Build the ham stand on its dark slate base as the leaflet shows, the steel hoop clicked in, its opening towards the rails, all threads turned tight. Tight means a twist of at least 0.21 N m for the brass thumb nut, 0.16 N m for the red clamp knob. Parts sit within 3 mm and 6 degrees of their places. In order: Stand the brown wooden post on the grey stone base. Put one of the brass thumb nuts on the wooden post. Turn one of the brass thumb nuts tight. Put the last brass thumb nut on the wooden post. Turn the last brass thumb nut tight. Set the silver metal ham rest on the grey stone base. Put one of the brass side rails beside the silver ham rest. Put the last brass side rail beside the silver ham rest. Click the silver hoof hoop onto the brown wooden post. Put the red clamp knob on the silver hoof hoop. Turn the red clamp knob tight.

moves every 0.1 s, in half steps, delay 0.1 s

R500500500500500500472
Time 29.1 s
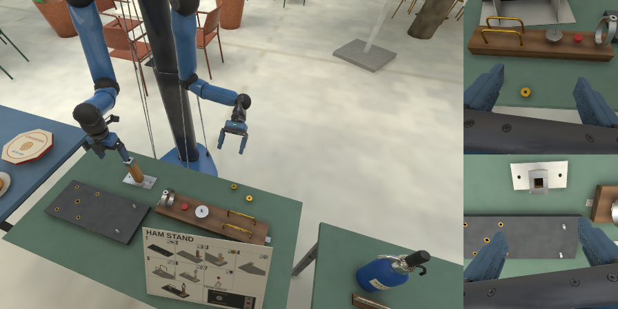C550 R380682397500600500599500485094e361648470 L497692414474555420408512538094e446661505

R500502504500510496500 L496494488
R502506508498524488500 L492486468502498498500
R502512512498544480500 L486478442502498494500
R502514518498562472500 L478468418504498492500
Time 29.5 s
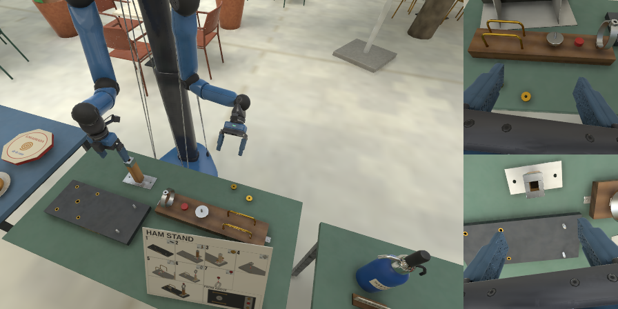C550 R380683398506600499596494472089e359649472 L496690409475556421408512538094e447661505

R504516520502572466500 L475460400504496492500
R504518520508574462500 L473458394504496492500
R504518522512572460500 L473456392504496492500
R506518522516572458500 L475456390504496492500
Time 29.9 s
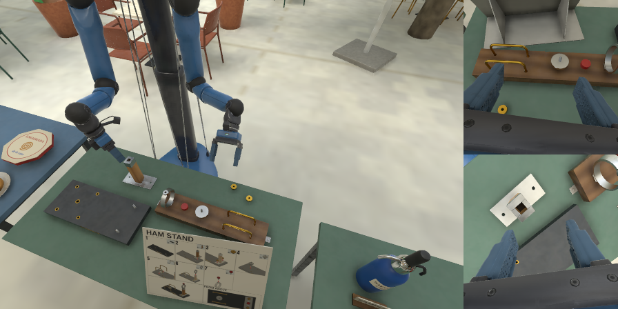C550 R381687402530595492563474427066e354654481 L490682387481560422408517536094e456661499

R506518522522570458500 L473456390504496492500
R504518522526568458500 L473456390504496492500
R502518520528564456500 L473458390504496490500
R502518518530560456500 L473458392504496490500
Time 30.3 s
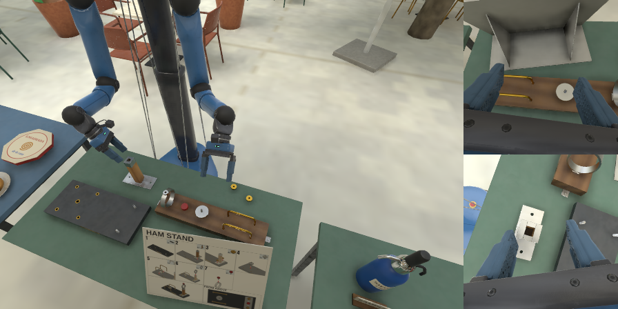C550 R382691408556581485501481402066e349659495 L483671359488564424409523534094e464658476

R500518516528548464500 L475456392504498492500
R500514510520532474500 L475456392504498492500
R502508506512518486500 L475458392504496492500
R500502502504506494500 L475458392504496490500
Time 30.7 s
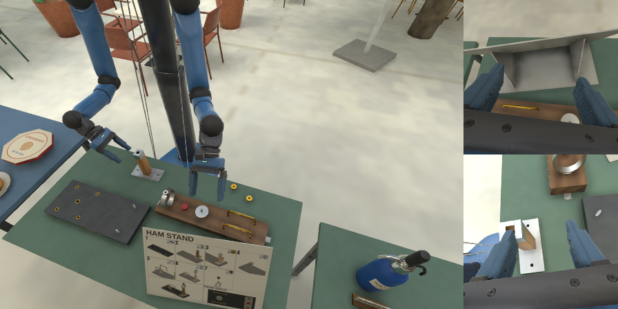C550 R382694410567571480473499404066e348660501 L478663338493566425409527533094e465651459

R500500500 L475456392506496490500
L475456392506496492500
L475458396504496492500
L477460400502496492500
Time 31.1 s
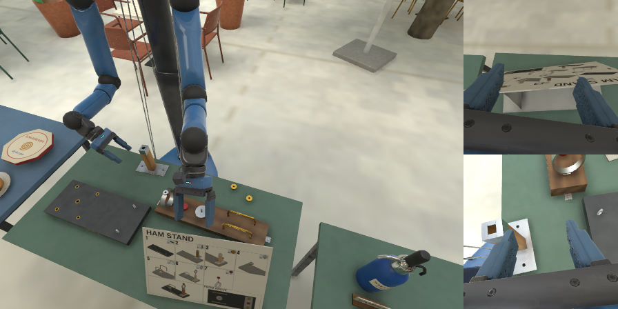C550 R382694410568570480472500404066e348660501 L471652311500570428411532531094e462629431

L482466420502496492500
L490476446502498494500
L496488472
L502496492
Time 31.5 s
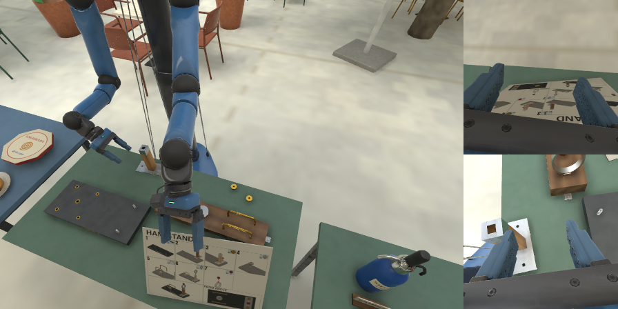C550 R382694410568570480472500404066e348660501 L467647298504571429411535530094e460612419

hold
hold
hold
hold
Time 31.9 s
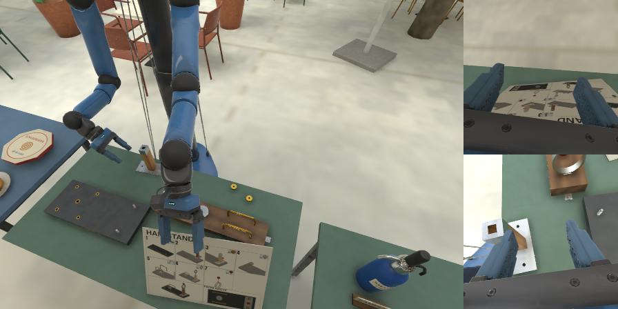C550 R382694410568571480472500404066e348660501 L468647298504570429411535530094e460612419

R512496520502498502500 L510502520502496500500
R526494542504496506500 L522504546502492500500
R540494562504494508500 L536508576502490500500
R548494574504492510500 L545508596504486500500
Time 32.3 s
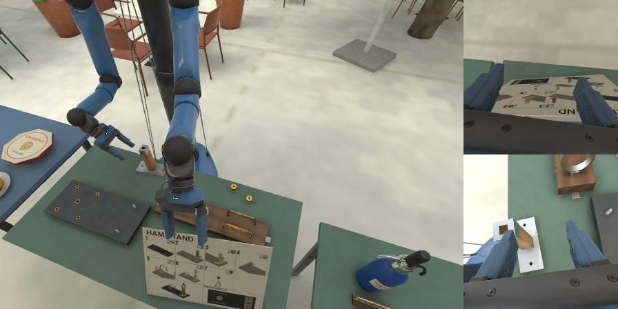C550 R386694416566573483474501404066e348661505 L471648304507571430410535527094e461618422

R542500564502492508500 L549510608504484502500
R530506544500494506500 L551512614502482502500
R516506520 L553516614504482500500
R504502504 L553516612504482500500
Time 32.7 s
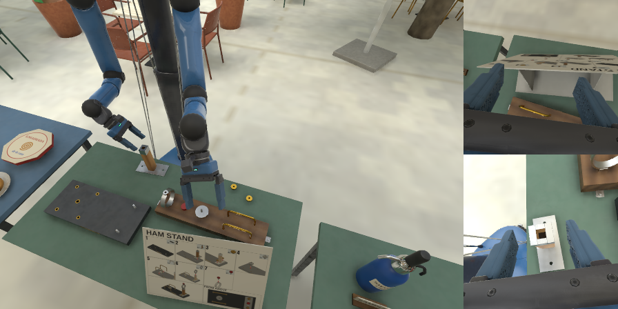C550 R395694428562577486478500402066e349661515 L484651332516573433407534515094e464641443

R498502500500500500500 L551514612502482500500
L553514616502482498500
L555514618502480498500
L555514616502480500500
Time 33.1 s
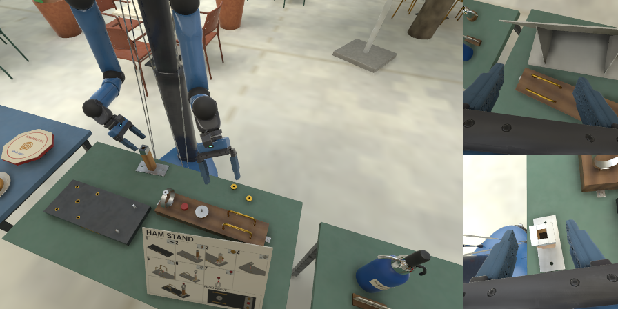C550 R394695428562577487478500402066e349661515 L495654357525573437406534502094e465652461

R500498500 L553512616502482500500
L553512616500482498500
L553514614500482498500
L555514614500482498500
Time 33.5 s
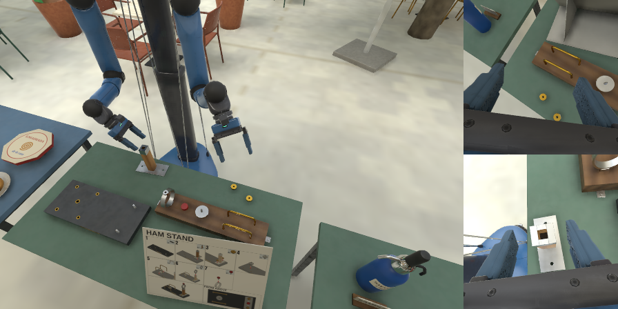C550 R394694428562577487478500402066e349661515 L507656383534573441407535489094e463659479

L555514616500482498500
L553512616498482498500
L551512610498482498500
L547512602498482498500
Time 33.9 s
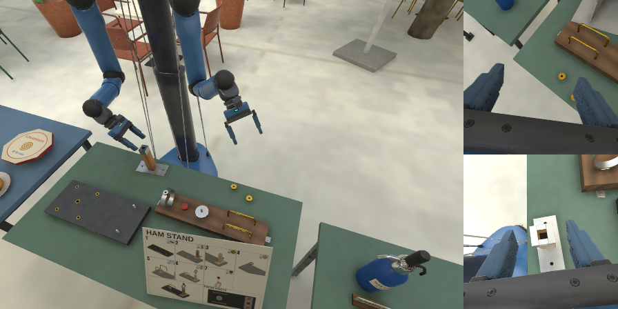C550 R394694428562577487478500402066e349661515 L519659408542572445409535477094e457661496

L538508578498486498500
L526506552500492498500
L514504524
hold
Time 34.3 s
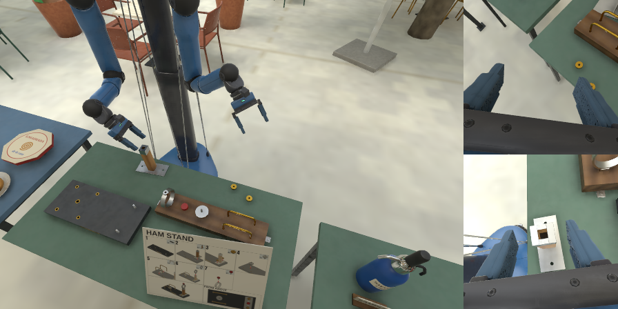C550 R394694428562577486478500402066e349661515 L525660421547571447412536470094e453661502

hold
L500500500
R500502500
R504518500
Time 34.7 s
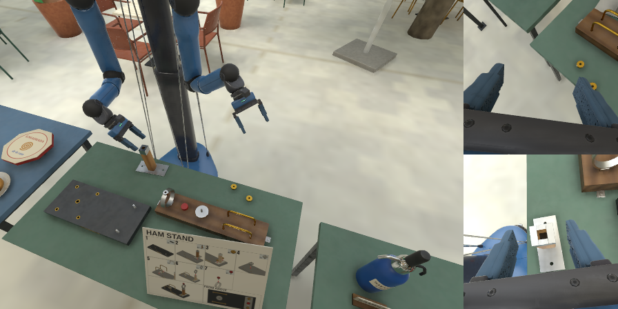C550 R394695428562577487478500402066e349661515 L525660421547571447412536470094e453661502

R506536500498498500500
R508546500
R508546500
R506538500
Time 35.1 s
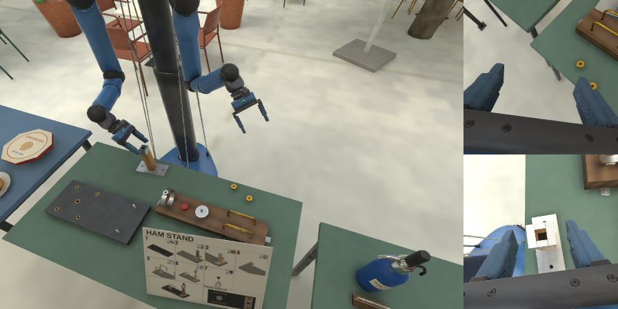C550 R396704428563577487479500402066e349661515 L525660421547571447412536470094e453661502

R504528500
R502516500
hold
hold
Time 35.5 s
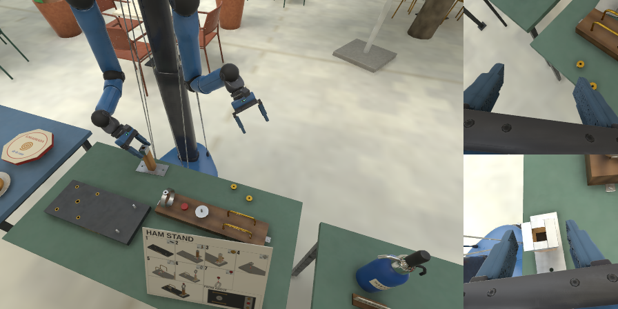C550 R397708428563577486479500402066e349661515 L525660421547571447412536470094e453661502

R500498500500500500460
R500498500500500500460
R500498500500500500460
R500500500
R500500500500500500460
R500500500500500500460
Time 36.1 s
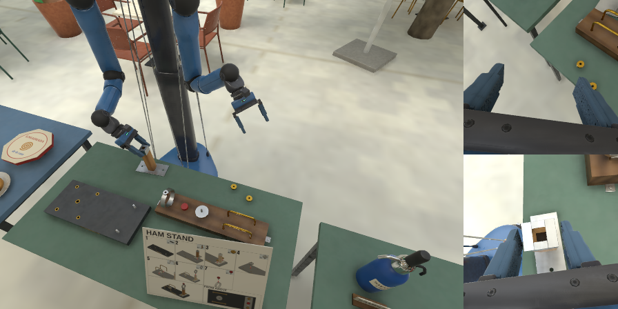C550 R397708428563577487479500402046e349661515 L525660421547571447412536470094e453661502

R500500500500500500490
R500500500500500500490
R500498500500500500490
R500484500
R496466500500502498500
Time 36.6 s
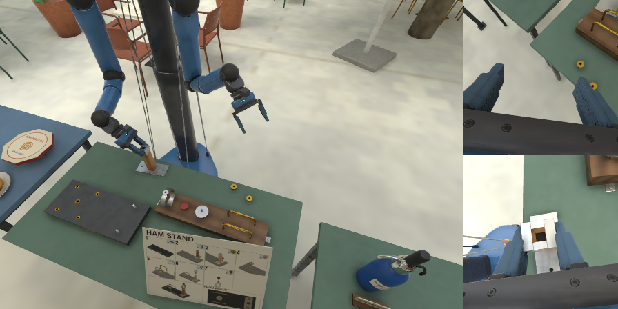C550 R396708428563577487479500402038e349661515 L525660421547571447412536470094e453661502

R480448502498506498500
R458440510498512498500
R426442518500520498500
R400450521500528498500
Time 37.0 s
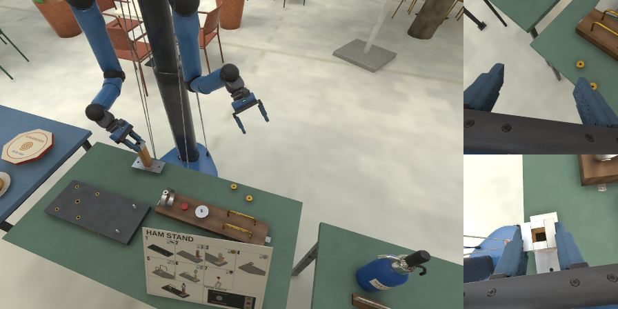C550 R390697429562577483472500404038e348661520 L525661420547571447412536470094e453661502

R388456523498532500500
R384456521498532500500
R384456521498532500500
R384458519498532500500
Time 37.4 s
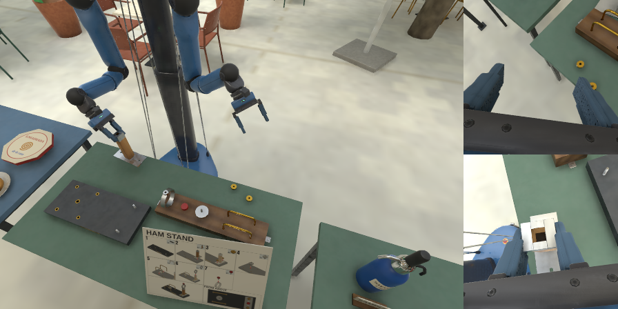C550 R364688434556577468450500413038e353660529 L525660421547571447412536470094e453661502

R384458519500534500500
R384458521500536498500
R382458523498538500500
R380458525498540500500
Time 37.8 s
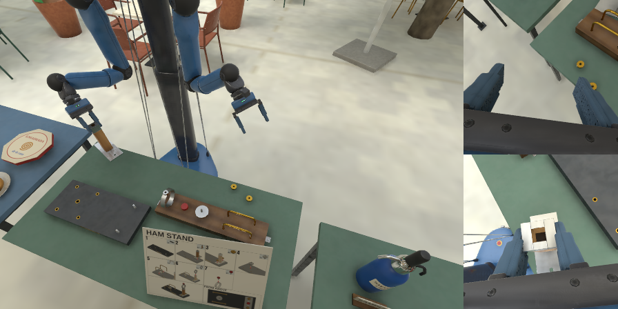C550 R339679439546577455429501429038e357660526 L525660421547571447412536470094e453661502

R380460531498546500500
R382460537498550500500
R386462547500554500500
R388464555500558502500
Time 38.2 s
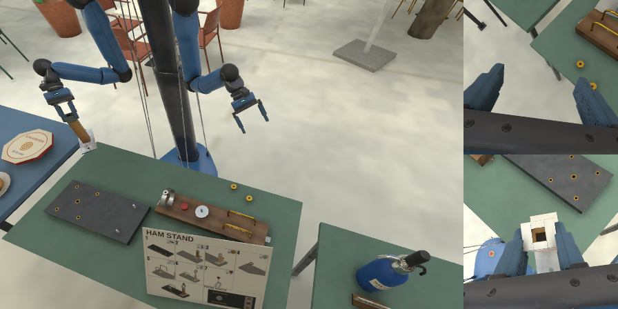C550 R312671447527577442409500458038e357661520 L525660421547571447412536470094e453661502

R392464565500560502500 L502500502
R396464573498560500500
R398466579498560500500
R402466583500560502500
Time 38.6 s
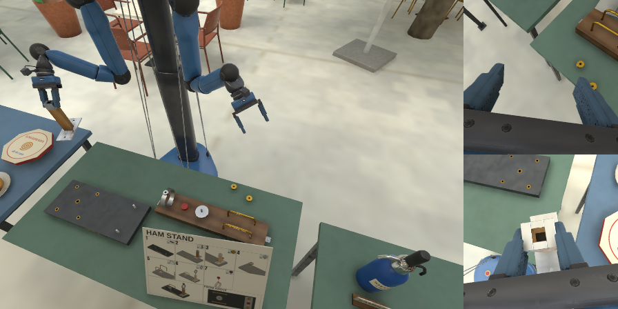C550 R289664462499577436400500502038e355661517 L525660421547571447412536470094e453661502

R404464585500558502500
R406464587498556500500
R408464589498556502500
R410462588500554502500
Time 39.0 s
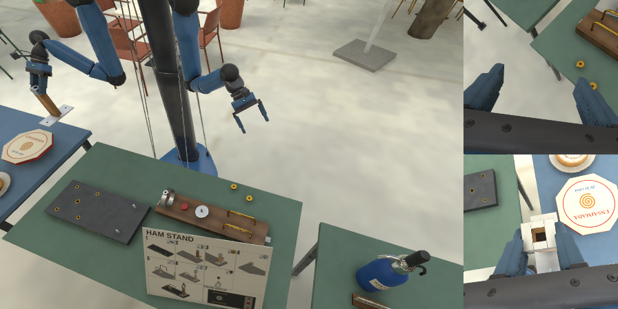C550 R268657481472577443410500544038e347661516 L525660421547571447412536470094e453661502

R422464578500546502500
R436470564498538502500
R454476546498528502500
R470480532500520502500
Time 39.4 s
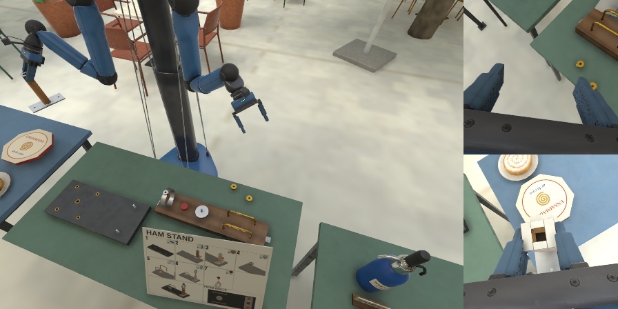C550 R252651497455577455429500571038e337661517 L525660421547571447412536470094e453661502

R486488516
R496492504
R502494500498500500500
R502494502
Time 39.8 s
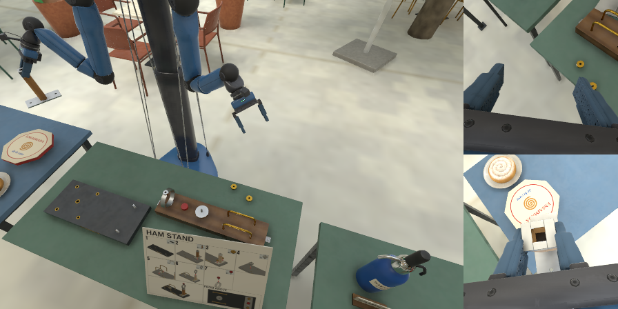C550 R249650500452577458434499575038e335660517 L525660421547571447412536470094e453661502

hold
hold
hold
R504494500
hold
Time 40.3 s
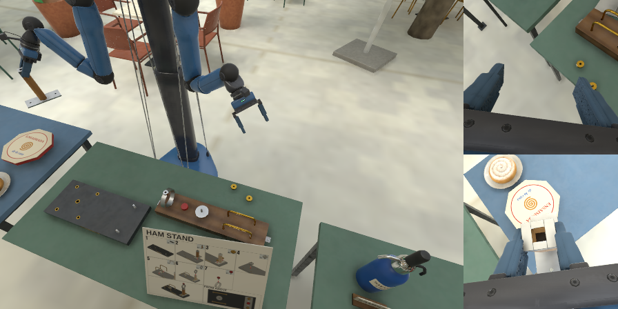C550 R249650500452577458434500575038e335660517 L525660421547571447412536470094e453661502

hold
hold
B501501501
B503506504
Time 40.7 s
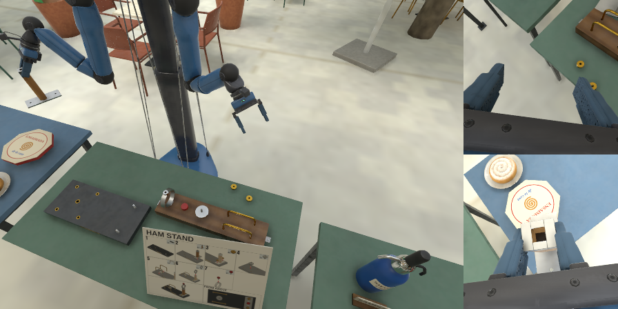C550 R249650499452577458434500575038e335660517 L525660421547571447412536470094e453661502

B507513508
B511520513
B516526517
B519533521
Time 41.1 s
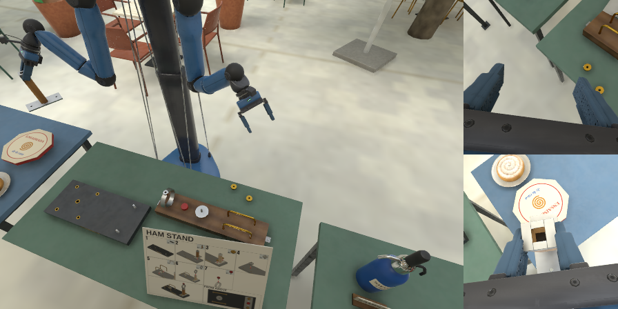C550 R257650489454577456431500572038e343660509 L535660420549571449413536467094e461661499

B522539525
B524544528
B526548531
B528552534
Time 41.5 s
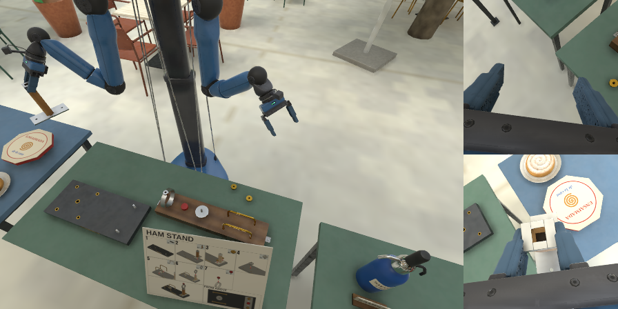C550 R279650462458577452425500566038e362660490 L562660418553571453416536459094e481661490

B530555536
B531558538
B532560539
B533561539
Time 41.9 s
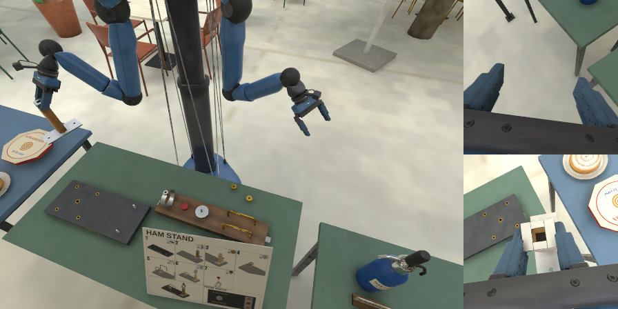C550 R312650431464577447418500557038e391660469 L598660420558571460421536450094e509661482

B533560539
B532559539
B531558538
B530556536
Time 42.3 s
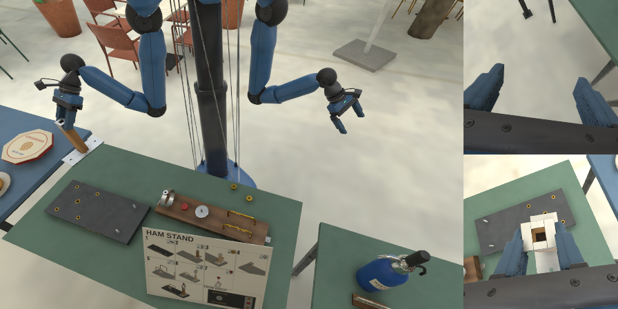C550 R349650402470577443411500547038e422660450 L635661426562571467428536441094e538661478

B529552534
B527547531
B524543528
B521538525
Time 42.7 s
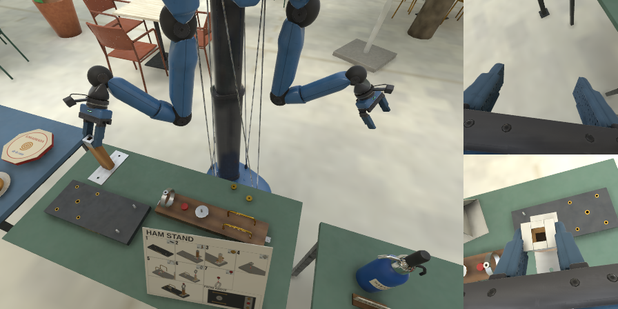C550 R379650385475577441408500539038e444660439 L661661434565571473433536435094e557661476

B518532521
B515526517
B511520513
B508513509
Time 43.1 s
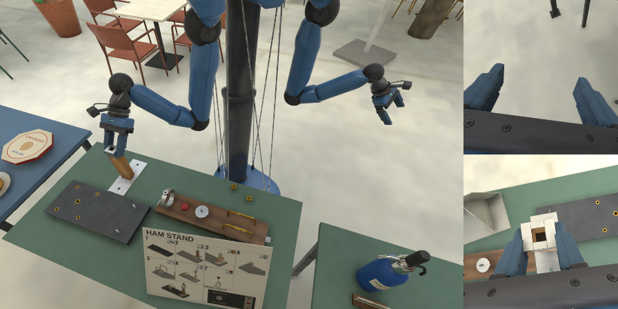C550 R402650374479577439405500532038e466660431 L680661441567571477438536430094e576661477

B504506504
hold
hold
hold
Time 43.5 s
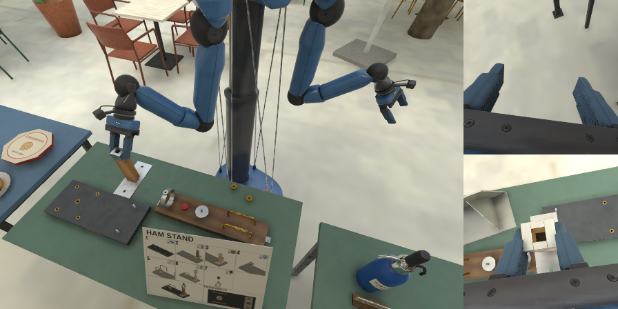C550 R403650372480577439405500532038e468660430 L681660442567571478438536430094e578661477

hold
hold
hold
hold
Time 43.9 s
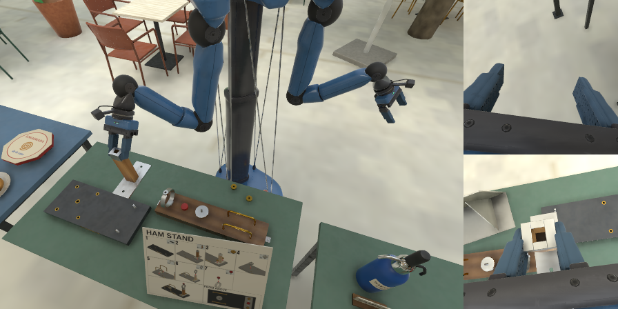C550 R403650373480577439405500532038e468660430 L681660442567571478438536430094e578661477

hold
hold
hold
R501500503 L502504501
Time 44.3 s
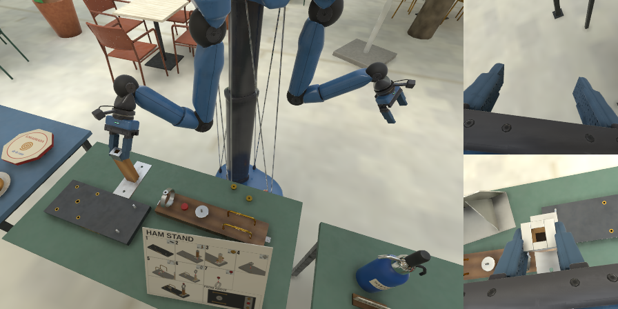C550 R403650372480577439405500532038e468660430 L681660442567571478438536430094e578661477

R503510502e498516499 L502518501e500516500
R503524502e495532497 L502532501e500534500
R503536502e498542499 L502542501e500542500
R502546501e505542503 L502550501e495542501
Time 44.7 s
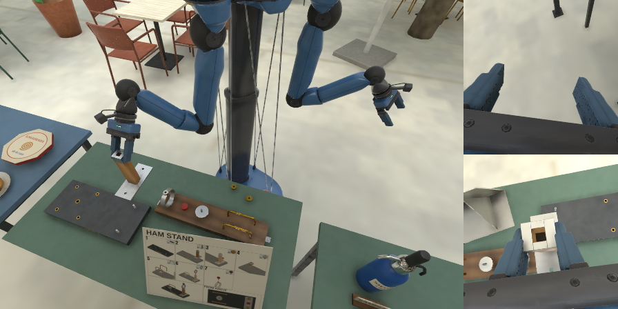C550 R404656373480577439405500532038e469666431 L681667442567571478438536430094e578667477

R501544503e503542502 L502550501e495540501
R501540503e500540500 L501544503e497540501
R501536503e498540499 L501540503e500540500
R502532501e497540498 L502540501e500540500
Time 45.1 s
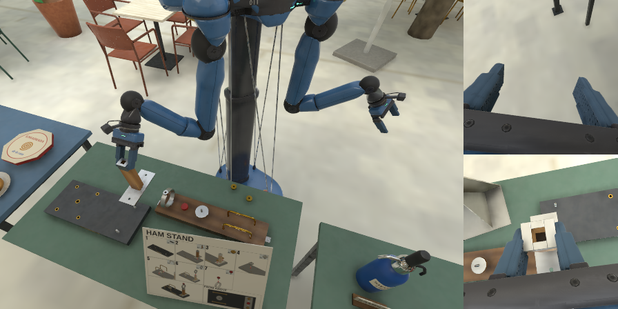C550 R403667373480577439405500532038e470676431 L681677442567571478438536430094e577676477

R502534501e497540498 L502540501e500540500
R502536501e498540499 L502540501e500540500
R502534504e497540498 L500538500e500540500
R502532504e497540498 L500540500e500540500
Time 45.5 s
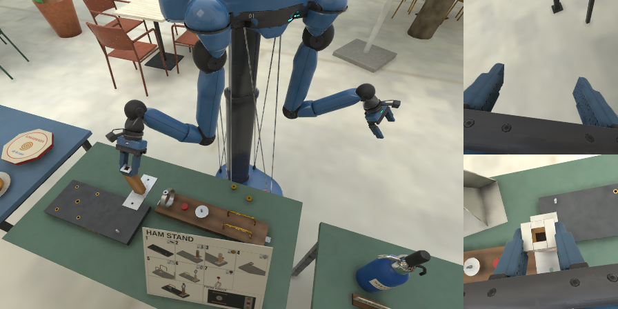C550 R403676372480577439405500532038e470685431 L681686442567571478438536430094e577685477

R501530503e495540497 L502536501e503540499
R502520501e487536495 L502526501e508538498
hold
hold
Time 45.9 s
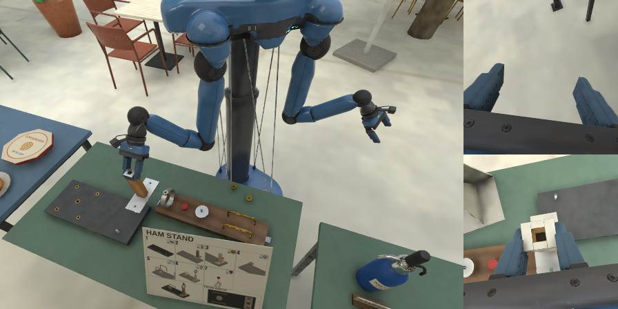C550 R404681372480577439405500532038e468692430 L681692442567571478438536430094e578693477

hold
hold
L501502503
R499498502
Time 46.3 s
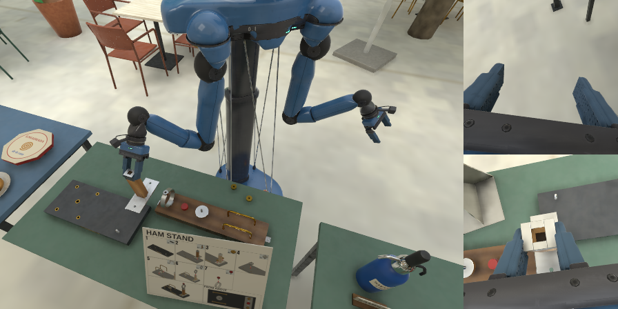C550 R403681373480577439405500532038e468692430 L681692442567571478438536430094e578693477

R491502495
R484506488
R471512478
R462518471
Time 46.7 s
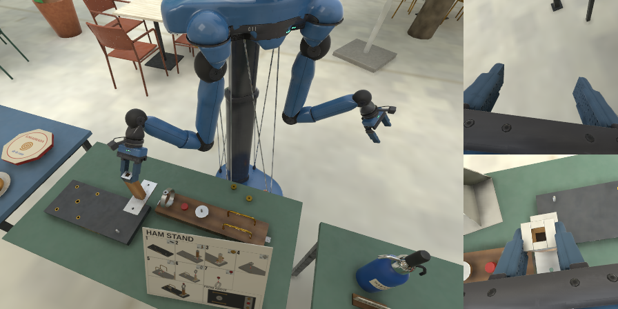C550 R399684369480577439405500532038e466691429 L681692442567571478438536430094e578693477

R460518470
R462516471500502500500
R471512478
R482506487
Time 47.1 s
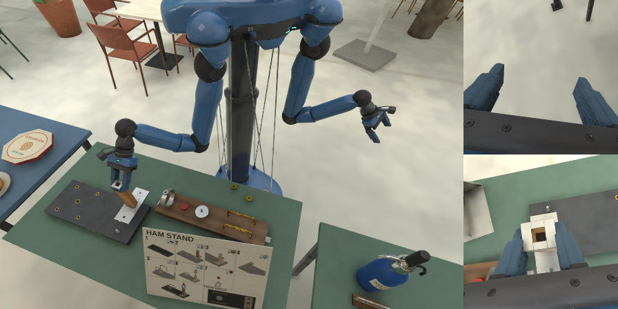C550 R391689363480577440405500532038e462690426 L681692442567571478438536430094e578693477

R491498495
hold
hold
hold
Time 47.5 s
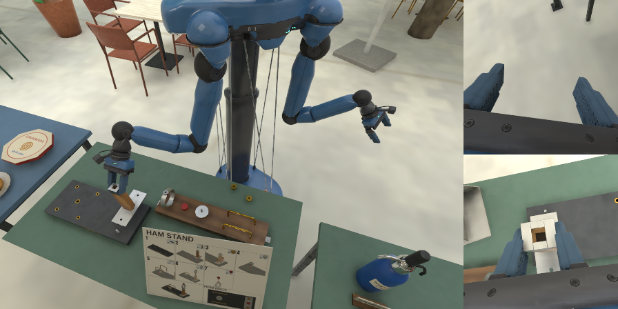C550 R390689362479577440405500532038e461690426 L681692442567571478438536430094e578693477

R494496490
R486496476
R481496466
R480498463
R486504476
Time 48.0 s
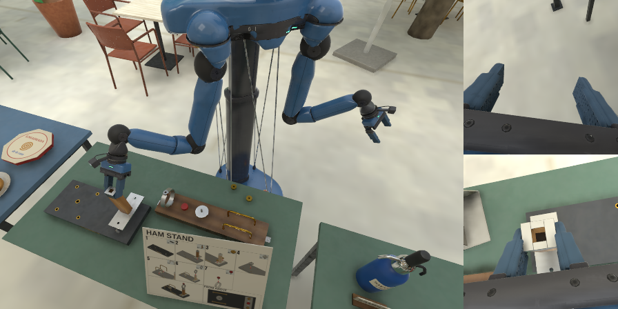C550 R386690356479577440405500532038e457688422 L681692442567571478438536430094e578693477

R495510493
R502512501
R502512504
R502510504
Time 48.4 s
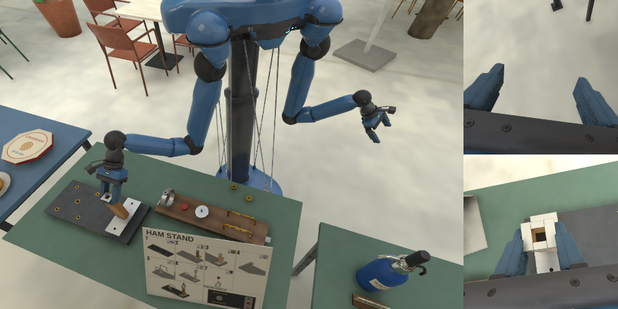C550 R385693353479577440405500532038e457689422 L681692442567571478438536430094e578693477

R502510504
R502504501
hold
hold
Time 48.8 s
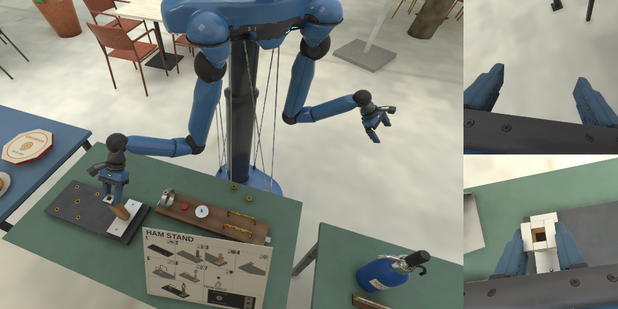C550 R385696353479577440405500532038e458689423 L681692442567571478438536430094e578693477

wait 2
R501506503
R501518503
R502522504
R502516501
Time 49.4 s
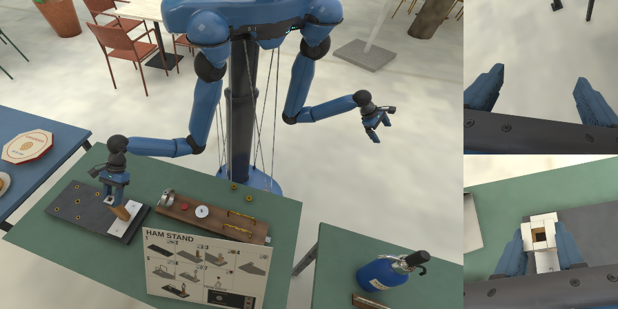C550 R385699353479577440405500532038e460689424 L681692442567571478438536430094e578693477

R502508501
hold
hold
hold
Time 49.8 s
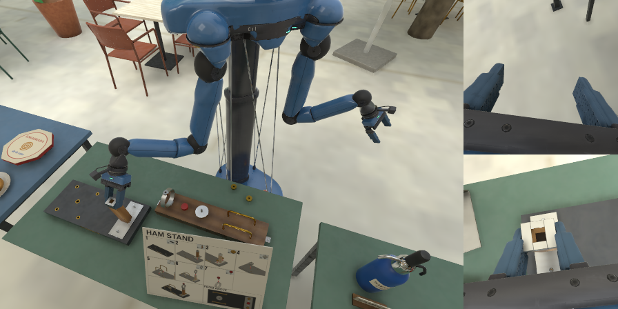C550 R385701353479577439405500532038e460690424 L681692442567571478438536430094e578693477

R502502501500500500515
hold
hold
hold
hold
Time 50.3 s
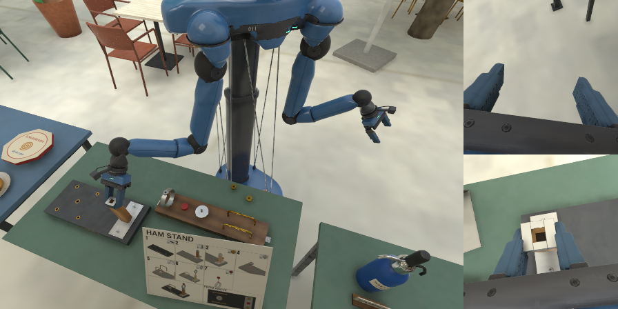C550 R385701353479577439405500532051e460690424 L681692442567571478438536430094e578693477

hold
R501488503
R501466505
R505448507501496503500
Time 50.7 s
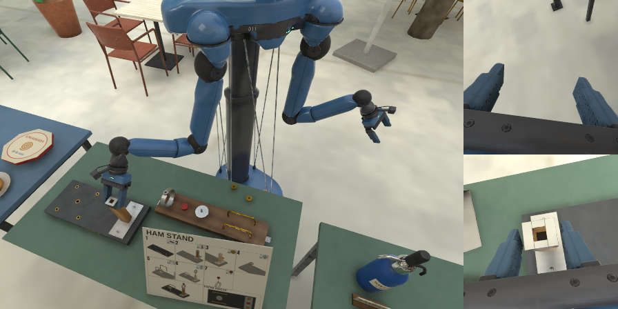C550 R385698354479577439405500532053e460689424 L681692442567571478438536430094e578693477

R510440511505490507500
R525450512511474520500
R544474512522452538500
R556492512529438549500
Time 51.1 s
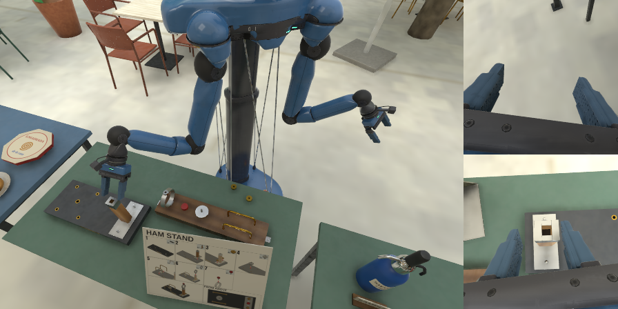C550 R391688356478579442402481511053e459689423 L681692442567571478438536430094e578693477

R560500512532432551500
R560504512532428549500
R558508511533426547500
R558512511532426544500
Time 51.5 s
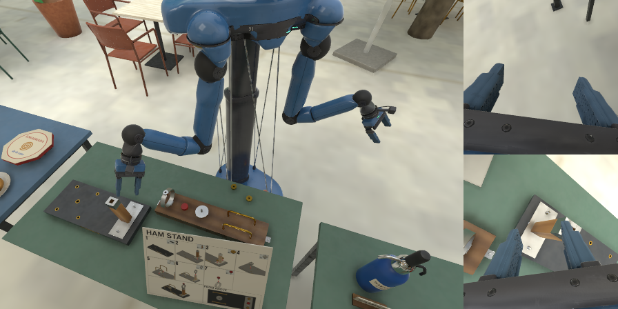C550 R404689359476583450426451454053e467691425 L681692442567571478438536430094e578693477

R561514510533424543500
R562518509532422540500
R562522509532420537500
R562524509533420535500
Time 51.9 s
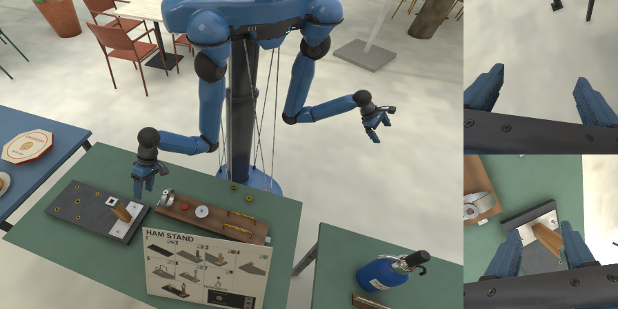C550 R418693361477588458484454413053e475692430 L681692442567571478438536430094e578693477

R562526509531420534500
R560526508530418532500
R561528506531418530500
R563528507529418529500
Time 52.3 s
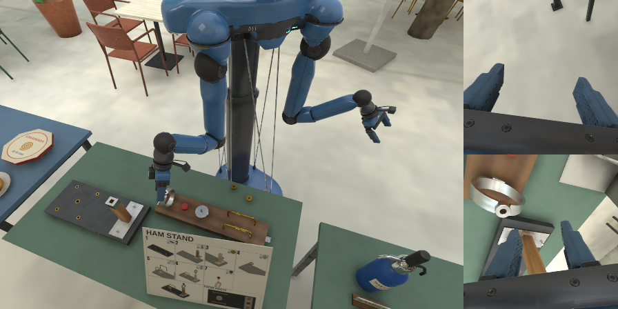C550 R430698362478591465541476412053e480693434 L681692442567571478438536430094e578693477

R563526507528416528500
R563524507528414528500
R563522507527414525500
R563522507525416524500
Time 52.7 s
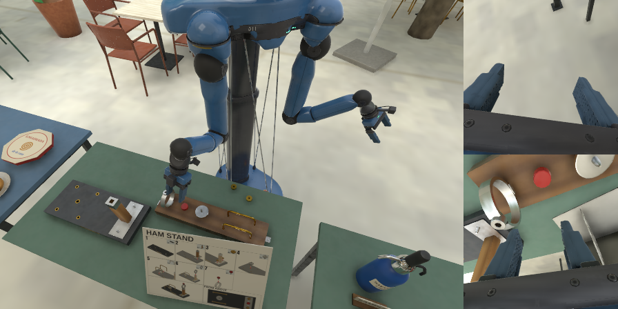C550 R446704364479594472592509462053e484692443 L681692442567571478438536430094e578693477

R563520507524414523500
R564518510522412522500
R565518512522412522500
R563518511518412520500
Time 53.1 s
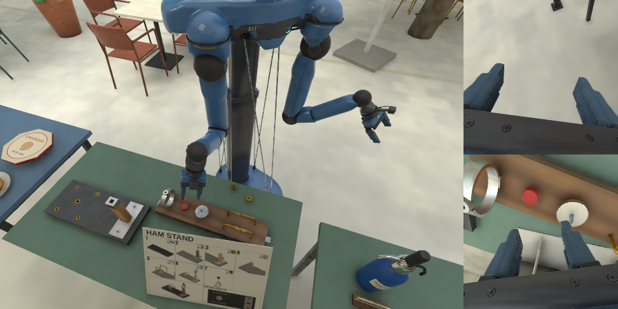C550 R461709366480595475591528530053e483692450 L681692442567571478438536430094e578693477

R563518511515412518500
R562520513511410516500
R564520514510408515500
R563522516505408515500
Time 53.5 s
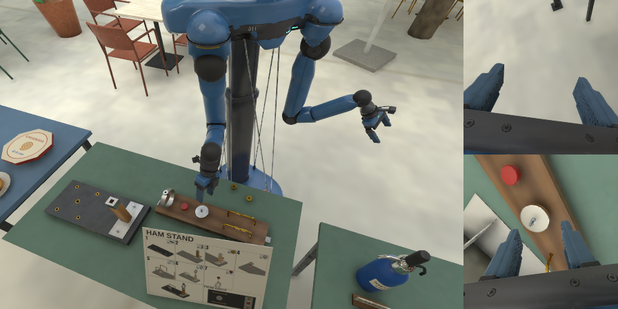C550 R475713369485595472545532583053e480690458 L681692442567571478438536430094e578693477

R563522516498410515500
R562522518495410516500
R562524518493410517500
R562524518489410519500
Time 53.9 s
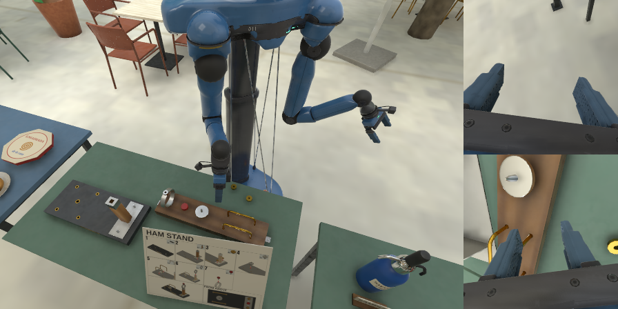C550 R489719372496593463477536591053e473686469 L681692442567571478438536430094e578693477

R561524519485410521500
R561524519482412522500
R562524518479414525500
R562522518475416527500
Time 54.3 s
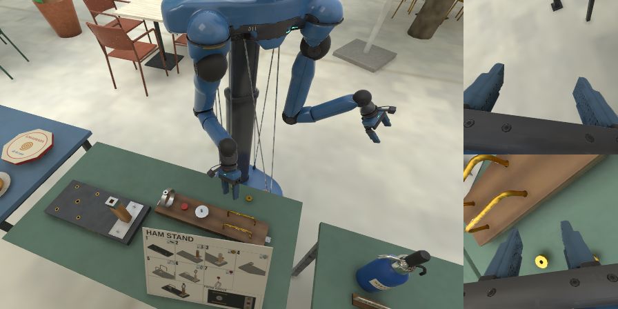C550 R503724376509587452420535549053e461681475 L681692442567571478438536430094e578693477

R559522518473416530500
R559520518471420534500
R560518517471424534500
R550516513475436531500
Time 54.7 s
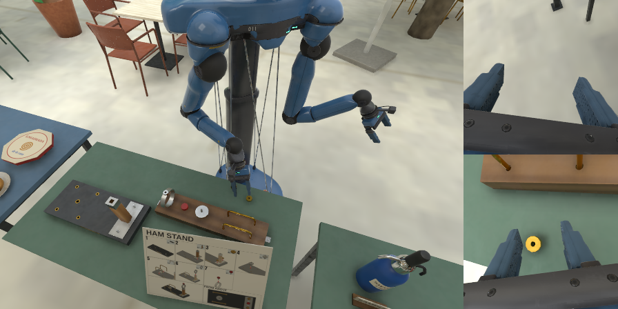C550 R516728380520580443402514486053e446679469 L681692442567571478438536430094e578693477

R535512511481456524500
R521506508487474514500
hold
R502498501
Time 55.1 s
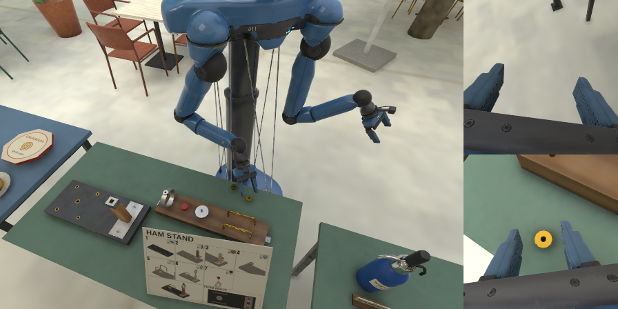C550 R521730382524576440407500463053e442679463 L681692442567571478438536430094e578693477

hold
hold
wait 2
R498500499
hold
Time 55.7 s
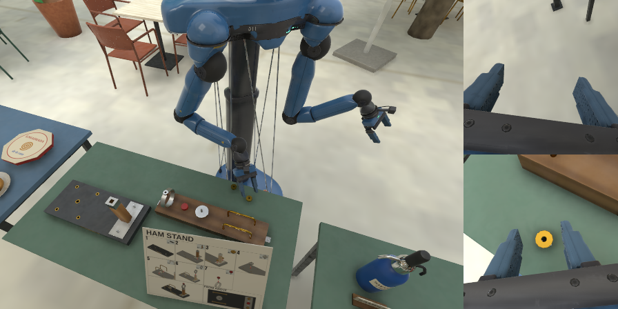C550 R521730382524576440407500464053e442679464 L681692442567571478438536430094e578693477

hold
R500500500
hold
R501502498
R502516497
R503532495
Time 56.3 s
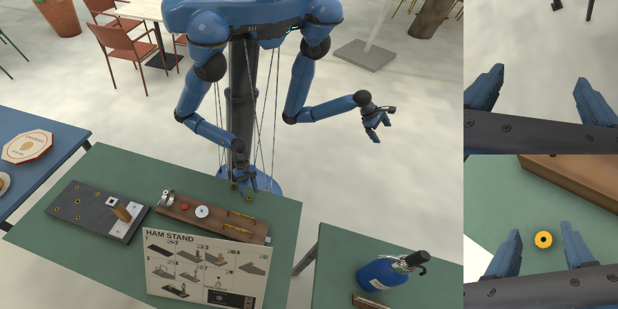C550 R521731382524576440407500464053e443680464 L681692442567571478438536430094e578693477

R503538495
R503538495
R502532497502498501500
R499524497
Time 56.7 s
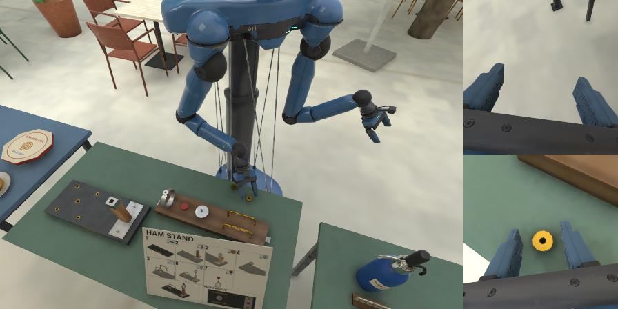C550 R522739380524577440407500463053e445681463 L681692442567571478438536430094e578693477

R499512497
hold
hold
hold
R502500501500500500460
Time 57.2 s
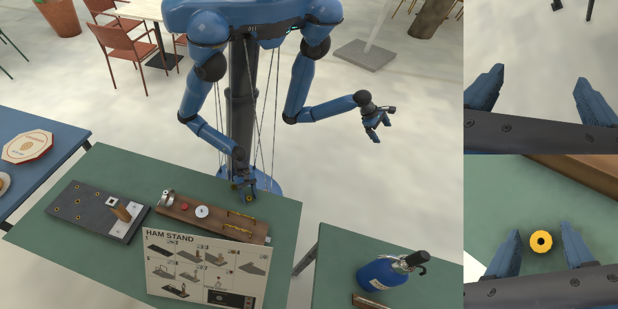C550 R522742380524577441407500463053e446681463 L681692442567571478438536430094e578693477

R502500501500500500460
R500498500500500500460
hold
R500500500500500500463
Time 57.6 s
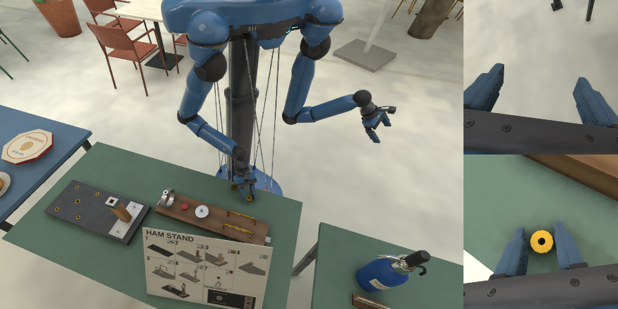C550 R522741380524577441407500463029e446681463 L681692442567571478438536430094e578693477

R500500500
R498488499500502500500
R497468501
R481452493499514502500
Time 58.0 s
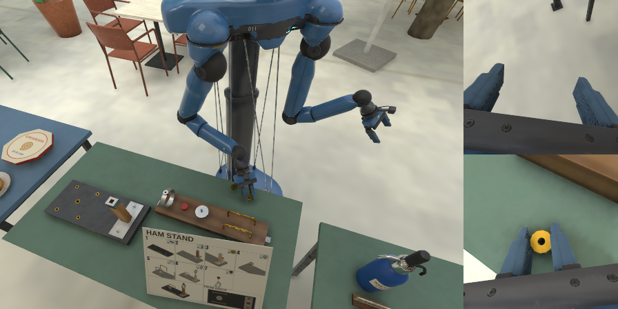C550 R522739380523577440407500464028e446681463 L681692442567571478438536430094e578693477

R450446478499532502500
R421448465500548500500
R397450458500560500500
R385450456499566502500
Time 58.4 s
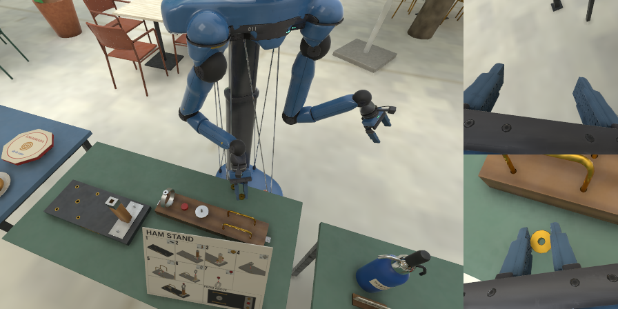C550 R509728375506577437400500490028e448680467 L681692442567571478438536430094e578693477

R380450455499564502500
R379454457499560502500
R379458457499558502500
R380466455499558502500
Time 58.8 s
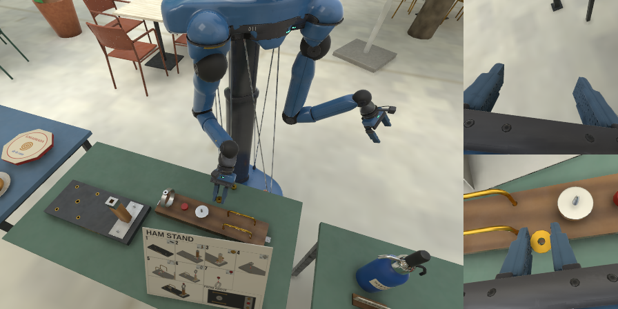C550 R479717364474577442409500542028e468684472 L681692442567571478438536430094e578693477

R379474453499560502500
R378486452499558502500
R379498450502556501500
R380504451502554501500
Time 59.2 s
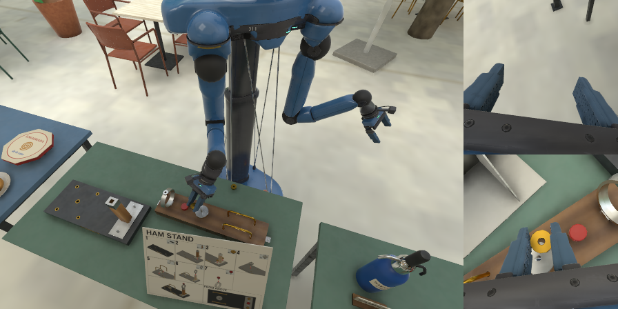C550 R453713354452577459435500576028e481691455 L681692442567571478438536430094e578693477

R379504453499548502500
R380498455499538502500
R380490460499530502500
R380480464499526502500
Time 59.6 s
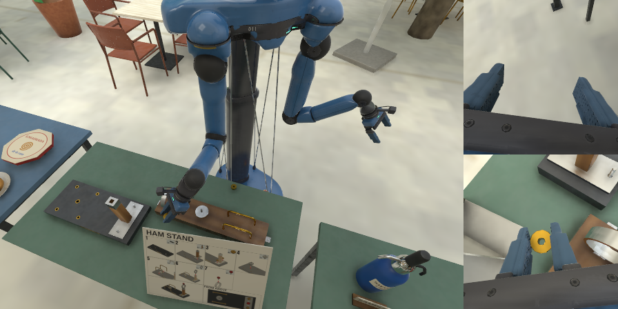C550 R426713344441577475461500592028e480693432 L681692442567571478438536430094e578693477

R379474469500522500500
R378472470502520501500
R378470470501520503500
R379482473499526502500
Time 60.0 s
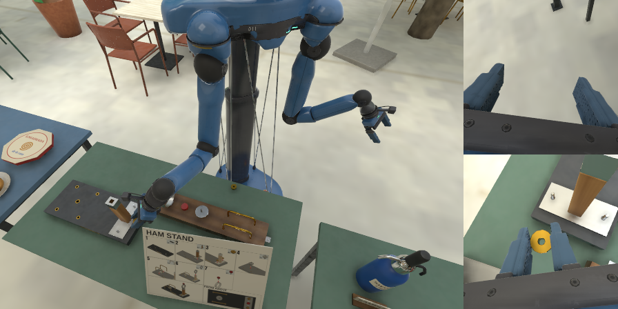C550 R400708338438577486477500597028e470689414 L681692442567571478438536430094e578693477

R381502474500536500500
R398526477500544500500
R426550480500548500500
R449562484500550500500
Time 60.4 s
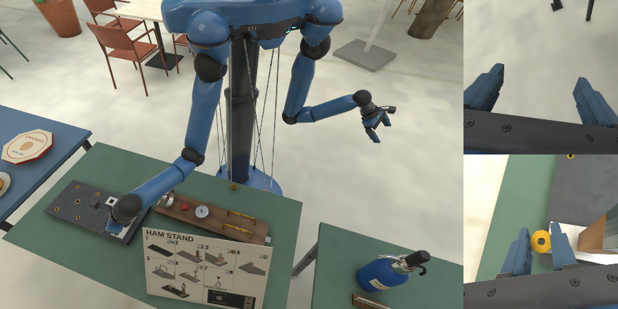C550 R378713333437577506509499600028e457680397 L681692442567571478438536430094e578693477

R468554488499542502500
R482542492499530502500
R491522495
R498504499500504500500
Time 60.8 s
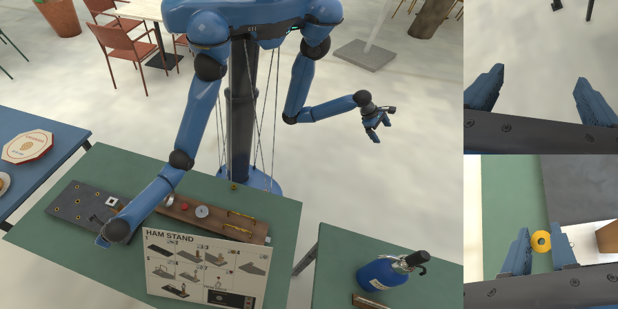C550 R373723331439577521532500595028e451672387 L681692442567571478438536430094e578693477

hold
hold
R509500517
R519502534
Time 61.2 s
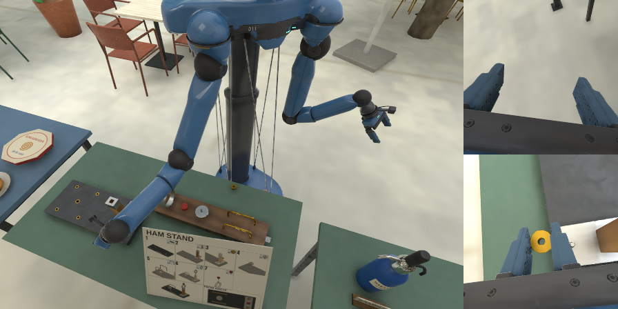C550 R373722333439577521532500595028e451673388 L681692442567571478438536430094e578693477

R523504544
R523504544
R515510530
R506518510
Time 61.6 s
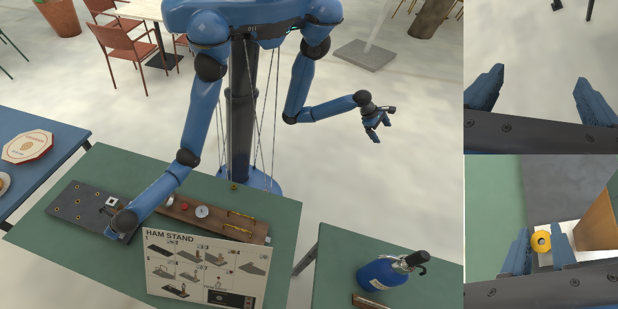C550 R378724341439577521532500595028e456680396 L681692442567571478438536430094e578693477

R500520500
R499520497
R500518500
R500518500
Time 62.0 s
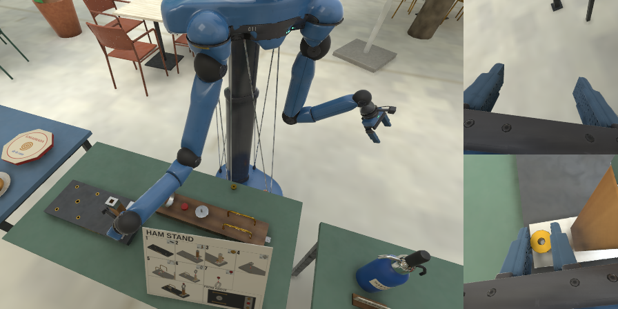C550 R378729341439577521532499595028e456680396 L681692442567571478438536430094e578693477

R502520501
R502518501
R500512500
hold
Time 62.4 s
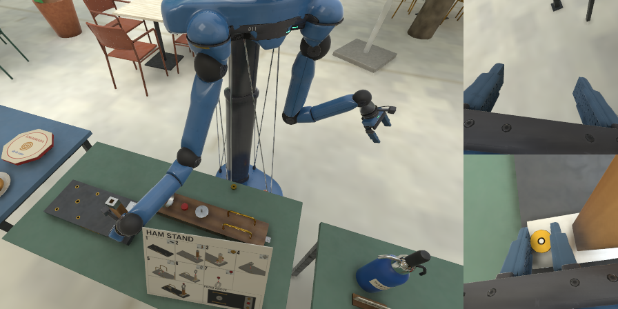C550 R378732341439577521532500595027e456680396 L681692442567571478438536430094e578693477

hold
hold
R499506502500500500512
hold
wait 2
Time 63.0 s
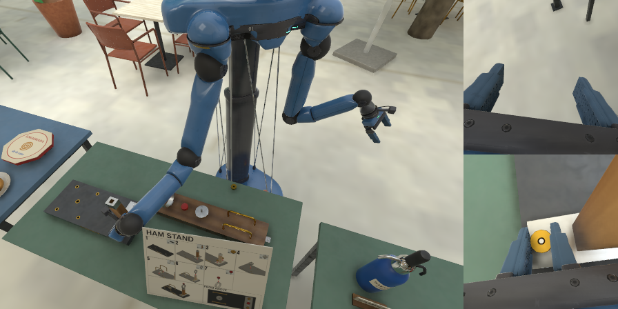C550 R378732341439577521532500595037e456680396 L681692442567571478438536430094e578693477

R500498500
R502482501498502499500
R501466498496508500500
R501462494483530497500
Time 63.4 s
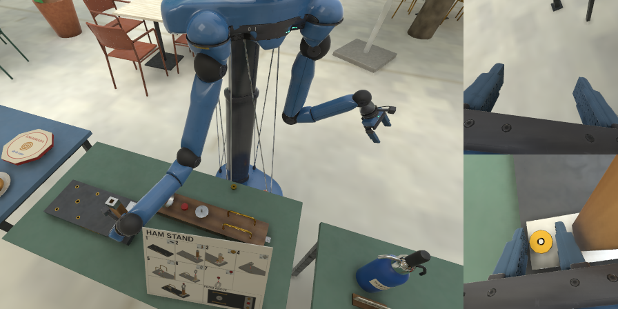C550 R378730341440577521533500594039e456680396 L681692442567571478438536430094e578693477

R503466490471554494500
R502478492463570492500
R502494497460578493500
R503502499462582494500
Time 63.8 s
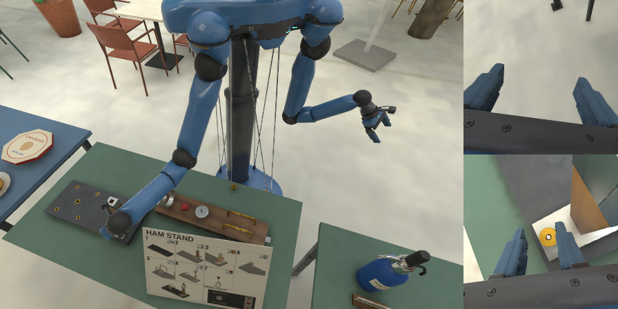C550 R379724339453585525570518569039e450674390 L681692442567571478438536430094e578693477

R506506501464584495500
R507506500467586497500
R505506496472586497500
R503508495474588497500
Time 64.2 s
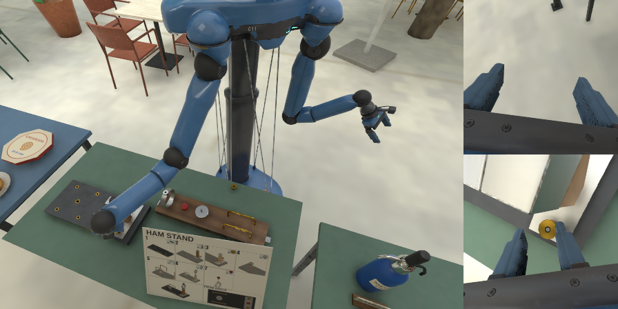C550 R380725339473593526596526506039e443669387 L681692442567571478438536430094e578693477

R502512497477588496500
R502514501482586494500
R500514504487582495500
R500516507493560496500
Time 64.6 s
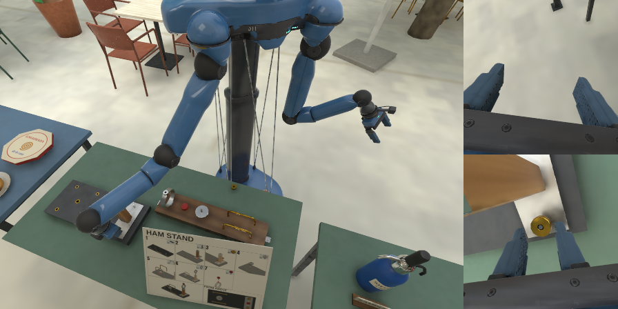C550 R380728339493597522579519442039e436663385 L681692442567571478438536430094e578693477

R503520506497536498500
R501522505498516499500
R500522504
R500512504
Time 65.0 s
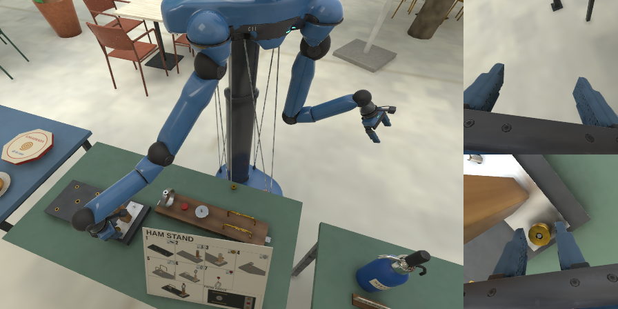C550 R380733340500598521563516424039e434661385 L681692442567571478438536430094e578693477

hold
R500500500
R500500500
R500500500500500500482
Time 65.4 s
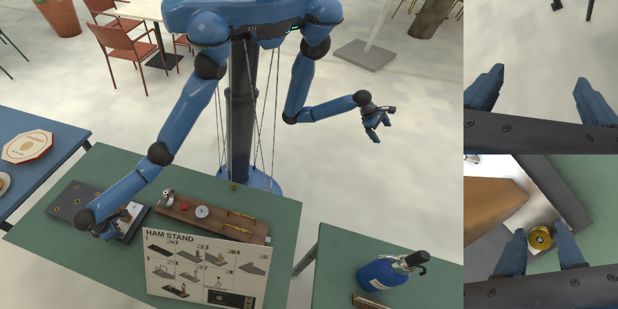C550 R380734341500598521563516424039e434661386 L681692442567571478438536430094e578693477

hold
R500500500500502500500
R498500499501512503500
R501500498500526507500
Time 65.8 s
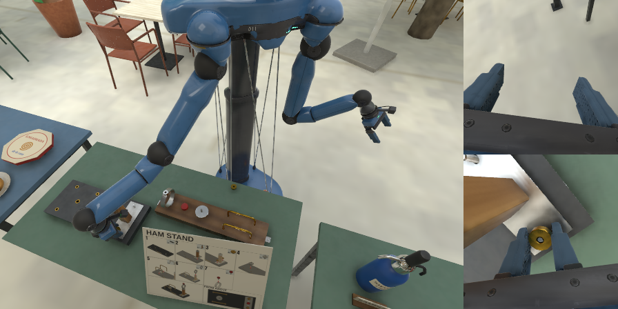C550 R380734341500598521560517421030e434661385 L681692442567571478438536430094e578693477

R501500498499554513500
R501500498501584519500
R501498498500596521490
R501498498501598522500
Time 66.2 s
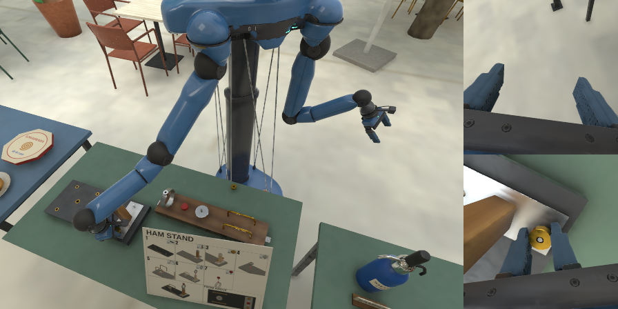C550 R380734341500598521507521402028e434661386 L681692442567571478438536430094e578693477

R501498498501600522500
R501498498500600523500
R501498498500598523500
R501498498500598521500
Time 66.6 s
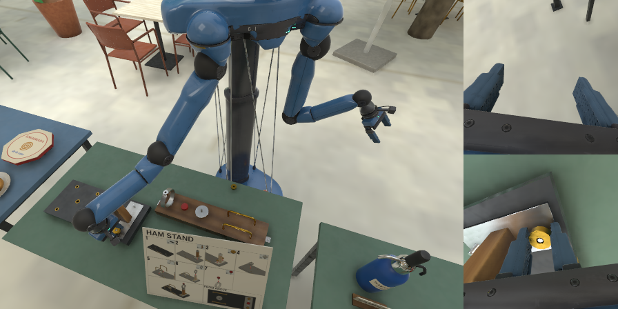C550 R380734341500598521435516426028e434661385 L681692442567571478438536430094e578693477

R502498497500600521500
R502498497499600522500
R500498496499598522500
R499498497500598521500
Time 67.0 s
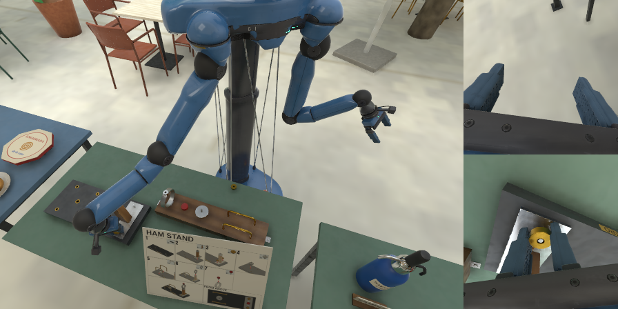C550 R380734341500598521400502491028e434661385 L681692442567571478438536430094e578693477

R499498497499598522500
R499498497500592523500
R499498497500556516500
R499498497499518509500
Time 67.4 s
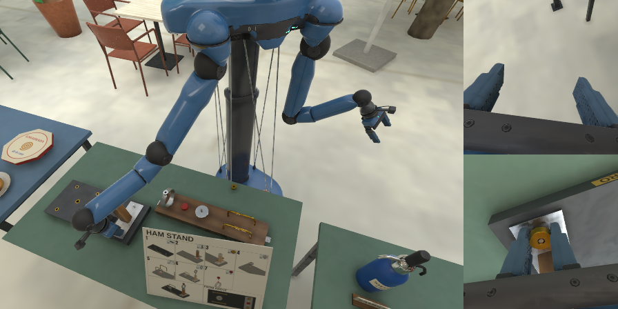C550 R380734341502598520414491551028e433661386 L681692442567571478438536430094e578693477

hold
R499498497502500504500
hold
hold
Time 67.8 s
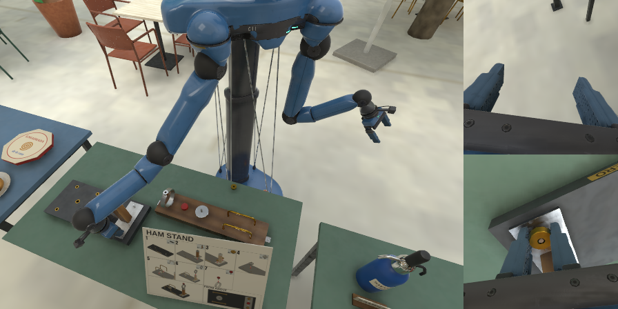C550 R380734341501598520415490552028e434661385 L681692442567571478438536430094e578693477

R499498497501498503510
R499498497501496503508
R499498497502488501500
R501498498501474498500
R501498498501444491500
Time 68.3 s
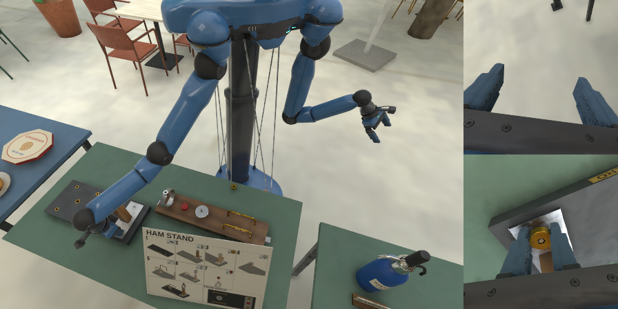C550 R380734340500598520410491544036e434661386 L681692442567571478438536430094e578693477

R500500500500418484500
R500500500500406479500
R499500502500404479500
R499500502500404479500
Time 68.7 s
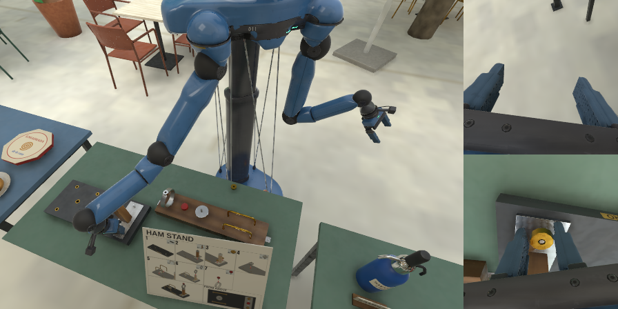C550 R380734340500598521403505477036e434661385 L681692442567571478438536430094e578693477

R500500500500406479500
R500498500500406479500
R500498500499404481500
R500500500499404481500
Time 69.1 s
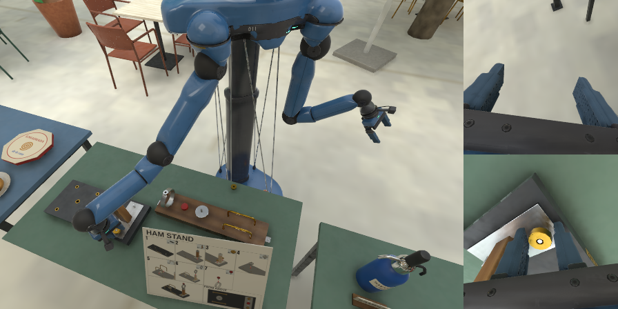C550 R380734340500598521445517418036e434661385 L681692442567571478438536430094e578693477

R500500500500406479500
R500500500500404479500
R499500502500404479500
R500500500502404480500
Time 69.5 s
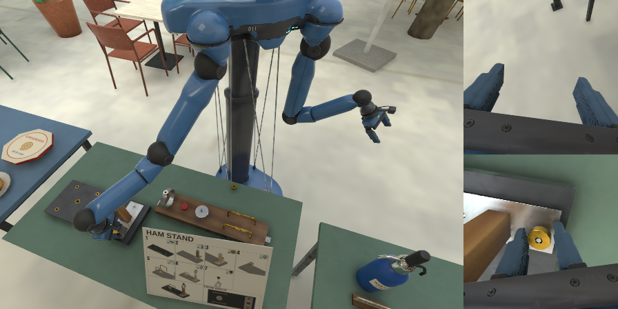C550 R380734340500598521516520403036e434661385 L681692442567571478438536430094e578693477

R500498500502406480500
R500498500500406479500
R500500500499412481500
R500500500500444488500
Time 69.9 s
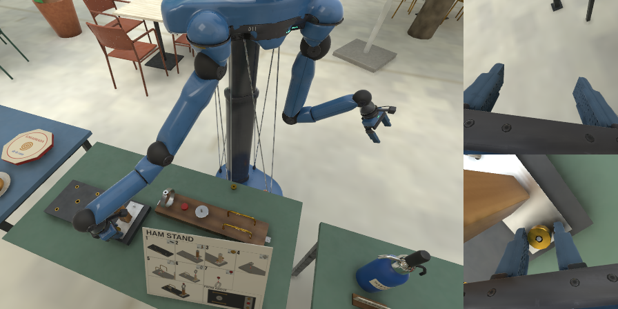C550 R380734340499598521578514439036e434661385 L681692442567571478438536430094e578693477

hold
hold
hold
R502500501500500500486
R501500503500502500500
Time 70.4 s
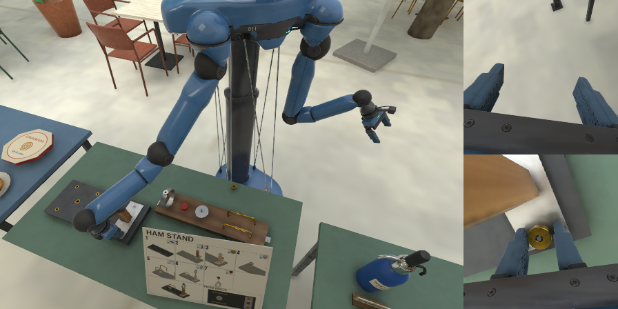C550 R380734340499598521583512445036e434661385 L681692442567571478438536430094e578693477

R499500502501512503500
R500498500500526504500
R500500500500554512500
R500500500499582518500
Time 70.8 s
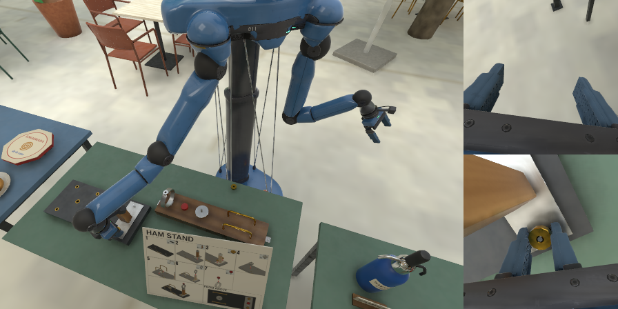C550 R380734341500598521567515428029e434661385 L681692442567571478438536430094e578693477

R500500500500592521500
R503500499501596522500
R503500499501596522490
R503500499500596521500
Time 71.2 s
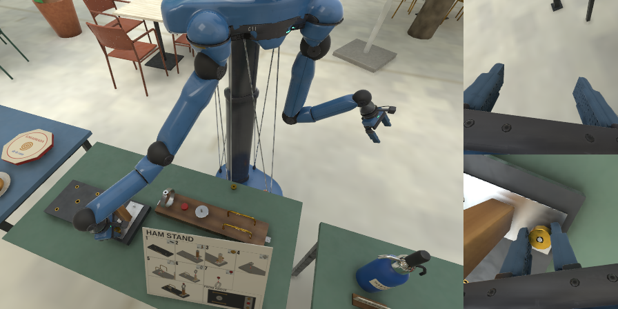C550 R380734341500598521500521402029e434661386 L681692442567571478438536430094e578693477

R501500498500596521500
R501498498500596521500
R501498498500594521500
R501498498500594521500
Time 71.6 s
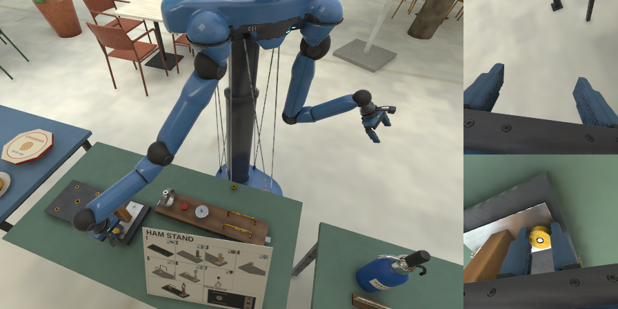C550 R380734341500598521432515429028e434661386 L681692442567571478438536430094e578693477

R501498498500596521500
R501500498500596521500
R501500498500596521500
R501498498500596521500
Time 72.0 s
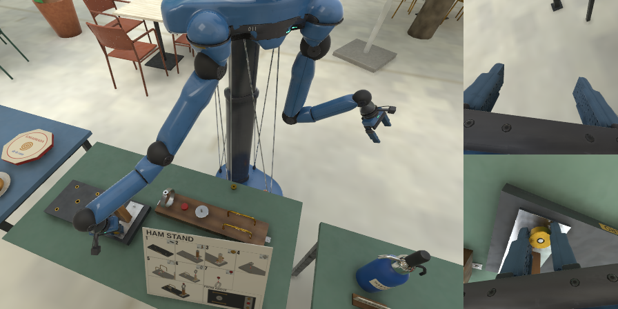C550 R380734341500598521400502494027e434661385 L681692442567571478438536430094e578693477

R501498498499596522500
R501498498499588522500
R501498498500554516500
hold
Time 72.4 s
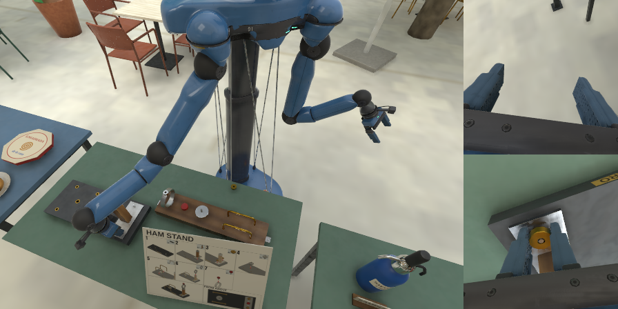C550 R380734341501598520414491551028e434661386 L681692442567571478438536430094e578693477

R501498498502502504500
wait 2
R501498498501500503510
R501498498502496501508
R501498498502488501500
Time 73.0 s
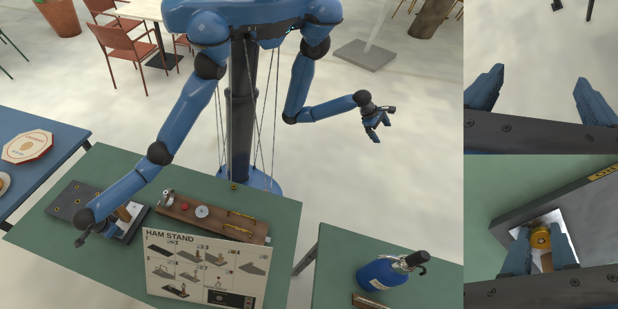C550 R380734341501598520415490551030e434661386 L681692442567571478438536430094e578693477

R501498498501474498500
R500500500502444489500
R499500502501418482500
R499498502500408479500
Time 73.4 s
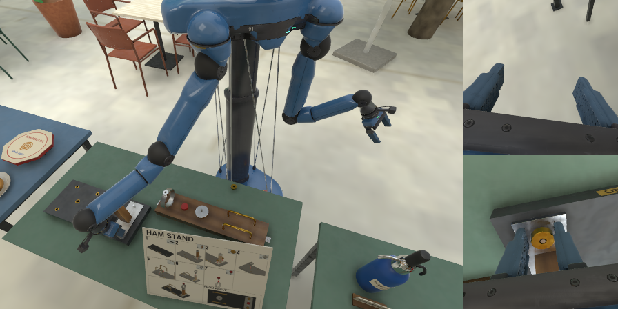C550 R381734340500598521401497514036e434661385 L681692442567571478438536430094e578693477

R499498502500406479500
R500500500500404479500
R500500500500404479500
R500498500500404479500
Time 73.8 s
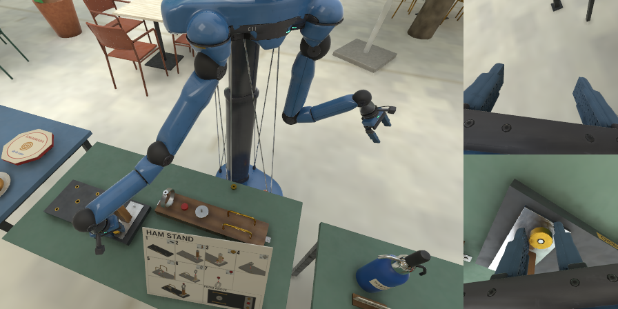C550 R380734340500598521418512444036e434661385 L681692442567571478438536430094e578693477

R500498500500404479500
R500500500500404479500
R500500500500406479500
R500500500500406479500
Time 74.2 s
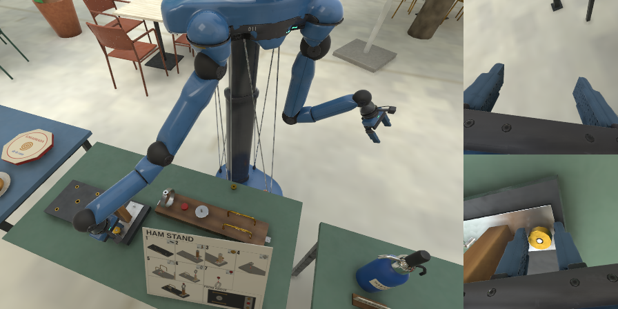C550 R380734340500598521479521404036e434661385 L681692442567571478438536430094e578693477

R500500500500404479500
R500500500500404479500
R500498500500404479500
R499498502500404479500
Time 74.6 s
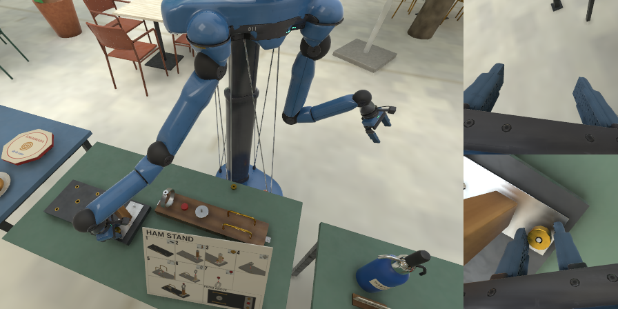C550 R380734340499598521552518416036e434661385 L681692442567571478438536430094e578693477

R499500502499412481500
R502500501500446488500
hold
R500500500
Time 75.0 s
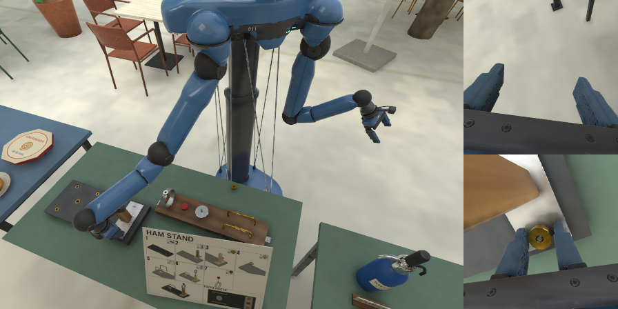C550 R380734340499598521583512445036e434662386 L681692442567571478438536430094e578693477

hold
R500500500500500500500
R500500500500500500486
hold
R500498500500502500500
R500498500499512502500
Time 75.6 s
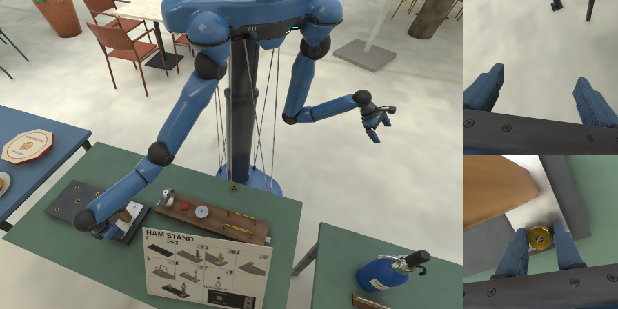C550 R380734340499598521583512445036e434661385 L681692442567571478438536430094e578693477

R500500500500526504500
R502500501500554512500
R502500501501582519500
R502500501501594522500
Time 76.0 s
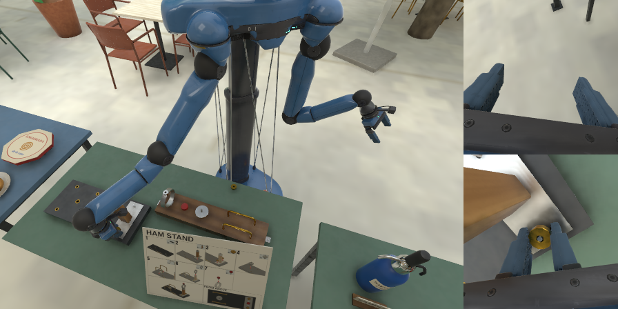C550 R380734340500598520553517417028e434661386 L681692442567571478438536430094e578693477

R502500501501596522490
R502500501501596522500
R503500499501594522500
R503500499500594521500
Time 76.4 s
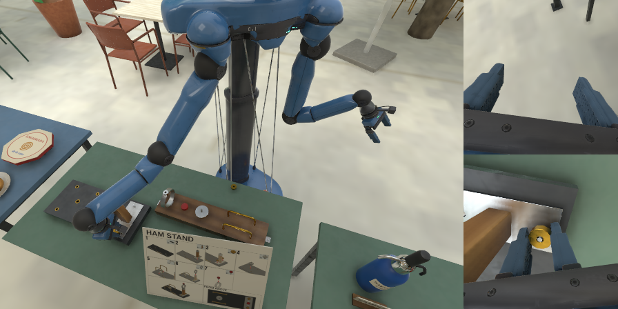C550 R380734341499598521481520404028e434661386 L681692442567571478438536430094e578693477

R501500498500596521500
R501500498501596519500
R501500498500596521500
R501500498500596521500
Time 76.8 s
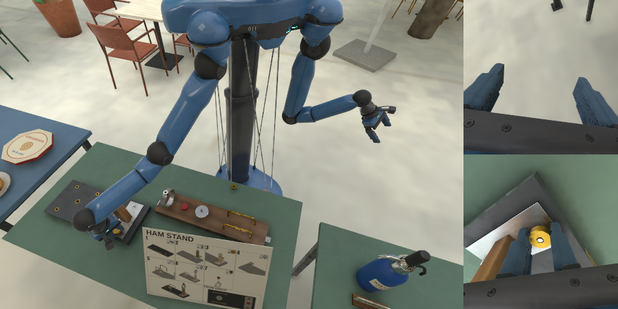C550 R380734341500598521425514435028e434661385 L681692442567571478438536430094e578693477

R501500498500594521500
R501498498500594521500
R501498498500596521500
R501498498499596522500
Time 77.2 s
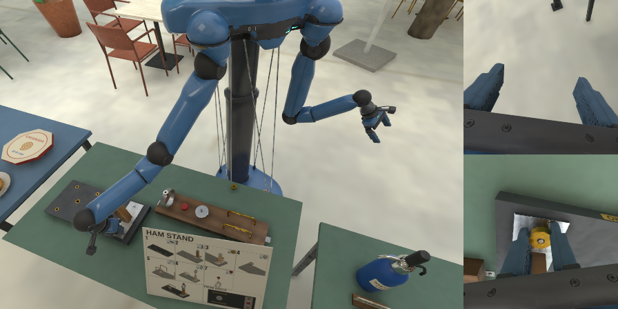C550 R380734341501598521401499512028e433660385 L681692442567571478438536430094e578693477

R501496498500590523500
R501496498500556516500
hold
hold
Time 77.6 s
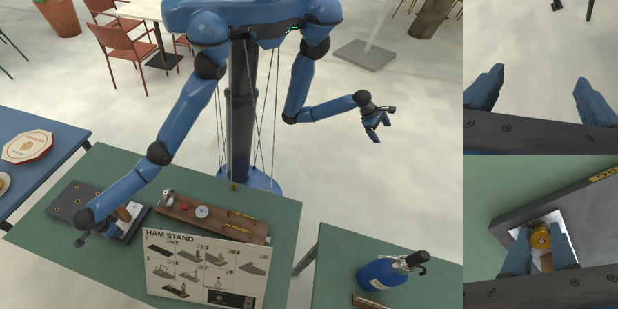C550 R380734341501598520415491552028e434661386 L681692442567571478438536430094e578693477

hold
R501496498502500504510
R501496498502496501508
R501496498503488499500
R501496498502474497500
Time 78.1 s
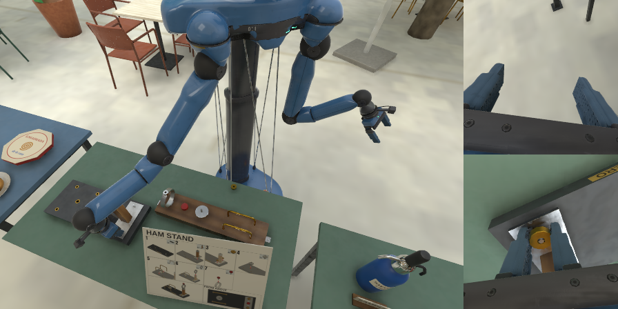C550 R380734340501598520414491550036e434661386 L681692442567571478438536430094e578693477

R500500500501444491500
R499500502500418484500
R499500502500408479500
R499500502500406479500
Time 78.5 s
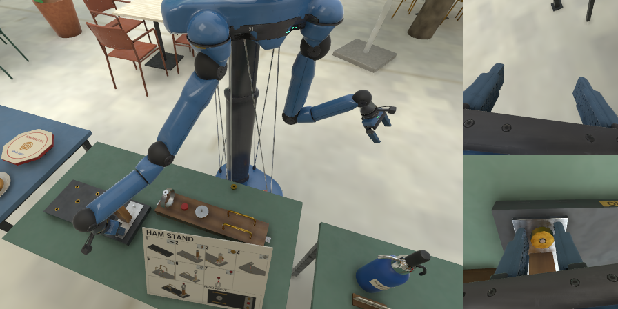C550 R381734340500598521400501496036e434661385 L681692442567571478438536430094e578693477

R500500500500404479500
R500498500500404479500
R500498500499404481500
R500500500499404481500
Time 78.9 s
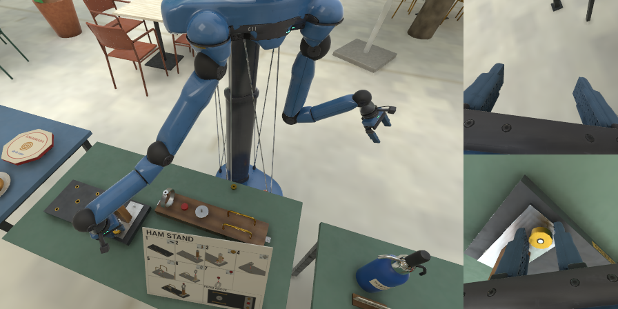C550 R380734340500598521430515430036e434661386 L681692442567571478438536430094e578693477

R500500500500406479500
R500498500500406479500
R499500502500404479500
R499500502500404479500
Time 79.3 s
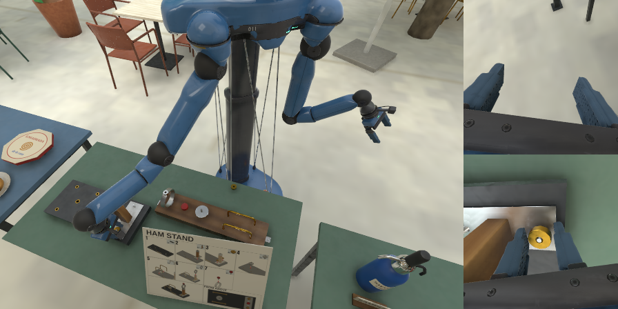C550 R380734340500598521498521402036e434661386 L681692442567571478438536430094e578693477

R500500500502404480500
R502500501502404480500
R500498500500406479500
R500498500499412481500
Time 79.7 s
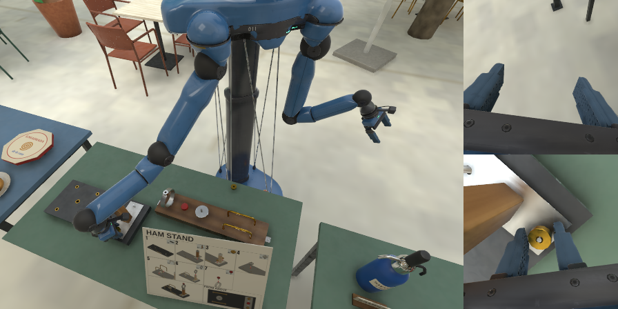C550 R380734340499598521566516427036e434661386 L681692442567571478438536430094e578693477

R500500500500446488500
R500500500500482496500
hold
hold
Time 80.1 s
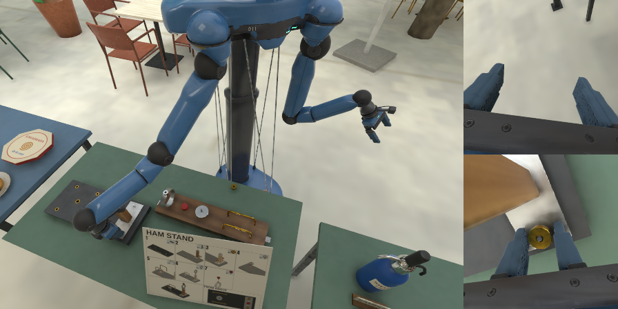C550 R380734340500598521583512445036e434661386 L681692442567571478438536430094e578693477

R502500501500500500486
R502500501500502500500
R500500500501512503500
R500500500500526507500
R500500500500554512500
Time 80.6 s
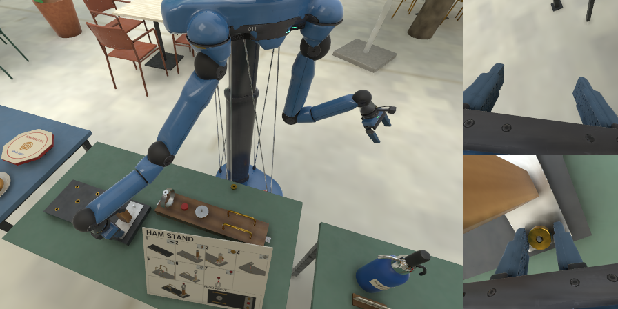C550 R380734340499598521579513440032e434661386 L681692442567571478438536430094e578693477

R500500500500582516500
R500500500500594521500
R500500500501594522500
R500500500501594522490
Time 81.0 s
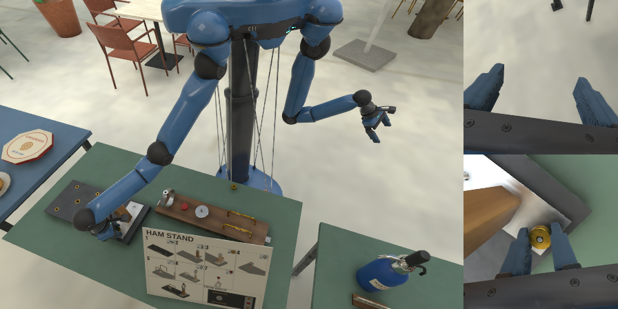C550 R380734341500598521528520406029e434661385 L681692442567571478438536430094e578693477

R501500498500596521500
R501498498500596521500
R501498498500596521500
R501498498501596522500
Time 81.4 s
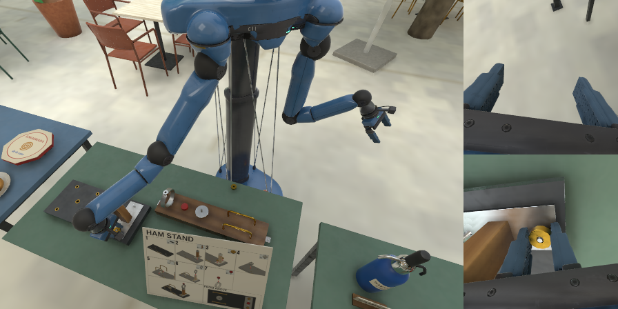C550 R380734341500598521455519413028e434661386 L681692442567571478438536430094e578693477

R501498498501594522500
R501498498500594521500
R501498498497596521500
R501498498497596521500
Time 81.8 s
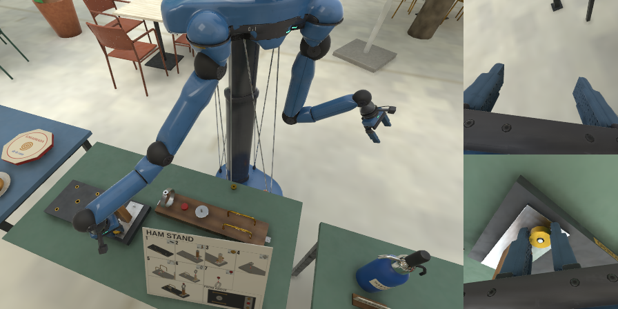C550 R380734341500598521406507466028e434661386 L681692442567571478438536430094e578693477

R501500498500596521500
R501500498500596521500
R500498500500588521500
R500498500501556514500
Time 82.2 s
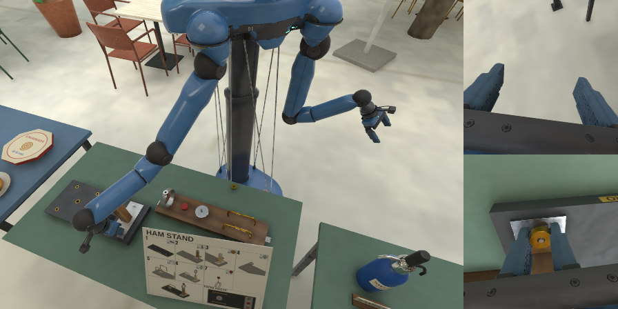C550 R380734341502598520405495530028e434661385 L681692442567571478438536430094e578693477

R500498500502520508500
hold
R501498498
R501498498501500503510
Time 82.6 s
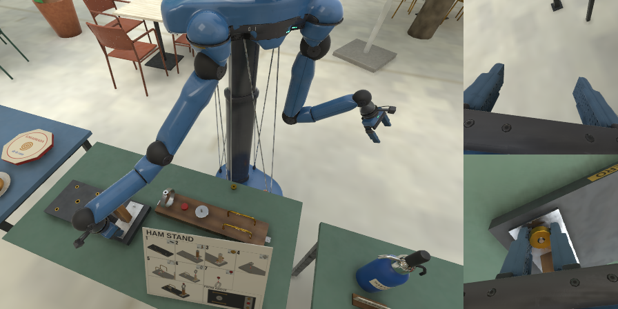C550 R380734341501598520415490552028e434661386 L681692442567571478438536430094e578693477

R501498498501498503508
R501498498501496503500
R501498498502488501500
R502500501502474497500
R499500502502446489500
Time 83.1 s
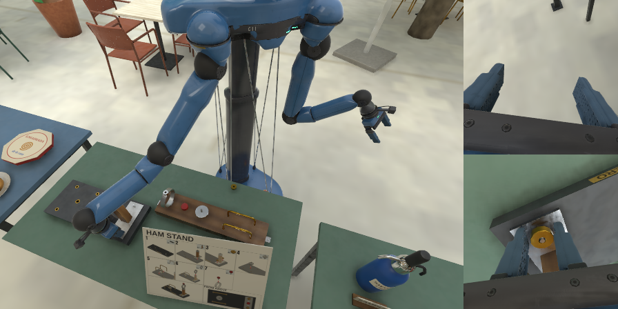C550 R381734340500598521412490546036e434661385 L681692442567571478438536430094e578693477

R499500502500420484500
R499498502500408479500
R499500502500404479500
R500500500500404479500
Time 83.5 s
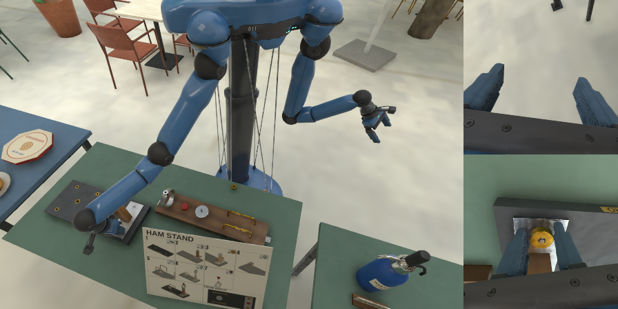C550 R380734340500598521401503487036e434661385 L681692442567571478438536430094e578693477

R500500500500404479500
R500498500500404479500
R500498500500406479500
R500500500500406479500
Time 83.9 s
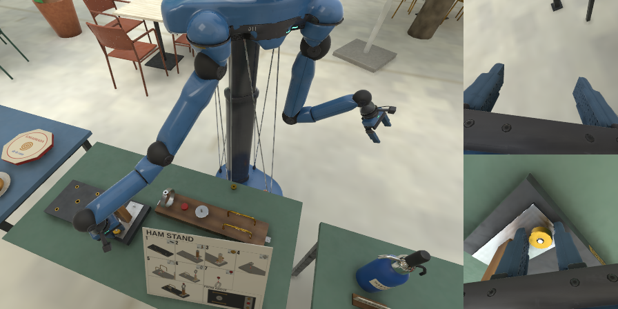C550 R380734340500598521437516424036e434661385 L681692442567571478438536430094e578693477

R500500500500404479500
R500498500500404479500
R500498500500406479500
R500500500500404479500
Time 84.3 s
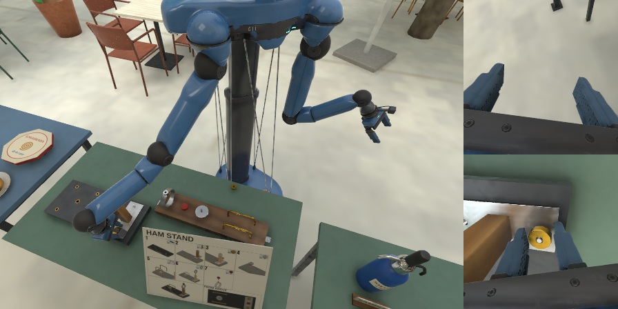C550 R380734340500598521498521402036e434661385 L681692442567571478438536430094e578693477

R499500502500404479500
R499500502500406479500
R500500500499412481500
R500500500500446488500
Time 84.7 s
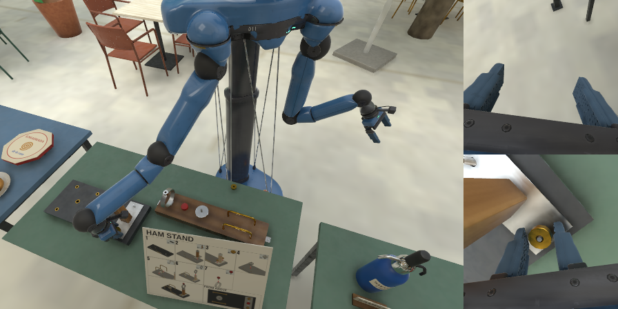C550 R380734340500598521573515433036e434661385 L681692442567571478438536430094e578693477

R502500501500482496500
hold
R500498500
hold
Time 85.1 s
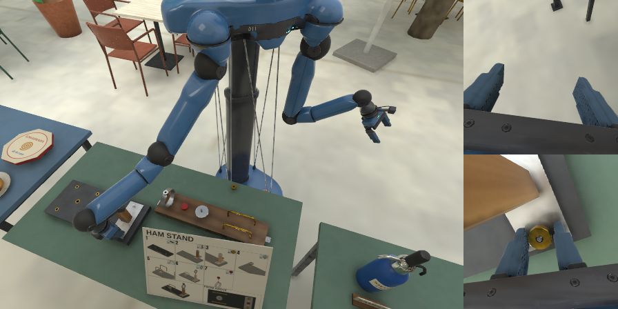C550 R380734340500598521583512445036e434661385 L681692442567571478438536430094e578693477

R500500500500500500486
hold
R500500500499502502500
R500498500500512504500
R500498500501526505500
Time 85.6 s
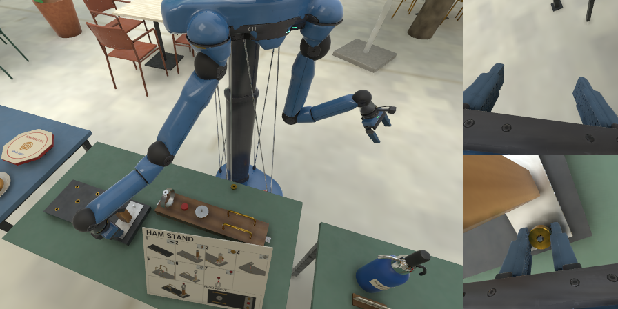C550 R380734340499598521582512444028e434662386 L681692442567571478438536430094e578693477

R500498500500554512500
R500500500501582519500
R500500500501592522490
R500498500501594522500
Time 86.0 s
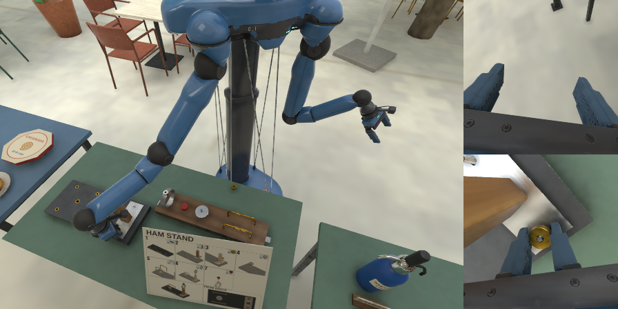C550 R380734341500598521545518413028e434661386 L681692442567571478438536430094e578693477

R501498498501596522500
R501498498500596521500
R501498498500596521500
R500498500500596521500
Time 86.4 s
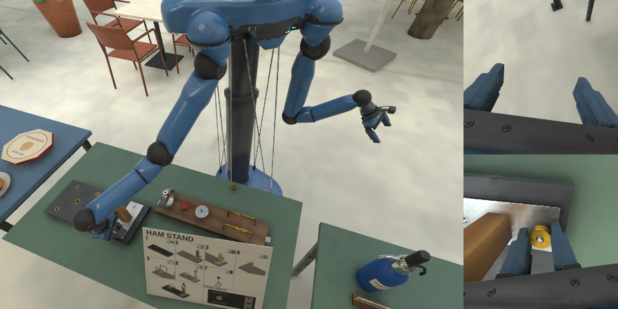C550 R380734341500598521472520406028e434661385 L681692442567571478438536430094e578693477

R501498498500596521500
R501498498500596521500
R501498498500594521500
R501498498500594521500
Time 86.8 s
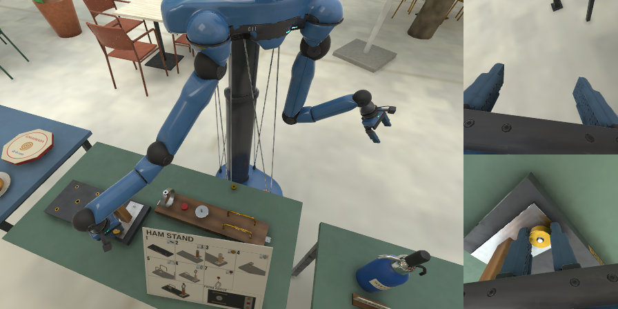C550 R380734341500598521414511450028e434661385 L681692442567571478438536430094e578693477

R501500498500596521500
R501500498500596521500
R501500498500596521500
R500498500500590523500
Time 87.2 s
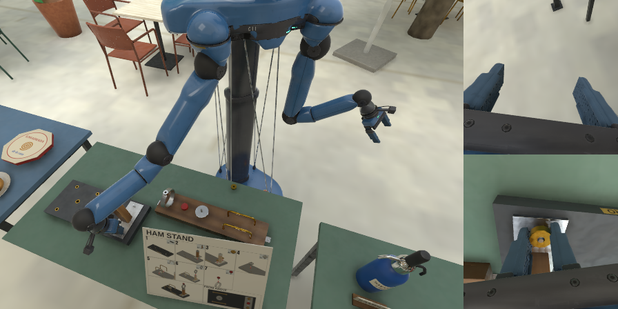C550 R380734341502598521402497521027e433660385 L681692442567571478438536430094e578693477

R500498500502554517500
R501498498502518508500
hold
R501498498501500503500
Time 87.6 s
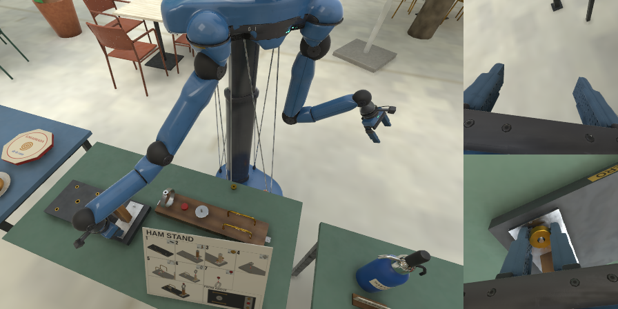C550 R380734341501598520415490552028e434661385 L681692442567571478438536430094e578693477

hold
hold
R500498500501498503510
R500498500502496501508
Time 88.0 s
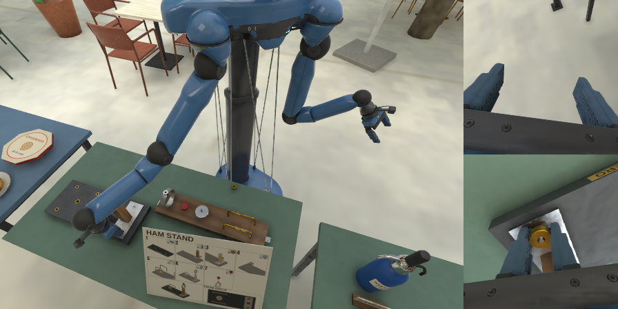C550 R380734341501598520415490552028e434661386 L681692442567571478438536430094e578693477

R501498498500488500500
R501498498499474497500
R500498500502446489500
R501500503503418483500
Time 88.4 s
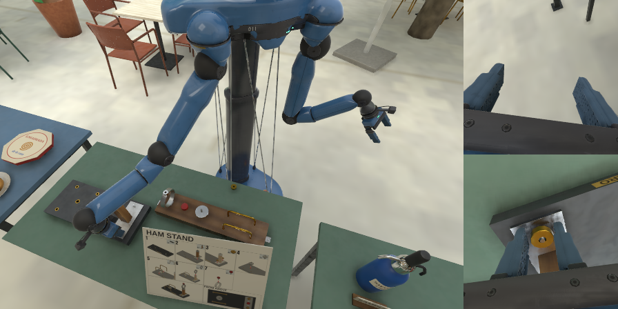C550 R381734340500598520408492538036e434662386 L681692442567571478438536430094e578693477

R500500500500406479500
R500500500500406479500
R499500502499406481500
R499500502500404479500
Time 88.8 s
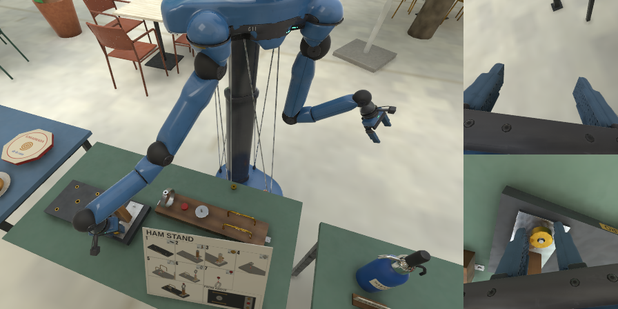C550 R380734340500598521409508460036e434661385 L681692442567571478438536430094e578693477

R500500500500404479500
R500498500500406479500
R500498500500404479500
R500500500500404479500
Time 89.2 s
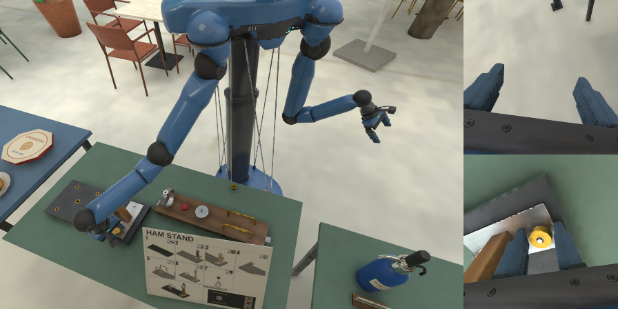C550 R380734340500598521461519410036e434661385 L681692442567571478438536430094e578693477

R500500500500404479500
R500498500500406479500
R500500500500406479500
R500500500500404479500
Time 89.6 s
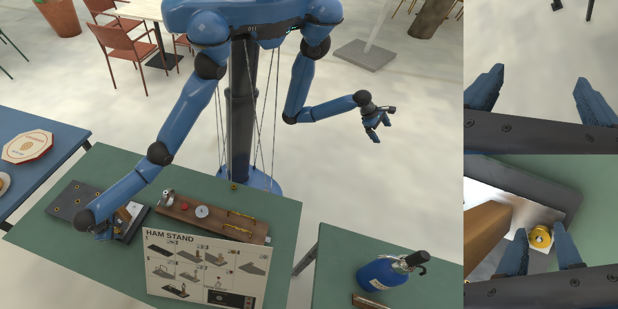C550 R380734340500598521534520408036e434661385 L681692442567571478438536430094e578693477

R500498500500404479500
R500500500499412481500
R499500502500446488500
hold
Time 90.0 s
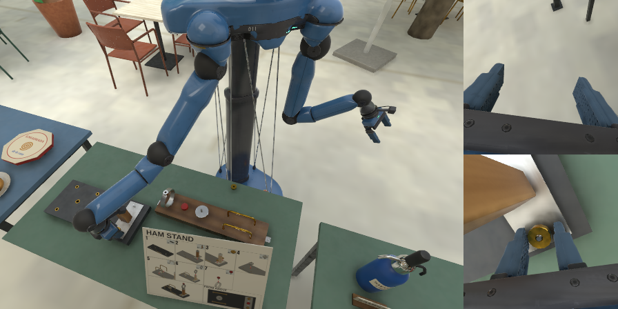C550 R380734340500598521581512442036e434661385 L681692442567571478438536430094e578693477

R502500501500498500500
hold
hold
R500498500500500500486
R500498500500502500500
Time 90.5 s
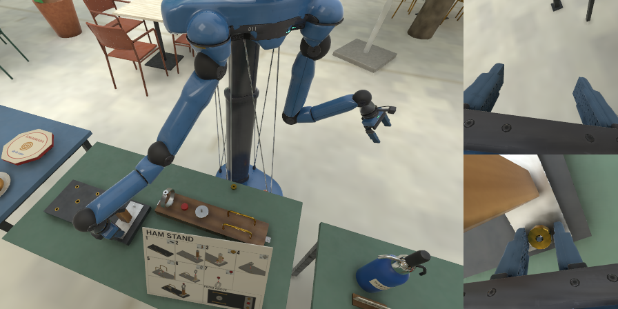C550 R380734340500598521583512445036e434661386 L681692442567571478438536430094e578693477

R500500500501512503500
R499500502501526505500
R500500500500554512500
R500500500499582518500
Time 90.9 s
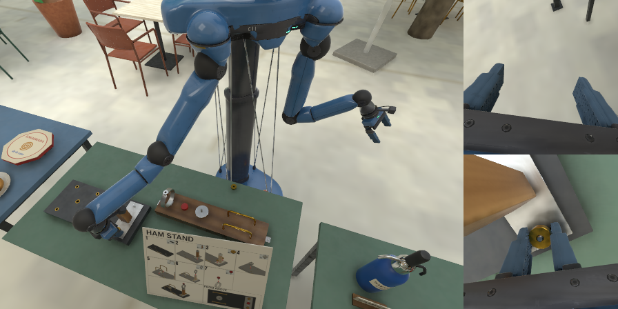C550 R380734340500598521567515428028e434661385 L681692442567571478438536430094e578693477

R500500500500592521500
R500500500501594522490
R500500500501596522500
R500500500501596522500
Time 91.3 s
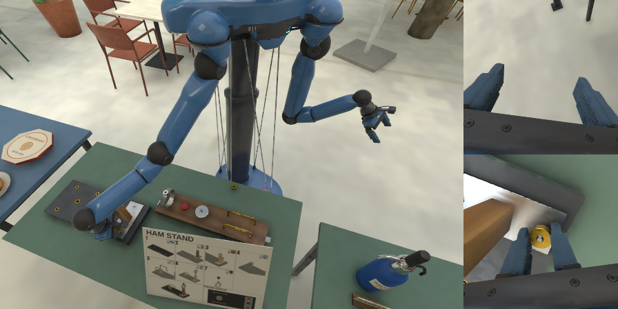C550 R380734340500598520500520402028e434661386 L681692442567571478438536430094e578693477

R500500500501596522500
R500500500501596522500
R500500500500596521500
R501500498500596521500
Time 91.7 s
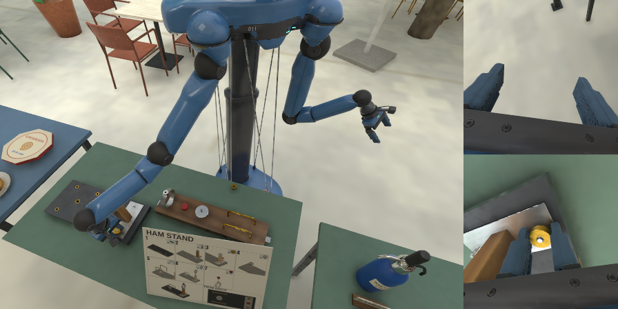C550 R380734341500598521432515429028e434661385 L681692442567571478438536430094e578693477

R501498498500596521500
R500498500500594521500
R500498500500594521500
R500500500500596521500
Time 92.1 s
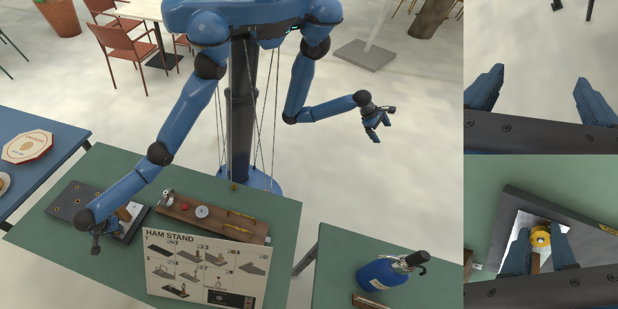C550 R380734341500598521400502493027e434661385 L681692442567571478438536430094e578693477

R500500500500596521500
R500498500500590523500
R500498500502554517500
R500498500502518508500
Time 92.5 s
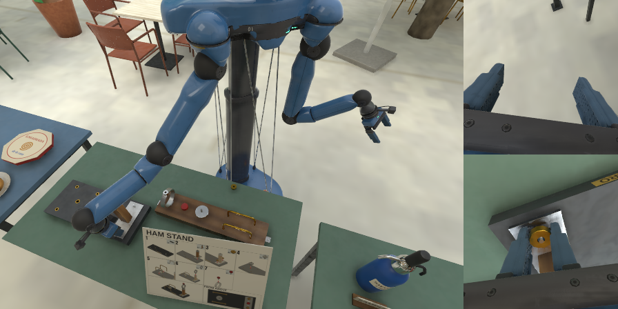C550 R380734340501598520414491551028e434661386 L681692442567571478438536430094e578693477

hold
R500498500501500503500
hold
hold
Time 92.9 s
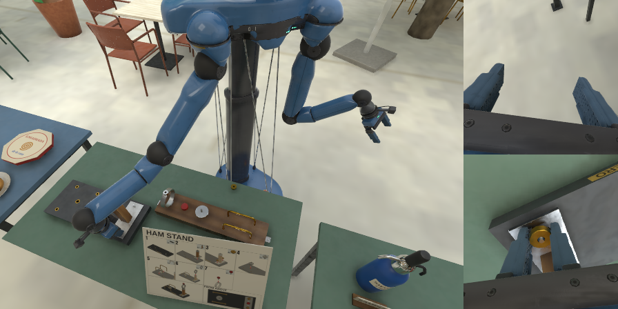C550 R380734340501598520415490552028e434661386 L681692442567571478438536430094e578693477

R500498500501500503510
R500498500501498503508
R500498500502488501500
R502500501502474497500
R500500500500446488500
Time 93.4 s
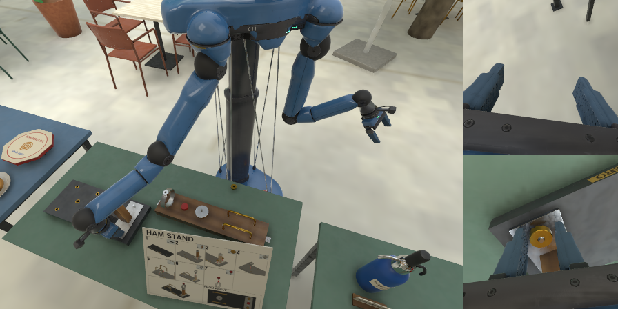C550 R380734340500598521412490546038e434661385 L681692442567571478438536430094e578693477

R500500500500418484500
R499500502499408481500
R500500500500406479500
R500498500500404479500
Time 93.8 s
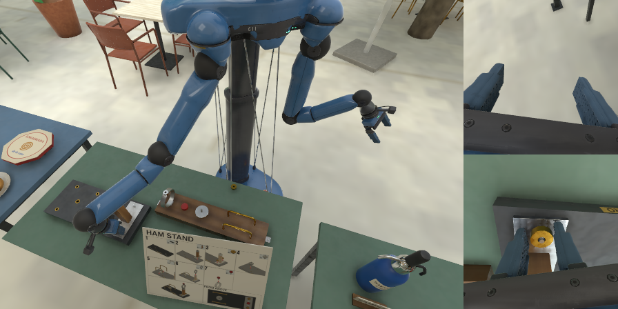C550 R380734340500598520401503487036e434661386 L681692442567571478438536430094e578693477

R500498500500404479500
R500500500500406479500
R500500500500404479500
R500500500500404479500
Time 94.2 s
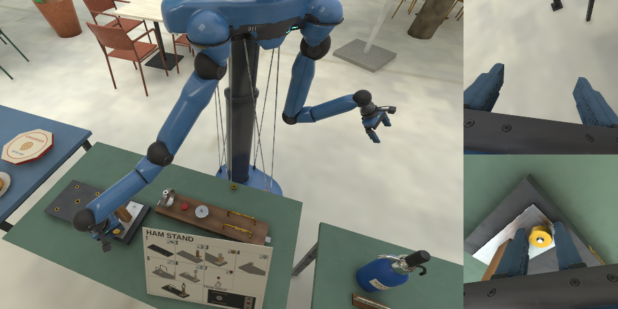C550 R380734340500598521437516424036e434661385 L681692442567571478438536430094e578693477

R499500502500404479500
R500498500499404481500
R500498500499406481500
R502500501500406479500
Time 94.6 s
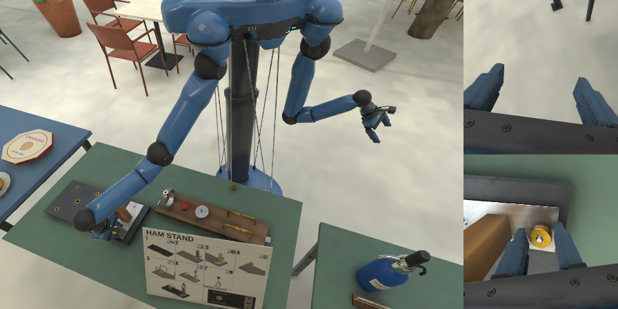C550 R380734340499598521507521402036e434661386 L681692442567571478438536430094e578693477

R499500502500404479500
R500500500502404480500
R500500500501412482500
R500500500500446488500
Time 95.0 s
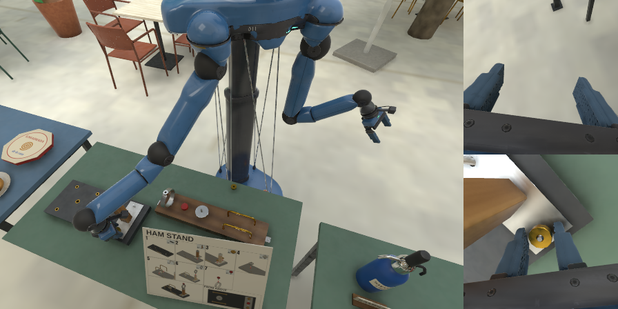C550 R380734340499598521573515433036e434661385 L681692442567571478438536430094e578693477

R502500501500482496500
hold
R500498500500500500500
hold
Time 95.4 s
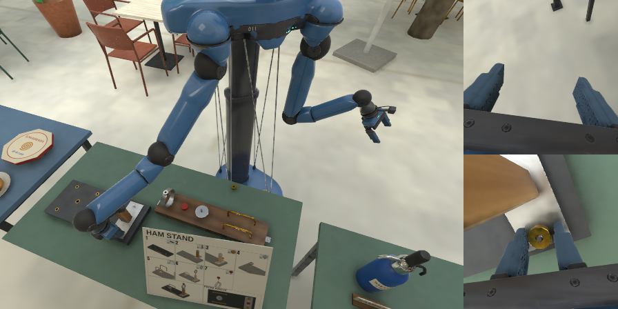C550 R380734340499598521583512445036e434661386 L681692442567571478438536430094e578693477

R499500502500500500486
hold
R500500500500504500500
R500500500501512503500
R500498500499524506500
R500498500500554512500
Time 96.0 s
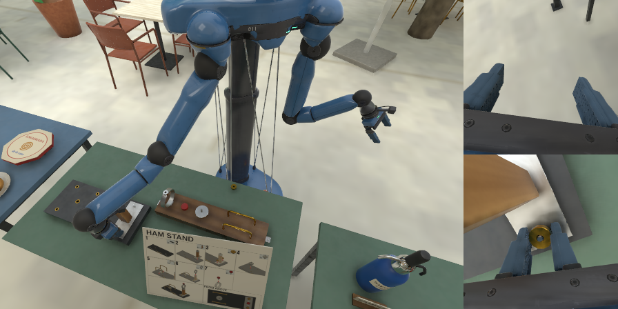C550 R380734340500598521579513440028e434662386 L681692442567571478438536430094e578693477

R500498500501582519500
R500498500501592522500
R500500500501596522490
R500500500501596522500
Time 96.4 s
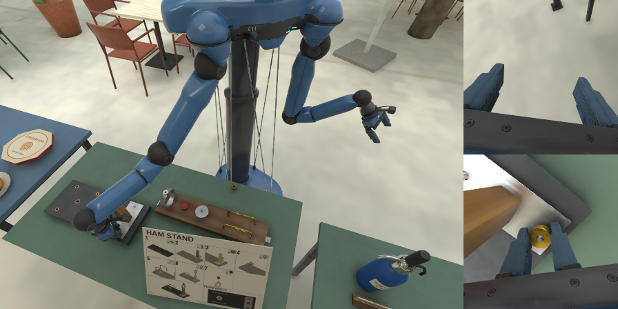C550 R380734340500598521528520406029e434661385 L681692442567571478438536430094e578693477

R500498500501596522500
R500498500500596521500
R500498500500596521500
R500498500500594521500
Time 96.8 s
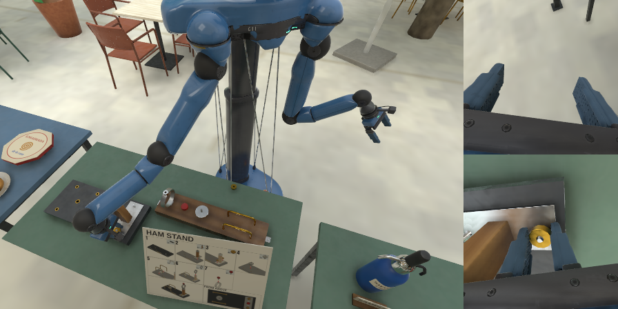C550 R380734340500598521463520409028e434661385 L681692442567571478438536430094e578693477

R500498500500594521500
R500498500500596521500
R500500500500596521500
R500500500500596521500
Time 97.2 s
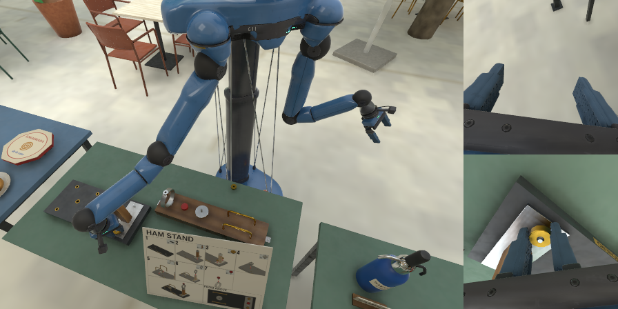C550 R380734340500598521406508466028e434661385 L681692442567571478438536430094e578693477

R500500500500596521500
R500498500501596522500
R500498500500590523500
R500498500502554517500
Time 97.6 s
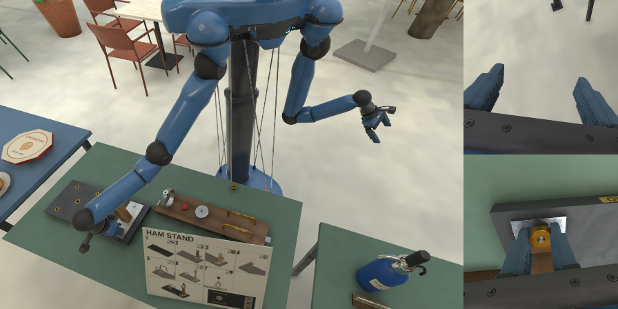C550 R380734340502598521408494538028e434661386 L681692442567571478438536430094e578693477

R500498500502518508500
hold
hold
R500498500501500503510
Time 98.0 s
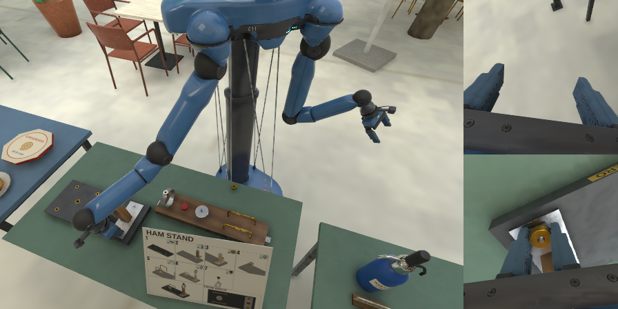C550 R380734340501598520415490552028e434661386 L681692442567571478438536430094e578693477

R500498500501496503508
R500498500502488501500
R500498500502476497500
R500498500502446489500
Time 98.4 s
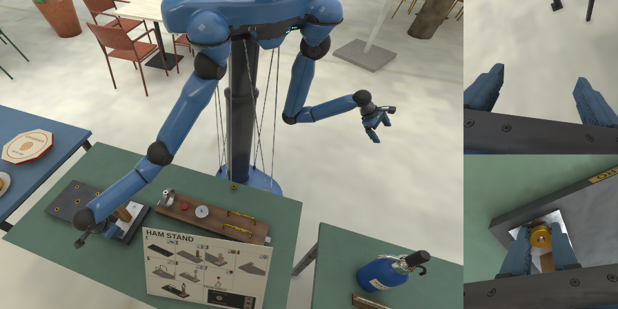C550 R380734340500598520412491546038e434661385 L681692442567571478438536430094e578693477

R500500500500418484500
R500500500499406481500
R499500502500404479500
R499500502500406479500
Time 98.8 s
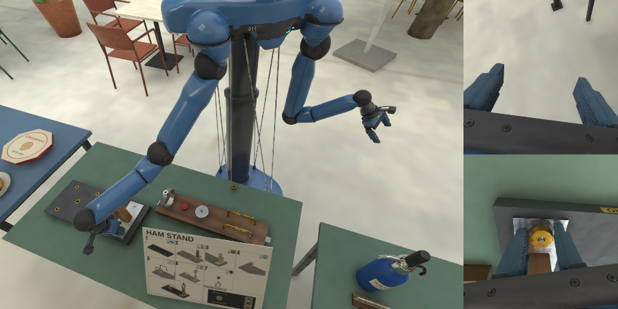C550 R380734340500598521401503486036e434661385 L681692442567571478438536430094e578693477

R500498500500406479500
R500498500499404481500
R500500500499404481500
R502500501500404479500
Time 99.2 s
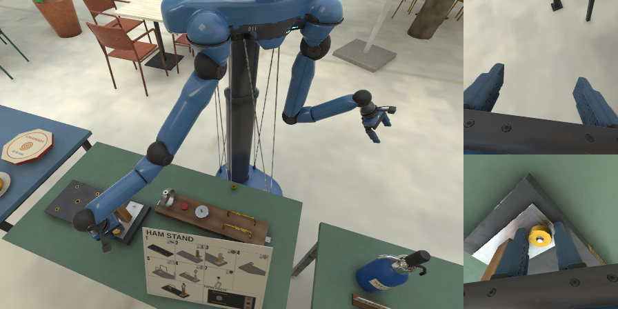C550 R380734340500598521437516424036e434661386 L681692442567571478438536430094e578693477

R500500500500404479500
R499500502500406479500
R499500502502406480500
R500498500502404480500
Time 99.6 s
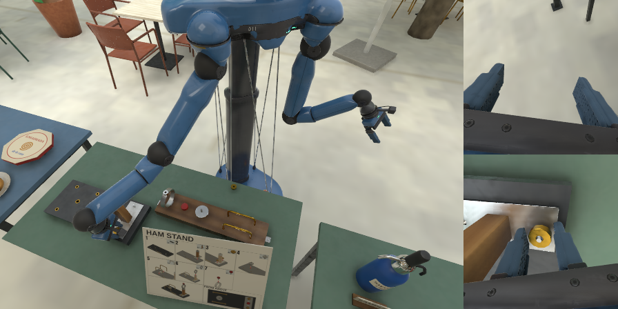C550 R380734340500598521507521402036e434661385 L681692442567571478438536430094e578693477

R500500500500404479500
R500500500500404479500
R502500501499412481500
R502498501500446488500
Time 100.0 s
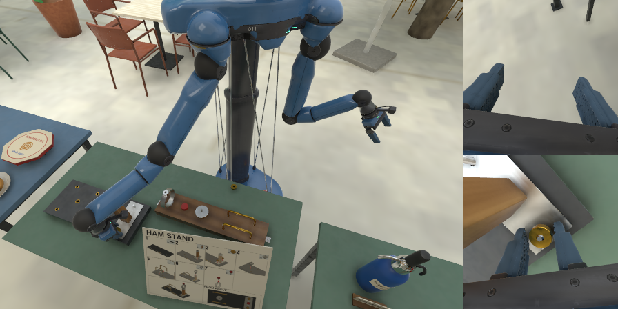C550 R380734340499598521573515433036e434662386 L681692442567571478438536430094e578693477

R500500500500482496500
R500500500
hold
R500500500500500500486
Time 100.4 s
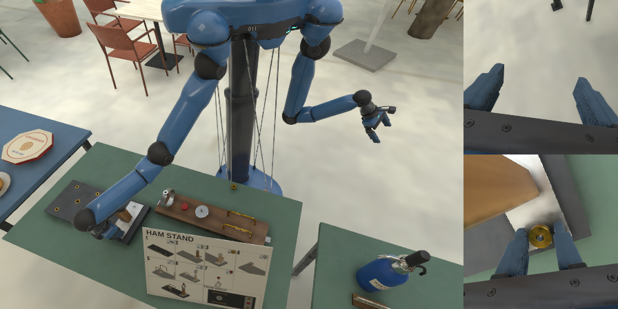C550 R380734340500598521583512445036e434661386 L681692442567571478438536430094e578693477

hold
R500498500500502500500
R500498500501512503500
R500500500500526507500
R500500500500554512500
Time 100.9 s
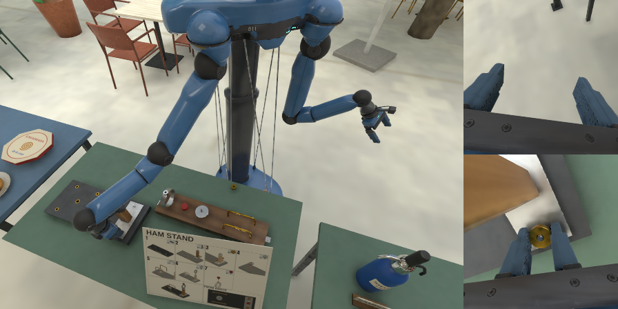C550 R380734340500598521581512442028e434661385 L681692442567571478438536430094e578693477

R500500500501582519500
R500500500501594522500
R500500500501596522490
R500500500500596521500
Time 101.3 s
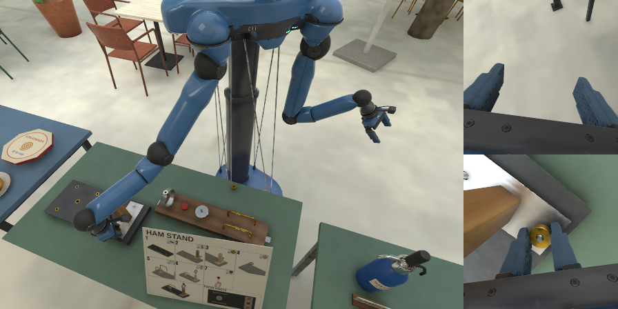C550 R380734340500598521528520406029e434661385 L681692442567571478438536430094e578693477

R500498500500594521500
R500498500501594522500
R500498500501596522500
R500498500500596521500
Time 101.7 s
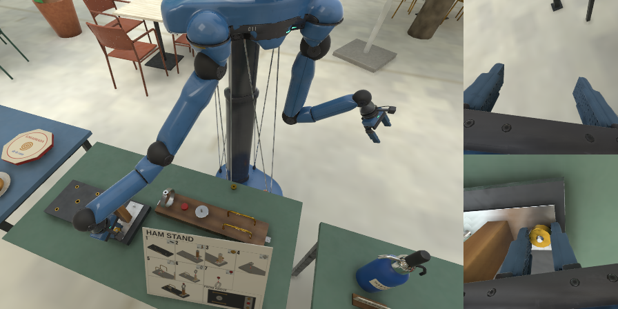C550 R380734340500598521455519413028e434661385 L681692442567571478438536430094e578693477

R500498500500596521500
R500498500500596521500
R500500500500596521500
R500500500500596521500
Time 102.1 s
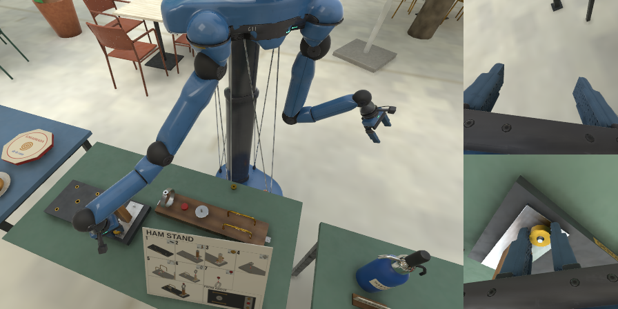C550 R380734341500598521406507467028e434661385 L681692442567571478438536430094e578693477

R500500500500596521500
R500498500501596522500
R500498500500588523500
R500498500500554516500
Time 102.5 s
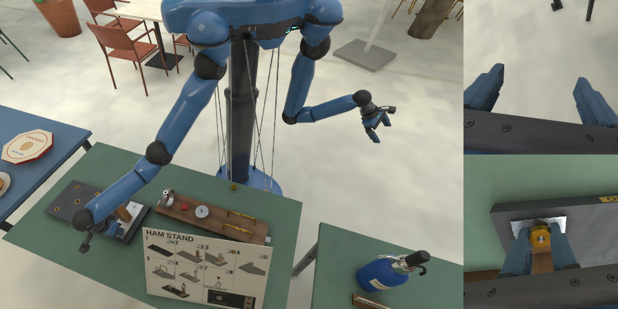C550 R380734340502598521408494538028e433661385 L681692442567571478438536430094e578693477

hold
hold
R500498500502500504500
hold
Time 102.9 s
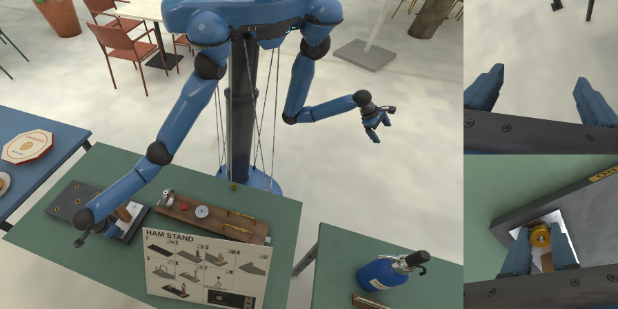C550 R380734340502598520415491552028e434661386 L681692442567571478438536430094e578693477

R500498500502500504510
R500498500502500504508
R500498500501498503500
R500498500502488501500
R500498500502474497500
R500500500502446489500
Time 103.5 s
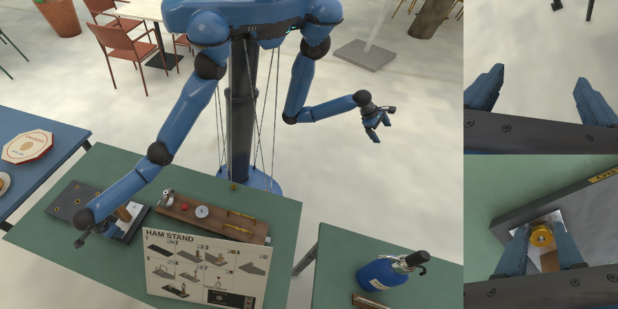C550 R380734340500598520412491546036e434661385 L681692442567571478438536430094e578693477

R499500502500418484500
R499500502499406481500
R499500502500404479500
R502500501500404479500
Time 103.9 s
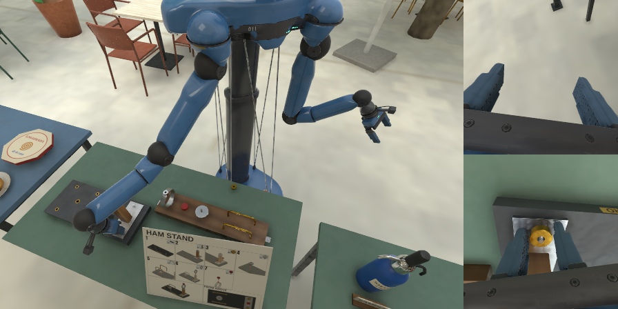C550 R380734340500598521401503486036e434661385 L681692442567571478438536430094e578693477

R500498500500404479500
R500500500500402479500
R500500500501410482500
R500500500500446488500
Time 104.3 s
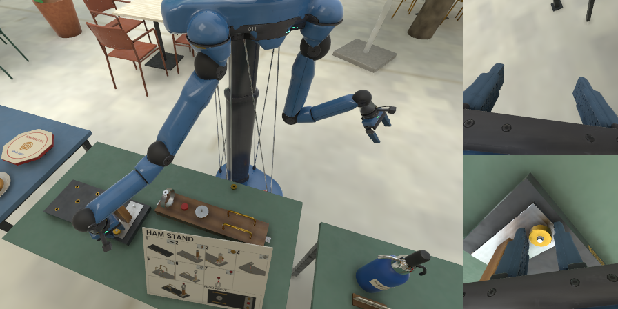C550 R380734340500598521438516423036e434661385 L681692442567571478438536430094e578693477

R500498500500482496500
hold
R500500500500500500500
R500500500500500500482
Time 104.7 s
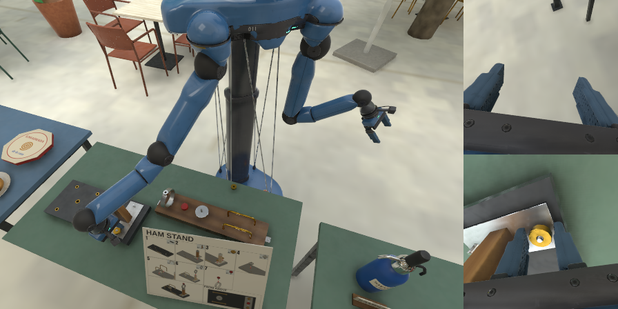C550 R380734340500598521451518414036e434661385 L681692442567571478438536430094e578693477

hold
R500498500500502500500
R500498500501512503500
R499500502500526504500
R500500500498552511500
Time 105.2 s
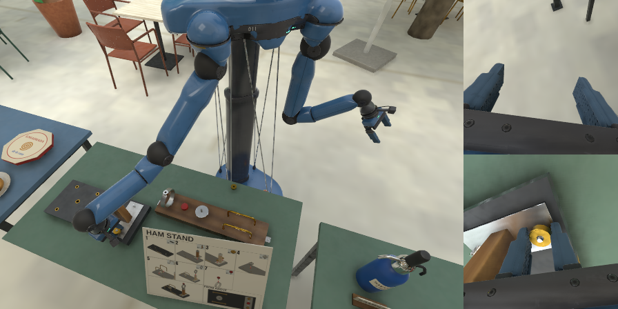C550 R380734340500598521443517420028e434661385 L681692442567571478438536430094e578693477

R500500500499578518500
R500500500500590521500
R500500500500592521500
R500500500501592519500
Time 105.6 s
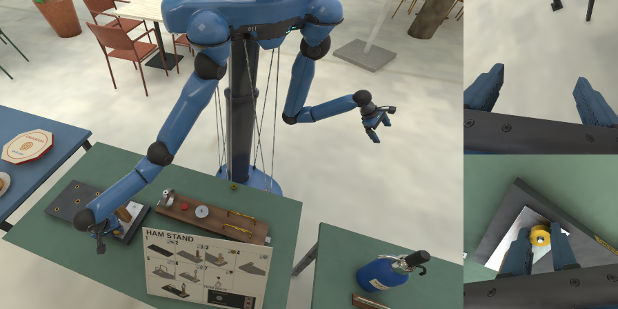C550 R380734340500598521408508462028e434661385 L681692442567571478438536430094e578693477

R500500500502586517500
R500500500500556512500
hold
hold
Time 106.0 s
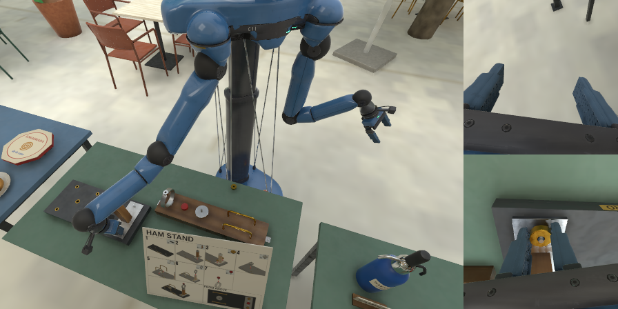C550 R380734340500598521400498510029e434661385 L681692442567571478438536430094e578693477

hold
R499500502501504503524
hold
hold
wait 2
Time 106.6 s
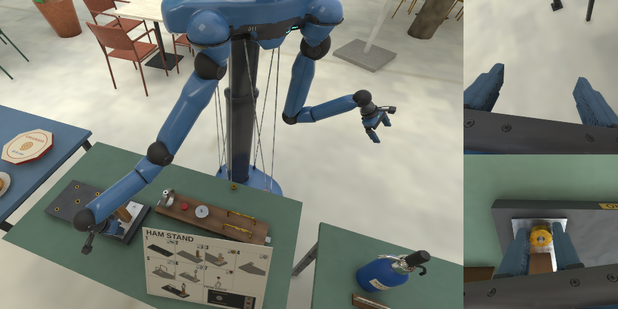C550 R380734341500598521401498511047e434661385 L681692442567571478438536430094e578693477

R500500500500502500500
R502488497
R502466492
R520456482492486498500
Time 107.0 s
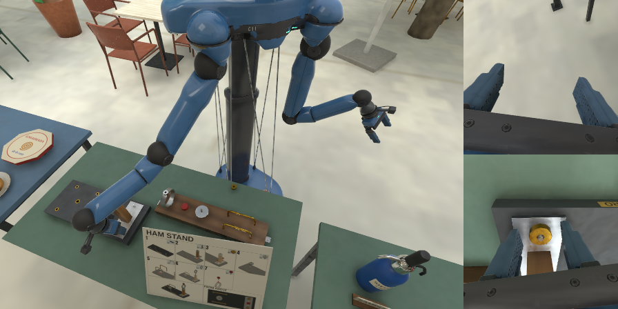C550 R380731340500598521401498512053e434661385 L681692442567571478438536430094e578693477

R551460468479466492500
R580468466469452489500
R597476480463448488500
R606480497459450487500
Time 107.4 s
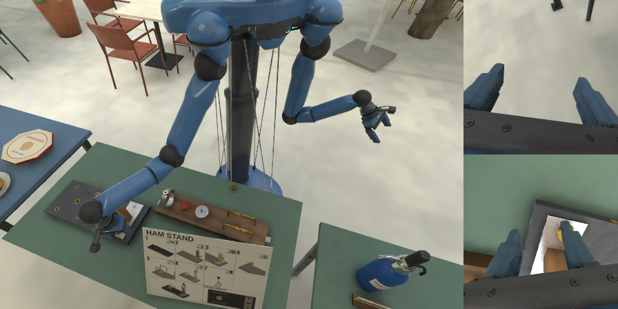C550 R396723333503600500402503480053e446674394 L681692442567571478438536430094e578693477

R611482521458456485500
R612484542459460483500
R612486559463468483500
R609486566468472484500
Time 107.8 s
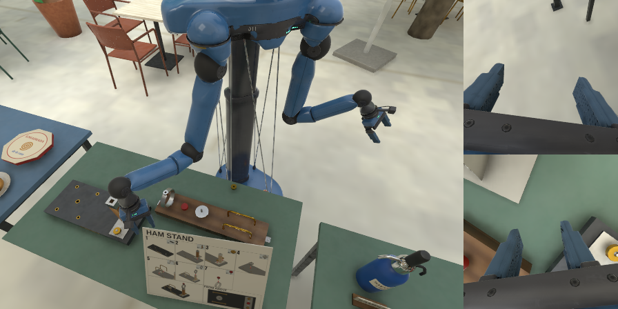C550 R420719341517595473413502451053e461688414 L681692442567571478438536430094e578693477

R609486566471474486500
R611488567475474488500
R615488561480472491500
R620488549485470494500
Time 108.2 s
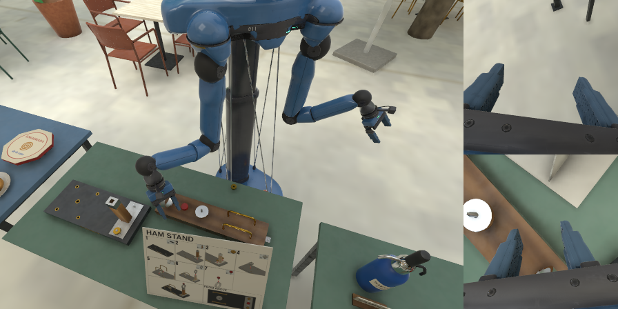C550 R445716356531586460424497435053e479693433 L681692442567571478438536430094e578693477

R625490532494468499500
R627494516501464505500
R627496509507464511500
R625498508510468515500
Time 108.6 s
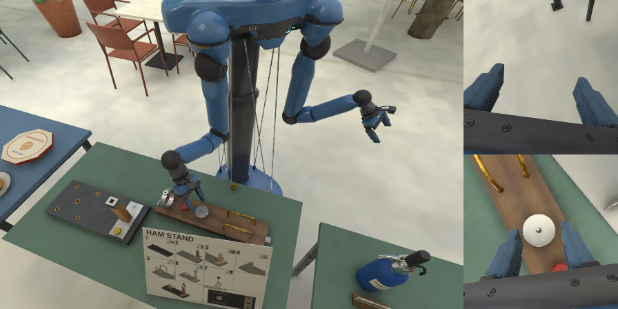C550 R472715360537588469443494418053e486692444 L681692442567571478439536430094e578693477

R623502519509476512500
R620506536505484507500
R614508551499492502500
R610510562496500495500
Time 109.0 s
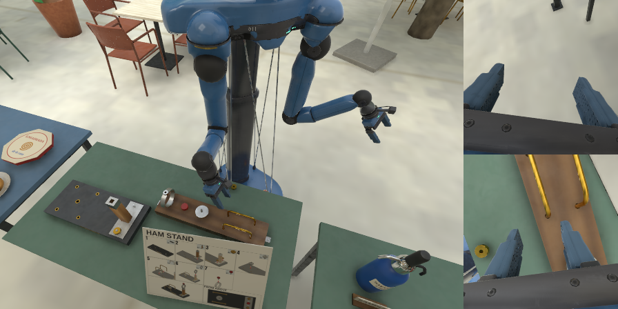C550 R499716367533591477455494411053e482691455 L681692442567571478438536430094e578693477

R607510563494504490500
R608512556492506486500
R615516542492504482500
R622518525493502477500
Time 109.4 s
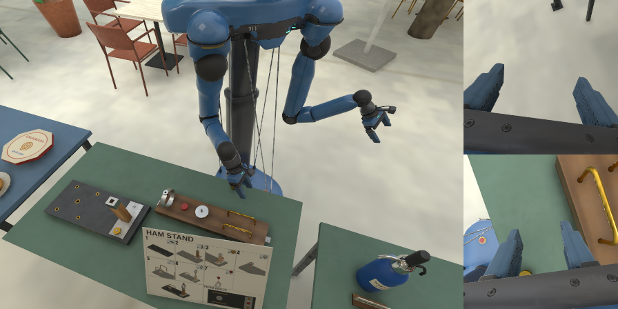C550 R523718379540587471451493413053e467686466 L681692442567571478438536430094e578693477

R623518505496500475500
R616516484498496476500
R592512477498496480500
R562508481498496487500
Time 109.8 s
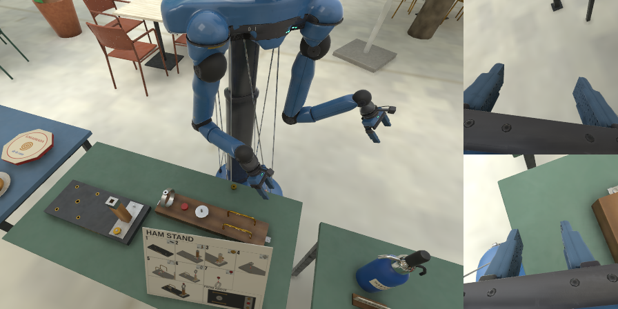C550 R547722377554579469452499413053e465689456 L681692442567571478438536430094e578693477

R531504490500496493500
R511502497
hold
hold
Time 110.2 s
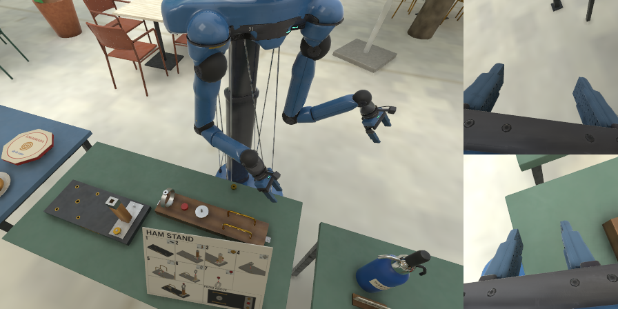C550 R551723375557577470453500412053e466690453 L681692442567571478438536430094e578693477

hold
B496497497
B487492490
R496498502 B476485482
B468480476
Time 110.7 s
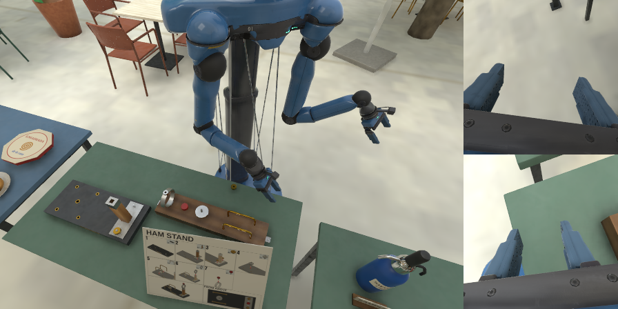C550 R547723377556577469451500413053e461690459 L678693441566571477437536431094e573693479

B462476472
B458474469
B459474469
B463477471
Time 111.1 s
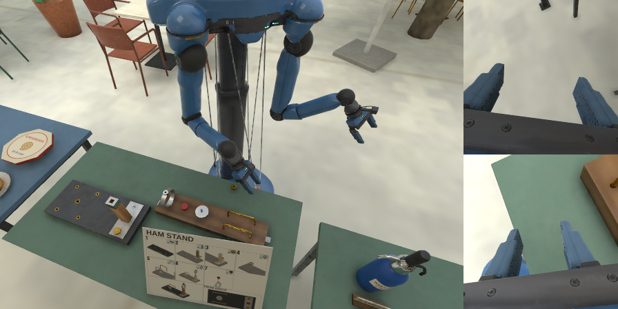C550 R520723389553577464444500417053e443690477 L657692440564571470431536437094e556693487

B469481476
B478486483
B488493491
hold
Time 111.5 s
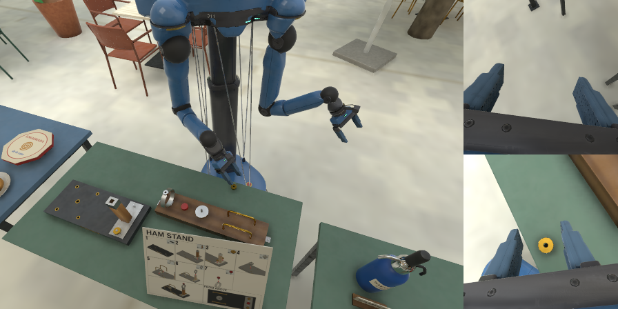C550 R502722398551576460438500421053e433690490 L642691441562571466427536442094e547693493

hold
hold
hold
hold
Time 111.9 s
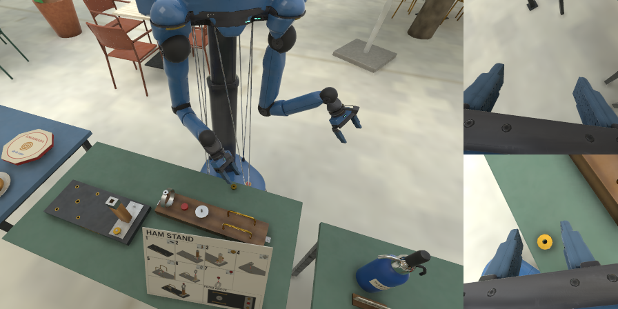C550 R504723397550577461438500421053e434690489 L644692440562571466427536442094e547693493

hold
hold
hold
hold
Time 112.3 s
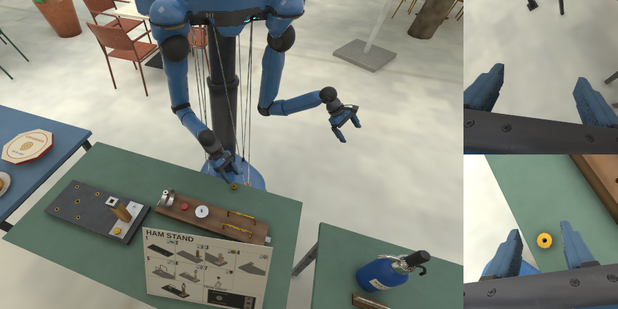C550 R503722398551577460438500421053e433690489 L643692441562571466427536442094e547693493

hold
R500516500
R499530502
R499534502
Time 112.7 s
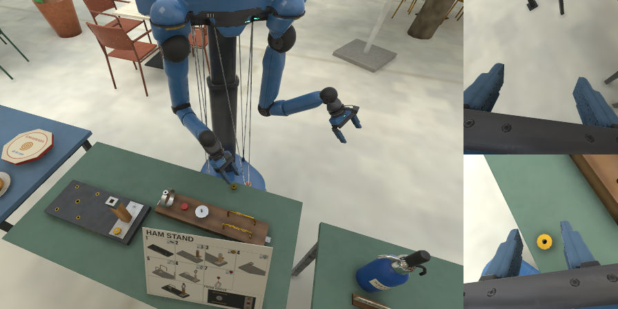C550 R503725398550577461438500421053e433690490 L643692440562571466427536442094e547693493

R500530500
R502516501
hold
R500500500
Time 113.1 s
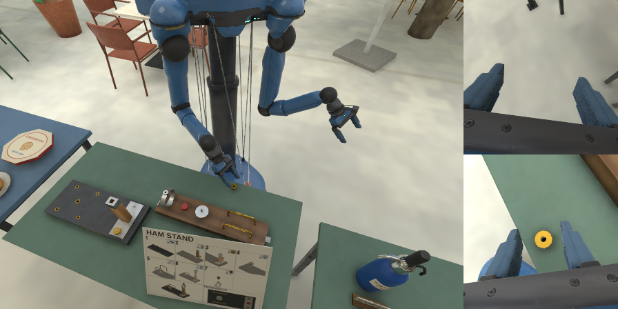C550 R503730398550577461438500421053e433690490 L643692440562571466427536442094e547693493

hold
hold
hold
R503516499500502500500
R503532497
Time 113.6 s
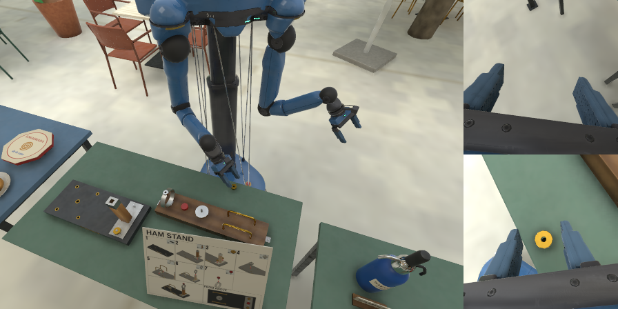C550 R503732398550577460438500422053e433690490 L643692440562571466427536442094e547693493

R505538498
R505538498
R503532497
R501522496
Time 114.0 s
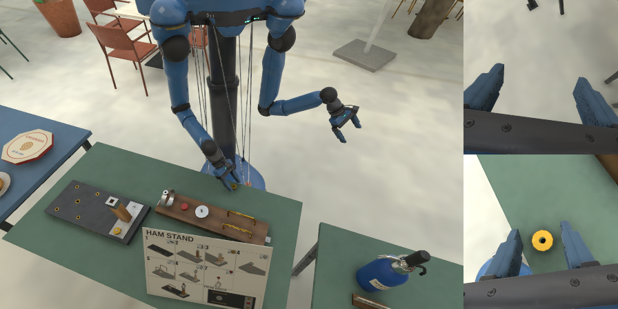C550 R504739397550577460438500422053e433690489 L643692440562571466427536442094e547693493

R501512498
hold
hold
hold
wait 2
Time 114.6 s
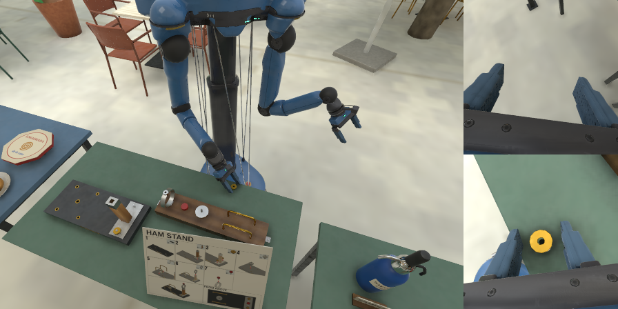C550 R504741397550577460438500422053e433690488 L643692440562571466427536442094e547693493

R499500502
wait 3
R500498500500500500460
R500498500500500500460
R500500500500500500460
hold
hold
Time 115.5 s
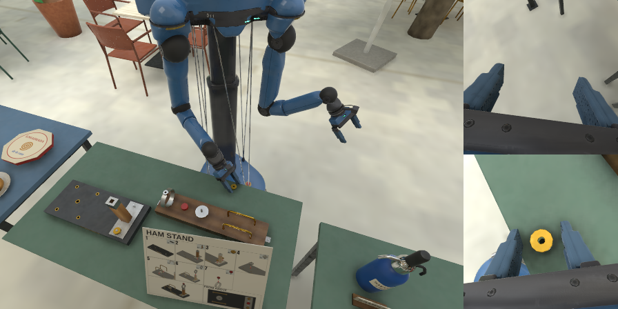C550 R504741397550577460438500422049e433690489 L643692440562571466427536442094e547693493

R500500500500500500460
hold
hold
R500488500
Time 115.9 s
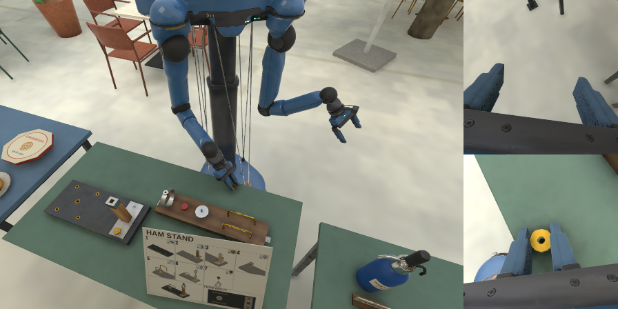C550 R504741397550577460438500422027e433690489 L643692441562571466427536442094e547693493

R498468499
R485450494
R464440489498502499500
R439436482498504499500
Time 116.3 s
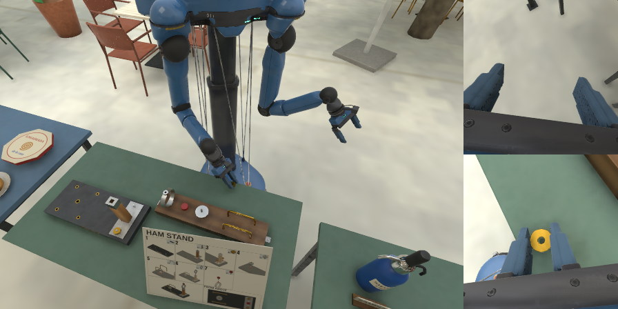C550 R500732396550576459437500422027e434690491 L643692440562571466427536442094e547693493

R415434475500504500500
R402436472500506500500
R397440473500508500500
R394444474499508502500
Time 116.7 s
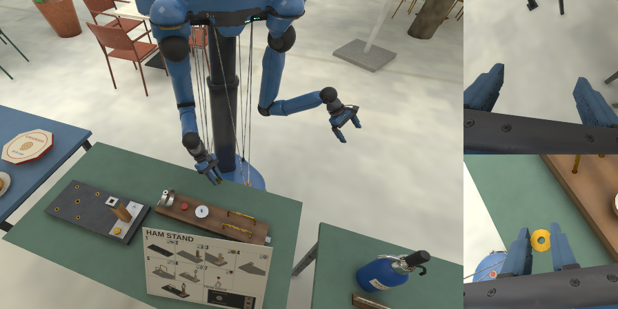C550 R480717391549576457434500425027e442690493 L643692441562571466427536442094e547693493

R392446475501510503500
R389450478502514501500
R385454483500518500500
R379464487499524502500
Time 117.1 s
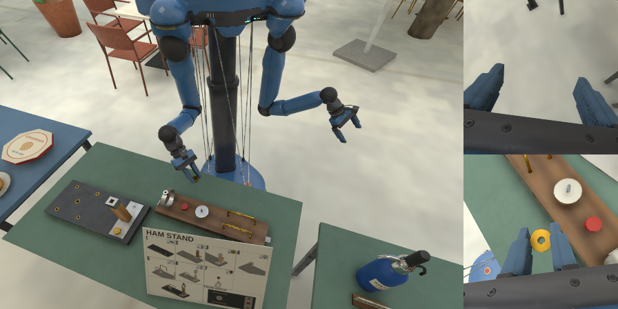C550 R455706386544576453427500432027e450691486 L643692440562571466427536442094e547693493

R376476489501530503500
R375490486502538501500
R374510483502548501500
R375532482499554502500
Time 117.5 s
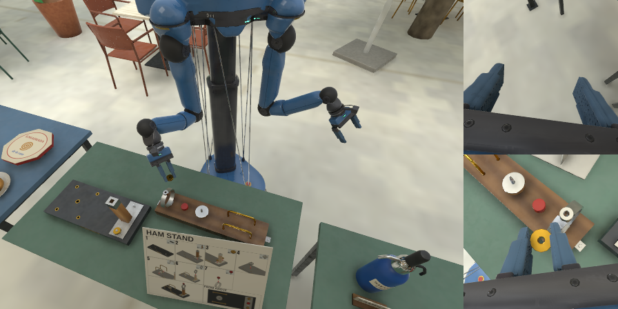C550 R428704384529577443411501455027e451692478 L643692440562571466427536442094e547693493

R379548477499558502500
R388558474500560500500
R401564474499558502500
R419558477501550503500
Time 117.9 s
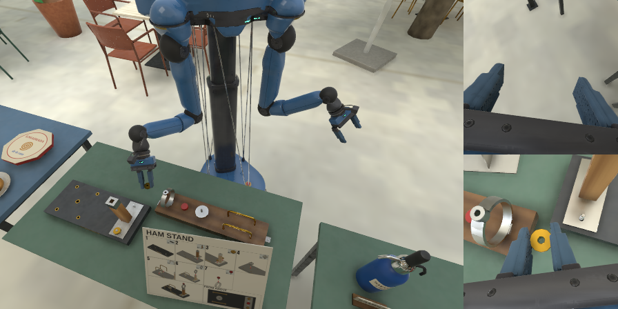C550 R403716379502577436400501497027e450692476 L643692441562571466427536442094e547693493

R444542484499536502500
R469526491499520502500
R489512496500508500500
hold
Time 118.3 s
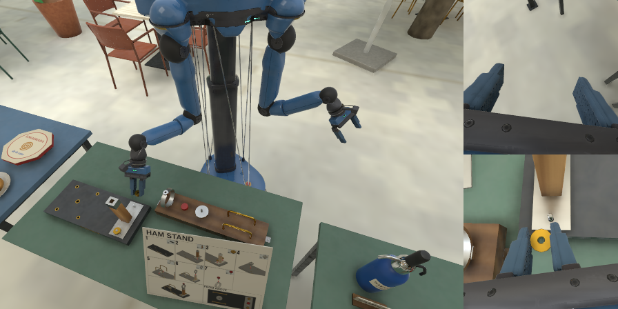C550 R395722376491577437401500514027e449692475 L643692440562571466427536442094e547693493

hold
R489500483
R481502465
R476502455
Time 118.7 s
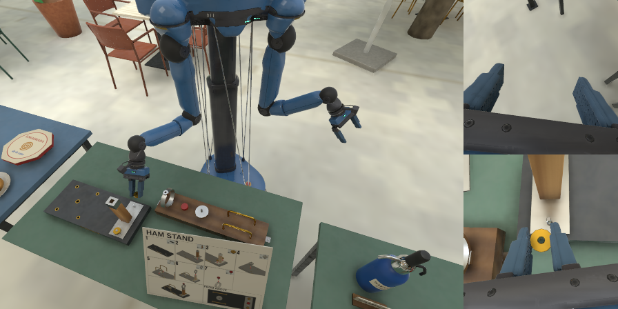C550 R393723373491577436401500514027e447693472 L643692441562571466427536442094e547693493

R476504455
R484510473
R495516492
R502518501
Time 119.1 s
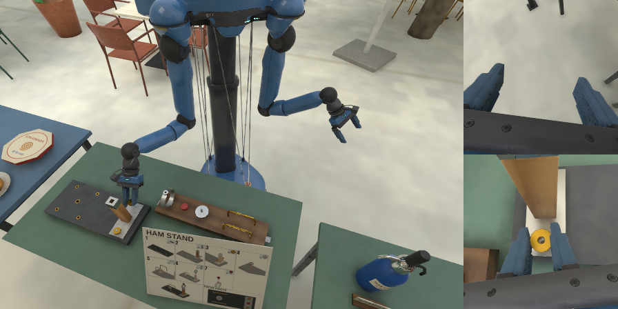C550 R389725366491577437401500514027e443693466 L643692440562571466427536442094e547693493

R502518501
R500518500
R500520500
R499522502
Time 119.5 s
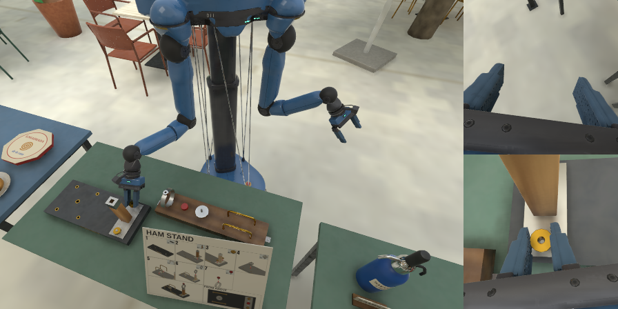C550 R390728366491577436401500514027e443693467 L643692441562571466427536442094e547693493

R500522500
R500512500
hold
hold
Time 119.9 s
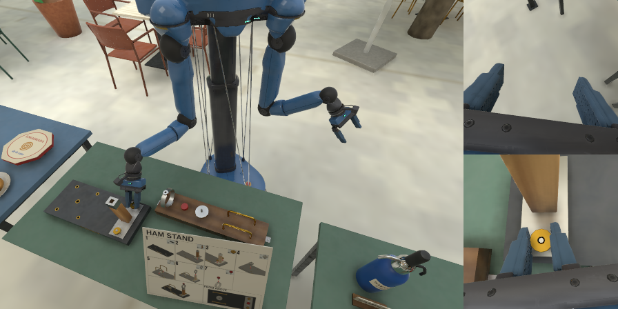C550 R390732366491576436401500514027e443693467 L643692441562571466427536442094e547693493

hold
R500504500500502500512
hold
hold
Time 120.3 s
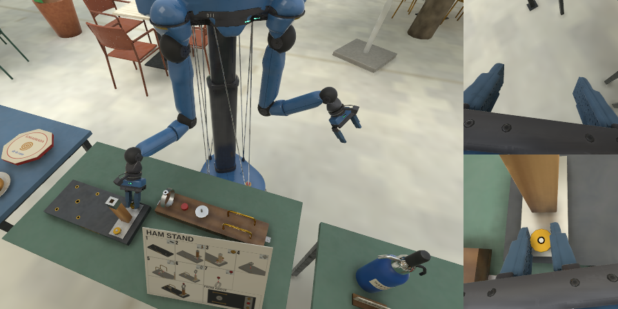C550 R390732366490576436401500515027e443693467 L643692441562571466427536442094e547693493

hold
hold
hold
R500488500499498502500
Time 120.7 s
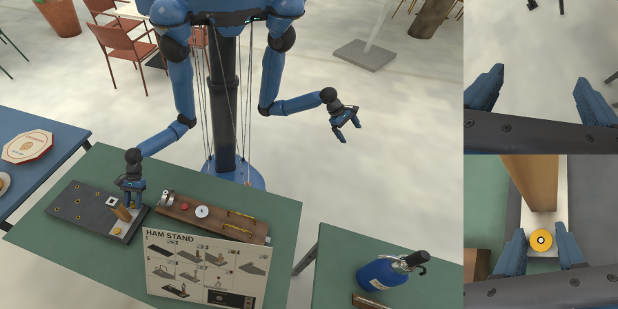C550 R390732366490576436401500515039e443693468 L643692440562571466427536442094e547693493

R500472500501496503500
R507466498504482512500
R517470495508456531500
R523476496510434542500
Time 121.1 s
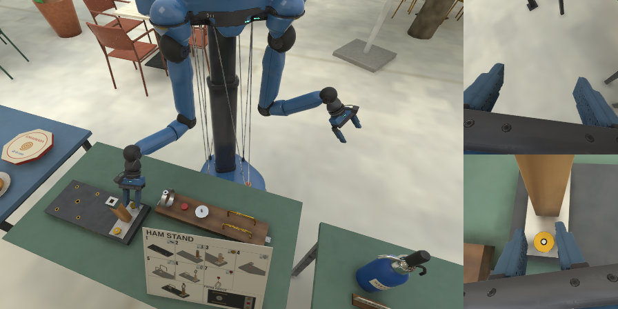C550 R392726366492577437401488498039e443693467 L643692440562571466427536442094e547693493

R522478498510426548500
R518484498511424551500
R511488500512422554500
R506494502510422553500
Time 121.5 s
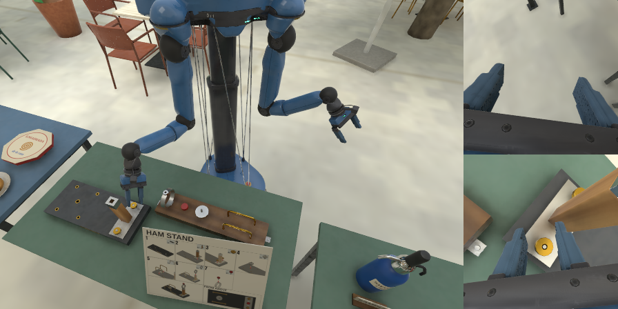C550 R395722365497581441430456444039e441693464 L643692441562571466427536442094e547693493

R503500503511422551500
R499502504513422552500
R494504504513422552500
R492506504513422552500
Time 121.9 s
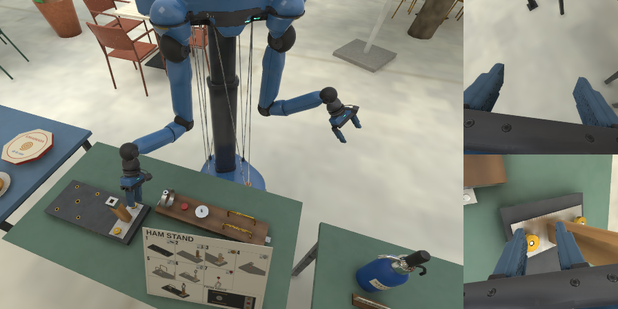C550 R395723366497585447494447415039e440692462 L643692440562571466427536442094e547693493

R492508504514422550500
R494506504512420547500
R493504502513418545500
R494504500514418543500
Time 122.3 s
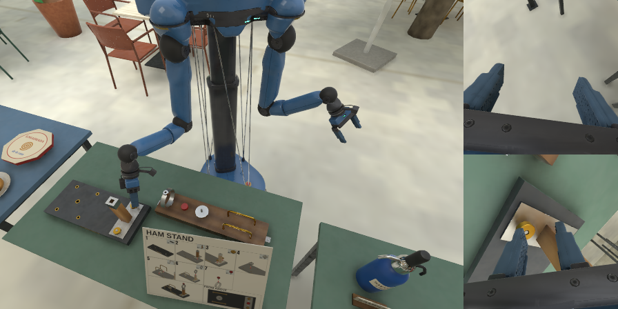C550 R394724367495588453554463425039e439692460 L643692440562571466427536442094e547693493

R496504500515418542500
R497502501515416542500
R497500501515414540500
R497500501517414536500
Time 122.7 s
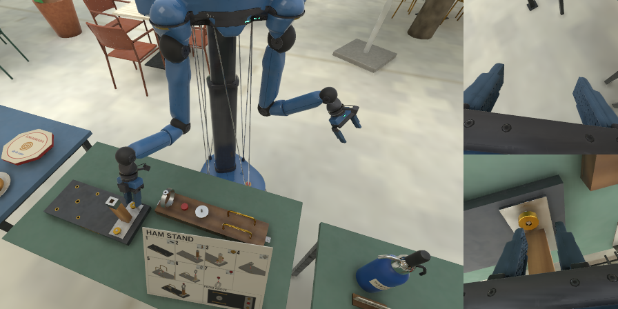C550 R393725367494592461598498481039e437691456 L643692440562571466427536442094e547693493

R497500501515414533500
R497500503515414533500
R494502504516412532500
R494502504517412530500
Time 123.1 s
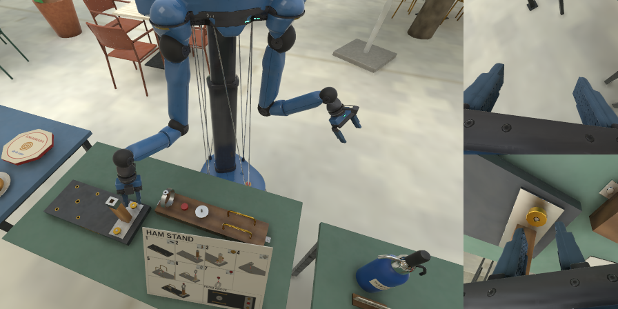C550 R392725368494595469586521547039e435690452 L643692440562571466427536442094e547693493

R494504504515412529500
R496504505516410527500
R494506504516410525500
R494508504513410524500
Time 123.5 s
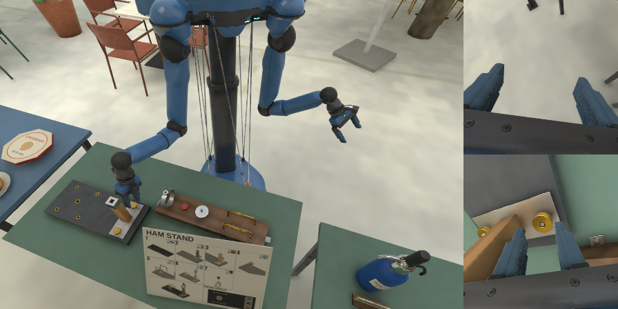C550 R391726369493597477531524592039e433690449 L643692440562571466427536442094e547693493

R497508503511410521500
R497510503511410521500
R497510501510410519500
R500512500509424516500
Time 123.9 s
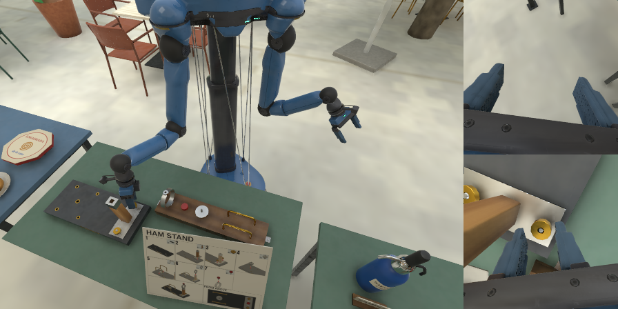C550 R390728369493598480462516591039e433689448 L643692440562571466427536442094e547693493

R501516498505448510500
R499520497502470505500
R497522497
R500518496
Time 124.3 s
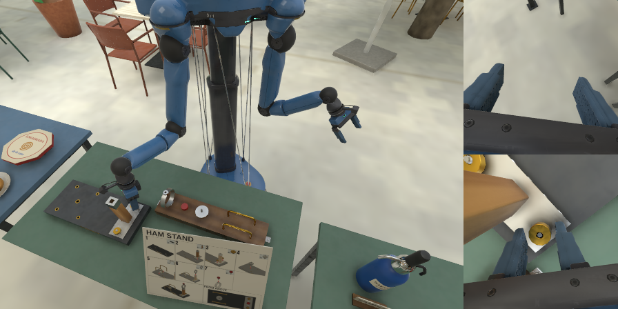C550 R390733368493598481438511578039e433689448 L643692440562571466427536442094e547693493

R501508498
hold
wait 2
R498500499500500500482
R498500499500502500500
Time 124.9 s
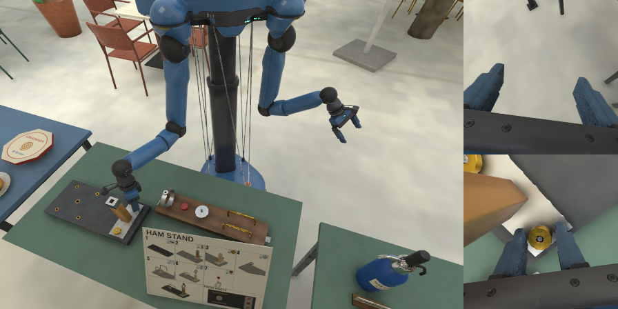C550 R390734368493598481439511578039e433689448 L643692440562571466427536442094e547693493

R500498500499512497500
R500498500498526495500
R500500500495556490500
R499500502495584483500
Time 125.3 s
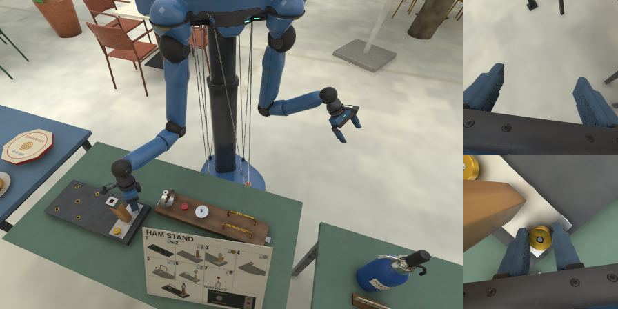C550 R390734368493598481452513587028e433689448 L643692440562571466427536442094e547693493

R499500502492596480500
R499500502491598479500
R499500502491600479490
R499500502493600478500
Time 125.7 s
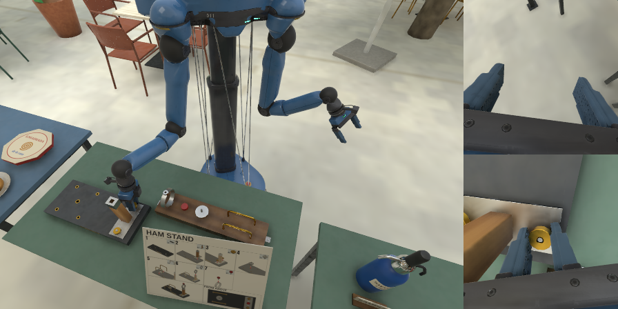C550 R390734368493598481524520595028e433689448 L643692440562571466427536442094e547693493

R499500502493600478500
R499500502492600480500
R499500502492600480500
R499500502492598480500
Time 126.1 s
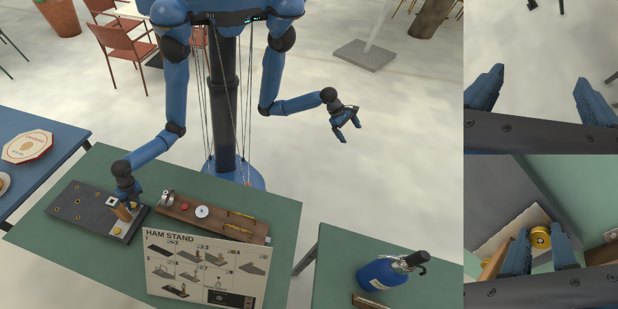C550 R390734368493598481586515549028e433689448 L643692440562571466427536442094e547693493

R499498502492598480500
R499498502494600481500
R499498502495600479500
R500498500492600480500
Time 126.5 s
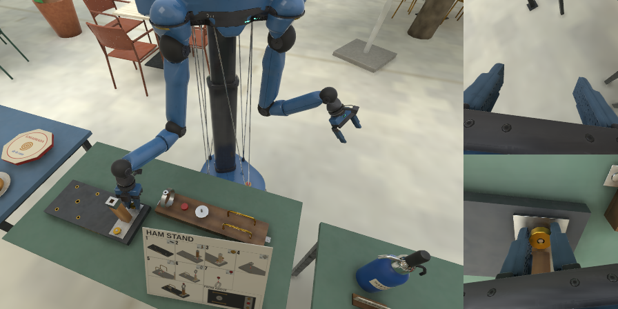C550 R390734368493598481597502476027e433689448 L643692440562571466427536442094e547693493

R500498500491600478500
R500498500489598477500
R500500500489598477500
R498500499491600478500
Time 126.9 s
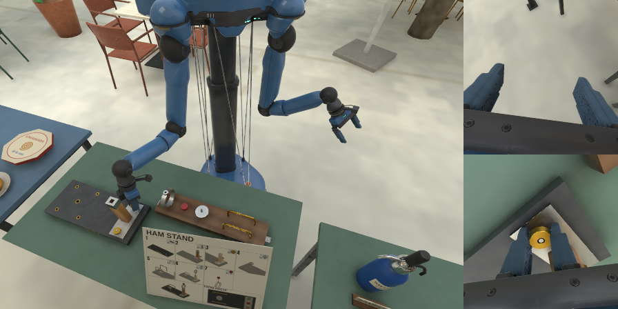C550 R390734368492598481553488416028e433689448 L643692440562571466427536442094e547693493

R498498499491600478500
R497498501489600479500
R497498501488600481500
R497498501490600481500
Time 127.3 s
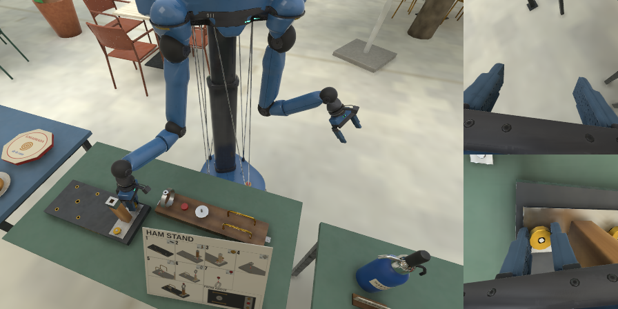C550 R390734368493598481478480405028e433689448 L643692440562571466427536442094e547693493

R497498501492600480500
R497498501492592480500
R497498501495556490500
R497498501499520497500
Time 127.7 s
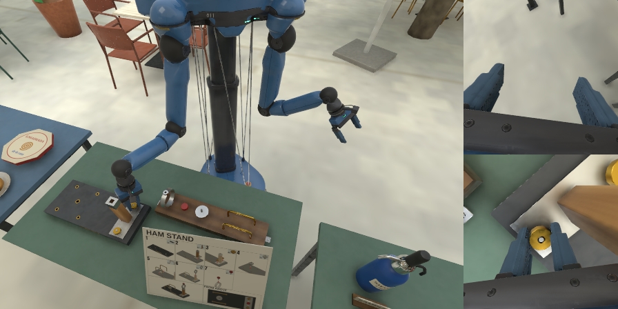C550 R390734368494598480420483443028e433689448 L643692440562571466427536442094e547693493

hold
hold
R497498501500498500510
R497498501499496502508
R497498501500488504500
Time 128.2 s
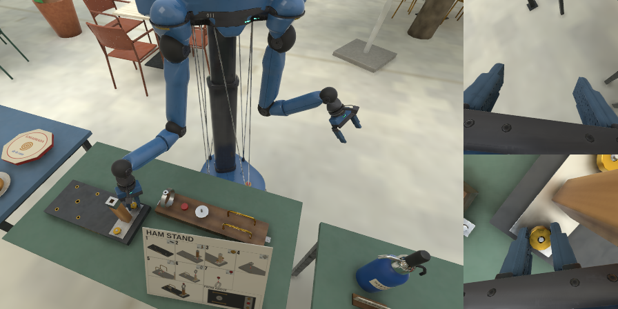C550 R390734368493598480417483446028e433689448 L643692440562571466427536442094e547693493

R500498500502474505500
R502500501505444510500
R500500500505414517500
R500500500506402519500
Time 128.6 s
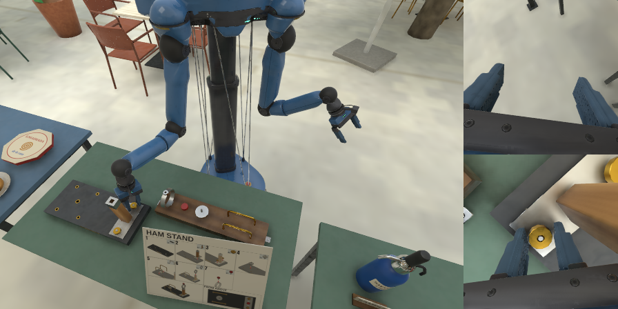C550 R390734368493598480440480423036e433689449 L643692440562571466427536442094e547693493

R500500500508402520500
R500500500508402520500
R500500500506400519500
R500498500506400519500
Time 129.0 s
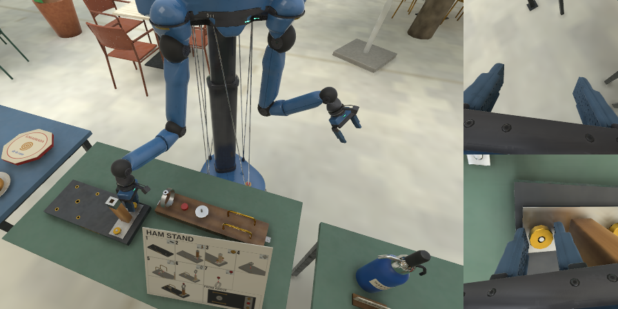C550 R390734368494598480513481403036e433689448 L643692440562571466427536442094e547693493

R500498500507402522500
R500500500507402522500
R500500500508400520500
R500500500508400520500
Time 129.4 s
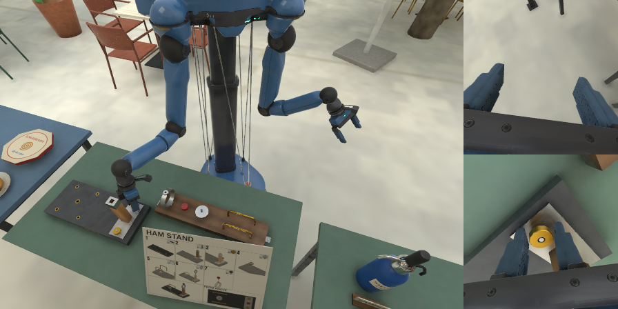C550 R390734368493598480579493439036e433689448 L643692440562571466427536442094e547693493

R500500500506402519500
R499500502506402519500
R499498502508400520500
R500498500508400520500
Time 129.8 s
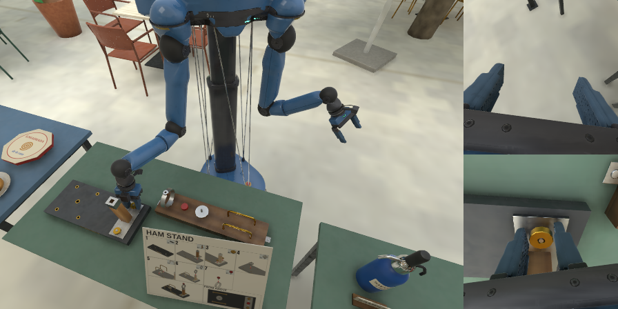C550 R390734368494598480599508511036e433689448 L643692440562571466427536442094e547693493

R500500500508400520500
R500500500508402520500
R500500500506402519500
R500500500506400519500
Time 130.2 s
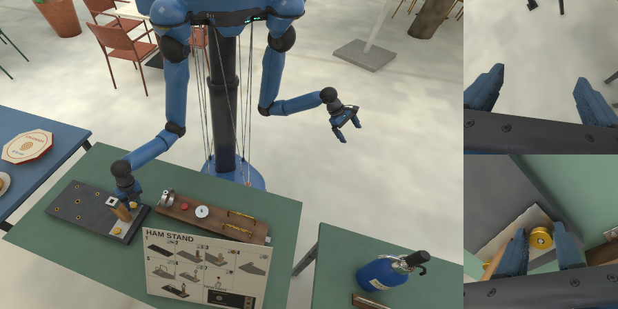C550 R390734368494598481562519576036e433689448 L643692440562571466427536442094e547693493

R500498500507400522500
R500498500507402522500
R502500501506402519500
R500500500506400519500
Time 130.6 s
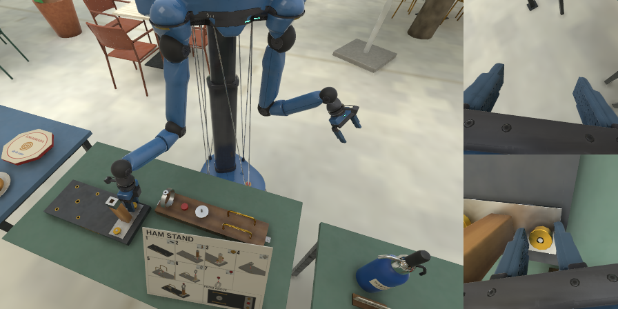C550 R390734368493598481489518598036e433689448 L643692440562571466427536442094e547693493

R499500502506408519500
R500500500504444512500
R500500500501480503500
hold
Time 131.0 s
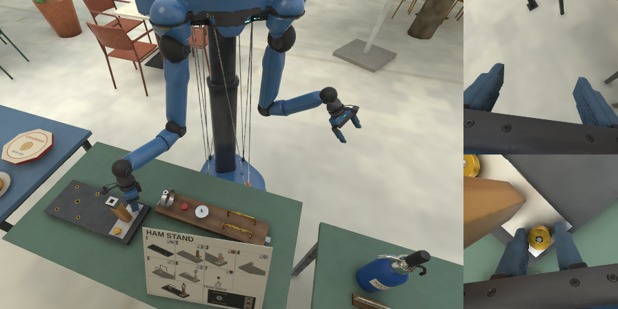C550 R390734368493598481439511578036e433689448 L643692440562571466427536442094e547693493

hold
R500498500500502500486
R500498500500504500500
R500500500501512498500
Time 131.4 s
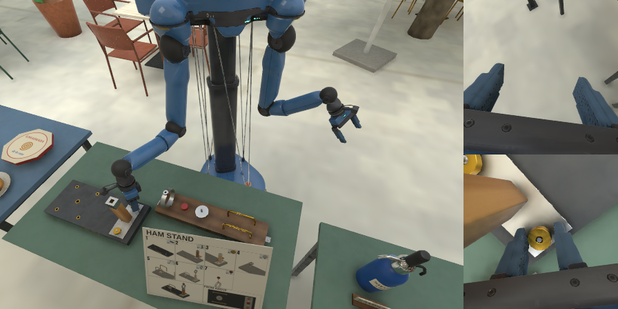C550 R390734368493598481439511578036e433689448 L643692440562571466427536442094e547693493

R500500500500524496500
R500500500495556490500
R500500500494584483500
R500500500492596480500
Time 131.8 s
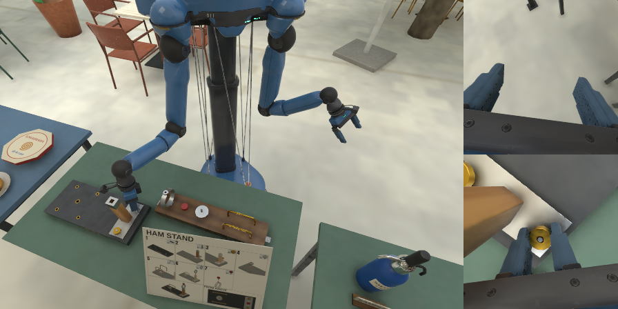C550 R390734368492598481459514590028e433689448 L643692440562571466427536442094e547693493

R500500500491600479490
R500500500491600479500
R500500500491598479500
R500500500492598480500
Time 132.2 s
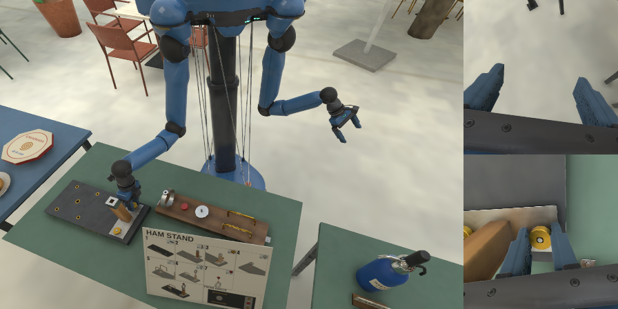C550 R390734368493598481543520588029e433689448 L643692440562571466427536442094e547693493

R500498500492600480500
R500498500492600480500
R500498500492600480500
R500498500493600478500
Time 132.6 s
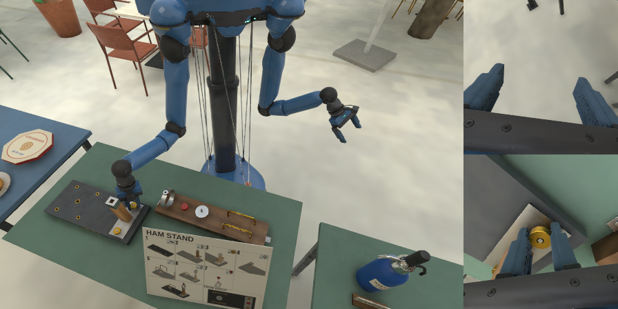C550 R390734368493598481594513532028e433689448 L643692440562571466427536442094e547693493

R500500500493598478500
R500500500492598480500
R500500500492600480500
R500500500491600478500
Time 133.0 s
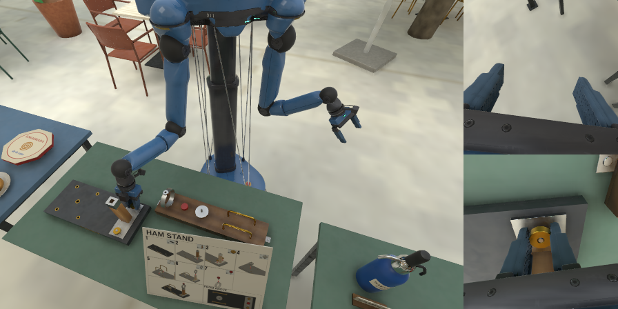C550 R390734368492598481591499458028e433689448 L643692440562571466427536442094e547693493

R500500500492600476500
R500498500490600475500
R500498500489600477500
R500498500491598479500
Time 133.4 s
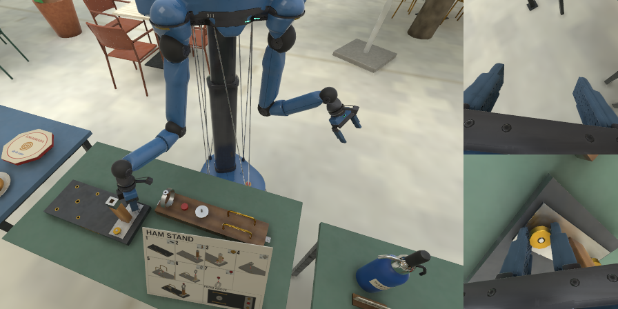C550 R390734368493598481544486411028e433689448 L643692440562571466427536442094e547693493

R500498500491598479500
R500498500491600479500
R498498499490600481500
R498498499490600481500
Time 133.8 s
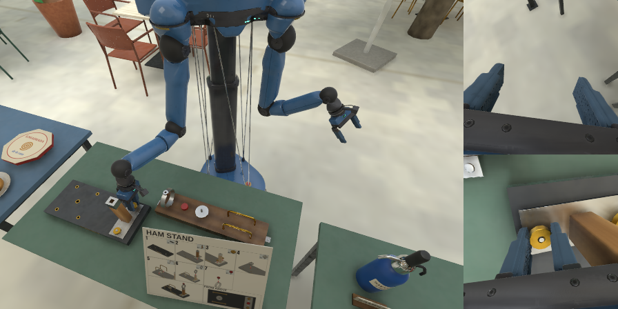C550 R390734368493598481459480411028e433689448 L643692440562571466427536442094e547693493

R498498499492592482500
R500498500495556490500
R500498500497520497500
hold
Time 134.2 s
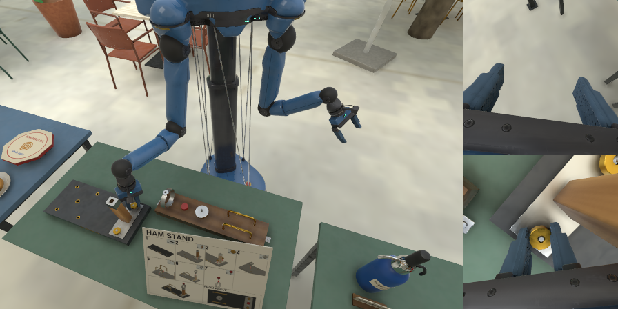C550 R390734368492598480418483446028e433689449 L643692440562571466427536442094e547693493

hold
R498498499500498500510
R498498499500496500508
R498498499499490502500
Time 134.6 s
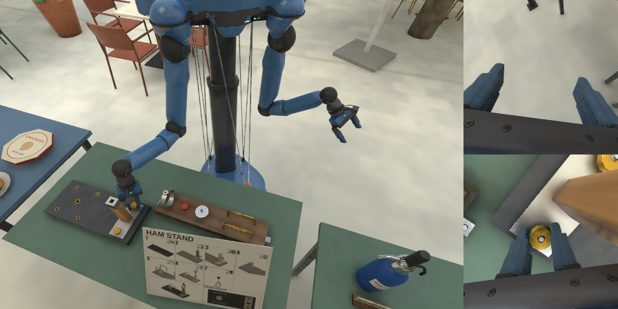C550 R390734368493598480418483445028e433689448 L643692440562571466427536442094e547693493

R500498500500476506500
R500498500504444512500
R499502502506414517500
R500500500506402519500
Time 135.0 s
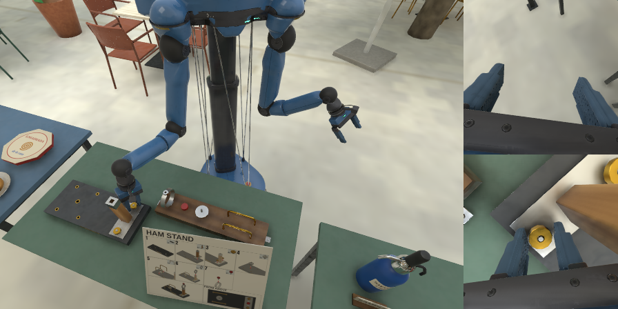C550 R390734368493598480433480428036e433689448 L643692440562571466427536442094e547693493

R502500501508402520500
R500500500508402520500
R500500500506400519500
R499500502506400519500
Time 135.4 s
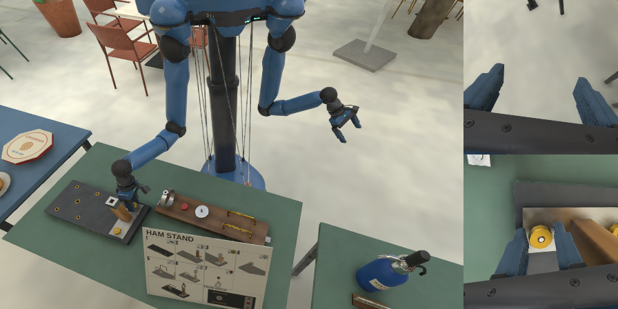C550 R390734368494598480513481403036e433689448 L643692440562571466427536442094e547693493

R499500502507402522500
R500500500507402522500
R502498501508402520500
R500498500508402520500
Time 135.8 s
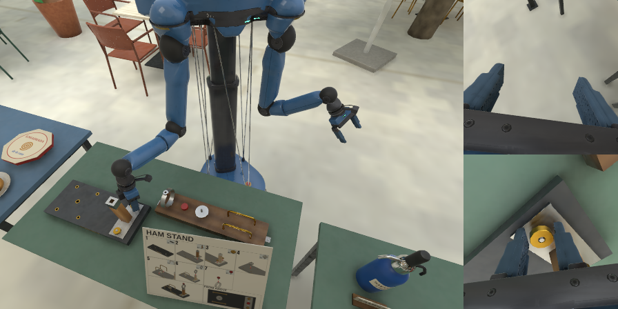C550 R390734368493598480573491432036e433689448 L643692440562571466427536442094e547693493

R500500500508400520500
R500500500508400520500
R500500500506400519500
R500500500506400519500
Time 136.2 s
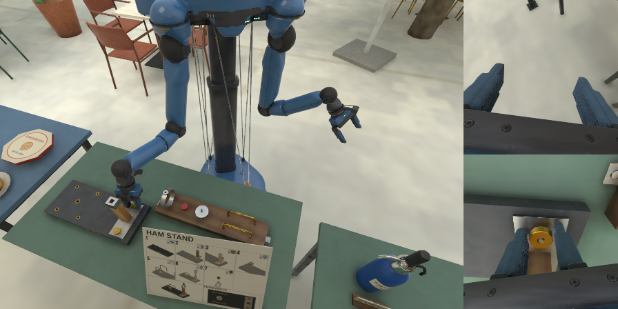C550 R390734368493598481600507501036e433689448 L643692440562571466427536442094e547693493

R499500502508402520500
R500498500508402520500
R500498500508400520500
R500500500507400522500
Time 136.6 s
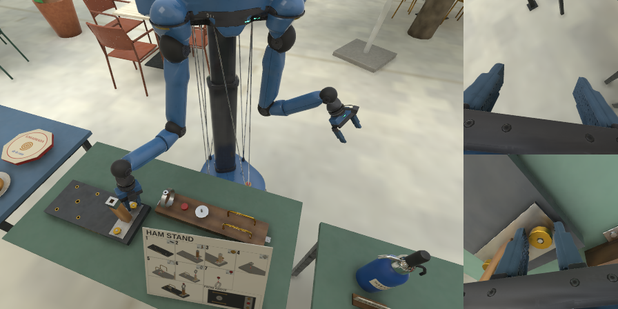C550 R390734368494598481562519576036e433689448 L643692440562571466427536442094e547693493

R500500500505402521500
R500500500506402519500
R500498500508400520500
R500498500508400520500
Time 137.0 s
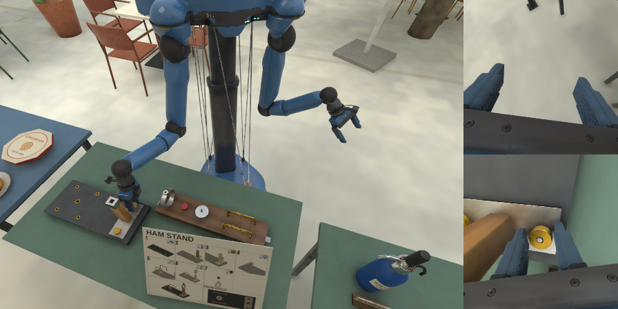C550 R390734368493598481489518598036e433689448 L643692440562571466427536442094e547693493

R500500500506408517500
R500500500504444512500
R500500500500482504500
hold
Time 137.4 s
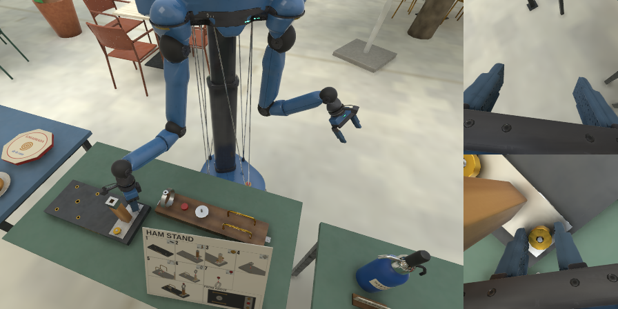C550 R390734368492598481439510578036e433689448 L643692440562571466427536442094e547693493

hold
R499500502500500500486
R499500502500502500500
R500498500499512497500
R500498500498526495500
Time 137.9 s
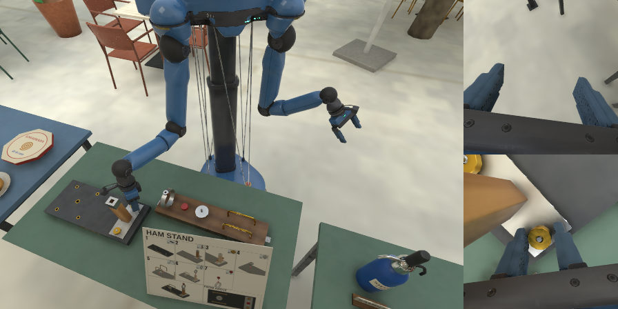C550 R390734368492598481440511579036e433689448 L643692440562571466427536442094e547693493

R500500500496556488500
R499500502494584483500
R499500502492596480500
R499500502492600480500
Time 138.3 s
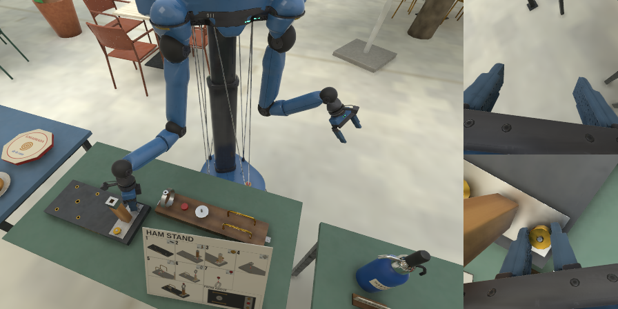C550 R390734368492598481485518597028e433689448 L643692440562571466427536442094e547693493

R499500502492600480490
R499500502492598480500
R499498502493600478500
R499498502492600480500
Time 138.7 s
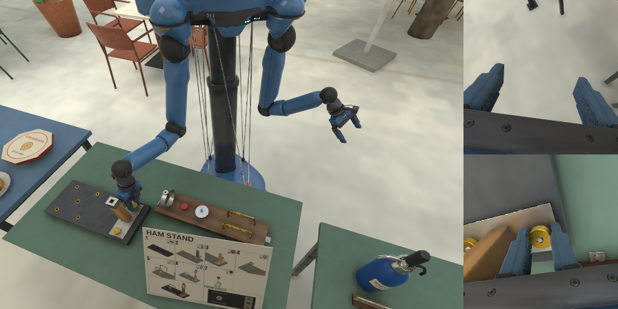C550 R390734368493598481551520584028e433689448 L643692440562571466427536442094e547693493

R499498502492600480500
R499498502492600480500
R499498502492598480500
R499498502492598480500
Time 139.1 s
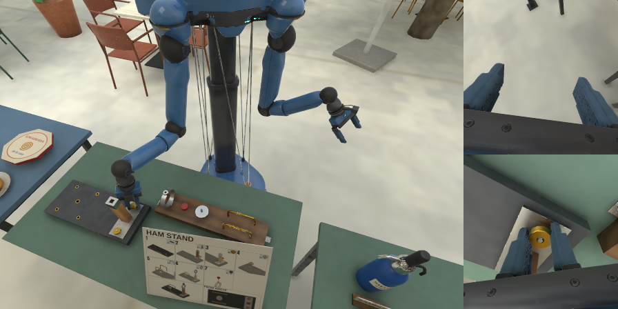C550 R390734368493598481597511523028e433689448 L643692440562571466427536442094e547693493

R499500502492600480500
R499500502494600481500
R500498500493600478500
R500498500490600475500
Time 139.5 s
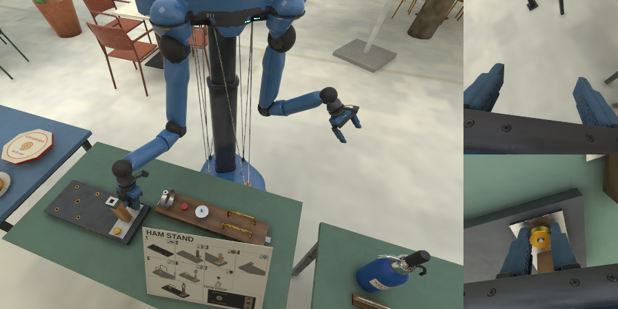C550 R390734368492598481586497449028e433689448 L643692440562571466427536442094e547693493

R500498500489600477500
R499498502489598477500
R499498502489598479500
R497498501491600479500
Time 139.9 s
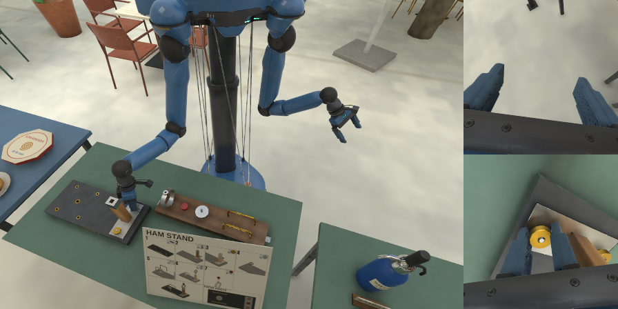C550 R390734368493598481517482403028e433689448 L643692440562571466427536442094e547693493

R497498501491600479500
R497498501491600479500
R497498501492600480500
R497498501492592482500
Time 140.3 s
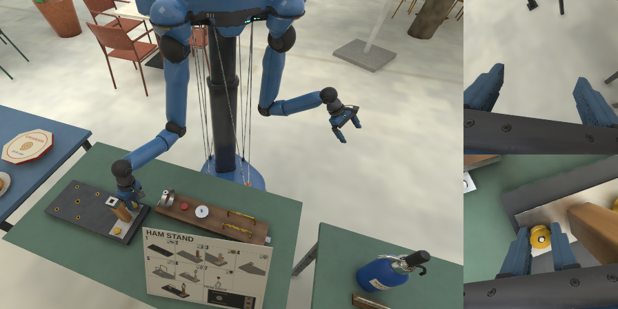C550 R390734368493598480442480421028e433689448 L643692440562571466427536442094e547693493

R500498500495558490500
hold
hold
R497498501
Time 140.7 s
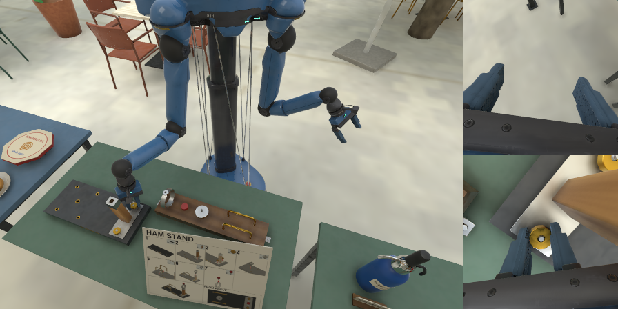C550 R390734368493598480417483446028e433689448 L643692440562571466427536442094e547693493

R497498501500500500510
R497498501500500500508
R497498501499498502500
R499498502499488502500
R500500500500474504500
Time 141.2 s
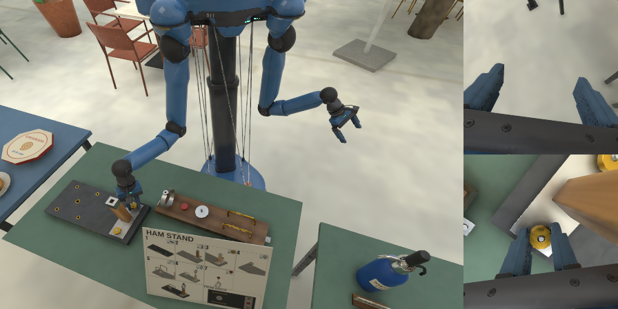C550 R390734368493598480419482445038e433689449 L643692440562571466427536442094e547693493

R500500500504444512500
R502500501506416517500
R502500501508404520500
R500500500508402520500
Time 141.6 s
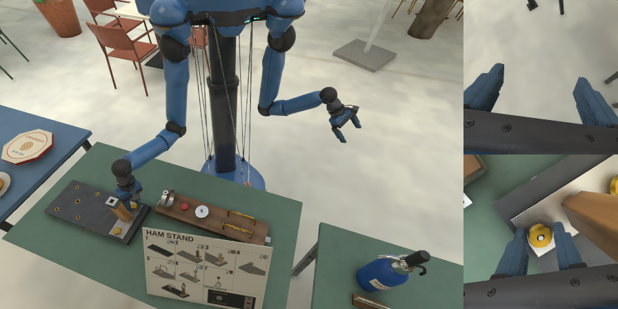C550 R390734368493598480456479413036e433690449 L643692440562571466427536442094e547693493

R500500500508400520500
R500500500508400520500
R500500500506402519500
R500498500506402519500
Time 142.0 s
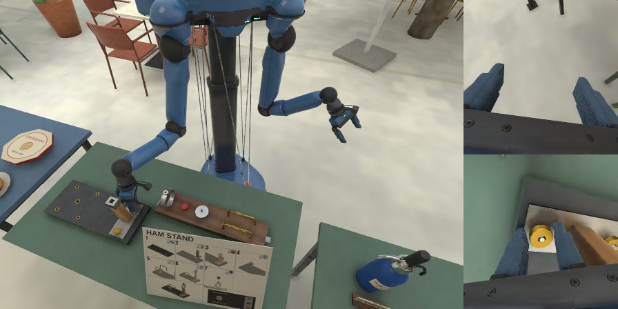C550 R390734368493598480532483407036e433689449 L643692440562571466427536442094e547693493

R500498500508400520500
R500500500508400520500
R500500500508402520500
R500498500508402520500
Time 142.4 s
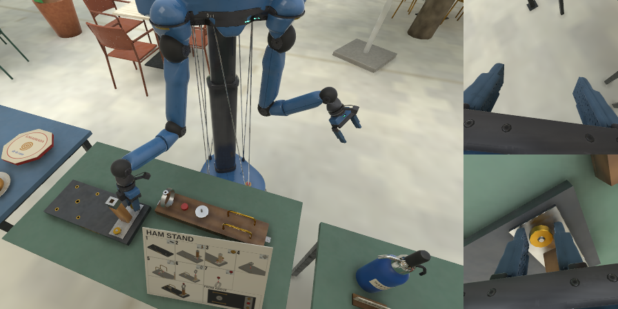C550 R390734368494598480589497455036e433689448 L643692440562571466427536442094e547693493

R500498500506400519500
R499500502506400519500
R499500502507400522500
R500500500507402522500
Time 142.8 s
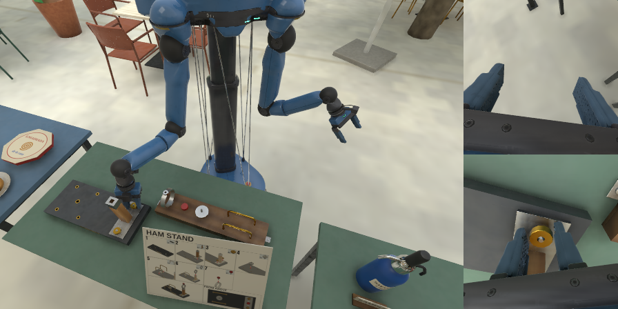C550 R390734368494598481595512530036e433689448 L643692440562571466427536442094e547693493

R500500500506402519500
R500500500506402519500
R500500500508400520500
R500498500508400520500
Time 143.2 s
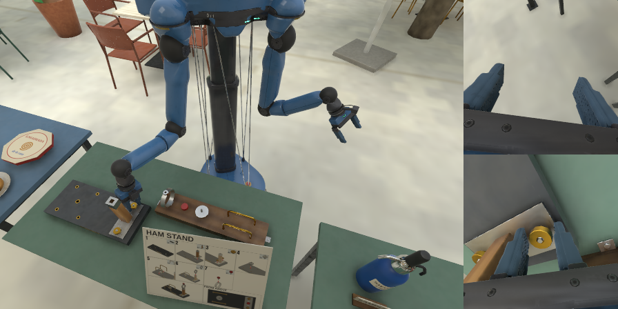C550 R390734368493598481554520582036e433689448 L643692440562571466427536442094e547693493

R500498500508400520500
R500500500505402521500
R500500500506402519500
R500500500506408517500
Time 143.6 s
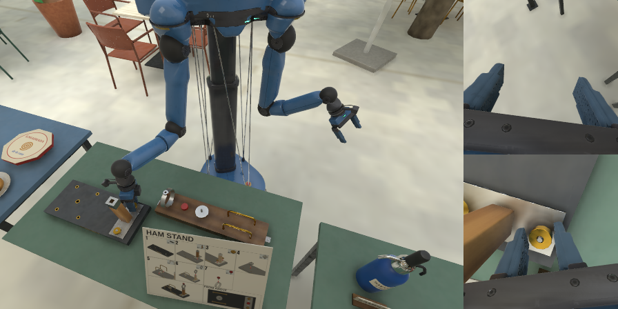C550 R390734368493598481470516594036e433689448 L643692440562571466427536442094e547693493

R500498500504442512500
hold
hold
R500500500500500500500
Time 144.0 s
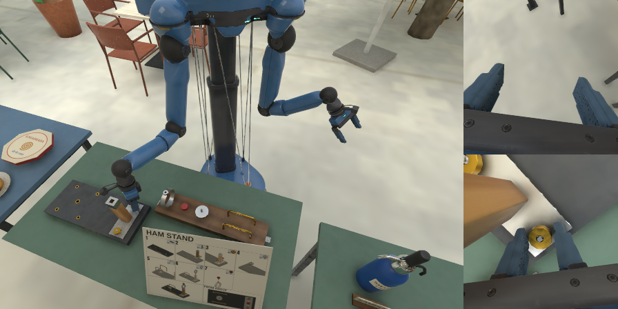C550 R390734368493598481438511578036e433689448 L643692440562571466427536442094e547693493

hold
R500500500500500500486
hold
R499500502500504500500
R499500502499512497500
R499500502498526495500
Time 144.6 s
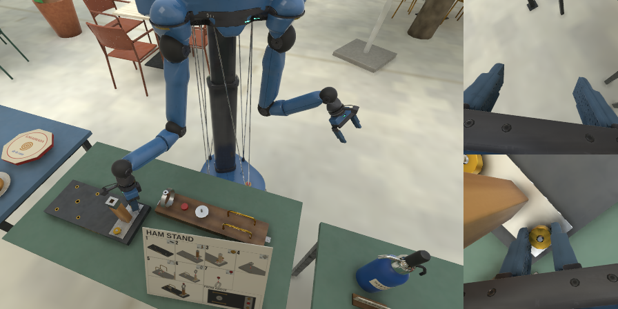C550 R390734368492598481440511579028e433689448 L643692440562571466427536442094e547693493

R499500502496556488500
R499500502494584483490
R499500502492596480500
R499498502491600479500
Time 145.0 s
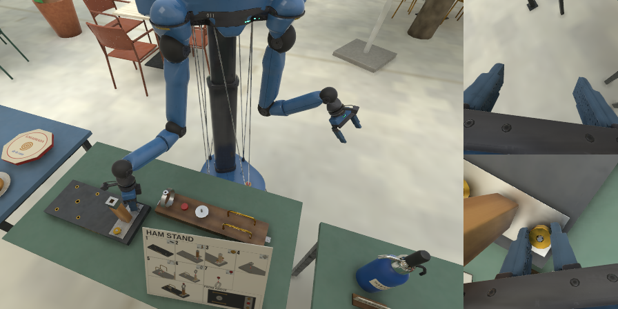C550 R390734368492598482485517597028e433689448 L643692440562571466427536442094e547693493

R499498502491602479500
R499498502491600479500
R499498502491600479500
R499498502491600479500
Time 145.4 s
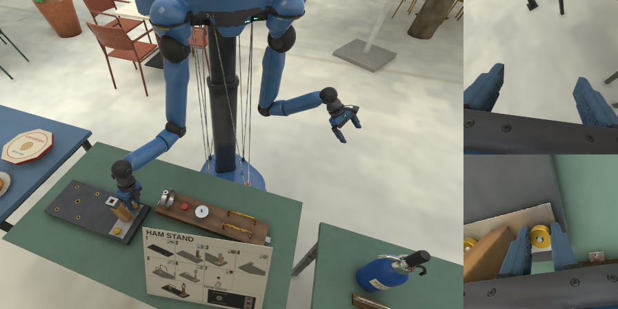C550 R390734368493598481559519578028e433689448 L643692440562571466427536442094e547693493

R499498502492600480500
R499498502493600478500
R499498502493600478500
R499500502494600481500
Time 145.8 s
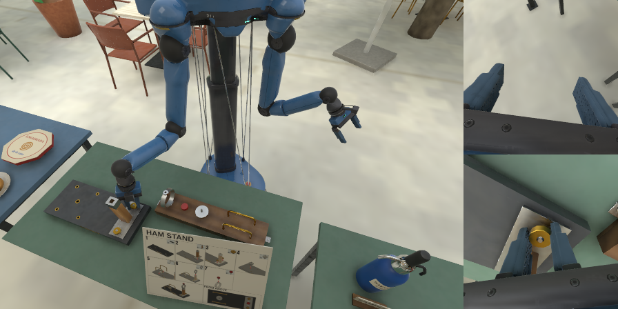C550 R390734368494598480599509514028e433689448 L643692440562571466427536442094e547693493

R499500502494600481500
R499498502492600480500
R500498500491600478500
R500498500491598478500
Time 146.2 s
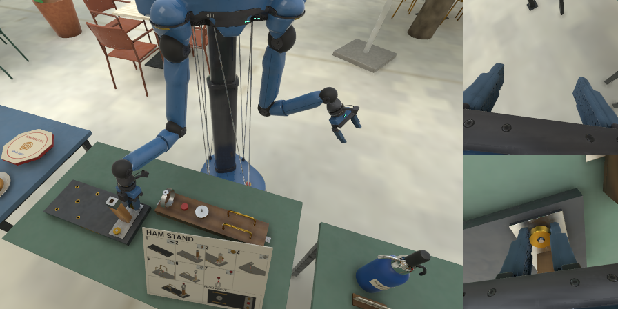C550 R390734368492598481581495441028e433689448 L643692440562571466427536442094e547693493

R500498500489598477500
R500498500489600477500
R499498502489600477500
R499498502489600479500
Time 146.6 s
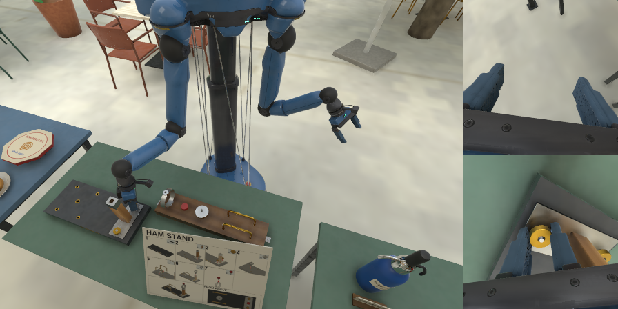C550 R390734368493598481516483403028e433689448 L643692440562571466427536442094e547693493

R500498500490600481500
R500498500492600480500
R500498500491600479500
R497498501492592482500
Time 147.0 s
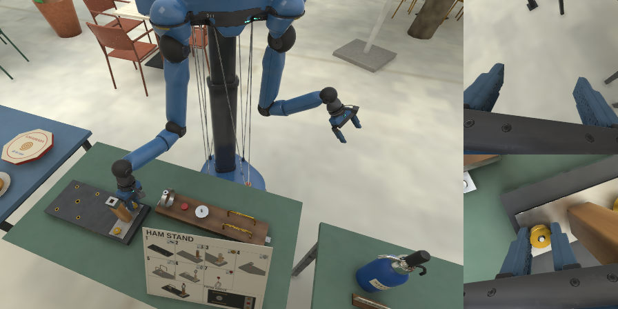C550 R390734368493598481442480421028e433689448 L643692440562571466427536442094e547693493

R497498501495556490500
R500498500497520497500
hold
hold
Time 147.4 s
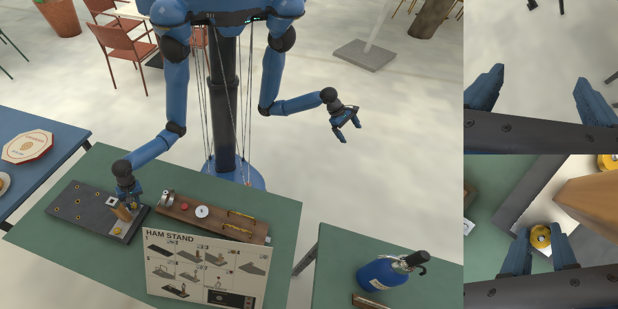C550 R390734368493598480417483446028e433689449 L643692440562571466427536442094e547693493

R499498502500498500510
R499498502499496502508
R500498500501488503500
R500498500502474505500
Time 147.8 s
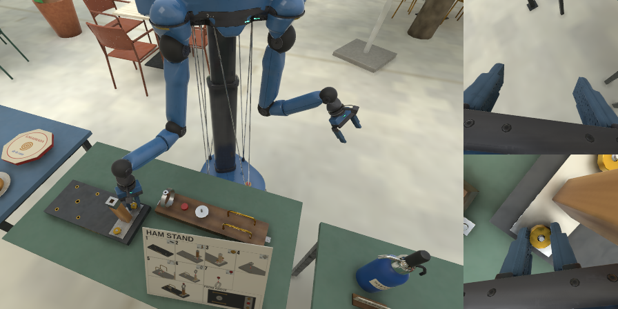C550 R390734368493598480419483444029e433689448 L643692440562571466427536442094e547693493

R499500502502444511500
R499500502504416518500
R500500500506404519500
R501500498508402520500
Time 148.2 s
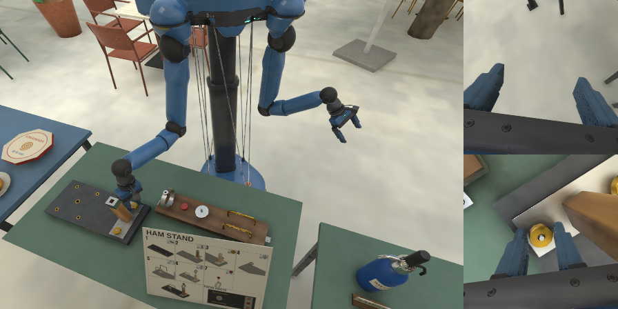C550 R390734368493598480457479413036e433689449 L643692441562571466427536442094e547693493

R500500500508400520500
R500500500508400520500
R500500500506402519500
R500498500506402519500
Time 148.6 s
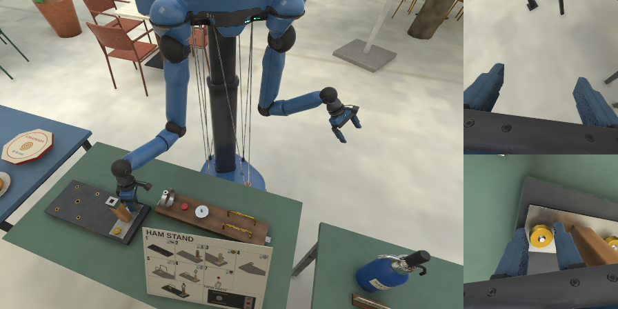C550 R390734368494598480523482404036e433689448 L643692440562571466427536442094e547693493

R499498502507400522500
R500500500507400522500
R500500500508400520500
R500500500508402520500
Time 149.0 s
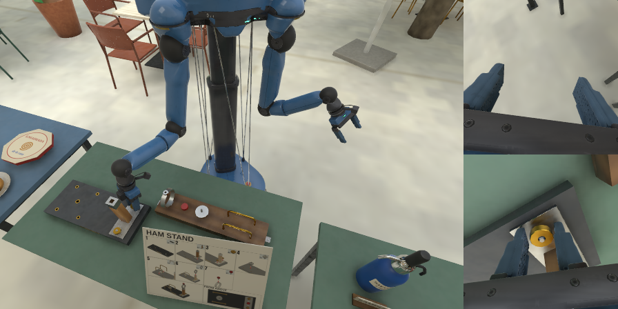C550 R390734368493598480589497455036e433689448 L643692440562571466427536442094e547693493

R500500500506402519500
R500500500506400519500
R499498502508400520500
R499498502508402520500
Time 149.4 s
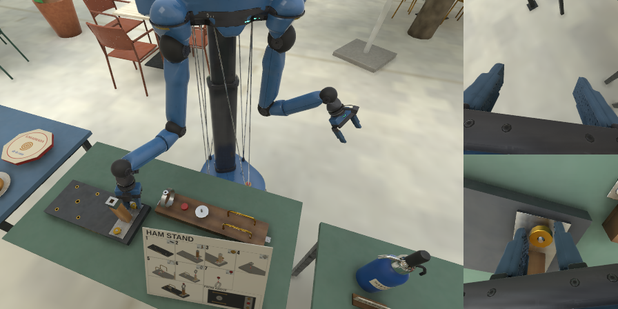C550 R390734368494598480595512530036e433689448 L643692440562571466427536442094e547693493

R500500500508402520500
R500500500508400520500
R500500500506400519500
R500498500506402519500
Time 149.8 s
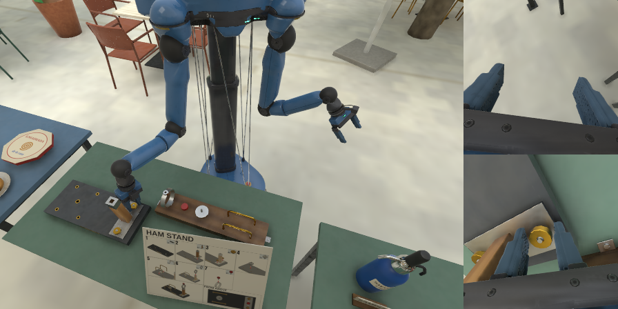C550 R390734368494598481545520587036e433689448 L643692440562571466427536442094e547693493

R500498500505402521500
R500500500507400522500
R500500500508400520500
R500500500506408517500
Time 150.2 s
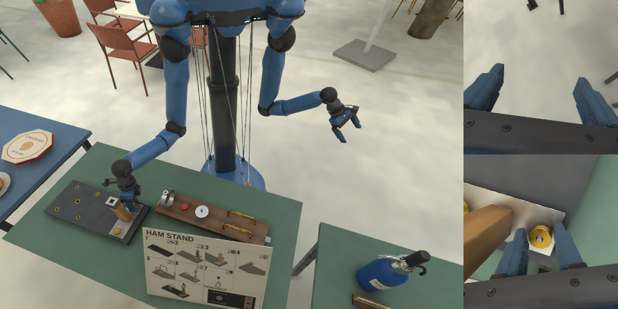C550 R390734368493598481470516594036e433689448 L643692441562571466427536442094e547693493

R500500500504444512500
R500500500500482504500
hold
hold
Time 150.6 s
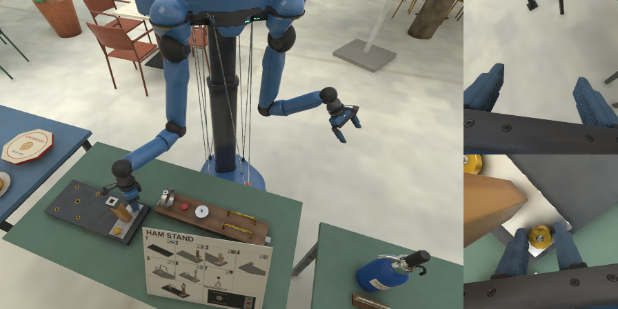C550 R390734368492598481438511578036e433689448 L643692440562571466427536442094e547693493

R500498500500500500486
R500498500500502500500
R500500500499512497500
R502500501498526495500
R501500503496556488500
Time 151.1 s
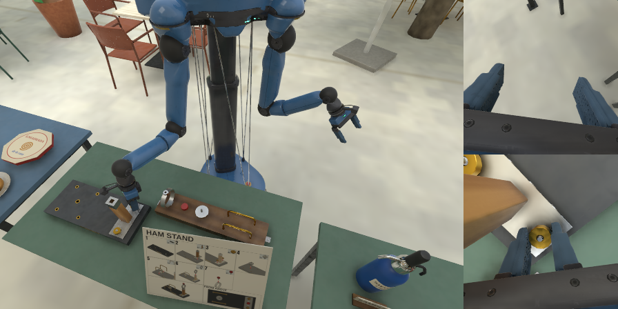C550 R390734368492598481444512582028e433689448 L643692440562571466427536442094e547693493

R501500503494584481500
R501500503493598478500
R500500500492600480490
R500500500492598480500
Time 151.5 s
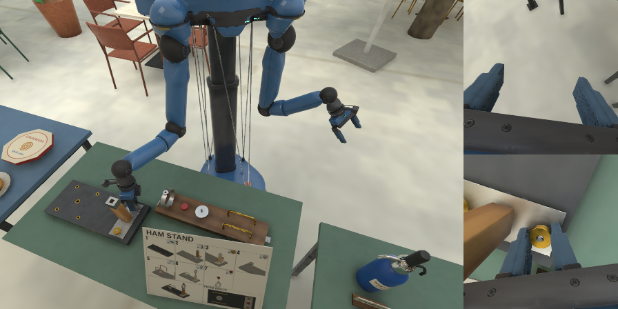C550 R390734368493598482506519598028e433689448 L643692440562571466427536442094e547693493

R500500500491598479500
R500500500491600479500
R500500500492600480500
R500498500492600480500
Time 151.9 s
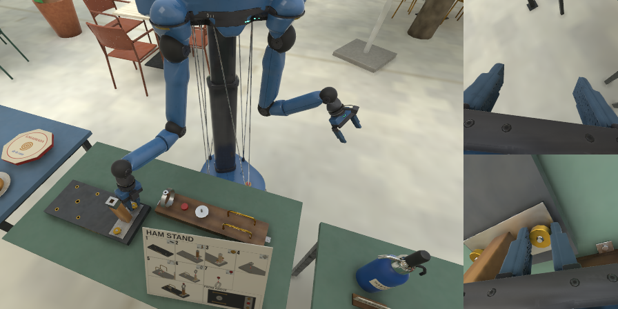C550 R390734368493598481574518565028e433689448 L643692440562571466427536442094e547693493

R500498500492600480500
R500498500492600480500
R500500500492598480500
R500500500492598480500
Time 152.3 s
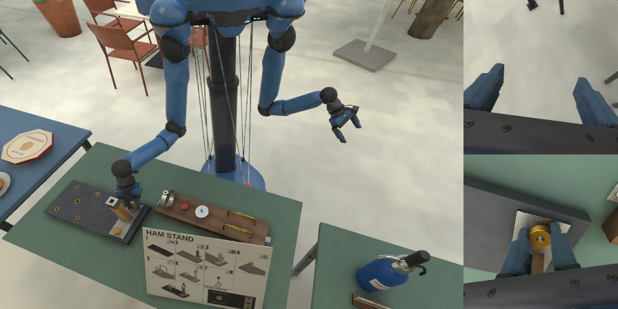C550 R390734368493598481600506495028e433689448 L643692440562571466427536442094e547693493

R500500500492600480500
R500500500491600478500
R500500500490600475500
R500498500490600475500
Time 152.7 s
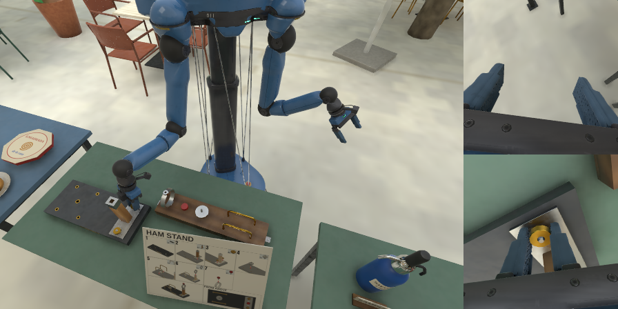C550 R390734368492598481568492427028e433689448 L643692440562571466427536442094e547693493

R500498500489600477500
R500498500491600479500
R500498500491600479500
R500498500491598479500
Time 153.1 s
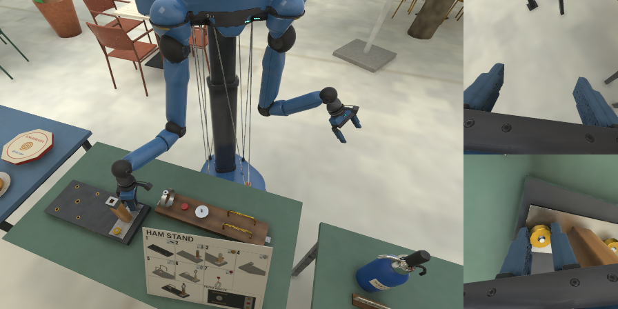C550 R390734368493598481497481402028e433689448 L643692440562571466427536442094e547693493

R500498500491598479500
R499498502490600481500
R499498502492592482500
R499498502495556490500
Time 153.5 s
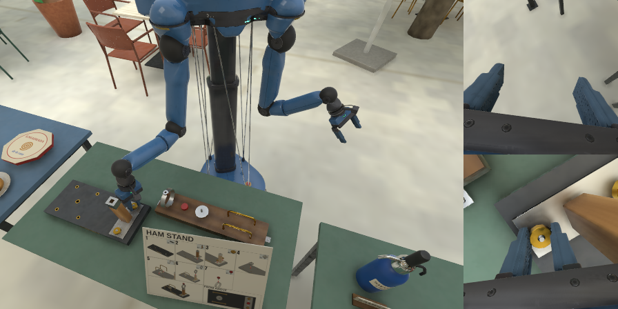C550 R390734368493598480435481427028e433689449 L643692440562571466427536442094e547693493

R500498500499520497500
hold
hold
R499498502500500500510
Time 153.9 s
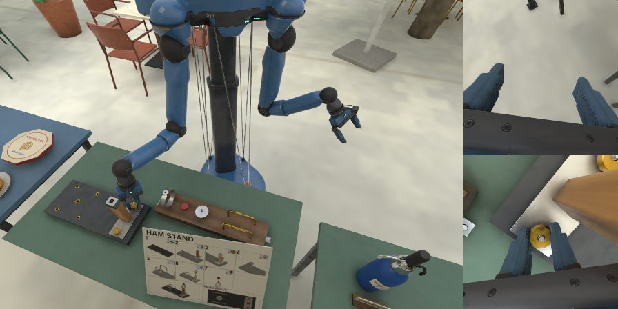C550 R390734368493598480417483446028e433689449 L643692440562571466427536442094e547693493

R499498502500496500508
R499498502499488502500
R500500500500476504500
R500500500505444510500
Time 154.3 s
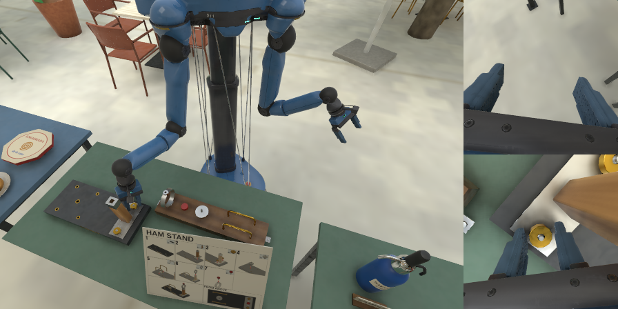C550 R390734368493598480423481438036e433690449 L643692440562571466427536442094e547693493

R500500500506416517500
R500500500506404519500
R500500500508402520500
R500500500508402520500
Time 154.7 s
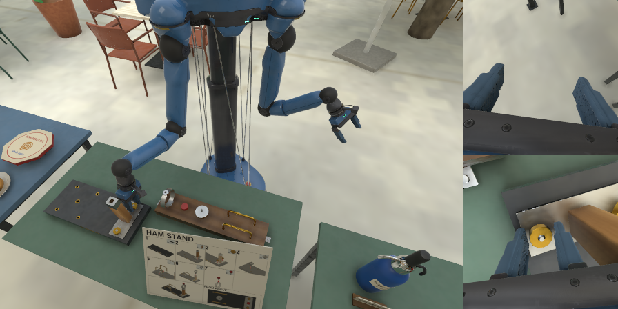C550 R390734368493598480484479404036e433689449 L643692440562571466427536442094e547693493

R502500501506402519500
R500498500506402519500
R500498500508402520500
R500500500508402520500
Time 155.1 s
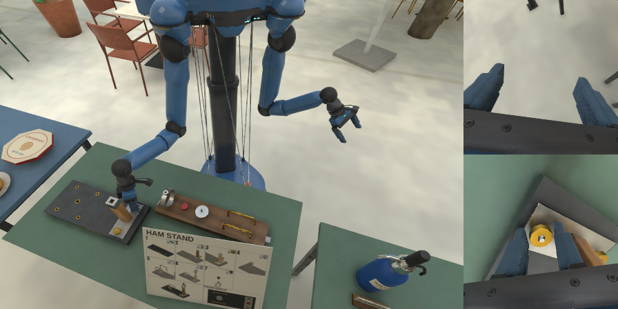C550 R390734368494598480557487419036e433689448 L643692441562571466427536442094e547693493

R500500500508402520500
R499500502506402519500
R500500500506400519500
R500498500507402522500
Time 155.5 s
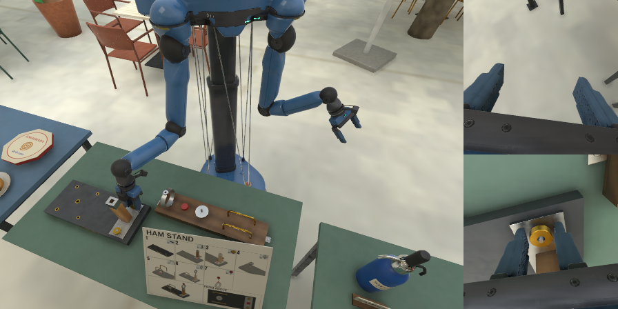C550 R390734368494598480598502481036e433689448 L643692440562571466427536442094e547693493

R500498500507402522500
R500500500508402520500
R500500500506408517500
R500500500503444510500
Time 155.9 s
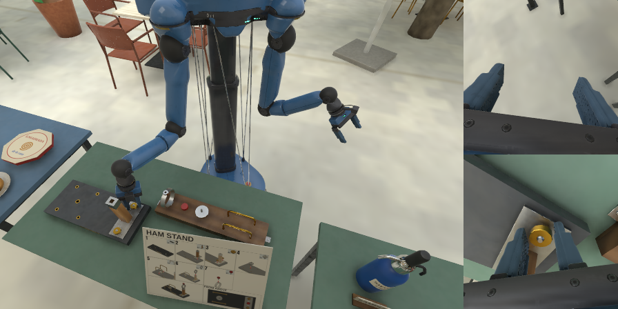C550 R390734368494598481584516552036e433689448 L643692440562571466427536442094e547693493

R499500502500482504500
hold
R500498500500500500500
R500498500500500500482
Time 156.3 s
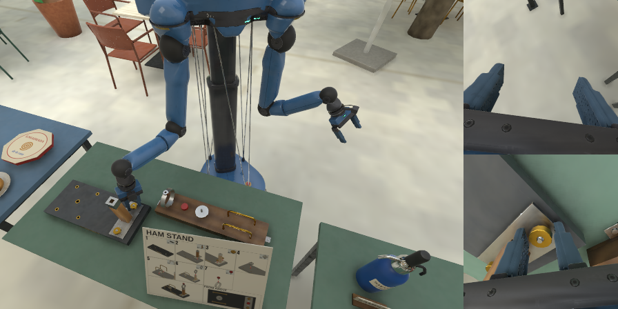C550 R390734368493598481579517558036e433689448 L643692441562571466427536442094e547693493

R500500500
R500500500501504498500
R500500500499512497500
R500500500498524495500
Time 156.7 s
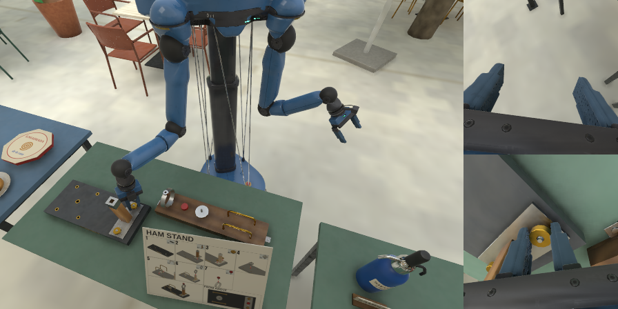C550 R390734368493598481582516555028e433689448 L643692440562571466427536442094e547693493

R500500500497552490500
R500500500495576485500
R500500500494586483500
R500500500492590480500
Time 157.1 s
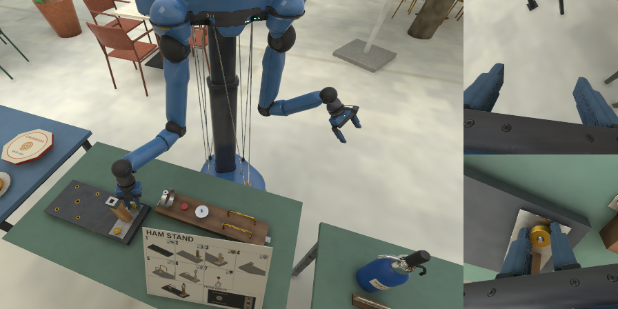C550 R390734368493598481599508507028e433689448 L643692440562571466427536442094e547693493

R500498500494590481500
R500500500494588483500
R501498498492588480500
R501498498491590478500
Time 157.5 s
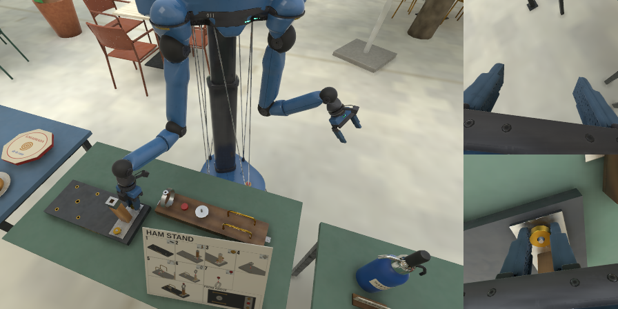C550 R390734368492598481586497449028e433689448 L643692440562571466427536442094e547693493

R500498500491590478500
R500500500491590479500
R500500500491590479500
R500500500492584482500
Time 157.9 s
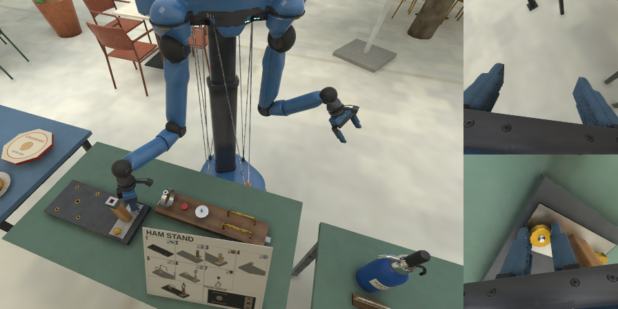C550 R390734368493598481525483405028e433689448 L643692440562571466427536442094e547693493

R500500500493554489500
hold
hold
hold
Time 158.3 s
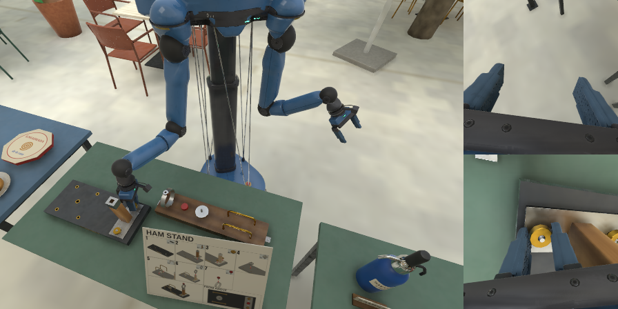C550 R390734368493598480503480402029e433689449 L643692440562571466427536442094e547693493

R498500499498504499519
hold
hold
hold
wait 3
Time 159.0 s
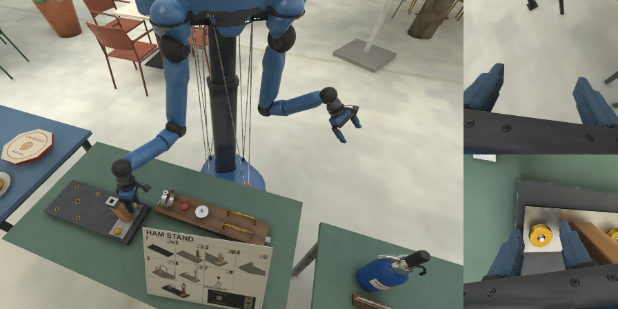C550 R390734368493598480502480402048e433689449 L643692440562571466427536442094e547693493

hold
R503488503
R504468508
R511452510501484503500
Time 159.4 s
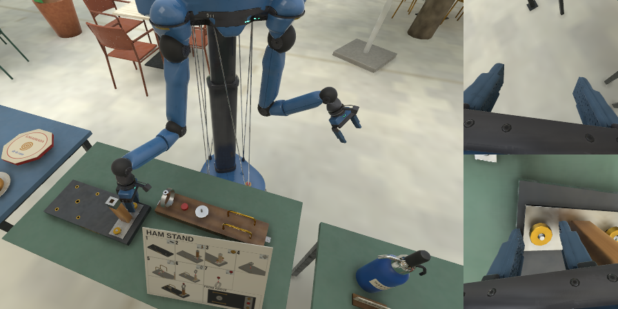C550 R390731369493598479501479402048e433690449 L643692440562571466427536442094e547693493

R527444512502458505500
R541442509501434509500
R550444503499420515500
R553448496496412518500
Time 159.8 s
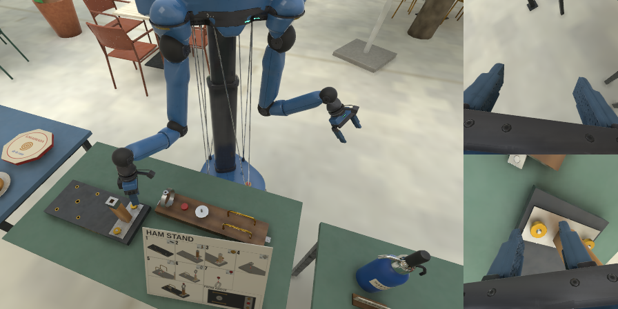C550 R399718371495597477546482413048e435690450 L643692440562571466427536442094e547693493

R552450487495412519500
R551454478492412523500
R551460472491414524500
R550464469490416528500
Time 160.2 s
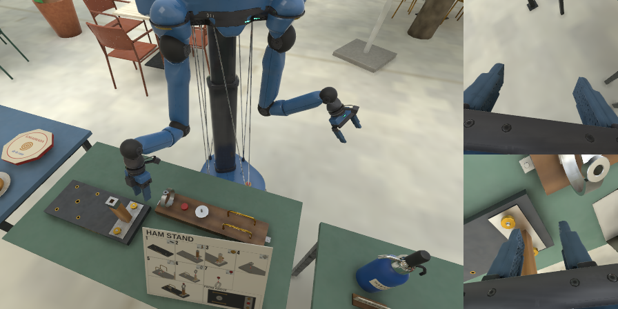C550 R410708366497595469592491463048e437690450 L643692440562571466427536442094e547693493

R548468467488416532500
R550476469489416536500
R550482474490418539500
R553490479492420540500
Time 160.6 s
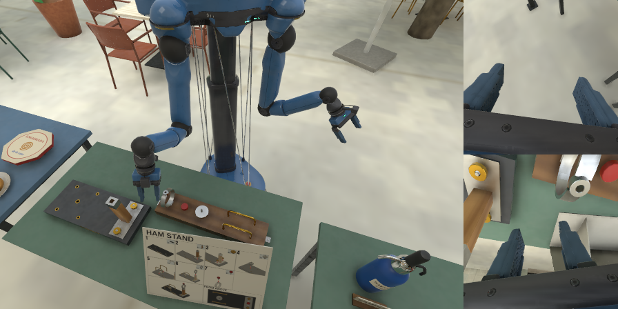C550 R421702359494591459595517525048e440690450 L643692440562571466427536442094e547693493

R554496486493422542500
R557502491492422544500
R557504495494422547500
R556504497494422547500
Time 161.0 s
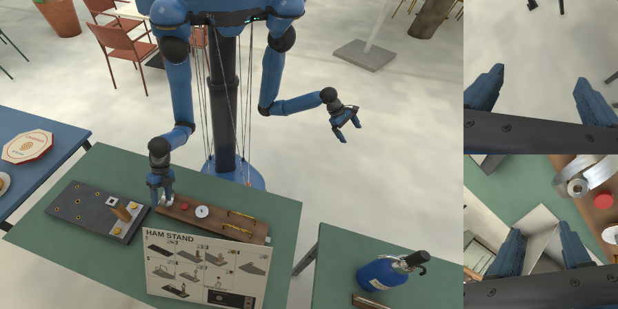C550 R434702357491586450553546571048e444692455 L643692440562571466427536442094e547693493

R558506500495422547500
R559508501495424549500
R558508500495426549500
R555512501494426551500
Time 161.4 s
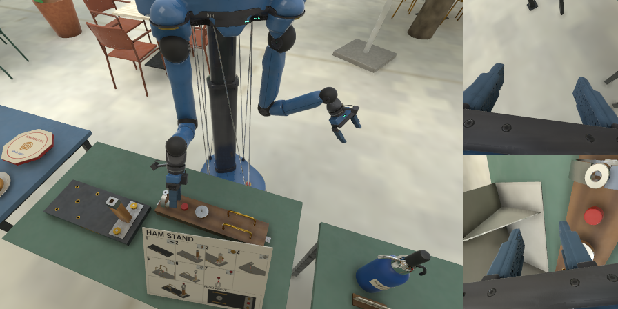C550 R447704357492581442486557581048e446692462 L643692440562571466427536442094e547693493

R554516503493428553500
R552522504494430557500
R549528505495432560500
R547536506498434559500
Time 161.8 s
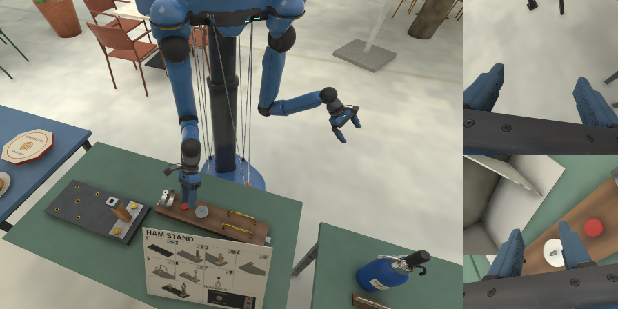C550 R459709357491575434426539554048e445693469 L643692441562571466427536442094e547693493

R544540508499438559500
R536538507500448553500
R526528505501462539500
R515516506500478523500
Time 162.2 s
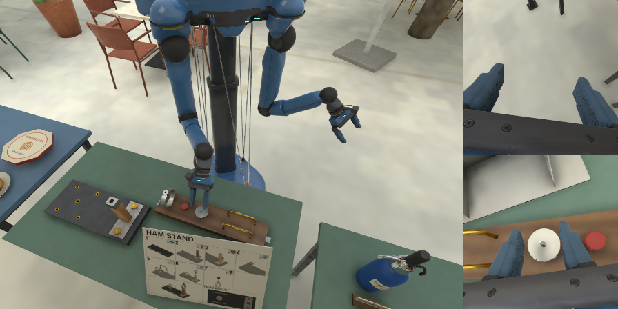C550 R467717359489571430402504519048e444693472 L643692440562571466427536442094e547693493

R506506502
R500502500501498503500
hold
R500500500501500498500
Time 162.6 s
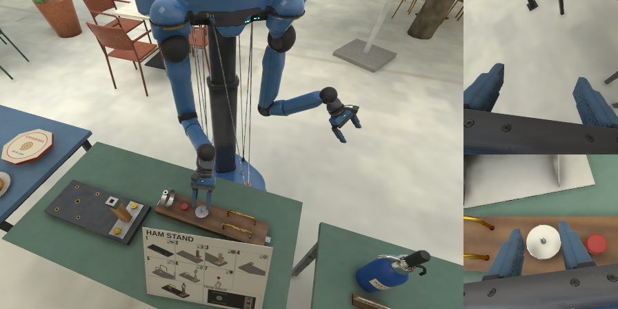C550 R467718359488571430401499515048e444693472 L643692440562571466427536442094e547693493

hold
hold
R499498502500500500532
hold
R500500500
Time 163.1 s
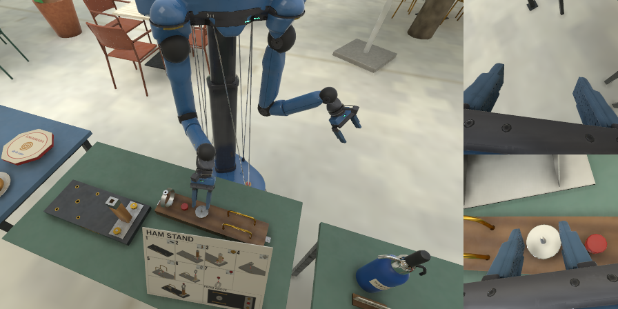C550 R467718359489571430401500515055e444693473 L643692440562571466427536442094e547693493

hold
hold
hold
R501510498
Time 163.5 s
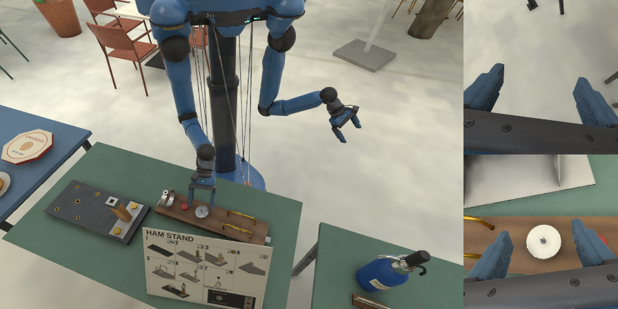C550 R467718359489571430401500515080e444693472 L643692440562571466427536442094e547693493

R500526496
R500538494
R500544494
R500540494
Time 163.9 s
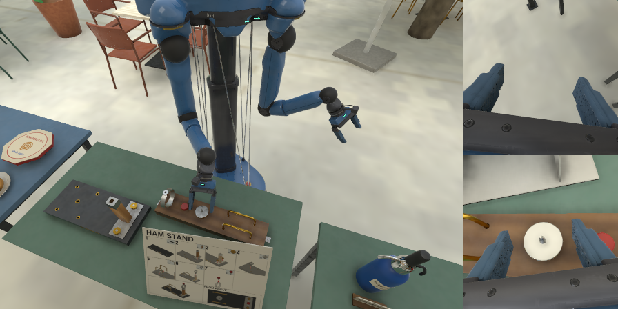C550 R467725358489571430401500515080e444693472 L643692440562571466427536442094e547693493

R500530496
R499518497
R498508499
hold
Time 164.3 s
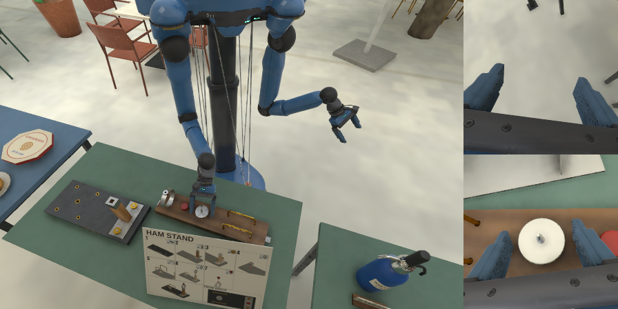C550 R467730357489571430401500515080e444693472 L643692440562571466427536442094e547693493

hold
R500498500501500498460
R500498500499500497460
R500500500498500499460
hold
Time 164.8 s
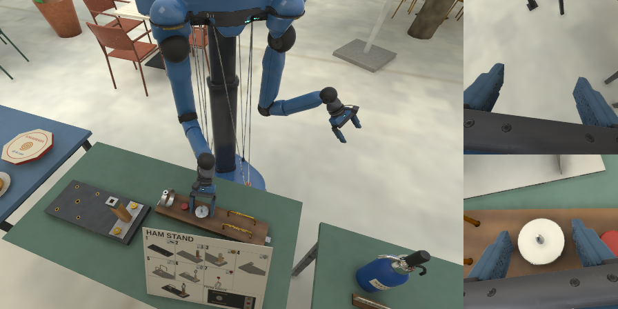C550 R467730357490570430401501515080e444693473 L643692440562571466427536442094e547693493

hold
R500500500502500501460
R500500500502500501490
R500500500500500500490
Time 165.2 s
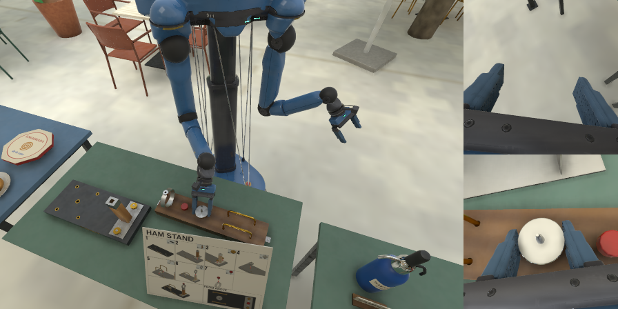C550 R467730357490571430401500515057e444693472 L643692440562571466427536442094e547693493

R500496500500500500490
R502478501
R500454500
R491440497498502499500
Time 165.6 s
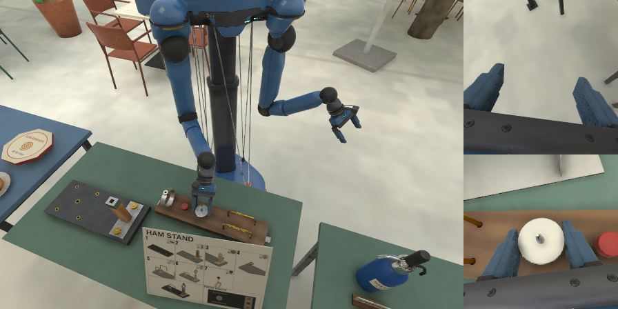C550 R467726357489571430401500515057e444693472 L643692440562571466427536442094e547693493

R473434492498506499500
R439440480500514500500
R405450467500520500500
R391454460500524500500
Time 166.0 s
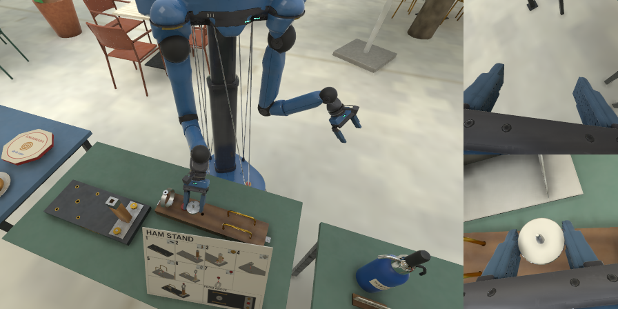C550 R454713353483571431403501524057e445693468 L643692441562571466427536442094e547693493

R388456457499528502500
R388458452499528502500
R388460450500524500500
R388460452500522500500
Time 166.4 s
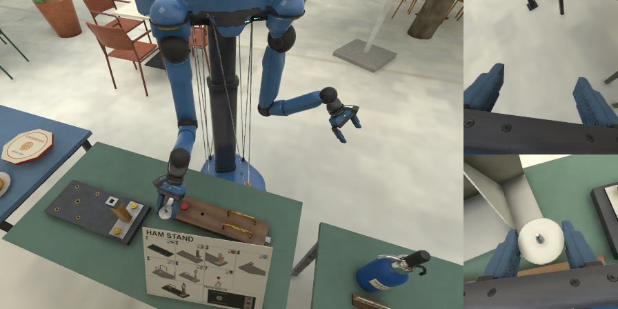C550 R430704343471571436410501543057e445691455 L643692440562571466427536442094e547693493

R387462454499522502500
R386466458499520502500
R383470465500518500500
R380474479500516500500
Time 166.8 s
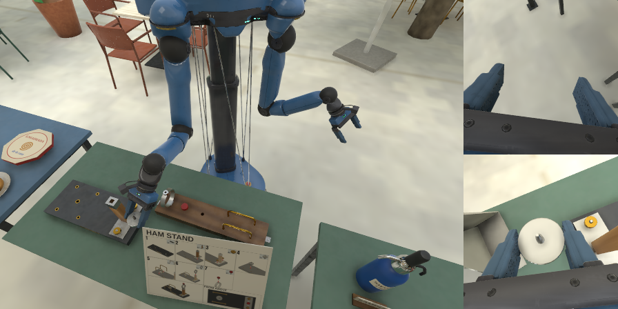C550 R404697333461571441417501556057e440688440 L643692440562571466427536442094e547693493

R377480493499516502500
R376488512499516502500
R377496527499518502500
R384508543500518500500
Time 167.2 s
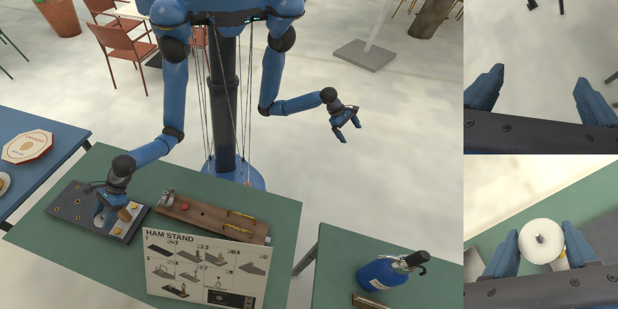C550 R376694335454571447425500566057e431685435 L643692440562571466427536442094e547693493

R388518557500518500500
R395526566499518502500
R400532570499520502500
R405540574500522500500
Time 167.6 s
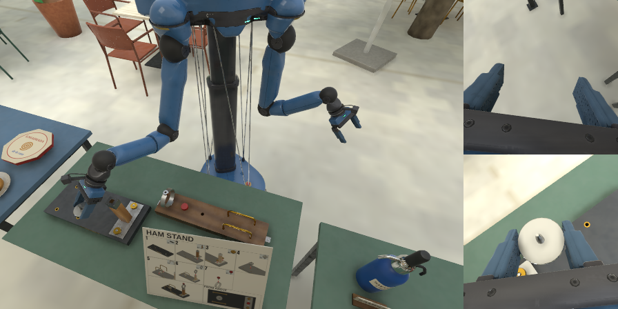C550 R352700349447571454435500576057e425685439 L643692440562571466427536442094e547693493

R410546576500522500500
R413554575499524502500
R414560571499526502500
R421562565500526500500
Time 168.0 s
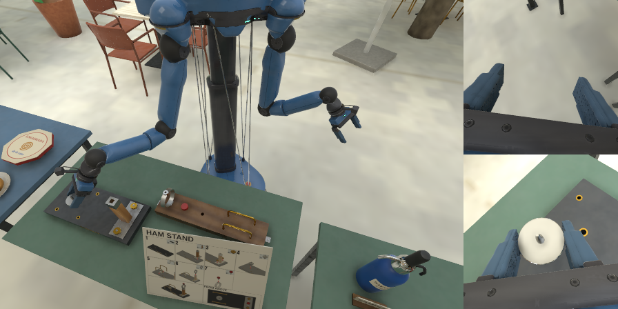C550 R332712366439571464449501586057e421686444 L643692440562571466427536442094e547693493

R428558557500524500500
R446546542502518501500
R467530526500512500500
R485512512
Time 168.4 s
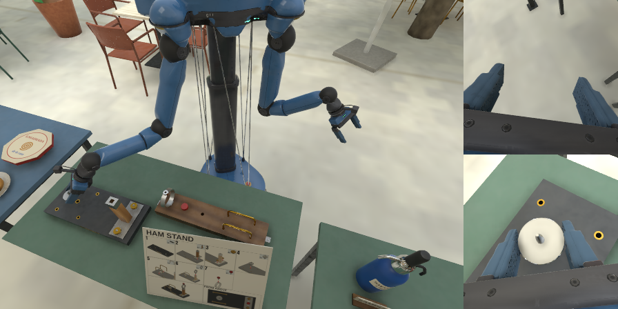C550 R320723375435571473462501593057e417685445 L643692440562571466427536442094e547693493

R497500503499502502500
hold
hold
hold
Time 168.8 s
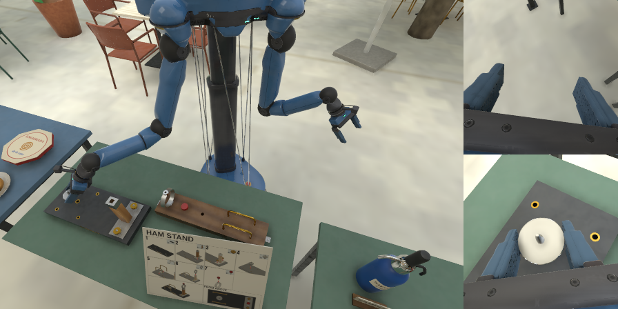C550 R319723376434570473463500593057e417685445 L643692440562571466427536442094e547693493

hold
R503510499
R503520497
R503520499
R500518500
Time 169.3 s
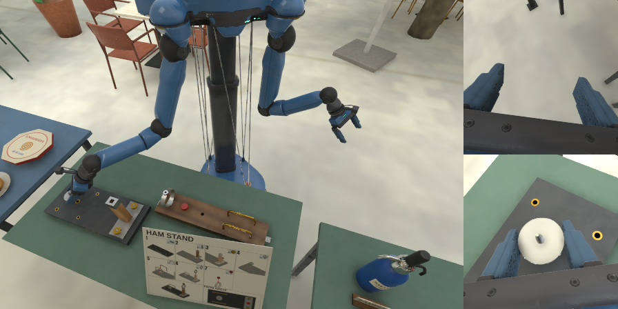C550 R319726375434570473463500593057e417685445 L643692440562571466427536442094e547693493

R500518500
R500518500
R502520501
R502520501
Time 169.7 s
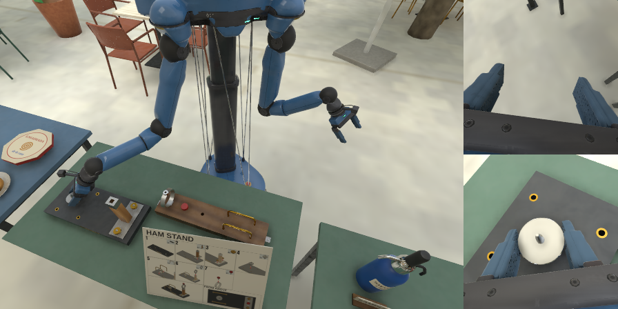C550 R319730375434570473463500593057e417685445 L643692440562571466427536442094e547693493

R502512501
hold
hold
R502504501501500498516
hold
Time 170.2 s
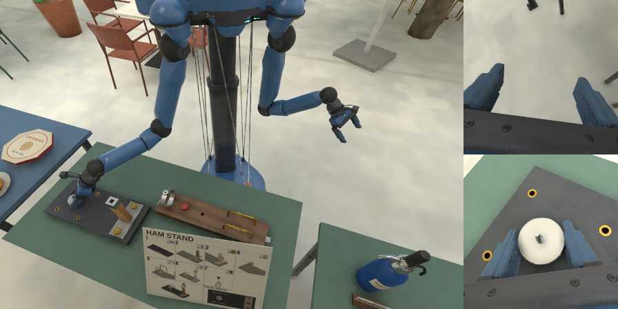C550 R319733375434570473463501593057e417685444 L643692441562571466427536442094e547693493

hold
hold
hold
hold
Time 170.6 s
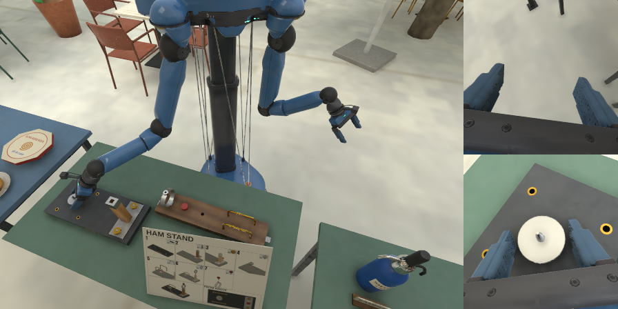C550 R320733375434571473463501593073e417685444 L643692440562571466427536442094e547693493

R501486503
R503466503
R510450502
R520436499502500501500
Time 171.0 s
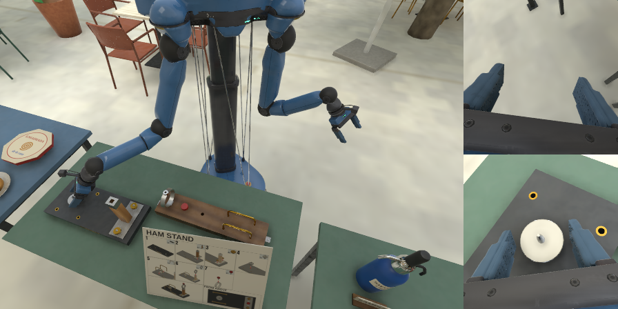C550 R321727376434571473463501593073e418685445 L643692440562571466427536442094e547693493

R537430486501498503500
R560430471502498505500
R578432461504496506500
R586432457502496507500
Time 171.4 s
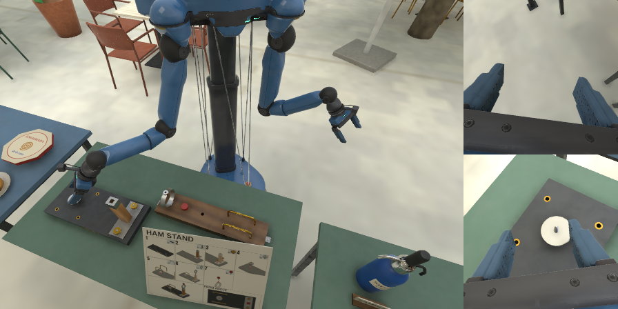C550 R333711370433569473461497592073e424687445 L643692441562571466427536442094e547693493

R589434456502496507500
R592440457502496505500
R596444459500498504500
R597448461499498504500
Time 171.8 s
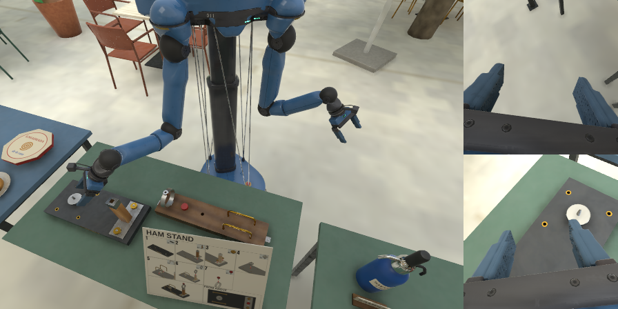C550 R354697361430566472459495591073e430687443 L643692440562571466427536442094e547693493

R601454463497498501500
R607462465496500500500
R611468466494500500500
R612472469492500497500
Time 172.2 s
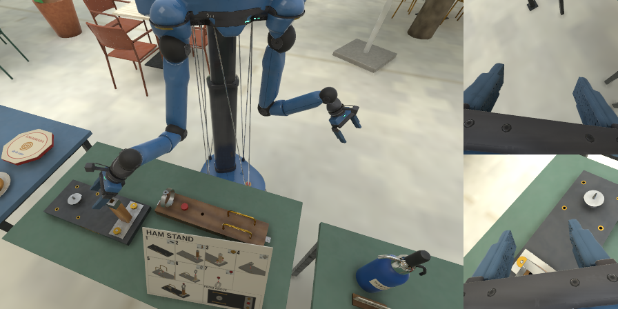C550 R377689353430564470458498591073e437687440 L643692440562571466427536442094e547693493

R613478471491502495500
R617486473490502492500
R618494475488502491500
R618500480485504488500
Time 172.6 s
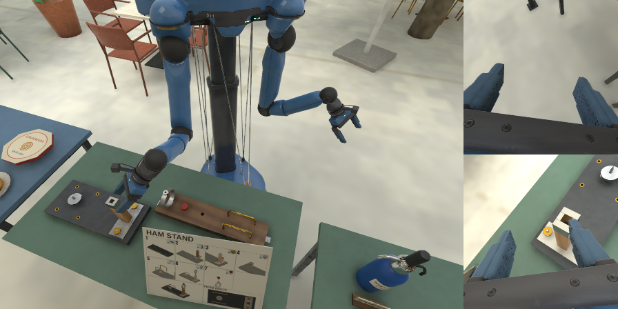C550 R403685347432565466460507591073e444687437 L643692440562571466427536442094e547693493

R619508484484506486500
R620514487483508483500
R619518490484508479500
R617522496485510477500
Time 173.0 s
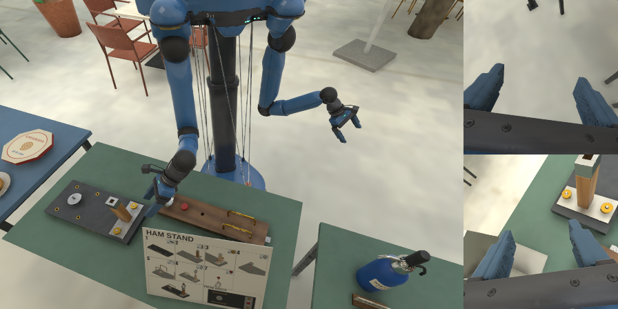C550 R430688344439568461467523592073e452686436 L643692440562571466427536442094e547693493

R618528503483512477500
R619530507484512475500
R617532513484512473500
R615534519484514473500
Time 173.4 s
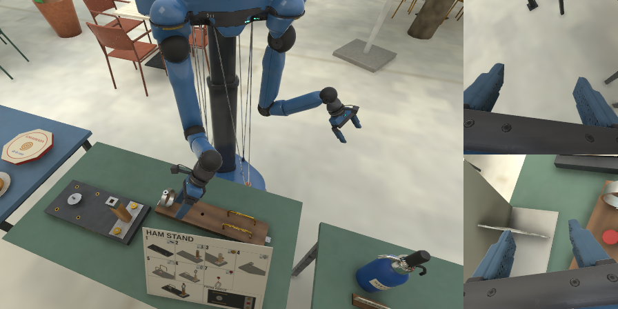C550 R456694345448574457482540590073e459686437 L643692440562571466427536442094e547693493

R613538524483514472500
R611540528481512470500
R608542531479510469500
R607542533476510468500
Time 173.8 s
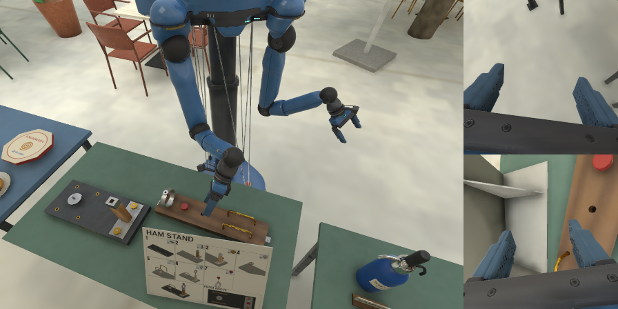C550 R479702350458577452498553585073e463686441 L643692440562571466427536442094e547693493

R603540534474510467500
R598540534474506467500
R580534527476504472500
R555524518484504479500
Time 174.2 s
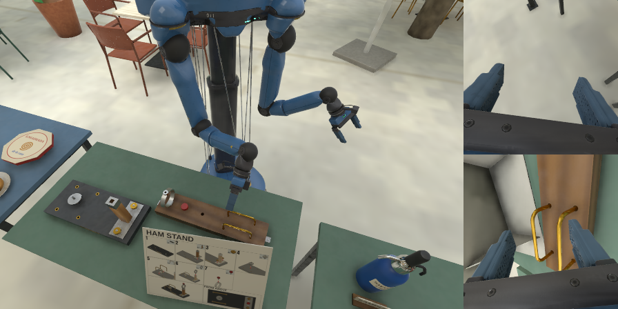C550 R503712358474573437520568571073e464689450 L643692441562571466427536442094e547693493

R531512509491502488500
R511504504
R500502500
hold
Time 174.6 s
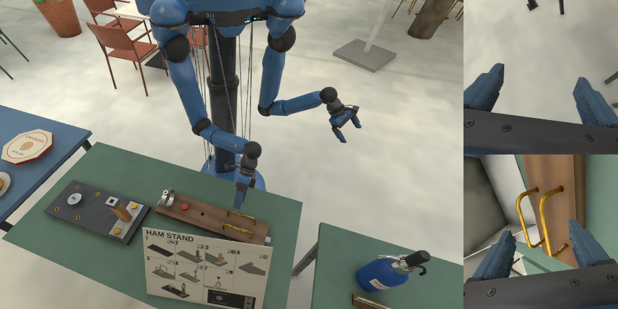C550 R507713360477572435524569568073e464689452 L643692440562571466427536442094e547693493

hold
hold
R496514488498500499462
R493528478
R491534473500498500500
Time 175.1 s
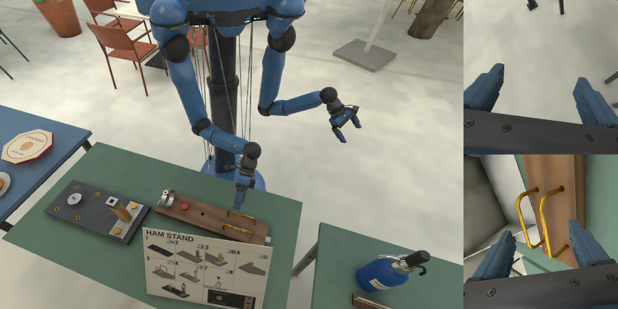C550 R506715359477572434524569568073e464689452 L643692441562571466427536442094e547693493

R491534473
R492528480
R497518486
R498508493
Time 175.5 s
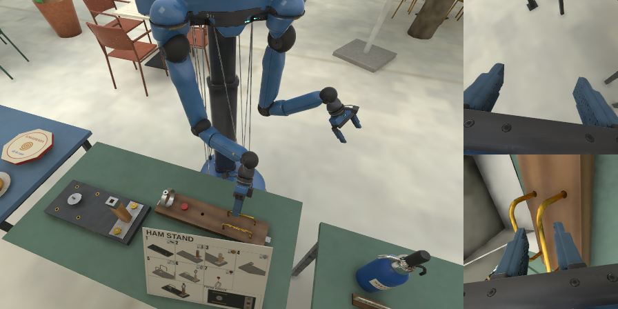C550 R504722353478572434523569568035e463689450 L643692440562571466427536442094e547693493

hold
R500500500
hold
R500500500500500500466
hold
R500498500
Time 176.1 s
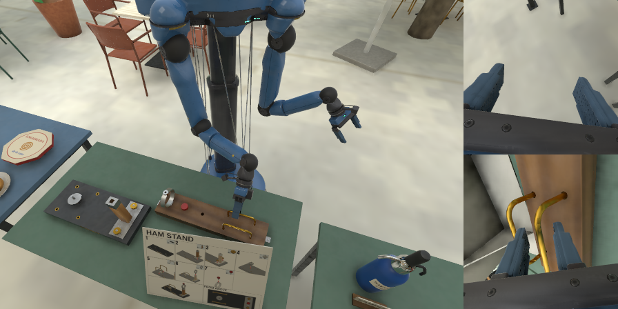C550 R504723352478572434523569568035e463689449 L643692440562571466427536442094e547693493

hold
hold
hold
R500496500
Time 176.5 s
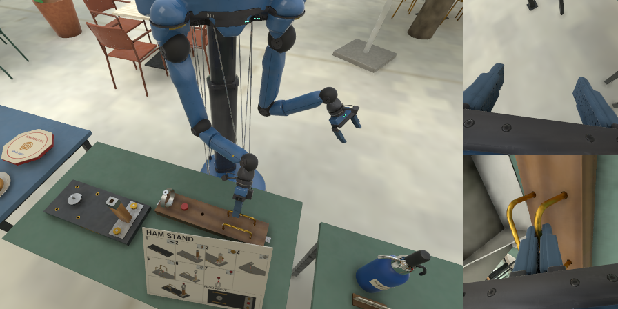C550 R504723352478572434523569568007e463689449 L643692440562571466427536442094e547693493

R500478500
R500458500
R497442501
R488436504500502500500
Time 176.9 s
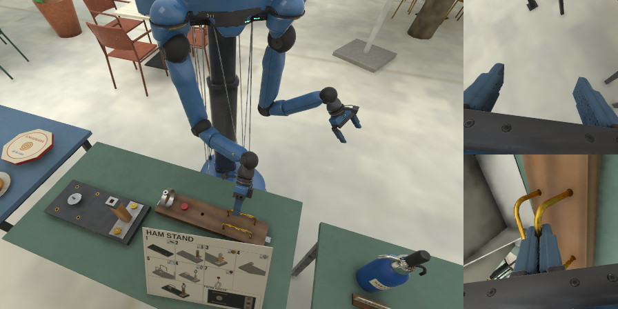C550 R504717352478572434523569568007e464688449 L643692440562571466427536442094e547693493

R460444511500506500500
R429458519500508500500
R404472524499508502500
R387480522499508502500
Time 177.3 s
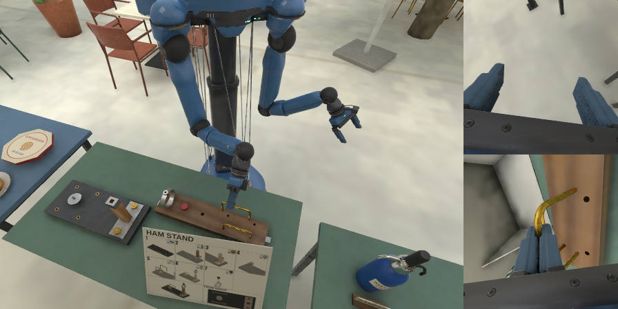C550 R493706355476572435526569567007e458690453 L643692440562571466427536442094e547693493

R381484510498508499500
R381488494
R382492480
R385496471
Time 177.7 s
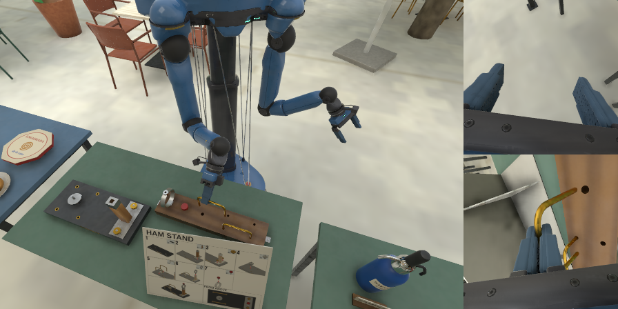C550 R470703357473572436529569566007e451692459 L643692441562571466427536442094e547693493

R384500468
R384504472499500502500
R383506487499498502500
R382506503
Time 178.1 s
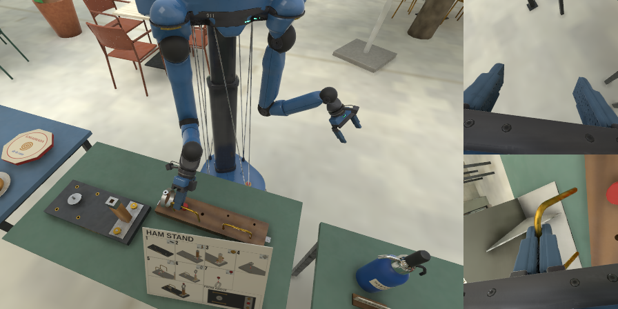C550 R441703350473572436528570566007e446692461 L643692440562571466427536442094e547693493

R384506521500498500500
R387504535500498500500
R388504544500496500500
R390502545500494500500
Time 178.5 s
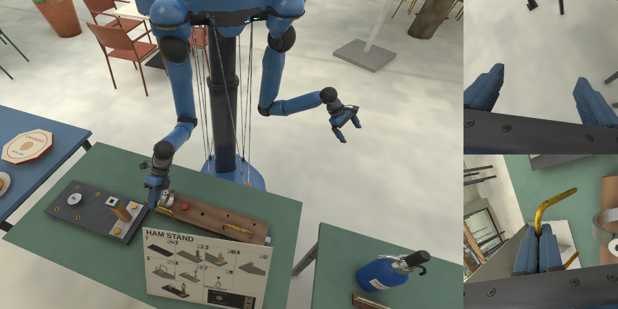C550 R418705354475572435527569567007e444693466 L643692440562571466427536442094e547693493

R392502545499494502500
R390502543499492502500
R389502536502488501500
R385500528502486501500
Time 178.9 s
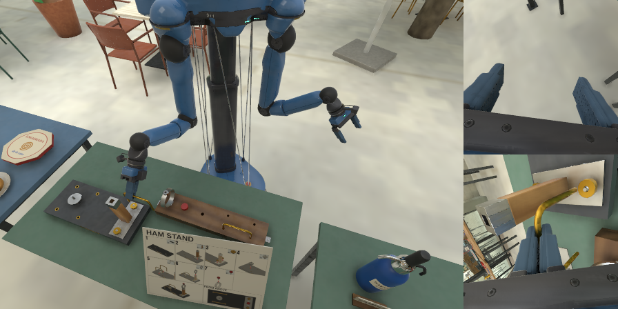C550 R390705366480572433522570568007e442693466 L643692441562571466427536442094e547693493

R384502513500482500500
R384502498500480500500
R385504481501480503500
R389506472501482503500
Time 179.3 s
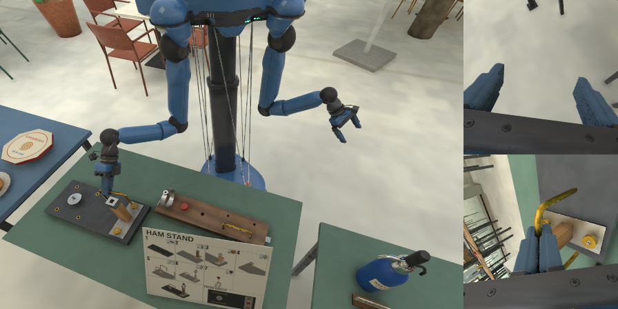C550 R368706368488572431514570571007e431691457 L643692441562571466427536442094e547693493

R389506466500486500500
R387508465
R384512472500506500500
R383516482499516502500
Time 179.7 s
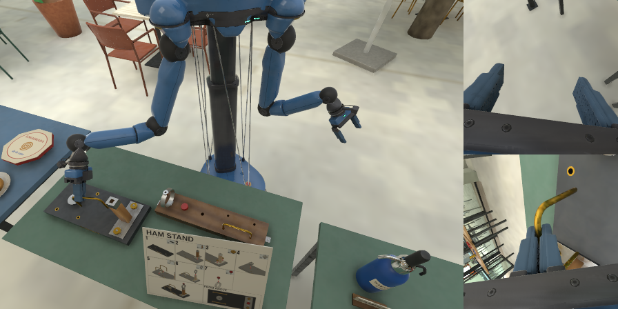C550 R339708360495572431506570572007e405679443 L643692440562571466427536442094e547693493

R388518497501526503500
R398516511502530501500
R422512514500526500500
R452508510500518500500
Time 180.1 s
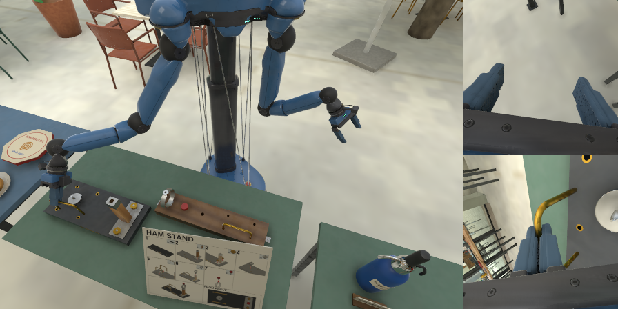C550 R315712360483572433519570569007e394671440 L643692440562571466427536442094e547693493

R476504506502512501500
hold
hold
hold
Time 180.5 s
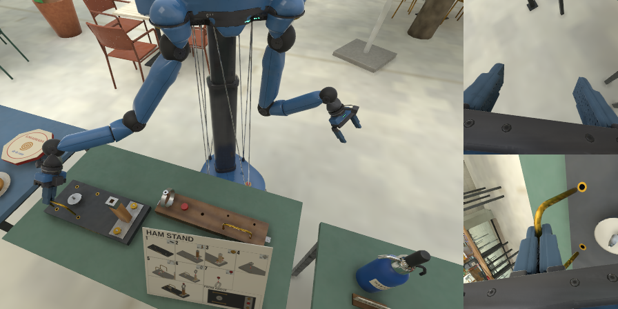C550 R310713362478572434523569568007e393670440 L643692440562571466427536442094e547693493

hold
hold
R501510498
R501520498
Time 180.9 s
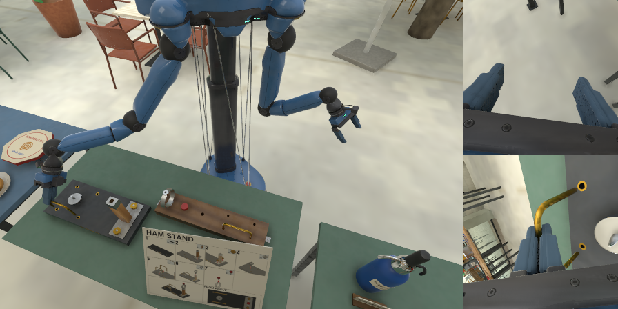C550 R310714361478572434523569568007e393670440 L643692440562571466427536442094e547693493

R501522498
R500518500
R501518503
R501520503
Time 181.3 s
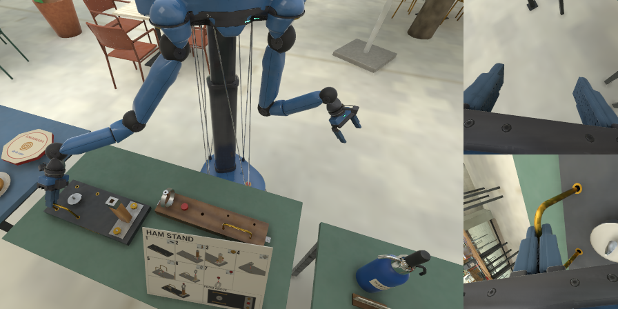C550 R310719361478572434523569568007e392670439 L643692440562571466427536442094e547693493

R501522503
R499520502
R499512502
hold
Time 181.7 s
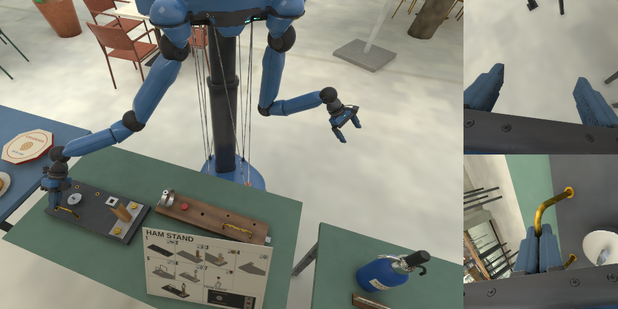C550 R310723361478572434523569568007e392669439 L643692440562571466427536442094e547693493

hold
R500500500500500500510
R500500500500500500503
hold
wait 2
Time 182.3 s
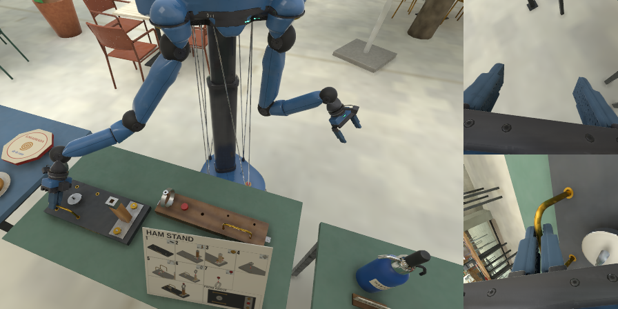C550 R310723361478572434523569568017e392669439 L643692440562571466427536442094e547693493

R500498500
hold
hold
hold
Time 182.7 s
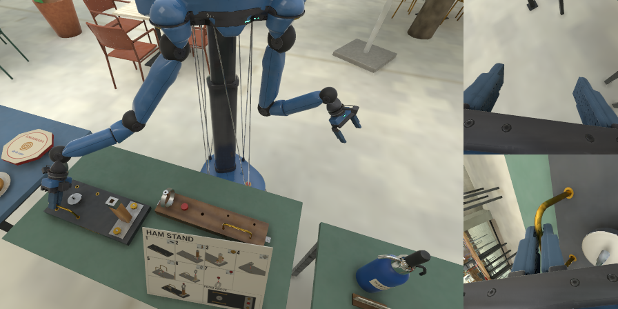C550 R310723361478572434523569568010e392669439 L643692440562571466427536442094e547693493

hold
hold
R500500500500500500513
hold
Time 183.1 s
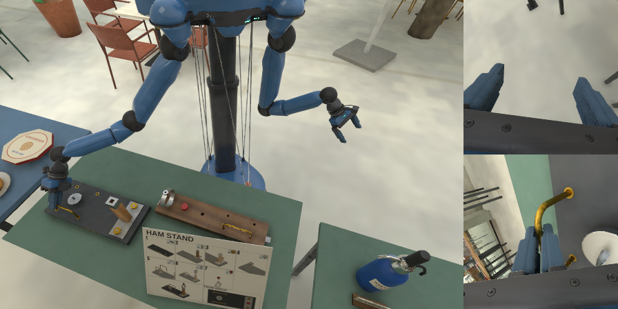C550 R310723361478572434523569568010e392669439 L643692440562571466427536442094e547693493

hold
hold
hold
hold
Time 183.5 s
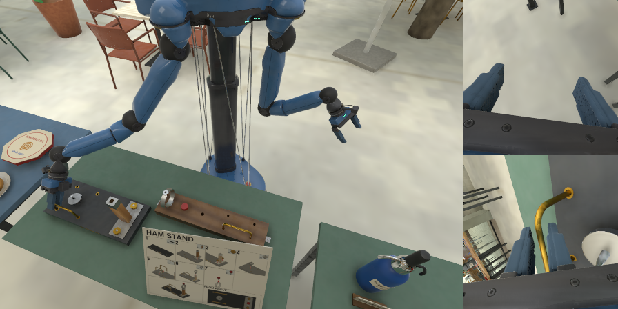C550 R310723361478572434523569568023e392669439 L643692440562571466427536442094e547693493

hold
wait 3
R504482512500500500511
R512464526
R524454534497500501500
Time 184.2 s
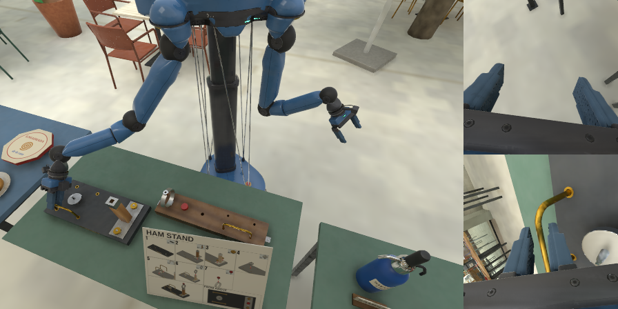C550 R311720363478572434523569568023e394672441 L643692440562571466427536442094e547693493

R541452534495498502500
R574466525494498504500
R601480514491498507500
R618488509491498507500
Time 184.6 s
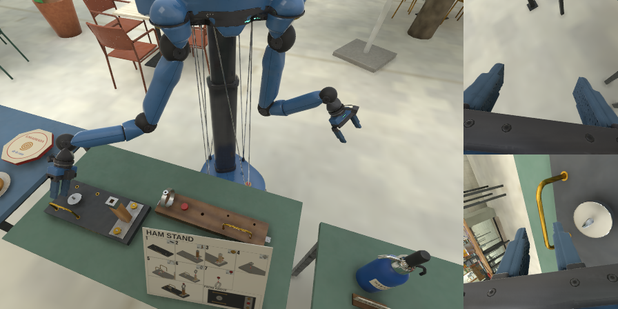C550 R323712370476569432521572566034e410683449 L643692441562571466427536442094e547693493

R621488508491498507500
R621488508491498507500
R621488508492500505500
R621488502492500504500
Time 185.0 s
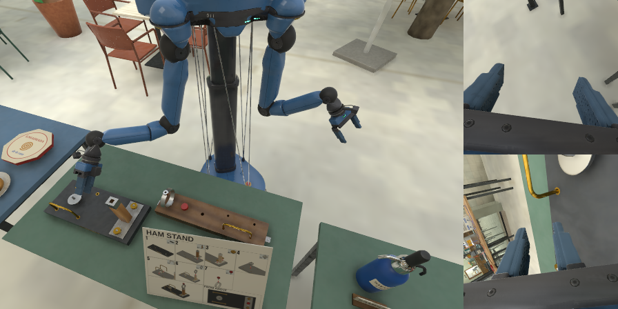C550 R347709371473564428516577562034e427690457 L643692440562571466427536442094e547693493

R620488497493500502500
R619488490493500502500
R618486486491502501500
R617486477490502498500
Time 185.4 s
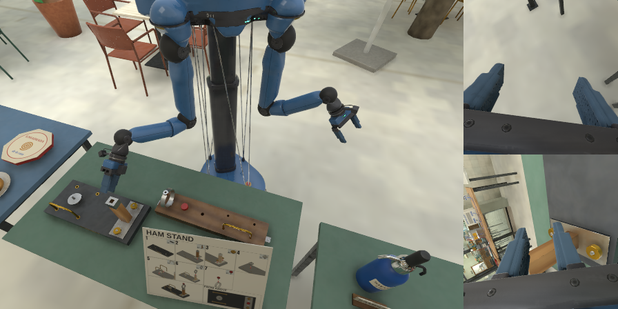C550 R377706370471558424515581557034e448693473 L643692440562571466427536442094e547693493

R614486469489502496500
R612486462489502496500
R612490456487502495500
R613492454487500495500
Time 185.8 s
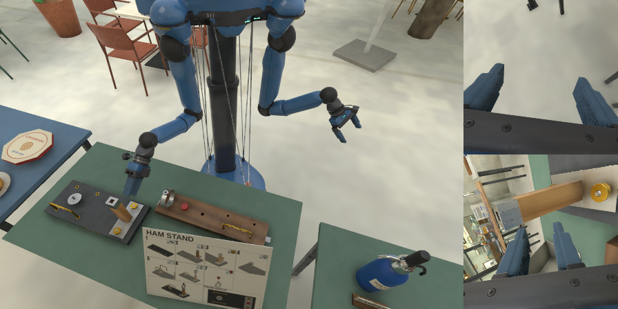C550 R399703364470554421517584551034e450692480 L643692441562571466427536442094e547693493

R613496454489500494500
R611500458492500493500
R614502461494500493500
R615508466496500494500
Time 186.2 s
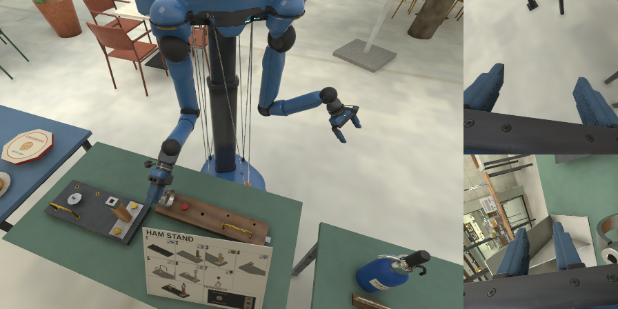C550 R427702353471548417522588543034e445692479 L643692440562571466427536442094e547693493

R617514471500498496500
R618518480506498496500
R618520486508498495500
R617522490512498496500
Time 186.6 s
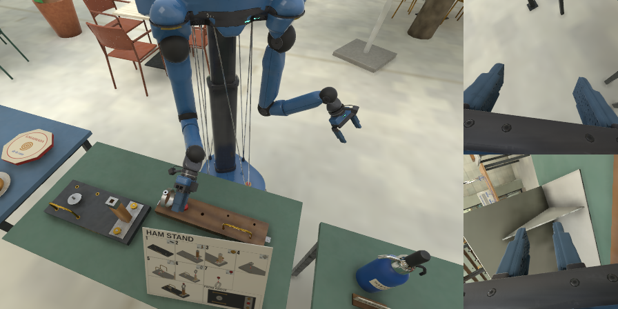C550 R454705348473550417524587544034e445693469 L643692440562571466427536442094e547693493

R618522492516496497500
R618522497520496497500
R618522499524496498500
R614518497523496500500
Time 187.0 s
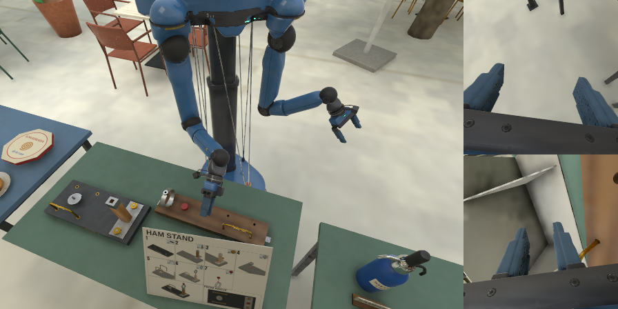C550 R480710346475560424525580555034e455691455 L643692440562571466427536442094e547693493

R603514497522496499500
R575510498517496500500
R548506498511498500500
R523502500
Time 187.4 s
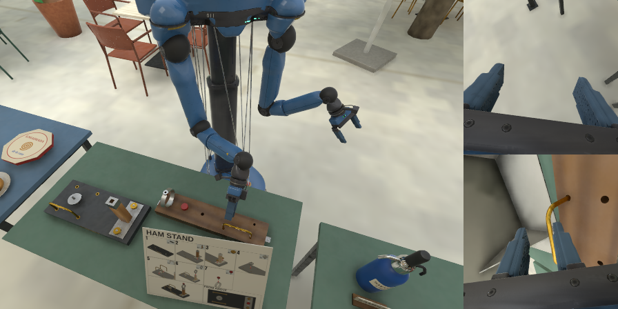C550 R500713345477570433523571566034e465687445 L643692440562571466427536442094e547693493

hold
hold
hold
R496516488503500499500
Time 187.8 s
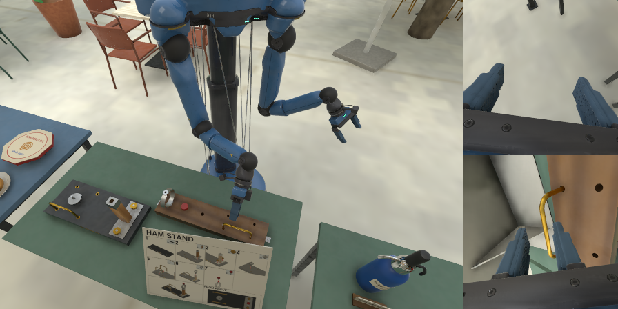C550 R502713346477571434523570567034e465687445 L643692441562571466427536442094e547693493

R492530476
R491534473
R491534473
R491528478
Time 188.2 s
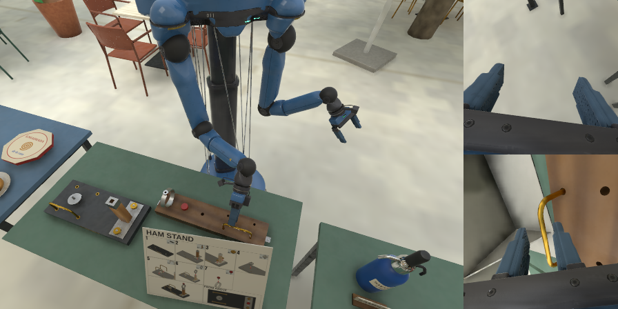C550 R500720341477572435524569568034e466686442 L643692440562571466427536442094e547693493

R495520485
R498510493
hold
hold
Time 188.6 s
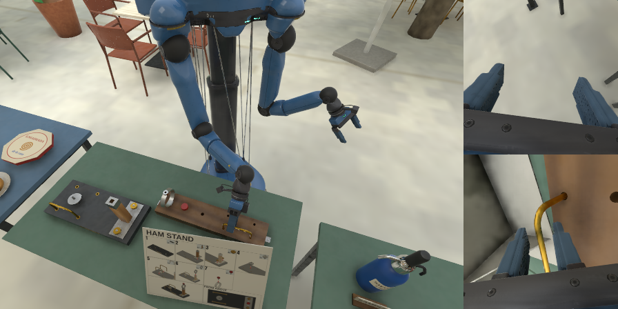C550 R499724338477572434524569568034e466686441 L643692440562571466427536442094e547693493

R500500500501500498466
hold
hold
R499498502
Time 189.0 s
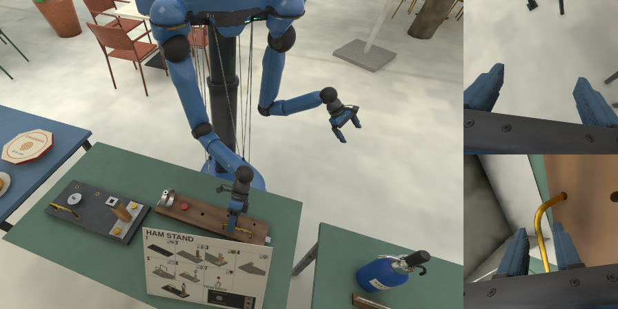C550 R499724338478572435524569568033e466686441 L643692440562571466427536442094e547693493

hold
hold
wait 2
R500496500
R500478500
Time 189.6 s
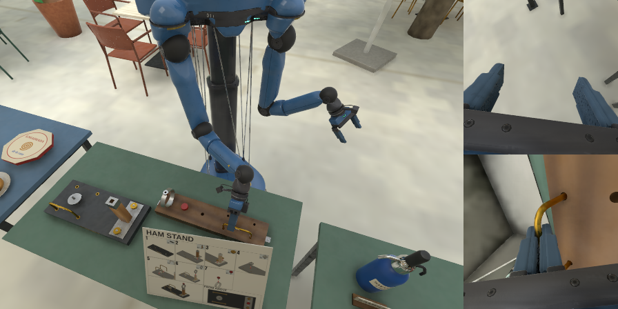C550 R499724338478572435524569568007e465686441 L643692440562571466427536442094e547693493

R500456500
R497442501
R490436503499502502500
R461450507
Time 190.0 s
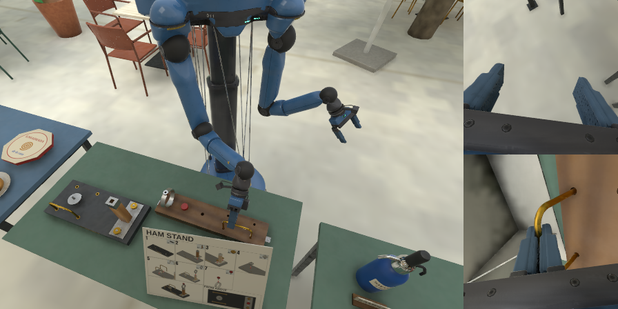C550 R499715338478572435524569568007e466685441 L643692440562571466427536442094e547693493

R426468509500504500500
R400484512500504500500
R384494515500504500500
R379500517500506500500
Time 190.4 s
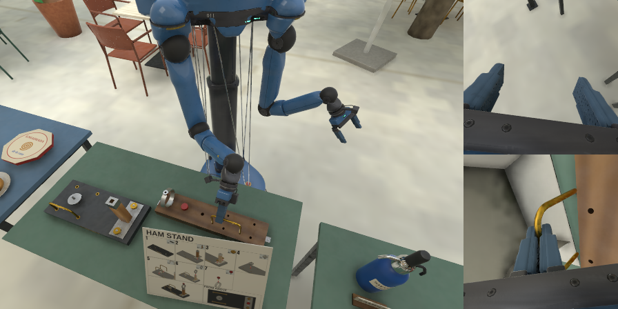C550 R481707340476573435526569568007e457689447 L643692440562571466427536442094e547693493

R380500518
R382500519499504502500
R382498520
R381498522
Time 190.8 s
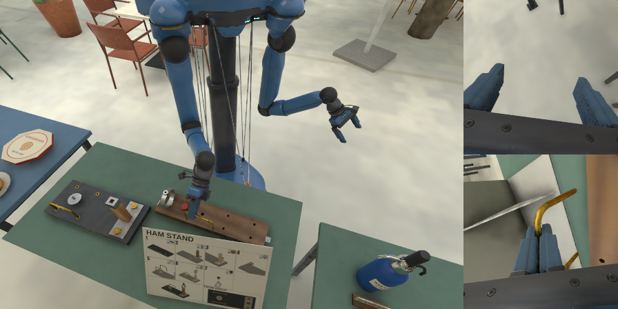C550 R454708344474572436528569567007e448692456 L643692440562571466427536442094e547693493

R382498525500502500500
R385496530
R385496534
R387496541
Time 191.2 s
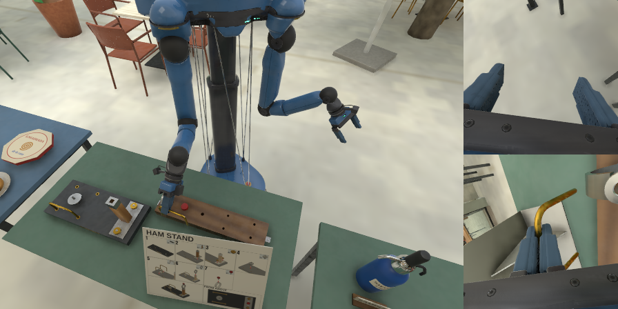C550 R428707351474573436528569567007e445693464 L643692440562571466427536442094e547693493

R390494545499500502500
R391494547
R392496550500498500500
R392494550500496500500
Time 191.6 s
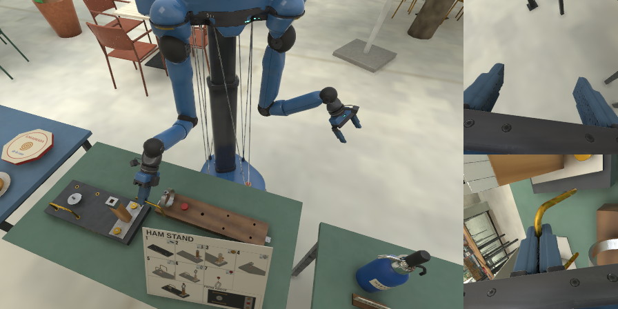C550 R403706361474572436527569567007e445693469 L643692440562571466427536442094e547693493

R390496549
R391500547500498500500
R391500547500496500500
R389502547
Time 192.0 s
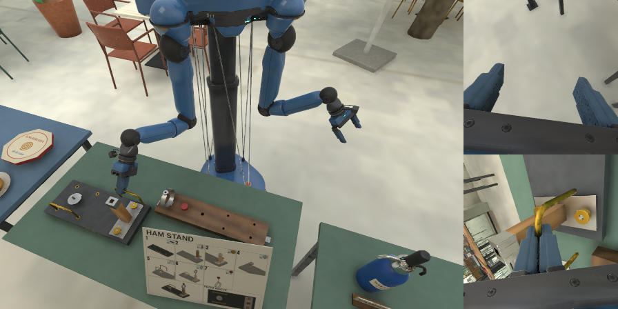C550 R379706372477572435526569567007e441693465 L643692440562571466427536442094e547693493

R389504542501498503500
R387508540501498503500
R386512537500498500500
R385514534
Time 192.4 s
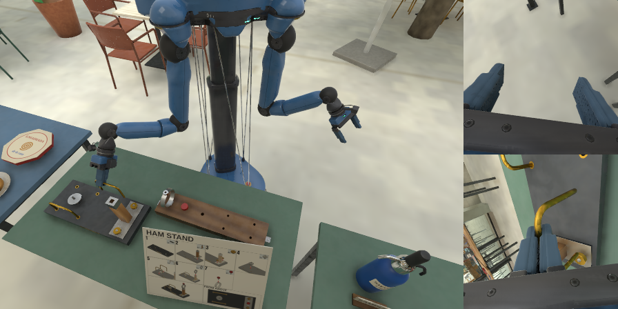C550 R354707381478572434523569568007e429691460 L643692440562571466427536442094e547693493

R386516531
R393516529
R403516526
R427512518
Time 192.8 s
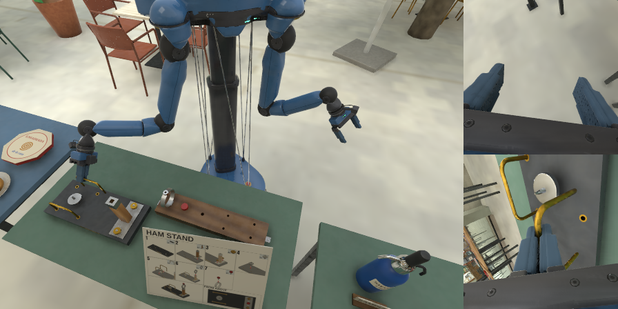C550 R329711388478572434523569568007e412686457 L643692440562571466427536442094e547693493

R455508511502502501500
R478502507
hold
hold
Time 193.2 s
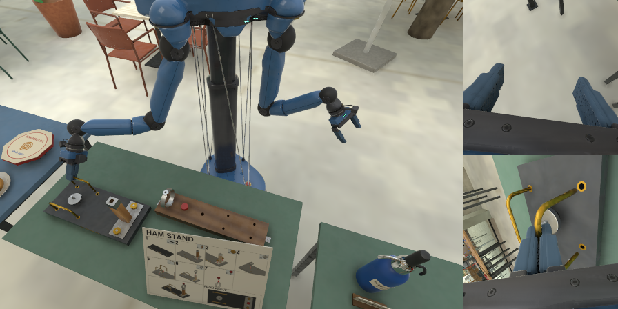C550 R320713391478573435524569569007e407683456 L643692440562571466427536442094e547693493

R503500499
hold
hold
R500510500
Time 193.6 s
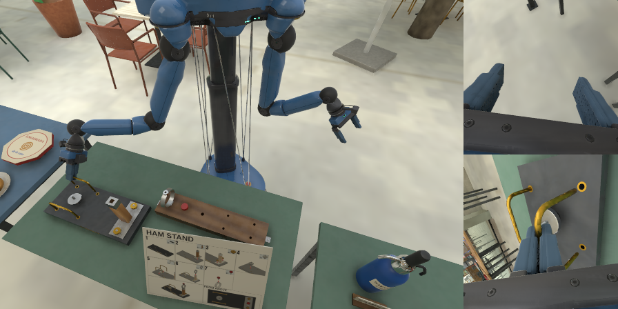C550 R320713391478573435524569569007e408684456 L643692440562571466427536442094e547693493

R501520498
R501522498
R500520500
R502520501
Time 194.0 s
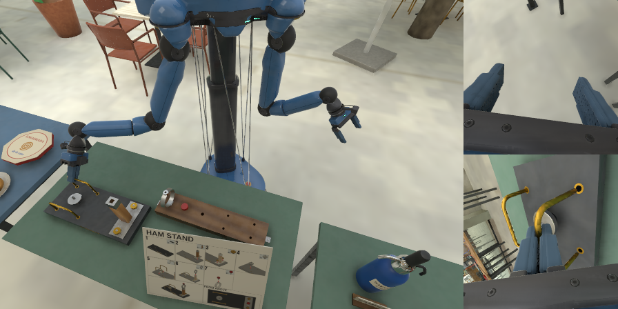C550 R320717390478573435524569569007e408684456 L643692440562571466427536442094e547693493

R502520501
R500520500
R500520500
R500512500
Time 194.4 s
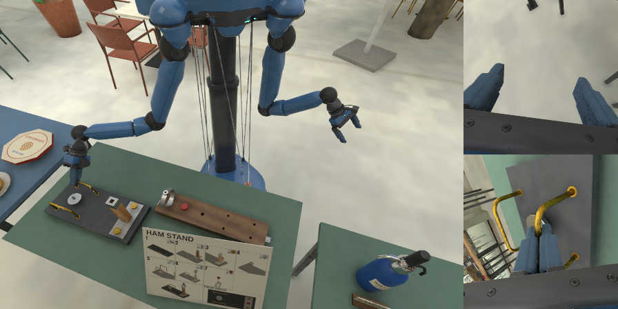C550 R320722390478573435524569569007e408684456 L643692440562571466427536442094e547693493

hold
hold
R499500502500500500510
R500500500500500500503
hold
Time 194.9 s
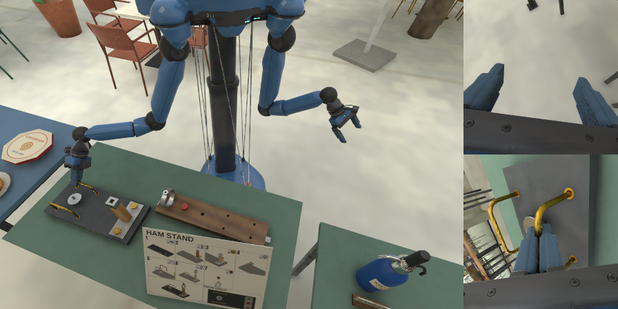C550 R320723390478572435524569568007e408684456 L643692440562571466427536442094e547693493

hold
hold
hold
hold
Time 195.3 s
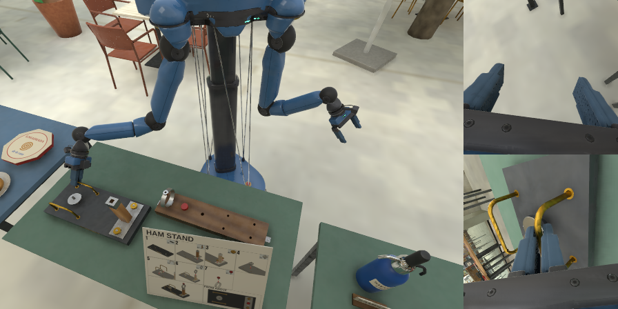C550 R320723390478572435524569568010e408684456 L643692440562571466427536442094e547693493

hold
hold
hold
hold
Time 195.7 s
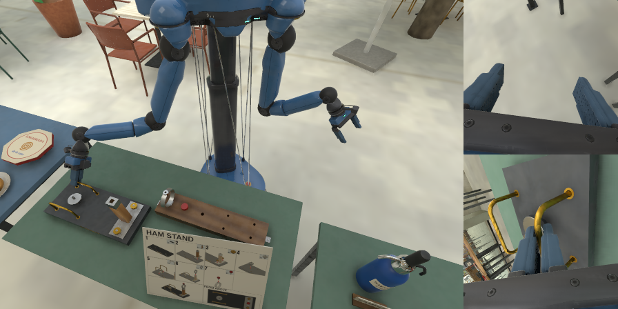C550 R320723390478572435524569568010e408684456 L643692440562571466427536442094e547693493

hold
R500500500500500500513
hold
hold
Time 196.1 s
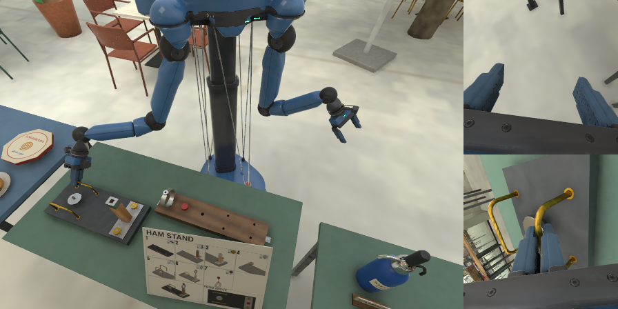C550 R320723390478572435524569568010e408684456 L643692440562571466427536442094e547693493

hold
hold
hold
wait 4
R505482515500500500523
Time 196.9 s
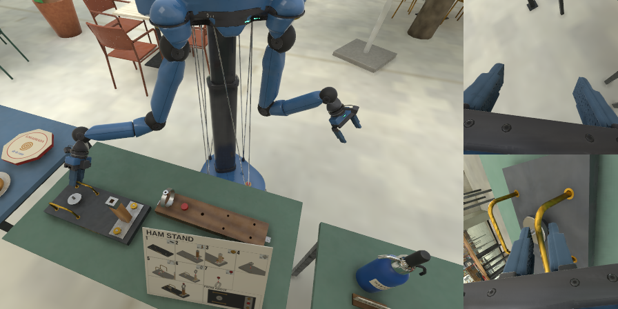C550 R320723390478572435524569568023e408684456 L643692440562571466427536442094e547693493

R512464526
R523454530501496503500
R537452526502492507500
R570464507506482517500
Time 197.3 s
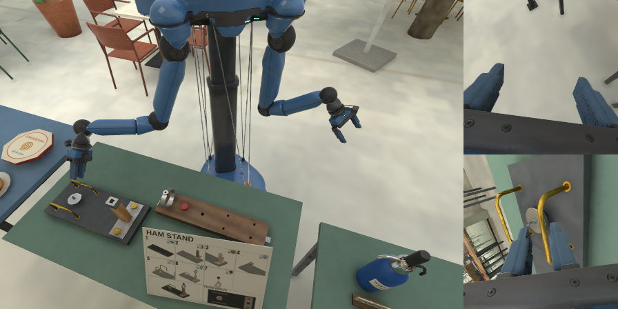C550 R325714396477572435520569570041e413686459 L643692441562571466427536442094e547693493

R600480483510470525500
R612486473511464528500
R615486472510464529500
R615488472510464529500
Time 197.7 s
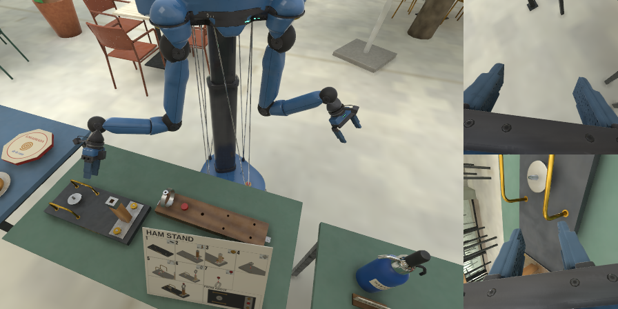C550 R349710391478573435487564576046e430691463 L643692440562571466427536442094e547693493

R613488471510466529500
R612488473510464529500
R614488474511464528500
R613486471511464528500
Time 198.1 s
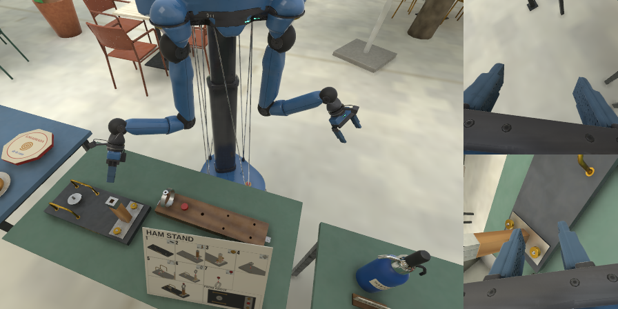C550 R374707385478574436454550573046e445693470 L643692441562571466427536442094e547693493

R613486471510464529500
R614486474509464529500
R614486474509464527500
R612486473511464528500
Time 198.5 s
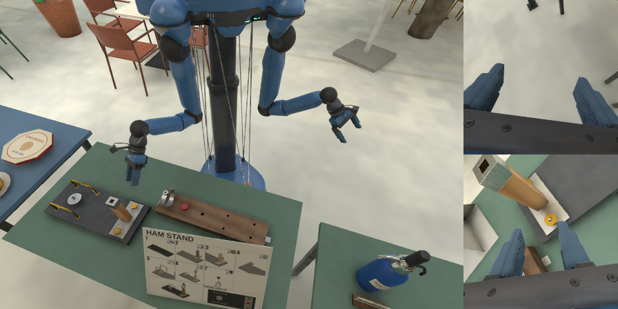C550 R397704380479574437429533562046e450692477 L643692440562571466427536442094e547693493

R610488472510464529500
R606492473510464529500
R596494476509468527500
R573496482508476520500
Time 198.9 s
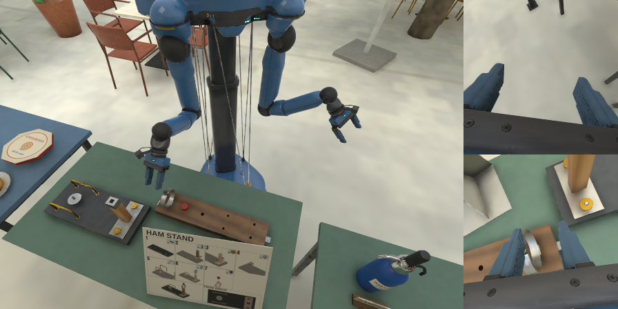C550 R423702374478575437409507540046e447692482 L643692440562571466427536442094e547693493

R547498489506484513500
R521500495
R507500498500496500500
R500500500
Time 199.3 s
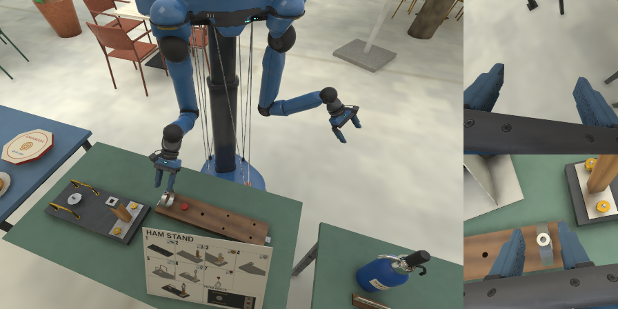C550 R430701372478575438406500533046e445692480 L643692440562571466427536442094e547693493

hold
R500504500
R499520497
R498536495503502499500
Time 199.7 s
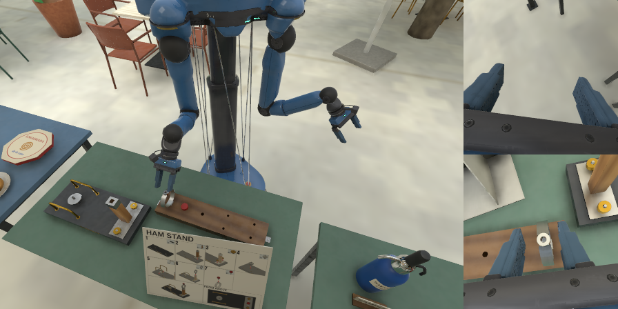C550 R430703372479575438405500532046e446692481 L643692440562571466427536442094e547693493

R496542492
R496542492500500500500
R498536495
R499524497
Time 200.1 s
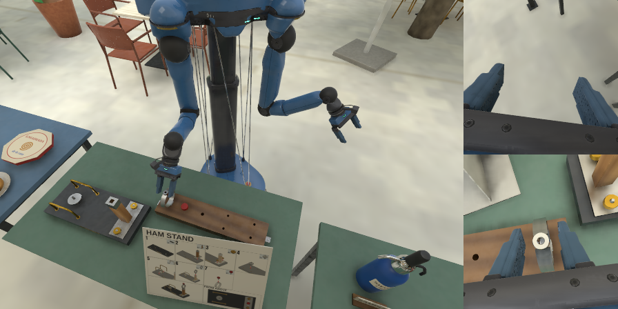C550 R429712370479576438406500533046e446692483 L643692440562571466427536442094e547693493

R500512500
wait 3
R500500500500500500460
R500500500500500500460
R500500500500500500460
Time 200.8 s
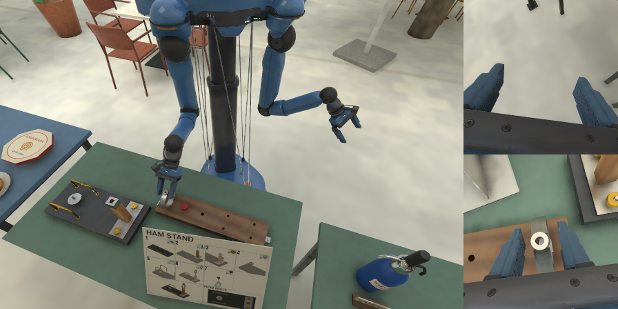C550 R429714370479576438406500533046e446692483 L643692440562571466427536442094e547693493

hold
R500500500500500500460
hold
hold
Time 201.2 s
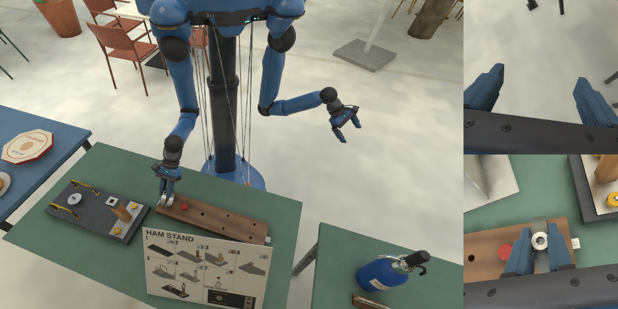C550 R429714370479576438406500533022e446692483 L643692440562571466427536442094e547693493

hold
R500488500
R500468500
R502446501
R508434503499498502500
R529436508499494502500
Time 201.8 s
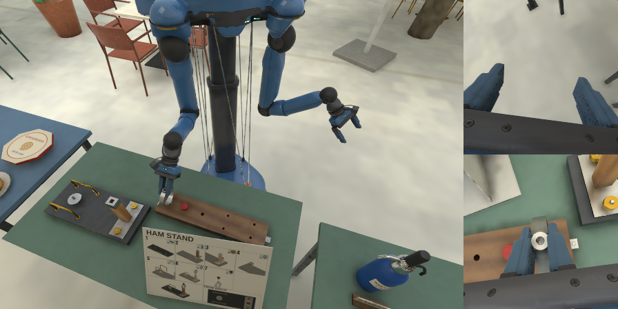C550 R429706370479576439406500533022e445692480 L643692440562571466427536442094e547693493

R561448518500488500500
R587460524500482500500
R600470528500480500500
R588480526499482497500
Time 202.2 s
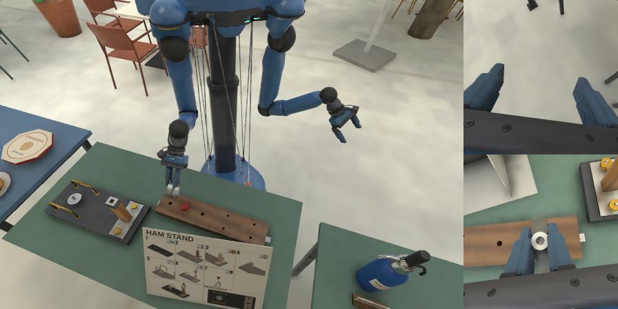C550 R444696374485576437403499523022e443692480 L643692440562571466427536442094e547693493

R563486519499486497500
R536492511500492500500
R515496506
hold
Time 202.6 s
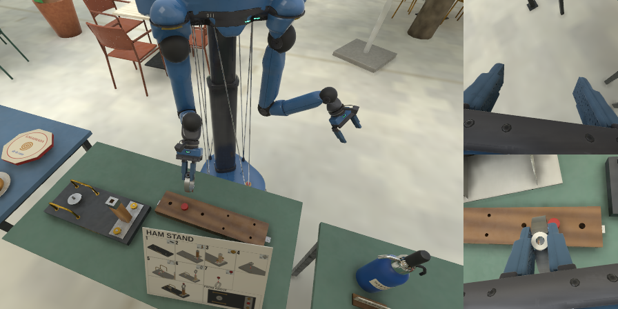C550 R456693378490576436401500515022e442692480 L643692440562571466427536442094e547693493

hold
hold
R500492500e499492502 L500492500e500492500
R500478500e499480502 L500478500e500480500
R499464502e499466502 L499466502e500466500
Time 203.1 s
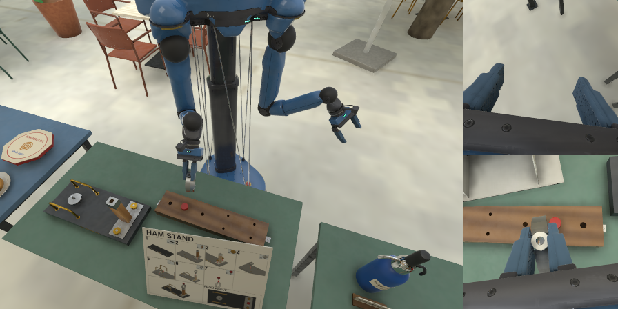C550 R456692378490576436401500515022e442690480 L643691440562571466427536442094e547691493

R499454502e501460498 L499456502e503460499
R499448502e502460494 L500448500e505458498
R500450500e502460494 L500450500e505460498
R500456500e501460498 L502458501e501460498
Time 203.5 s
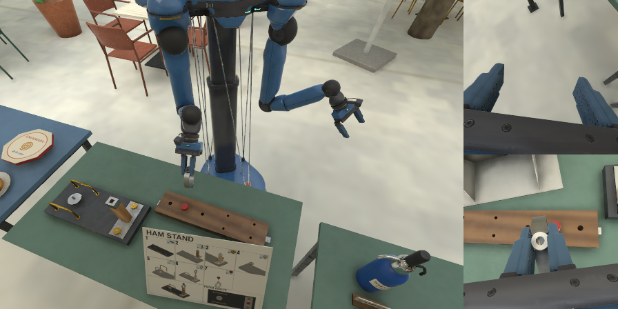C550 R456682378490576436401500515022e442681479 L643680440562571466427536442094e548682492

R500460500e499460502 L502462501e500460500
R502458501e499460502 L500460500e500460500
R501458503e499460502 L499460502e497460501
R499458502e499460502 L499462502e497460501
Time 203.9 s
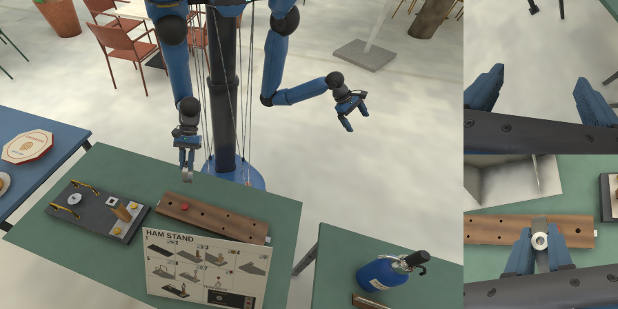C550 R456674378490576436401500515022e442674479 L643672440562571466427536442094e548675492

R500458500e499460502 L499462502e497460501
R500458500e499460502 L500460500e500460500
R500464500e498460506 L500466500e497460501
R499476502e497464509 L500478500e492466504
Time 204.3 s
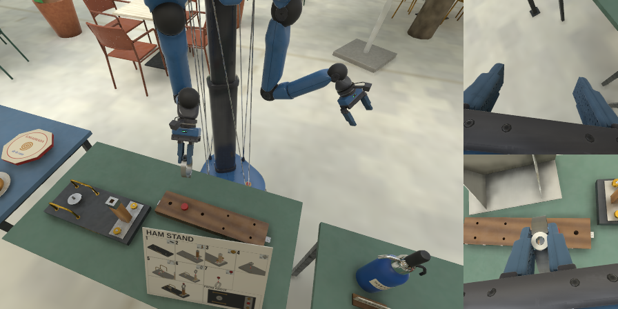C550 R456664378490576436401500515022e442663479 L643662440562571466427536442094e548663492

hold
hold
hold
hold
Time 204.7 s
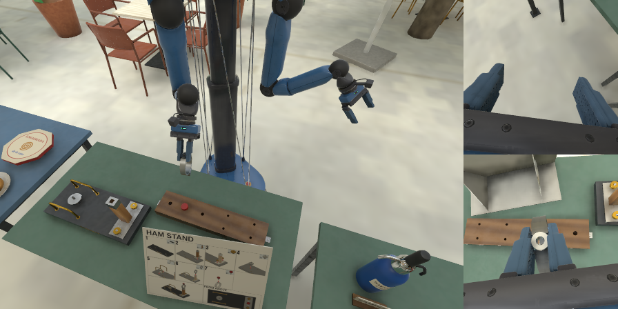C550 R456662378490576436401500515022e442661480 L643661441562571466427536442094e547661493

hold
B500499500
B500493497
B501483492
B501472488
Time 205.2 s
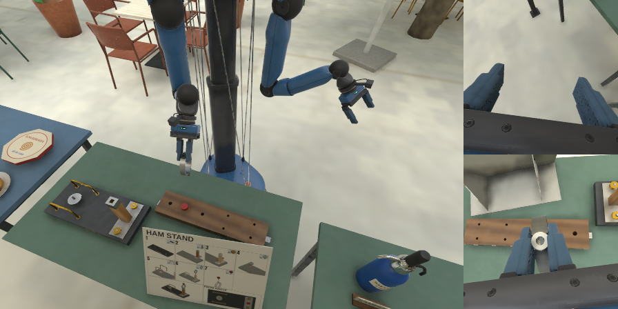C550 R454662378490576436401500516022e438661480 L642661439561571466426536442094e544661491

B502462484
B502454480
B502449478
B502446477
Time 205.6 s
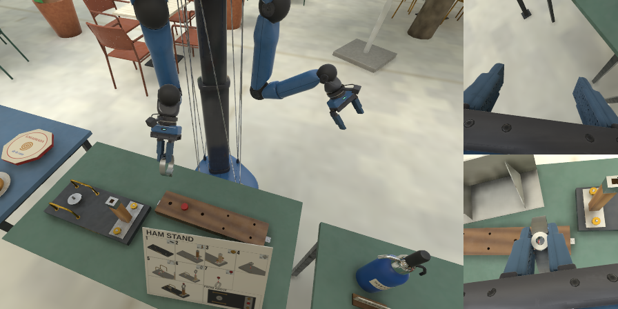C550 R430662376486576436402500521022e418661479 L620661427560571463424536446094e524661484

B502446476
B502448477
B502453479
B502459481
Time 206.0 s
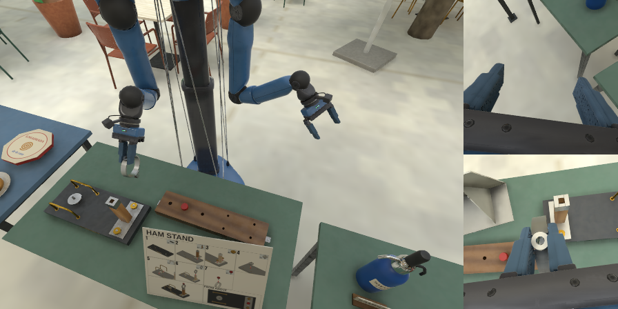C550 R397662376482576438404500528022e394661479 L591661413557571458420536452094e500661477

L504500501 B502467485
B501477490
B501487494
hold
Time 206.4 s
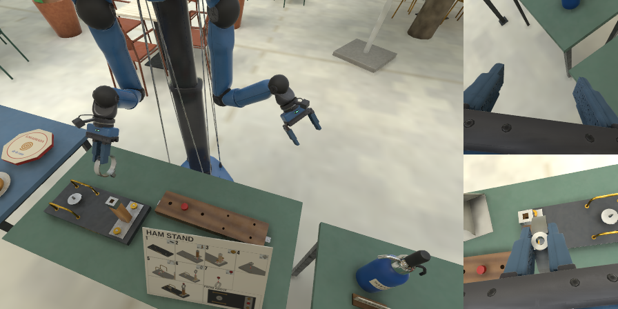C550 R379662376480576438405501531022e384661479 L574660406556571456418537455094e490661474

hold
hold
hold
hold
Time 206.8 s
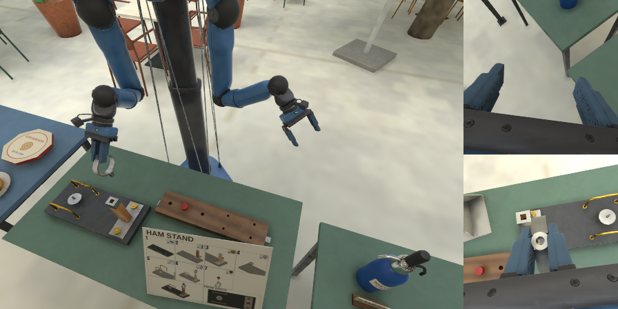C550 R380662377479576438405500532022e383661479 L575661405555571456418536455094e489661474

hold
R492500501 B500500500
R494500501
hold
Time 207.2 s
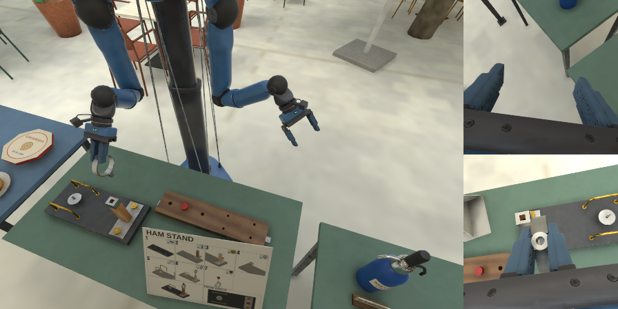C550 R378662376480576438405500532022e383661480 L573660405555571456418536456094e489661474

hold
hold
R498498500
R499498496
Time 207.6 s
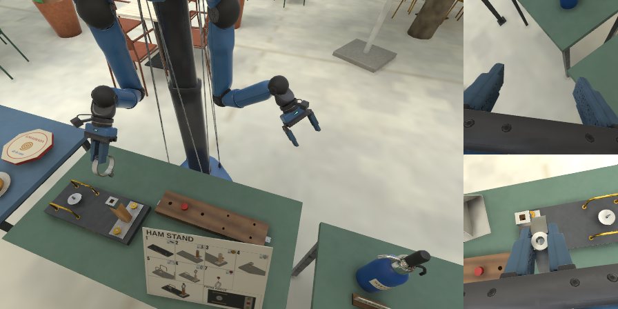C550 R379662377479576438405500532022e383661480 L575661405555571456418536455094e489661474

R504498480
R511498459
R516498442
R518500434
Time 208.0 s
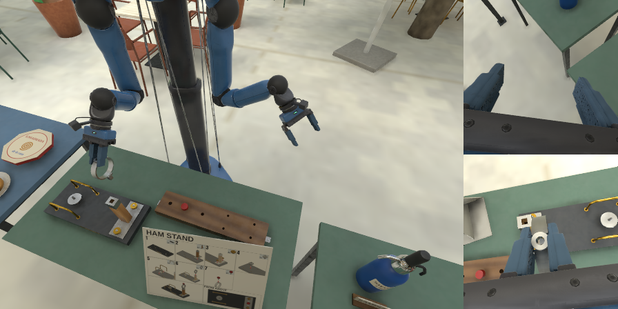C550 R380662370479576438405500532022e384661471 L574660406555571456418536455094e489661474

R516500432
R514498435
R511502449
R510506465
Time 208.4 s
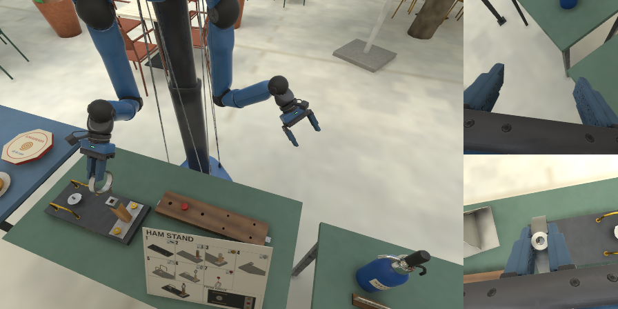C550 R383663357479576439405500532022e386661460 L574661405555571456418536456094e489661474

R505512485
R502516498
R500518502
R500518502
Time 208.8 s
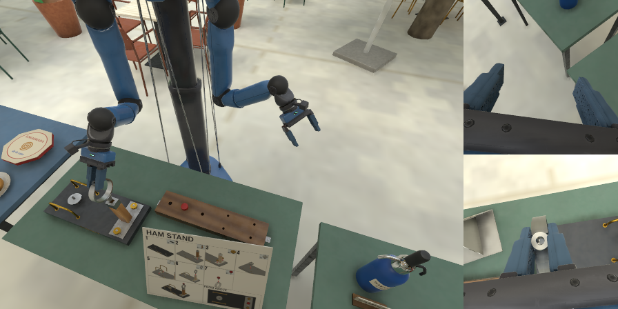C550 R384666352479576438405500532022e386661457 L574661405555571456418536455094e489661474

R500520502
R500524502
R500524500
R500520502
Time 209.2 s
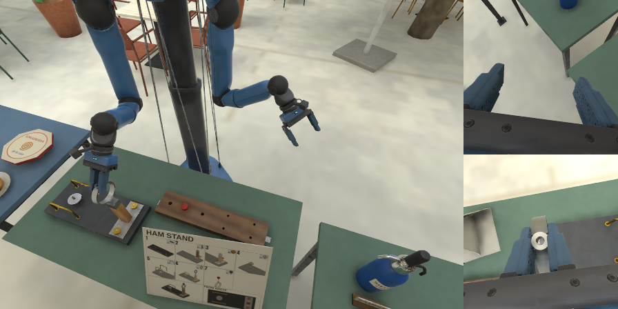C550 R384672352480576438405500532022e386661460 L574661405555571456418536455094e489661474

R500510502
R500502502
hold
hold
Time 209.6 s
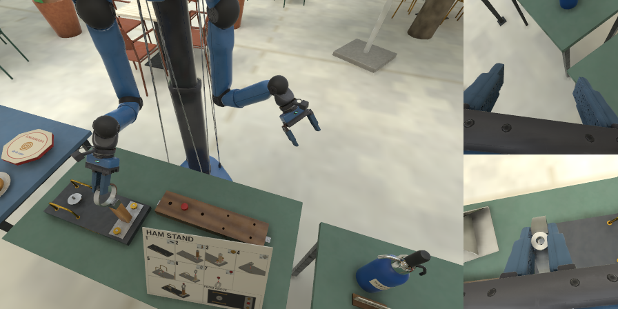C550 R384674352479576438405500532022e385661461 L574661405555571456418536455094e489661474

R498506498502498500500
R498512498
R499518496
R497524493
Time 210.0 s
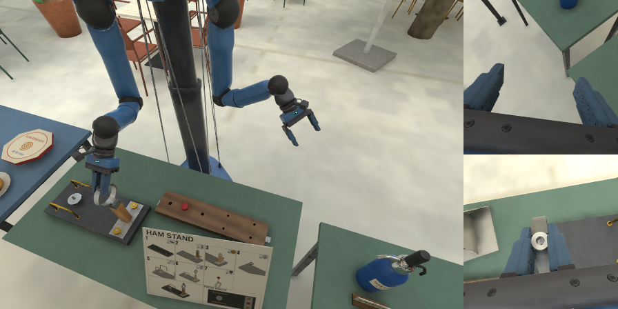C550 R384674352480575438405500531022e385661461 L574660406555571456418536455094e489661474

R497530493
R495534493
hold
hold
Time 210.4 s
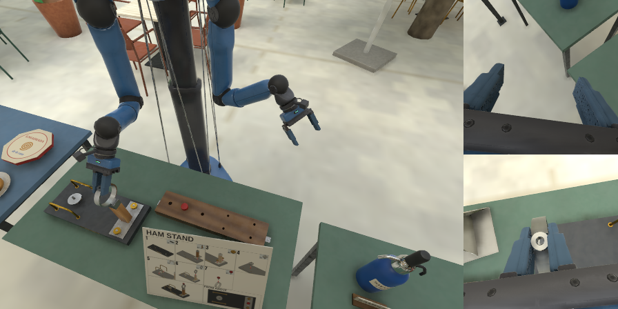C550 R384675352479574436405500531022e385661461 L575660407555571456418536455094e489661474

hold
R495522495
R496512497
R498504500
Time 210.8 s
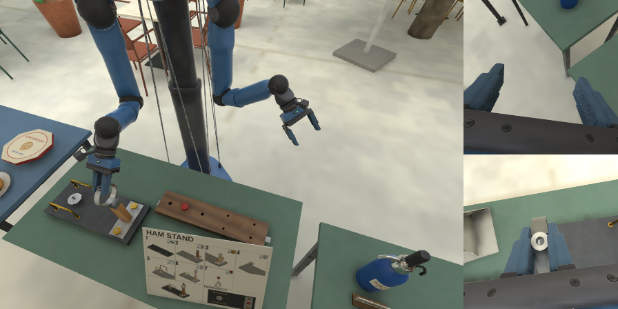C550 R384675352479575437405500531022e385661461 L575661406555571456418536455094e489661474

R498496502
R498494502
R498494500500500500500
hold
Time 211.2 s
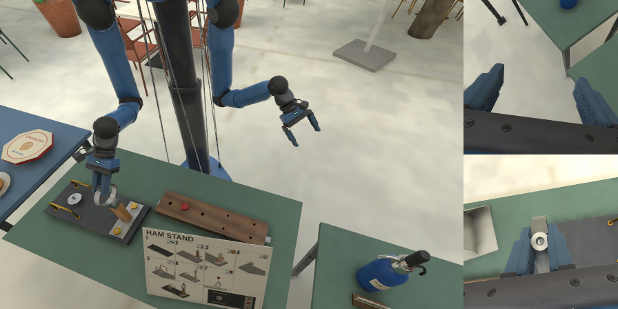C550 R384675352480576438405500531022e385661461 L574661405555571456418536456094e489661473

hold
R498494500500500500521 L500500500500500500460
L500500500500500500460
L500500502500500500460
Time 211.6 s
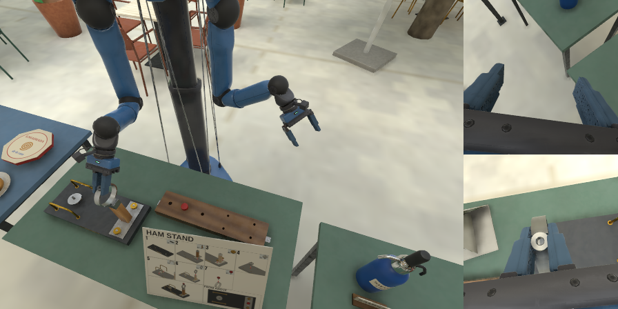C550 R384674352480576438405500531024e385661461 L574661405555571456418536456094e489661474

hold
hold
L500500500500500500471
hold
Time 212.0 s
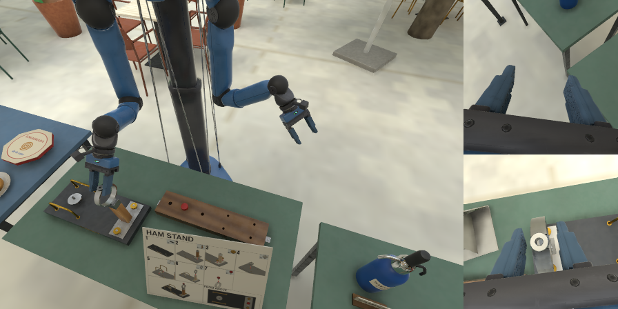C550 R384674352480576438405500531043e385661461 L574661406555571456418536456054e489661474

hold
R500496502 L496500499
R501482504 L479508494504504501500
R501464506 L457520488512510500500
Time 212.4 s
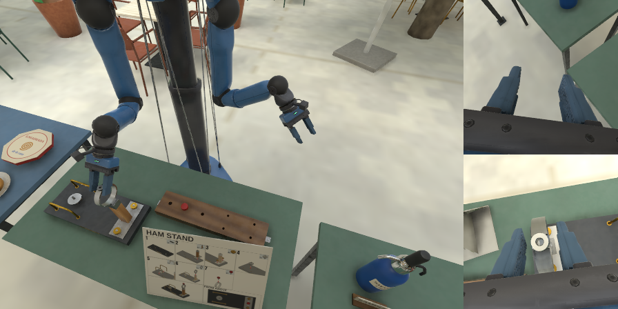C550 R384672352480576438405500531043e386661460 L572661405554572456417536457052e488661474

R498448510 L433534480518516501500
R489442514498504498500 L410544470522520502500
R455460526495516493500 L398550468526522503500
R420484539494526489500 L394552467528524503500
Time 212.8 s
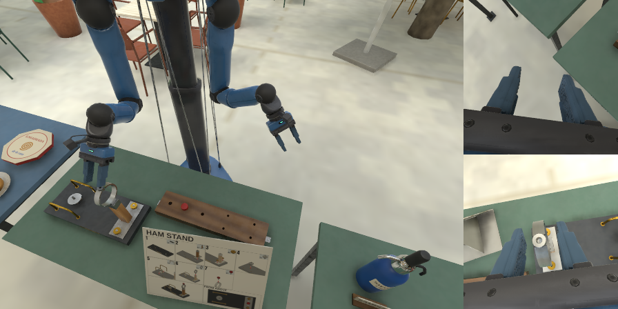C550 R380661356478575438407503536043e385661459 L554671399548579462412541476052e486661480

R402496546492532486500 L392552466526526505500
R396498546490534486500 L390552466523528506500
R396500546490534486500 L392552467525528507500
R398500547490534486500 L393552465525528507500
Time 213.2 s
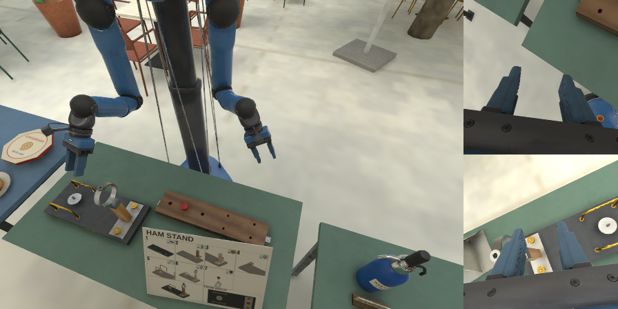C550 R358661366472574439419516557043e384661468 L530682392539587470409541502052e489661482

R399500545488532488500 L393554465523528508500
R399500545488532488500 L391554464521530508500
R405500542488530488500 L391552464521530510500
R416498538490528490500 L390552466520530512500
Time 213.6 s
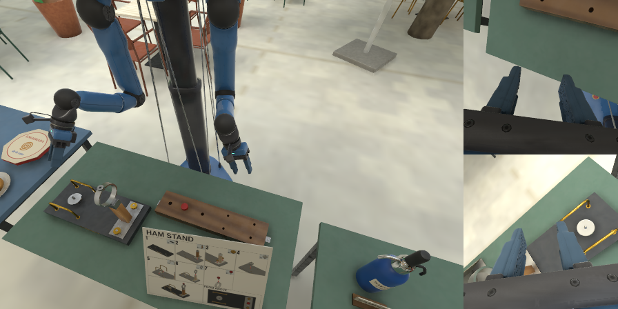C550 R336661376465572440438530572043e386661472 L506694384529593478411534529052e492661474

R438500528493520493500 L391552464520530512500
R460500517495512495500 L391552464518530511500
R480500509 L391550464518532513500
L391550464518532513500
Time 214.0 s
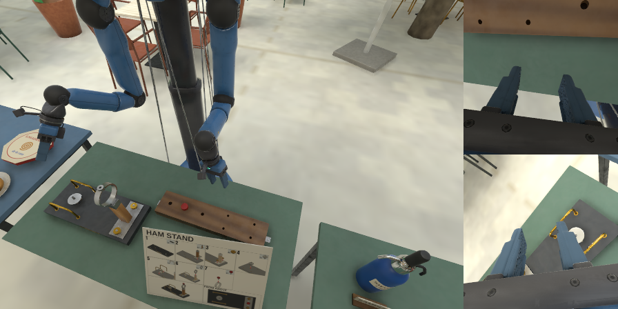C550 R326661381462571441447536577043e386661472 L484704378519597485417524551052e491661465

R500498500500502502500 L393550465516532513500
L393550465514532515500
R500500500500500500500 L396546467513528517500
L404540469512526514500
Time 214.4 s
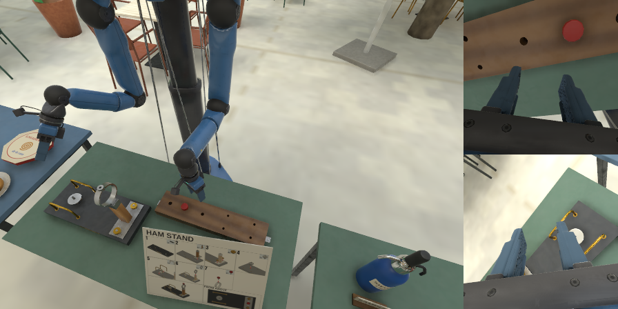C550 R326661381461571441447535577043e387661472 L458717370506600496432507573052e483658447

L427530475508520512500
L454520484504514509500
L479508492
L494500497
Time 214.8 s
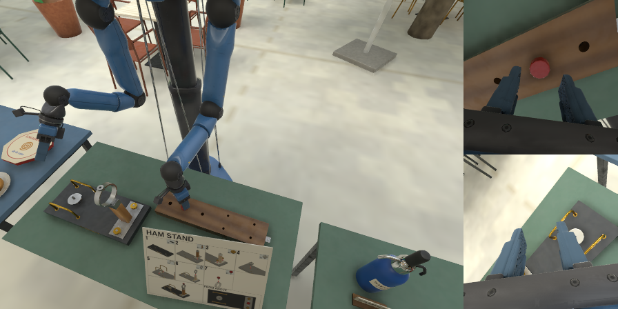C550 R325661381461571441447535577043e387661472 L447722367501600500441501580052e478655440

L500500500500500502500
hold
L500502498
L502516498
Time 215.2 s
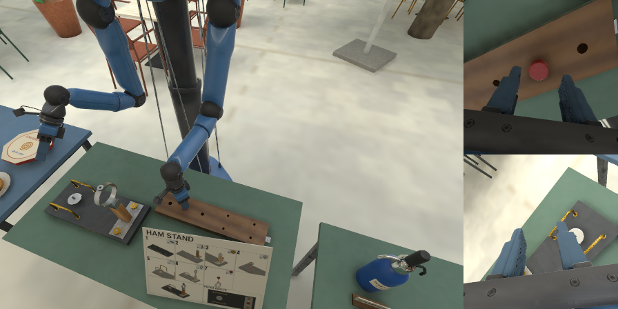C550 R326661381461571441447535577043e387661472 L447722367500600500441500580052e478654439

L504530499
L506538501
L506538501500500502500
L504532501
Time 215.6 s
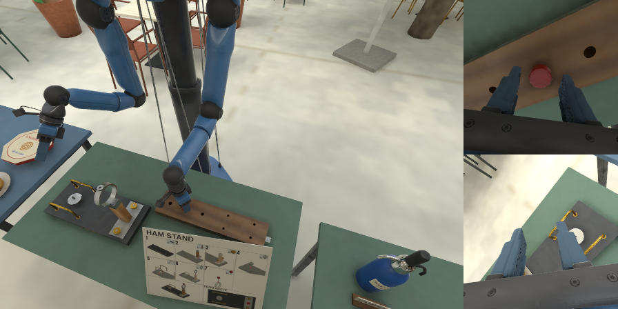C550 R326661381461571441447535577043e387661472 L448730367500600500441500581052e478654438

L502524500
L500512500
hold
hold
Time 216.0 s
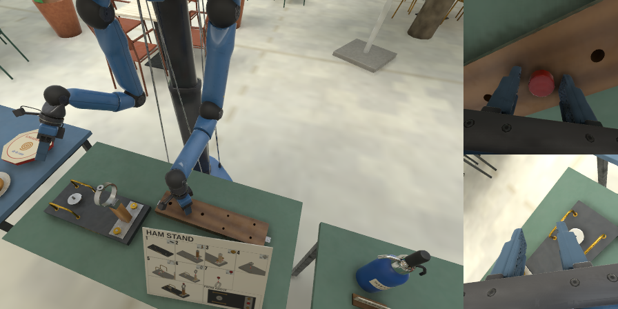C550 R326661381461571441447535577043e387661472 L448734366499600500441500580052e478654438

hold
L500500500500500500460
L500500500500500500460
L500498500500500500460
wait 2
L500500500500500500460
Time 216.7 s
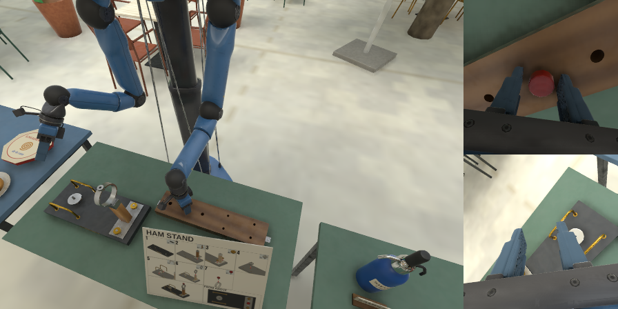C550 R326661381461571441447535577043e387661472 L448733366499600500441500580033e478654438

hold
hold
L500496500
L500480500
R498498502 L500460502
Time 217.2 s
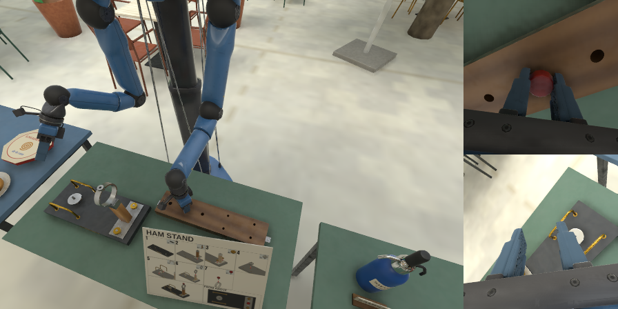C550 R326661381461571441447535577043e387661472 L448733366499600500441500580030e478654438

L498444502500500498500
L492436499
L473430491500502500500
L450426483500506500500
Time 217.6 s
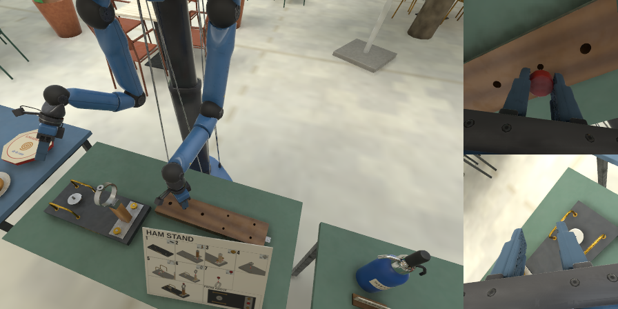C550 R325661381461571441447535577043e386661472 L446720366500600500441500581030e478654439

L433420476502508500500
L426416472502508500500
L424414472500508500500
L423414474500510500500
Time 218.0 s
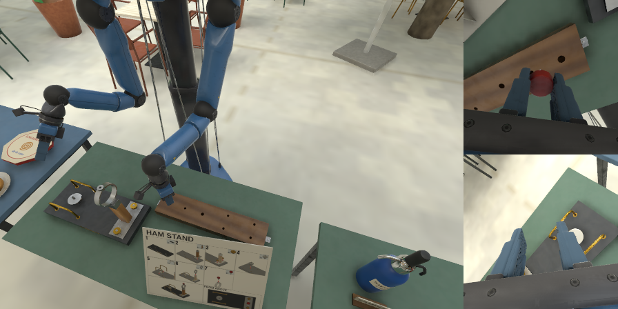C550 R325661381461571441447535577043e386661472 L431702361500600500446500584030e468648429

L423414474500510500500
L423416474500508500500
L423414474500508502500
L425414474500510502500
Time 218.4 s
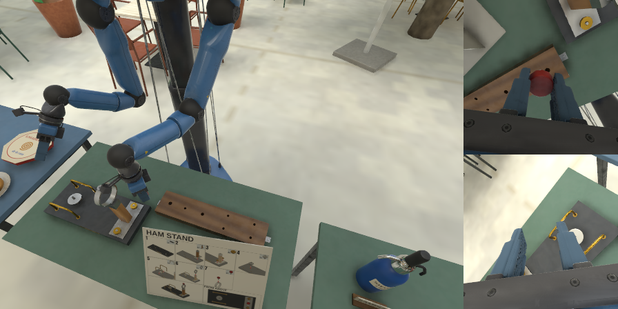C550 R325661381461571441447535577043e386661472 L414683355500600500452500588030e456636419

L425412478500510500500
L426412485500508500500
L423424498500510502500
L427440513500510502500
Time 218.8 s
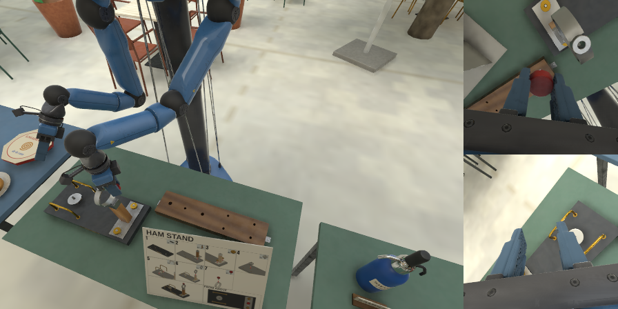C550 R325661381461571441447535577043e386661472 L399666351500600500457500590030e447624413

L442464518500508500500
L460482517500506500500
L482494511
L495498503
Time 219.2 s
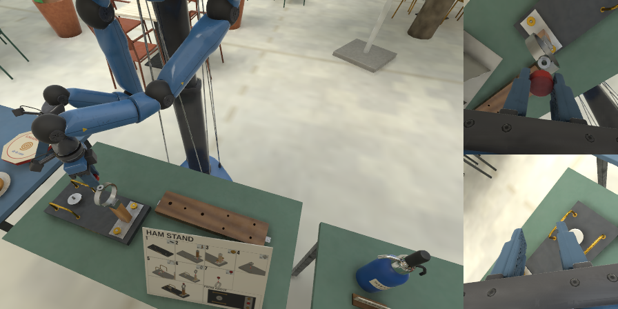C550 R325661381461571441447535577043e386661472 L385657355500600500463500593030e438615412

hold
hold
L502510498
L502522500
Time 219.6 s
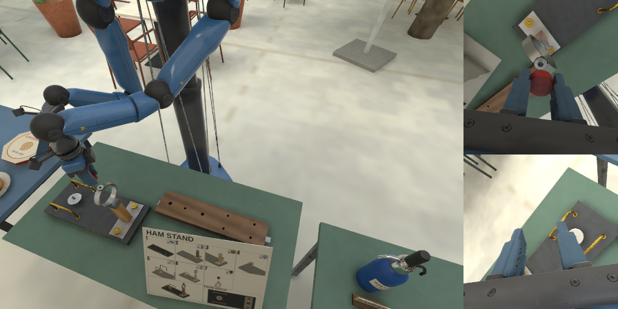C550 R325661381461571441447535577043e386661472 L385657354499600500463500593030e439615412

L500522500
L500518500
L502516500
L502516500
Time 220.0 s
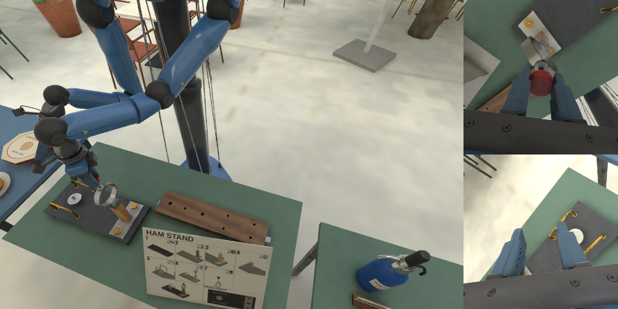C550 R325661381461571441447535577043e386661472 L385662354499600500463500593030e439616413

L500516500
L500518500
L500520500
L500518500
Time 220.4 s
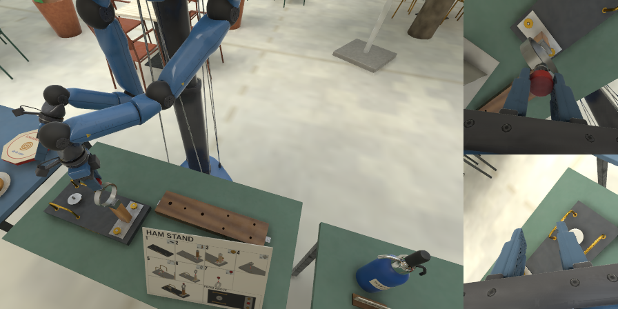C550 R325661381461571441447535577043e386661472 L386665354499600500463500593030e439616413

L500510500
hold
hold
hold
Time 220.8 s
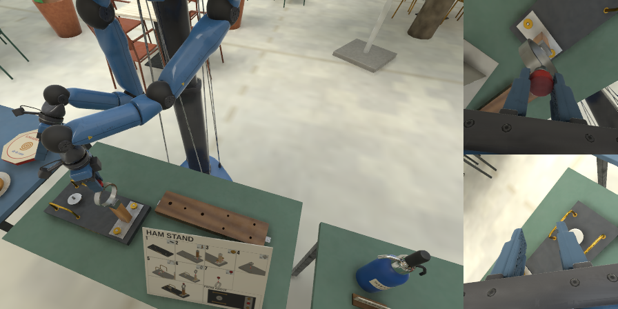C550 R325661381461571441447535577043e386661472 L385667355499600500463500593030e439617413

L502504498500544500500
L502504498500590500500
L502504500498604500500
L502504500498604500500
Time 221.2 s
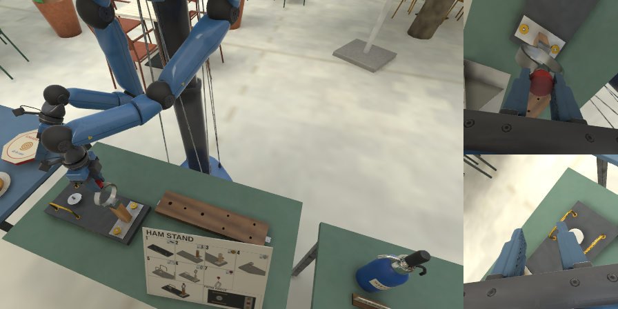C550 R325661381461571441447535577043e386661472 L385667355499600500515500599030e439617413

L502504500498606500500
L502504500498606500500
L502504500498606500500
L502504500498606500500
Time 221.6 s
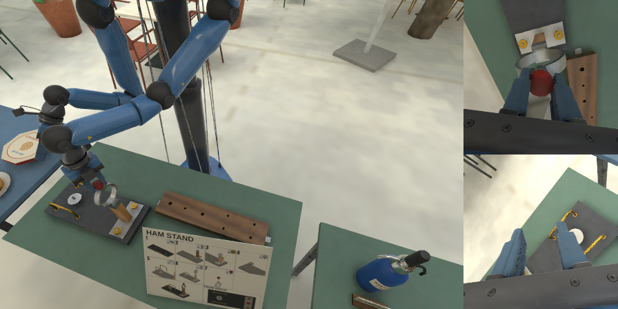C550 R325661381461571441447535577043e386661472 L385667355500600500582500558030e439616413

L502504500498606500500
L502504500500606500500
L502504500500606500500
L502504500500606500500
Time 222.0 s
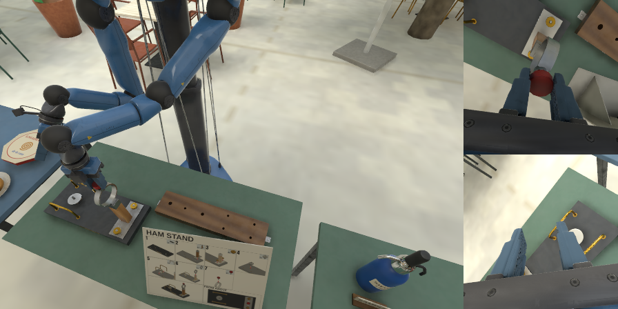C550 R325661381461571441447535577043e386661472 L385667354500600500598500481030e439616413

L502504500500606500500
L502504500500606500500
L502504500500606500500
L502504500500606500500
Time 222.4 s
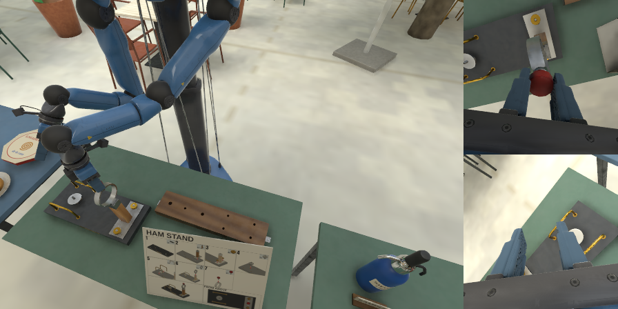C550 R325661381461571441447535577043e386661472 L385667355500600500555500416030e439617413

L502504500500606500500
L502504500500606500500
L502504498500606500500
L502504498500606500500
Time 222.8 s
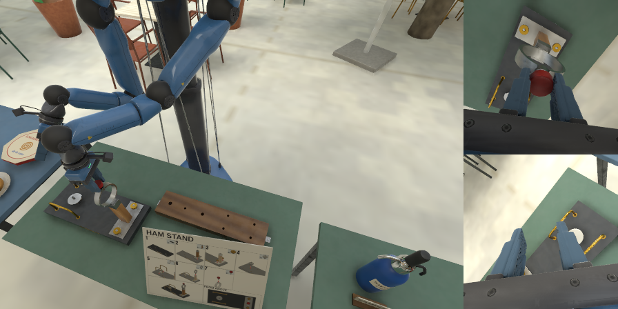C550 R325661381461571441447535577043e386661472 L385667355500600500477500403030e439616413

L502504498498606500500
L502504498498606500500
L502504498500606500500
L502504498500606500500
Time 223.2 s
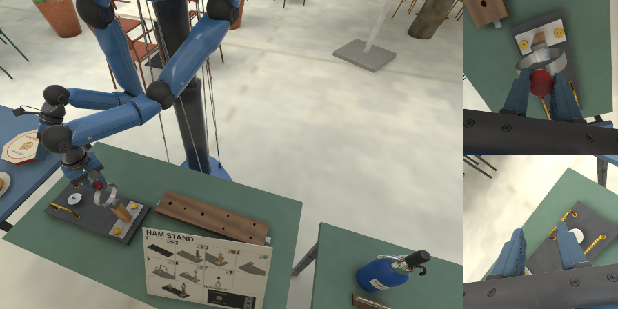C550 R325661381461571441447535577043e386661472 L385667355500600500414500449030e439616413

L502504498498606502500
L502504498498606502500
L502504498500606500500
L502504498500598500500
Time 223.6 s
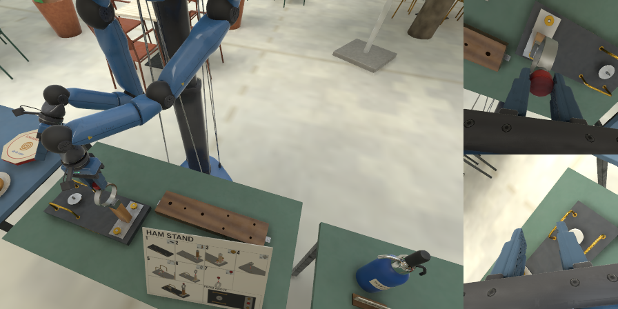C550 R325661381461571441447535577043e386661472 L385667355500600500404500527030e439616413

L502504498500560502500
L502504498500522500500
hold
hold
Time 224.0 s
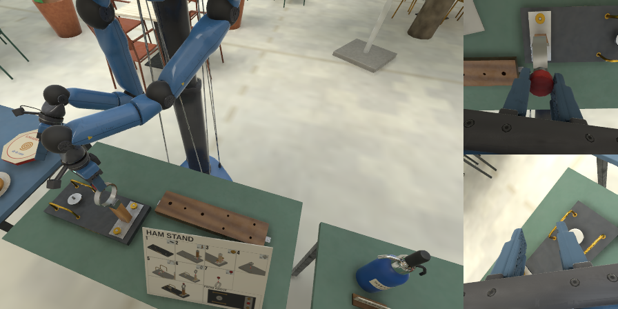C550 R325661381461571441447535577043e386661472 L385667355500600500414500551030e439617413

L502504498500498500510
L502504498500496500508
L502504498500488500500
L502504498500474500500
L500500500500442500500
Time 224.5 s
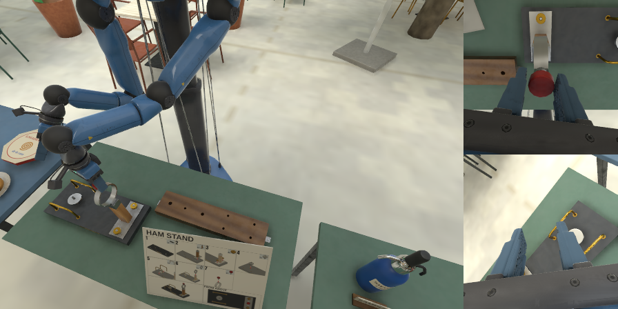C550 R325661381461571441447535577043e386661472 L386668354500600500411500545040e439617413

L500498502500410500500
L500498502500396500500
L500498500500392500500
L500498500500392500500
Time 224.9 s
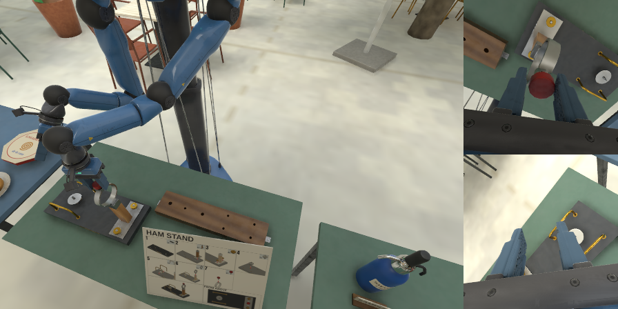C550 R325661381461571441447535577043e386661472 L386668354500600500402500479038e439617413

L500500500500392500500
L500500500500392500500
L500500500500394500500
L500498500500394502500
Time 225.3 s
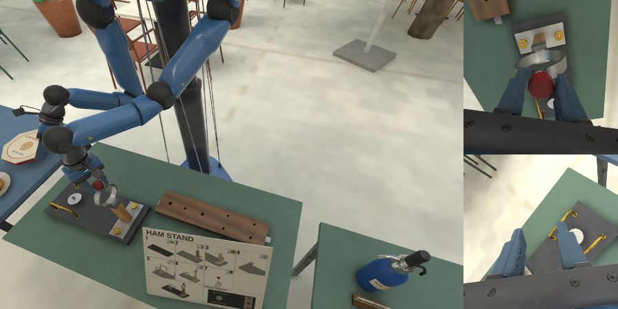C550 R325661381461571441447535577043e386661472 L386668354500600500450500414038e439617413

L500498502502392502500
L502500502502392500500
L502500500500394500500
L500500500500392500500
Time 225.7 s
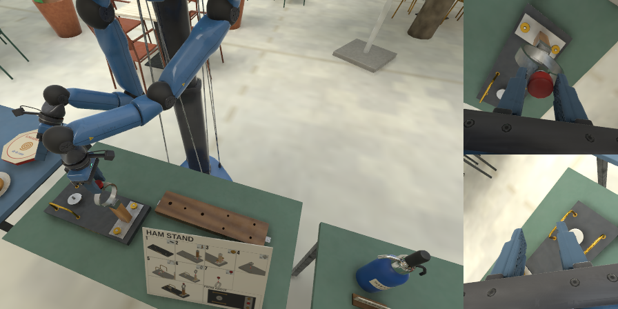C550 R325661381461571441447535577043e386661472 L386668355499600500529500404038e440618414

L500500500502392500500
L500500500502394500500
L500498500500394500500
L500498500500392500500
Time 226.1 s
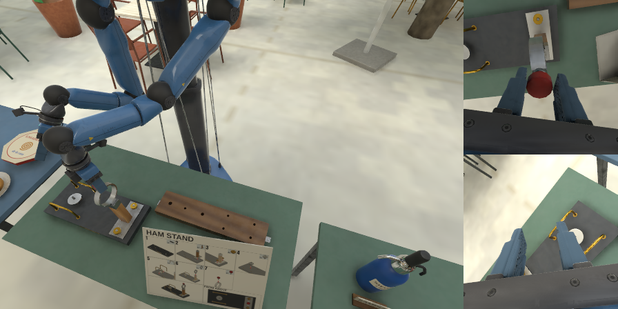C550 R325661381461571441447535577043e386661472 L386668354500600500590500456038e439617413

L500500500502392500500
L500500500502392500500
L500498500500392500500
L500500502500394500500
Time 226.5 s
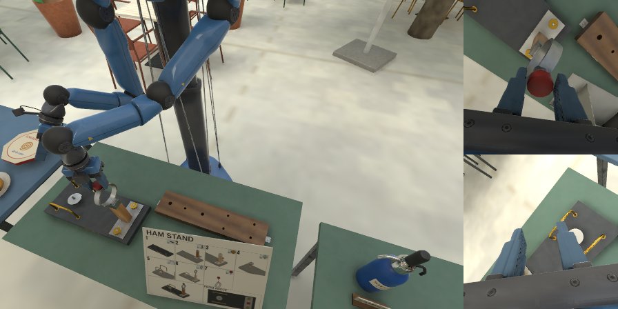C550 R325661381461571441447535577043e386661472 L386668354500600500593500537038e439617413

L500500502500394500500
L500500500500392500500
L500498500500392500500
L502500500500394500500
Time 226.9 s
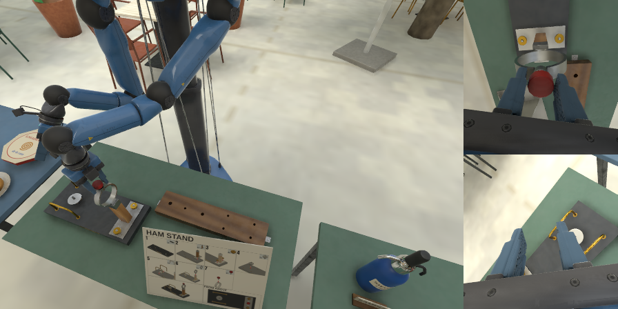C550 R325661381461571441447535577043e386661472 L385668354500600500536500593038e439617413

L502500500500394500500
L500500500500392500500
L500498500500400500500
L500498500500438500500
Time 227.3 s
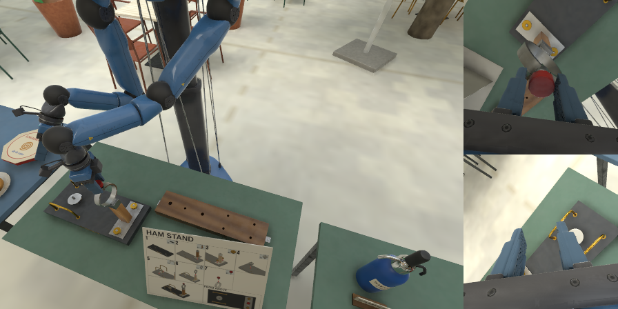C550 R325661381461571441447535577043e386661472 L386668354500600500456500590038e439617413

hold
hold
L500500502500500500500
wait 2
L500500500500500502485
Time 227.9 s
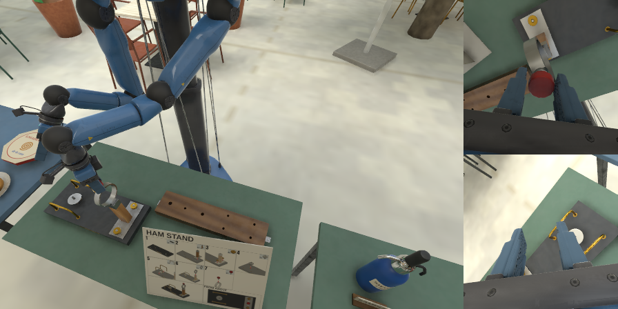C550 R325661381461571441447535577043e386661472 L386668354500600500441500581038e439617413

L500500500500502502500
L500498500500512500500
L500498500500528500500
L500498500500560500500
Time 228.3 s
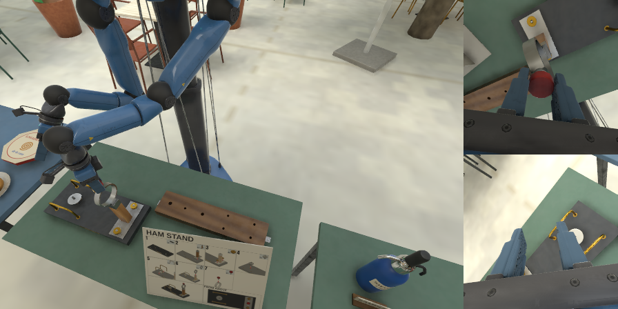C550 R325661381461571441447535577043e386661472 L385668355499600500447500585030e440617413

L500498500500590500500
L502498500500604500500
L502498500498608500490
L502498500498608500500
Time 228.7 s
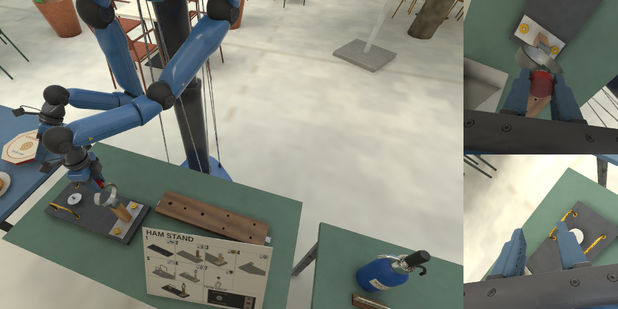C550 R325661381461571441447535577043e386661472 L385668355499600500512500599030e439617413

L500498500498606500500
L500498500498608500500
L500498500498608500500
L502498500498608502500
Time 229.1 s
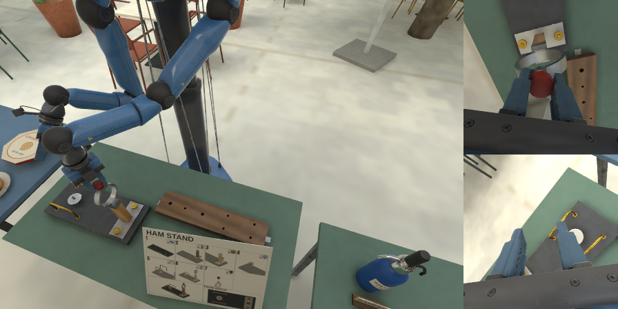C550 R325661381461571441447535577043e386661472 L385668355500600501581500558030e439616413

L502498500498608502500
L502498500498606502500
L502498500498606502500
L502500500500608502500
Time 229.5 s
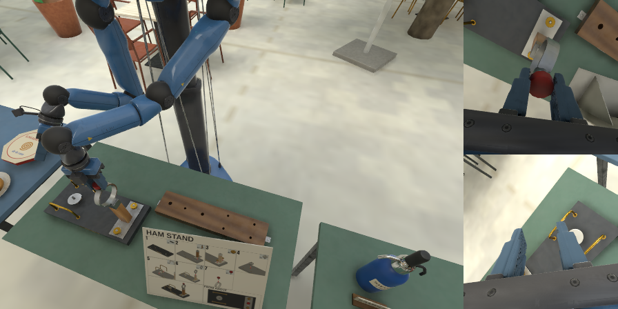C550 R325661381461571441447535577043e386661472 L385668355500600500598500480030e439617413

L502500500500608502500
L502500500500608502500
L502500500500608500500
L502500500500606500500
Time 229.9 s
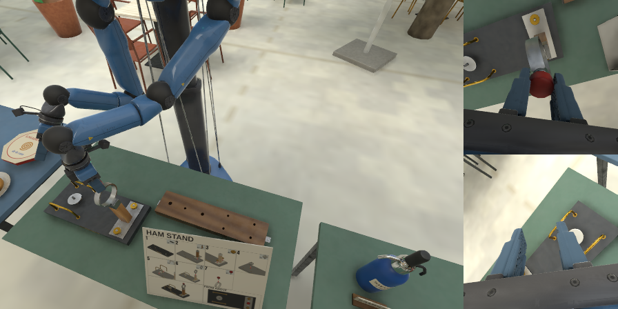C550 R325661381461571441447535577043e386661472 L385668355500600500551500414030e439617413

L502500500500606500500
L502500500500608500500
L502500500500608500500
L502500500500608500500
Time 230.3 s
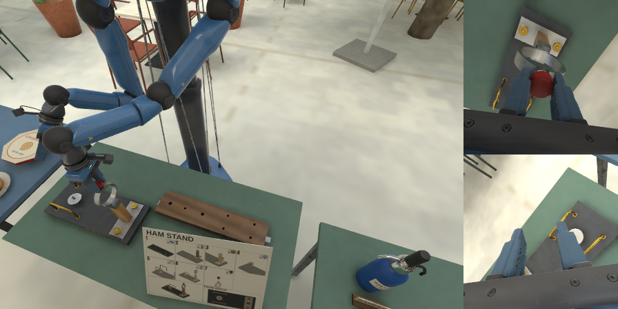C550 R325661381461571441447535577043e386661472 L385668355499600500482500402030e439617413

L502500498500608500500
L502500498498608500500
L502500498498606500500
L502500498500606500500
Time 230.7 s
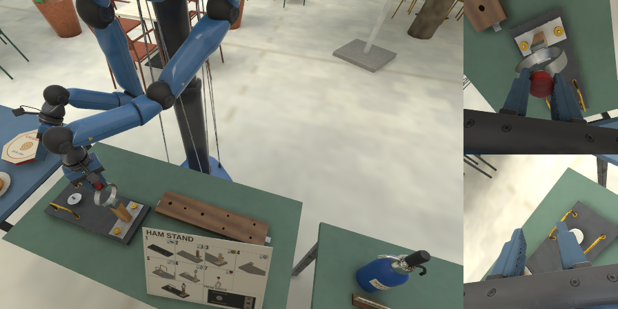C550 R325661381461571441447535577043e386661472 L385668355500600500410500456030e439617413

L502500498498608500500
L502500498498608500500
L502500498500600500500
L502500498500562500500
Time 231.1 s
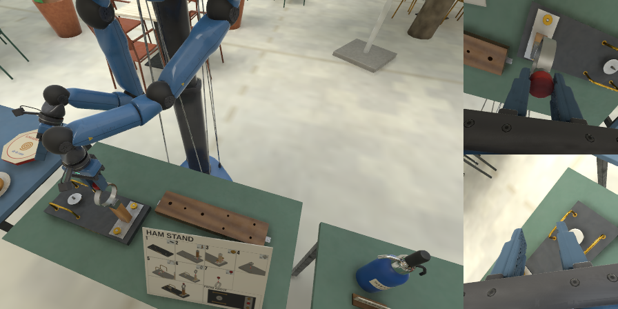C550 R325661381461571441447535577043e386661472 L385668355500600500406500535030e439617413

hold
hold
L500500500500500500500
L500500500500500500510
L502500498500500502508
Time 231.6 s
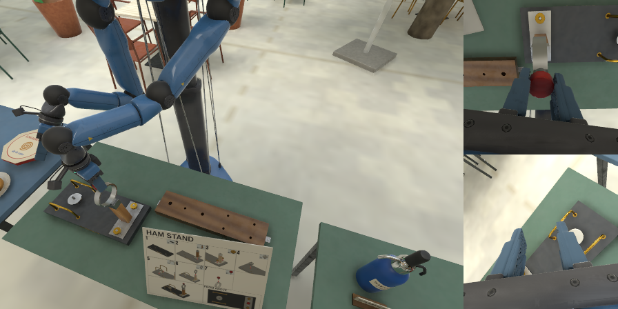C550 R325661381461571441447535577043e386661472 L385668355500600500414500551030e439617413

L502500498500496500500
L502500498500488500500
L500500498500474502500
L500500500500440500500
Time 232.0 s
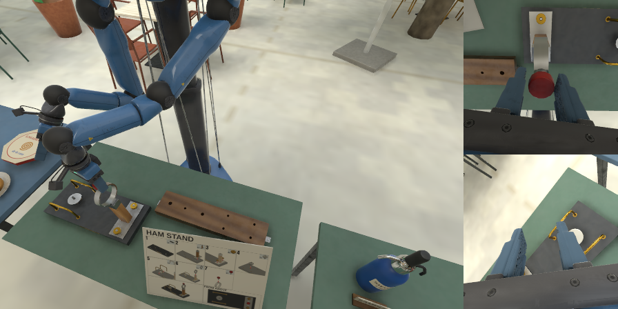C550 R325661381461571441447535577043e386661472 L386669354499600500409499542038e440617413

L500498502500408500500
L500498502500396500500
L500498502502394500500
L500498500502392500500
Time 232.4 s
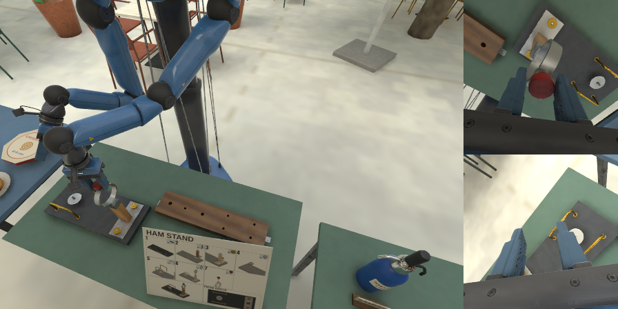C550 R325661381461571441447535577043e386661472 L385668354499600500405499469038e440617413

L500500500500392500500
L500500500500392500500
L500500500500392500500
L500498500500394500500
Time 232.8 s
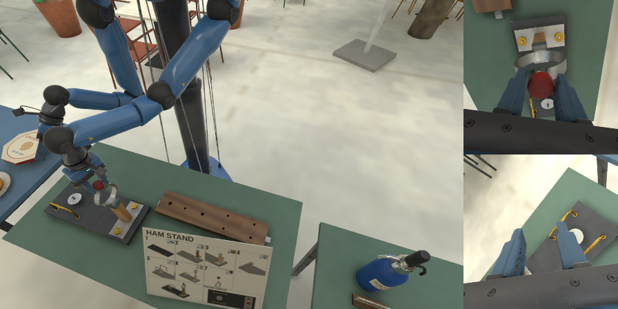C550 R325661381461571441447535577043e386661472 L385668354499600500459499409038e440617413

L500498502502394500500
L500500502502392500500
L502500500500392500500
L502500500500394500500
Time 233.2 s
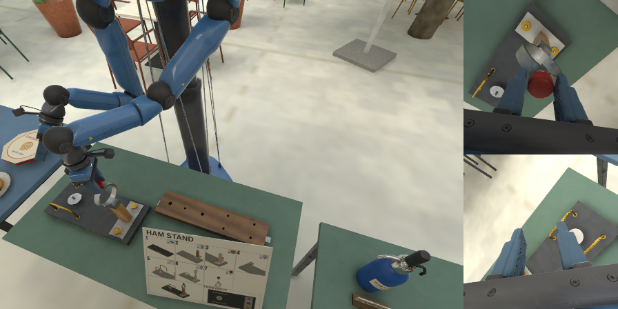C550 R325661381461571441447535577043e386661472 L385668354499600500539500408038e440617414

L500500500502394500500
L500498500502392500500
L500498500500392500500
L500500500500392500500
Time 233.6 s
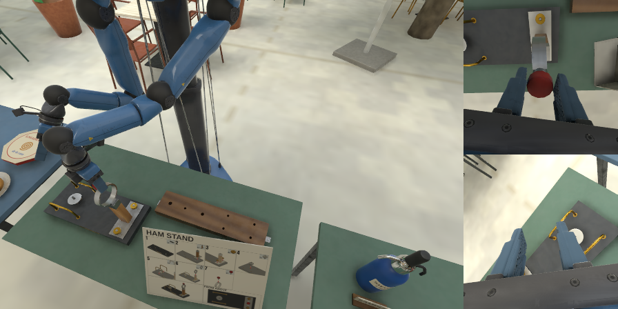C550 R325661381461571441447535577043e386661472 L386668354500600500594500466038e439617413

L500500500500392500500
L500498500500392500500
L500500502502394500500
L500500502502394500500
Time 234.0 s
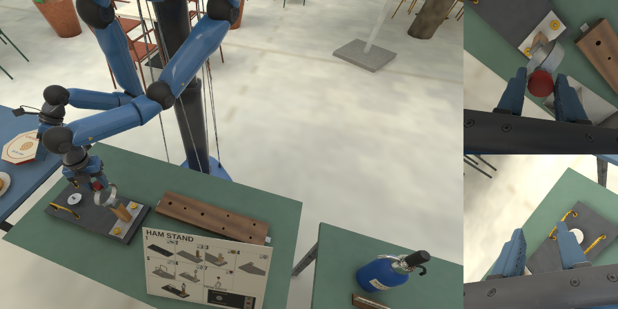C550 R325661381461571441447535577043e386661472 L385668355500600500589500546038e439617413

L502500500500392500500
L502500500500392500500
L500500500500392500500
L500498500500394500500
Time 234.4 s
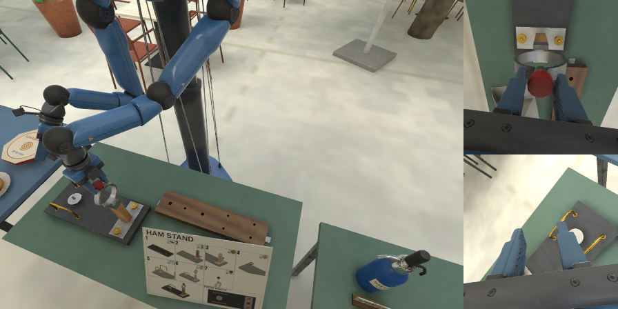C550 R325661381461571441447535577043e386661472 L386668354500600500526500597038e439617413

L500498500500394500500
L500500500500392500500
L500500500500400500500
L500500500500438500500
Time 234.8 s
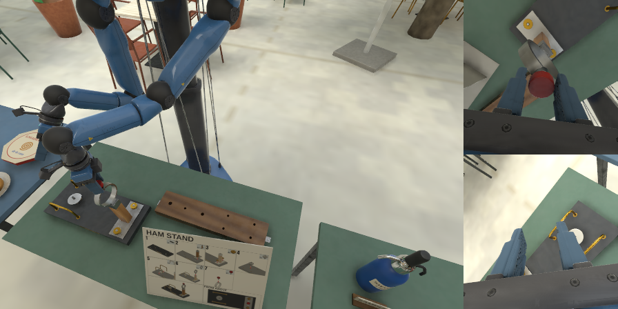C550 R325661381461571441447535577043e386661472 L385668354500600500449500586038e439617413

hold
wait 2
L500498502500500500485
L500498502500502500500
L500500502500512500500
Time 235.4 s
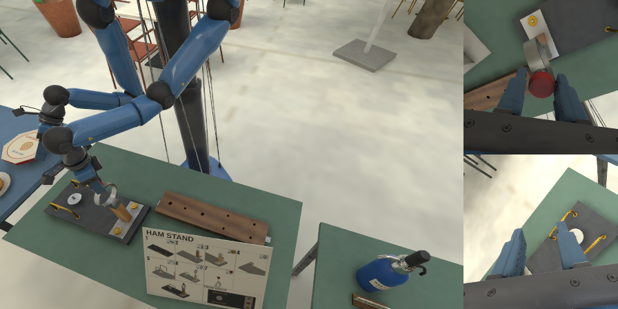C550 R325661381461571441447535577043e386661472 L385668354500600500441500581038e439617413

L500500500500526500500
L500500500500560500500
L502500500500592500500
L502500500500604500500
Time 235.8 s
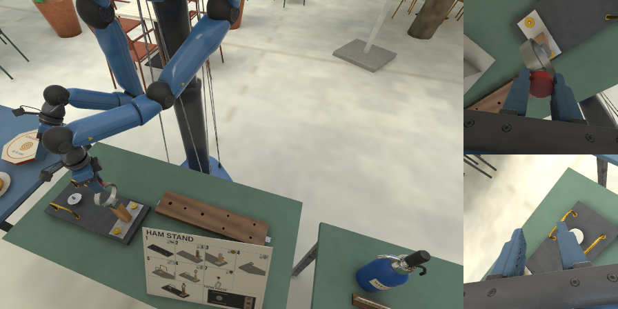C550 R325661381461571441447535577043e386661472 L385668355500600500472500596030e439617413

L500500500500606500500
L500500500500608500490
L500500500500608500500
L500500500500608500500
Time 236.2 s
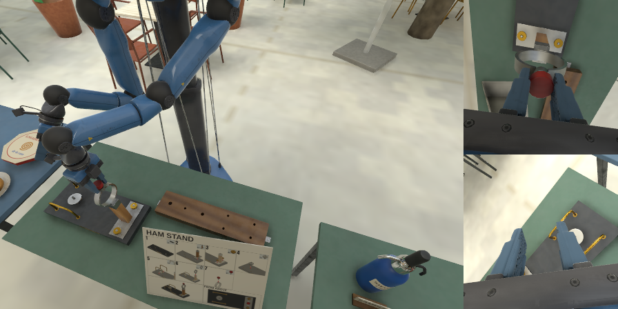C550 R325661381461571441447535577043e386661472 L385668355500600500551500586030e439616413

L500500500500608500500
L502500500500608502500
L502500500500608502500
L500500500498608500500
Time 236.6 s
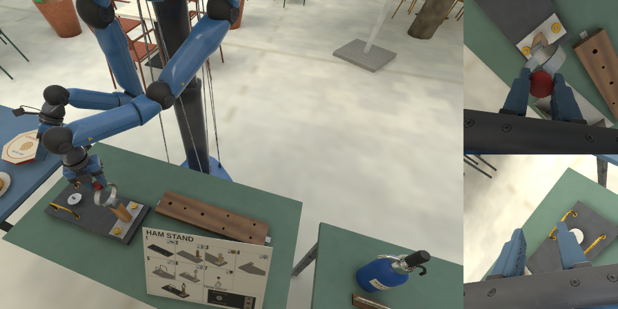C550 R325661381461571441447535577043e386661472 L385668355500600500598500520030e439617413

L500500500498606502500
L500500500500606502500
L502500500500608500500
L502500500500608500500
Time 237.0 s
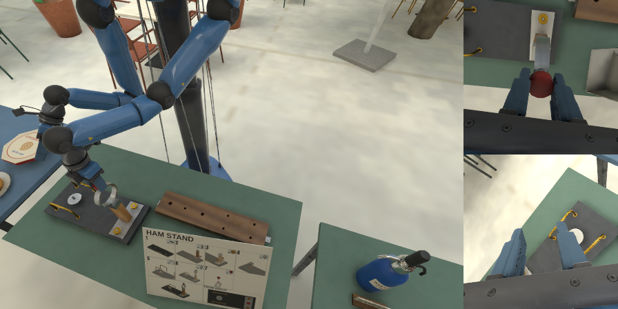C550 R325661381461571441447535577043e386661472 L385669355500600500582500442030e439617413

L502500500500608500500
L502500500500608500500
L502500500500606500500
L502500500500606500500
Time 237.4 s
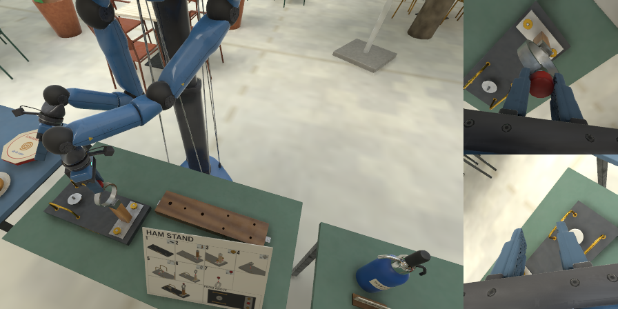C550 R325661381461571441447535577043e386661472 L385669355500600500513500401030e439617413

L500500500500608500500
L500500500498608500500
L502500500498608500500
L502500500500608500500
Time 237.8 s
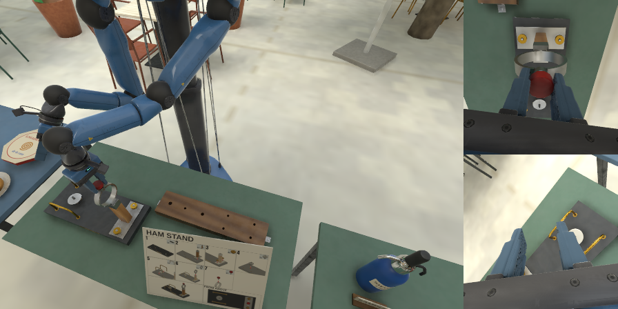C550 R325661381461571441447535577043e386661472 L385669355500600500436500423030e439617413

L502500500500608500500
L502500500498608502500
L500500500500606502500
L500500500500606500500
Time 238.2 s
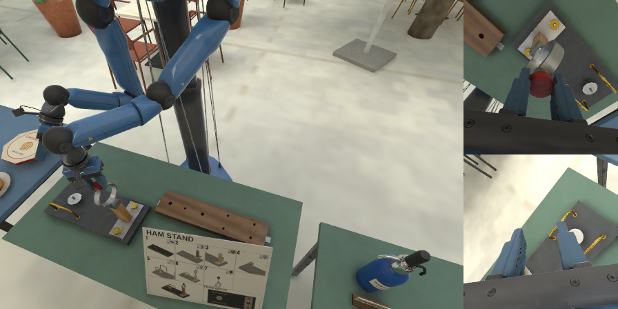C550 R325661381461571441447535577043e386661472 L385669355500600500400500495030e439617413

L500500500500600502500
L500500500500562502500
L502500500500522500500
hold
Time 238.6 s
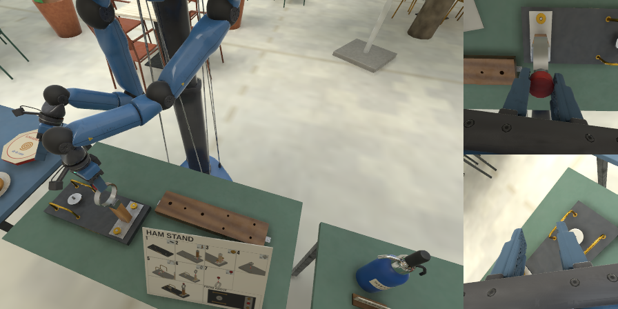C550 R325661381461571441447535577043e386661472 L385669355500600500413500550030e439617413

hold
L500500500500498502510
L500500500500496500508
L500500500500488500500
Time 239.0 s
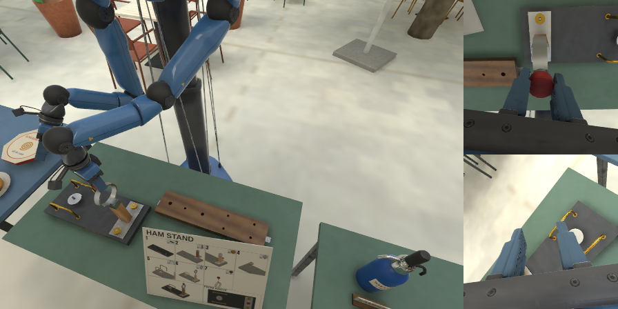C550 R325661381461571441447535577043e386661472 L385669355500600500414500551030e439617413

L500500500500474502500
L500500500500442500500
L500498500502408500500
L500498500500394500500
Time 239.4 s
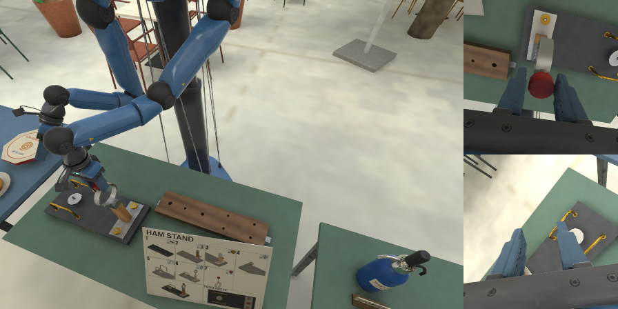C550 R325661381461571441447535577043e386661472 L385669354500600500402500519038e439617413

L502500500500394500500
L500500502500394500500
L500498500500392500500
L500498500502392500500
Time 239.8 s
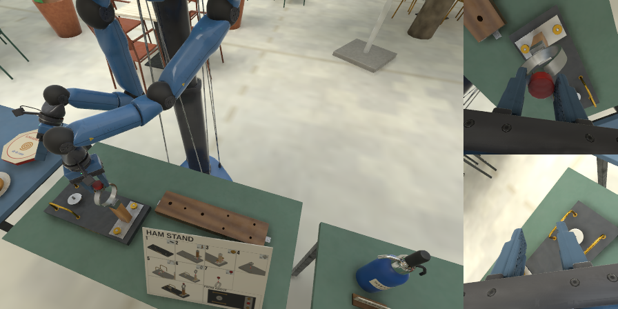C550 R325661381461571441447535577043e386661472 L385669355500600500419499441038e439617413

L500500500502392500500
L500500500500392500500
L500498500500394500500
L500500502500394500500
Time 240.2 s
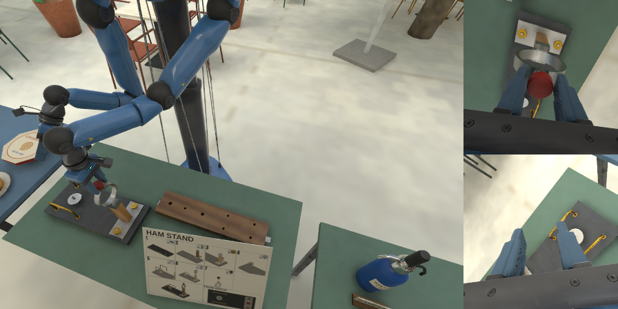C550 R325661381461571441447535577043e386661472 L385669354499600500499500400038e439617413

L500500500500392500500
L502500500502392500500
L502498500502392500500
L500498500500392500500
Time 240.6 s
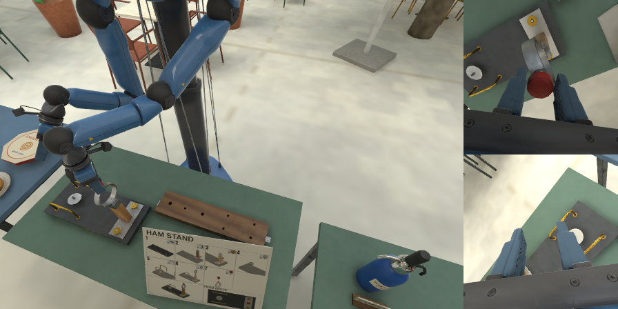C550 R325661381461571441447535577043e386661472 L386669354500600500573500431038e439617413

L500500500500394500500
L500500502500394500500
L500500502500392500500
L500500500502392500500
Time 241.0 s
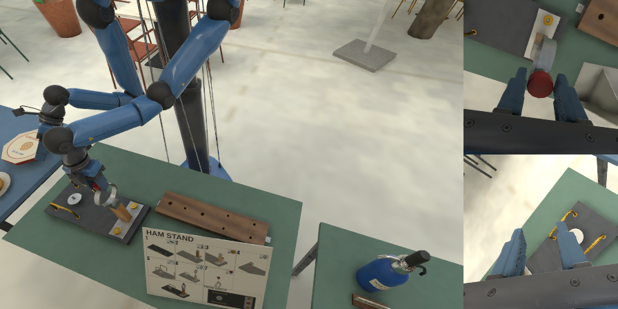C550 R325661381461571441447535577043e386661472 L385669355500600500600500507038e439617413

L500500500502392500500
L500498500500394500500
L500498500500394500500
L502500500500392500500
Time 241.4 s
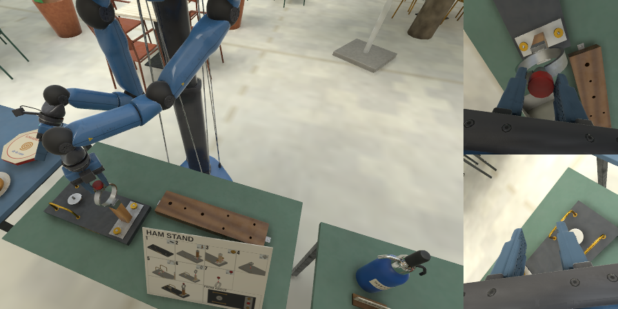C550 R325661381461571441447535577043e386661472 L385669354500600500563500578038e439617413

L502500500500392500500
L500500502500394500500
L500498500500392500500
L500500500500392500500
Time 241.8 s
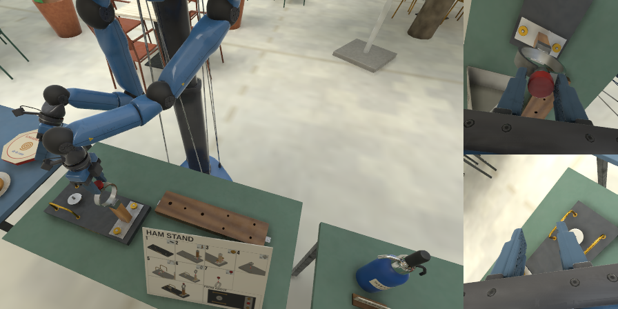C550 R325661381461571441447535577043e386661472 L385669355500600500485500599038e439617413

L500500500500400500500
L500500500500440500500
L500498500500480500500
hold
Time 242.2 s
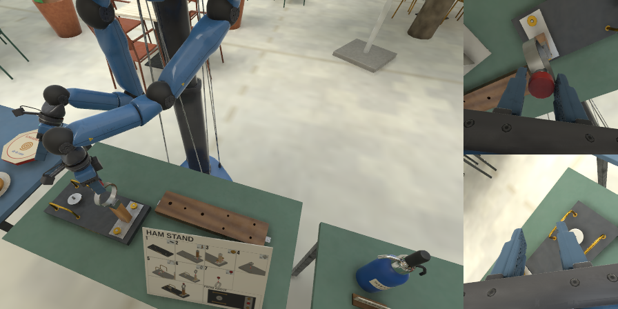C550 R325661381461571441447535577043e386661472 L385669354500600500441500581038e439617413

hold
L500500502500500500485
L500500502500502500500
L500500500500512500500
L500500500500528500500
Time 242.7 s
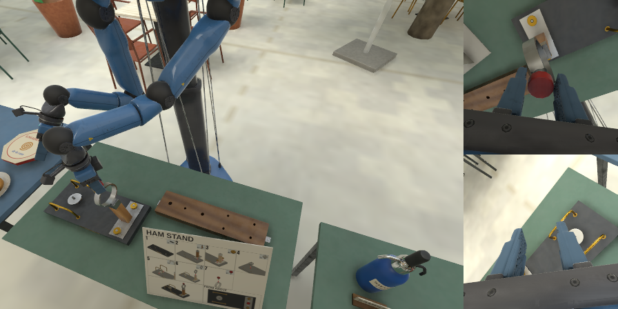C550 R325661381461571441447535577043e386661472 L385669355500600500444500583031e439617413

L500500500500560500500
L500500500500590500500
L500500500500604500500
L500500500500608500490
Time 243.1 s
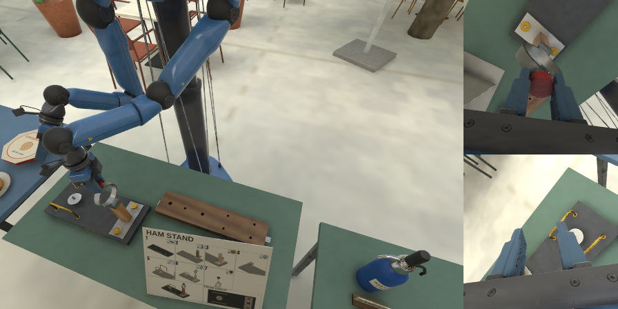C550 R325661381461571441447535577043e386661472 L385669355500600500502500600030e439616413

L500500500500608502500
L500500500500608502500
L500500500498608500500
L500500500498608500500
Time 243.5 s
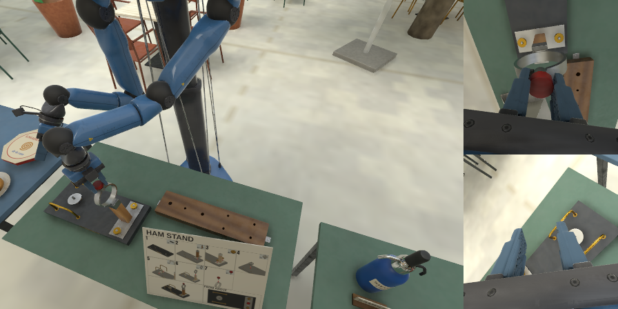C550 R325661381461571441447535577043e386661472 L385669355500600500575500566030e439617413

L500500500500608500500
L500500500500606502500
L500500500498606502500
L500500500498608502500
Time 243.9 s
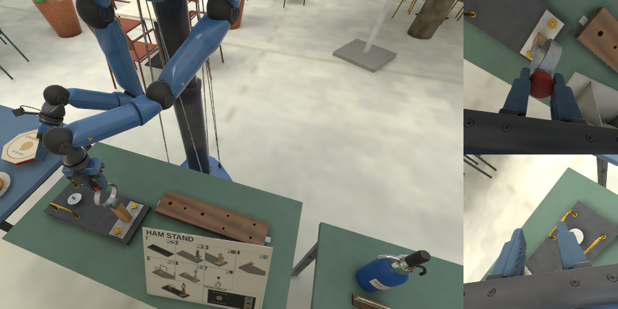C550 R325661381461571441447535577043e386661472 L385669355500600500600500490030e439617413

L500500500500608502500
L500500500500608500500
L500500500500608500500
L500500500500608500500
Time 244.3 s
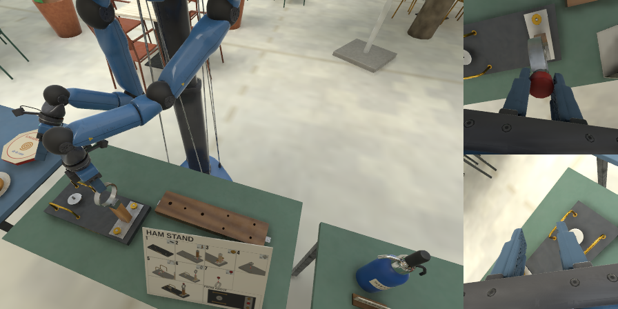C550 R325661381461571441447535577043e386661472 L385669355500600500560500420030e439617413

L500500500500606500500
L500500500500606500500
L500500500500608500500
L500500500500608500500
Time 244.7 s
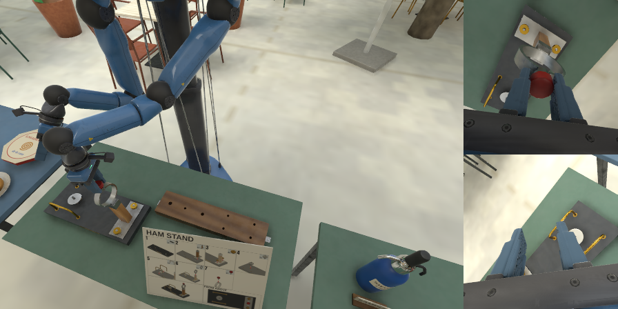C550 R325661381461571441447535577043e386661472 L385669355500600500482500402030e439617413

L500500500500608500500
L500500500500608502500
L500500500500608502500
L500500500498608500500
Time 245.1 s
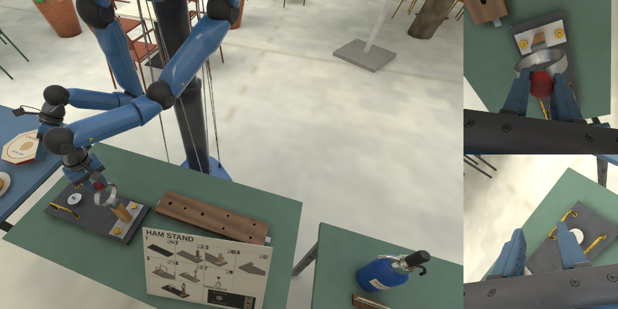C550 R325661381461571441447535577043e386661472 L385669355499600501415500447030e439617413

L500500500498608500500
L500500500500606502500
L500500500500606502500
L500500500498600502500
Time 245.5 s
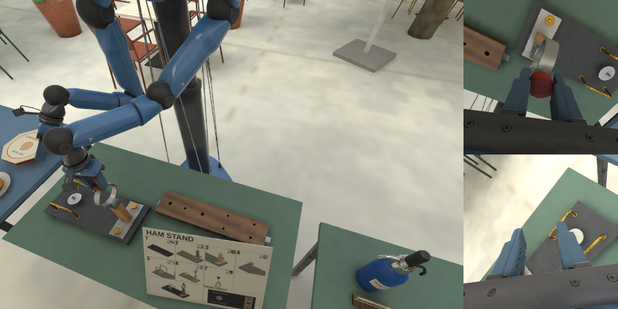C550 R325661381461571441447535577043e386661472 L385669355500600500403500526030e439617413

L500500500500562502500
L500500500500522500500
hold
hold
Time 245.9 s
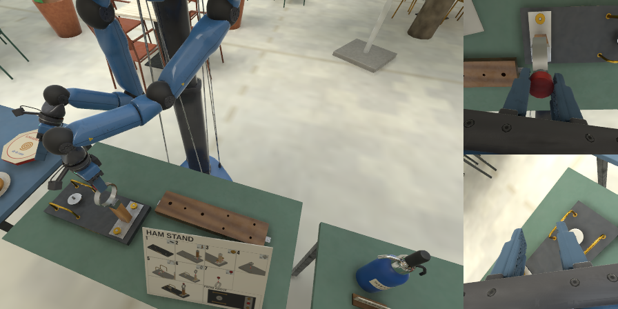C550 R325661381461571441447535577043e386661472 L385669355500600500414500552030e439617413

L500500500500498500510
L500500500500496500508
L500500500500488500500
L500500500500474500500
L500498500500444502500
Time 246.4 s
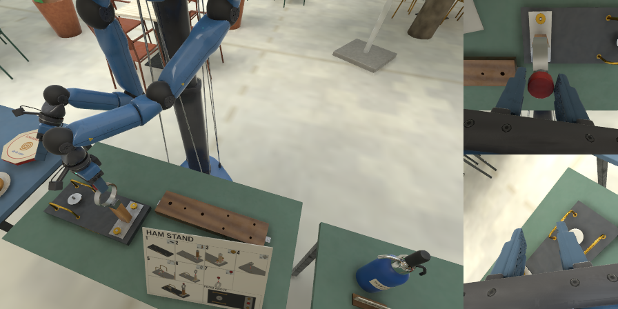C550 R325661381461571441447535577043e386661472 L385669355500600500411500545040e439617413

L502498500500414502500
L502500500502400500500
L500500500502398500500
L500498500500398500500
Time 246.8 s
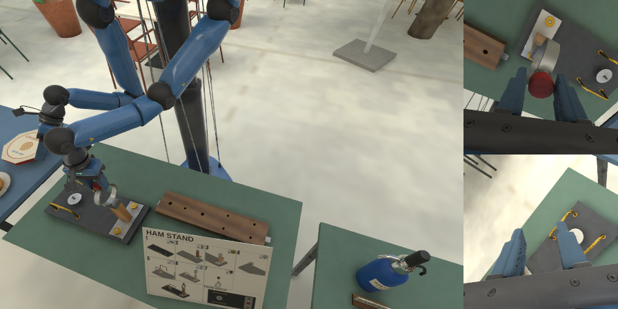C550 R325661381461571441447535577043e386661472 L385669354499600500402499482038e440617413

L500500502500398498500
L500500502500398500500
L500498500500398500500
L502500500502398500500
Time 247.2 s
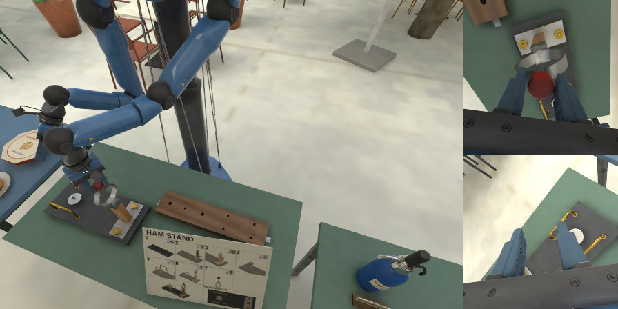C550 R325661381461571441447535577043e386661472 L385669355499600499443499418038e439617414

L500500500502398500500
L500500500500398500500
L500498500500400500500
L500500502500400500500
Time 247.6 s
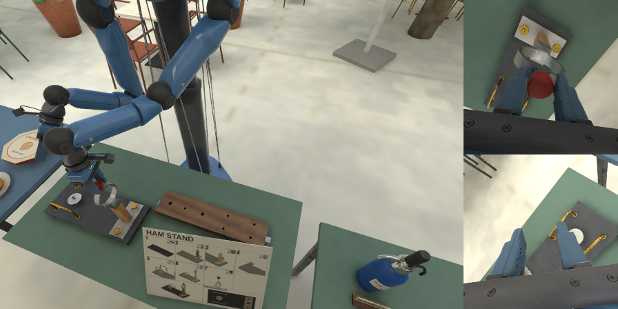C550 R325661381461571441447535577043e386661472 L385669354499600500518500402038e439617413

L500500500500404500500
L500498500500442500500
L502498500500480500500
hold
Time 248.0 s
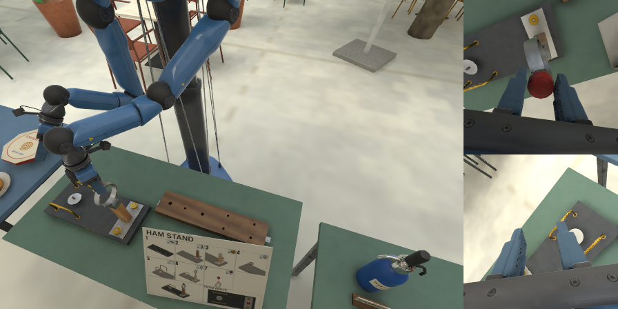C550 R325661381461571441447535577043e386661472 L385669354500600499567500426038e439617414

hold
L500500500500502500481
L498500500500504500500
L498498500500512500500
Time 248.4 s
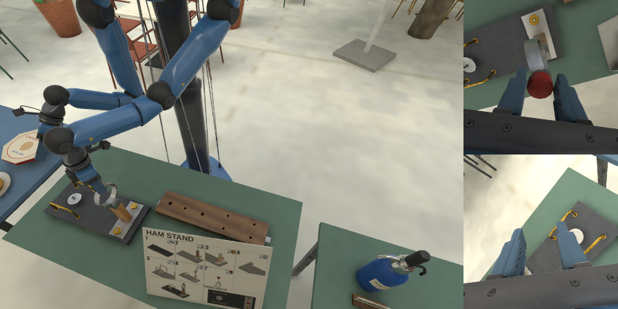C550 R325661381461571441447535577043e386661472 L385669354500600500567500426035e439617414

L500498500500526500500
L500498500500556500500
L500498500500584500500
L500498500500596500500
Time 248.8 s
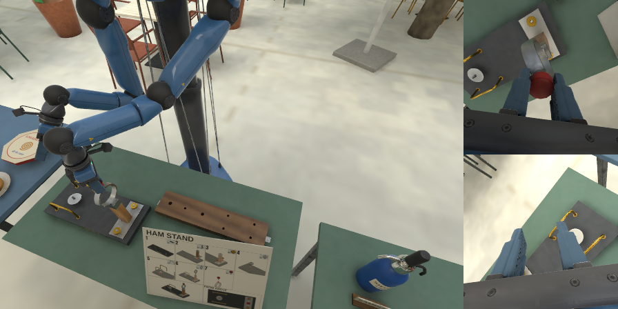C550 R325661381461571441447535577043e386661472 L385669355500600500540500408030e439617413

L500498500500598500500
L500498500500600500500
L500498500500600500500
L500498500500600500500
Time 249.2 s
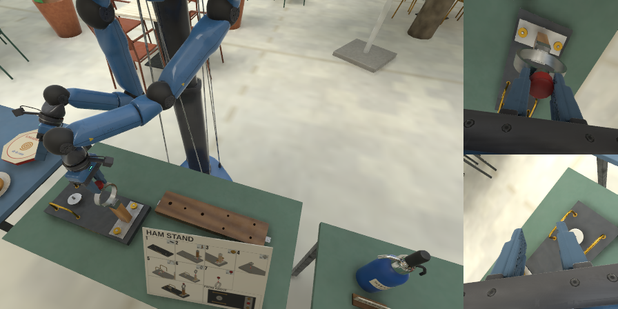C550 R325661381461571441447535577043e386661472 L385669355500600500466500406030e439617413

L500498500500600500500
L500498500500598500500
L500498500498598500500
L500498500498600500500
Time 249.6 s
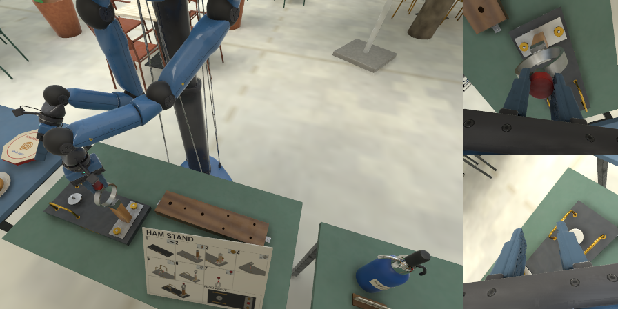C550 R325661381461571441447535577043e386661472 L385669355500600500411500455030e439617413

L500498500500594500500
L500498502500560502500
L500500502500524502500
hold
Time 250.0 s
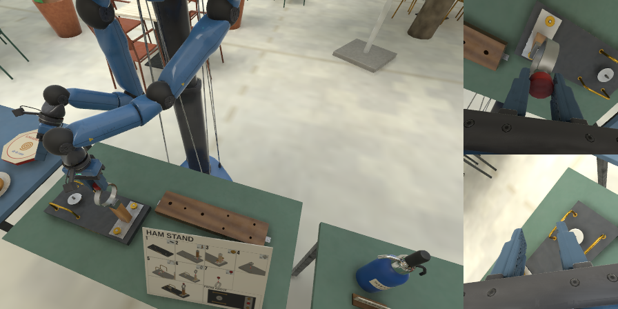C550 R325661381461571441447535577043e386661472 L385669355499600500400499506030e439617413

hold
L500500500500502500530
hold
hold
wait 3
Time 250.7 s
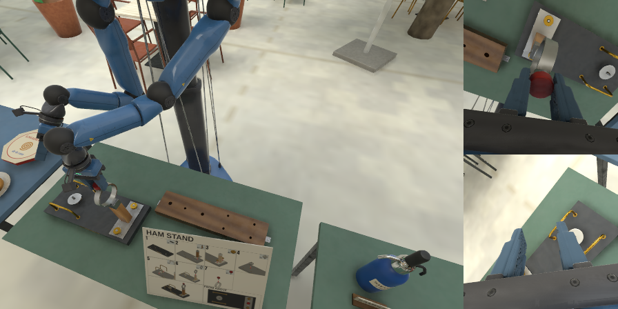C550 R325661381461571441447535577043e386661472 L385669355499600500400499508035e439617413

hold
hold
L502496500
L502478500
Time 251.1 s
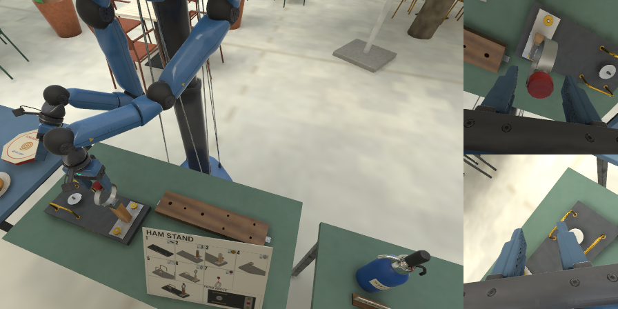C550 R325661381461571441447535577043e386661472 L385669355499600500400499508060e440617413

L502460500
L511458506492500509500
L525468510485500516500
L534474514482500519500
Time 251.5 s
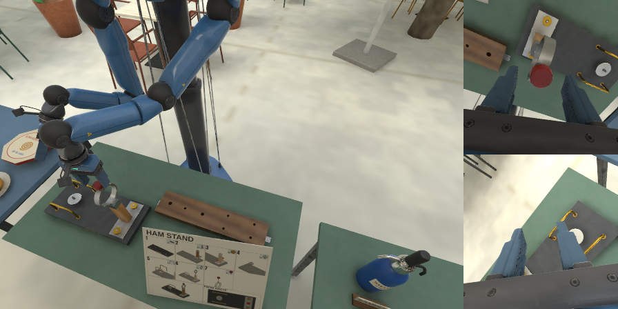C550 R325661381461571441447535577043e386661472 L387662355495600496400495509060e443624416

L538472517480500521500
L549476521476500522500
L561480523471500523500
L568480526469500525500
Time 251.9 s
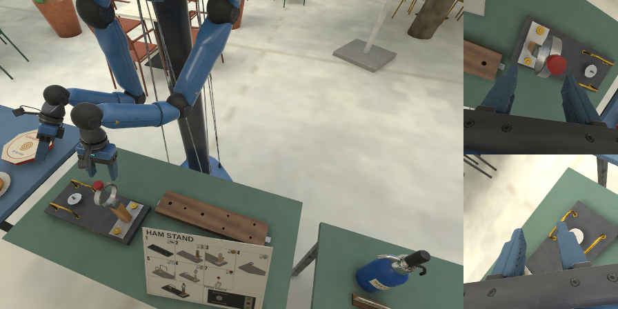C550 R325661381461571441447535577043e386661472 L397656359478595479403480511060e456641427

L576476530466500529500
L580476531466500529500
L564480526474498522500
L542486518483498513500
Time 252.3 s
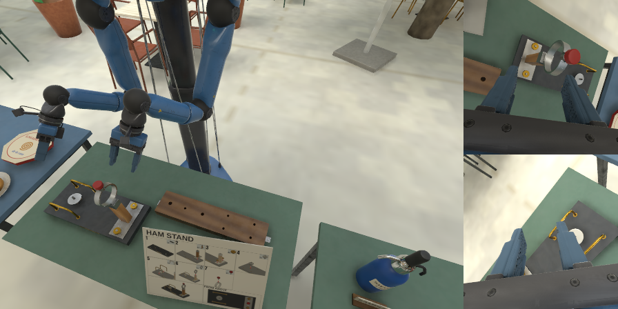C550 R325661381461571441447535577043e386661472 L413651365460581457409464517060e473655443

L519494507
hold
L496502497500500500500
L498500500
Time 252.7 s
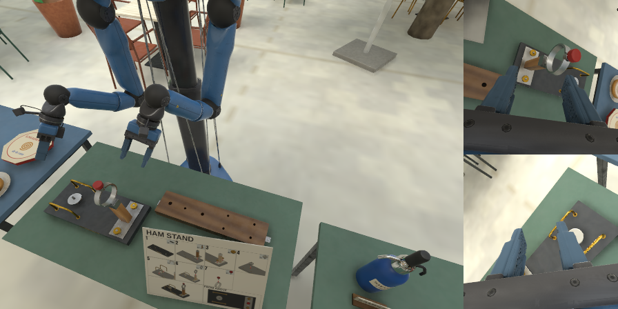C550 R325661381461571441447535577043e386661472 L417649367457577453410461519060e476656446

hold
hold
hold
hold
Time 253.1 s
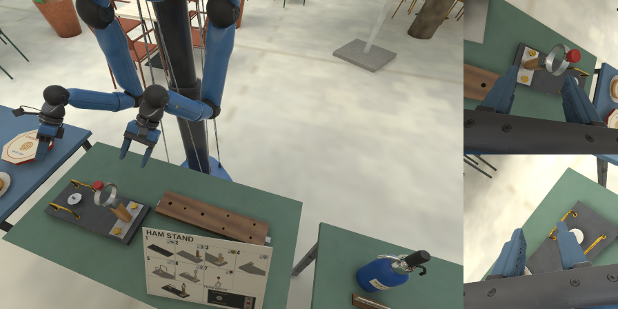C550 R325661381461571441447535577043e386661472 L417649367457577453410461519060e476656446

hold
hold
hold
hold
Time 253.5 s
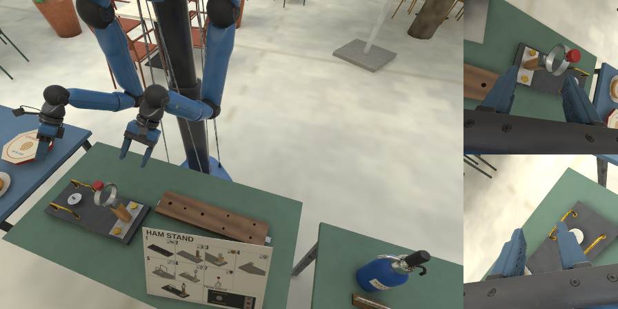C550 R325661381461571441447535577043e386661472 L417649367457577453410461519060e476656446

hold
hold
L500500500
hold
hold
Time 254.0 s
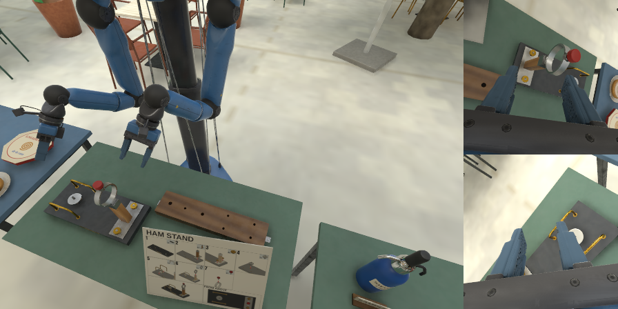C550 R325661381461571441447535577043e386661472 L417649367457577453410461519060e476656446

done
